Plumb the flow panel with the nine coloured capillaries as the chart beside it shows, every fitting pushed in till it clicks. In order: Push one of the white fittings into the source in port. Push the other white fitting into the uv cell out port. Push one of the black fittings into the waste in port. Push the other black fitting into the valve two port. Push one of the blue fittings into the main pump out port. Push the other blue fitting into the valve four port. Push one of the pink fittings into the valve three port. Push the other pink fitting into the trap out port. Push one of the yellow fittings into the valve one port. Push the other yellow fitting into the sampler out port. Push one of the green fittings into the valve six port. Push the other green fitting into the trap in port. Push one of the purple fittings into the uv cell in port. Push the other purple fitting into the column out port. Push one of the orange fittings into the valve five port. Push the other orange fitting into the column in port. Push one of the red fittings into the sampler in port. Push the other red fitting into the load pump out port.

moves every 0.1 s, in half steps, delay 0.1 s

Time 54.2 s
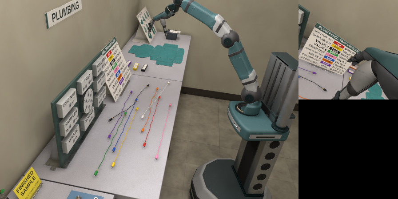C532 R524634656500600499413500549096t515488623i521606624m504606625e621622607

hold
Rm500498500
Ri498500500m500481499
Ri496500500m500456485
Ri495500500m501444462
Ri496500500m502456455
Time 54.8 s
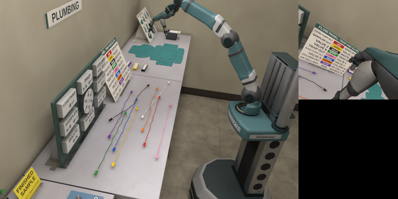C532 R524634656500600499413500549087t515488623i519605624m504575619e621622607

Rm502480467
Rm501495485
Rm501498493
Rm500500495
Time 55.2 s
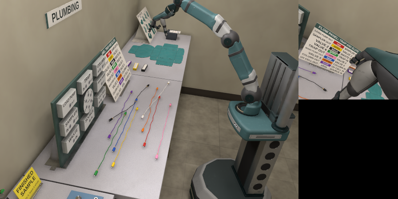C532 R524634656500600499413500549072t515488623i516605624m506544579e621622607

B500500505
Rm500500498 B500500516
B500500533
R498500498 B500500548
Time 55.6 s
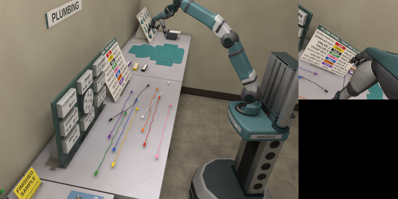C532 R523634654500600499412500548072t515488623i516605624m506544574e621622606

R499500496 B500500560
B500500568
B500500572
B500500571
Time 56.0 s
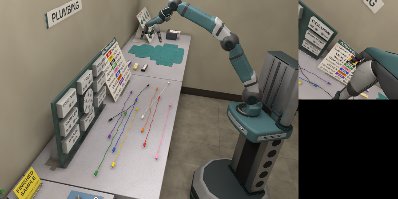C532 R514634627500600499405500533072t515488623i516605624m506543574e618622596

B500500565
B500500556
B500500545
B500500530
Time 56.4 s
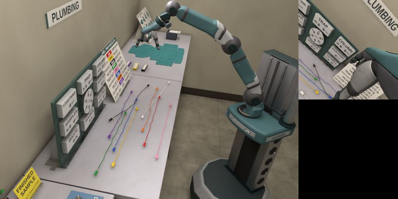C532 R509634591500600499401500512072t515488623i516605624m506543574e617622585

R500500502 B500500513
R499500504 B505500502
B515500499
B528500499
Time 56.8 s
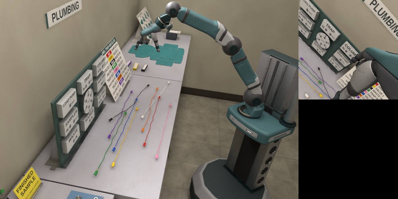C532 R508634585500600499400500508072t515488623i516605624m506543574e617622581

B539500500
B549500500
B557500500
B562500500
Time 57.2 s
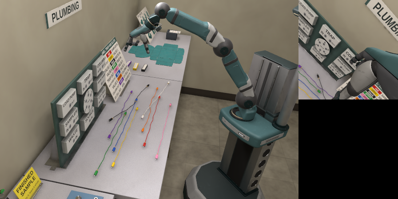C532 R492634576500600499400500508072t515488623i516605624m506543574e603622574

B565500501
B567500501
B566500501
B562500501
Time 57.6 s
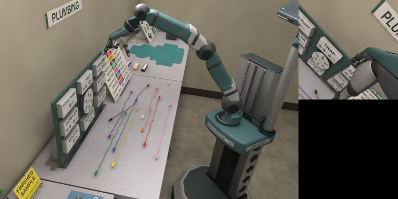C532 R468634562500600499400500508072t515488623i516605624m506543574e579622560

B555500501
B548500500
B538500500
B528500500
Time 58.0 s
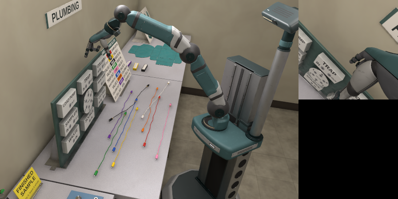C532 R448635551500600499400500508072t515488623i516605624m506543574e558622548

B515500500
B505500496
B500500483
B499500464
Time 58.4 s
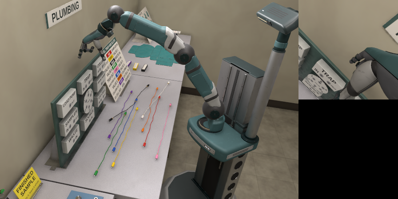C532 R443634549500600499400500509072t515488623i516605624m506543574e551622544

R498500502 B500500449
R499500504 B500500443
B500500447
B500500460
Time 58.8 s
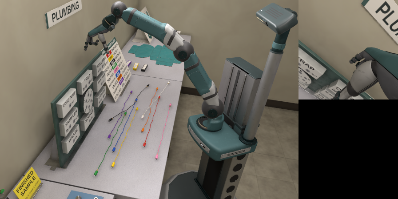C532 R445634574500600500403500523072t515488623i516605624m506543574e551622552

B500500479
R501500496
R501500496
hold
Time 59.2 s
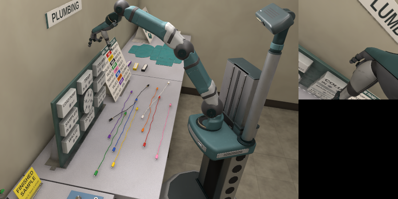C532 R447634584500600499404500529072t515488623i516605624m506543574e552622557

hold
hold
hold
R500496500
R500490500e500490500
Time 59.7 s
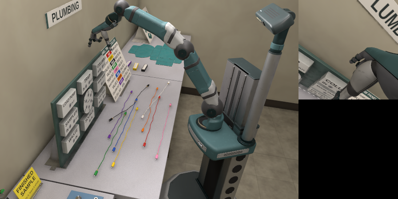C532 R447634583500600499404500528072t515488623i516605624m506543574e552622557

R500482500e502478500
R500472500e502468498
R500462500e500462500
R500454500e498460500
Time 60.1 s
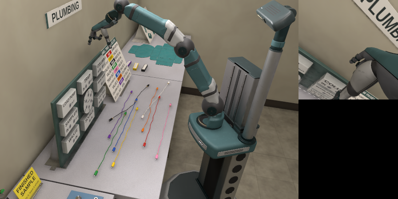C532 R447631583500600499404500528072t515488623i516605624m506543574e552618557

R500448500e493462503
R500450500e494462501
R500454500e496460501
R500458500e500460500
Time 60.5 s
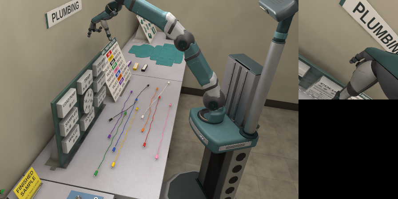C532 R447620583500600499404500528072t515488623i516605624m506543574e551610557

R500460500e502458500
R500460500e502456500
R500458500e500458500
R500458500e500458500
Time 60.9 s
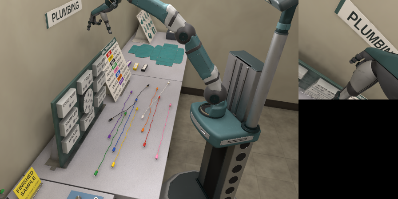C532 R447611583500600499404500528072t515488623i516605624m506543574e551601557

R500458500e500458500
R500458500e500458500
R500460500e502458500
R500458500e500458500
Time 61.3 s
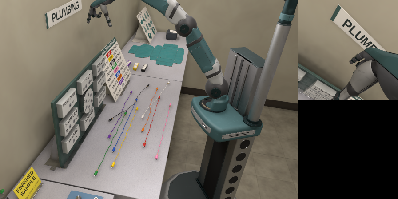C532 R447602583500600499404500528072t515488623i516605624m506543574e551592557

R500458500e500456500
R500458500e500456500
R500458500e500458500
R500456500e498460500
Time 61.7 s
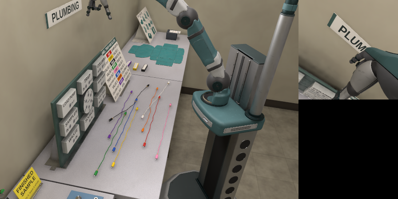C532 R447594583500600499404500528072t515488623i516605624m506543574e551583557

R500458500e500460500
R500460500e500458500
R500460500e502458500
R500460500e502456500
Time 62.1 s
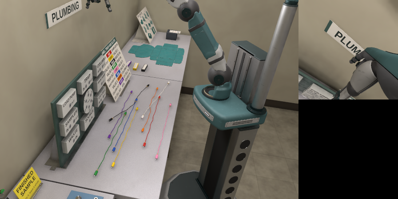C532 R447584583500600499404500528072t515488623i516605624m506543574e551574557

R500458500e502456500
R500456500e500456500
R500458500e502456500
R500464500e504454499
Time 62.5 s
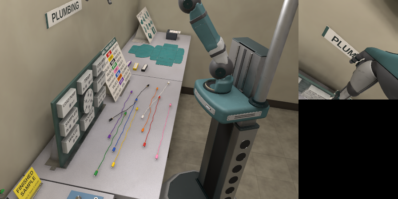C532 R447575583500600499404500528072t515488623i516605624m506543574e551565557

R500472500e509454498
R500480500e506468499
hold
hold
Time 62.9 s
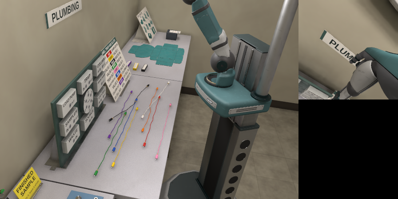C532 R447569583500600499404500528072t515488623i516605624m506543574e552556557

hold
hold
R510524502t500502501i500496501
R522554502500502500500t500512501i500483499
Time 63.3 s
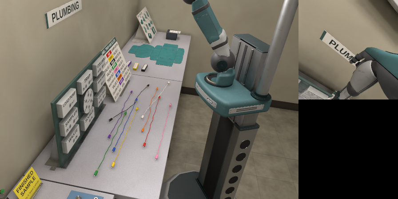C532 R447569583500600499404500528072t515488623i516605624m506543574e552556557

R534578503498504500500
R542592504498506502500t500512501i500486494
R544608507498506502500t500508499i500487483
R548620506498506500500t500504498i500489485
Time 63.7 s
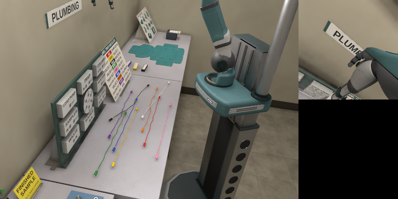C532 R453584584499600499405500531050t515500626i516588623m506543574e565549554

R550624506498506500500t500506494i501490489
R552626506498508500500t500511486i501492497
R551626508498508500500t501511483i501495499
R549624508498508500500t501510487i501496500
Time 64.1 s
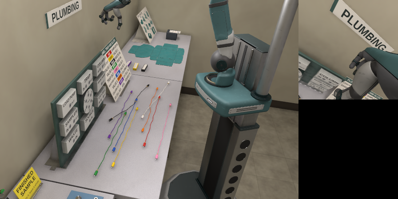C532 R462607585499600498406500535038t516506622i516575608m506543574e575545551

R549624508498508500500t501509493
R549624508498508500500t499500501i500497500
R550624506498508500500t500507499i501491497m500500498
R550624506500508502500t500503499i499500500m500500501
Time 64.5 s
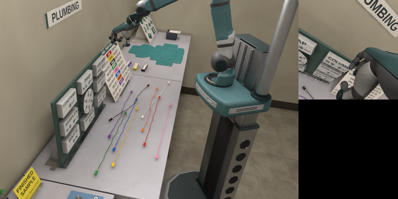C532 R473637586498600496409500541022t517520607i517570608m506543574e576545552

R549624508500508502500t501504498m500500501
R549622508498508500500
R547622508498508500500
R549624508498508502500i500501500
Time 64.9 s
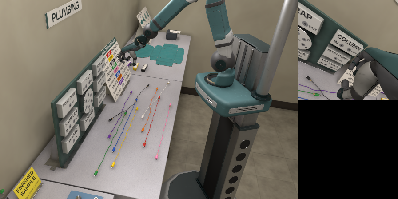C532 R484663587497600495411500546018t517523606i517569607m506543575e569547556

R551624508498510502500
R551622508498510502500
R551622508500510502500
R551622508500510502500
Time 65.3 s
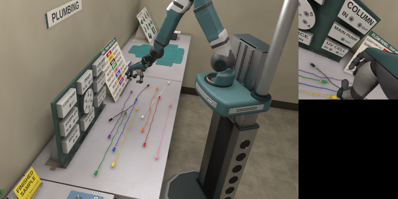C532 R494690588496600493415500553018t517523606i517570608m506543575e554556565

R549622508498510500500
R547618508498510500500
R544608507500510502500
R540596506500508502500
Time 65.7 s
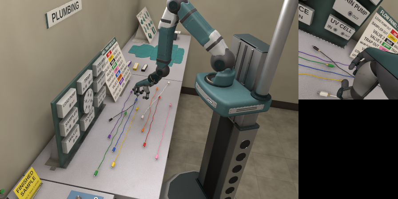C532 R505716590495600492419501559018t517523606i517570608m506543575e538575577

R531584506500508500500
R525574505500506500500
R520562504500504500500
R514550503500504500500
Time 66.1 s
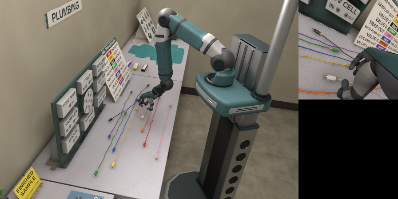C532 R512734591494600492422500563018t517523606i517570607m506543575e530595585

R508528502
R504510501
hold
hold
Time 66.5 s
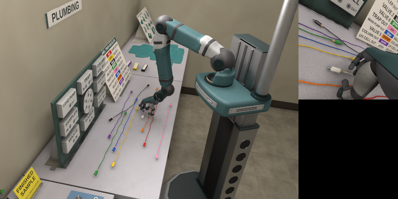C532 R514741591494599492423500564018t517523606i517570607m506543575e529602588

R498500500
R495500497500498500500
R493502496
R491504496500496500500
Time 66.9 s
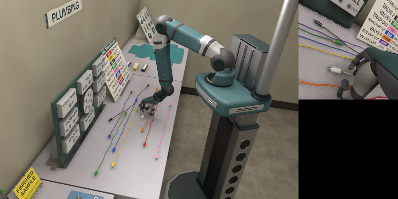C532 R513741591494599492423500564018t517523606i517570608m506543575e528602587

R489504494
R489504494500496500500
R491504496
R491506496500496500500
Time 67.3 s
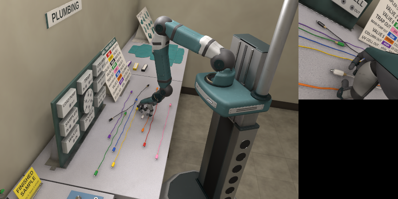C532 R511742590494600492421500562018t517523606i517570607m506543575e527603586

R491506496
R491506494500496500500
R493506496
R495508497500498500500
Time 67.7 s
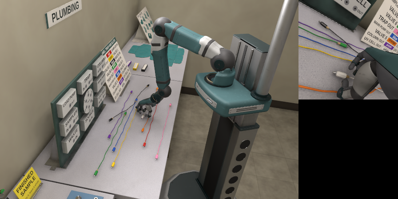C532 R509744589495600492420500560018t517523606i517570608m506543575e526604585

R495510497500498500500
R495510497
R498508500
R500506500
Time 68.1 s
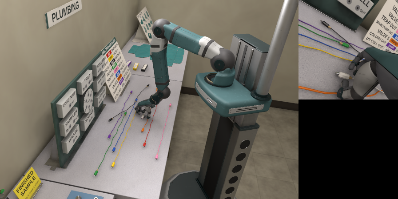C532 R508746588495600492419500559018t517523606i517570608m506543575e525606584

R500506500
R500506500
R500506500
R500506500
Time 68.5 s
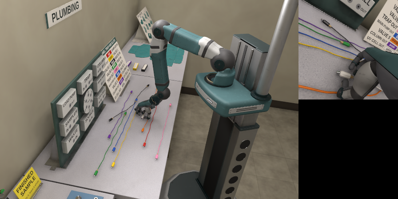C532 R508747588495600492419500559018t517523606i517570607m506543575e525607584

R500508500
R500500500t500501501
Ri500500501
hold
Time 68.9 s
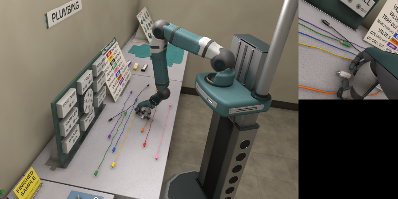C532 R508747588495600492419500559018t517523606i517570607m506543575e525607584

hold
hold
hold
R500502498t500501500i500499500
R503502495498502502500t500503499i500497499m500500498
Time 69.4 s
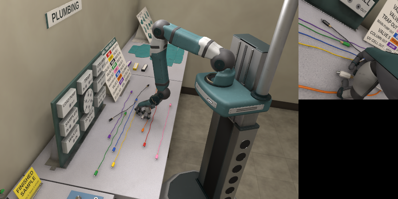C532 R508747588495600492419500559018t517524607i517570608m506543575e525607584

R503502495492514509500t500505498i500495498m500500497
R502502498485526513500t501505498i501494498
R502502500480534518500t501505499m500500497
R502502500479536522500m500500497
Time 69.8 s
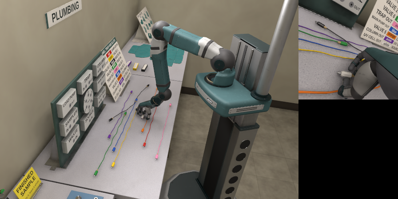C532 R508747587489599488426500567012t517528605i518566606m506543572e525609585

R502502500484530519500t500497502i500501502m500500499
Rt500501502i500498502m500500504
Rt500501502i500497502
R500500500500500500500t500502501
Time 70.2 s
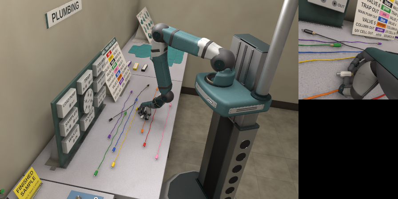C532 R508747587474594480441500580008t518530605i518564607m506543571e525612586

Rt499500500i500499500
Rt500503499i500497499m500500498
Rt501505498i501495498m500500497
Ri501495498m500500497
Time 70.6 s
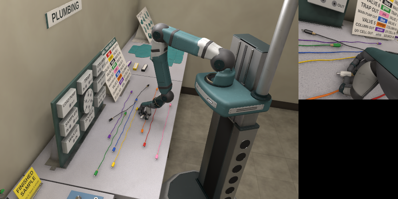C532 R508747587474594480441500581005t518532606i518561607m506543573e525612586

Rm500500497
Rt500502500i500498500m500500497
R500500500500502502500t499501500i500499500m500500497
R500502500494510509500t499500500m500500497
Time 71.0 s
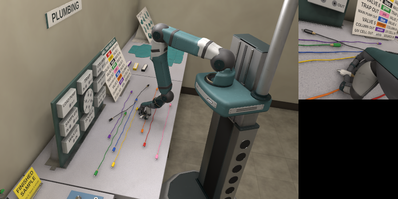C532 R508747587473594480441500581002t518534605i518559607m506543569e525612586

R502504500489520516500i500500501m500501499
R502504498485528525500t500499500m500500501
R502504498484530529500t500500501m500500502
R502506498485528532500m500500503
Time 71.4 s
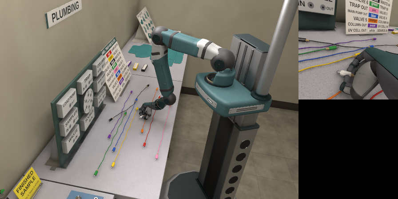C532 R507747587457588478454500589003t518534606i518559608m507544568e524616586

R502506500488524530500t500502500i500499499
R502506500492514517500t500504499i500496499m500500501
R500504500t501506498i501495498m500500497
R500498500t500505498
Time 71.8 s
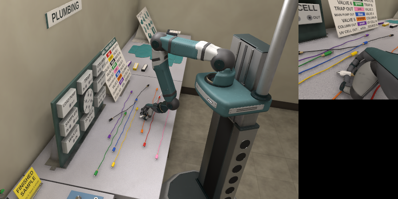C532 R507746587441578479466500594002t518534606i518558607m507544570e524624587

R500488500t500505498i501495498m500500497
R500474500t500504498i500496498m500500497
R500468500500500502500m500500497
R500480500m500500497
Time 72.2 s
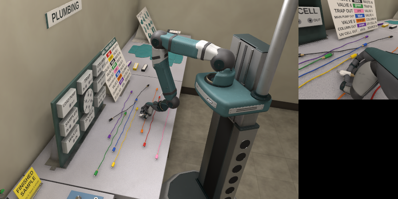C532 R507743587441578479466500594001t518535606i518558607m507544566e524622587

Ri501496498m500501498
hold
R500500500t500505498i501495498m500501499
R496496497498500500500
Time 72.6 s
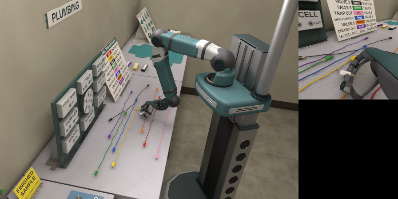C532 R507741587441578479466500594001t518535606i519558607m507544563e524619587

R482482488492500500500t501506498
R466472475484502501500i501494497
R455470462474504499500
R446472454466508497500
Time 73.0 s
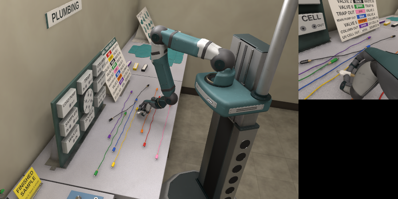C532 R502737583440575473467508594001t518535606i519558607m507545563e523614584

R439478449464510497500
R433484446462512496500
R432488443463514492500
R432490443465516491500
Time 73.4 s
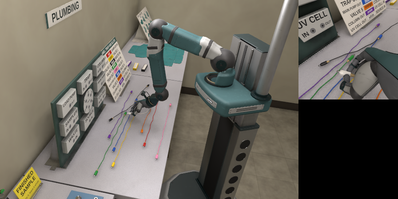C532 R489733572439568459476534591001t518535606i519558607m507545563e521603572

R432488443467516489500
R432488441467518489500
R435488440470520488500
R435488438472522486500
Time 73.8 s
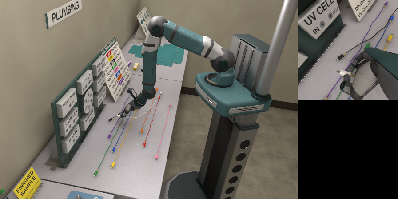C532 R475730559438561451491556582001t518535606i519558607m507545563e520596560

R437490438475522485500
R439492441477522483500
R441494449481524484500
R441494457482522486500
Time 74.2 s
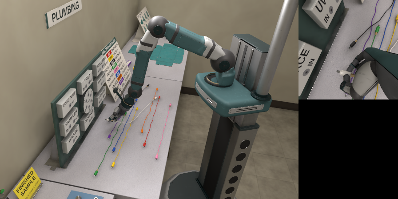C532 R461728547437560451511570570001t518535606i519558607m507545563e519594550

R445496470488518489500
R449498481491512492500
R456500493
R468500498498502500500t500506497
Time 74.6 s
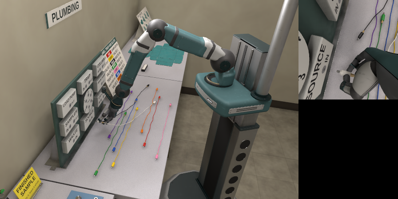C532 R450728541435560454524574562001t518535606i519558607m507545563e518596545

R484498501
R496500501
R500500502500500500500
R500500500
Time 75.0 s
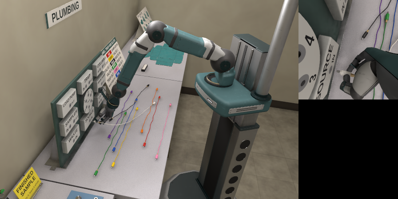C532 R446728541435560454525574562001t518535606i519558607m507545563e517598545

hold
R496500501
R491500504
R489500506500500498500
R489498504
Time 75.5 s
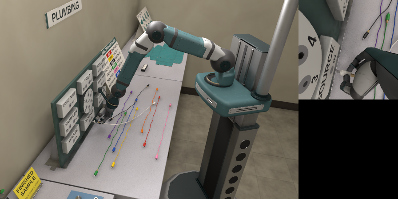C532 R445728542435560454525574562001t518535606i519558607m507545563e517598545

R487498502
R489500502
R489500504
R489500502
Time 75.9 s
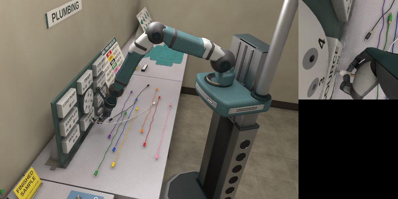C532 R443728542435561454525574562001t518535606i519558607m507545563e517599545

R494500501
hold
hold
hold
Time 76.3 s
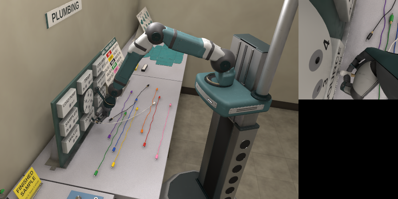C532 R442728542435561454525574562001t517535606i519558607m507545563e517600545

Rt502512494i502490495m500500501
Rt503519488i503484490
R496500501499500504500t504521486i504482488
R494500501499502506500i504481488
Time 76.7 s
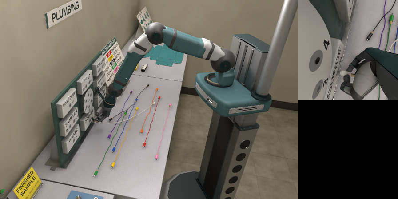C532 R442728542435561454525574562001t517536606i519557607m507545564e517600545

R494498501498504508500m500500499
R491498502498504508500
R487496502499504504500
R485496503498504500500
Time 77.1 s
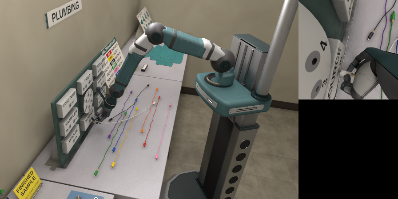C532 R441728542432557455523576561000t517536606i518557607m507545563e517600545

R485496503498504498500
R485496503498504498500
R485496503498504498500
R483496503498504498500
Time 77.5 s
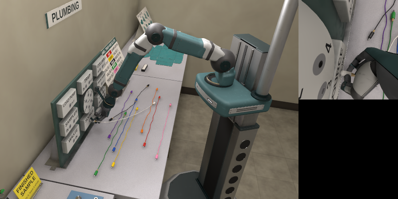C532 R440727543432558456526576560000t516536606i518558608m507545563e516601545

R481496502
R481496504
R481496504
R481496502
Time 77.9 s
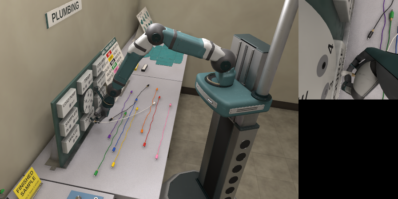C532 R440727543432559457528576559000t515537605i518558608m507545563e516601545

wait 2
R489498502t503510495i502489494
R496500501t501500500i500499500
R498502502t500498500i500502500
Rt500496501i499504500
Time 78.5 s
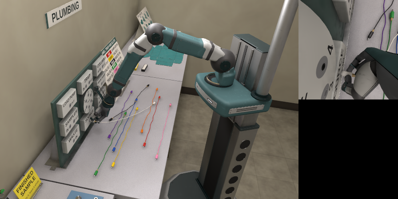C532 R439727543431558457527576559001t515536606i518558608m507545563e516601545

R498500500t501495500i499506499m500499503
Rt502494501i499505500m500500506
Rt503496500m500500506
Rt502499500i500501500m500500506
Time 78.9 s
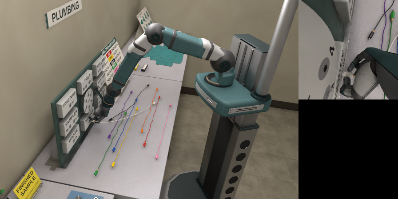C532 R439727543431558457527576559009t516530606i518564608m507544567e516601546

Rm500499505
R502500500m500499505
Rm500500503
Rm499500503
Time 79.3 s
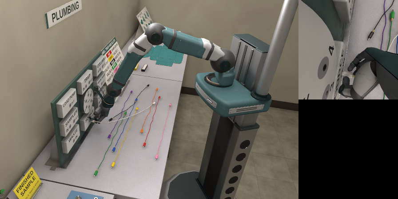C532 R439727543431558457527576559009t517530606i518564608m507543572e516601545

R505494507t500496500i499504500
R512482523500502500500
R524476542504500501500
R535478558510490502500i500501500
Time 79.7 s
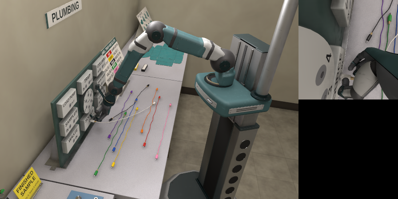C532 R441725546431559457528576559014t517526606i517568608m506543575e517599547

R547490571516478503500m500500499
R555504579524468503500
R561512582528460504500
R567518581530458502500
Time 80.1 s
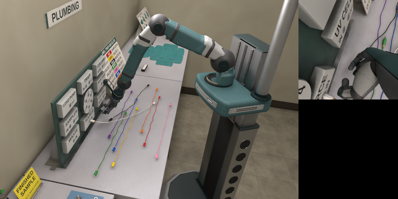C532 R452724561438563454514567573015t517526606i517568608m506543574e520593555

R572518580533458500500
R575514581533458499500
R576510579533458497500
R579506575534460495500
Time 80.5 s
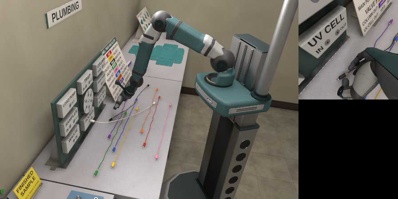C532 R466727576451573453492551586015t517526606i517568608m506543574e523592567

R579504573536460493500
R579504573537460491500
R581504572535462489500
R579502571535462487500
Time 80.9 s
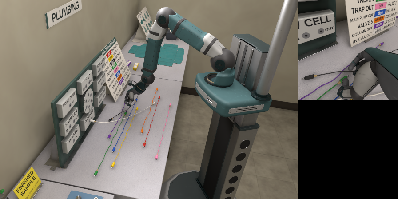C532 R485729593470588463464526590015t517526606i517568608m506543574e529590579

R579500571537462487500
R577502573538464485500
R577504573536464483500
R575506570535466480500
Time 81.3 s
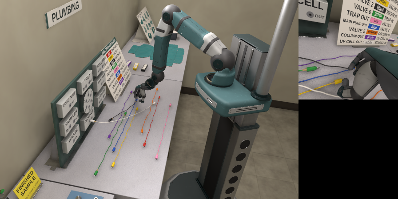C532 R502730609487597482443508582015t517526606i517568608m506543574e536589589

R570508567533468478500
R565512564531470478500
R558518557529472479500
R551522549524476480500
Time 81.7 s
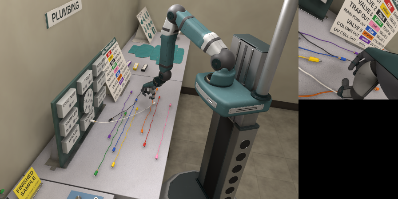C532 R515731622502600501427500569015t517526606i517568608m506543574e543591599

R542524543520482484500
R536526536515488489500
R524522523509494494500
R512512511
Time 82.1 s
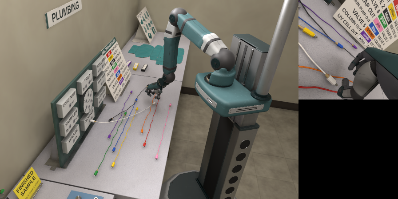C532 R525737632512598518418500557015t517526606i517568608m506543574e547596605

hold
hold
hold
R498508487500498500500t500501500i500499499
R497518475500496500500t500503500i500496499m501500498
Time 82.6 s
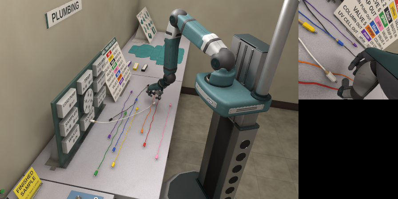C532 R526738633513597519418500557015t517526606i517568608m506543574e548598607

R498526471500494500500t500501500i500499500m501500500
R497528475t500503499i500497499m500500499
R498528481500496500500t500500501i500501500m500500501
R498526489t500501500i500498500
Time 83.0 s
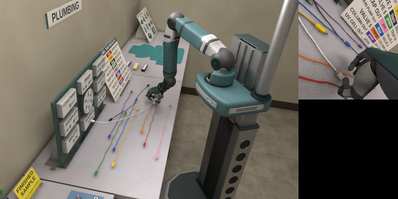C532 R526743628512597519416500555012t517528606i517566607m507543573e545602606

R499522494t500502501i500498501
R500514498t500501499i500498500
Rt500501500i500501501
Rt500502499i500499500
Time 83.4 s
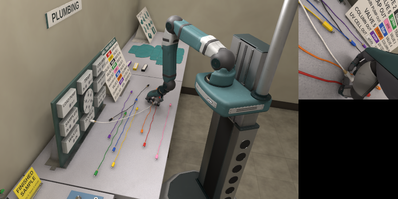C532 R525747626512597519416499554010t517529606i518564607m506543574e543606606

Rt501504499i501497500m500500498
R500506500t501505499i501495499m500500497
Rm500500497
R502506498t501504499m500500497
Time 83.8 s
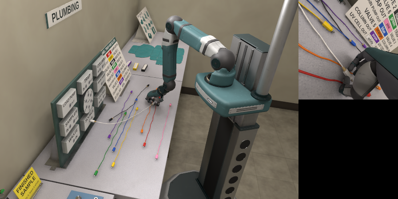C532 R525747626512597519416499554006t517532605i518563606m506543572e543607606

Ri500497500m500500497
Rm500500497
Rt500502500i500497500m500500497
R500500500500500500500t500502500i500497500m500500497
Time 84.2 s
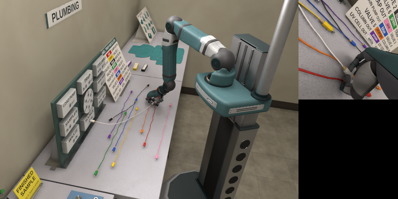C532 R525747626511597519416499554002t518535604i518560605m507543568e543607606

Rt500503500m500500497
Ri501496500m500500497
Rt501503499m500501498
Rt501504499m500501498
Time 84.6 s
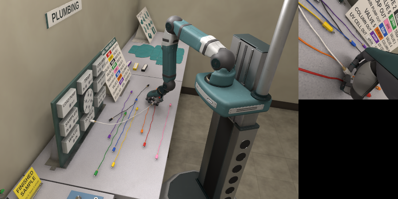C532 R525747626511597520416499554001t517535605i518559606m507543565e543607606

Ri500496499
Rm500501499
R502504498
R504504501498500498500
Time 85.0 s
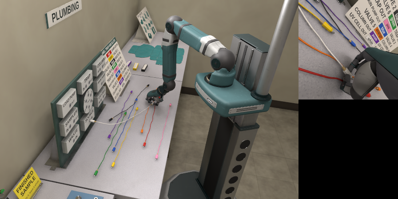C532 R525747626511597520416499554001t518536605i518559607m507544563e543607606

R504498501
R504488499
R502476500
R500468500t500502500i500498500
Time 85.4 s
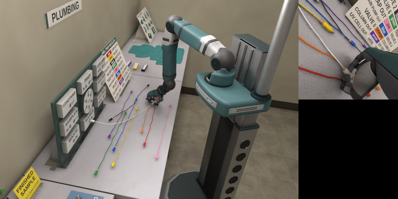C532 R525746626512597519416500554001t518536605i518559607m507545563e544605606

R500478500t500501500m500500502
R500492500m500499503
hold
Rt500503499m500500502
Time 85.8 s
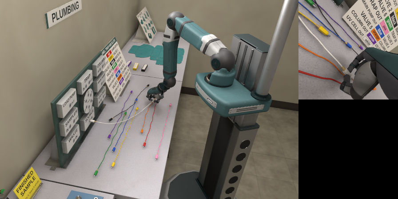C532 R525741626512597519416500554001t518535606i518559608m507545564e544601605

R498498500500498500500i500497499
R485486495501490494500t500505498i501495498m500501500
R470474488502480490500m500500498
R460470484505470485500
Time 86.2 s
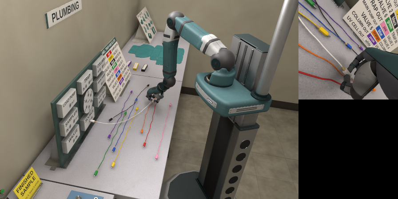C532 R524740626513597520414501551001t518535606i518558608m507544566e544600604

R455474481506462481500t501505498m500500498
R451478482506460479500
R451482480506458481500m500501499
R449486477508458481500
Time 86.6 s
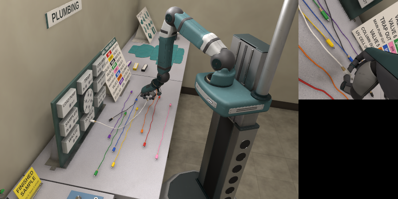C532 R516735623520594528405512528001t518536606i518558608m507545564e541593597

R449488477508458481500
R447488479508458481500
R447490479506458481500
R447490479508460483500
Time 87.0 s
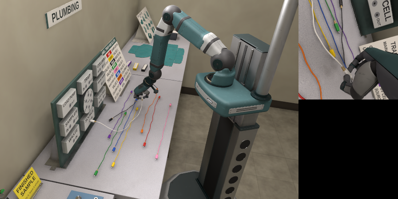C532 R505732619522589540403525499001t518536606i518558608m507545563e536590591

R447490479508458483500
R449490479508458483500
R449488479508458483500t501506497i501495497
R449486477507458485500t501507497i501494497
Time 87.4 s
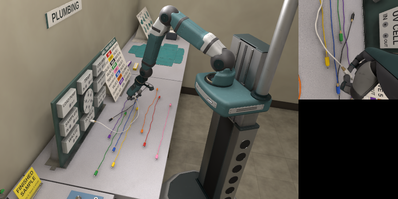C532 R494729616519584551412538471001t518536606i518558608m507545563e533590585

R450484476507458485500t501505497i501495497
R455486472505458485500t501506497i501494497
R457488469505458485500t501508496i501493496
R458490467507456485500t501509496i502492496
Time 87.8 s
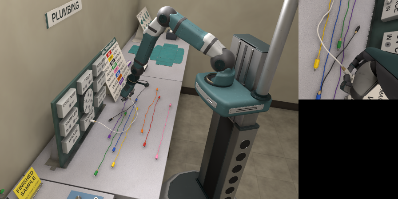C532 R484726611511579560430549449001t518536606i518558608m507545563e529590579

R458492467507456487500t501510495i502491495
R455492468505458487500t501511495i502489494
R455494468505458487500t501510495
R455494472505458487500
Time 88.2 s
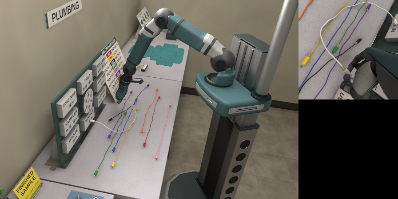C532 R474724605499575566455558432000t518537606i519558608m507545563e526591574

R454494476504460489500
R452496484504466491500
R453498488502472492500
R456498495501484496500
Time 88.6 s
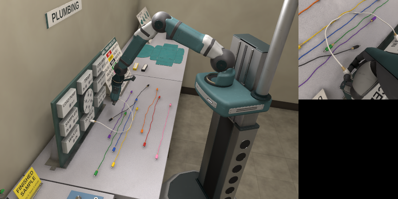C532 R464723600486574566481564425000t518537606i518558608m507545563e523595570

R464498499
R480498500500498500500t501508496i502491495
Rt501505498i501494497m500500499
R500500500t501504499i501495498
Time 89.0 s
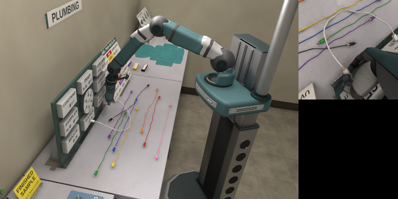C532 R456723599483574565488564424000t518537606i518558608m507545563e521599569

hold
Rt500504498
R500500502
R495498503502500502500i501496498
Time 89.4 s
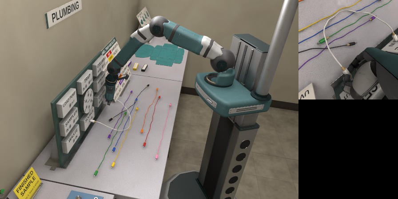C532 R456723599483574565489564424001t518536606i518558608m507545562e521599569

R491498502501498504500
R489498502503496505500t501504498m500500501
R489498504503496505500
R489498504501498504500
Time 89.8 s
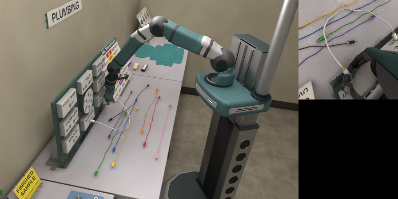C532 R455722600480573566488565425001t518536606i519558608m507545562e521599569

R489498504501498504500t500503499
R487498502502498502500
R489500502m500499501
R490500500
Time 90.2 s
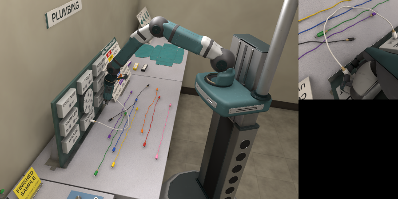C532 R452722600477571566488566426001t518535606i519558608m507545563e521600569

R492498500i500497498
hold
R498500502t500504498i500496498
Rt501505497i501495497m500501499
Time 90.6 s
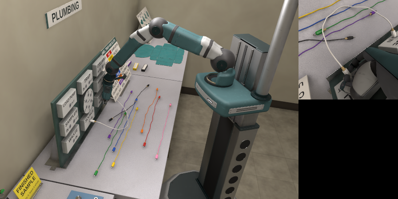C532 R451722600477571566488566425001t518535606i518558608m507544564e520600569

Rt500506497i501494497
Rt500507497i501493497
Ri501493496
Rt501511495i502489494
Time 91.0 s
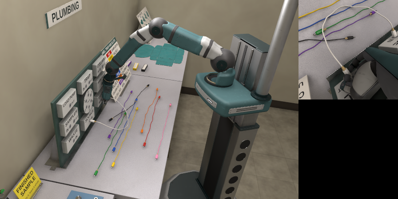C532 R451722601477571566488566426001t518536606i518558608m507545563e520601569

Rt502518490i504483489m500499501
R498498500502498502500t503520488i505481487
R498498500505492507500m500499500
R498496498508488512500m500500499
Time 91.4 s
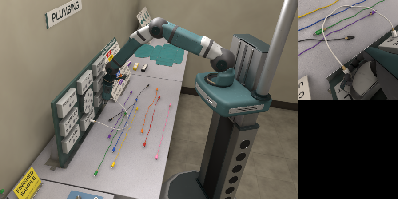C532 R451722601476571567488566426000t518538606i518558608m507545564e520600569

R497494495511484515500
R497494495509486514500m500501499
R495494497506492509500
hold
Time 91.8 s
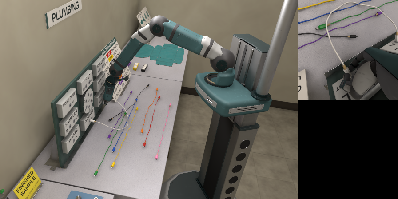C532 R450722600465565568489569428000t519538606i518558608m507545563e521598568

R492492498i505480486
R492492498500500500500
R490492498
hold
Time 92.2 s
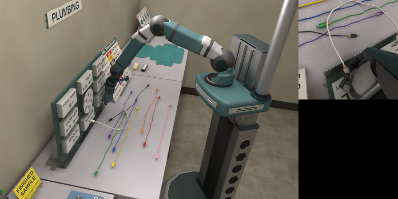C532 R450722600462563568489570429000t520538606i518559608m507545562e521598568

R490490500
hold
hold
hold
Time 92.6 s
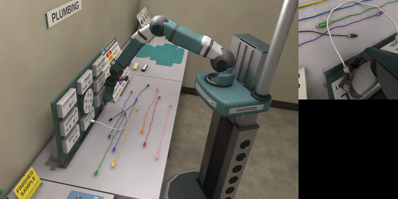C532 R449722600463563568489570429000t520538606i518559608m507545562e521598568

hold
hold
R500500500500500500500t500518488i505480485
hold
hold
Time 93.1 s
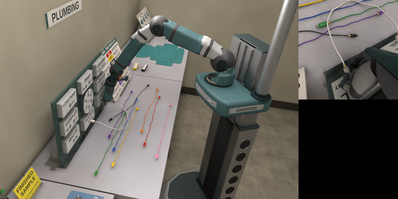C532 R449722600462563568489570429000t520538606i518558608m507545562e521598568

hold
hold
R500500500
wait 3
Rt499512493i503486491
Rt500503498i501496498
Rt500498500i500501500
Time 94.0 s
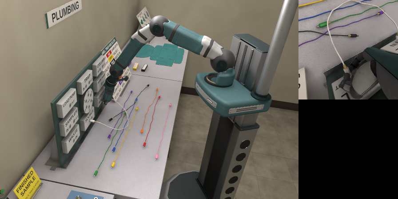C532 R449722601463563568489570429000t520538606i518558608m507545562e521598568

Rt500497500i499504500
Rt500497501
hold
hold
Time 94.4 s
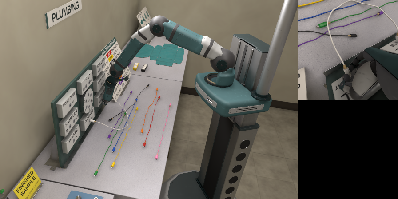C532 R449722601463563568489570429004t520535606i518562608m507545562e521598568

Rt499499500i500501500m500499504
Rt499498500m500498507
Rm500499508
Rt499498500m500499507
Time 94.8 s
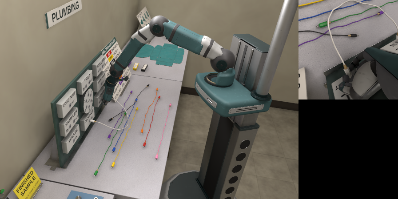C532 R449722601463563568489570429005t519533607i518563608m507545564e521598568

R503498496498502498500m500500505
R507500495496504497500
R513504497496506497500m500500502
R515506499497506495500
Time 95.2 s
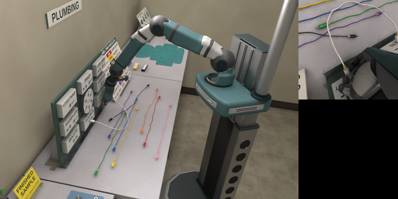C532 R450722600464564568489569429007t518531607i518563608m507543573e521598568

R508504500
hold
Rt499502500i500497500
Rt500505500i501495500
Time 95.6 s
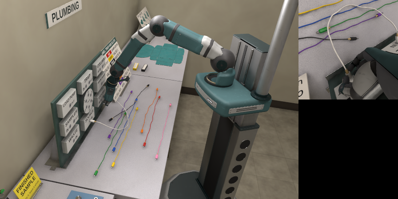C532 R452723600467566568489568428007t518531607i518563608m507543574e521598568

hold
Rt500499500i501495500
Ri500495500
Rt500503497i500495497
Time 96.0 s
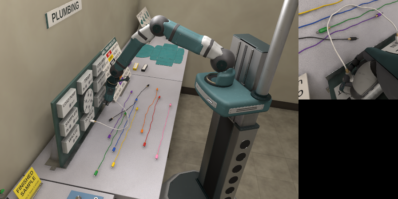C532 R452723600467566568489568428002t518534607i519559608m507543574e521598568

Rt501514493i502489493m500500497
Rt503521488i504484488
Rt503520488i504484488m500500497
R498496500t503520488i504482488m500500497
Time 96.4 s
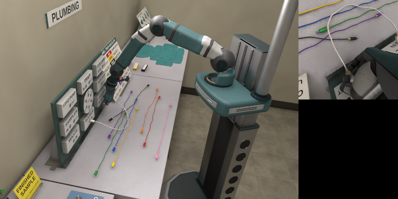C532 R452723600467566568489568428000t518535605i519556607m507543572e521598568

R496492501m500500497
R491492504501496496500t502519489m500500497
R489492506502492492500m500500497
R485494505500490492500
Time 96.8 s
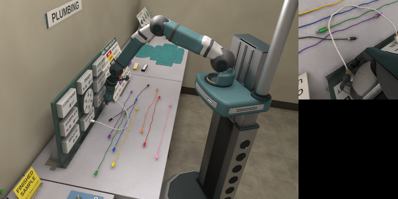C532 R452722600468567567490568428000t518536605i519556607m507543568e521598568

R481494504500490492500m500500497
R480494506501494494500
R480494506500498498500
R482494507m500501498
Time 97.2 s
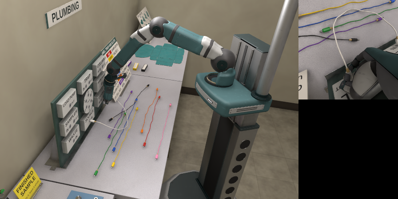C532 R451722600468569565500569427000t519536605i519556607m507543565e521600568

hold
hold
R491496502t500512494i502487493
R496498499t500503499i501496499m500500501
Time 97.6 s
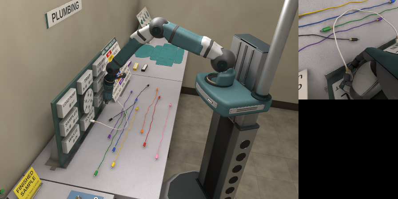C532 R450722601468569565500569427000t519537605i519556607m507544563e520600569

R498500500t500499500i499501500
Rt500497499i499503499
R496498499t500495501i499506499m500499501
R498498500500500500500t499493502i499506499m500499505
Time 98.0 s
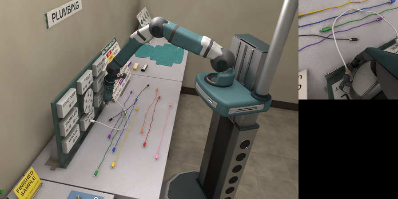C532 R450722600467569565499569427002t519535605i519559608m507544564e520600568

Rt499496501i499505500m500500506
R502498500t499499501i499502501m500500506
R500498500t499501500m500500505
Rm500500504
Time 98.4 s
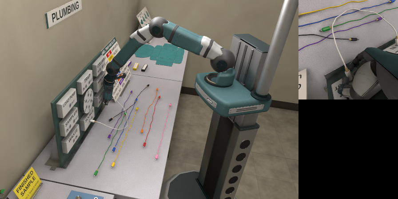C532 R450722600467569565499569427010t518529606i518564607m507544570e521600568

R500498498t499497500i500503500
R504482491500498500500
R509464486
R520448494500508502500
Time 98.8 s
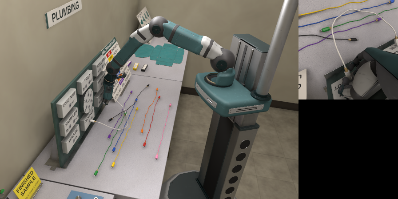C532 R450720599467569565500569427012t517528607i518566608m507544574e521598568

R527440509497520505500
R534440531494532507500
R541446549494540509500
R544456564493546513500
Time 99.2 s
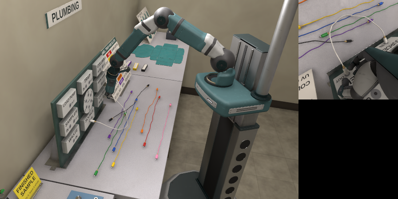C532 R456708601473569567488567427014t517527607i518567608m507544574e526587568

R548466573491550513500
R549480579491552513500
R549492581491554514500
R548504583493552515500
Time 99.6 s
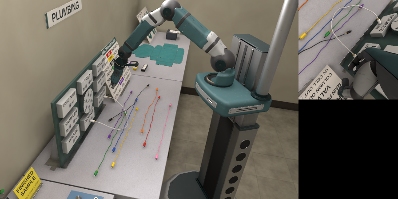C532 R466701616492571570457560433014t517527607i518567608m507544574e534579574

R548514583493552515500
R549524581493552515500
R547532581492552517500
R547536579492550517500
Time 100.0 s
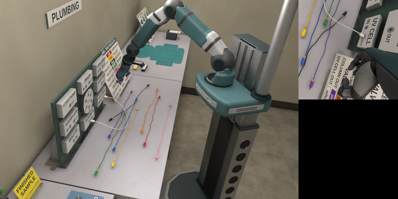C532 R476703631508575566431552450014t517527607i518567608m507544574e538581583

R547540579492550517500
R547542579492550519500
R548544577494548519500
R548546575494548519500
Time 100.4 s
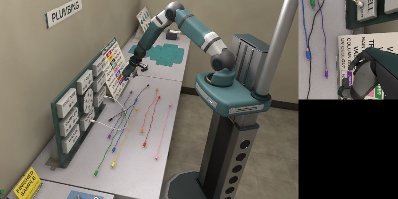C532 R487712649523581554409538482014t517527607i518567608m507544574e541587594

R550548574494548521500
R553548572494548521500
R555546572496548522500
R557542569496546522500
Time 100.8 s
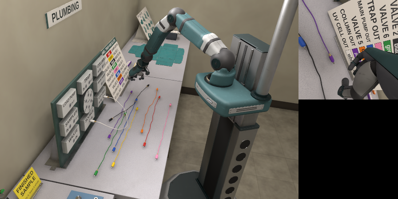C532 R498723664527587540404524514014t517527607i518567608m507544574e545597604

R558536565496546522500
R559532561496542522500
R560530557498540520500
R553528550498536518500
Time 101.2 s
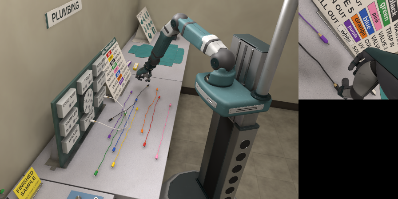C532 R510731677525593528411510545014t517527607i518567608m507544574e551605612

R547530540499530516500
R538530532500522512500
R527528526500514508500
R515518515499508504500
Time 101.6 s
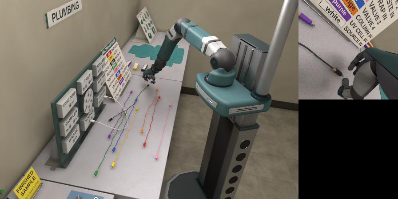C532 R519738686519596521423501564014t517527607i518567608m507544574e557612617

R507506506
hold
hold
R489504494500496500500
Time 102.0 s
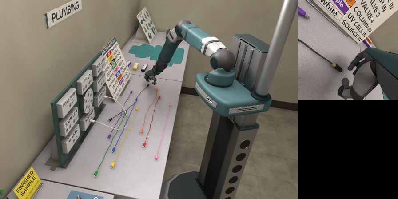C532 R521740688518596520426500567014t517527607i518567608m507544574e558614618

R478508487
R474514487500494500500
R478518489
R485522493500496500500
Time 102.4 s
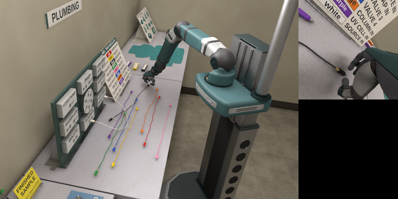C532 R518742686518596521424500565014t517527607i518567608m507544574e556616618

R491522494t500501500
R496518497t500503499i500497499m500500499
R498512500t500501500i499500500m499500501
R500506500t500502499i500498499m499500500
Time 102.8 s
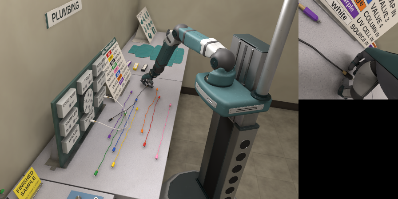C532 R516746685518596521423500564013t517527607i518567608m507544574e555620617

Rt500504498i500497499m500500498
Rt501505498i501495499m500500497
Rm500500497
Rt500503500m500500497
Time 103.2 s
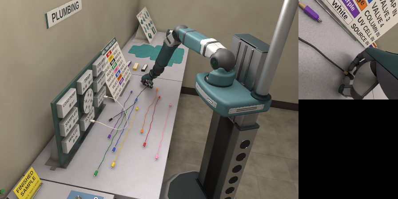C532 R515747685518596521423500564008t517531605i518564606m506544572e555621617

Rt500503500i500497500m500500497
Rm500500497
Rt500503500i500497500m500500497
Rm500500497
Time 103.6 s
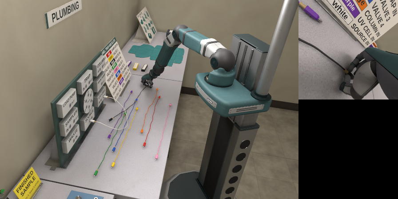C532 R515747685518596521423500564002t518535605i518561606m506543568e555621617

Rt500501500i500498500m500500497
R502504500t500501500
Rt500502499i500496499m500501498
Rt500503499m500501498
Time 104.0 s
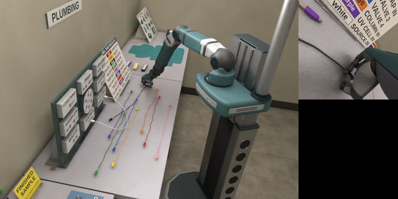C532 R515747685518596521423500564001t518535605i518560606m506544565e555621617

R502496500i501496499
R502488498t501503499i501496499m500501499
R500474500t500503499
R500466500t500501500i500498500
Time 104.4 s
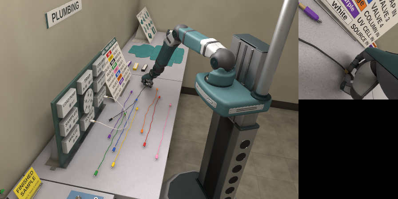C532 R516746685518596521423500564001t518536605i519559607m506545563e555620617

R500476500i500499500m500499502
hold
Ri500498499m500499503
hold
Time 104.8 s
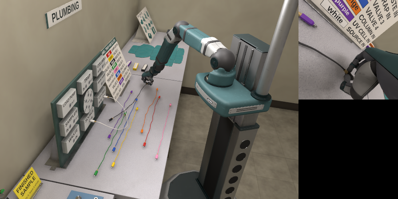C532 R516741685518596521423500564001t518536605i518559607m506545564e555615617

R498496498t500502500i500497499
R490482480500496498500t500504499i501495498m500500499
R478466457499490496500m500501498
R468458434499482494500t500505498
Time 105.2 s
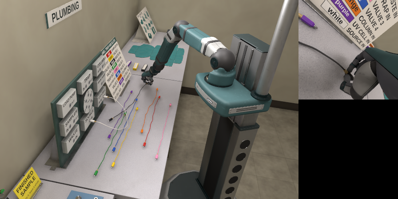C532 R515740683518596521422500563001t518536606i518559607m506544566e555614616

R459458418500478492500m500501498
R455462409500476492500i501495497
R452466405500474492500t501506497i501494496
R453470401500472492500t501507497i502492496
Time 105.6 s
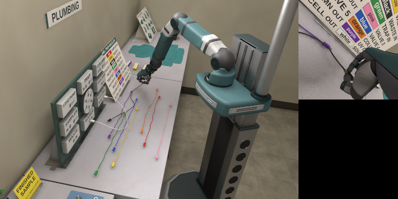C532 R507731668519595524414504550001t518536606i518559608m506545563e549601609

R453474401498472489500t501508496i502491495
R453478401498470489500t501509496
R451480398500470492500t501510495i501490494
R454482397500470492500
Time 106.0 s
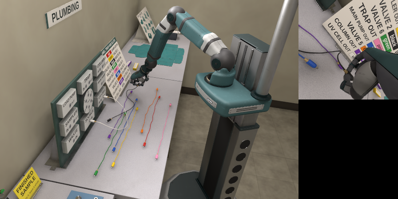C532 R498725647520594528406511531000t518536605i519559607m506545563e543592599

R454484397500470492500
R456486397500470492500
R456488395502468492500
R456488395502468492500t500509496
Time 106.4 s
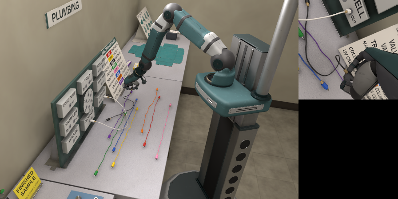C532 R488722626519592533402516509000t518537605i518559607m506545563e537587588

R458490396502468492500t500508497i502491495
R458492397502468492500t500509496
R460492396502468492500t501508496
R460492394501468494500t500506497i501492495
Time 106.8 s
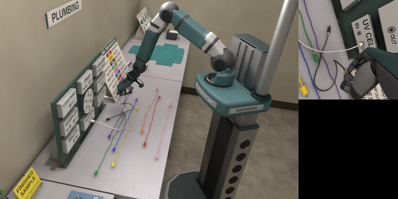C532 R479719605515591539403522486000t518537606i519559607m506545563e532584576

R460492394503466495500t500507497i501491495
R462494394503466495500t500504499i501494497m500500499
R462494394504468493500t500503499i501495497
R462494394504468493500t500504499i501494497
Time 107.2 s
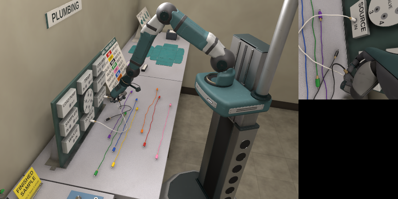C532 R471718584509589544411527463000t518537606i518559607m506545563e528582564

R462494394503468495500i501495497
R465496393503468495500i501494497
R465496393503468495500t500504498i501495497
R465496391503468495500
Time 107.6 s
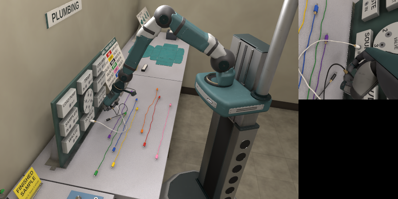C532 R463716562502588548424532444001t518536606i518559608m506545562e525583551

R465498391503468495500t500505498i501494497
R467498391505468495500t500504499i501495497
R469498394505470495500
R469498392505470495500
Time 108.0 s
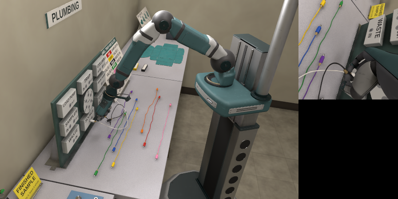C532 R456716540494586550440537429001t518536606i518559608m506545562e523586539

R469498392505470497500t500505498i501494497
R469502392505472497500t500504498i501495497
R468504396505474497500t500505497i501494496
R470508404505476497500t500505498
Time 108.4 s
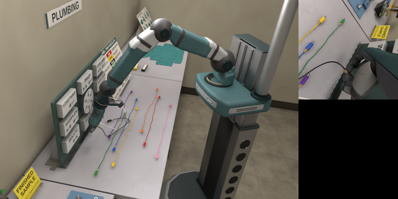C532 R448716518486585551458542419001t518536606i518559608m506545562e522592528

R472510415505478497500t501506498i502493496
R471516431502484498500t501507497i502492495
R470520447502488498500t501508497i502491495
R472522468t501509496i501490494
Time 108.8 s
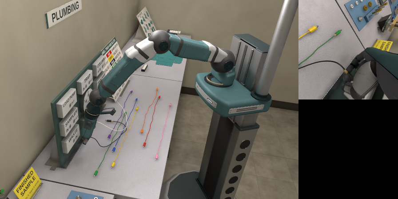C532 R442718500480584551473545415001t518536606i519559607m506545562e520602519

R475522485t501510495i502489493
R485514495
Rt500506497i501492495
Rt500503499i499495497
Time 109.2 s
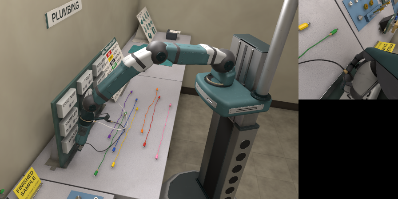C532 R437722496480584551475546415000t518537606i521558607m506545562e518611517

hold
hold
hold
hold
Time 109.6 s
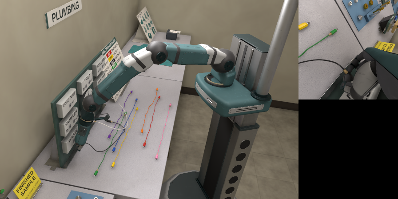C532 R437722495479584551475546415001t518536606i519558607m506545562e518611517

R496500501500500498500
R491498502503500496500
R491500502503498495500t500503499i500496497
R489498502503498495500
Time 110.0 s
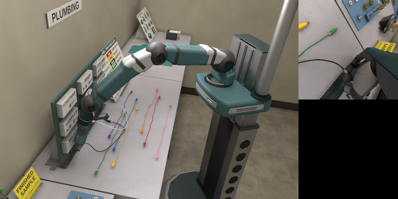C532 R436722496480584551476546415001t518536606i519558607m506545562e518612517

R489500502m500500501
R489500504500500498500t501503499i501496498
R489500504
R491500502
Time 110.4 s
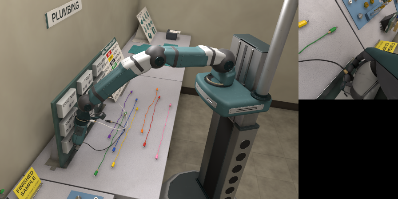C532 R434722496482583552478549415001t518536606i518559607m506545563e517616517

hold
R496498501t500504498i501495497
Rt500505498i501494497
Rt500506498
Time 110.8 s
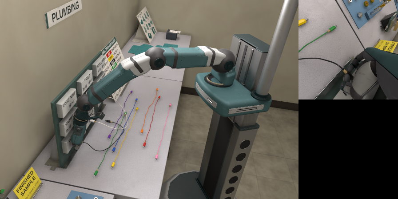C532 R433722496482583553478549415001t518536606i519559607m506545563e517618517

Ri501493496
Rt500507497i501492496
hold
hold
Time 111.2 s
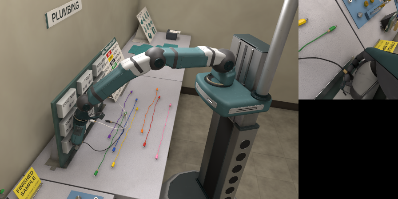C532 R433722496482583553478549415001t518536606i519559607m506545563e517618517

hold
Rt501508496i502490494
Rt502515492i504485490m500500501
R496498501502494502500t502519488i504481486
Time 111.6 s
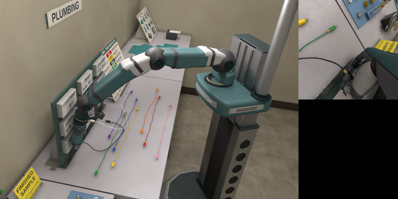C532 R433722496482583553478549415001t518536606i518559607m506545563e517618517

R496498501501488506500m501500500
R492496500502486509500m500500499
R490494500503484507500
R487494502504488503500i504481486
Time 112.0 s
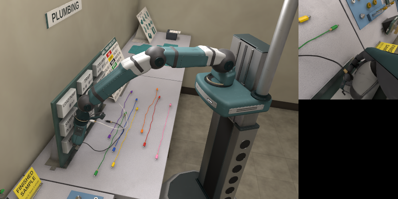C532 R432722496477582552482549415000t519537606i519559607m507545564e517617517

R487494502502492500500
R485494503502496498500
R485494505503496496500
R485492505502496498500
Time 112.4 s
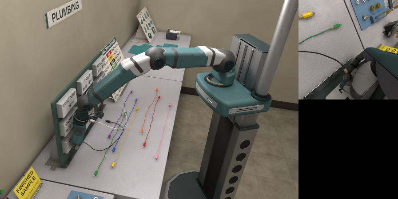C532 R431722496473581552489551415000t520537606i518559607m506545563e517618517

R482492507502496498500
R480492506
R480492506t500519487i504481488
hold
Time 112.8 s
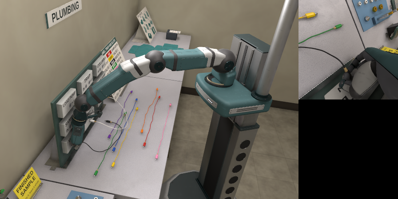C532 R430722497473580553493553416000t521537605i518559607m506545563e517622517

hold
R482494507
R485494505
hold
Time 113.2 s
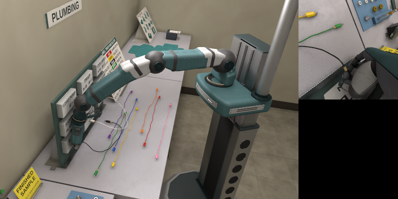C532 R430721497473580553493553416000t523538605i519559607m506545563e517622518

hold
hold
R491496504t498511493i502487493
R496498501t499502499i500497499
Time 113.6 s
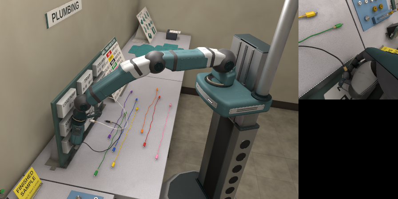C532 R430721497473580553493553416000t523538605i519559607m506545563e517622518

R496500501t500498500i500501500
R496500501500500500500t500496501i499504500
R498500502500500500500t500496501
R500498498t500497500
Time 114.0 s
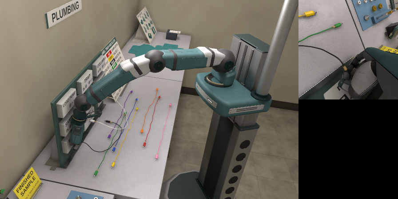C532 R429721497472580553492553416002t523537605i519561608m506545563e516621518

Rt500498500i500501500
hold
Rt498498501m500499505
Rt496497501m500498507
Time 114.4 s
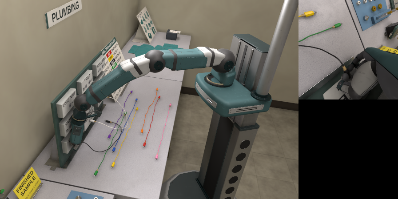C532 R429721497473580553492553415006t523533605i518563608m506545563e517621517

R502498500t495493501i499505500m500499508
R511482498500498500500t496491502i499507500m500500506
R518464500500498502500m500500505
R523450517497504505500t498496500
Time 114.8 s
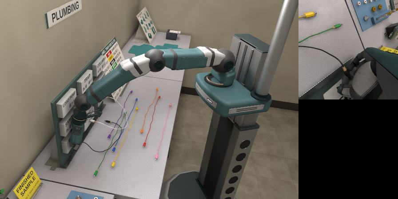C532 R430720496472580553493553416013t519527607i518567608m506544571e517619517

R527448540496510509500
R526452571493516515500
R528458593490522520500
R529472610489528524500
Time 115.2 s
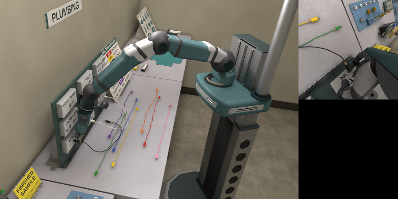C532 R435710504469580552484549415018t517524607i517570608m506543574e520599521

R529486618489530524500
R530506622491530525500
R530520622491530527500
R531534619492530527500
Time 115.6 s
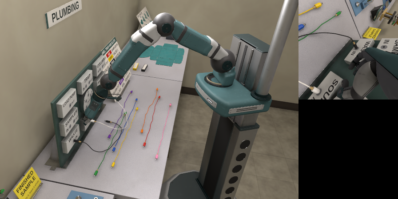C532 R440706525466578552461539417018t517524607i517570608m506543574e524585533

R532544613492528527500
R534558605492528527500
R536568595494526527500
R535572581495522525500
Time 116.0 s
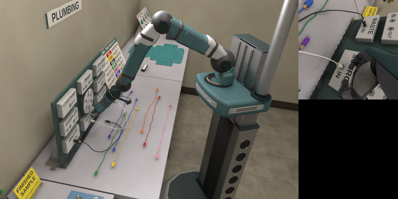C532 R448715551463574555435521427018t517524607i517570608m506543574e522588544

R532572564497518524500
R528568551498514522500
R524562542498512518500
R518552534497510514500
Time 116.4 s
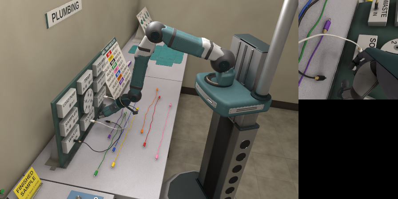C532 R455730565458569558423506437018t517524607i517570608m506543574e516603553

R513542527498508508500
R507524516499504504500
R503508507
hold
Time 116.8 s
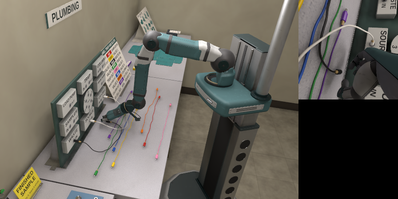C532 R458739571457567560419500441018t517524607i517570608m506543574e514613557

hold
R498512502
R498524502
R500526502
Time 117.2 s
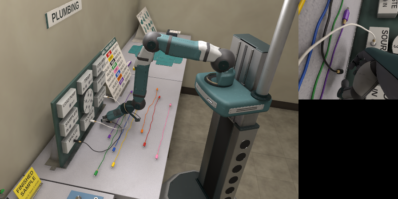C532 R457741571457567560419500442018t517524607i517570608m506543574e514614557

R500522500t500501500
R500518500t500503499i500497499m500500499
R498512500t501505500i500495500m500500501
R500506500
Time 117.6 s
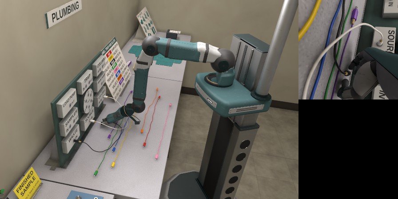C532 R457745571457567560419500442017t517524606i517570607m506543574e514619557

Ri501496500m500500501
R500502500500500500500i501495500
R500502500t501502500
Rt501502500i500495500
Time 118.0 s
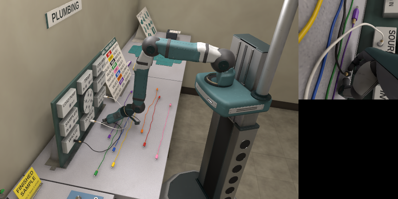C532 R457745571457567560419500442010t517528606i518564607m506543575e514620557

Rt501503500i500495500
Rt501503500
Rt501504500i501495500
Ri501495500
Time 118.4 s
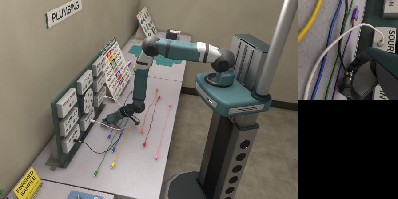C532 R457745571456567560419500442006t517531606i518560608m506543575e514620557

Rt501504500
Rt500499500i500499500
Rt500501499i500498499m500500499
Rt501503498i501496497m500500497
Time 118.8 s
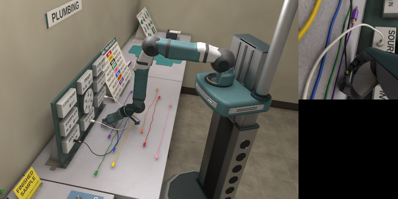C532 R457745571456567560419500442003t517533607i519558608m506543575e514619557

R502504500498500498500t501505497i501495497
R502504500489508492500t501504498m500500497
R502504500478514485500t500504499i501494498m500500497
R502504502471520482500m500500497
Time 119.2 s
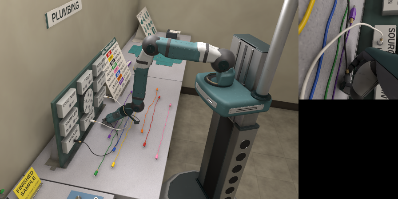C532 R457745571461572558417499445001t518534605i519558607m506543571e514619557

R502506502469524481500m500500497
R502506502469526483500m500500497
R502506500469528483500
R504506501470530486500m500500497
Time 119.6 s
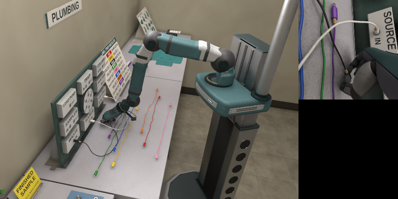C532 R458746571479587546408499460001t518534606i519557607m506543568e515614558

R504506501469532490500
R504506503471534492500m500500497
R504506503473534494500
R504506503475532495500
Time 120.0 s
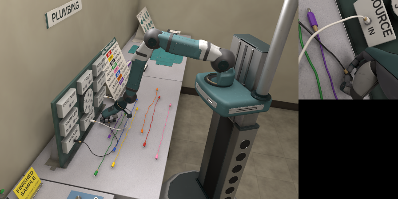C532 R458746571493595531402499480001t518534606i519557607m506543565e515611559

R502504502476530495500t501505498i501494498m500501499
R502498502486518497500
R502488502
R502476500498502500500t500504498i500495498m500501499
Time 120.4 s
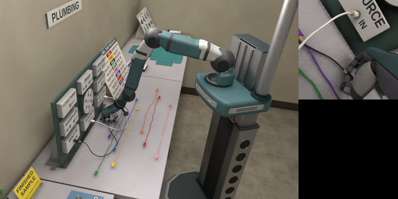C532 R459746570500599516400500499001t518534606i519556608m506544563e516610560

R500468500t500502499i500497498m500501500
R500478500500500500500m500500502
hold
Rm500499503
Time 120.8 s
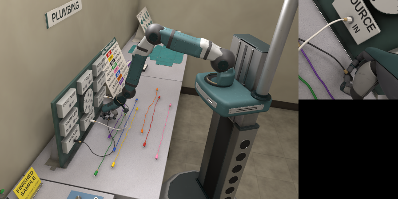C532 R459741570500599516400500500002t518534606i518557608m506545564e517606560

R500500500
R500496498
R498480491505492497500t500504498i501495497m500500499
R493464482510482492500m500501498
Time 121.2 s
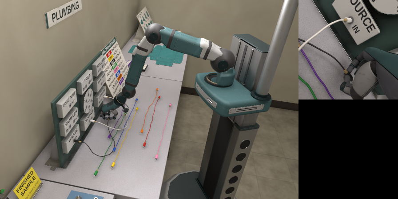C532 R459741570500599516400500499001t517534606i518557608m506544566e517605560

R491454476515472489500i501494497
R489456471517464485500t501504498m500501498
R488460467519462486500
R485462462517460485500
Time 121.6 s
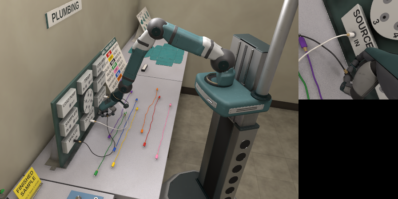C532 R457731565504596527403510477001t518534606i518557608m506545564e518598556

R486466460517460487500
R484468458517460487500
R484466460517460487500
R487464463517460487500
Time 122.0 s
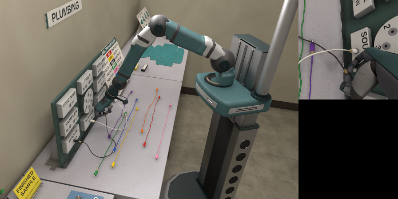C532 R454724558503591541415524452002t518534606i519557608m506545563e520593550

R493462464515460487500
R497462463515460487500
R500462461515458489500
R502464462515458489500
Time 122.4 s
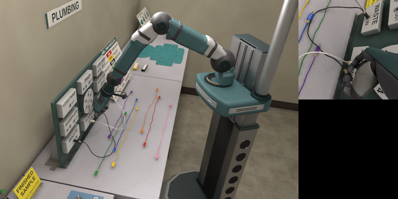C532 R452716550497586551436537433002t518534606i519557608m506545563e522588545

R504464462515458489500
R504466462513458488500
R497464463512460490500
R493466466510462490500
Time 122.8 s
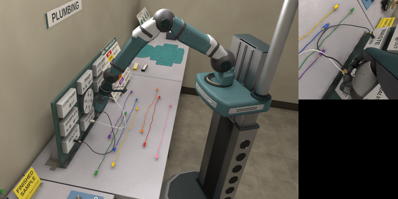C532 R452709544488582557459548422002t518534606i519557608m506545563e524584540

R484470470510466492500
R474472476507474493500
R468482485503486495500
R470492496
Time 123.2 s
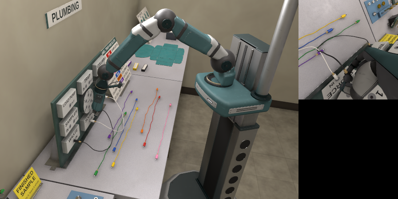C532 R448701537478578558483556419002t518534606i519557608m506545563e525583537

R481498502500500500500
Rt500504499
hold
R500500500
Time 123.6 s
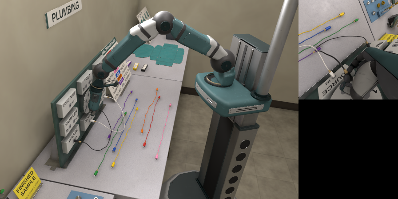C532 R445701537478578558484556419002t518534606i519557608m506545563e524585537

R498500500
R496500501t500503498i501495497
R494500501500498500500
R491500502t500503499
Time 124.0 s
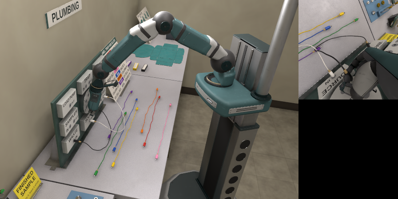C532 R444701537478578558484556419002t518534606i519557608m506545563e524585537

R489500502500498498500
R489502502
R489502502i501496498
R489500502m500500501
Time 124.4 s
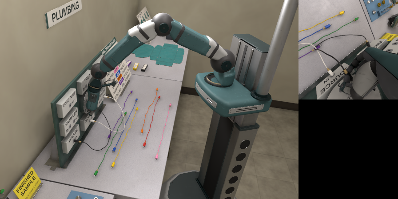C532 R442701537478578558486556419002t518534606i519557608m506545563e522587537

R491498502
hold
hold
Rt500504498i501495497
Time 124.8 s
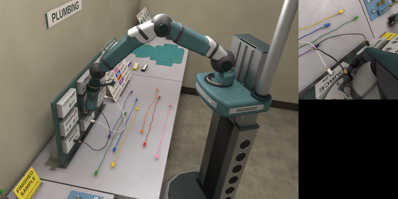C532 R441701538478578558486556419002t518534606i519557608m506545564e522588537

Rt500505498i501494497m500500499
Rt500507497i501492495
Rt501513493i502486491m500499501
Rt502520488i504481486m500500501
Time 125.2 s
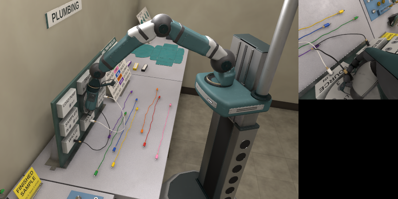C532 R441701538478578558486556419001t517534606i519556608m506545563e522588537

R496500501501496504500
R496500501501494506500t503520489i504480486m500500499
R494496499501494506500
R490494500501494506500m500500499
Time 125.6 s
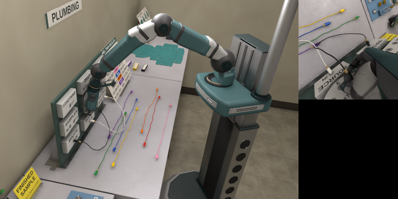C532 R440701538475577558486557419000t517535605i519556607m506545564e522588537

R487494502502492502500
R485494501502490498500
R484492501503490495500
R483492503503492495500
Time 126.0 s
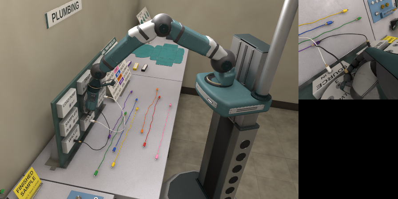C532 R439701538471576558491558419000t518536605i519556608m506545563e522588537

R483494503503494495500
R481492502503494496500
R481492504
R481492504t502520488
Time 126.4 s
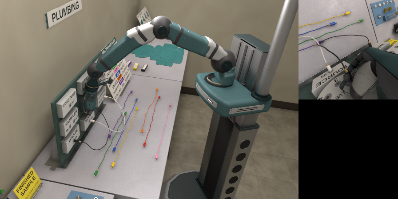C532 R438701538472577558498560420000t519536605i519556608m506545563e521590537

hold
hold
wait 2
R490496500t500510495i503488494
R494498499500500502500t499500500i500499500
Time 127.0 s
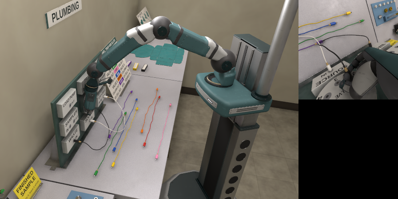C532 R438701538471576558498560420000t520537605i519557608m506545563e521591537

R498500500t499498500i498502500
Rt498496501i493504499
R498500500t499493502i497507499m500499503
R498498498t497492502i498506499m500499506
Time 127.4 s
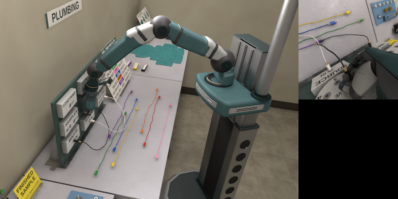C532 R438700538471576558498560420003t520535605i519560609m506545563e521590537

R501498496t498497500
Ri499501499m500500506
Rt499502499m500500506
Ri500499500
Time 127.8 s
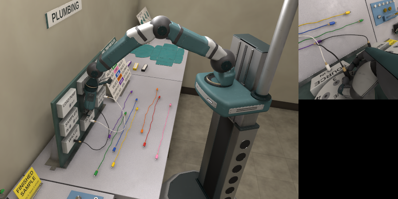C532 R437700538471576558498560420010t518529606i517565608m506544570e521590537

R502498500t499497500i500502500m500500502
R505482495500498500500m500500501
R510464492
R518454504500506502500t500499500
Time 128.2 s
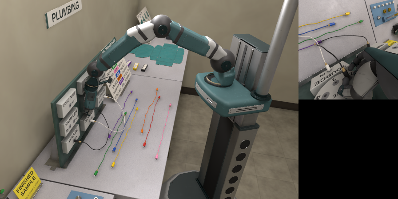C532 R438698537470576557499560420013t517527606i517567608m506544574e522589537

R526456524497514504500
R535464550495524505500
R541476570493534507500
R548490585492542509500
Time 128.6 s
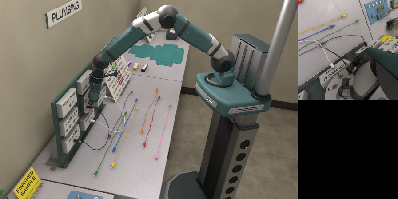C532 R444690544475577559486557419013t517527606i517567608m506544574e527579539

R555502593492546511500
R560516596490548510500
R560524596489550512500
R559532594491550513500
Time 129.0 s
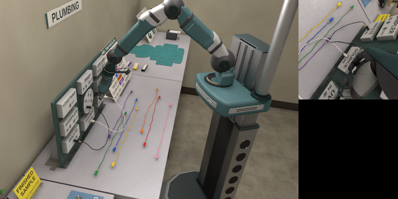C532 R457691563490580560455550426013t517527606i517567608m506543574e533571548

R561540590491548513500
R562544588491548513500
R560546588491548513500
R557550589491550514500
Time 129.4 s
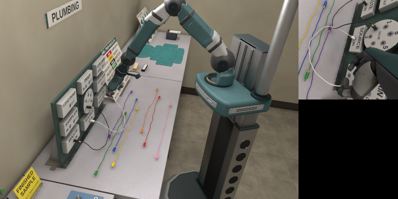C532 R470700581503584555427539444013t517527606i517567608m506543574e535570558

R555552589491550514500
R553552588491548514500
R551552590491548516500
R549554592492548517500
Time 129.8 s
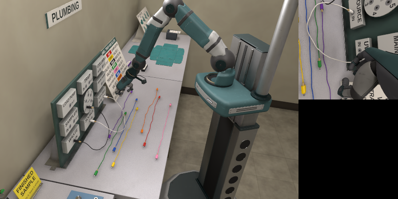C532 R482711599512588546408527473013t517527606i517567608m506543574e535575570

R549554592492548517500
R547554591492548517500
R544554586492546517500
R541554582494542517500
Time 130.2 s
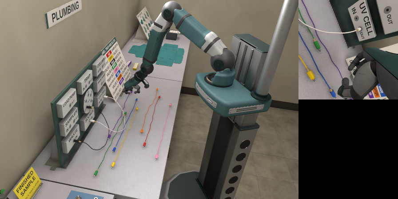C532 R492723617516592535401514506013t517527606i517567608m506544574e535584584

R538552575496538518500
R532548566497532516500
R528544555497528514500
R524540544498522510500
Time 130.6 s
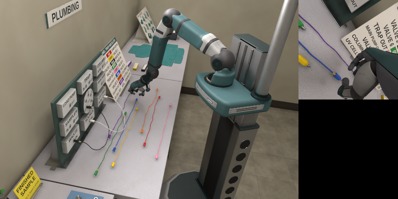C532 R498734632513595527405503532013t517527606i517567608m506544574e537595595

R520536535499514506500
R510522520500508502500
hold
hold
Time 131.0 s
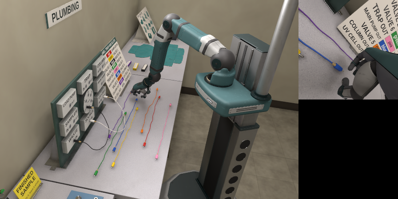C532 R501740638511596525409500541013t517527606i517567608m506544574e539603601

hold
R492504490500496500500
R481508482500494500500
R478514479500494500500
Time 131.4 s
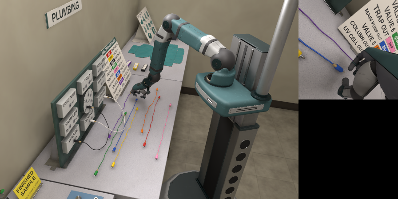C532 R500741636511596525408500540013t517527606i517567608m506544574e539603601

R481518482500494500500
R488522489
R493522493
R496518497t500503499i500497499m500500499
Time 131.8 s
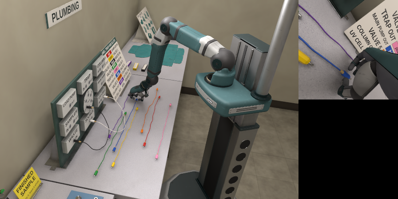C532 R497744634511596525407501537013t517527606i517567608m506544574e536607599

R498512500t500501500i499500500m500500501
Rt500502499i500498499m500500499
R500504498t500503499i500497499m500500497
hold
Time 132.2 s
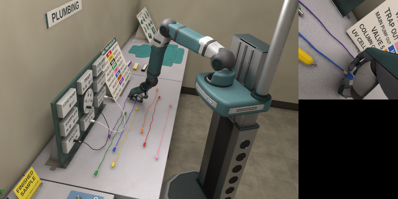C532 R497746633510596525407500537011t517529606i518565607m506543574e535609599

Rt500504499i500496499m500500497
Rt500504500i500496500m500500497
Rt500503500m500500497
Rt500503500i500497500m500500497
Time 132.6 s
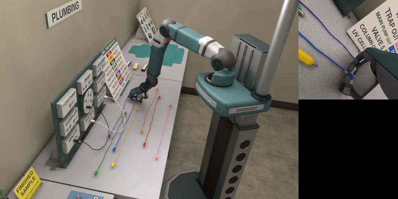C532 R496747633510596525407500537004t518533605i518562606m506544569e535609599

Rt500503499i500497500m500500497
Rt500497501i499502502m500500502
Rt500496502i499503503m500500506
Rt500498502i499502502m500500507
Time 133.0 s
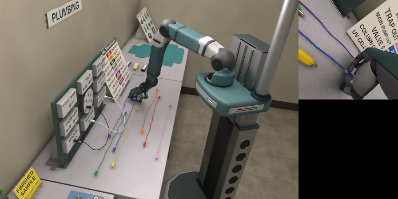C532 R496747633510596525407500537003t517534605i518560606m507543568e535609599

Rt500502500i500499501m500500504
Rt501505498i501497499m500500498
Rt501506498i501496499
Rm500500497
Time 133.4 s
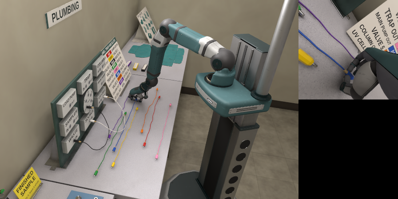C532 R496747633510596525407500536002t517534606i518560606m507543573e535609599

R502496500m500500497
R502488500i500496499m500500497
R502474500t500502500m500500497
R502468500t499500500i500498499m500500497
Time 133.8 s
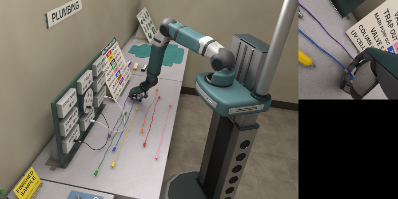C532 R496745633510596525407500536000t518536605i518560607m507543568e535608599

R500476500m500501498
hold
Rt500501500m500501500
Ri500498500m500500501
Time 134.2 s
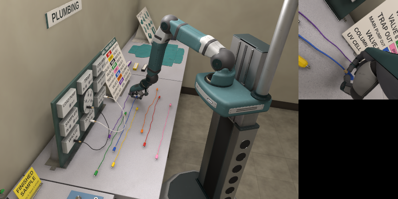C532 R497741633510596525407500536001t517535606i518559607m507544565e536604598

R502496500t501503499
R509472504t501504498i501496498m500500499
R521446506500504500500
R543430511500508500500t500504498m500501498
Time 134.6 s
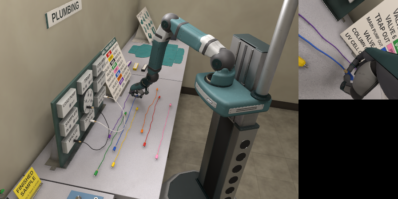C532 R498737634511596526407500537001t518536606i518559607m507544566e537602598

R564428517500512500500i501496498m500501498
R581434523500516500500t500505499i501495498
R593442525500518500500t501506498i501494497
R598448528501516496500t501507497i501493496m500500499
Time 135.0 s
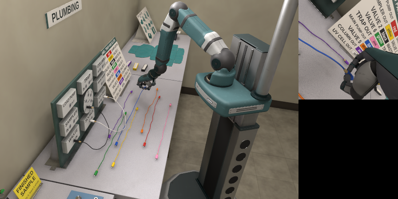C532 R512723637512596525411500546001t518536606i519559607m507545563e546587598

R600452531502514492500t501507496i501492495
R602456531501508486500t500508496i501491495
R602460529502502482500t501509495i502490494
R600462529502498480500
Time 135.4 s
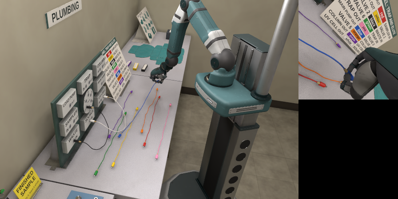C532 R533713642521595524415505553000t518537605i518559607m507545563e559576600

R598466528500498480500
R585470523499500484500t500509496
R566476516499498485500
R531482498498492487500t500507497i502491495
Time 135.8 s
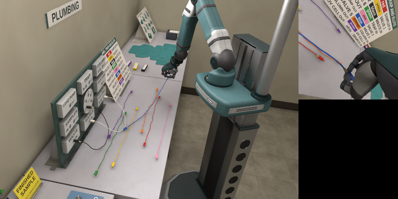C532 R551706647532591525416515552000t518537605i519559607m507545563e570568599

R498490479500484490500t500503499i501494497
R469496461500474490500i501495498
R450498453498466487500t500502499
R439500447498460487500t500503499
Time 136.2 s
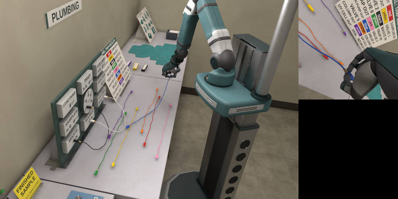C532 R550703642536589530411523539001t518537606i519559607m507545563e571565596

R433500448500458488500i500495497
R431500449500458488500
R426500450500458488500t500505498i500494497
R424500454500458488500t500504499i501496498
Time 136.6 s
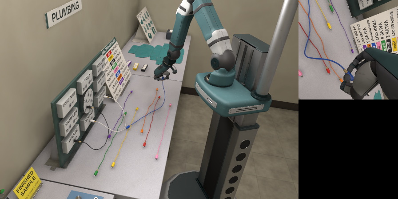C532 R536703632533585541406532511001t518536606i518559607m507545563e563564590

R421498457500458488500
R418498463500458488500t500505498i501494497
R415498464502458488500t500504498i501495497
R413498466502458488500t500506497i501494496
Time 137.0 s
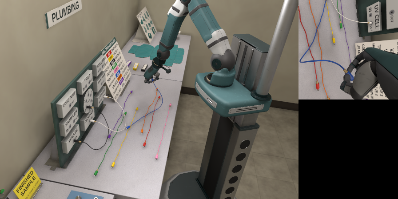C532 R522703625528582550409539486001t518536606i518559607m507545563e556565584

R413496466502458488500t501507497i502493496
R413494466502460488500i502492495
R413494466502460488500t501509496i502491494
R414494462504460489500t501509496i501490494
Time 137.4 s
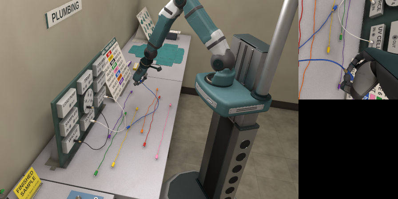C532 R501702618517579559424549457000t518537606i519559607m507545563e548567579

R417492459504460491500
R422492452504460491500
R425490446504460489500
R428490443504460489500
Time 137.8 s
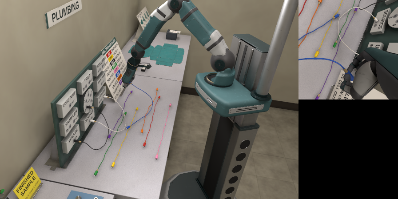C532 R484700610505576565444556439000t518537606i518559607m507545563e541570573

R430488443504460491500
R433488448504462493500
R438490453504468493500
R440494463501474494500
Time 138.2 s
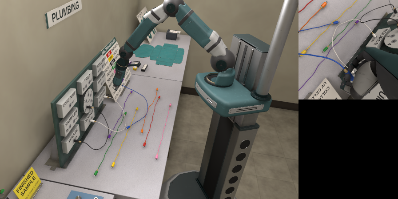C532 R469698599491574566467561428000t518537606i518559607m507545563e535573567

R446496475501480494500
R454496487500488498500
R462498494500494500500
R478498498
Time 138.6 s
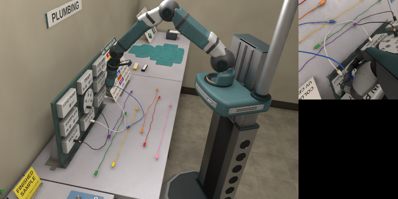C532 R458697594485574566478562425000t518537606i518559607m507545563e530578564

Rt500506498i501492496
Rt500503499i501495497
hold
hold
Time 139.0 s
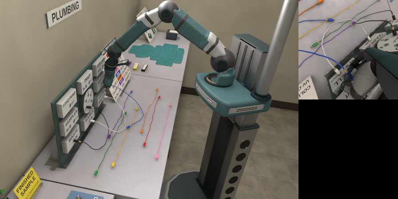C532 R456697594485574566479562425001t518536606i518559607m507545563e529580563

R495500503500498500500t500503499
R491500502500494498500i501496497
R489500502501492496500t500502499
R489500502501492496500i501496498
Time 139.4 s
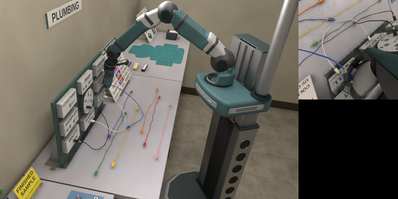C532 R455697594484574565482563425001t518536606i518559607m507545563e529580564

R489502504
R489500504m500500501
R489500502
R492498500
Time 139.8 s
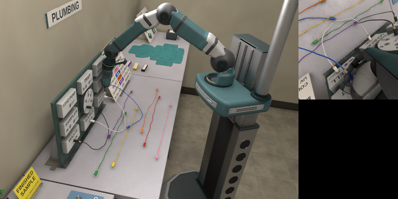C532 R452697595483574565485563424001t518535606i519559607m507545563e528582564

hold
Rt500504499
Ri501495497
Rt500505498m500500499
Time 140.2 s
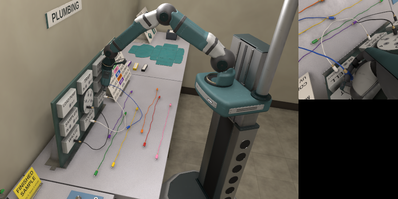C532 R452697595483574565485563424001t518535606i519559607m507545564e527583564

Rt500508497i501492496
R498500502t501514493i502487492m500499501
Rt502520488i504481487
R496500501502496502500m500500501
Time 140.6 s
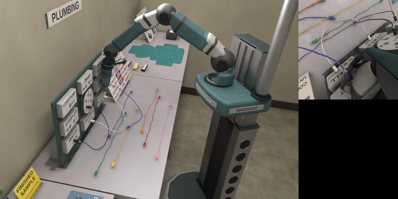C532 R452697595483574565484563424000t518537606i520558607m507545564e527583564

R494500499504492503500m500501499
R492496498503490505500
R490494500503490505500t502518490
R485492501504492503500
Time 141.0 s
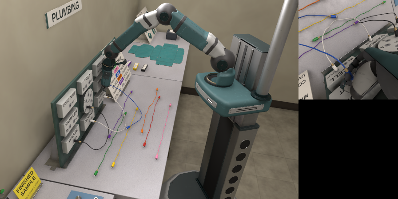C532 R451697595478572566487565425000t518538605i518558607m507545563e527583564

R485492501502494500500
R483492503500496498500
R481492502500496498500
R479492504500496498500
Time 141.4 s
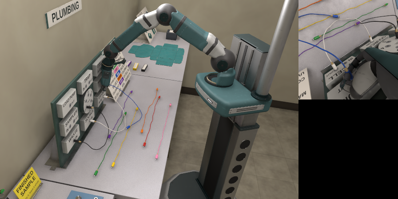C532 R450696595476572565491565425000t519538605i518559608m507545563e527583564

R483492503
R481492502500498500500t501518488i504481487
R479492504
hold
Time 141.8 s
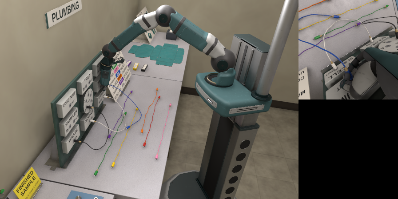C532 R449696595477573565495565424000t521539605i519559608m507545563e526585564

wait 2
R489494502t499510495i501489495
R496498499t499500500i500499500
R496498499t500498500i500502500
Rt501496502i501504500
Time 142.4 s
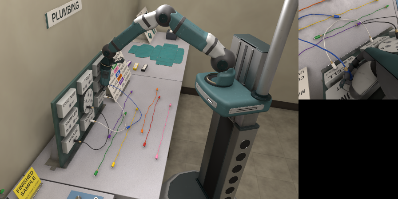C532 R449696595476572565494565425000t521538605i518559608m507545563e526584564

R496498499t500496500
hold
Rt500499499
Rt499499500i499501500m500499502
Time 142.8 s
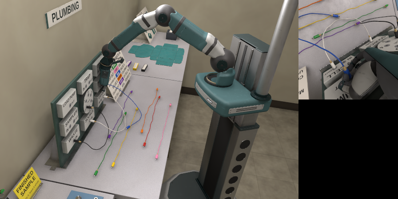C532 R448696595476572565494565425005t521534606i519563608m507545563e526584564

Rt498498501m500499505
Rt497497501m500500506
R501498496t497496501i499502500m500500506
R506486483500498500500m500500506
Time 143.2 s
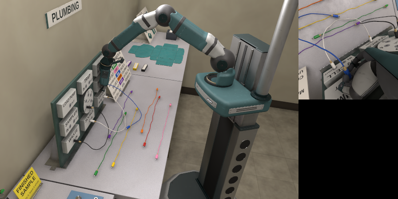C532 R448696595476572565494565425007t520532606i518564608m507544567e526584564

R508474469500498502500t499497500
R517476457497510504500m500499503
R524486450494522507500
R530500451490536510500
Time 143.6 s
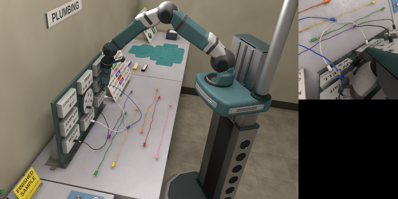C532 R450692589476573565491565424011t518529606i517566608m507544573e529579561

R534512454487548514500m500500501
R539522459485554515500
R540526463482554517500
R543528468483554515500
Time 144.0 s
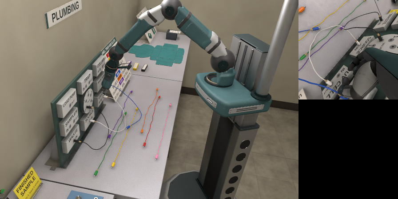C532 R458694580490577563461556426011t518528606i517566608m507544574e532574557

R544528472481556514500
R546530477478556516500
R545528479478556516500
R547526481478554516500
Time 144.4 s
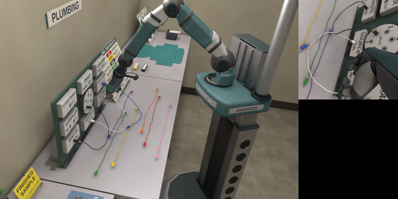C532 R467700574503584555432542440011t518528606i517566608m507544574e534571556

R548526483476554516500
R548528485476554516500
R548530485474552517500
R546532483474552517500
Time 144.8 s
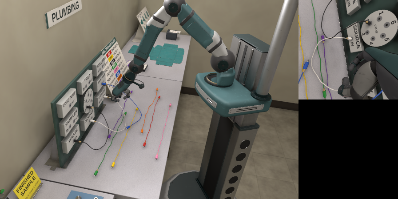C532 R479707569511593534407522471011t518528606i517566608m507544574e535570556

R546534483472552517500
R544536482472552517500
R542540484470550518500
R537544487470548518500
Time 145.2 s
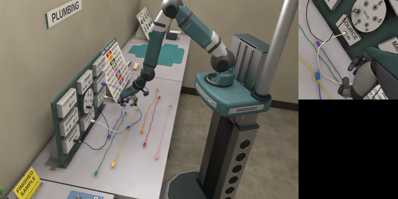C532 R488714565508599510400507505011t518528606i517566608m507544574e532574558

R533548488470548518500
R526552491470546518500
R522554494470544518500
R517552497470542516500
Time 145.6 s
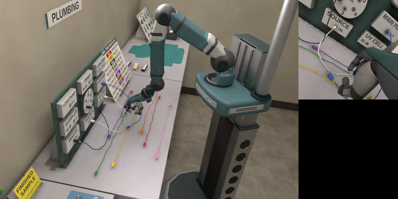C532 R494723562496599490406499535011t518528606i517566608m507544574e525585560

R513550498472538515500
R508546500479528512500
R506540501486518509500
R502524500493510505500
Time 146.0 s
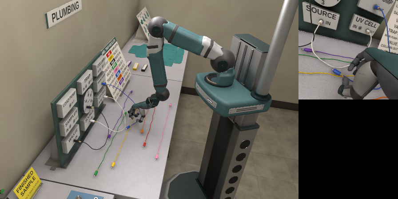C532 R497733560479594473421500561011t518528606i517566608m507544574e519600563

hold
hold
R500500502
R498502502
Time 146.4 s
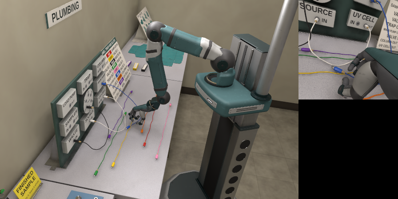C532 R497738560474592470425500566011t518528606i517566608m507544574e518604563

R486508499500498500500
R470516498
R464522497500498500500
R468526498500498500500
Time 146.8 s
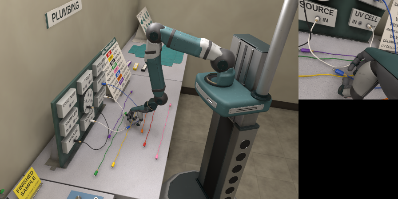C532 R494739560475592470424500565011t518528606i517566608m507544574e517605563

R478528500500498500500
R486526499i500499499
R494522501t500503499i501497498m500500499
R498514502t500505500i501496500m499500500
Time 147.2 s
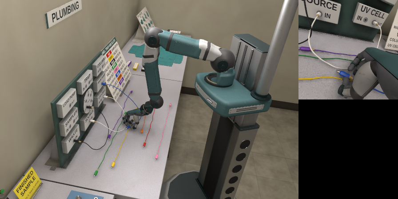C532 R488746559475592470423500564011t518528606i517565608m507544574e516610562

R502508500494508507500t500502500i500499500
R502504500487516512500t500503499i500497499m500500498
R502504500482522517500t500504498i500495498m500500497
R502504500480522518500t500504499
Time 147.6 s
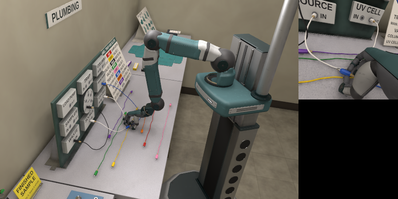C532 R488747560468589467428500570006t518532605i518562607m506544573e515614562

R502504498482520521500m500500497
R502504498484518519500t500503500i500497500m500500497
R502504500489510512500m500500497
Rt500503500i500496500m500500497
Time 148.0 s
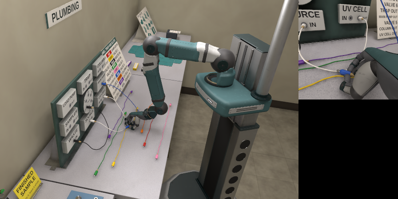C532 R488747559451579462438500579001t518535605i518559606m506544569e515621562

Ri500497500m500500497
Rm500500497
Rt500504499i501496499m500500497
hold
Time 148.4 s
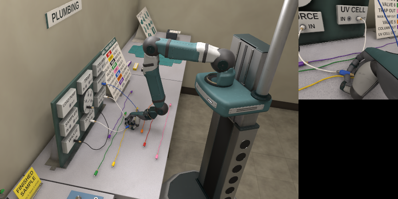C532 R488746559450578462439499579001t518536605i518559607m506544566e515622563

R502498498i501495498m500501498
R500488498
R498476498
R500468500t500503499i500497499m500501499
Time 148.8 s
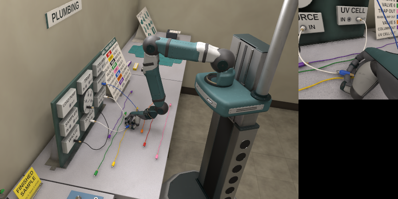C532 R488746559450578462439500579001t518536606i519558607m506544563e515621563

R500476500t500501500i500498500m500500501
Rm500500502
Rm500499503
Rt500502499
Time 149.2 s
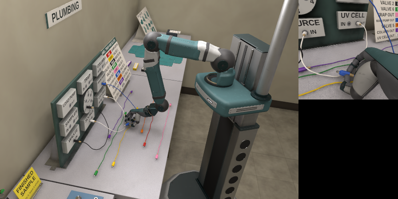C532 R488741559450578462439500579001t518535606i518559608m506545564e515616562

hold
R500496500t500504498i500497498m500500501
R500474500498502500500t501505498i501495498m500500499
R498446500494504499500m500501498
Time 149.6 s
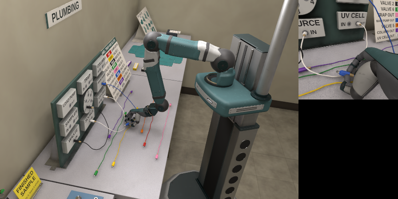C532 R488741559450578462439500579001t518535606i518558608m506544566e515616562

R495432497484510497500i501495498
R491432494474518497500m500501498
R486434491466524495500
R482436488465526493500t500506497i501494497
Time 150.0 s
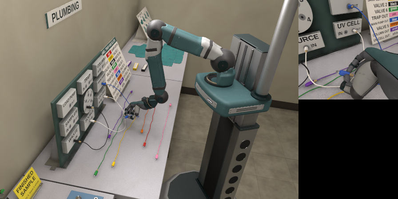C532 R486726558448573456447512584001t518536606i519558608m506545564e518601561

R476438487463528490500t500505498i501495498
R470440488463530490500
R463444492465530491500i501495497
R458448496467530491500t501507497i501494496
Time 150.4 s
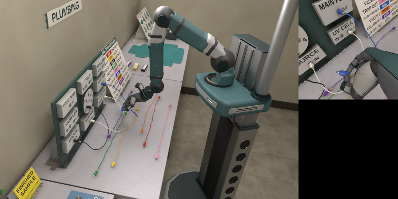C532 R480713556442564450467539586001t517536606i519558608m506545563e525584557

R451452498469532492500t501508496i501493496
R447458499469532492500t501509495i501492495
R445466497471532490500t502510495i502491495
R444474493474530489500t501511494i502490494
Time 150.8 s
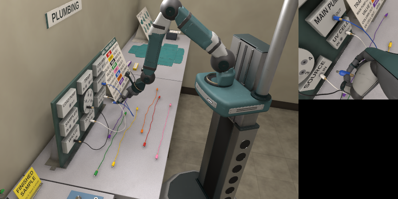C532 R471704555434557450487557581001t518536606i518558608m506545563e531574554

R445484481474528489500
R445494470476528489500t501511494
R444500472479524492500
R446502483485520493500
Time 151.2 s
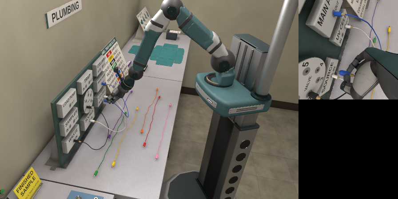C532 R457700551428553455511573567001t518536606i518558608m506545563e532573550

R455502493491512496500t501510495
R461502500t501508496i502492495m500500499
R477500501t501507497i502493496
R491500502500500500500t501504498i501495497
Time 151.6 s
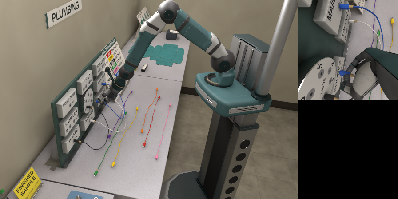C532 R448700550426552458518576562001t518536606i519558608m506545563e529576548

hold
hold
hold
hold
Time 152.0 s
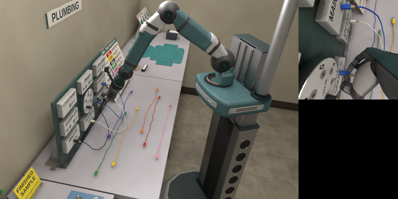C532 R448701550426552458518576562001t518536606i518558608m506545562e529577549

hold
R496498499500498498500i501496498
R492498500501496496500
R489498502503496495500
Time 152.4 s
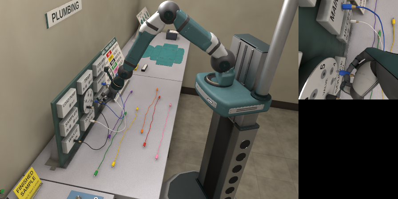C532 R447700550427553457519576562001t518536606i519558608m506545562e529577549

R491500504501496494500t500504498m500500501
R489500502i500497498
R489500502
R489500502t500503499
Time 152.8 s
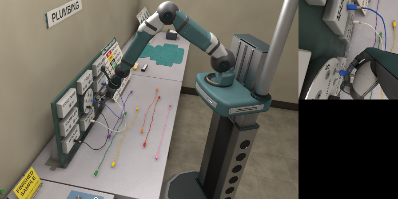C532 R445701550429556456520575563001t518536606i518558608m506545563e528578549

R489500502
R493500503500500500500
R496498501t502504498i501496498
Rt502505498i501495498
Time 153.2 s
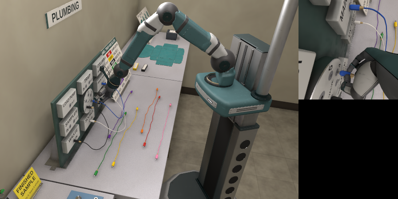C532 R444701550429556456520575563001t517536606i518558607m506545563e528579549

Rt502506498i501494498
Ri501494497
Rt501507497i501493497
Rt502511494i502489494
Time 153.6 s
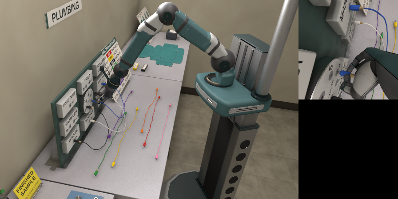C532 R444700550429556456520575563001t517536606i518558608m506545563e528578549

Rt503517490i504484490m500500501
Rt504521487i505481487
R494500501498502502500m500499500
R492500500498506502500m500500499
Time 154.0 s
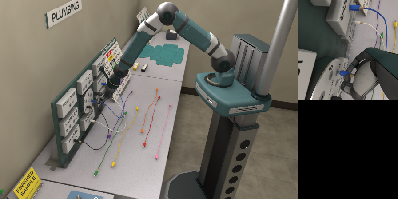C532 R444700550429556456520575563000t517536606i518558608m506545564e528578549

R489500502496508501500
R487500502496508501500
R485500501496506499500
R483498503496504497500
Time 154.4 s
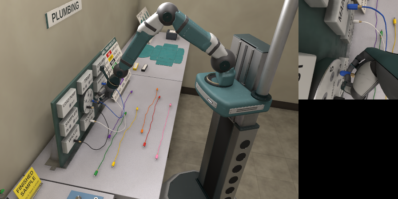C532 R443700550427554458522577560000t517537605i518559608m506545563e527579549

R481498502497504495500
R479498502497504495500
R477498503498504498500
R477498503
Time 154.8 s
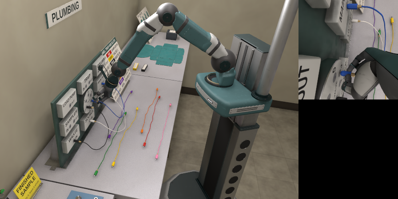C532 R442700551427556460526577559000t515537605i518559608m506545563e527579549

R481498504500502500500
R481496504
hold
hold
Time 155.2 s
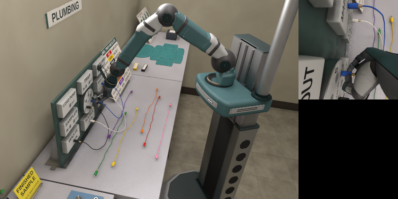C532 R441700551428556460528577558000t514537605i518559608m506545563e527580549

hold
hold
R489500502t504513493i503486492
R496500501t501503499i501496499
R496500501500500500500t500498500i500501500
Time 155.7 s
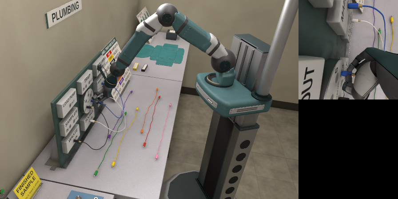C532 R441700551427556460528577558000t514537605i518559608m506545563e527580549

R496500501t500496500i500504500
R498500502t500495501i499505500
hold
R502500498t501498500m500499502
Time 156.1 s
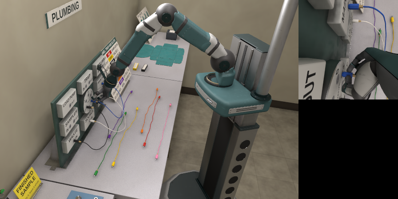C532 R441700551427556460528577558005t514534605i518562608m506545563e527580549

Rt502499500m500499505
Rt503499500m500498507
Rt503498501m500499507
R502498502t502497501i500502500m500500506
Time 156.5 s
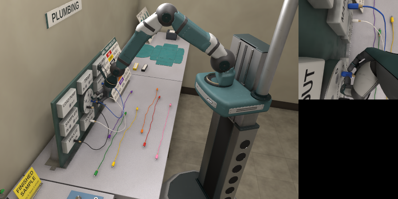C532 R441700551427556460528577558007t515532606i518564608m506544567e527579549

R512486513500502500500i500502499m500500504
R525474519
R546474515504496503500t500499500m500500502
R564482507507488504500
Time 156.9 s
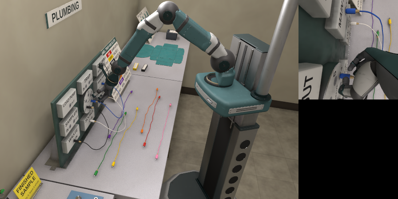C532 R443698553427556461528577558010t517529607i518565608m506543573e529576550

R579496494511478506500
R586508479515470507500
R591520463518462510500
R591528455520458510500
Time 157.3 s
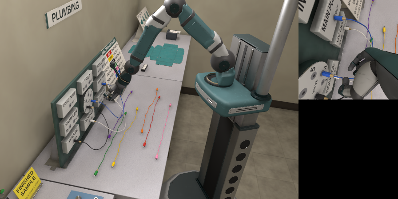C532 R459696552431556455516573567011t517529606i518566607m506543574e535569550

R588536448520456510500
R581542443520456510500
R575546440522454511500
R570546437522454511500
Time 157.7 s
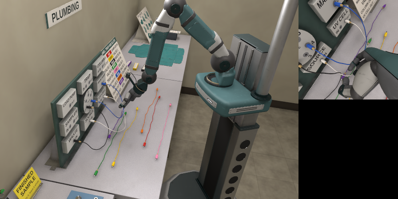C532 R478703541442559444487561578011t517529606i518566607m506543574e534570546

R568546436522454513500
R570546437522454513500
R572546439522454513500
R573544441522454515500
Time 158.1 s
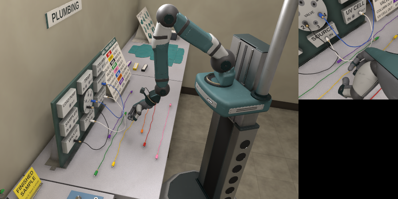C532 R494713528457565437455545577011t517529606i518566607m506543574e526580539

R573542443522454515500
R574542446522454515500
R574540450522454515500
R573540452519454516500
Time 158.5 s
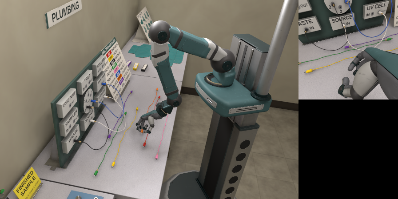C532 R510723517472572436427527563011t517529606i518566607m506543574e520596529

R568540455519458516500
R563540460517460516500
R556538466516464513500
R547536471512468513500
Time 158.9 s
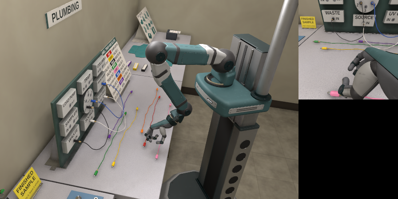C532 R525731508483579440408510539011t517529606i518566607m506543574e518614516

R538536475508474510500
R530532482507482507500
R516520491504490503500
hold
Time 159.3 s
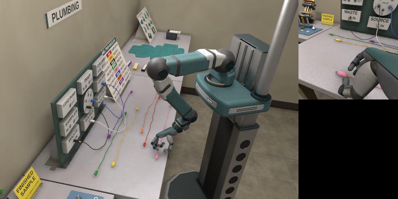C532 R534739504488582444402500521011t517529606i518566607m506543574e520627507

R500500498
hold
hold
hold
R486504497
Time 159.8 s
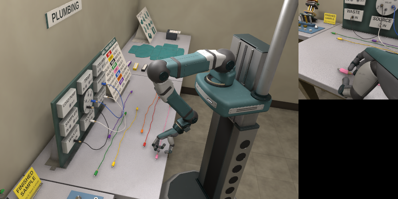C532 R534740503489582444402500519011t517529606i518566607m506543574e521628507

R475508495500502500500
R471514492
R473518494500502500500
R482522496
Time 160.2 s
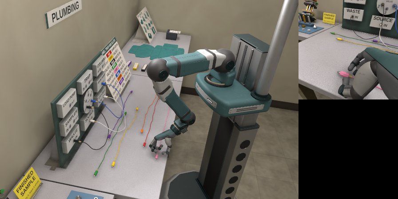C532 R530742502489582444402500520011t517529606i518566607m506543574e520627507

R492522498
R498518500t500503499i500498499m500500499
R498512502t500501500i499500500m500501500
R500508502t500502499i500498499m500500499
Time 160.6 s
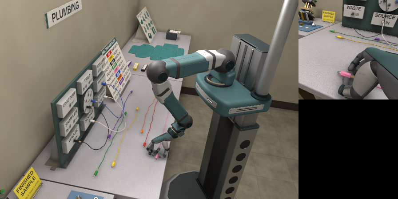C532 R528746501488582444402500521011t517529606i518566607m506543574e520629508

Rt500504499i501497499m500500497
R500504500t500505499i501495499
Rt500505499m500500497
Rm500500497
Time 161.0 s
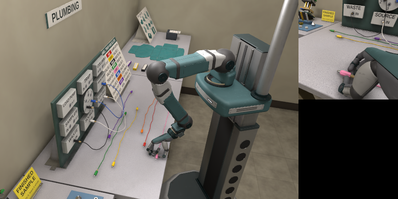C532 R528747501488582444402500521007t518531605i518563606m506543572e520630508

R500498500t499503500i500498500m500500497
R500490500i500498500m500500497
R500478500m500500497
R500468500i500499500m500500497
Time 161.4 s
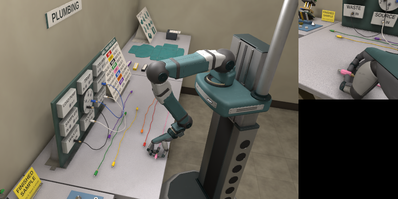C532 R528746501488582444402500521001t518535605i519560606m506543568e520629508

R500472500i500499501m500501498
R500486500
Rt500501500m500501501
Ri500498499m500500501
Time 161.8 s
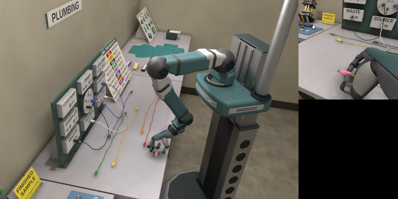C532 R528741501488582444402500521001t518536605i518560607m506544565e520624508

hold
R493490507498504500500t501503499i501496498
R476472518500510500500t501504498i501496498m500500499
R459458530500516500500m500501498
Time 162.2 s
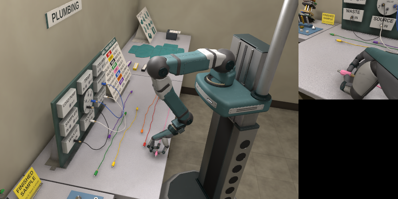C532 R527740502488582444402500522001t518535606i518559607m506544566e520623509

R442456543500520500500m500501497
R434458554498526500500t500504499
R429460557496528497500
R432464554491532494500i500496498
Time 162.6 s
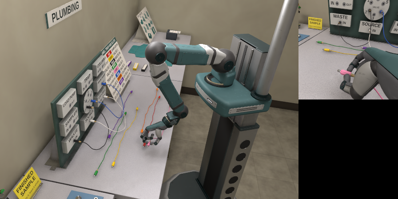C532 R516731510480582446407501536001t518536605i519559607m506545563e517610520

R437468546484534491500t500504498
R441468541480536490500
R443468537478536489500
R444466534478536487500
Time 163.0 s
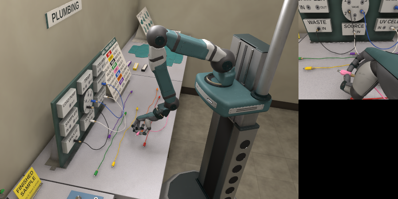C532 R503725519473578444416510554001t518536605i518559607m506545563e519597532

R443464531476534487500
R441460529476534489500i501495498
R440458526476534489500t501505498
R440456525476534489500t501507497i501493497
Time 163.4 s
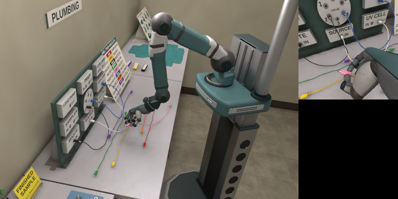C532 R489716526463570439437529572001t518536605i518559607m506545563e523585538

R440454523478534489500t501508497i502492496
R441454521478532489500t501509496i502491495
R439454520478534489500t501510495i502490494
R437452520478534489500
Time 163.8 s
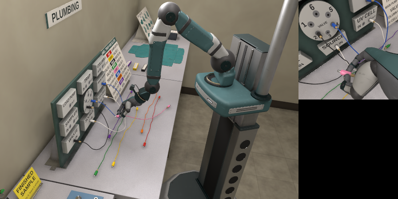C532 R478708529454563438456545578001t518536606i519559607m506545563e530575541

R437452518478534489500
R438456516478534489500
R440460516480532490500
R445470519483528492500
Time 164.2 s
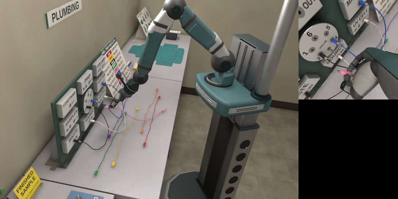C532 R462696533442556441483563576000t518537606i518559607m506545563e535569542

R453484521487526493500
R463506521487524493500
R473526521487524493500
R482542519489522496500
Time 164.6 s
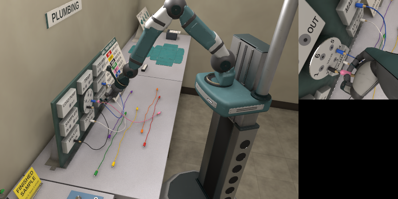C532 R453692537435553446500571571000t518537606i518559607m506545563e534570543

R484548517491520496500t501507497i502493496m500500499
R483546513493514496500t501504498i501496498
R482536509
R487524505500502500500t500504498
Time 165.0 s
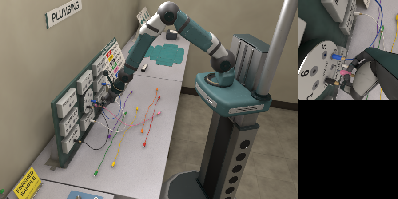C532 R448701541429552453513576564001t518536606i519559607m506545563e528578545

hold
hold
hold
hold
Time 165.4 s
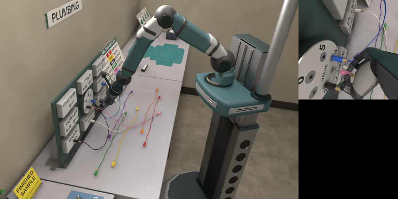C532 R446705542428552453514576563001t518536606i519559607m506545562e526581545

hold
hold
R496500501500500498500
R491500502
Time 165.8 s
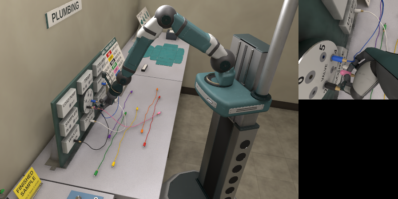C532 R446705542428552453514576563001t518536606i519559607m506545562e526581545

R489500502501498496500i500496499
R489500502t500503499i500497499
R489498502500500498500m500500501
R489500504
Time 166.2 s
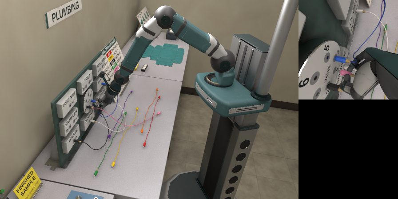C532 R444705542430553453515576564001t517536606i518559608m506545562e525582545

R487500503
R489500502
R494498501
Rt502504498i501496498
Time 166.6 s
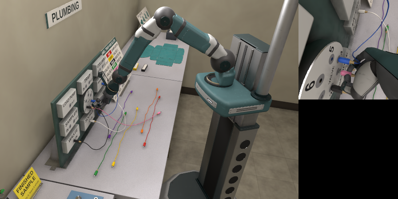C532 R442705543430554453516576564001t517536606i518559608m506545563e525583545

Rt502505498i501495498
Ri501494497
Rt502506497
Rt502507497i501493497
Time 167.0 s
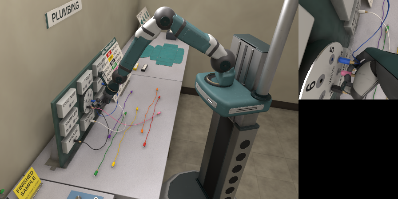C532 R442705543430554453516576563001t517536606i518559607m506545563e525583545

hold
Rt502509496i502491496
Rt503516491i503485491m500500501
Rt504520488i504481488
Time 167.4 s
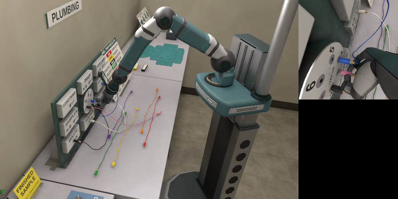C532 R442705543430554453516576563000t517537606i518559607m506545563e525583545

R494500501498502498500t504520487i504481487m500499500
R492498500497506495500m500500499
R489498502497508495500
R487498502497506495500
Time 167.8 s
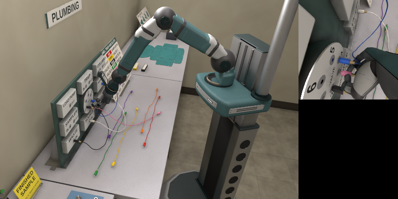C532 R442705543430555454518576562000t516537606i518559608m506545563e525583545

R485498501497506495500
R484498501497506495500
R481496502497504495500
R481498502499504496500
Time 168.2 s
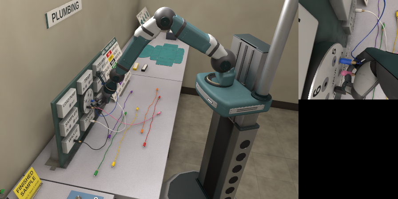C532 R441705543430556456524577560000t515537605i518559608m506545563e524583545

R479498504498504498500
R479498502498502498500
R481498502
R481496502
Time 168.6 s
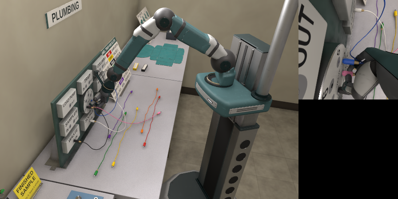C532 R439704543431558457527576558000t515538605i518559608m506545563e524584545

hold
hold
hold
R489500502t506517490i504482489m500500501
R496502501t504508496i502491494m500499505
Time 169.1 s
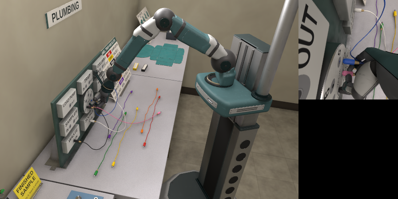C532 R439704543431558457528576558000t514538605i518559608m506545563e524584545

Rt503497500i500501499m500498508
R496500501t503492502i499505500m500500506
Rt503492502i499506501m500501505
R500500500t502493502i499505501m500501505
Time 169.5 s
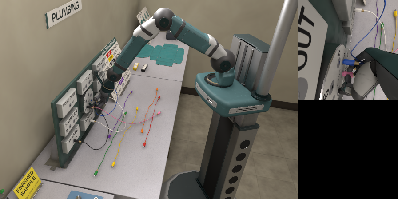C532 R439705543430557457527577558002t516535605i518560607m506543569e524584545

R502500498t501498500i500502500m500500503
Rm500500503
Ri500499500m500499503
Rt499501500
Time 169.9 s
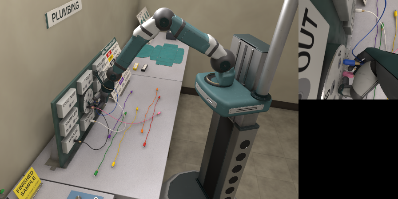C532 R439704543430558457527577558011t518529607i518565608m506544573e524584545

Rm499499503
hold
R504498501t500496500i500503500m499500501
R520488502t500496500
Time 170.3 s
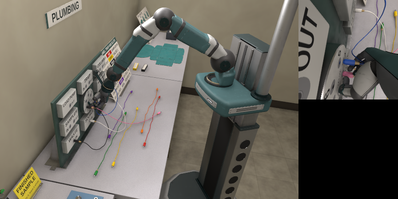C532 R439704543431558457527576558008t517530607i518564608m506543576e524584545

R539474500502498500500
R550460494506486501500m501500499
R555452489512474502500
R558448487516464503500m501500498
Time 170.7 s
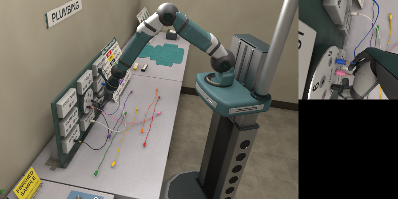C532 R446700543432558455525576561014t517526607i518567608m506543576e529577545

R563450492520458504500m500501499
R567462503520460504500
R570478518520464504500
R572496539524464503500
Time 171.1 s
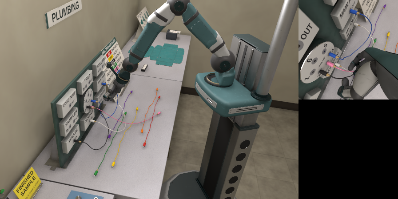C532 R460690541444563446503567574014t517526607i518567608m506544575e539565546

R574512558526464503500
R573526572528464502500
R572538580533464500500
R568544585533464500500
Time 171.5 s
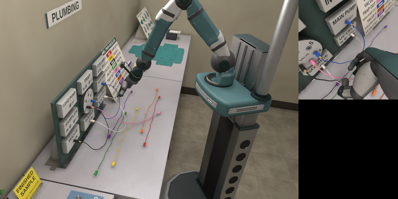C532 R474691551455570445484554582014t517526607i518567608m506544575e544561552

R566546587535466499500
R566548587535466497500
R564550586536466495500
R564552585536468493500
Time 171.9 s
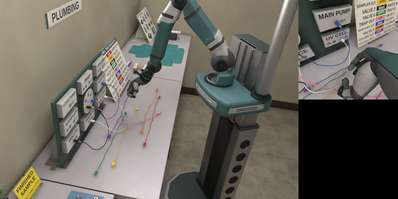C532 R490702570470585456459531586014t517526607i518567608m506544575e542565563

R562554584537468491500
R565556583535468487500
R566556579535468487500
R569554573536470485500
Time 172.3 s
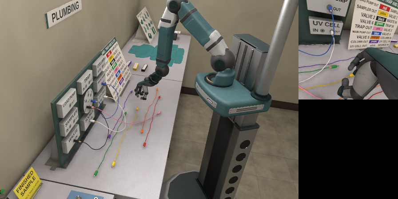C532 R502712586483594471443514581014t517526607i518567608m506544575e540573576

R571554563534470484500
R572552549532470484500
R569550532530472484500
R564546517526474485500
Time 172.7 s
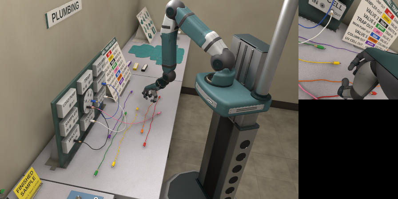C532 R519725602499600496425502566014t517526607i518567608m506544575e540584590

R556544507521478486500
R544540505516484491500
R531536506509492494500
R517520506
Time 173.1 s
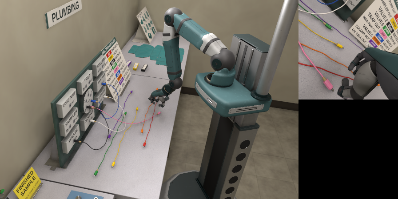C532 R531735605508599513415500553014t517526607i518567608m506544575e540596598

R505506503
hold
R500500500500500500500
R500502498500498500500
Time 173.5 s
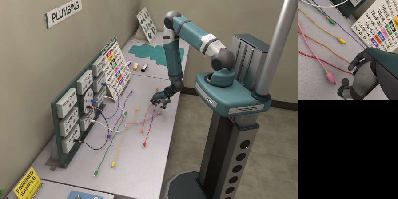C532 R533737605509599515415500552014t517526607i518567608m506544575e540599600

R499510485500496500500
R499518475500494500500
R500524471500492500500
R499526475500494500500
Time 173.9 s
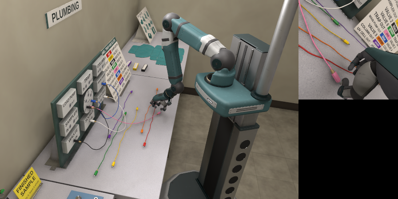C532 R533740602509598515413500549014t517526607i518567608m506544575e538602600

R500528482500496500500
R500526490t500501500i500499500
R499520496t500503499i500497499m500500498
R498514498t500501500i500499500m500500499
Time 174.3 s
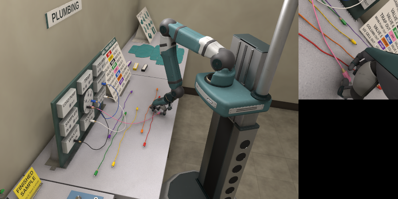C532 R533746599508598515412500547014t517526607i518567608m506544575e535609599

R500506498500500500500t500503499i500497499
Rt500504499i500496499m500500497
Rt500503499i500497499
Rt500504499i500496499m500500497
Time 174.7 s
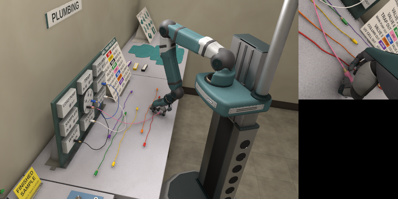C532 R533747599508598515412500547010t517529606i518565607m506544573e535610599

Rt500504499i500496499m500500497
Rm500500497
Rt500503499i500497500m500500497
Rm500500497
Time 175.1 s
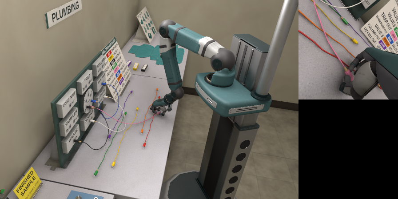C532 R533747599508598515412500547004t517534605i518561606m506544569e534611599

Rt500501500m500500497
R500502500m500500497
Rt501502500i501497500m500501498
Rt501503499i501496499m500501498
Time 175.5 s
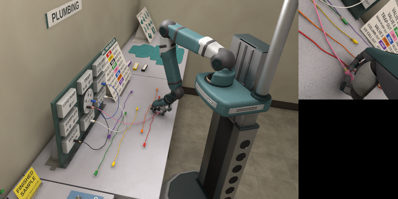C532 R533747599508598515412500547002t517534605i518560606m506544565e534610599

Rt501504499
R500494500
R500486500i500496500
R500474500t500504499
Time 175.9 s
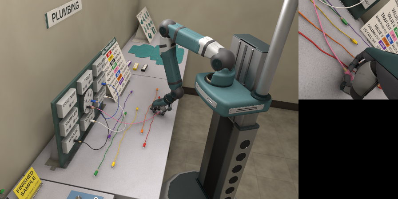C532 R533746599508598515412500547002t518535605i519559606m506545563e535610599

R500468500i500496499
R500478500t501505498i501495498
hold
Rm500500499
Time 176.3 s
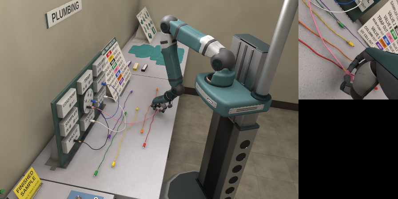C532 R533741599508598515412500547001t517535606i518558607m506545563e536604598

hold
R498496500500498498500t501506497
R486478491501490496500
R471458484504478493500i501495498
R460450476505468487500
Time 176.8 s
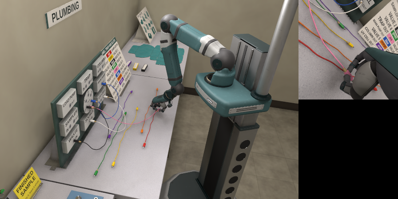C532 R531739598509598516410501544001t518535606i519558607m506545562e535602596

R453448472506462483500
R447450469506460483500
R444452466506458483500
R442454464506458483500
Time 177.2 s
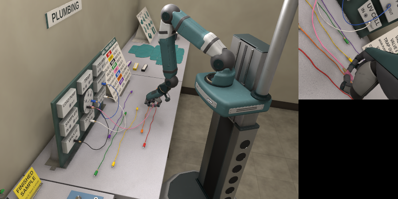C532 R522729593515596523403510520001t518535606i519558607m506545562e535586585

R442456464507458485500
R440456463507458485500
R438456463507458485500
R438454463507458485500
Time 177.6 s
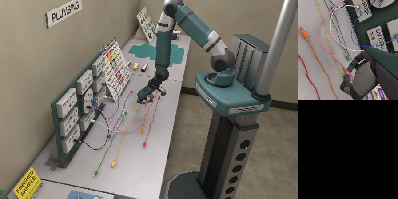C532 R510719586517593533403522490001t518535606i519558607m506545562e536575572

R438454465507460485500
R437452467507460485500
R435452466507460485500
R438450465507460485500
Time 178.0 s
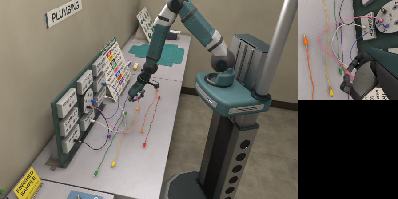C532 R497709580516589544413533463001t518535606i519558607m506545562e539568562

R438448465507460485500
R440446463507458487500
R442448462507458487500
R443448460507460487500
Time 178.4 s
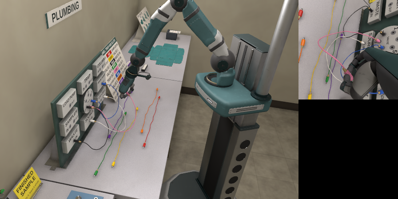C532 R485699574511585552430543444001t518535606i519558607m506545562e541564556

R443448458507460487500
R446450454507458487500
R449452451507458487500
R449454451504460489500
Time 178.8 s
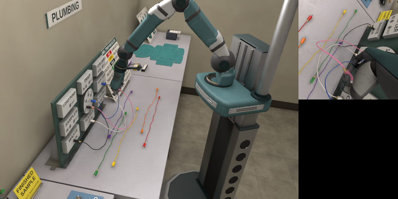C532 R472686565501581559458553427001t518535606i519558607m506545562e541564550

R446458452504462489500
R446462456504464489500
R444466462504466491500
R446472473504472493500
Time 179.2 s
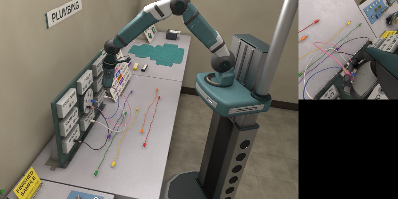C532 R460677555491579560485559420001t518535606i519558607m506545562e538566545

R451480482501480494500
R456490493
R464496499500498500500
R480498500
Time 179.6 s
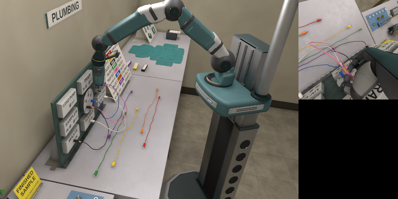C532 R449673550485579560500560420001t518535606i519558607m506545562e532572543

R494498501500500500500
hold
hold
hold
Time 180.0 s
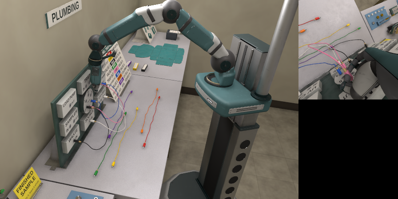C532 R447672550485579560500560420001t518535606i519558607m506545562e530574543

hold
hold
R496500499499502504500
R492502500499504506500
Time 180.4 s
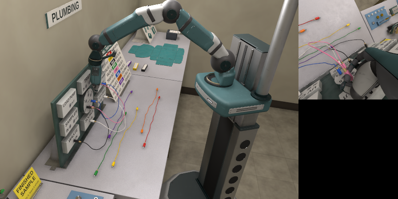C532 R447672550485579560499560420001t518535606i519558607m506545562e530574543

R489502502498504508500
R489502502498504508500
R489500502499502504500
R489500502
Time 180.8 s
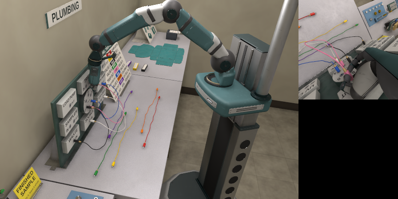C532 R445673551483578560494560420001t518535606i519558607m506545562e531574543

R489500502
R492498500
R496498501
hold
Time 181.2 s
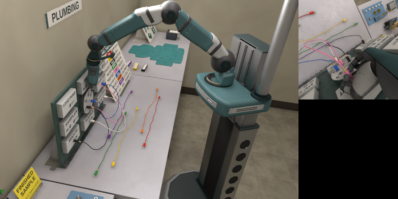C532 R443673551483578560494560420001t518535605i519558607m506545562e530575543

hold
hold
hold
hold
Rt501511495i502490494m500500502
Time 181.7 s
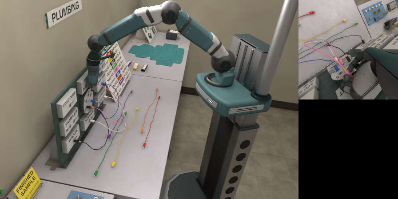C532 R443673551483578560494560420001t518536605i519558607m506545562e530575543

Rt502518491i503484490
R496498499499498504500t502520488i503482488m500500501
R494498499501496506500t502520488i503482488
R492494498500496508500m500500499
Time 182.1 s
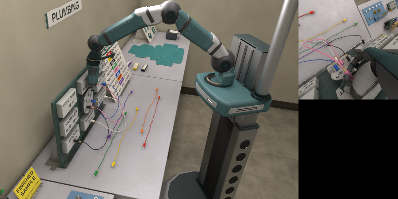C532 R443673551482578560494560420000t518536606i519558607m506545564e530575543

R490492500500496508500
R487492502
R485494503
R483492505
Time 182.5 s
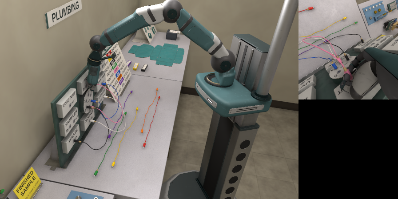C532 R442672551477577560493560420000t519537606i518558607m506545563e531574543

R483494505500500502500
R483494505
R482494507
R485494505
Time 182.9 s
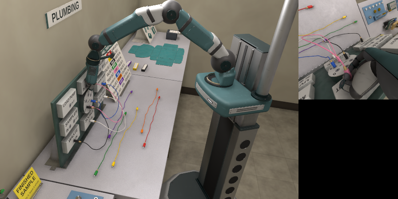C532 R440672551477577560493560420000t521537606i518558607m506545563e530575543

R482494507
hold
hold
hold
R491496502t499510494i502489494
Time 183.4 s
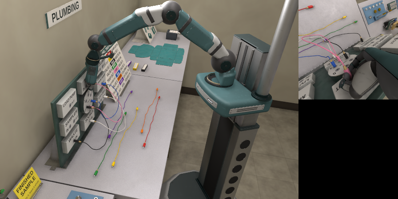C532 R440672551477577560494560420000t521538605i518559608m506545563e529576543

R496500501t500499500i500499500
R498500502t500498500i500502500
Rt500496501i499504500
R498500500t500496501i500504500
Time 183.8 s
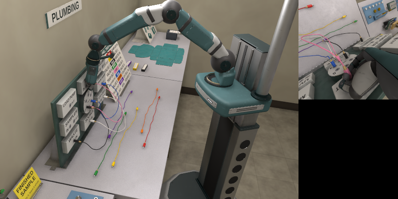C532 R440672551476576560493560420002t521536606i518560608m506545563e530575543

R498498500500500500500
Ri500501500
Rt500500499
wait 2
R508484489500498500500t498496501i499503500m500501504
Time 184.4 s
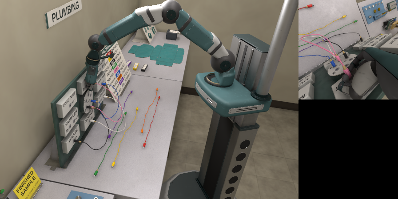C532 R439672551476576560493560420006t521533606i518563608m506545563e530575543

R520470482t497495502m500500506
R542470486498504502500t497495501m500500507
R559480500497512504500m500500506
R576496517494524507500m500499505
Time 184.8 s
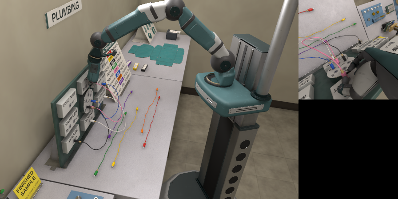C532 R442668549475576559494560420011t519529607i517566608m506545567e535569542

R587510534492534511500t499499500m500499504
R590526547491540513500m500500502
R588538557489544512500m500500501
R579548565489548512500
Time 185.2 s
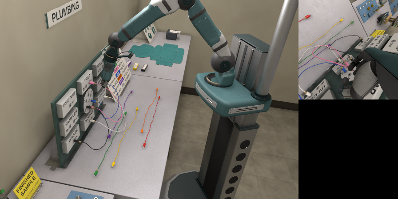C532 R459668554482578560474555421013t518527607i517566608m506544573e546559545

R570556569489550512500
R561560574489550512500
R554564576489550512500
R548568577489550514500
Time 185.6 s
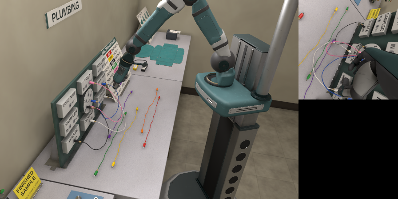C532 R477680569497582557439544434013t517527607i517566608m506544574e550556551

R541570578491550514500
R537572579491550516500
R535576581491550516500
R533578580491548516500
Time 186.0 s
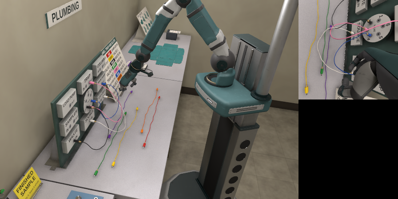C532 R486693583507586551417533455013t517527607i517566608m506544574e545562561

R531580578491548516500
R530582573490546518500
R531584568492544519500
R532584555492540519500
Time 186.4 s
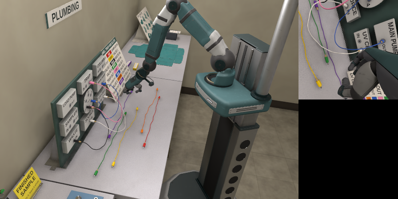C532 R493710598513591540403520486013t517527607i517566608m506544574e538574574

R530582543492536519500
R527576530494530517500
R527568520495524513500
R523558515496518509500
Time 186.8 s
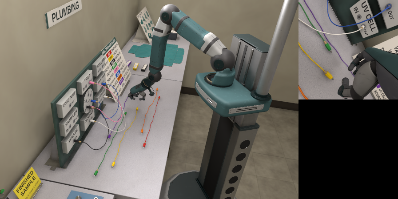C532 R499728608510595530401506514013t517527607i517566608m506544574e533590586

R518546514496514507500
R511526508
hold
hold
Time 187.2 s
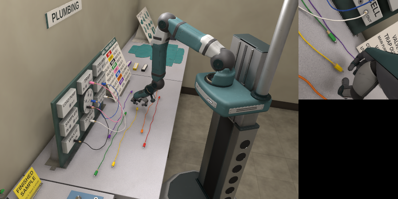C532 R503740611508596526404500527013t517527607i517566608m506544574e532600591

R500500500
R498502500
R492506490500498500500
R486510481500494500500
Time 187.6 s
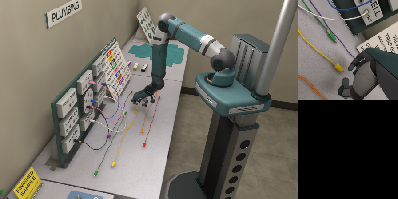C532 R503740611507596526403500526013t517527607i517566608m506544574e532600591

R482514478500492500500
R484518480500494500500
R488522487500496500500
R493522493t500501500i500499500
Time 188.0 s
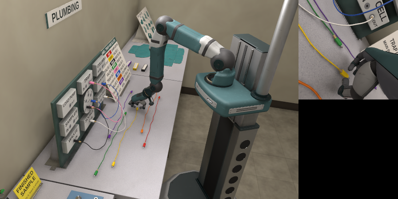C532 R500743607507596527402500522013t517527607i517566608m506544574e529603588

R496518497t500503499i500497499m500500499
R498512498t500501500i500499500m500500501
R500508498t500502499i500498499m500499500
R502506498500500500500t500504499i500497499m500500498
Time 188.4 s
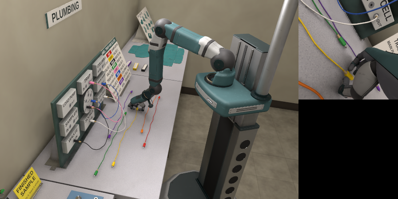C532 R499746607506596527402500521010t517529606i518565607m506544574e528607588

Rt501505498i501495499m500500497
Rm500500497
Rt501503499m500500497
R504502501t500503500i500497500m500500497
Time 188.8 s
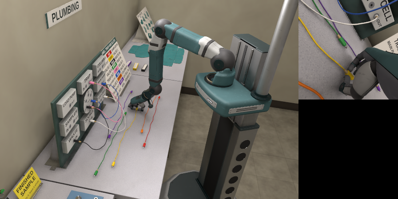C532 R499747607505596527402500521004t518533604i518561606m506543571e527607588

R504496501i500497500m500500497
R502486500t500502500i500497500m500500497
R500474500m500500497
R500468500t500501500i500498500m500500497
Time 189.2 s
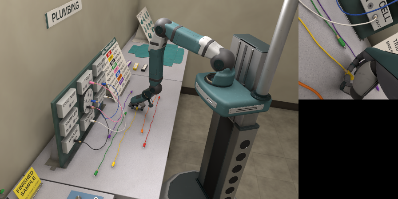C532 R499745607506596527402500521001t518535605i518559606m506544567e528606588

R500476500i500499500m500501498
Rm500501500
Ri500498500
hold
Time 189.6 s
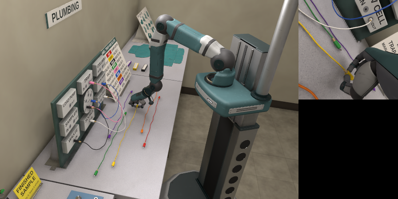C532 R499741606506596527402500521002t518535605i518559607m506544565e529601587

R500496500t500502499i500497499m500500501
R505472497501496496500t500504499i501496498m500500499
R508448491503492495500
R519442475504486491500t500505499i501496498m500500498
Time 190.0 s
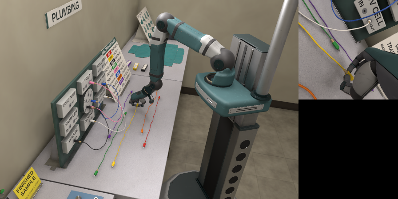C532 R499737606507596528402502519001t518535605i518559607m506545565e530599587

R527446459504482489500m500500498
R527454438505474487500i501495497
R520460422507468487500t501505498i501494497
R507460416507464487500t501507497i501492496
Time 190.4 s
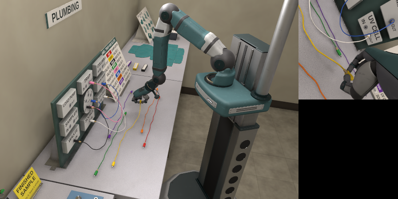C532 R505726596510594533400509504001t518536606i519559607m507545563e532586581

R494456417507462487500t501508496
R483452421507460487500t501509495i502491495
R477450422507460487500t501510495i502490494
R472448425506462489500
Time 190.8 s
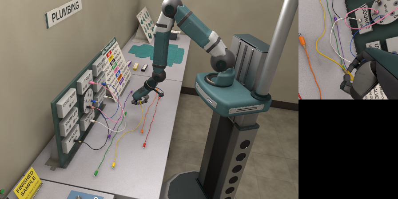C532 R503716580508591540405518476000t518536606i519559607m507545563e534575568

R468446426506462489500i502489494
R464446427506462489500
R461446429508462489500
R459444428508462489500
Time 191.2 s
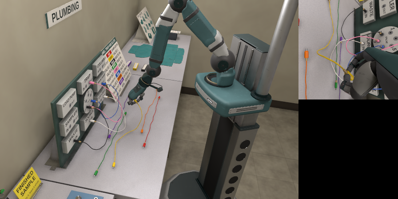C532 R496705565502588547417527452000t518536606i520558608m507545563e540565555

R457444430508462489500t500508496i500491495
R453444431508462491500t501509495i501490494
R449444430508464491500t501508496i501491495
R446446432508464491500i502492495m500501499
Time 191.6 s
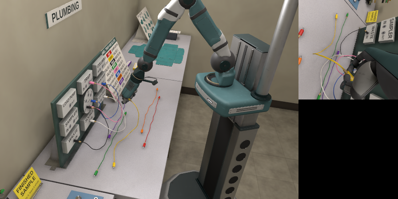C532 R488694553495586551433536435000t518536606i518558608m507545563e546559546

R442450435508464491500t500506498i500493496
R433456439508466491500t501507497i501492495
R425462446508470491500t500508496i501491495
R421480459508474491500t501510495i502490494
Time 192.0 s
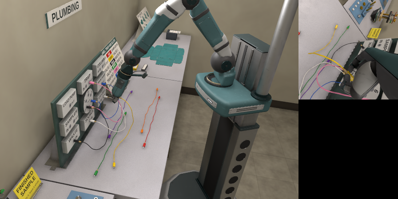C532 R473682539486583555457545422001t518536606i519558608m506546562e548558540

R417498475507478493500
R420520490507482493500
R426532503506486493500
R438538512505490495500
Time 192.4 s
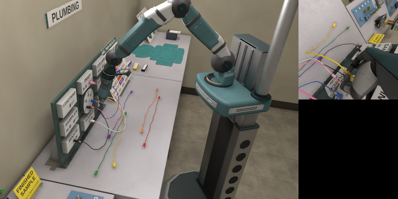C532 R458682534483581557471551419001t518536606i518558607m506546562e538566537

R451538512502494498500
R463532511502498500500
R474526509
R487516505t501508496i502491494
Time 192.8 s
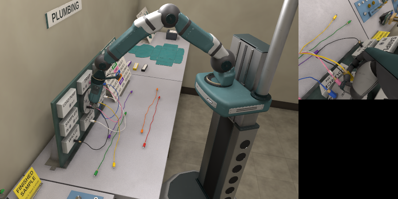C532 R446691537483580558477554419001t518536606i518558607m506546562e529577537

Rt500505498i501494496
Rt500504499i501495497
hold
R498498500t500503499
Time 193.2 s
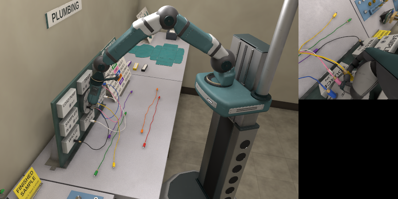C532 R445692537482580558477554419001t518536606i518558607m506546562e527579537

R496500499501498496500
R492500500501496494500i501496497
R489500502501494494500
R489500502501494494500t500503499i501496498m500499501
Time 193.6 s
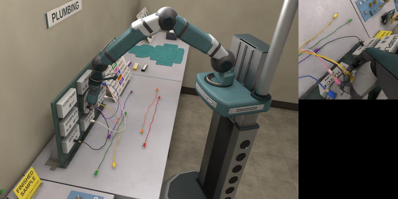C532 R444692537483580558479555419001t518536606i518558607m506546562e526581537

R489500502
R489500502500500498500
R489500502
R491500502m500500501
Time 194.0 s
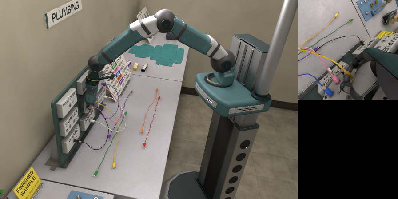C532 R442692538484580558482556419001t518536606i519558607m507545563e525583537

hold
hold
Rt500504498i501495497
Rt500505498i501494497m500500499
Rt500507497i501492496
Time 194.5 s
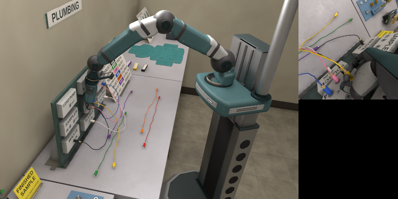C532 R441692538484580558482556419001t518536606i519558607m506545564e524584537

Rt501513493i502487492m500500501
R498500500500498500500t502520488i504481487m500500501
R498500502502496502500t502518489i503482487m500501500
R498500500501492504500t501516491i500485490
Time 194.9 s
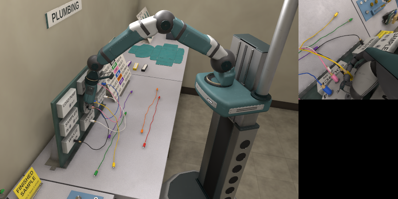C532 R441692538484580558483556419000t519536606i521557607m506545564e524584537

R494496501503490507500t502517490i503483489
R492494500503490507500t502519488i503482487m500500499
R489494502501492504500t502520487i504481486
R485494501502494500500
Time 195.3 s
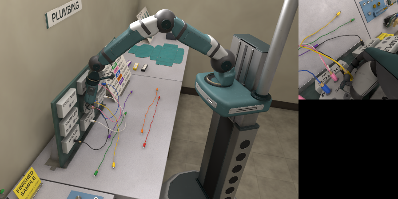C532 R440692538477578558486557419000t519536606i518558608m506546563e525583537

R485494503502494498500
R485494505503494496500
R485492505
R485492505500498498500
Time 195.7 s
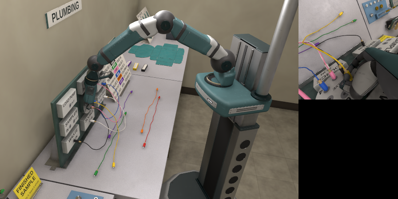C532 R439692538476578558490558419000t520537606i518558608m507545563e524585537

R483492505
R482492507
R483492505
hold
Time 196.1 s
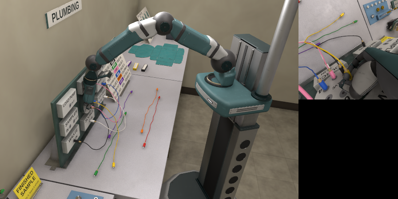C532 R438691538477578558494559419000t522538605i518559608m507545563e523586537

hold
R489496502t499510494i502489494
R496498501t499500500i500499500
R498500500500500502500t500498500i500502500
Rt500495501i499504500
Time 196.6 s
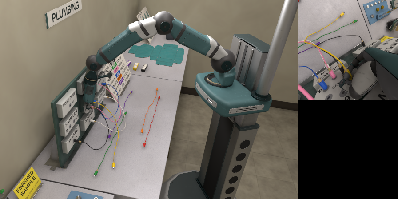C532 R438691538476578558493559419000t522538605i518559608m507545563e523586537

R498500500t501495501
R500498500t500496501i500503500
R500498498t499498500m500499503
Rt497498500m500498507
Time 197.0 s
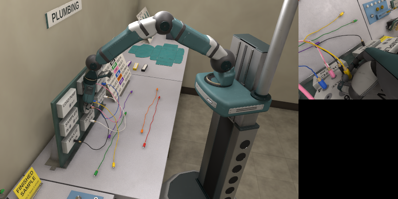C532 R438691538476578558493558419007t522532606i518563608m507545563e523585537

R500500498t497498500m500498507
Rt497498500m500499507
R502498498t498496500i499503499m500500505
R505486487500498500500
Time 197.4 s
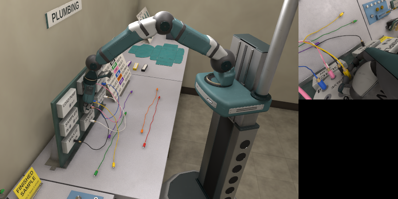C532 R438691538476578558493558419008t519530606i518564608m507543571e523585537

R508474471m500501502
R517476457497506504500
R527492448493516507500
R533510448488530508500
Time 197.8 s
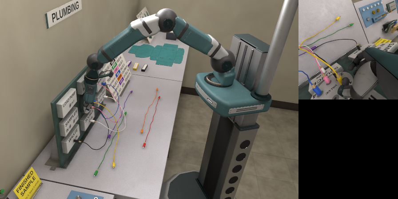C532 R440687532476578558492557419013t518527606i517567607m507544574e526582535

R537524450484542509500
R540534453480550510500
R544542454476554509500
R545544458474554509500
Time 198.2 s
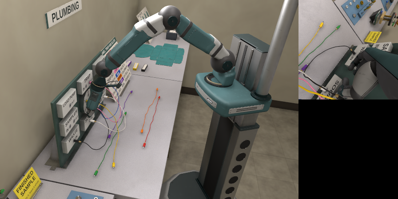C532 R449693521488584552461544420013t518527606i517567607m507544574e529578531

R546546462474552509500
R550548463472552509500
R550548465470552508500
R550548467468550508500
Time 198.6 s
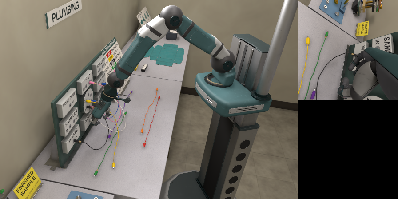C532 R460703512500593537429526434013t518527606i517567607m507544574e530577528

R549548469468550506500
R549550469466548505500
R545550468464548505500
R542554466462546505500
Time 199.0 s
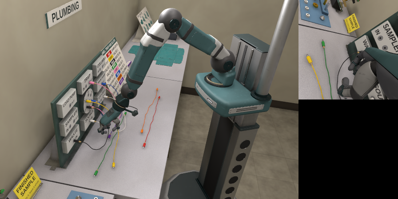C532 R470714505505599512409509460013t518527606i517567607m507544574e530579525

R536554464463544503500
R531556466463542503500
R527556467463538503500
R524556472465536501500
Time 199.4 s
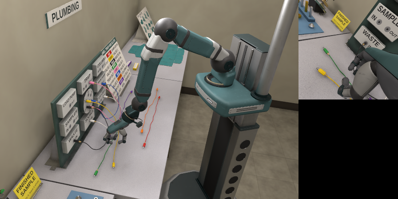C532 R477726497502599483401500489013t518527606i517567607m507544574e526587520

R519552477467532500500
R516546481476522499500
R513538484484514501500
R508522491492506500500
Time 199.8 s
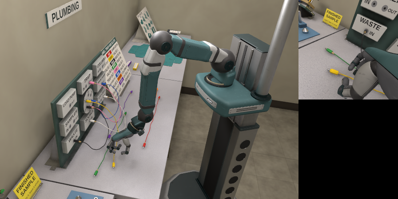C532 R481736491497593463400500509013t518527606i517567607m507544574e522600516

hold
hold
R490508490
R478516479500498500500
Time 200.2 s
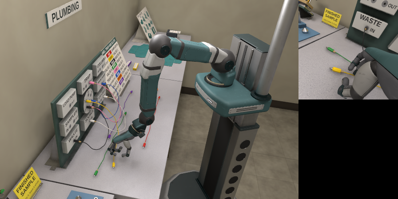C532 R481738490496592461401500511013t518527606i517567607m507544574e521603514

R473522474500496500500
R474524476
R483528484
R489528492
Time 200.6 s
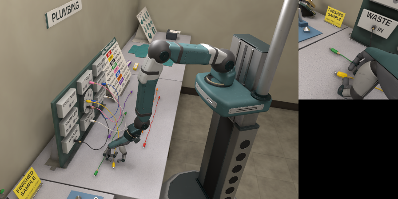C532 R477742486497592461400500509013t518527606i517567607m507544574e521608512

R495522497t500502499i501498499
R500514500t500505500i501496500
R500506500491508502500
R502502500481516502500i500496501
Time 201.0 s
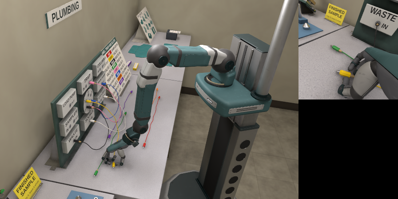C532 R475747484496592460400500509010t518530606i518565607m507544574e520613512

R502504500477522503500
R500504502474522505500i499500500
R502506502474520507500t500499500i500498500
R502506502476518507500t500501499i501496499m500500497
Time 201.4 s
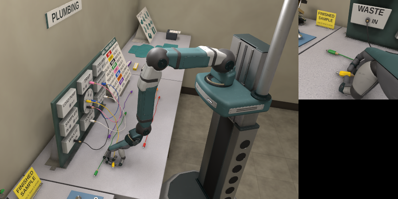C532 R475746484487583447403500524005t518533606i518562607m507544574e519616512

R502506500485512503500t500503498i501494498
R502504500494504501500t500504498m500500497
Rt500502500i500497500m500500497
Rt500502500m500500497
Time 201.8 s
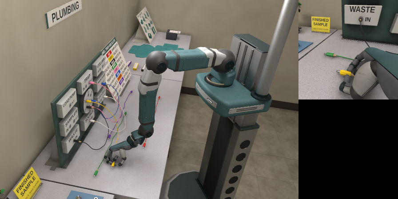C532 R475747484481578440405500530002t518534605i519558606m507544571e519620512

Rt500504499i500497499m500500497
Rm500500497
R500496500t500505499i501496499m500500497
R502486500m500500497
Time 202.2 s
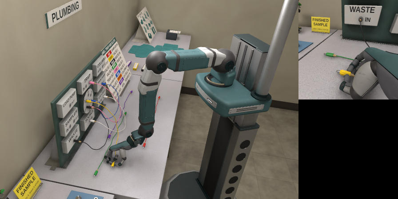C532 R475747484481578440405500530001t518535605i519558606m507544567e519620512

R500474500t500504499m500500497
R500468500t500502499i500497499m500501498
R500478500t500501499i500498499m500501500
R500492500m500500502
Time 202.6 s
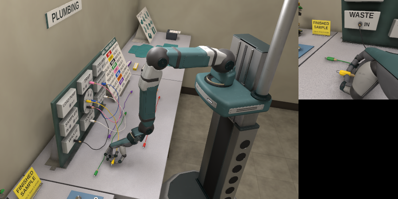C532 R475741484481578440405500530001t518535606i519558607m507545564e519615512

hold
Rm500499502
hold
hold
R495488503495506495500t500504498i500496498
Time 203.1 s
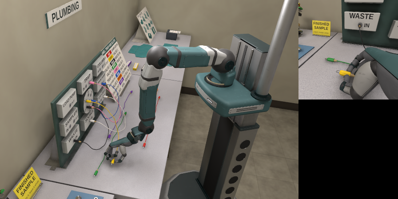C532 R475741484481578440405500530002t518534606i519558607m507544566e519614512

R488470508490514490500m500501498
R482460511482522486500t501505498i501495498
R477458512477528481500m500501498
R475460513476530479500m500500498
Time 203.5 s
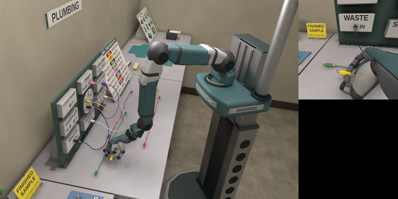C532 R473736485480574436408509538001t518535606i519557607m507545565e520609513

R474464515476532479500t500505498
R472466517476534479500m500500499
R470468516476534479500
R468468516475536481500
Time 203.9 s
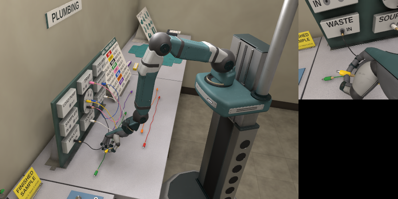C532 R467728487475565429422531555001t518535606i519557607m507545563e521600517

R468468516475536481500
R470466516477536481500t501506498i501495498
R472462515477536481500t501505498
R475458511478536479500t501506497i501494497
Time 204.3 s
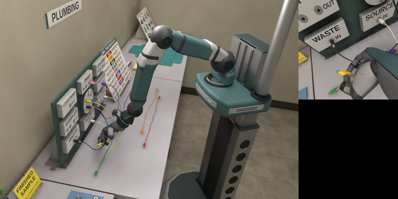C532 R460720490464556425445552565001t518535606i519557607m507545563e523594519

R478458510480536480500t500505498i500495498
R478458510479536482500t500506497i501494497
R478456508479538482500t500507496i501493496
R478456508479538482500t501509496i502492496
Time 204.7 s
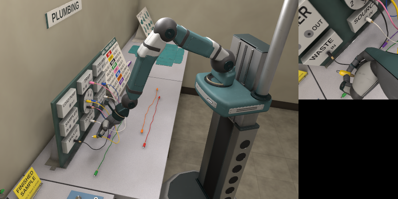C532 R455712492454551427468567567001t518535606i518557607m507545563e526587521

R478458508481538482500t501510495i502491495
R474462509483538482500t501511495i502490495
R469464510483538484500i501490494
R465470509487534485500
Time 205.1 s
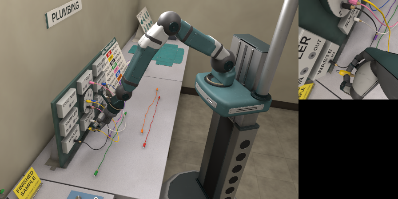C532 R449702495440548436500580560001t518535606i519557607m507545563e529581523

R460476508488530487500
R460484508493520493500t501508496i502492496
R463494509496510497500t501507496i502493496m500500499
R476498507t501504498i501496498
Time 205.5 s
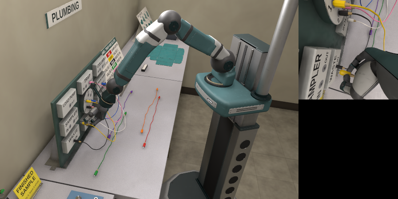C532 R441697497431548446519584551001t518535606i518557607m507545563e529581524

Rt500504498
hold
hold
R500500500500500500500
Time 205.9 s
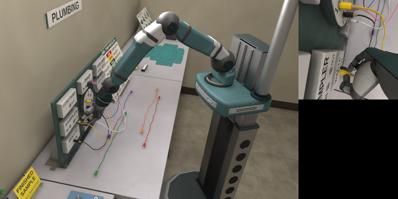C532 R438697498430548447520584550001t518535606i519557607m507545562e528582524

hold
hold
R496500501502498498500
R491500502505494495500
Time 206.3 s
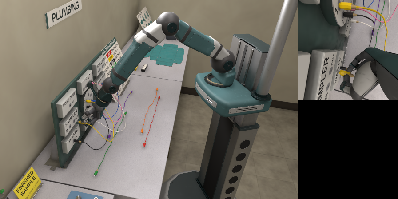C532 R438697498430548447520584550001t518535606i519557607m507545562e528582524

R489500502506492493500t500504498
R489498502506494493500m500500501
R489500502503496496500i500497498
R489500504t500503499
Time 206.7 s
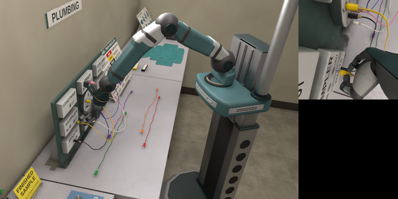C532 R436697498435553446521581554001t518535606i519557607m507545562e527584525

R487500503500500500500t501503499
R489500502
Rm500500501
Rt502504498i501496498
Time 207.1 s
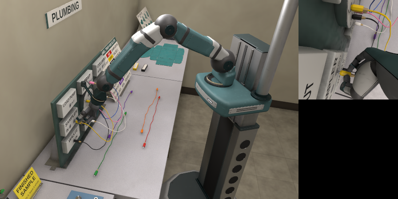C532 R434697498436554446521581555001t518535606i518558607m507545563e526585525

R496500501t502505498i501495498m499500500
Rt502506498i501494498m500500499
Rt502507497i501493497
Rt502508497
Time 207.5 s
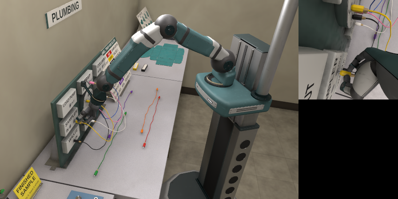C532 R434697498436554446521581555001t517535606i519557607m506545563e526585525

Rt502511495i502491495
Rt503517491i503485491m500500501
Rt504521488i504482488
R494500501498502502500t504521487
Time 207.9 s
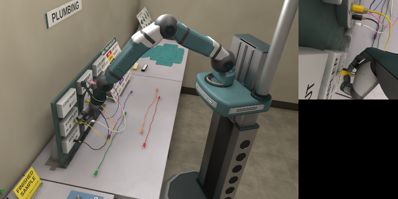C532 R434697498435554446521581555001t517535606i519557607m507545563e526585525

R494500501497506505500t504522487
R491500502495508505500i504481488m500500499
R489498502495508505500
R487498503496506501500
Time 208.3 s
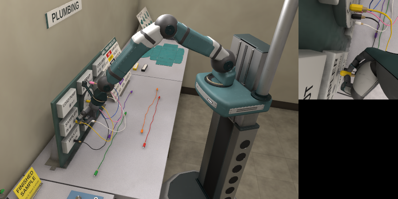C532 R433697498433551447521582553000t516536606i519557607m507545564e526585525

R485496503498506498500
R483496503499504496500
R481496502499504496500
R479496502499504496500
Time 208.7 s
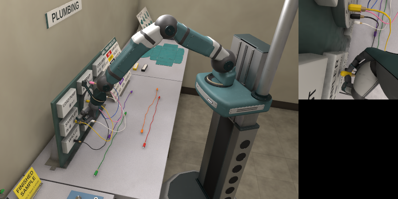C532 R432697499431551448524583551000t515536606i519557607m507545563e525586525

R479498502
R483496503
R481496502500500500500
hold
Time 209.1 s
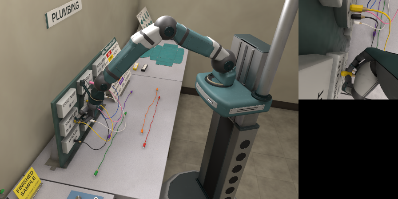C532 R431696499432553450526582550000t514536606i518557608m507545563e525587525

R481498502
hold
hold
R490500500t505515492i503486491
R496502499t502504498i501495498
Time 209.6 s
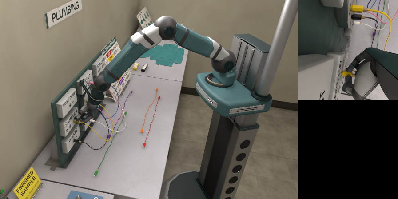C532 R431696499432553450527582551000t513536606i518557608m507545563e525587525

Rt500499500i500501500
Rt500496501i500503500
R496500499t500495501i499507500m500500501
R500502498t503493502i499507500m500499505
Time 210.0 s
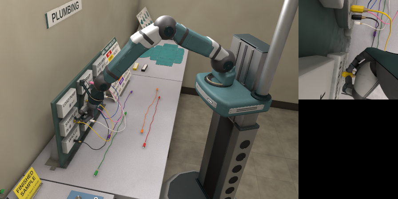C532 R431696499431553450526582550002t513535606i518558608m507545563e525587525

R502500498t504495500i499505500m500499506
Rt504499500i500502500m500500506
Rm500500506
Ri500499500m500500505
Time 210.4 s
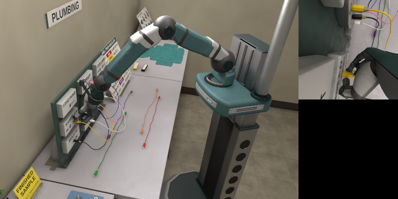C532 R431697499432553450526582550011t516528607i518565608m507544568e525587525

R502498502t501499500i500501500m500499504
R512488511m499500503
R524478521
R541472519503492505500
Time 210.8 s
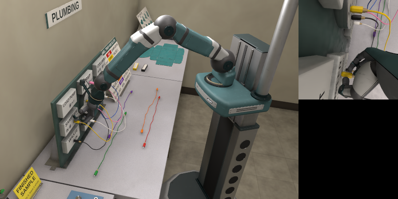C532 R431696499432553450526582550010t517529607i518565608m507543573e526585525

R553474509509480508500
R562482496512466513500
R566488489515458515500
R567494481519454516500
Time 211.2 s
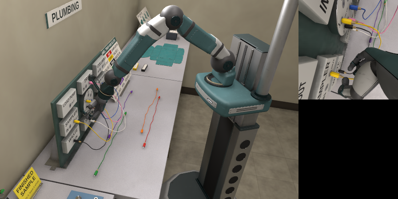C532 R442690502436552443514581557011t518528607i518566608m506544574e532575527

R565500472519450518500
R564508466521450518500
R561512463521450518500
R555518460521452518500
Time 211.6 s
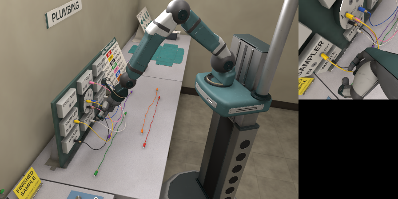C532 R457690496452553431481571568011t518528607i518566608m506544574e537570526

R548526457521452518500
R540536455520452520500
R532542451522454521500
R522548451522454521500
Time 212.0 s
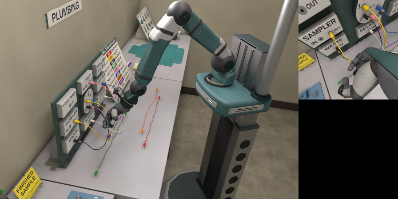C532 R467695489467558426452558566011t518528607i518566608m506544574e537571521

R510552451522454523500
R499558455524456523500
R490562459523458525500
R479562465525460526500
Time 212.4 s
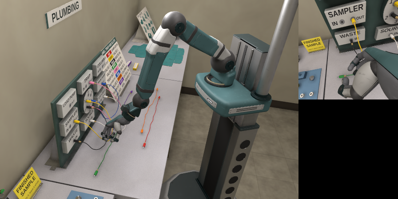C532 R471707478484568429421534551011t518528607i518566608m506544574e532581515

R471562472525464526500
R471560480523468525500
R476562489522472523500
R482562496515482515500
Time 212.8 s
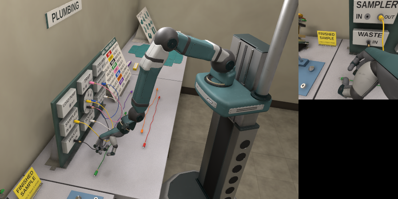C532 R466721472489578438405511531011t518528607i518566608m506544574e526596510

R488562500510490510500
R494556501
R498548502
R500528502500500500500
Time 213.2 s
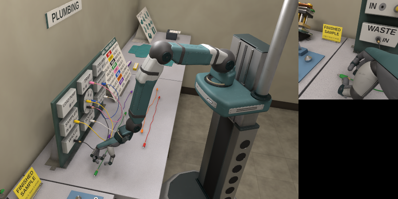C532 R463734471488582444402500521011t518528607i518566608m506544574e522609509

hold
hold
hold
hold
R488508498
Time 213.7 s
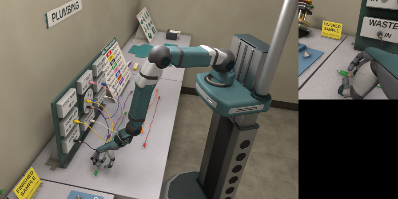C532 R463738471488582444402500521011t518528607i518566608m506544574e521612508

R475518495
R471524494500502500500
R475528495
R484528497
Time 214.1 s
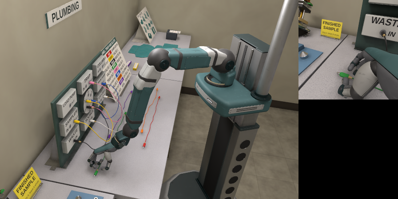C532 R460740471488582444402500522011t518528607i518566608m506544574e521616509

R492526498t500501500
R496520501t500503499i500497499m500500499
R498514502t500501500i499500500m501500500
Rt500502499i500498499m500500499
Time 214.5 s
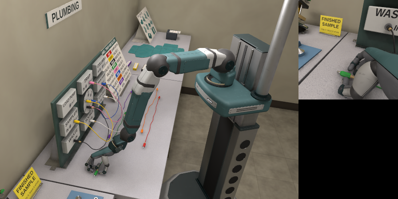C532 R457746470488582444402500522011t518528607i518566608m506544574e520623509

Rt500504499i501497499m500500497
Rt500505498i501495498
Rm500500497
R502500500t499504499i500497499m500500497
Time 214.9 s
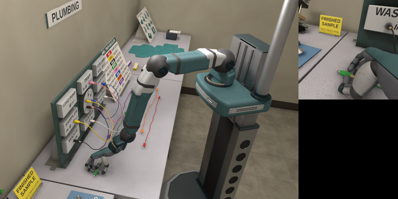C532 R456747470487582444402500522006t519532605i519562606m506544572e520623509

R500492500i500498500m500500497
R500480500t499503500i500498500m500500497
R500468500t500501500i500499501m500500497
R502470500t500500501m500500497
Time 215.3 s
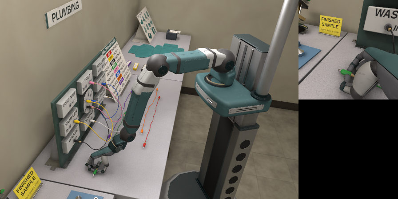C532 R456746470488582444403500522001t518535605i519560606m506544569e520621509

Rm500501498
Rm500501500
Rt500501500i500498500
hold
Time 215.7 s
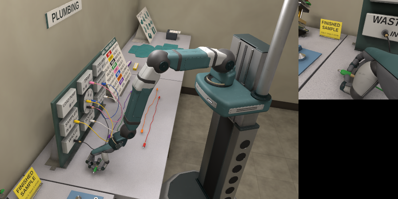C532 R457741470488582444403500522002t518535606i518560607m506544565e520618509

R501484496t500504498i500497499
R506458491500498500500i501496498m500500499
R516432483500496500500t501505498m500500498
R526416471500492500500m500500497
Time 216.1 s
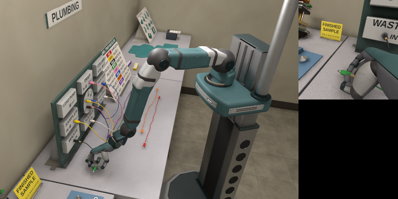C532 R457737469488582444402500522001t518536605i518559607m506545566e521614509

R535410458500490500500i501496498
R543412451500488500500t501505498i501494498
R546414446500488500500t501506497i501493497
R548416442500486498500t501508496i501492496
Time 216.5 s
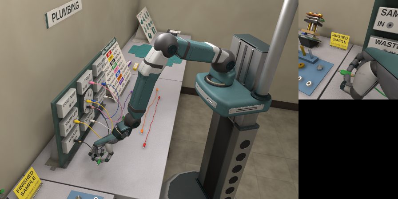C532 R464719462491582444401500515001t518536605i519559607m506545563e527597506

R551418441500486498500t501509495i501492495
R553420439500486500500t501510495i502491495
R554420437498486500500
R554422435498488498500i502490495
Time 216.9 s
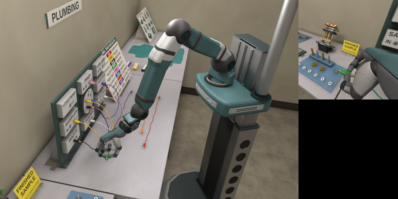C532 R474702450497582443400500506000t518536605i518559607m506545563e538582503

R554424437495490493500
R555424438494496489500i501491495
R555426438493498486500t500508496i501492496
R553428439493500484500t500505498i500495497m500501499
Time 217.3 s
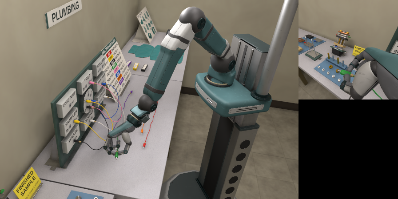C532 R486685437504580441400504499000t518536606i519559607m506545563e549570503

R545434448495500487500t500506497i500494497
R537442459494500489500t501505498i501495497
R525450479496504491500t501506497i501494497
R512454502496506491500t501504498i501496498
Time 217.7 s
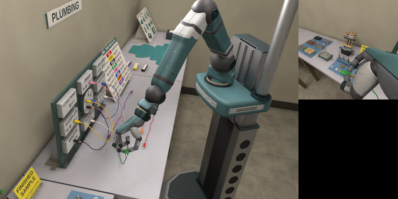C532 R495671427512577437401514499001t518536606i518559607m506545562e559562504

R499452526496512491500t500504498
R488446547496518491500
R481446565494524489500
R473450580495528487500i501495497
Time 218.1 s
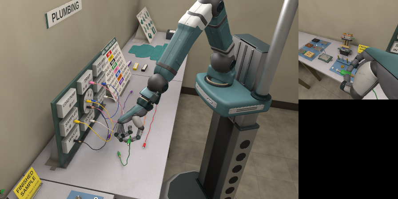C532 R496660431511574434402520507001t518536606i519559607m506545562e564556511

R470458588495530487500t501506498i501494497
R465466591495532487500t501507497i501493496
R463474592495534487500t501508496i501492495
R462478594492534488500t501509495i502491495
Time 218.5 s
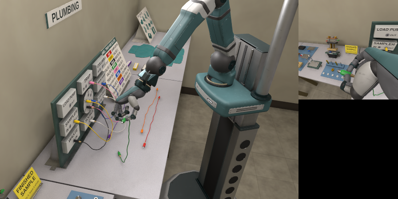C532 R490651448503570429408530526001t518536606i519559607m506545562e569550521

R462482596492534488500t501510494i502490494
R460486596494534489500
R460490594494534489500t501511495
R460494594492536490500
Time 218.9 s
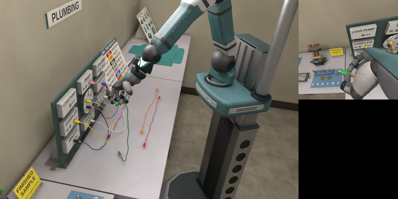C532 R482647467490566426421540546001t518536606i518559607m506545562e571547529

R460494596492536490500
R460496596492536490500
R460498596491536492500
R460502596491536492500
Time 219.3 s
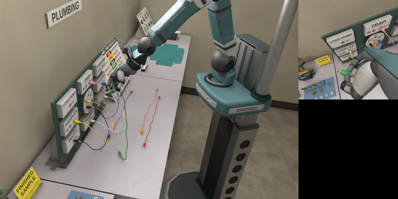C532 R473645487476563426438549562001t518537606i518559607m506545562e572546534

R462504594491536492500
R462506594491536492500
R462510594491534492500
R460514594491534492500
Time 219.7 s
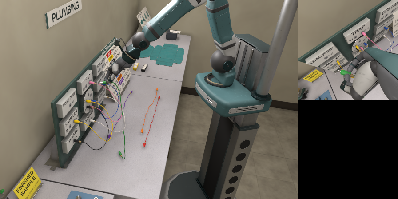C532 R466646503462560429457556571001t518537606i518559607m506545562e569547537

R462522594491536494500
R464528595491536494500
R468540589491534494500
R471554582491532494500
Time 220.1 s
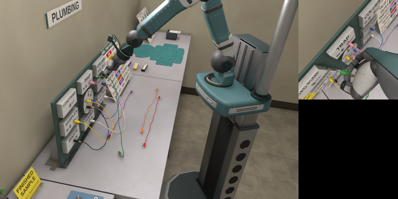C532 R456650525446557438482564575001t518537606i518559607m506545562e562549541

R476570569491530494500
R481584553491526496500
R489590534491522496500
R492588519491518496500t501509495
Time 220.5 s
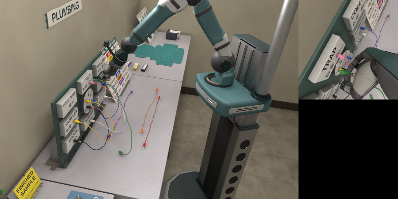C532 R451664539436556446500570572001t518537606i518559607m506545562e551556544

R492578509493514496500t501508496i502492496
R489568504495510497500t501505498i501495498
R485552503496506497500t501504498
R483540503t500504498
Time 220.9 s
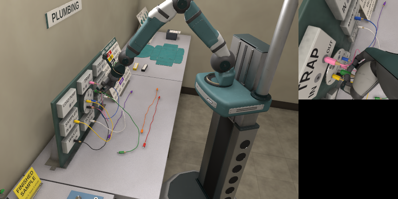C532 R449680541433555450509573568001t518536606i519559607m506545562e539565545

R487524503
R496510501
hold
hold
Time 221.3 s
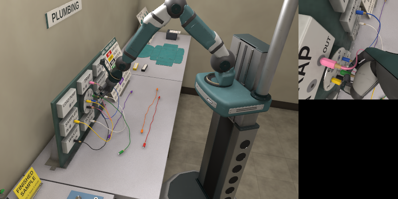C532 R446687542432555451511574567001t518536606i518559608m506545562e535569545

hold
hold
hold
hold
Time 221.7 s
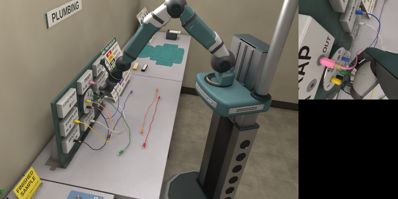C532 R446687542432555451511574567001t518536606i518559608m506545562e535569545

R496500501500502500500
R491500502498504500500i501496498
R489500504498506498500t501504498
R491500504498504498500m500500501
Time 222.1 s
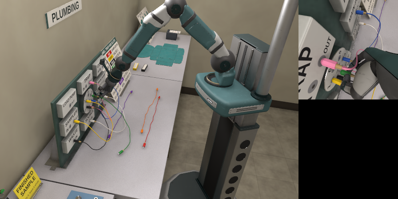C532 R445687542432554451512574566001t518536606i519559608m506545562e535569545

R489500502t500503498
R489500502t500503499
R489500502m500499501
R489500502
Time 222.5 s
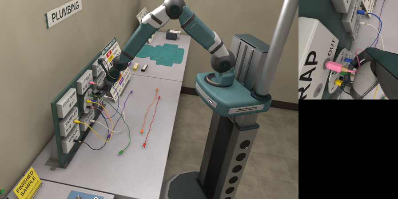C532 R443687542431555452514574565001t517536606i519559608m506545563e534570545

hold
Rt501504498
Rt501505498i500495498m500500499
Rt502506497i501494497
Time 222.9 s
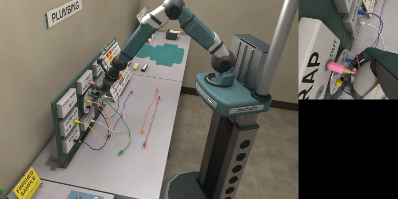C532 R442687543431555452514574565001t517536606i519559608m506545564e533571545

Rt502509496i501492496
Rt503515492i503486492m500500501
Rt504520487i504481487
R494498501498502498500
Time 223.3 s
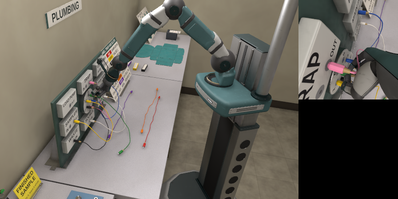C532 R442687543431555452514574565000t516536606i518559608m506545563e533571545

R494498501497506493500t504520487m500500499
R489498502496506491500
R487498502498506491500
R485496501497506493500
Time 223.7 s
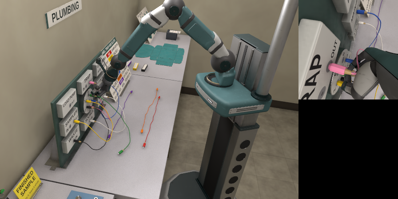C532 R442687543432556453519575564000t516537605i518559608m506545563e533571545

R484496501497506493500
R481496502497504493500
R479498502497504493500
R479498502499504496500
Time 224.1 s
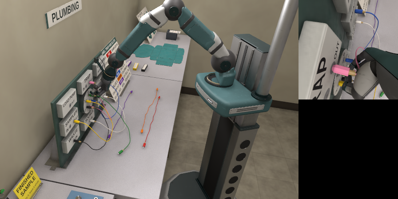C532 R441687543432558455524575561000t515537605i518559608m506544563e532572545

R477496503499504496500
R475496503
R475496503
hold
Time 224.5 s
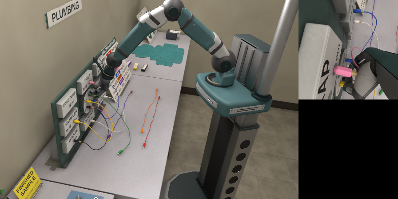C532 R440687543432559456528575560000t513538605i518559608m506544563e532573545

hold
hold
hold
hold
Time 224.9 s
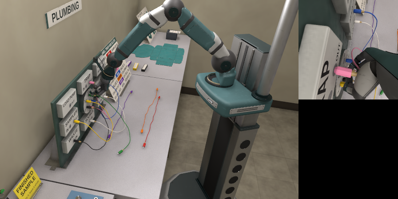C532 R440686543432559456527576560000t512538605i518559608m506544563e532573545

R474496499
R474496497
R472496496
hold
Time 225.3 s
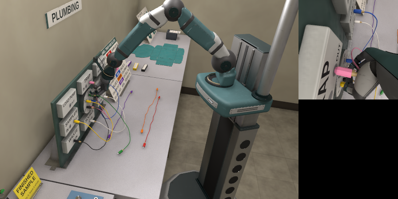C532 R440686543431558457527576559000t512538605i518559608m506544563e532573545

hold
hold
hold
hold
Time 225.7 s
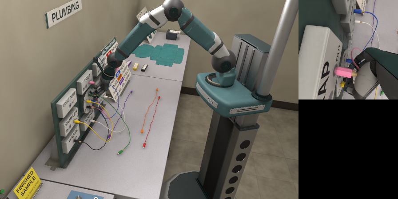C532 R440686544431558457527576559000t512538605i518559608m506544563e532573545

hold
R473498494501496494500
R471498490
R471496490
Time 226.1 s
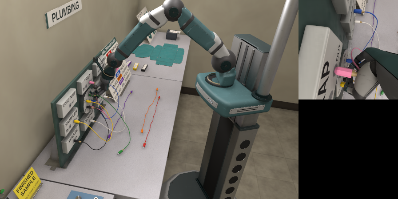C532 R440686544431558457527576559000t512538605i518559608m506544563e532573545

hold
R471494494
hold
R472494496
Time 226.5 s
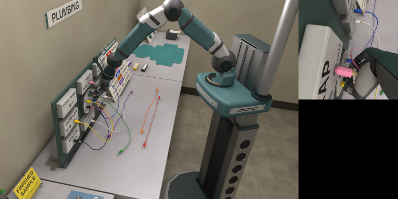C532 R440686543431558456526576560000t512538605i518559608m506544563e532573545

hold
R472496496
R470498496
hold
R470498496
R471500494
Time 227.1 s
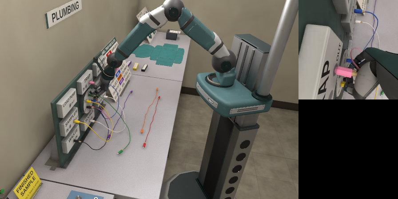C532 R440686543431558456526576560000t512538605i518559608m506544563e532573545

hold
R469498492
hold
hold
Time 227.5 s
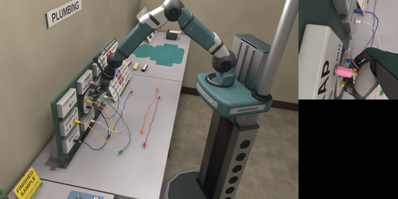C532 R440687543431558456526576560000t512538605i518559608m506544563e532573545

R469496494
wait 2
R467496489
R468496487
R468494487
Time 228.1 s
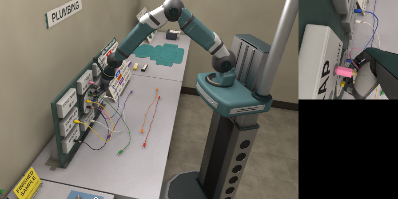C532 R439686543431558456526576559000t512538605i518559608m506544563e532573545

R467494489502496492500
hold
R471494494
hold
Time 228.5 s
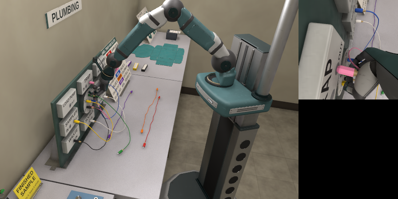C532 R439686543431558456526576559000t513539604i518559608m506544563e532573545

R472494496
R472496496t508519488i505479486m500501500
hold
R471498494
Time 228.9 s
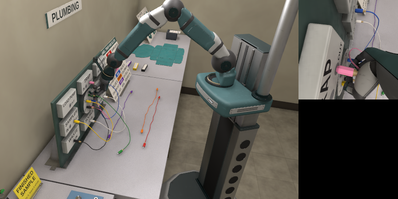C532 R439686543431557456525576560000t512539605i518559608m506545563e532573545

R471500492
R469500492
R469500490
hold
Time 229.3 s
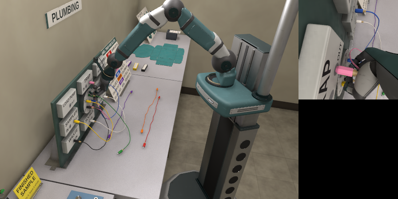C532 R439686543430557456525576560000t512538605i518559608m506545563e531573545

R468498487
hold
R467496489
hold
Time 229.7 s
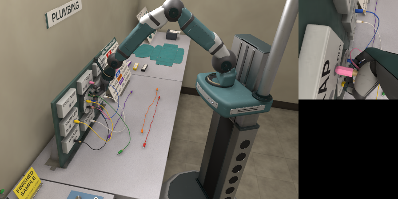C532 R439686543430557456525576560000t512538605i518559609m506545563e531573546

hold
Rt509520487i505479485
Rt508515491i503484489m500499503
R468496487t506503499i501495496m500498507
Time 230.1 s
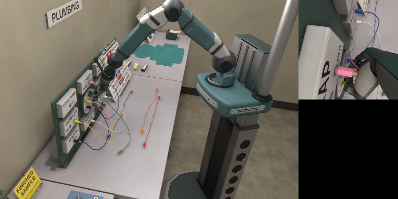C532 R439686544430557457525576560000t511538606i518558609m506545563e531573546

Rt505495500i500504498m500500508
Rt505493501i499505499m500499508
R468498479t507494501i499506500m500500506
Rt509495501
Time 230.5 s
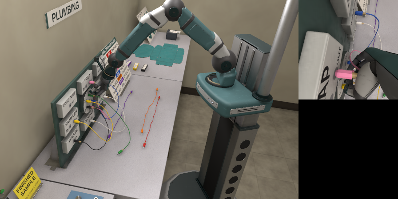C532 R439686545429556457524576560003t509534605i518560607m506544571e532573546

Rt511496501i500501500
Rt512498501
R472502466499494485500t513498501
R478504469500492488500t513499501
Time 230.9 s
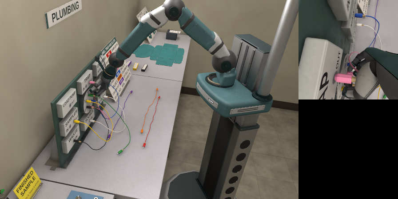C532 R439686547429556457523576560008t511530606i518564608m506544574e532573547

R483506472500490488500t514499501
R488506471500490488500t513500500
R493506472500492490500
R495506473500492492500t502500500i500495500
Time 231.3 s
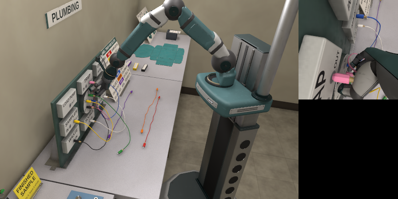C532 R440686547431556455520575563009t520529607i518563608m506544574e532572547

R495506473t496501500
Rt494501500i500495500
Ri500495500
Ri500495500
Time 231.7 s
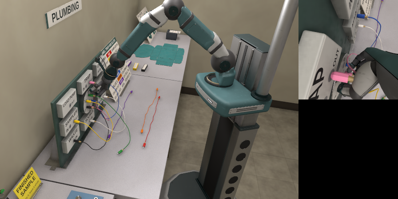C532 R441687546432557454519574564007t520529607i518560608m506544574e533572547

Ri501495500
R495502487i501495500
R495500493i501495499
Rt501506498i501495497m500500499
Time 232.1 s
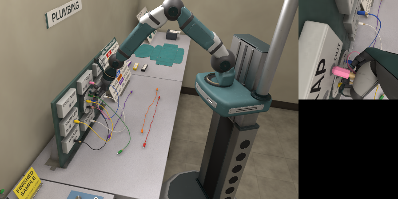C532 R441687544433558453520574564004t518530606i519554609m506544574e532572546

Rt501514494i502489492m500500497
R496500499500498498500t502521489i504482486
Rt502522487i504479484m500500497
Ri505478483m500500497
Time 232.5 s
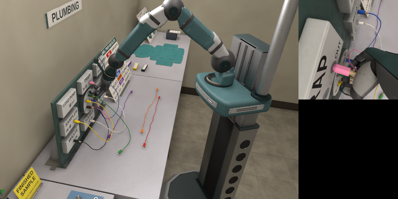C532 R441687543434558453520574564001t518533607i519555609m506544572e532572545

R498502500500500498500t503522486m500500497
R498500498499502496500i505477482m500500497
R495500497497504493500m500500497
R490500498498506491500
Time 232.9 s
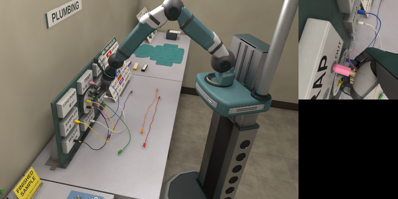C532 R441687543434558453521574564001t517534607i518555610m506544569e532572545

R486498499498506491500t503522486m500500497
R480498500498504491500
R477498501m500500497
R473498501
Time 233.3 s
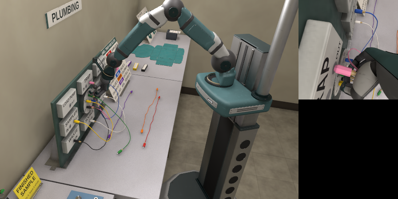C532 R441687543434560455527575561000t517534607i519555610m506544565e532573545

hold
Ri506476481m500501499
hold
hold
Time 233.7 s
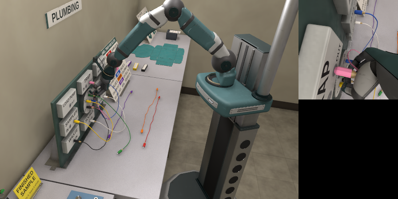C532 R440687544433560456526575561000t515535607i518555610m506544563e532573546

R486504491i506477482
R492506490t505516490i504483486m500500502
R494506489t503505497i501497494m500500506
Rt503497499i500507497m500499510
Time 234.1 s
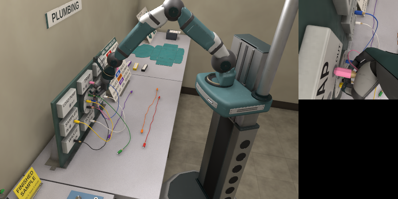C532 R440687544433559456526575561001t515534607i518555611m506545563e532572546

R494504491t503495500i499509497
Rt503495500i499509499
R492500490t503496500i499505500m500500502
Rt504497500i500501500m500500502
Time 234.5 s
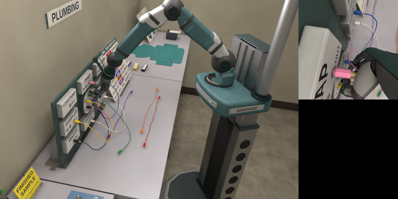C532 R441687544434560456527575561008t515530606i518563607m506544573e532572546

hold
Rt504499500
Rt503500500
R498494491499500496500t503498500i500502500
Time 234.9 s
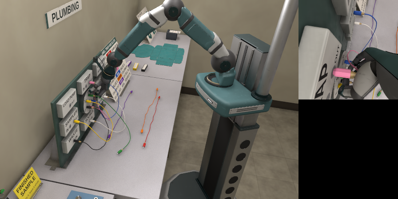C532 R441687544434560455527574561011t517528606i518565607m506544574e532572546

R511478496
R529458498501498496500
R544438497502492498500t500499500
R542422492505484503500t498501500
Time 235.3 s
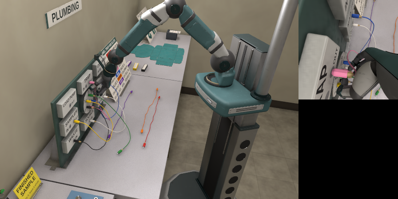C532 R444683545434561456528574561014t520526606i518566607m506544575e536568546

R531410490511476508500
R518400483512470511500t498501500
R509390477514468513500
R511392467514466513500
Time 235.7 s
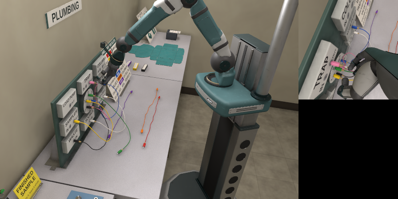C532 R451664543438561450513571569013t518527606i518566607m506544575e550556545

R519406459514466513500
R533426450514464511500
R547444440516462511500
R563464431516460513500
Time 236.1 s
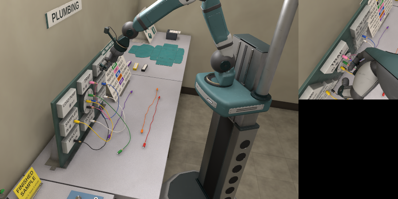C532 R455644535447561441488563577013t517527606i518566607m506544575e565548543

R574482425515458515500
R576502426515458515500
R576522430516458513500
R568546438516460513500
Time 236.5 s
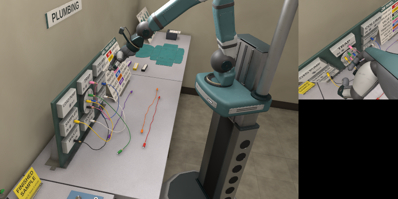C532 R470639521459563435459551576013t517527606i518566607m506544575e579544542

R557566448515464515500
R544586462517466516500
R536602473519468518500
R526614483521470518500
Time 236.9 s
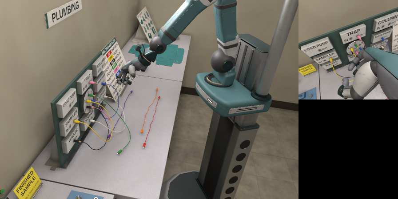C532 R483653510469568433434536566013t517527606i518566607m506544575e579544540

R518620491520472520500
R511622496520474520500
R508620502522476521500
R505618505519480518500
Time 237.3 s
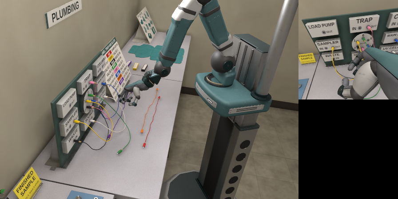C532 R488678508473574438417516554013t517527606i518566607m506544575e555554534

R503620505516486513500
R501622504508492510500
R501622506503498505500
R503616507
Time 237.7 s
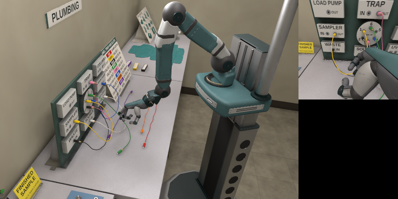C532 R488704509472578444411501545013t517527606i518566607m506544575e531577528

R501606504
R501596504
R501584504
R502570502
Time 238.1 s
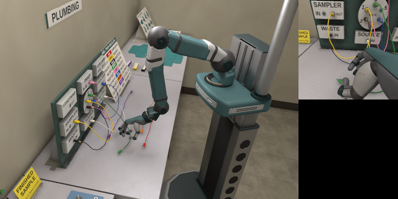C532 R489727510472578444411500545013t517527606i518566607m506544575e518601526

R502556502
R500540502
R500518502
hold
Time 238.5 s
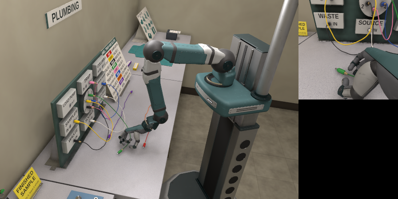C532 R489739510472578444411500546013t517527606i518566607m506544575e515614525

hold
hold
R485504495
R471508490
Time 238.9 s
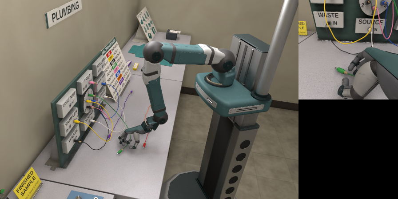C532 R489740510472578444411500546013t517527606i518566607m506544575e515614525

R466512489
R467516491
R477522493
R489524496
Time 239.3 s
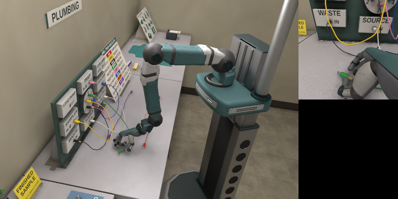C532 R482743508472578444411500545013t517527606i518566607m506544575e515616525

R494520499t500503499i500498499m500500499
R498514502502500500500t500501500i499500500m500500499
Rt500502500i500498500
Rt500504499i500497499m500500497
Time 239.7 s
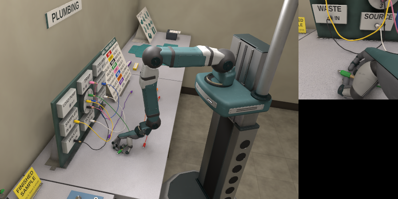C532 R481746507472578444411500545011t518528606i518565607m506544574e515620525

Rt500505499i501495499
Rt500505499m500500497
R500502498500500500500m500500497
R500498498t499503499i500497500m500500497
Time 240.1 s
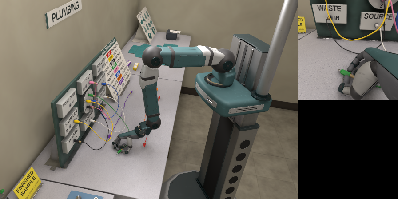C532 R481747507472578444411500545005t519533605i519561606m506544571e515620525

R500490500t499503500m500500497
R500480500m500500497
R500468500t500501501i500499501m500500497
R500472500
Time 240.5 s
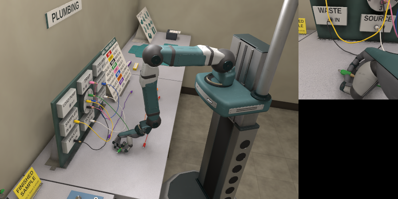C532 R481745507472578444411500545002t518535605i518560606m506544567e515618525

R500486500
R500496500t500501500i500498500
Rm500500501
Rt500502499
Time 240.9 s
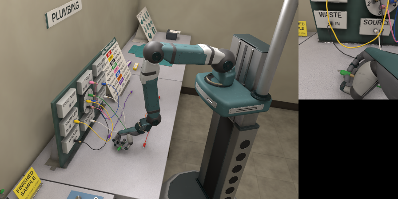C532 R481741507472578444411500545002t518535606i518559607m507544565e515614525

hold
R504488501t501504498i501496498
R512462502t501504498m500501499
R519434506i501495498m500501498
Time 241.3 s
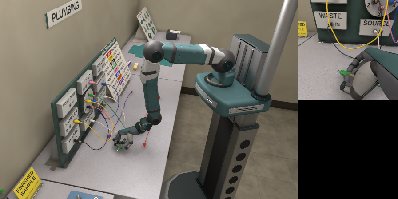C532 R481739507472578444411500545001t518536605i518559607m506544566e516613525

R523414507t500504499
R525402507t500505499m500500498
R524396505t500506498i501494497m500500498
R520392502t501507497i501493496
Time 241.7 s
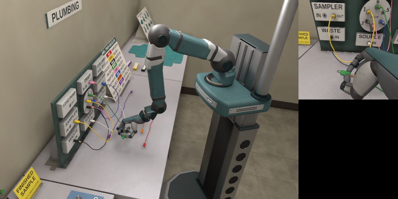C532 R486720509472578444411500545001t518536606i518558608m506545564e520596526

R513390498t501508496i501492495
R507392497496502497500t501509496i502491495
R501394494489508494500t501510495i502490494
R499396494484514491500t501507497i501493496
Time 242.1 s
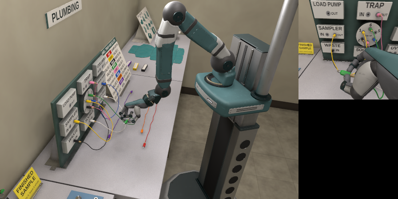C532 R489697509472577443411502546000t518536606i518558608m507545563e533573529

R497398495480518490500t501504498i501496497
R495400497478520489500i501495497
R492400498478522487500
R487400502478522487500
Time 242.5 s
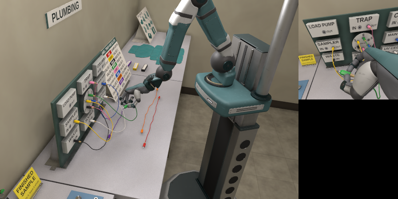C532 R488675508469570436419516557001t518536606i518559607m507545563e554554534

R482402509478524487500
R472408515480526488500t500506498i501494497
R463418523480528490500t500507497i501493496
R451430531480530490500t501508496i502492495
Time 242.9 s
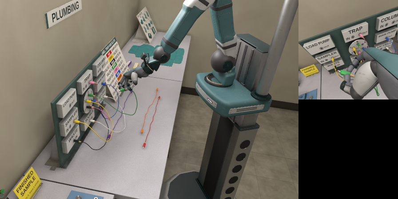C532 R484657510464564432431531565001t518536606i518559607m507545563e574545539

R441442537482532490500t501509496i502491495
R432454543482532490500t501510495i502490494
R429464547481532492500
R427472548481534492500i502489494
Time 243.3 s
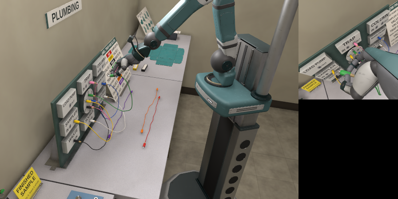C532 R472644517453557432450546573000t518536606i519559607m507545563e578544541

R424480552481534492500
R424490552481532492500
R428502551483532494500
R439514547483528494500
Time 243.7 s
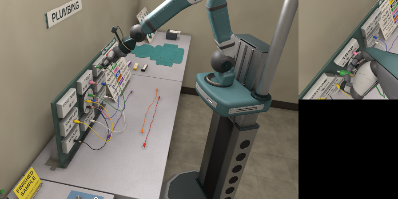C532 R453639528439550439474560575000t518536606i519558608m507545563e569546542

R458530538487524495500
R476548530486522497500
R494568519484522497500t502509496i501490495
R506580511485522495500t502508496i501492495
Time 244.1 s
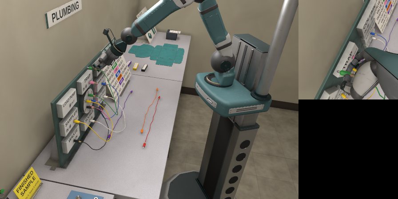C532 R445647535430546445489569571000t518536606i519558608m507545563e559551543

R511582504485520495500t501504498i500495497
R510576502487518495500
R506566501491514496500
R498554500495508497500
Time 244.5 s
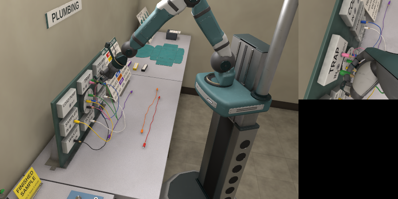C532 R447663536425543450502577564001t518536606i518558608m507545563e550556543

R489542502496504499500
R487528502
R493514503
R500502502500500500500
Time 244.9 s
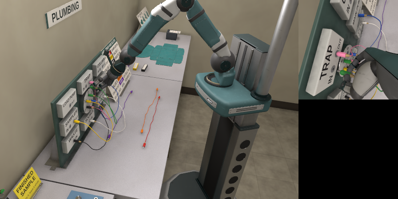C532 R445671536424542452504578562001t518536606i518558608m507545563e544561543

hold
hold
hold
hold
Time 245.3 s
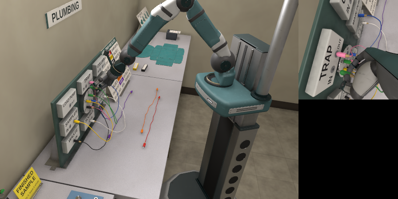C532 R445671537424543452504578562001t518536606i518558608m507545563e543561543

hold
R496500501501500496500
R492498500499500494500t500503499i501496498
R489498502499502494500
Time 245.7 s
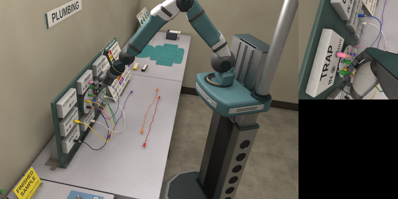C532 R444671537424544452505578562001t518536606i518558608m507545563e543561543

R489498502499502494500
R489500502
R489500502i500497498m500500501
R489500502
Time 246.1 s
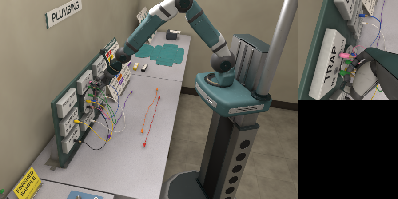C532 R442671537425546452509578562001t518536606i519558608m507545563e542562543

R489500502
hold
Rt501504498i501496498
R496500501t501505498i501495498
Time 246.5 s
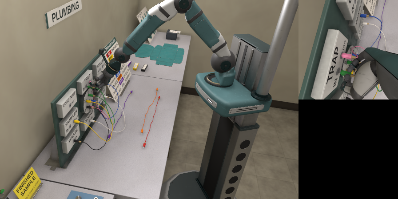C532 R441671537425546452509578562001t517536606i518559607m506545564e541563543

Ri501494498m500500499
Rt501506497i501494497
Rt501507497i501493497
hold
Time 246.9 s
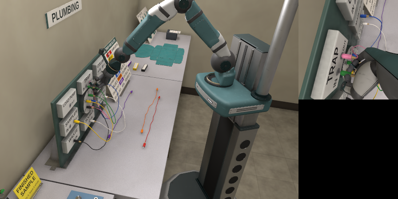C532 R441671538425546452509578562001t517536606i518559608m506545563e541563543

hold
Rt502509496i502491495
Rt503516491i503485491m500500501
R494500499498502498500t503520487i504481487
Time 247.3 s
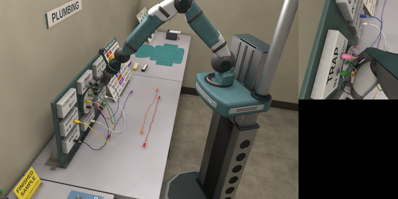C532 R441671538425546452509578562000t517536605i518559608m507545563e541563543

R492500500496504497500
R490498500495506497500
R486496499495508495500m500500499
R484496499495508493500i504480487
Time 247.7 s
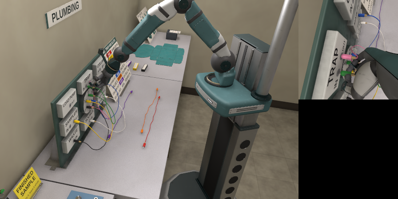C532 R441671538425547454513579560000t516537605i519559608m506545564e541563543

R482496500496508491500
R482496500496508489500
R479496502496508489500
R477496501495506493500
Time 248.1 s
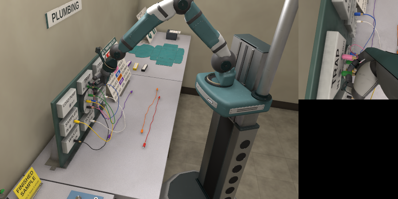C532 R439671538426551457523580556000t514538604i518559608m507545563e540564543

R477498501497506495500
R477498503
R479498504
R481498502
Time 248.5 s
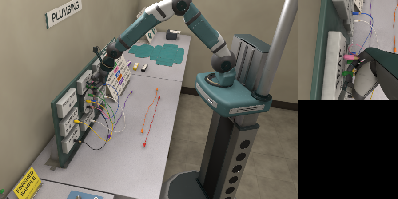C532 R438671538426553459527580554000t514538604i518559608m507545562e539565543

hold
hold
R481498502
hold
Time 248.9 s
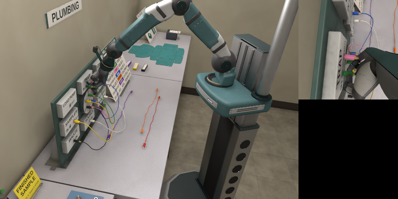C532 R438671538426553459528580554000t513538604i518559608m507545562e539565543

Rt507519489
R487500502t506515492i503483489m500500502
R494502501t505504499i501493496m500497504
R496502501500498500500t504494502i499503499m500499509
Rt504492503i499505500m500499510
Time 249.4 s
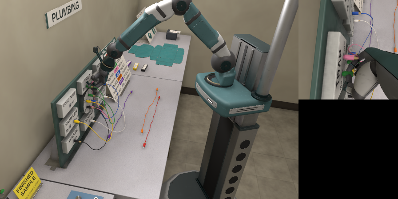C532 R438671538426553459527580553000t514537605i519559608m507543565e539565543

R496500499t504492502i499506500m500501509
Rt501495500i499505500m499502506
Rt500499499m499501504
hold
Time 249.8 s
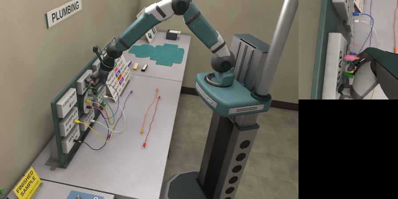C532 R438671539426553459527580554010t518529607i517565608m506544575e539565543

hold
hold
R509486508500500500500t500498500i500502500
R520470524502502500500
R528452542506496501500m500500499
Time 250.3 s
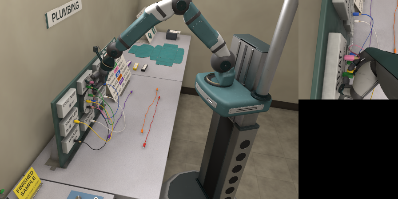C532 R438670539426553459527580554010t518530606i517567608m506544576e540564543

R530440555512488502500m500500498
R528424575518480504500i500498499
R535402607524474505500i502493495
R512492513498500502500t499495500i502495492 B500500500
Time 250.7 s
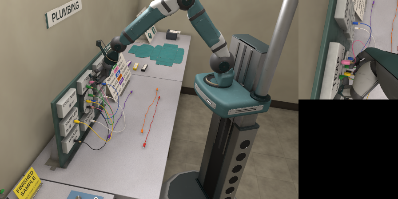C532 R442664542429555457523577560018t518528606i515578614m506544575e547559545

Rt499492500i502494491
R504492521
hold
R500502512i500501501
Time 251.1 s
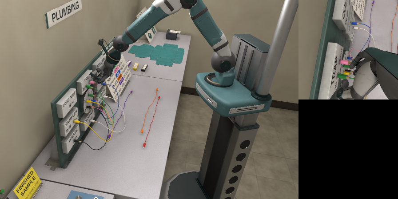C532 R444662542427553457522578559022t517521606i517573604m506544575e547558544

Ri499501503
Ri499501503
hold
hold
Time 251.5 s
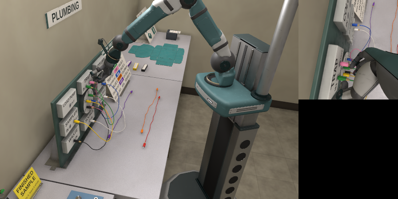C532 R444663543428554456522577559024t517520606i517574606m506544575e547558545

hold
R502500502
hold
R500500502500500500500
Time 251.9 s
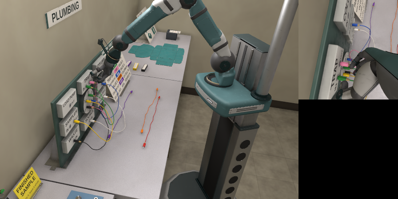C532 R444663543428554456522577559024t517520606i516574607m506544575e547558545

hold
hold
hold
hold
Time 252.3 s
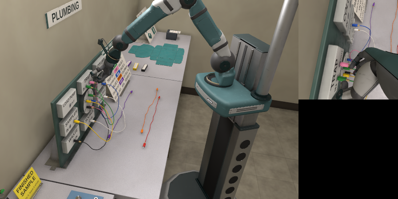C532 R444663543428555456522577560024t517520606i516574607m506544575e547558545

hold
R504482503t500505500i500496501
R506468509
R503468525502500500500i500495500
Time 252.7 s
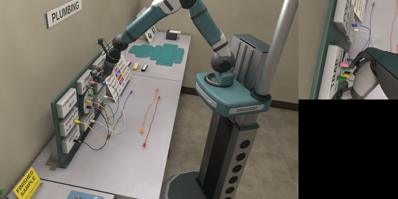C532 R444662544428555456523577560023t517520606i516573607m506544575e548558545

R496480540504498501500t500503500i500495500
R498498559510492500500
R507512577516484501500i500497500
R520520594522476502500t500502499i501495498m500500499
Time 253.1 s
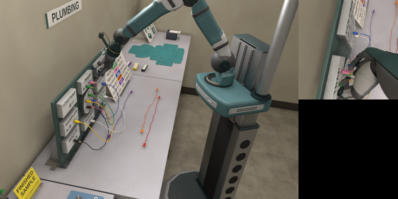C532 R444657552429556457521575563015t517526606i517568608m506544575e550556548

R532528604526472501500t500502500i500499500
R539534608529470500500t501504499i501495498
R543536609529470498500t501500501i500501501m500500501
R545536609529470496500
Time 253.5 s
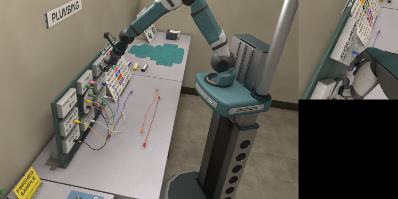C532 R449662569436562455509564576012t517528606i518565607m506544574e550557555

R547538610531470496500
R546540605532470494500
R546542603530470492500
R549544602531472490500
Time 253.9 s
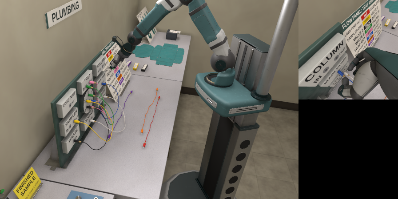C532 R460672594450575458489543590012t518527607i518566608m506543575e550559565

R549546602531470490500
R547548599531470488500
R546550597531470488500
R544554593531468486500
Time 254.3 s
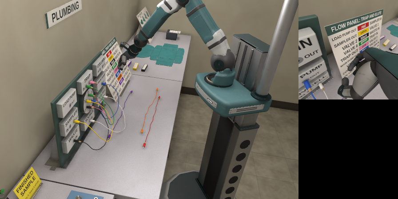C532 R470682615465587467471524593012t518527607i518566608m506543575e549564575

R543558588530468484500
R540564586530468484500
R539570581530466482500
R536574575530466482500
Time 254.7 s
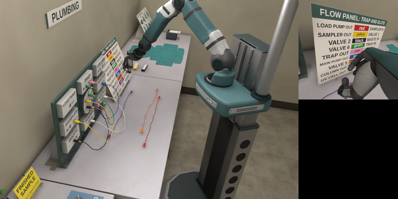C532 R479695634481596481452508587012t518527607i518566608m506543575e547573586

R531578570528466481500
R526582562528464481500
R524586554526464481500
R519582545524466480500
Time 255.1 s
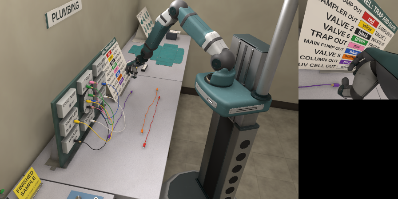C532 R486712649498600499431500573012t518527607i518566608m506543575e545586597

R517578538524468482500
R514570531521472486500
R509562524519476488500
R508552522512484490500
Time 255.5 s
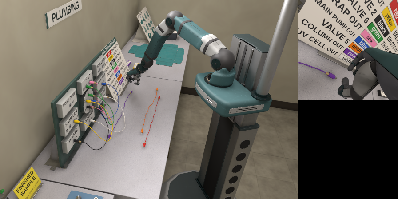C532 R490728658510598516416499555012t518527607i518566608m506543575e542601603

R509542518507490493500
R506524511505496497500
hold
hold
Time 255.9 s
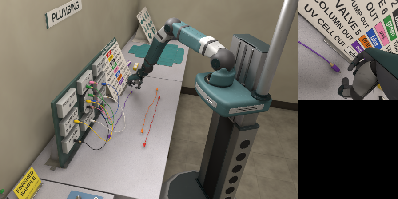C532 R492737662513596524412500547012t518527607i518566608m506543575e542610606

hold
R489508492500498500500
R479518483500494500500
R475526481500494500500
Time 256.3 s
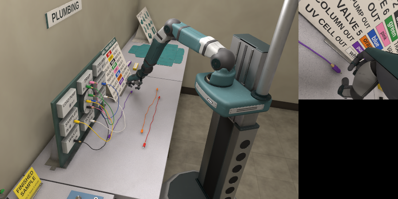C532 R490738661513596524411500546012t518527607i518566608m506543575e541610606

R479528483500496500500
R484528487
R491528492500498500500t500501499i500499499
R497522495t500503499i500497499m500500499
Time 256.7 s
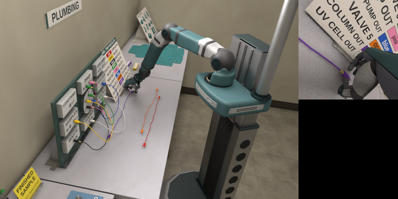C532 R487744659512596524410500544012t518527607i518566608m506543575e539616605

R498514498t500501500i500499500
Rt500502499i500498499
Rt500501500i500501501m500500501
R500504498500500500500t500504500i500496501
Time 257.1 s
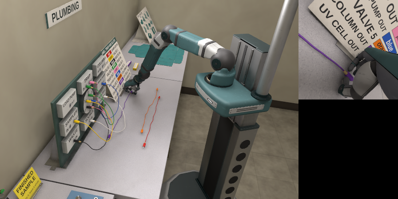C532 R486746658512596525410500543009t518529606i518564607m506543574e538619605

hold
Rt500504500
Rt500503500i501496500
Ri501495500
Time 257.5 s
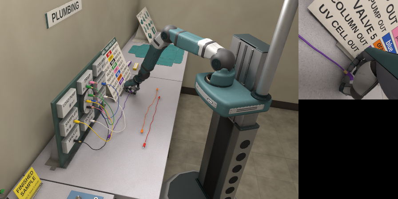C532 R486746658512596525410500543004t518533606i518561607m506543574e538619604

R504506499t500502500
Rt500498499i499500500
Rt500501498i500499499m500500498
Rt500503498i500497498m500500497
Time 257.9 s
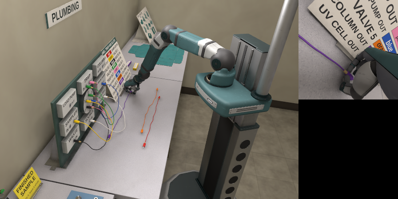C532 R486746658512596525410500543003t518533606i518559607m506543575e538619604

Rt501504498
R502502498t501504499i501495499m500500497
R502496498m500500497
R502488498t500504499m500500497
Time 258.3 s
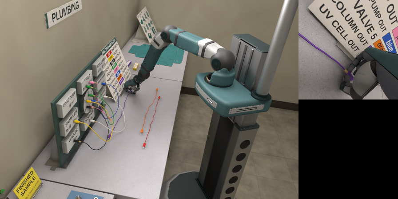C532 R486746658512596525410500543001t518535605i518558607m506543571e538619604

R502474500m500500497
R500466502t499502500i500498499m500500497
R500478500t500501500m500500497
R500492500m500501498
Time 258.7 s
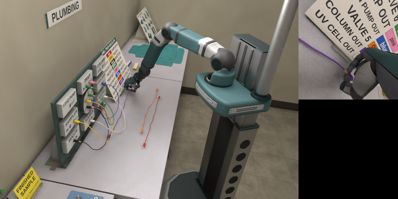C532 R486742658512596525410500543001t518535606i519558607m506543568e539614604

hold
Rm500501500
R502494500t500503499i501497499m500500501
R507472504t500504498i501496498m500500499
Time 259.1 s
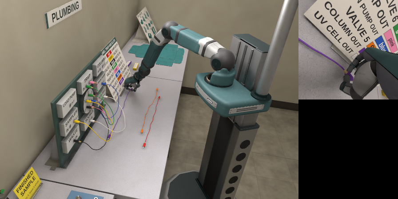C532 R486741658512596525410500543002t518534606i518558607m506544566e539613604

R515446507500502500500t500505498i501495498
R530424514500506500500m500501497
R545414519500510500500
R556412524500510500500t500505498i501494497
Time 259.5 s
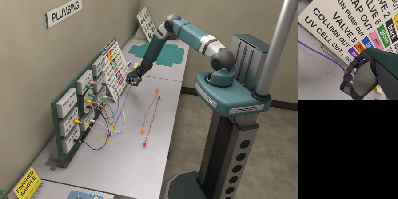C532 R491729660513596525411500546001t518535606i519558608m506545564e541604604

R564414527500512500500t500506497i501493496
R569418530498514500500t500508497i501492496
R573420533498514498500t501509496i502491495
R575422534500514498500t501510496i502490494
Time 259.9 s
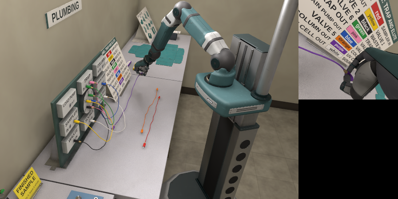C532 R502713665514596524415499553001t518535606i518557608m506545563e551587603

R575424534500514500500t501510495i502489493
R577426534500516500500
R579426534498516500500
R579426534498516498500
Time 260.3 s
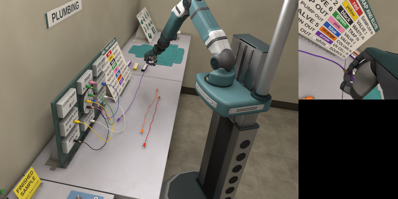C532 R520695672517596522422499563000t518536606i518557608m506545563e562574601

R579428534500516498500
R578428536500514498500
R577430534499510496500t501508496i502490494
R568438528500506492500t500504498i501494496m500500499
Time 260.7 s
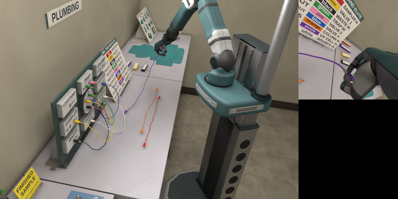C532 R536679679520596519429500571000t518536606i518557608m506545563e573565596

R555450521500500490500t500504499
R527470506500494490500t500503499i501495497
R501488486498488489500
R473502464498480489500
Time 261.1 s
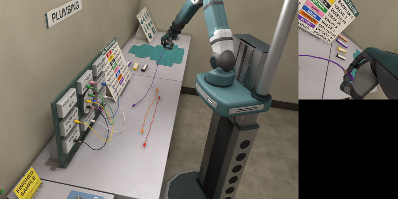C532 R545670682526595519428505569001t518535606i518557608m506545562e578560593

R453508448498474487500
R441506437498468487500
R435502430499464485500
R433498427499462485500
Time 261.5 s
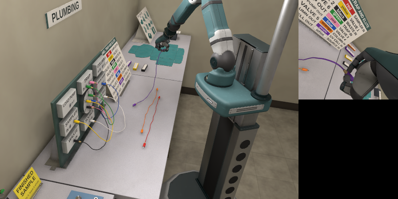C532 R535671671530592524416513553001t518535606i518557608m506545562e575558589

R433494427500464488500t500505498i501494496
R433490427500464488500t501507498i502493496
R436490426499462485500t500505498i501494496
R436488426501462486500
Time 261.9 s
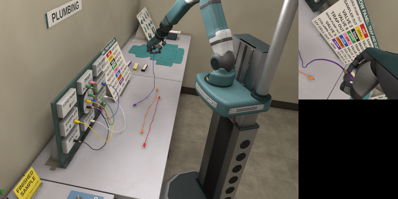C532 R522669656531589533407522529001t518535606i519557608m506545562e571555582

R436490426500462488500t500506498i501493496
R435490428500462488500t500504498i501494496
R437492428500462488500t501506498i502493496
R437496426502462488500t501507497i502492495
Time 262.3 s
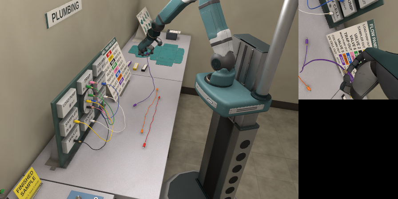C532 R509667641529586543405531502001t518535606i518557608m506545562e568554575

R437498426502460488500t501508497i502491495
R437500426502460488500t500507497i501492495
R437504426502462490500t500508497i501491495
R437510426502462490500t500506497i501492495
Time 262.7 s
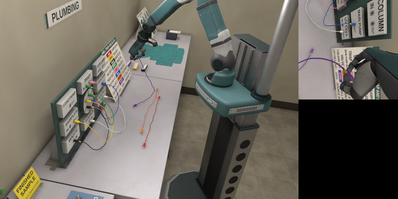C532 R496667627522583552411539475001t518535606i519557608m506545562e563554570

R439516426504462491500t500503499i500494497
R439522428504462491500
R441530429504462491500t500505498i501493496
R445540432504462491500i501494496
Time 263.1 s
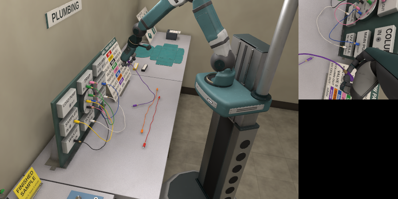C532 R485670614514580558423545455001t518535606i518557608m506545562e556556567

R448552434504462491500t501506498i502493496
R451564441504464491500t501507497i502492495
R454572446504466491500t501508496i502491494
R459580451504466491500t501509496i502490493
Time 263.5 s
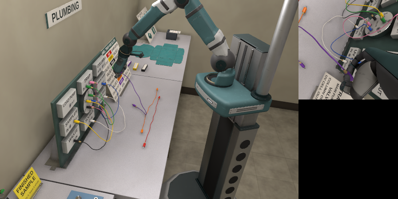C532 R472682600501577563444553437001t518535606i519557608m506545562e545563564

R462586456504466491500t501510496i502489493
R467588463504468491500
R468588469504472493500t501510496
R470584476503474495500
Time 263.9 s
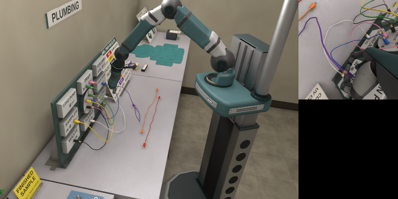C532 R464701592492576565465559427000t517536606i526555607m506545562e533575563

R473576480503476495500
R476566487503482495500
R477556491503488496500t502511494i494492496
R478544496t502509495i494493496
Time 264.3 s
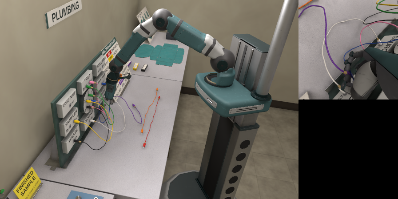C532 R459715589486575565478562424000t517536606i526555607m506545562e524589563

R482532498500496500500t502506497i495495497
R490516500t502505498i500494497
hold
hold
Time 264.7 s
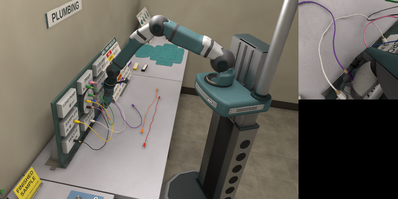C532 R455722588484574565481562424001t518536606i518557608m506545562e520596563

hold
hold
hold
R500500500
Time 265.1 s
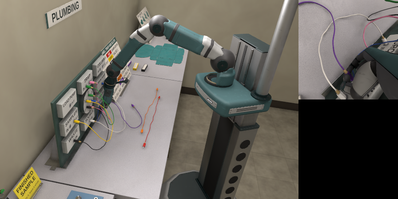C532 R455722588484574565481562424001t518535606i519557608m506545562e520596563

R498500500
R494500501500500498500t501505498i501495497
R491500502499498496500
R491502504m500500501
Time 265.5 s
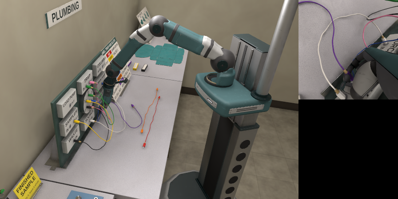C532 R454722588485575565481562424001t518535606i519557608m506545562e520597563

R489500504500498498500t500504498
R489500502
R489500502
R491500502
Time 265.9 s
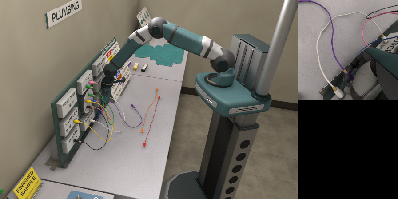C532 R452722589485575564483562424001t518535606i519557608m506545563e519599563

R492500500i501496498m500500501
R494500501500500500500
Rt500505498i500495498
Rt500506498i500494497
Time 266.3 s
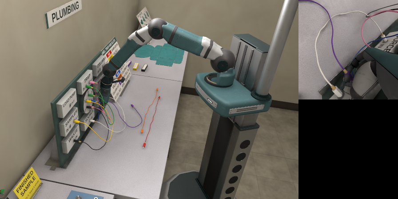C532 R451722589485575564483562424001t518535606i519557608m506545564e519600563

Rt500507497i501493497m500500499
hold
Rt501508497i502492496
Rt500509496
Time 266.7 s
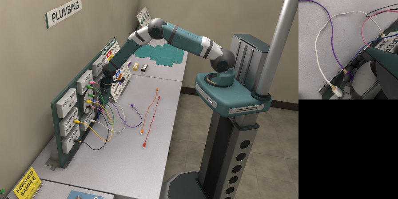C532 R451722589485575564483562424001t518535606i519557608m506545563e519600563

Rt501513493i502487492m500500501
Rt502520488i503482487
R498500500502498500500t502521487i503480486
R498500500503492505500m500500499
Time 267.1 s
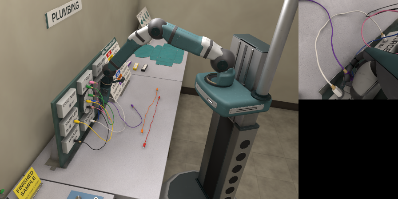C532 R451722589485575564483562424000t518536606i520557608m506545564e519600563

R494498499505488507500
R492494500507486507500
R488492500505486505500
R485494501504488499500
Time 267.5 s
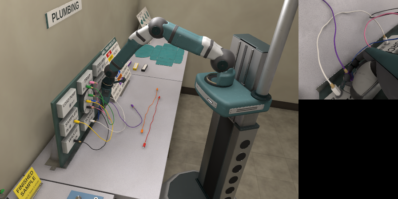C532 R450722589476572565487564424000t519537606i519557608m506545563e519599563

R483494503503488495500
R483492503501490494500
R481492502501492494500
R479492502501494496500
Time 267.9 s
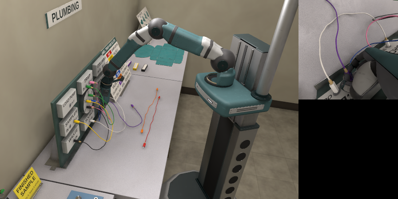C532 R449722590475573564496565424000t519537606i519557608m506545563e519600563

R479492504500496498500
R477492503
hold
R479492504
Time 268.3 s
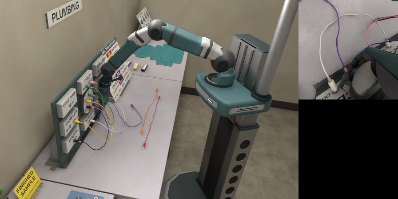C532 R448722590475573563499565424000t521537605i519557608m506545563e518602563

hold
hold
R489496502
R496498499t499515491i503484489m500499502
R498498498t497504498i500496496m500498507
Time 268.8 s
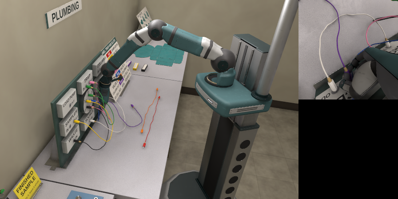C532 R448722590475573563499565424000t521537605i519557608m506545563e519601563

Rt497494502i499505499m500499507
Rt497492503i499507500m500500506
Rt497492503i499507500m500500503
Rt498495500m500500502
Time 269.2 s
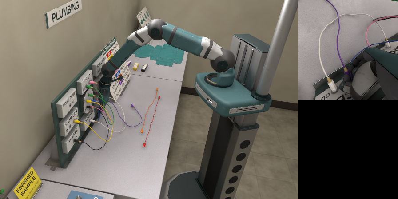C532 R448721590474573564498565424004t519533607i518561607m506544570e519601563

Rt499499499i500501500m500500502
Rt500501498i500499500m500500502
Rm500500502
Rm500500502
R500498500
R507490495500498500500t500496500i500504500
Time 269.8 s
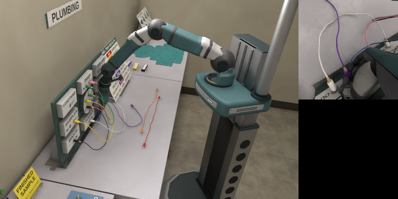C532 R448721589474573564499565424009t517530606i518564608m506543573e519601563

R521478488
R536462485
R551446488
R556430497500502500500
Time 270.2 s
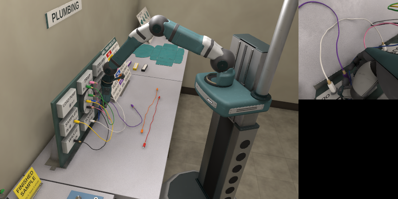C532 R452717588474573563499566424014t517526606i518568608m506543574e521594562

R551414508500504500500
R543402519500508500500
R541394531500512502500
R540402537498522508500
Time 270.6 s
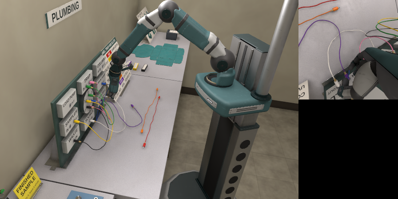C532 R463700589475572564497566425015t517526606i518568608m506543574e531577561

R541420537499532516500
R543442537498538522500
R549462539497540524500
R549484541497538524500
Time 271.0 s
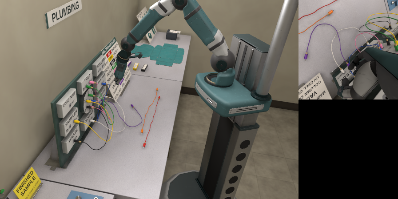C532 R472682596481571568474563427015t517526606i518568608m506543574e544563562

R542506545497536524500
R533530548497538524500
R529548549497540526500
R529560549496540530500
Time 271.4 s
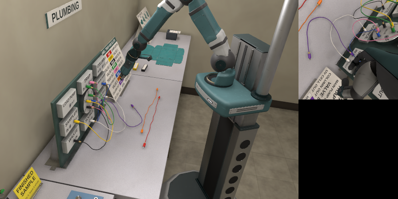C532 R481683605488569571444554438015t517526606i518568608m506543574e550559565

R532566545496542532500
R532572535495540534500
R530578522495536536500
R524582513492532537500
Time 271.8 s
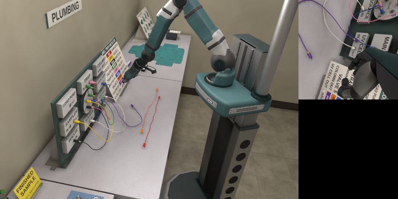C532 R486694613493570571420539454015t517526606i518568608m506543574e545567573

R517586506492530537500
R510588502493524535500
R504588501494518529500
R502582500496512522500
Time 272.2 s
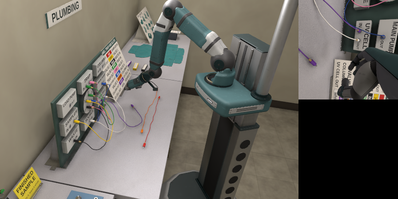C532 R491715616490572569403510476015t517526606i518568608m506543574e535584582

R502576500498506510500
R500568500
R498558498
R500540498500500500500
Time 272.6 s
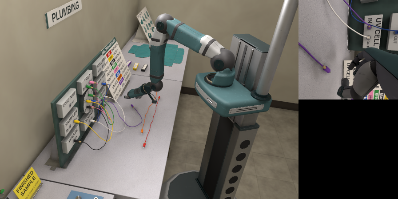C532 R491731616488573568402500482015t517526606i518568608m506543574e528602587

R500518498
hold
hold
hold
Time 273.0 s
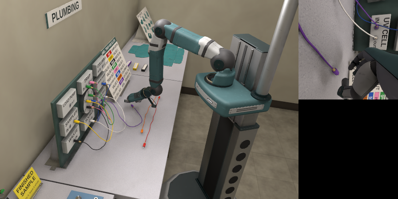C532 R491736616488573568402500482015t517526606i518568608m506543574e527607588

hold
R498518502502498500500
R498534502504498501500
R498540500504498501500
R498534500i500499500
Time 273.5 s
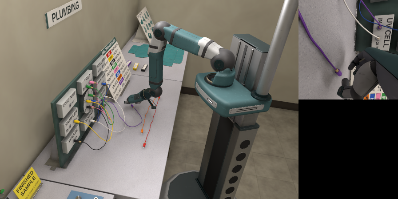C532 R491740616487572569402500481015t517526606i518568608m506543574e526611588

R500524500t500503499i500497499m500500499
R500516500502500500500t500505500i500495500m500500501
Ri500495500
Ri500496501m500500501
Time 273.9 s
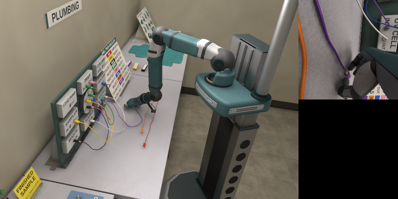C532 R491745616486571569402500480012t517528606i517566607m506543574e526617588

Ri501495500
Rt501501500i501495500
Rt501502500i501495500
Rt500503500i500495500
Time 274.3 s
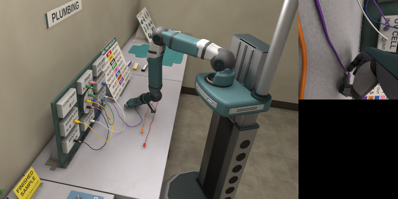C532 R490745616485570570402500480007t517531606i518563608m506543575e525617588

Rt500503500i500495500
Rt500503500i500495500
Rt500499500i500499500
Rt501500499i501498499m500500499
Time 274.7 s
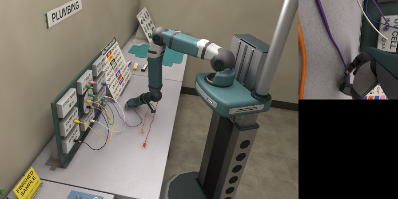C532 R490745616485570570402500480003t517533606i518559608m506543575e525617588

Rt501502498i501496497m500500497
R504504499498502498500t501505497i501495497
R504504499488508498500m500500497
R502504500476514495500t500504499i501495498m500500497
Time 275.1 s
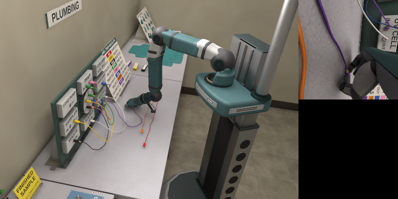C532 R491745616486571569402500480002t518534605i519558607m506543572e525617588

R502506502468520496500m500500497
R502506502466524495500m500500497
R502506500466526497500m500500497
R502506500467528500500m500500497
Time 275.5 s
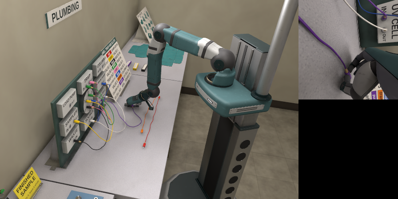C532 R491746616496583555400499494001t517534605i519558607m506543569e527612589

R504506501469528500500
R504506501471530502500m500500497
R504506503473532505500
R504504503473532505500
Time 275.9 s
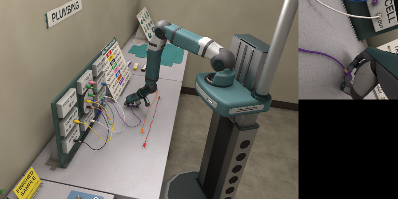C532 R491746615505594535401499515001t517535605i519558606m506543566e528609589

R504504503474530505500m500501498
R504504503478528506500
R504496503487518503500
R502488500
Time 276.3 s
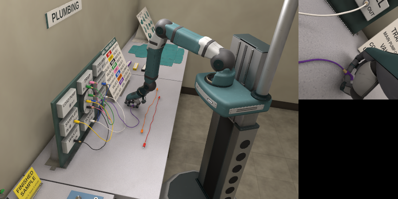C532 R491747615506598517407500536001t517535605i519558606m506544563e529607591

R500476500i500496499m500501500
R500468500t501502500i500497500
R500476500t501501500i500498500m500500502
Rm500499503
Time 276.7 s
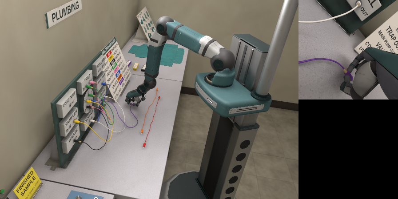C532 R492742615506599515408500539002t517534606i518557608m506545563e530603590

Rt500502499
Rm500500502
R502496500t500503498i501497498
R500476500503494496500t501504498i501496498m500500499
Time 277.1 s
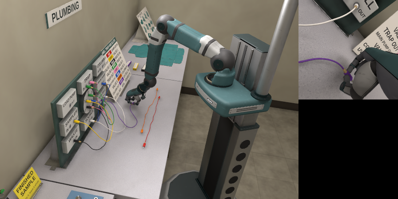C532 R492741615506599515408500538002t518534606i518557608m506544565e530602590

R500454500506486491500m500500498
R499440504509476484500t501505498i501495498
R500434508512470480500t500505498m500501498
R494432517513468478500t500506498
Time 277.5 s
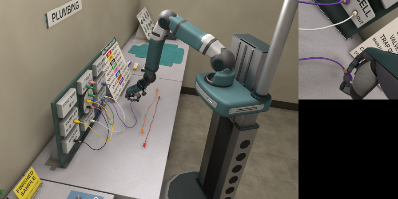C532 R492733615511597519405505529001t518534606i519557608m506544564e533594588

R489434524513466478500t500505498
R483436525513466478500
R475436521511464478500
R471438514510462480500
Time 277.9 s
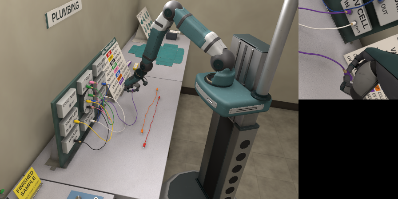C532 R490719620519593533402518506001t518535606i519557608m506545563e537583585

R468440508510462480500
R467442501510462482500
R468444496508462483500
R470446488508460483500
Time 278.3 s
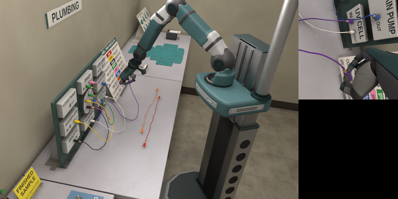C532 R483705622521587545407533481001t518535606i519557608m506545563e540576581

R471446484508460483500
R472448476507460485500
R473450472507458485500
R476454469507458485500
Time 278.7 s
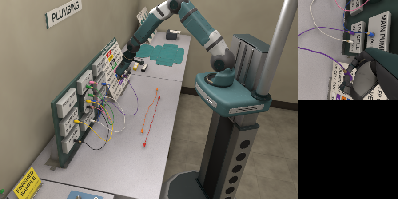C532 R477694619516581556421545458001t518535606i519557608m506545563e541572576

R477456465507458487500
R479458461507458487500
R480460459507458487500
R478462459505460487500
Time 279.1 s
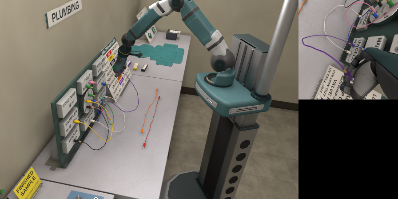C532 R472684612505577564443555439001t518535606i519557608m506545563e542568570

R478466459505460487500
R475468460504460489500
R471470463504462491500
R468474469504468491500
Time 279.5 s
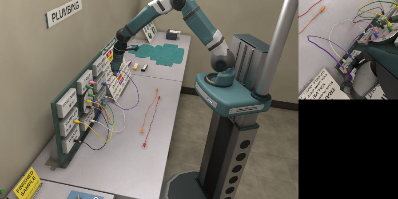C532 R466676604492574567469562428001t518535606i519557608m506545563e542566565

R464480476503474495500
R464488489501484496500
R466494495500494498500
R480498498
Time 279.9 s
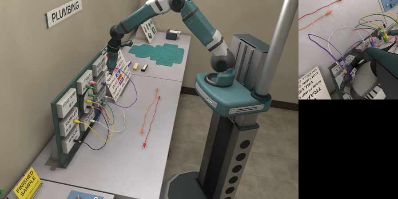C532 R459672599483573566487564425001t518535606i519557608m506545563e540567563

hold
R500500500
hold
Rt501505498
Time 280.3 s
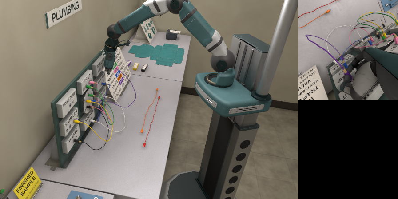C532 R456672598483574566487564424001t518535606i519557608m506545563e538569563

R496500501500500502500
R491500502501502504500t501504499i500496498
R489500502
R489502502502502502500
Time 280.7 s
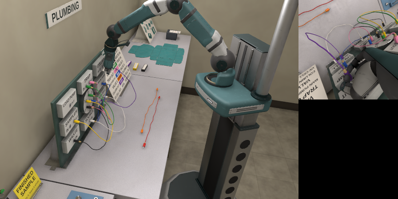C532 R455672599482573566486564425002t518535606i519557608m506545563e538569563

R489500502t501504498
R489500502500500502500
R490500500m500499501
R492500500500500500500
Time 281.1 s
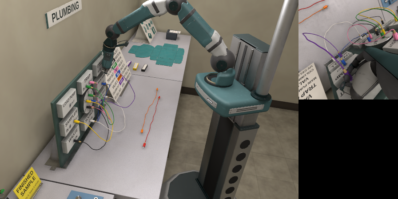C532 R453672599482573566484564425002t518534606i518557608m506545563e537570563

hold
hold
R498500502t500505498i501495498m500501499
Rt500506497i501494497
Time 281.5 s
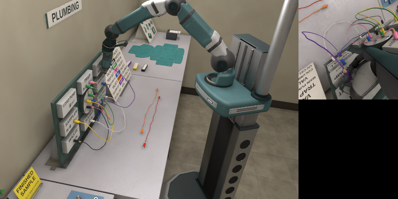C532 R452672599482573566484564425001t519534606i518557608m506544564e536571563

Rt500509496i501492495
Rt501515492i503486491m500500501
R498500502500498500500t502521488i504481487
R498498502504494503500t502521487
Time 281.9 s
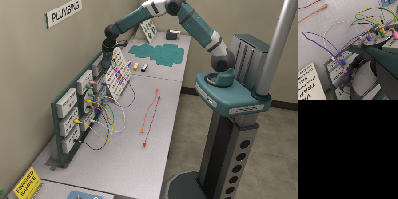C532 R452672599482573566484564425001t519535606i518557608m506545563e536571563

R495498503507488507500i505480486m500500499
R493496503508484510500
R491496502507484507500
R487494502506486501500
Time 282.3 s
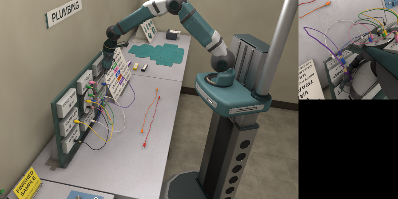C532 R452672599474570567487566426000t519536606i518557608m506545563e537569563

R485494503503490496500
R483492505501492494500
R482492507501492494500
R480494506501494496500
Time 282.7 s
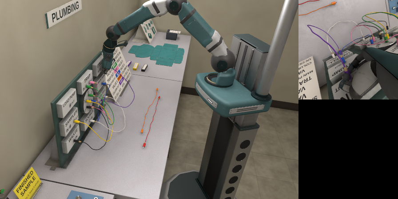C532 R451672599470569566494568427000t521536606i518557608m506545563e537570563

R478492508500496498500
R480494506
R482492507
hold
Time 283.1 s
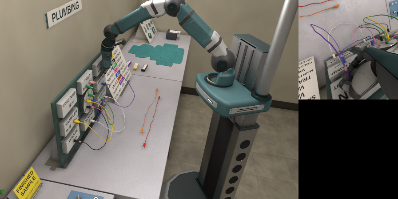C532 R449671600470570565500568427000t522537606i518557608m506545563e535572563

hold
R483492505
R485494505t498514492i503484491
R491496502t499504498i501495498
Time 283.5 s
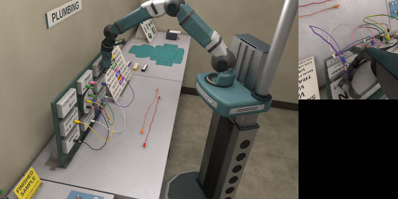C532 R449671600470570565500568427000t523537606i518558608m506545563e535572563

R500498500t500499500i500501500
R500500500t500496500i499503500
Rt500494500i499506499m500500501
R500500500t497493501i499506499m500499505
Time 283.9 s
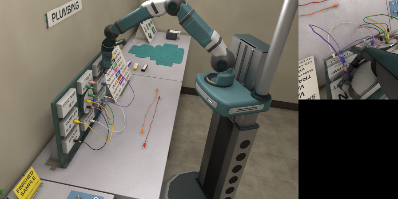C532 R449671600469569565499568427002t523535606i518559609m506545563e536571563

Rt496495501m500498507
R502498498t496499500i500501500m500498508
Rm500500506
Rm500500504
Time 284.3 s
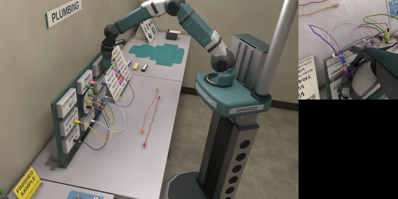C532 R449671600469569565499568427010t520529607i518565608m506543568e536571563

Rt499500500m500501503
R500496498t499496500i500504500
R506484483500498500500i499504500
R515474468
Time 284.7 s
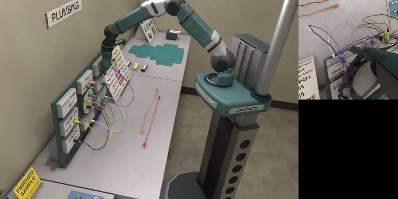C532 R449671599469569565499568427010t518529606i518565608m506544574e536571563

R528474455497508504500
R541484449493522507500
R554500448490536510500
R561516451487544512500
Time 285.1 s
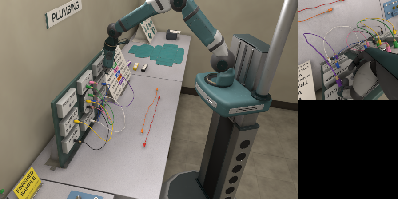C532 R453666592470570565495567426015t518526606i517568608m506544574e542564558

R566528454485550513500
R568538459483552513500
R567544463481552512500
R564550466481554512500
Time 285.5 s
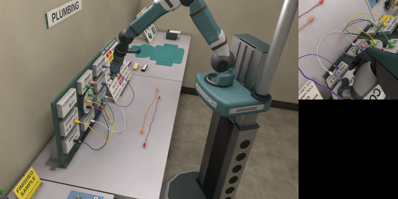C532 R469672582487575565460556427015t518526606i517568608m506544574e549557555

R561552472479554514500
R559556473479554514500
R558558475479552514500
R556560477479552514500
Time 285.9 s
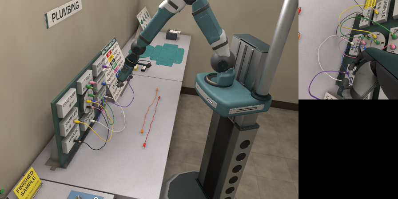C532 R483683575503584555429540442015t518526606i517568608m506544574e551556554

R553562478476552516500
R551564480476552516500
R549566479474552515500
R547568479474550515500
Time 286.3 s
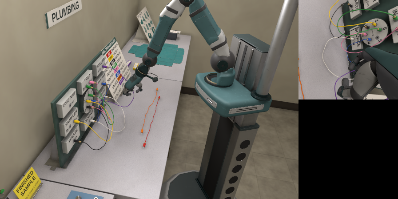C532 R495697570511592537408523469015t518526606i517568608m506544574e547559555

R545572481474550515500
R541574480474550517500
R535576479472548517500
R529576479472546517500
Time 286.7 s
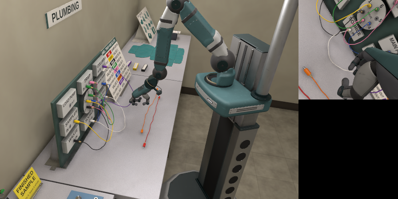C532 R504710566511598517401511498015t518526606i517568608m506544574e536569559

R524574480472542517500
R522572480474540515500
R520566482474536515500
R519560486479532514500
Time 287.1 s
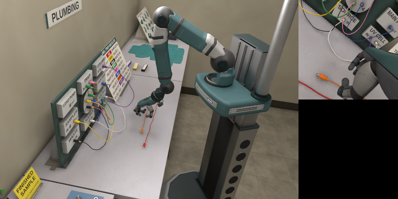C532 R509726560501600495404502529015t518526606i517568608m506544574e523589561

R517552489484522509500
R514542491489514506500
R509522494
hold
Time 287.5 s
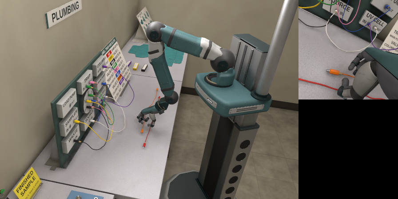C532 R513738557490598482412500548015t518526606i517568608m506544574e517605562

R500500500
hold
R496500499
R487504491500496500500
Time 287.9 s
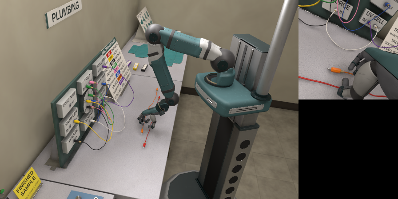C532 R513740556489597480413500549015t518526606i517568608m506544574e517607562

R479508483500492500500
R477514481500492500500
R478518485500494500500
R487520491500496500500
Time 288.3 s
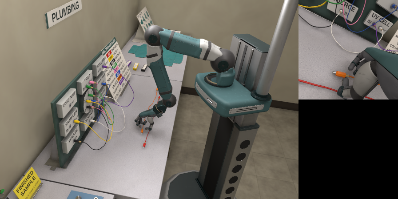C532 R509742553490597480411500545015t518526606i517568608m506544574e516607559

R495520495i500499500
R498518498500498500500t500503500i501497499m500500499
R498512500498502502500t500505500i501495500m500499500
R500506500491514506500
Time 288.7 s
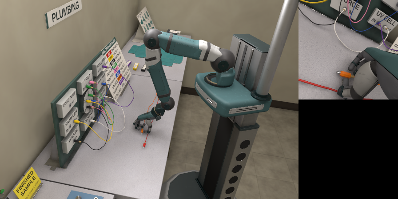C532 R508746552490597480410500544013t518527606i518567607m506544574e515611558

R502502500482524511500i500496500m500500501
R502502500477530514500i500497500
R502502500474532517500t500501500
R502502500475532521500t500499501i500499500
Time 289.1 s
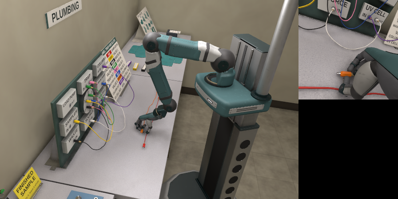C532 R508747552478593470419500559006t517531606i518562608m506543574e514615558

R502504500475530523500t500500499i500497499m500500499
R502504500477528524500t501503499i501495498m500500497
R500506502479522522500t501504499i501494498
R500504502489512514500t501505499m500500497
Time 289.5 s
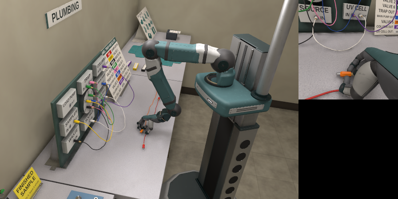C532 R507747551457581461433500575004t518532605i518559607m507543573e514625559

R500500502497504505500i501496499m500500497
R500494502t500504499i501496499m500500497
R500484500m500500497
R500472500t500502499i500498500m500500497
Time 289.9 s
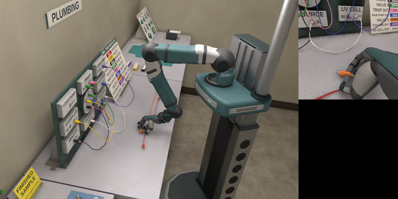C532 R507746551452578460436500577001t518534606i519557607m507544569e514628559

R500470500t500501499m500500497
R500480500i500499500m500501498
hold
Rt499501499i500498499
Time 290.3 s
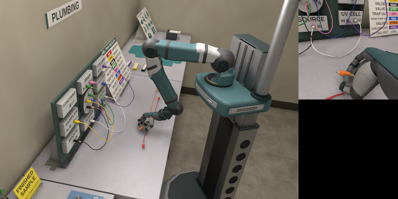C532 R507741551452578460436500577002t519534606i519558607m507544566e514623559

hold
R496494501498502500500t499503499i500496499m500500501
R489474504494506499500t500504498i501495498m500500499
R482450509489510496500t500505498m500500498
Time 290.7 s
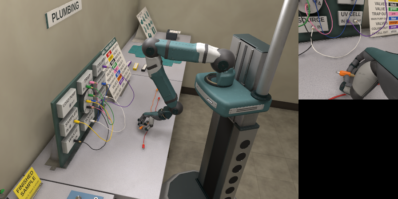C532 R506740552452578460437501577002t518534606i518558608m507544566e514622559

R478434518483518494500i501495498
R476426528477524491500m500501498
R475424534475528491500
R472422535473530491500
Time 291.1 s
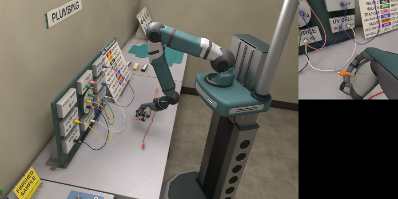C532 R502728555450575457447512584002t518534606i519557608m507545564e517604561

R469420532473530491500
R466418528475528491500t501507497i501494497
R463418521475526491500t501506498i501495498
R458416516476526489500t501507497i501494497
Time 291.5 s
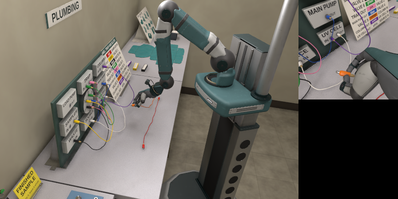C532 R495708562444569454469534589002t518534606i519557608m507545563e529579562

R451416512476524489500t500508496i501493496
R448416506478524489500t500509496i501492496
R445418501478524489500t501510495i502491495
R442420496478524487500t501511494i502490494
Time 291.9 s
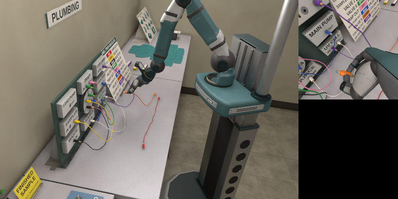C532 R484690564440565453489551585001t518535606i519557607m507545563e545561557

R436426491478522487500
R434436484480520488500t501512494i502489494
R433458476484516489500
R437480469486514489500
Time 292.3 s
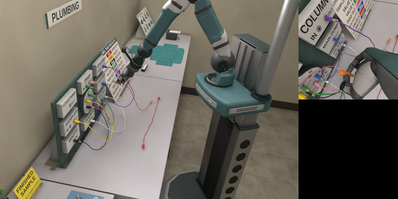C532 R470675562438563453507564577001t518535606i519557607m507545563e554554553

R441510461486512489500
R443532458488514489500
R449548461488516489500
R458556467490516490500t501510495i502491495m500500499
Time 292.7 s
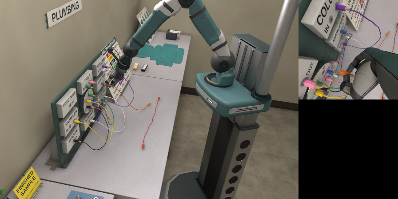C532 R458678554439564453520570569001t518535606i519557607m507545563e547559550

R464554476491512492500t501511494i502490494
R469546483495510495500t501510495i502491495
R475536493t500506497i501494497
R480528498t500505498i501495498
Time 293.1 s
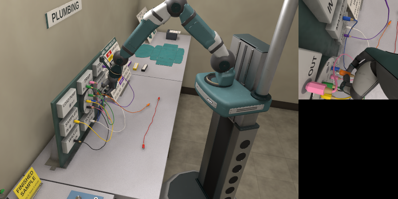C532 R450689549439565455530572563001t518535606i519557608m507545562e536568548

R488514500500500500500
hold
hold
hold
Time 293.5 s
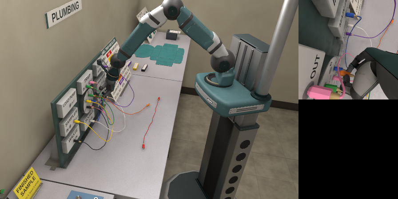C532 R448692549439565455530572563002t518534607i519557608m507545562e532572548

hold
R496500501500498498500
R491500502501496494500
R489500502501496494500t500505498
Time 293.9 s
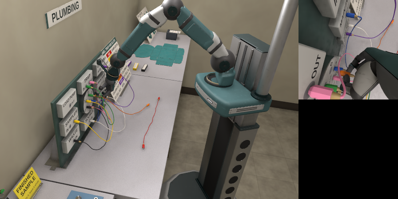C532 R448692549440566455531571563002t518534607i519557608m507545562e532572548

R489500502501496494500i500496498
R489500502m500500501
R489500504t501504498
R489500504i501496498
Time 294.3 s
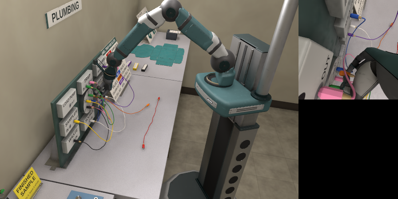C532 R445692550443568454531570564002t518534607i518557608m507545563e531574548

R491500502
R494500501t501505498
R494500501i501495498
Rt501506497i501494497
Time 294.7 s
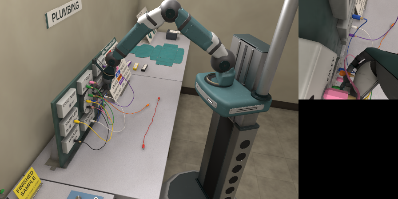C532 R444692550443568454531570564002t518534607i519557608m507545563e530575549

Rt501507497
Rt501508496i501493496
Rt501509496i501492496
hold
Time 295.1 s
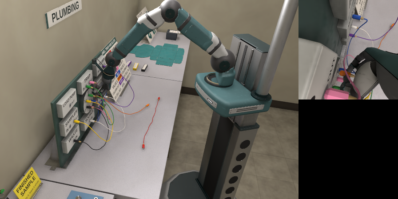C532 R444692550443568454531570564002t517534606i519557607m507545563e530575549

hold
Rt502511495i502491495
R498500500500498500500t502517490i503485491m500499501
R496500501502494502500t503522486i504481487
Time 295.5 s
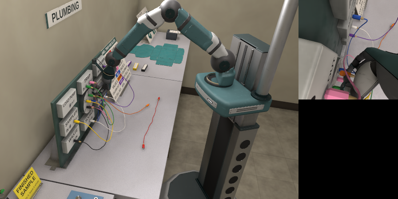C532 R444692550443568454531570564001t517534606i519556607m507545563e530575549

R495500503504492503500m500499500
R493500503504490503500m500500499
R491498502504490503500
R487496502m500501499
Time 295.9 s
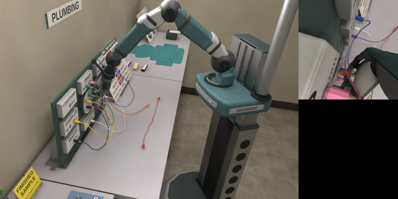C532 R443692550445568452526569568000t517536606i519556607m507544563e530575549

R485496501500500498500
R483496503499504496500
R483496503498504498500
R483496503498504498500
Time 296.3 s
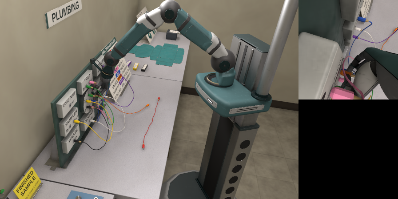C532 R442692550446569452527569567000t516536606i519557608m507545563e529576549

R483496503
R481496502
R479496502
Ri504479486
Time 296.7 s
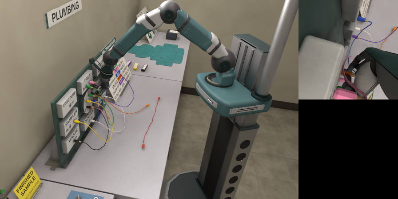C532 R442692551446569452529569567000t515536606i519557608m507545563e529577549

R481496502
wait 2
R489498502t506518489i504481487m500500501
R496500501t505509495i502491493m500499505
R498500500t504498501i500503498m500498510
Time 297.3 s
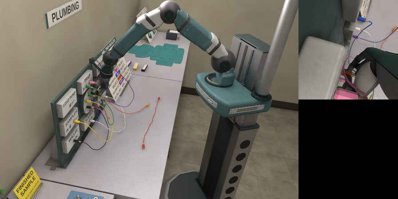C532 R441692551445569453529569566000t514537605i519557608m507545563e529577549

Rt503494501i499507500m500499508
R498498502t503493501i499508500m500500506
Rt502493501i498506501m500500504
Ri499502500
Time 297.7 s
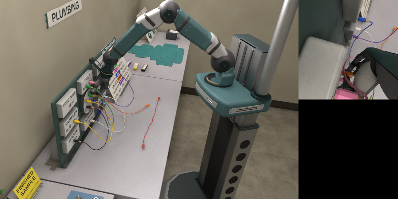C532 R441691551445569452529569567008t517531606i518564607m507544572e529576549

Rt501497500
R500500502i500499500
Ri500499500
R504498501t500497500i500502500
R520492500
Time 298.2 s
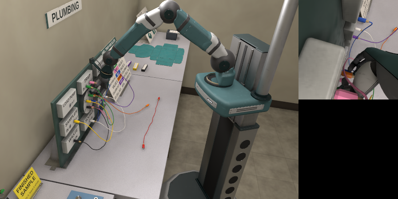C532 R441691551445569452529569567012t518527606i518565608m507543575e529576549

R539482500500498500500t499498500
R555466503504490501500
R559452510507480504500t499501500
R555442521511470504500
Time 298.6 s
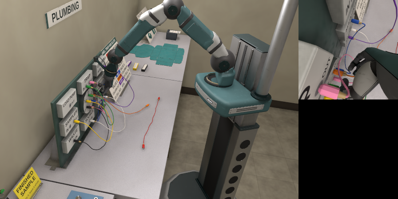C532 R449688551447569452526568568015t518525606i517567608m507543575e534570549

R553438531513466505500t500502500
R560448547515466505500
R569462561519466506500
R574480576522464504500
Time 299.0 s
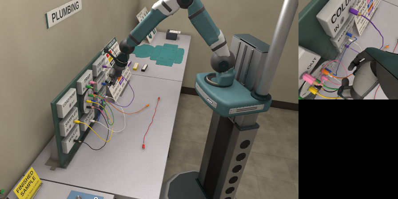C532 R461676558455572447507562578014t517527606i517567608m507543575e547558552

R576496589524466503500
R572512596526466503500
R568524599528468502500
R563534601529468500500
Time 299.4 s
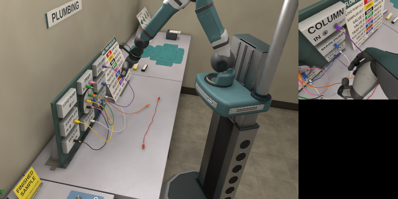C532 R477674575466580450484547587013t518527606i517567608m507543575e557553557

R562544598529468498500
R559554594531468496500
R555560589532466494500
R553570582532466492500
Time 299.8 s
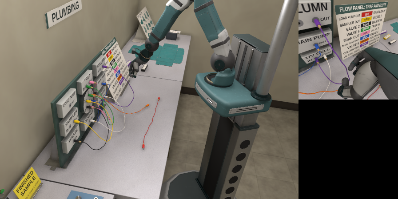C532 R489682593476588460466531589013t518527606i517567608m507543575e557555567

R548578573531464490500
R545586562531462488500
R540592553533462488500
R538594542531462488500
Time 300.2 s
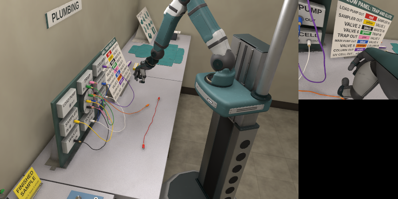C532 R499698609490597477445514582013t518527606i517567608m507543575e551565580

R534594535531462488500
R531588529529464488500
R528582524527468487500
R524574521525470489500
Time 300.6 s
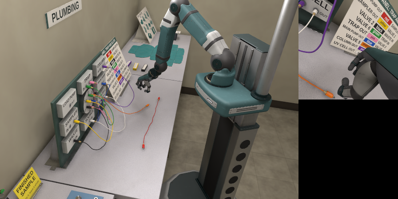C532 R508720619504600501423502563013t518527606i517567608m507543575e544580591

R523566519520476490500
R521554517516484491500
R518542514511490494500
R511524508
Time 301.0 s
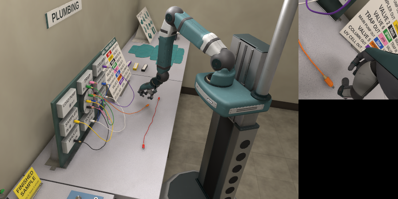C532 R513734624510598517413500549013t518527606i517567608m507543575e541594598

hold
R500500502
R500500500
R500502498
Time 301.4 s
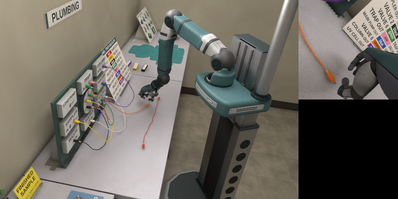C532 R514737625510597520412500547013t518527606i517567608m507543575e541597600

R500508488500498500500
R501516476500496500500
R500524471500494500500
R499528473
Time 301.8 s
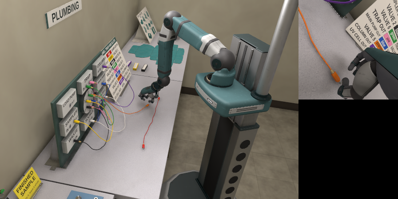C532 R514740622510597520411500545013t518527606i517567608m507543575e539599600

R500528482500496500500
R500526490t500501500
R499520496t500502499i500498499m500500499
R500514498t500501500i499500500
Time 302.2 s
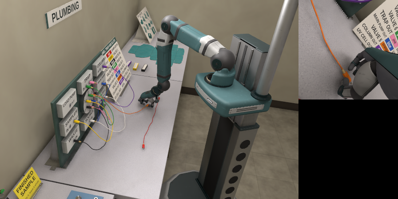C532 R514746619510597520410500543013t518527606i517567608m507543575e537605599

Rt500501499i500498499
Rt500503499i501496499m500500497
Rt500505499i501495499
R500502500t500504499m500500497
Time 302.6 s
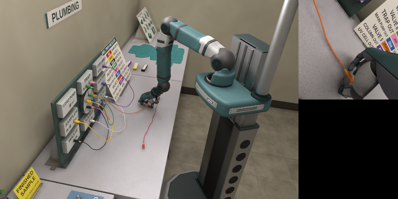C532 R514747619510597520410500543009t518530605i518564606m507543572e536606599

Rt500504499i500496500m500500497
Ri500497500m500500497
Rt500503500i500497500m500500497
Ri500497500m500500497
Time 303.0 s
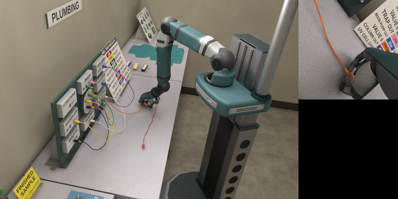C532 R514747619510597520410500543003t518534604i518560606m507543569e536606599

Rm500500497
R500502500i500498501m500500497
R500504500i500498500m500501498
Rt501504499i501497500m500501498
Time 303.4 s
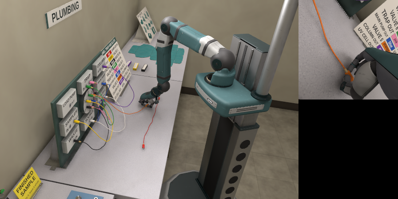C532 R514747619510597520410500543001t517535605i518559606m507543566e536606599

R502502500
R502496500t501505498i501496499
R502488500m500501499
R500476500t500504499i500496499
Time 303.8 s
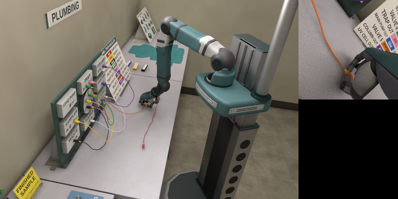C532 R514746619510597520410500543001t518536605i519559607m507544564e536606599

R500468500t500502500i500498500
R500476500t500501500m500499501
Rm500499502
Ri500498499m500499503
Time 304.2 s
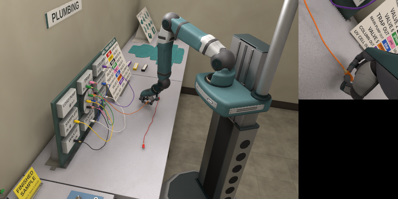C532 R514741619510597520410500543002t517535606i519559608m507545563e537601598

hold
R500496500t501503498
R498472500500498498500t501505498i501496498m500500499
R498444500501496496500
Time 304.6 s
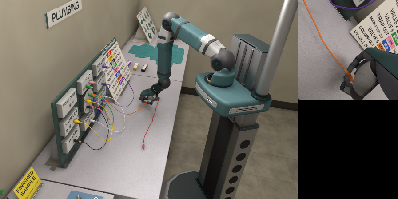C532 R514740619510597520410500543001t518535606i518559608m507544566e538601598

R495424497504486491500i501495498m500501498
R493416494505478485500m500501498
R489414494506470479500
R487414491507466477500t501506497i501495497
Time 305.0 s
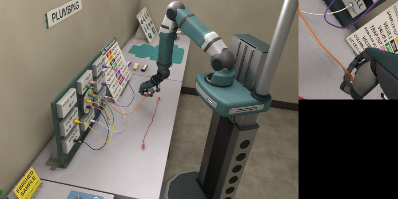C532 R513724618515596525406507532001t518536606i519558607m507545564e542586593

R484416491507464477500t501507497i501493497
R484418489506464479500t501508496i501492496
R480420488506462479500t501509495i501491495
R478420487506462479500t501510495
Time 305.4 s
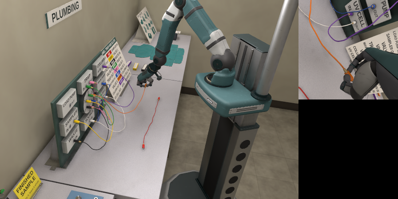C532 R510706616522591535403521507001t518536606i518558607m507545563e549569583

R475422485506462481500t501511494i502490494
R473426482506462481500t501510495i502491495m500500499
R470432478506460483500t501508496i502492496
R464436474506460483500t501507496i501493496
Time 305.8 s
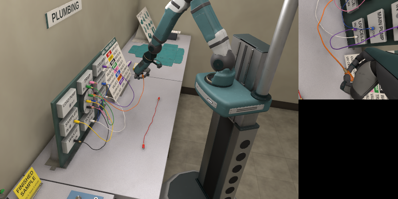C532 R505690613523586546408535481001t518536606i519558607m507545563e556559573

R459442471506458483500t501506497i501494497
R455450468505458485500t501507496i501493496
R452458466505458485500t501504498i501496498
R448466463503458484500t501505498
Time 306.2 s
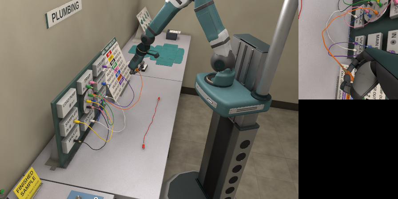C532 R496678608517581556423546456001t518536605i519558607m507545562e559554566

R445472460503458486500t501504499
R443480460505458487500t501506498i501495497
R441486459505458487500t501507497i501493497
R441492457505458487500t501508496i501492496
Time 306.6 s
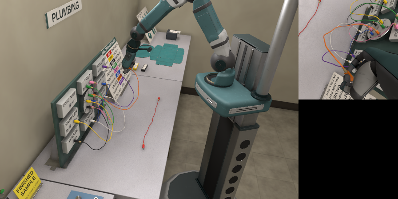C532 R484672600506578562446555436001t518536606i519558607m507545562e555555562

R439496459504458489500t501509495i501491495
R439500461504458489500t501510495
R439502467504460489500t501511494i502490494
R438504473502462488500
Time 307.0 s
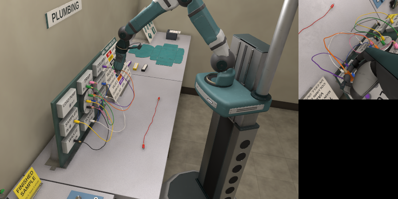C532 R473671593495576564470560426001t518536606i518558607m507545562e548560560

R441504480502470492500
R445504489501478494500
R454502497500488498500
R465500501
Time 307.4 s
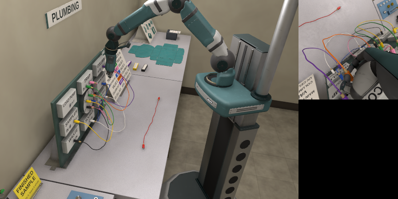C532 R458672588485576563492563423001t518536606i518558607m507545562e539567559

R481500502t501509496i502491495
R494500501t500506498i501494497
Rt500505498i501495497
Ri501495498
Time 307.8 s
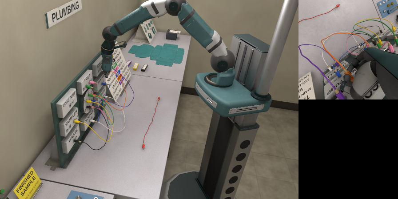C532 R455672588485576563493563423001t518536606i518558607m507545562e536570559

R500498500500498500500
hold
hold
R496500501500502500500
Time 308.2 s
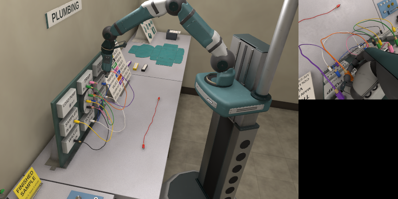C532 R455672588484576563493563423001t517536606i519558608m507545562e536570559

R491500502498502498500t501504498i500495497
R489500502499502496500
R489502502i501496498
R489500502t501504499i501496498m500500501
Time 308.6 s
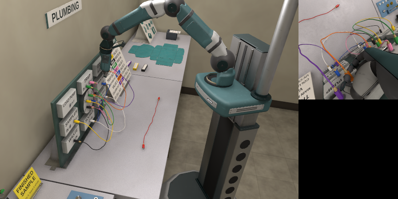C532 R453672589486576563493563422001t518536606i518558607m507545562e535571559

R489500502
R489500502
R492500500
Rt500504498
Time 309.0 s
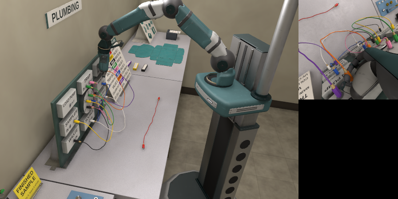C532 R451672589487577563494563422001t518535606i519558607m507545563e533573560

hold
Rt500505498
Rt500504498
Rt500505498
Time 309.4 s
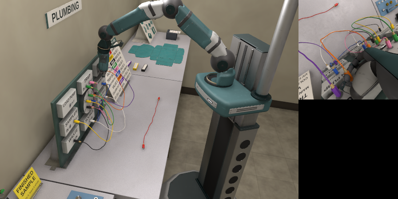C532 R451672589486576563493563422001t518535606i519558607m507545563e533574560

Rt500506497i501495497
Ri501494497
Rt500507497m500500499
Rt500504498i501496498
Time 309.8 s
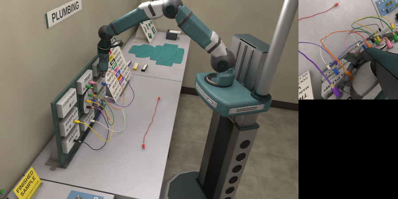C532 R451672589486576563493563422001t518536606i519558607m507545563e533574560

Rt500508496i501493496m500500501
Rt501513493i502488493
R498500502t500510495i501491495m500500501
R496500501501496504500t501512494i502489494m500500499
R494498501504492509500t501514492i503487492
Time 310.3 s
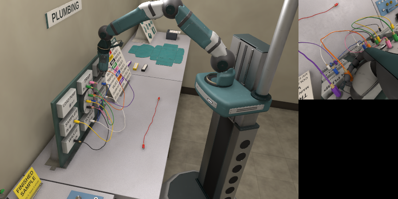C532 R451672589486576563494563422001t518536606i518558607m507545564e533574560

R492496500504492511500t501516491i503485491
R490496500504494509500t501518489i503483489
R487494503t501520488i504482488
R485494503t501520487i504481487
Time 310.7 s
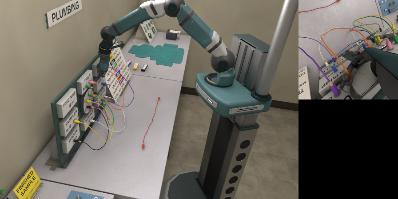C532 R450672589479574564493564424000t519536606i519558607m507545563e534572559

R485496503
R483496505
R485494505
R483492505
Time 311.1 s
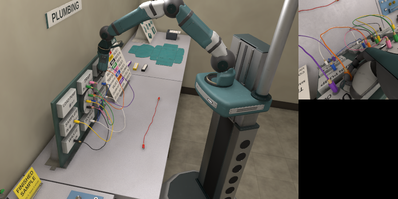C532 R448671590478574564494564424000t520537606i518558608m507545563e534573559

R481494504
R479494504
R481494504
hold
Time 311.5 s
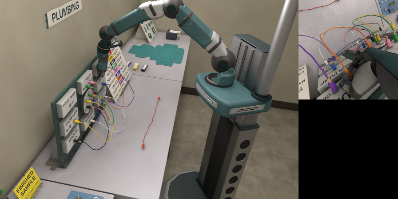C532 R448671590478574564494564424000t521537606i518558608m507545563e533573559

hold
R491496502t499511494i502488494
R496500501t500501500i500498500
R498500500t500498500i500502500
Rt500496501i499504500
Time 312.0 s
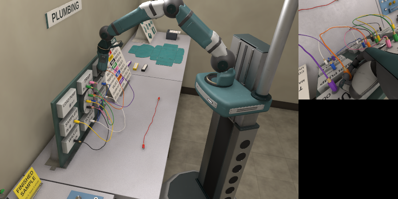C532 R448671590477573564494565424000t522537606i518558608m507545563e534573559

Rt500496500i500504499
R500500500
R500498498500500500500
hold
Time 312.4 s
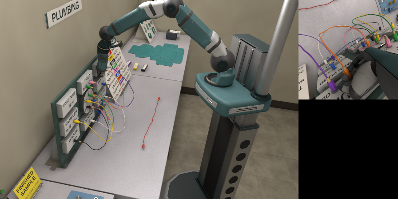C532 R447671590478573564493564424006t522533606i518563608m507545563e534572559

R500500500
hold
R502498498t499495500i499505500m500500502
R514488491t497494500i499506500m500499506
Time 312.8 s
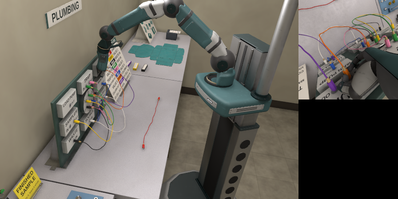C532 R447671590477573564493564424007t522532606i518563607m507545563e534572559

R530478484t496494500i499505500
R550472486500506502500m500500506
R569476494497516505500m499500506
R583486505496526507500
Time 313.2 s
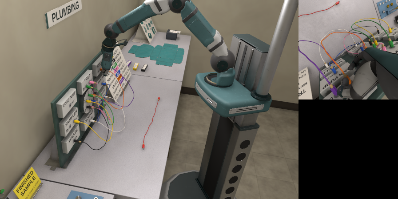C532 R455667587478573564490564424016t518526606i517569608m507544569e539566558

R591498514496536509500t499499500m500499504
R594512527494542511500
R593526535493546513500
R585538542493546513500
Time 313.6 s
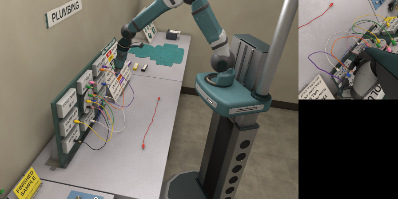C532 R475667591490574566465559428016t517525606i517569608m506543574e552556557

R578546547493546513500
R572554549493548513500
R567560550493548515500
R561564553493548515500
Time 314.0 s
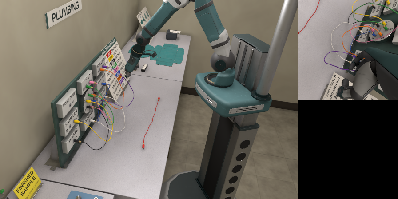C532 R492678600505578563436551443016t517525606i517569608m507543574e557554561

R558566555493548515500
R554570554493548515500
R552570554494548517500
R550572555494546517500
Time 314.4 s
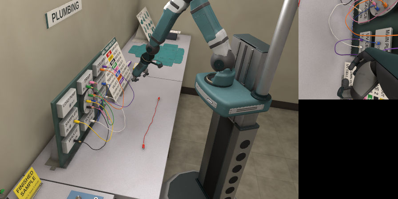C532 R504693611517582555414540467016t517525606i517569608m507543574e554558570

R550572555494546517500
R548574557494546517500
R548574557496546520500
R548574557496546520500
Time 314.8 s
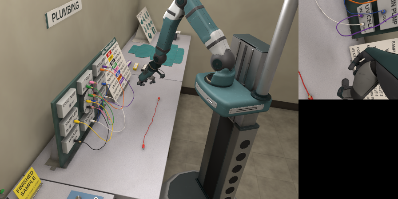C532 R514709622524587544404527498016t517525606i517569608m507543574e550568583

R548572557496546520500
R547570559496544520500
R548566557496542520500
R548556555498540518500
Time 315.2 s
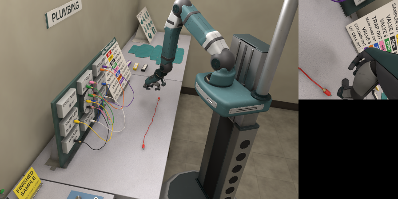C532 R523722632524591534405515526016t517525606i517569608m507543574e549582598

R549548551498538518500
R549540543499534516500
R544536533499530514500
R536536524500522510500
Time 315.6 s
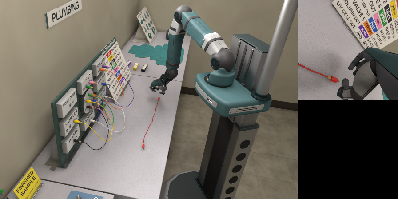C532 R533733642520595525415504552016t517525606i517569608m507543574e554593609

R527534518501514506500
R516520509
R507506504500502500500
hold
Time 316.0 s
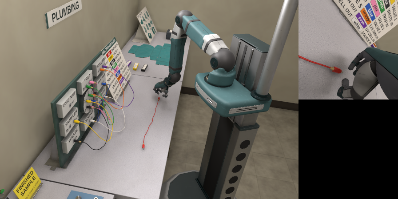C532 R538740646518596523421500562016t517525606i517569608m507543574e557600614

R500500500
R498502498
R492504490500498500500
R486508481500494500500
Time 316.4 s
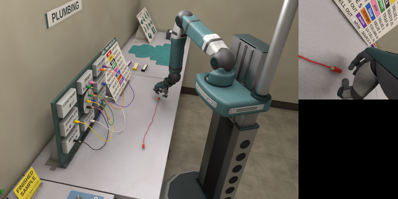C532 R538740645518596523421500562016t517525606i517569608m507543574e557600614

R484514478500494500500
R486520481500496500500
R490522488500496500500
R495520493
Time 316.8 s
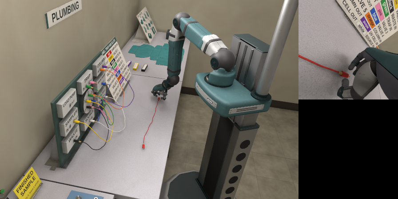C532 R535743641517596523419500559016t517525606i517569608m507543574e554603613

R498516498t500502499i500498499m500500499
R500512500t500501500i500500501m499500500
R500508500t500502500i500498500m500500499
Rt500504499i500496499m500500497
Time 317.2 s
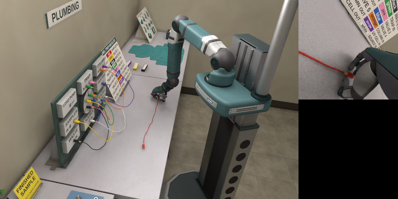C532 R535746641517596524419500558014t517526606i517568607m506543574e552607613

R500504500500500500500t501505499i501495499
Rt500503500i500497500m500500497
Rt500503500i500497500m500500497
Rt500503500i500497500m500500497
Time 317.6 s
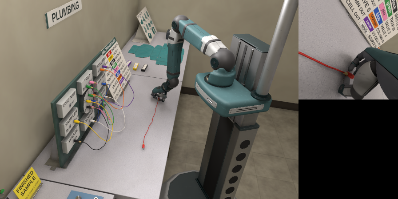C532 R535747641517596524419500558009t517530605i518564606m506543571e552607613

Rt500503499m500500497
Rt501503499i501497500m500500497
Rt501503499i501497500m500500497
Rm500500497
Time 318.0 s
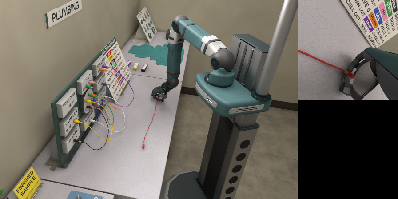C532 R535747641517596524419500558004t518534604i518561606m506543567e552607613

R502496498t500503500i500497500m500500497
R502486498i500496500m500501498
R500474500
R500468500t500501500i500498500
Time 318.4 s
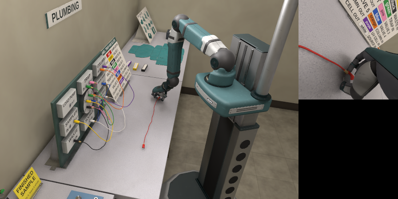C532 R535745641517596524419500558001t518535605i518560607m506544563e552606613

R500478500m500500501
Rm500500502
Rm500500503
hold
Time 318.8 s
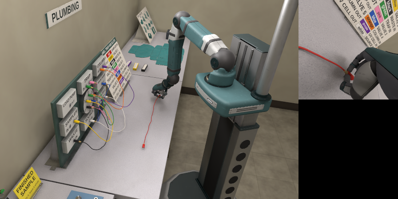C532 R535741641517596524419500558002t518535605i518560607m506544565e553602612

R500496498t500502500i501497499
R493476482500496500500t500504499i501496498m500500499
R487454465500490498500i501495498m500500498
R481442443499482496500
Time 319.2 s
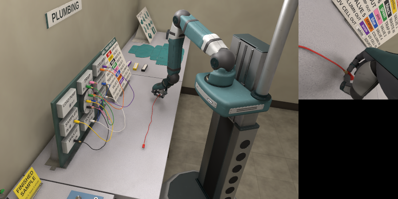C532 R534738639517596524418500557001t518536605i519559607m506544566e553600611

R479440424499476494500t500504498m500501498
R473446411500472492500
R468456406500470492500t500506498i501494497
R464462405500466492500t500506497i501493496m500500499
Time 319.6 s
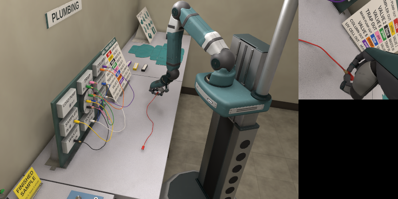C532 R529726623517595527409505541001t518536605i519559607m506545563e549587601

R461466402500466492500t500507497i501492496
R459470402500464492500t501508496i502491495
R458472404500464492500t501509495i502490494
R458474406501462494500
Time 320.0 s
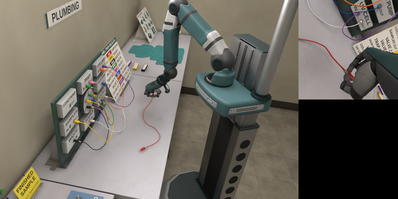C532 R521719603515594532402510516000t518536605i519559607m506545563e543578587

R456474405501462494500t501510496i502489494
R456476405501462494500
R456476405502462492500
R456476405502462492500
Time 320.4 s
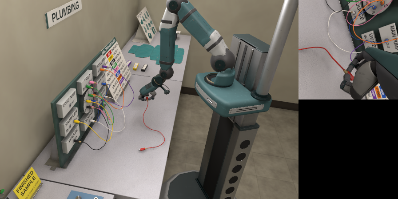C532 R514714586510592537401514492000t519537605i519559608m506545563e539572572

R454476405501462494500
R452476403503462495500
R452478403503462495500
R452478403503464495500
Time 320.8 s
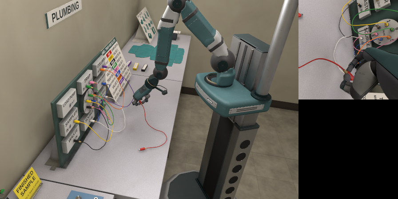C532 R503708565503591541410520462000t519537606i519559608m506545563e539566557

R452478403503464495500
R450478402503466495500
R449478402503466495500
R449478402503466495500
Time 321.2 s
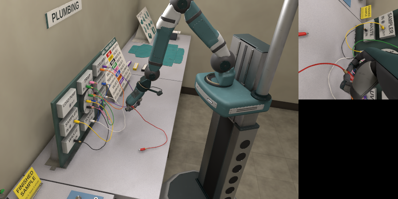C532 R493703546496590544423525441000t519537606i519559608m506545563e541563544

R449480402505468497500
R447482401505470497500
R445482401505472497500
R442482403505472497500t500508496i501490494
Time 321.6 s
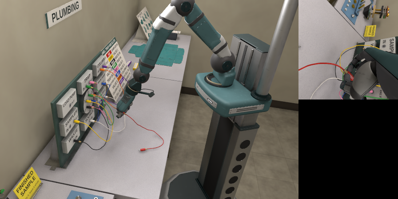C532 R481699526488588545440530426000t519537606i519559608m506545563e541564534

R440484404505474497500t500509495i501489493
R436488405505476495500
R431490408505478497500
R425494415505480497500
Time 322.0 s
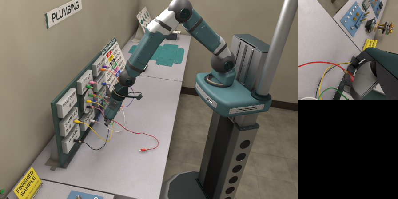C532 R469696509483587546454535418000t518537606i518558608m506545563e538568525

R421498425505482497500
R421502439505486497500
R423506456504490499500
R430506474502494500500
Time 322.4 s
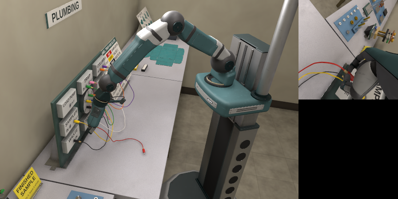C532 R453696493480586547467539414000t518537606i518558608m506545563e531580518

R437506487502498500500
R448504496
R461502502
R479500504500502502500
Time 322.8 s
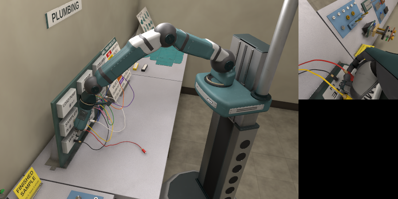C532 R438697490480585548469541414000t518537606i518558608m506545563e525591516

Rt500507497i502490494
Rt499504499i501493496
R500500500t499503499i501494496
hold
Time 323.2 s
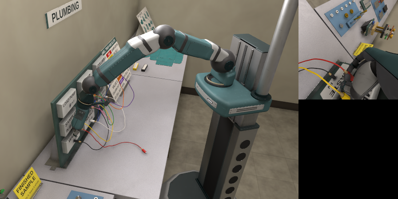C532 R437697490480585548468541414000t518536606i518558608m506545563e524593517

hold
hold
R496500501505496495500
R491500502509490487500t500503499i501495497
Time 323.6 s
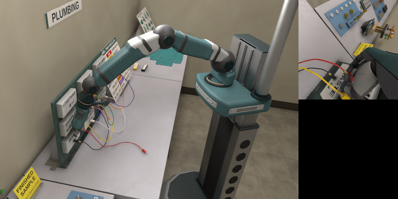C532 R436697490480585548469541414001t518536606i518558607m506545563e524594517

R489500504509488486500
R489500504509490486500i501496497
R489500504506494491500t500503499
R489500504m500500501
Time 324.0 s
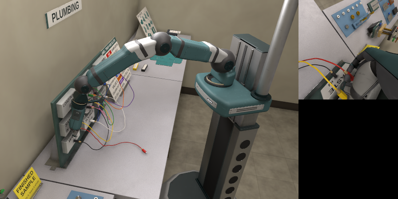C532 R435697491484584552479549415001t518535606i518558607m506545563e521601516

R489500502
R492500500
Ri501496498
hold
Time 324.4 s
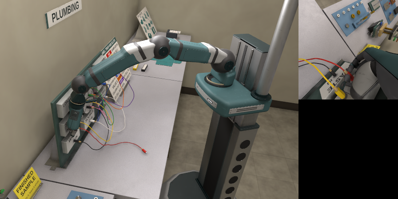C532 R433697491485584553480550416001t518535606i519558607m506545564e520605516

Ri501495498
Rt500504498i501495497
R498500500t500505498i501494497m500500499
Rt500507497i501493496
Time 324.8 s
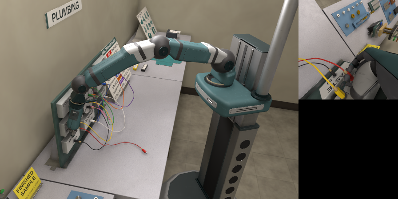C532 R433697491484584553480550416001t518535606i519558607m506545564e520605516

Rt501512494i502488493m500500501
Rt502519489i504482488
R498500500499496504500t502520488i504481486m500500501
R496500499500490508500t501518490i503482488m500500499
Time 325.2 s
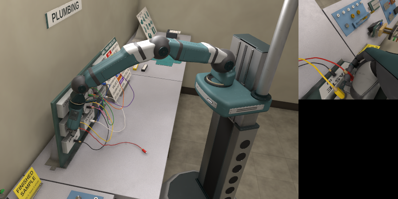C532 R432697491484583553480550415000t518536606i519558607m506545564e520605516

R494496499502484511500t502519488i505481486
R492494498502482513500
R490494500503484507500
R487494502504488501500t501520487
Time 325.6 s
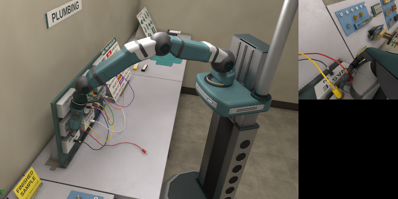C532 R431697491472581551486549414000t520536606i518558607m506545563e521601516

R487496503505490495500
R485494503506490493500
R487494503505492495500
R487494505503494496500
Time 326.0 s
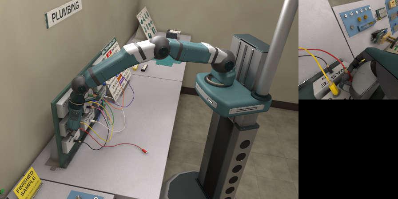C532 R430697491472580552495553415000t521537606i518558607m506545563e520605516

R485494505
R483494505i504481488
R483494505
hold
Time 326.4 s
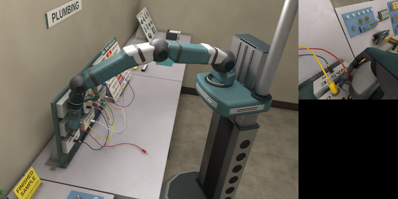C532 R429696491472580553498554416000t522537606i519558607m506545563e519608516

hold
R491498502t498517488i503482489
R500502500500500502500t498508496i501491496
R500502500t500499500i499500500
Rt500497500i500502500
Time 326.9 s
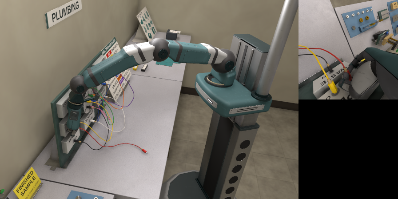C532 R429696491471580552497554416000t523537606i519558607m506545563e519607516

R498500502500500500500t501495500i500505500
Rt500496501
R500500500
R503500496t498498500m500499504
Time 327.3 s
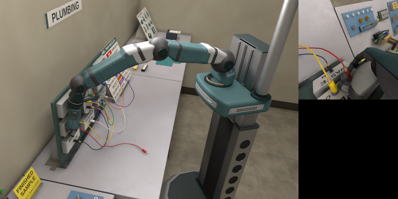C532 R429696491471580552497554416005t523533606i518562608m506545563e519607516

Rt497498500m500500506
Rt496498499m500500506
R500496500t496494501i499505500m500500506
R507484493500498500500m500499505
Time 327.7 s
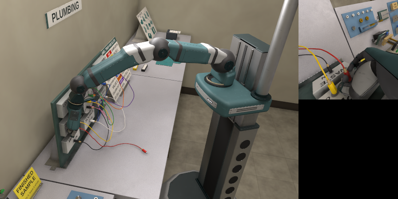C532 R429696491471580552498554416008t520531606i518563608m506544568e520607515

R517472485t498496500i499504500m500499504
R537472487498502502500
R557484493495508503500m500500502
R576502505491520504500m500500501
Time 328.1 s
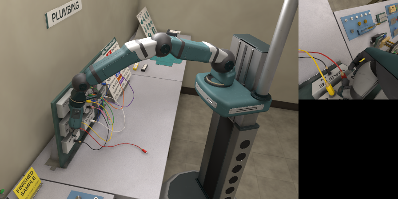C532 R433692489470580552498553416015t517526607i517568608m506543573e522599515

R587520516487530503500
R594536527485536505500
R597548536482540507500
R594558541480544506500
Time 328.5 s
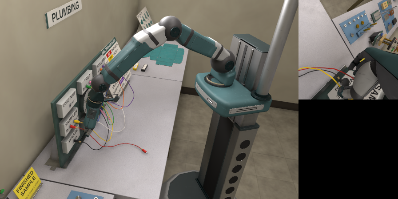C532 R451696491477584550479545413015t517526606i517568608m506543574e530583517

R587566546481544504500
R580570549479544504500
R576570550478544506500
R578568550478544506500
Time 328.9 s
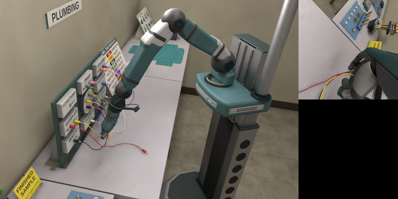C532 R470709501488590542450531419015t517526606i517568608m506543574e532578520

R580566547476544505500
R585558544476542505500
R588552540476540505500
R585548536478536506500
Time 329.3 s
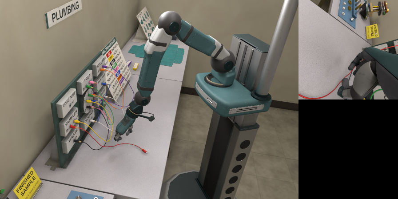C532 R487723510496596529425516436015t517526606i517568608m506543574e529582522

R577546532478532506500
R566544526481528504500
R555542519483524505500
R544540515487518503500
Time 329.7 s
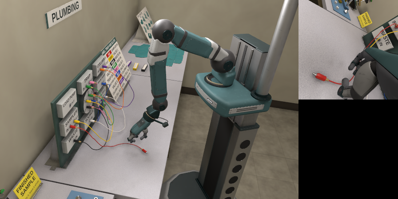C532 R504733516497599515411504455015t517526606i517568608m506543574e523591523

R532536513491512502500
R517522508
hold
hold
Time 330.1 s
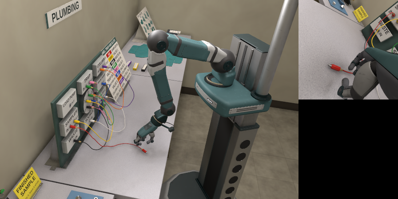C532 R511740518497600508407500464015t517526606i517568608m506543574e519602523

hold
hold
R498504487500496500500
R499510475500492500500
R500516469500492498500
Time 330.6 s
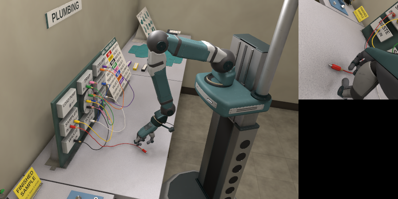C532 R511740517496600508407500463015t517526606i517568608m506543574e519602522

R499518473500494498500
R500520482500496500500
R500522490
R501518496t500503499i500497499m500500499
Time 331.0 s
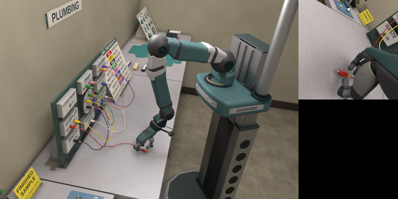C532 R511744512497600508409500458015t517526606i517568608m506543574e519605518

R500514498498502500500t500505500i500495500m499500500
R500506500491514496500m499500500
R502504502483526492500i500496501m500500501
R502504502477534493500i500496501
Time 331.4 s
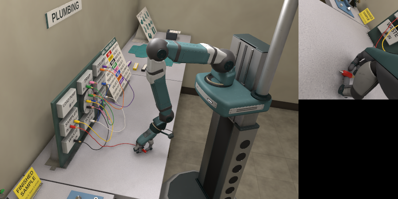C532 R511747511498600505408500462009t517530606i518565607m506543574e519608517

R502504502475538493500t500501500
R504504503475538495500i500500501
R504506503472538496500t501500500i500498500m500500499
R504506503472538498500t501502499i501496498m500500497
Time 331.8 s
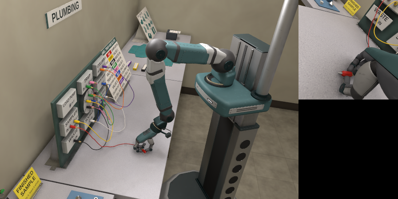C532 R511747511501599487401500486005t517532606i518561607m506543574e518610519

R501506504471536500500t501503499i501495498
R502504502469536502500m500500497
R502504502469536504500t501503500i500496499m500500497
R502504502468534506500i500497500m500500497
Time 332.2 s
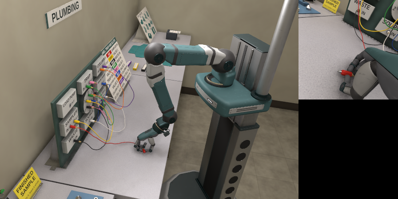C532 R511747510495594467401500513002t517534604i519559606m506543571e516615520

R502506502467530510500t500501501i500498501m500500497
R502506500467528512500t500500501i500499501m500500497
R502508500469524510500t500501500i500499500
R502508500480514506500t500503499i501497499m500501498
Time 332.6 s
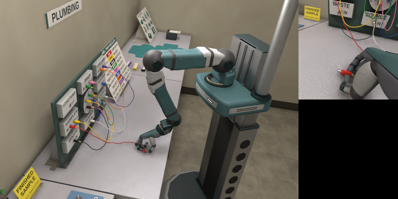C532 R511747510480583448406500535001t518534605i519558607m506543568e515624520

R502506502i501496499m500501498
R500498502498502500500t500504499i501495499m500501498
R500490500i500495499m500501498
R500476500
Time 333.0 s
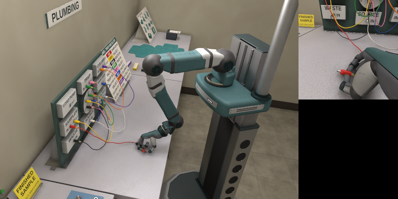C532 R511746510475578443409500541002t518534605i519558607m506544565e515627521

R500468500
R500478500
R500492500t500506498m500500499
hold
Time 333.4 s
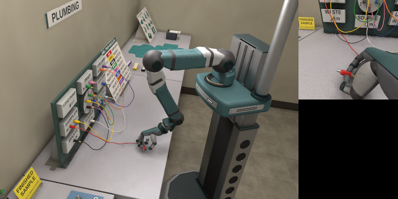C532 R511742510475578443409500541002t518534606i518557607m506545564e515622521

hold
hold
R488478498495504497500t500506497i501494497
R477456493490510490500
R467442491485516483500
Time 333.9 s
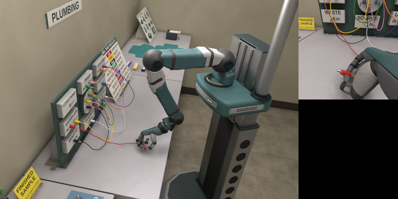C532 R510740510474577442409502542001t518535606i518558608m506545563e516620521

R461436490482520478500
R454434487480524476500
R450434486480526476500
R446436485481526474500
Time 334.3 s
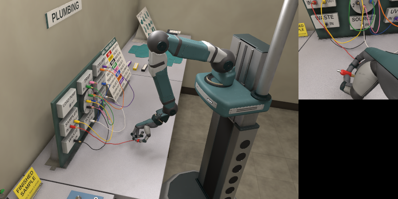C532 R502727507477573436418521553001t518535606i518557608m506545563e520599522

R442440482483526474500
R440442482482528476500
R440444484484528476500
R438444483487530475500
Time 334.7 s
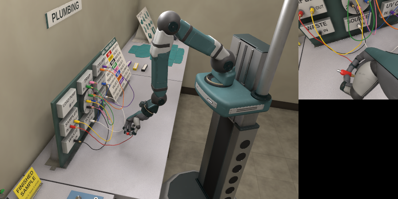C532 R492715504477569431433540563001t518535606i518557608m506545563e529580524

R438444483487530475500
R438446483488530477500
R438446483488532477500
R438446481491532476500
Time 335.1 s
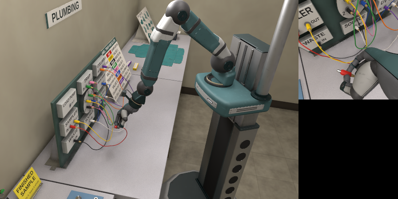C532 R477701499472565430460559570001t518535606i518557608m506545563e537570525

R438444481491532476500
R440442482492532478500
R440442482494534478500
R442444484494534478500
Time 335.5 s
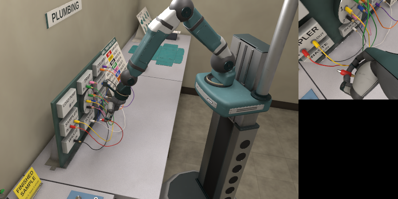C532 R463689495467566432488568572001t518535606i518557608m506545563e540567526

R442448484496532479500
R442452486498532481500
R443458488497530483500
R448468494498524487500
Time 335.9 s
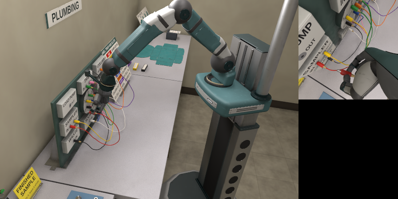C532 R451678492461569439516570569001t518535606i518557608m506545563e537570524

R451478498500518492500
R457488501501512496500
R465494503
R481498504500502500500
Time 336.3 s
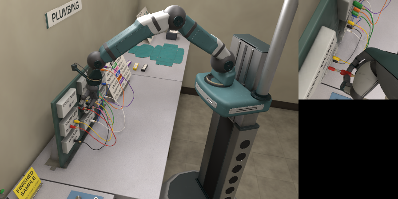C532 R441673492458572444530569566001t518535606i518557608m506545563e532576523

R493500503
hold
hold
hold
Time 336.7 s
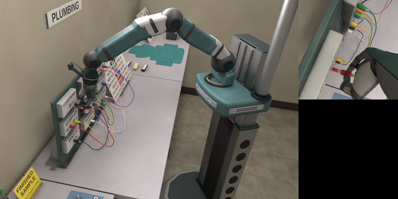C532 R437673492458572445532569565001t518535606i518557608m506545563e530578523

hold
R496498501501500496500
R492498500504500491500
R490500500505498487500
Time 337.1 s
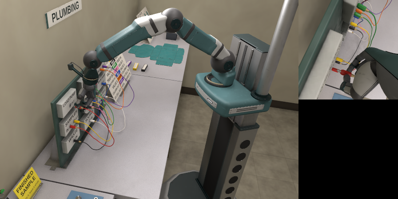C532 R437673492458573445532568566001t518535606i518557608m506545563e530579523

R489500502504498489500
R489500502
R489498502500500498500
R489500502
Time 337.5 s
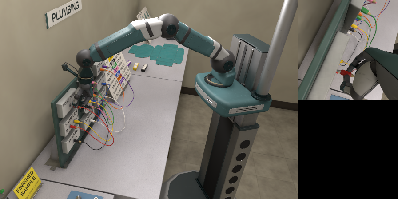C532 R435673493464577447537564568001t518535606i518557608m506545563e527584523

R489500502
hold
hold
hold
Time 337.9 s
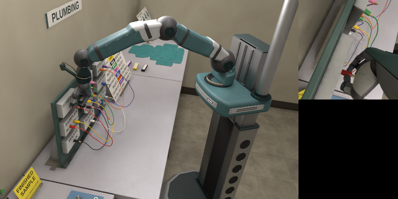C532 R433673493465577447537564568001t517535606i518558608m506545563e525586523

hold
hold
hold
hold
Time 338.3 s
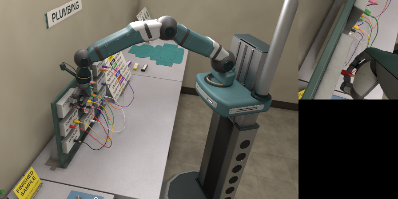C532 R433673493464577447537564568001t517535606i518558608m506545563e526586523

R496500501
R494500501
hold
hold
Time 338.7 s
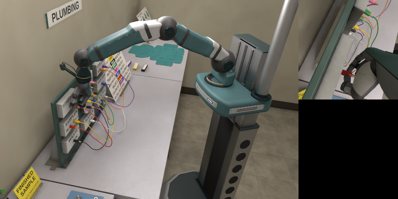C532 R433673493465577447537564568001t517535606i518558608m506545563e525587523

hold
hold
R502500498
R507500497
R511500498
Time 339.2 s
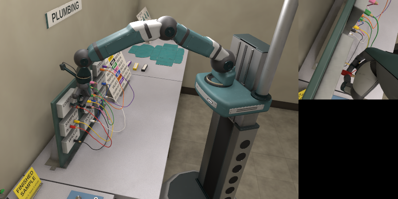C532 R433673493464577447537564567001t517535606i518558608m506545563e525586523

R513500498
R509500498500498500500
hold
hold
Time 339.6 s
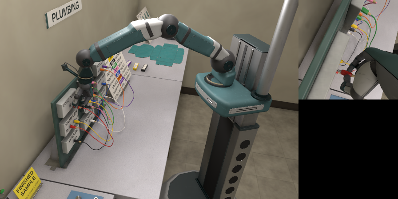C532 R435673492465577447537564568001t517535606i518557608m506545563e527584523

hold
hold
R498500500502498492500
R498502502504496489500
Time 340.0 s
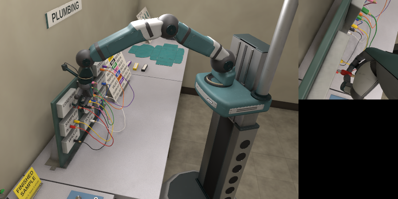C532 R435673492465577447536564568001t517535606i518557608m506545563e527584523

R494504501
R491502502501500496500
R491500502
R489500502500500500500
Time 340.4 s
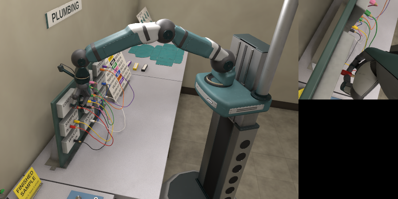C532 R434673493470580448539560570001t517535606i518557608m506545563e524589522

hold
hold
hold
hold
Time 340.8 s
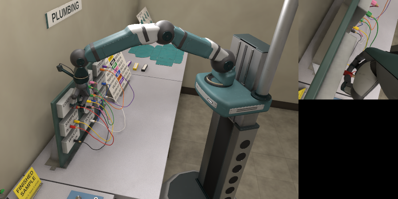C532 R433673493470580447539560570001t516536605i518557608m506545563e523591522

hold
hold
R502500500
R506500499
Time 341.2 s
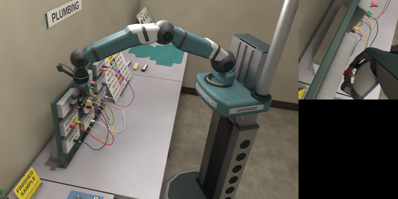C532 R433673493470580448539560570001t516536605i518557608m506545563e523591522

R511500498500498500500
R511500496
R507498497
hold
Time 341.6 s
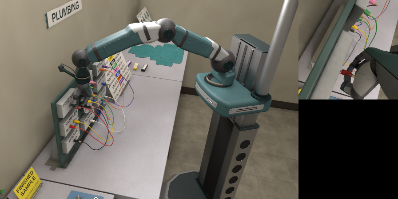C532 R435673492470580447538561570001t517536605i518557608m506545563e524589522

hold
hold
hold
hold
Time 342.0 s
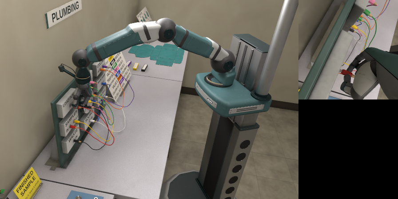C532 R435673492471580447538560570001t517536605i518557608m506545563e525588522

hold
hold
R502498502498500508500
R502496502495498515500
R502494502494498519500
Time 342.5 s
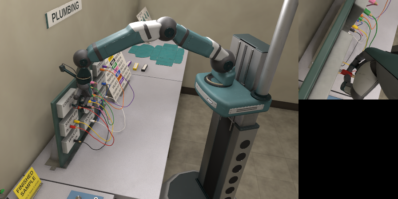C532 R435673492468578446536562569001t517536605i518557608m506545563e525587522

R500494500494498517500
R494498501498500512500
R489500502499500504500
R487500503
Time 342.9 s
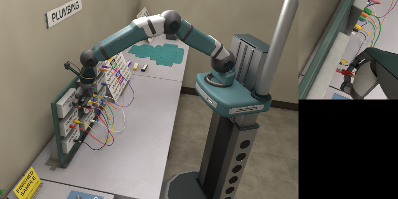C532 R434672492460573444528568568001t517536605i518557608m506545563e529581524

R489500502
hold
hold
hold
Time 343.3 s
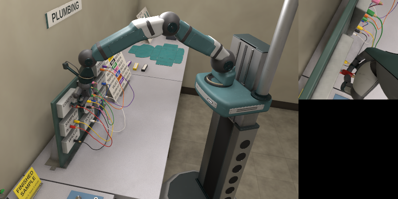C532 R433672493461573444529568568001t517536605i518557608m506545563e528582524

hold
hold
hold
Rt502508496i501492496
Rt503514492i503486492m500500501
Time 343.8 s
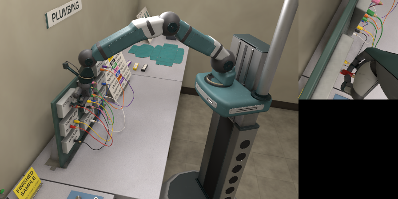C532 R433672493461573444529568568001t517536605i518557608m506545563e528582524

R496502501500498502500t504520488i504481488
R494502501500496502500
R492502500499494504500t504520488m500500499
R489500502499494504500
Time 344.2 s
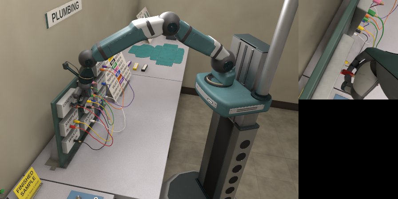C532 R433672493461572443527568568000t516537604i519557608m506545564e528582524

R489498502500498500500i504481487
R485496501501502496500
R484496501501504496500
R481496502501504496500
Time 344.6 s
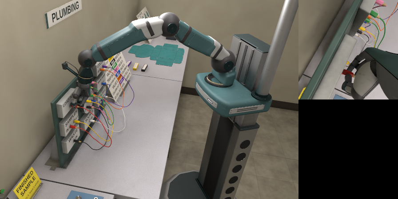C532 R432672493461572443526568569000t515537604i519557608m506545563e527583524

R479496502
R477496501500502500500
R479498502
R483496503500500500500
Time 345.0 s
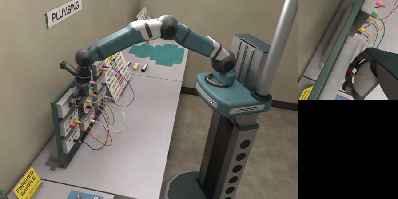C532 R430672493462574444529567568000t514538604i518557608m506545563e525586524

R483496503
hold
hold
hold
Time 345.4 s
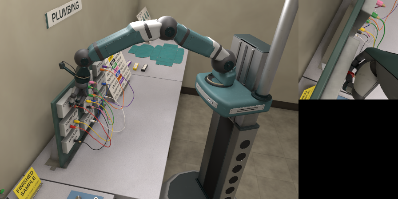C532 R430672493462574444530567568000t514538604i518557608m506545563e525587524

hold
hold
R492500500t504510495i503488493
R500500500500498500500t500501500i500498500
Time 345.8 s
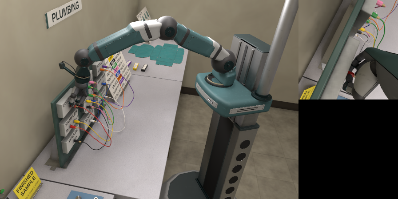C532 R430672493462574444530567568000t514538604i518557608m506545563e525587524

R500500500t500498500i500501500
Rt499496501i498503500
R500500502500498500500t501494501i499506499m500499502
Rt503493502i499506499m500499506
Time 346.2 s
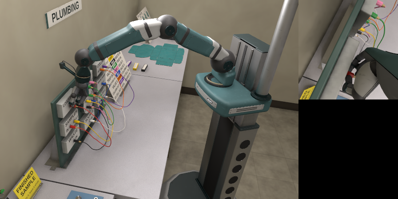C532 R430672493462574444530567568002t513536605i518560609m506545563e526585524

R502500500t504495501i500504499
R500500498t503499501i500501500m500500506
Rm500500506
R500500502m500500505
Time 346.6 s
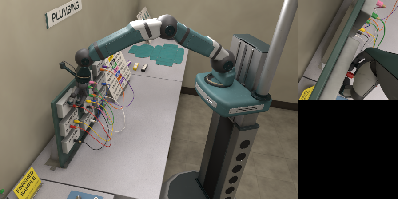C532 R430672493462574444529567568010t517529606i518565607m506544569e526585524

hold
Rm500500502
R507492506t500493501i499506500
R518478514500502500500
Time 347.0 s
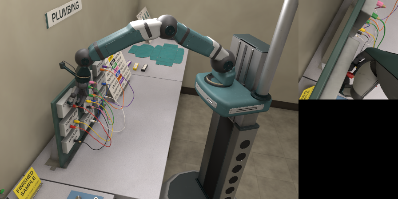C532 R430672494462574444529567568009t517530607i518565608m506544574e526585524

R537464520t500494500
R562460519
R584464507500496500500
R602472492500492498500
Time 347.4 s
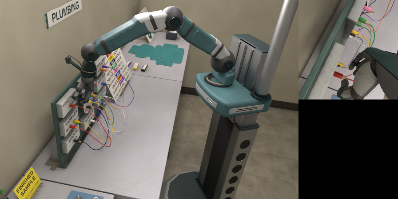C532 R438666497461573444529567568018t517524607i517570608m506544574e532575526

R610480480500490498500
R612486472500488498500
R605486466500488498500
R592482459500486498500
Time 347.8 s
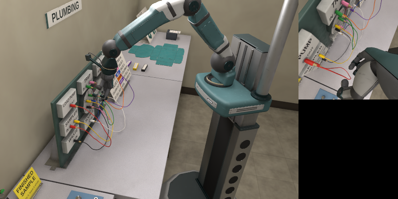C532 R460661493465573442525567570018t517524607i517570608m506544574e548560527

R580482459500484498500
R571486463500486498500
R561490472500488498500
R551494480500492500500
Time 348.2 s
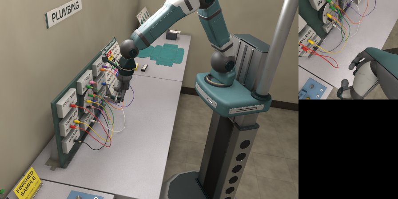C532 R478658486471574439518567572018t517524607i517570608m506544574e560552527

R535498489500494500500
R515500495
hold
hold
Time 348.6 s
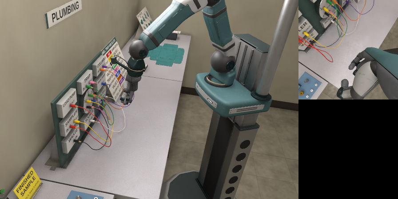C532 R486657483474573437515567573018t517524607i517570608m506544574e565550527

hold
hold
hold
hold
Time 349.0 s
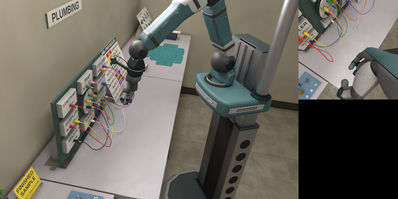C532 R486657483474574438515567573018t517524607i517570608m506544574e565550527

hold
hold
hold
hold
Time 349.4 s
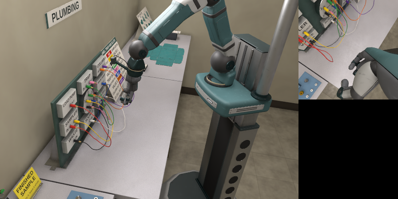C532 R486657483474574438515567573018t517524607i517570608m506544574e565550527

done
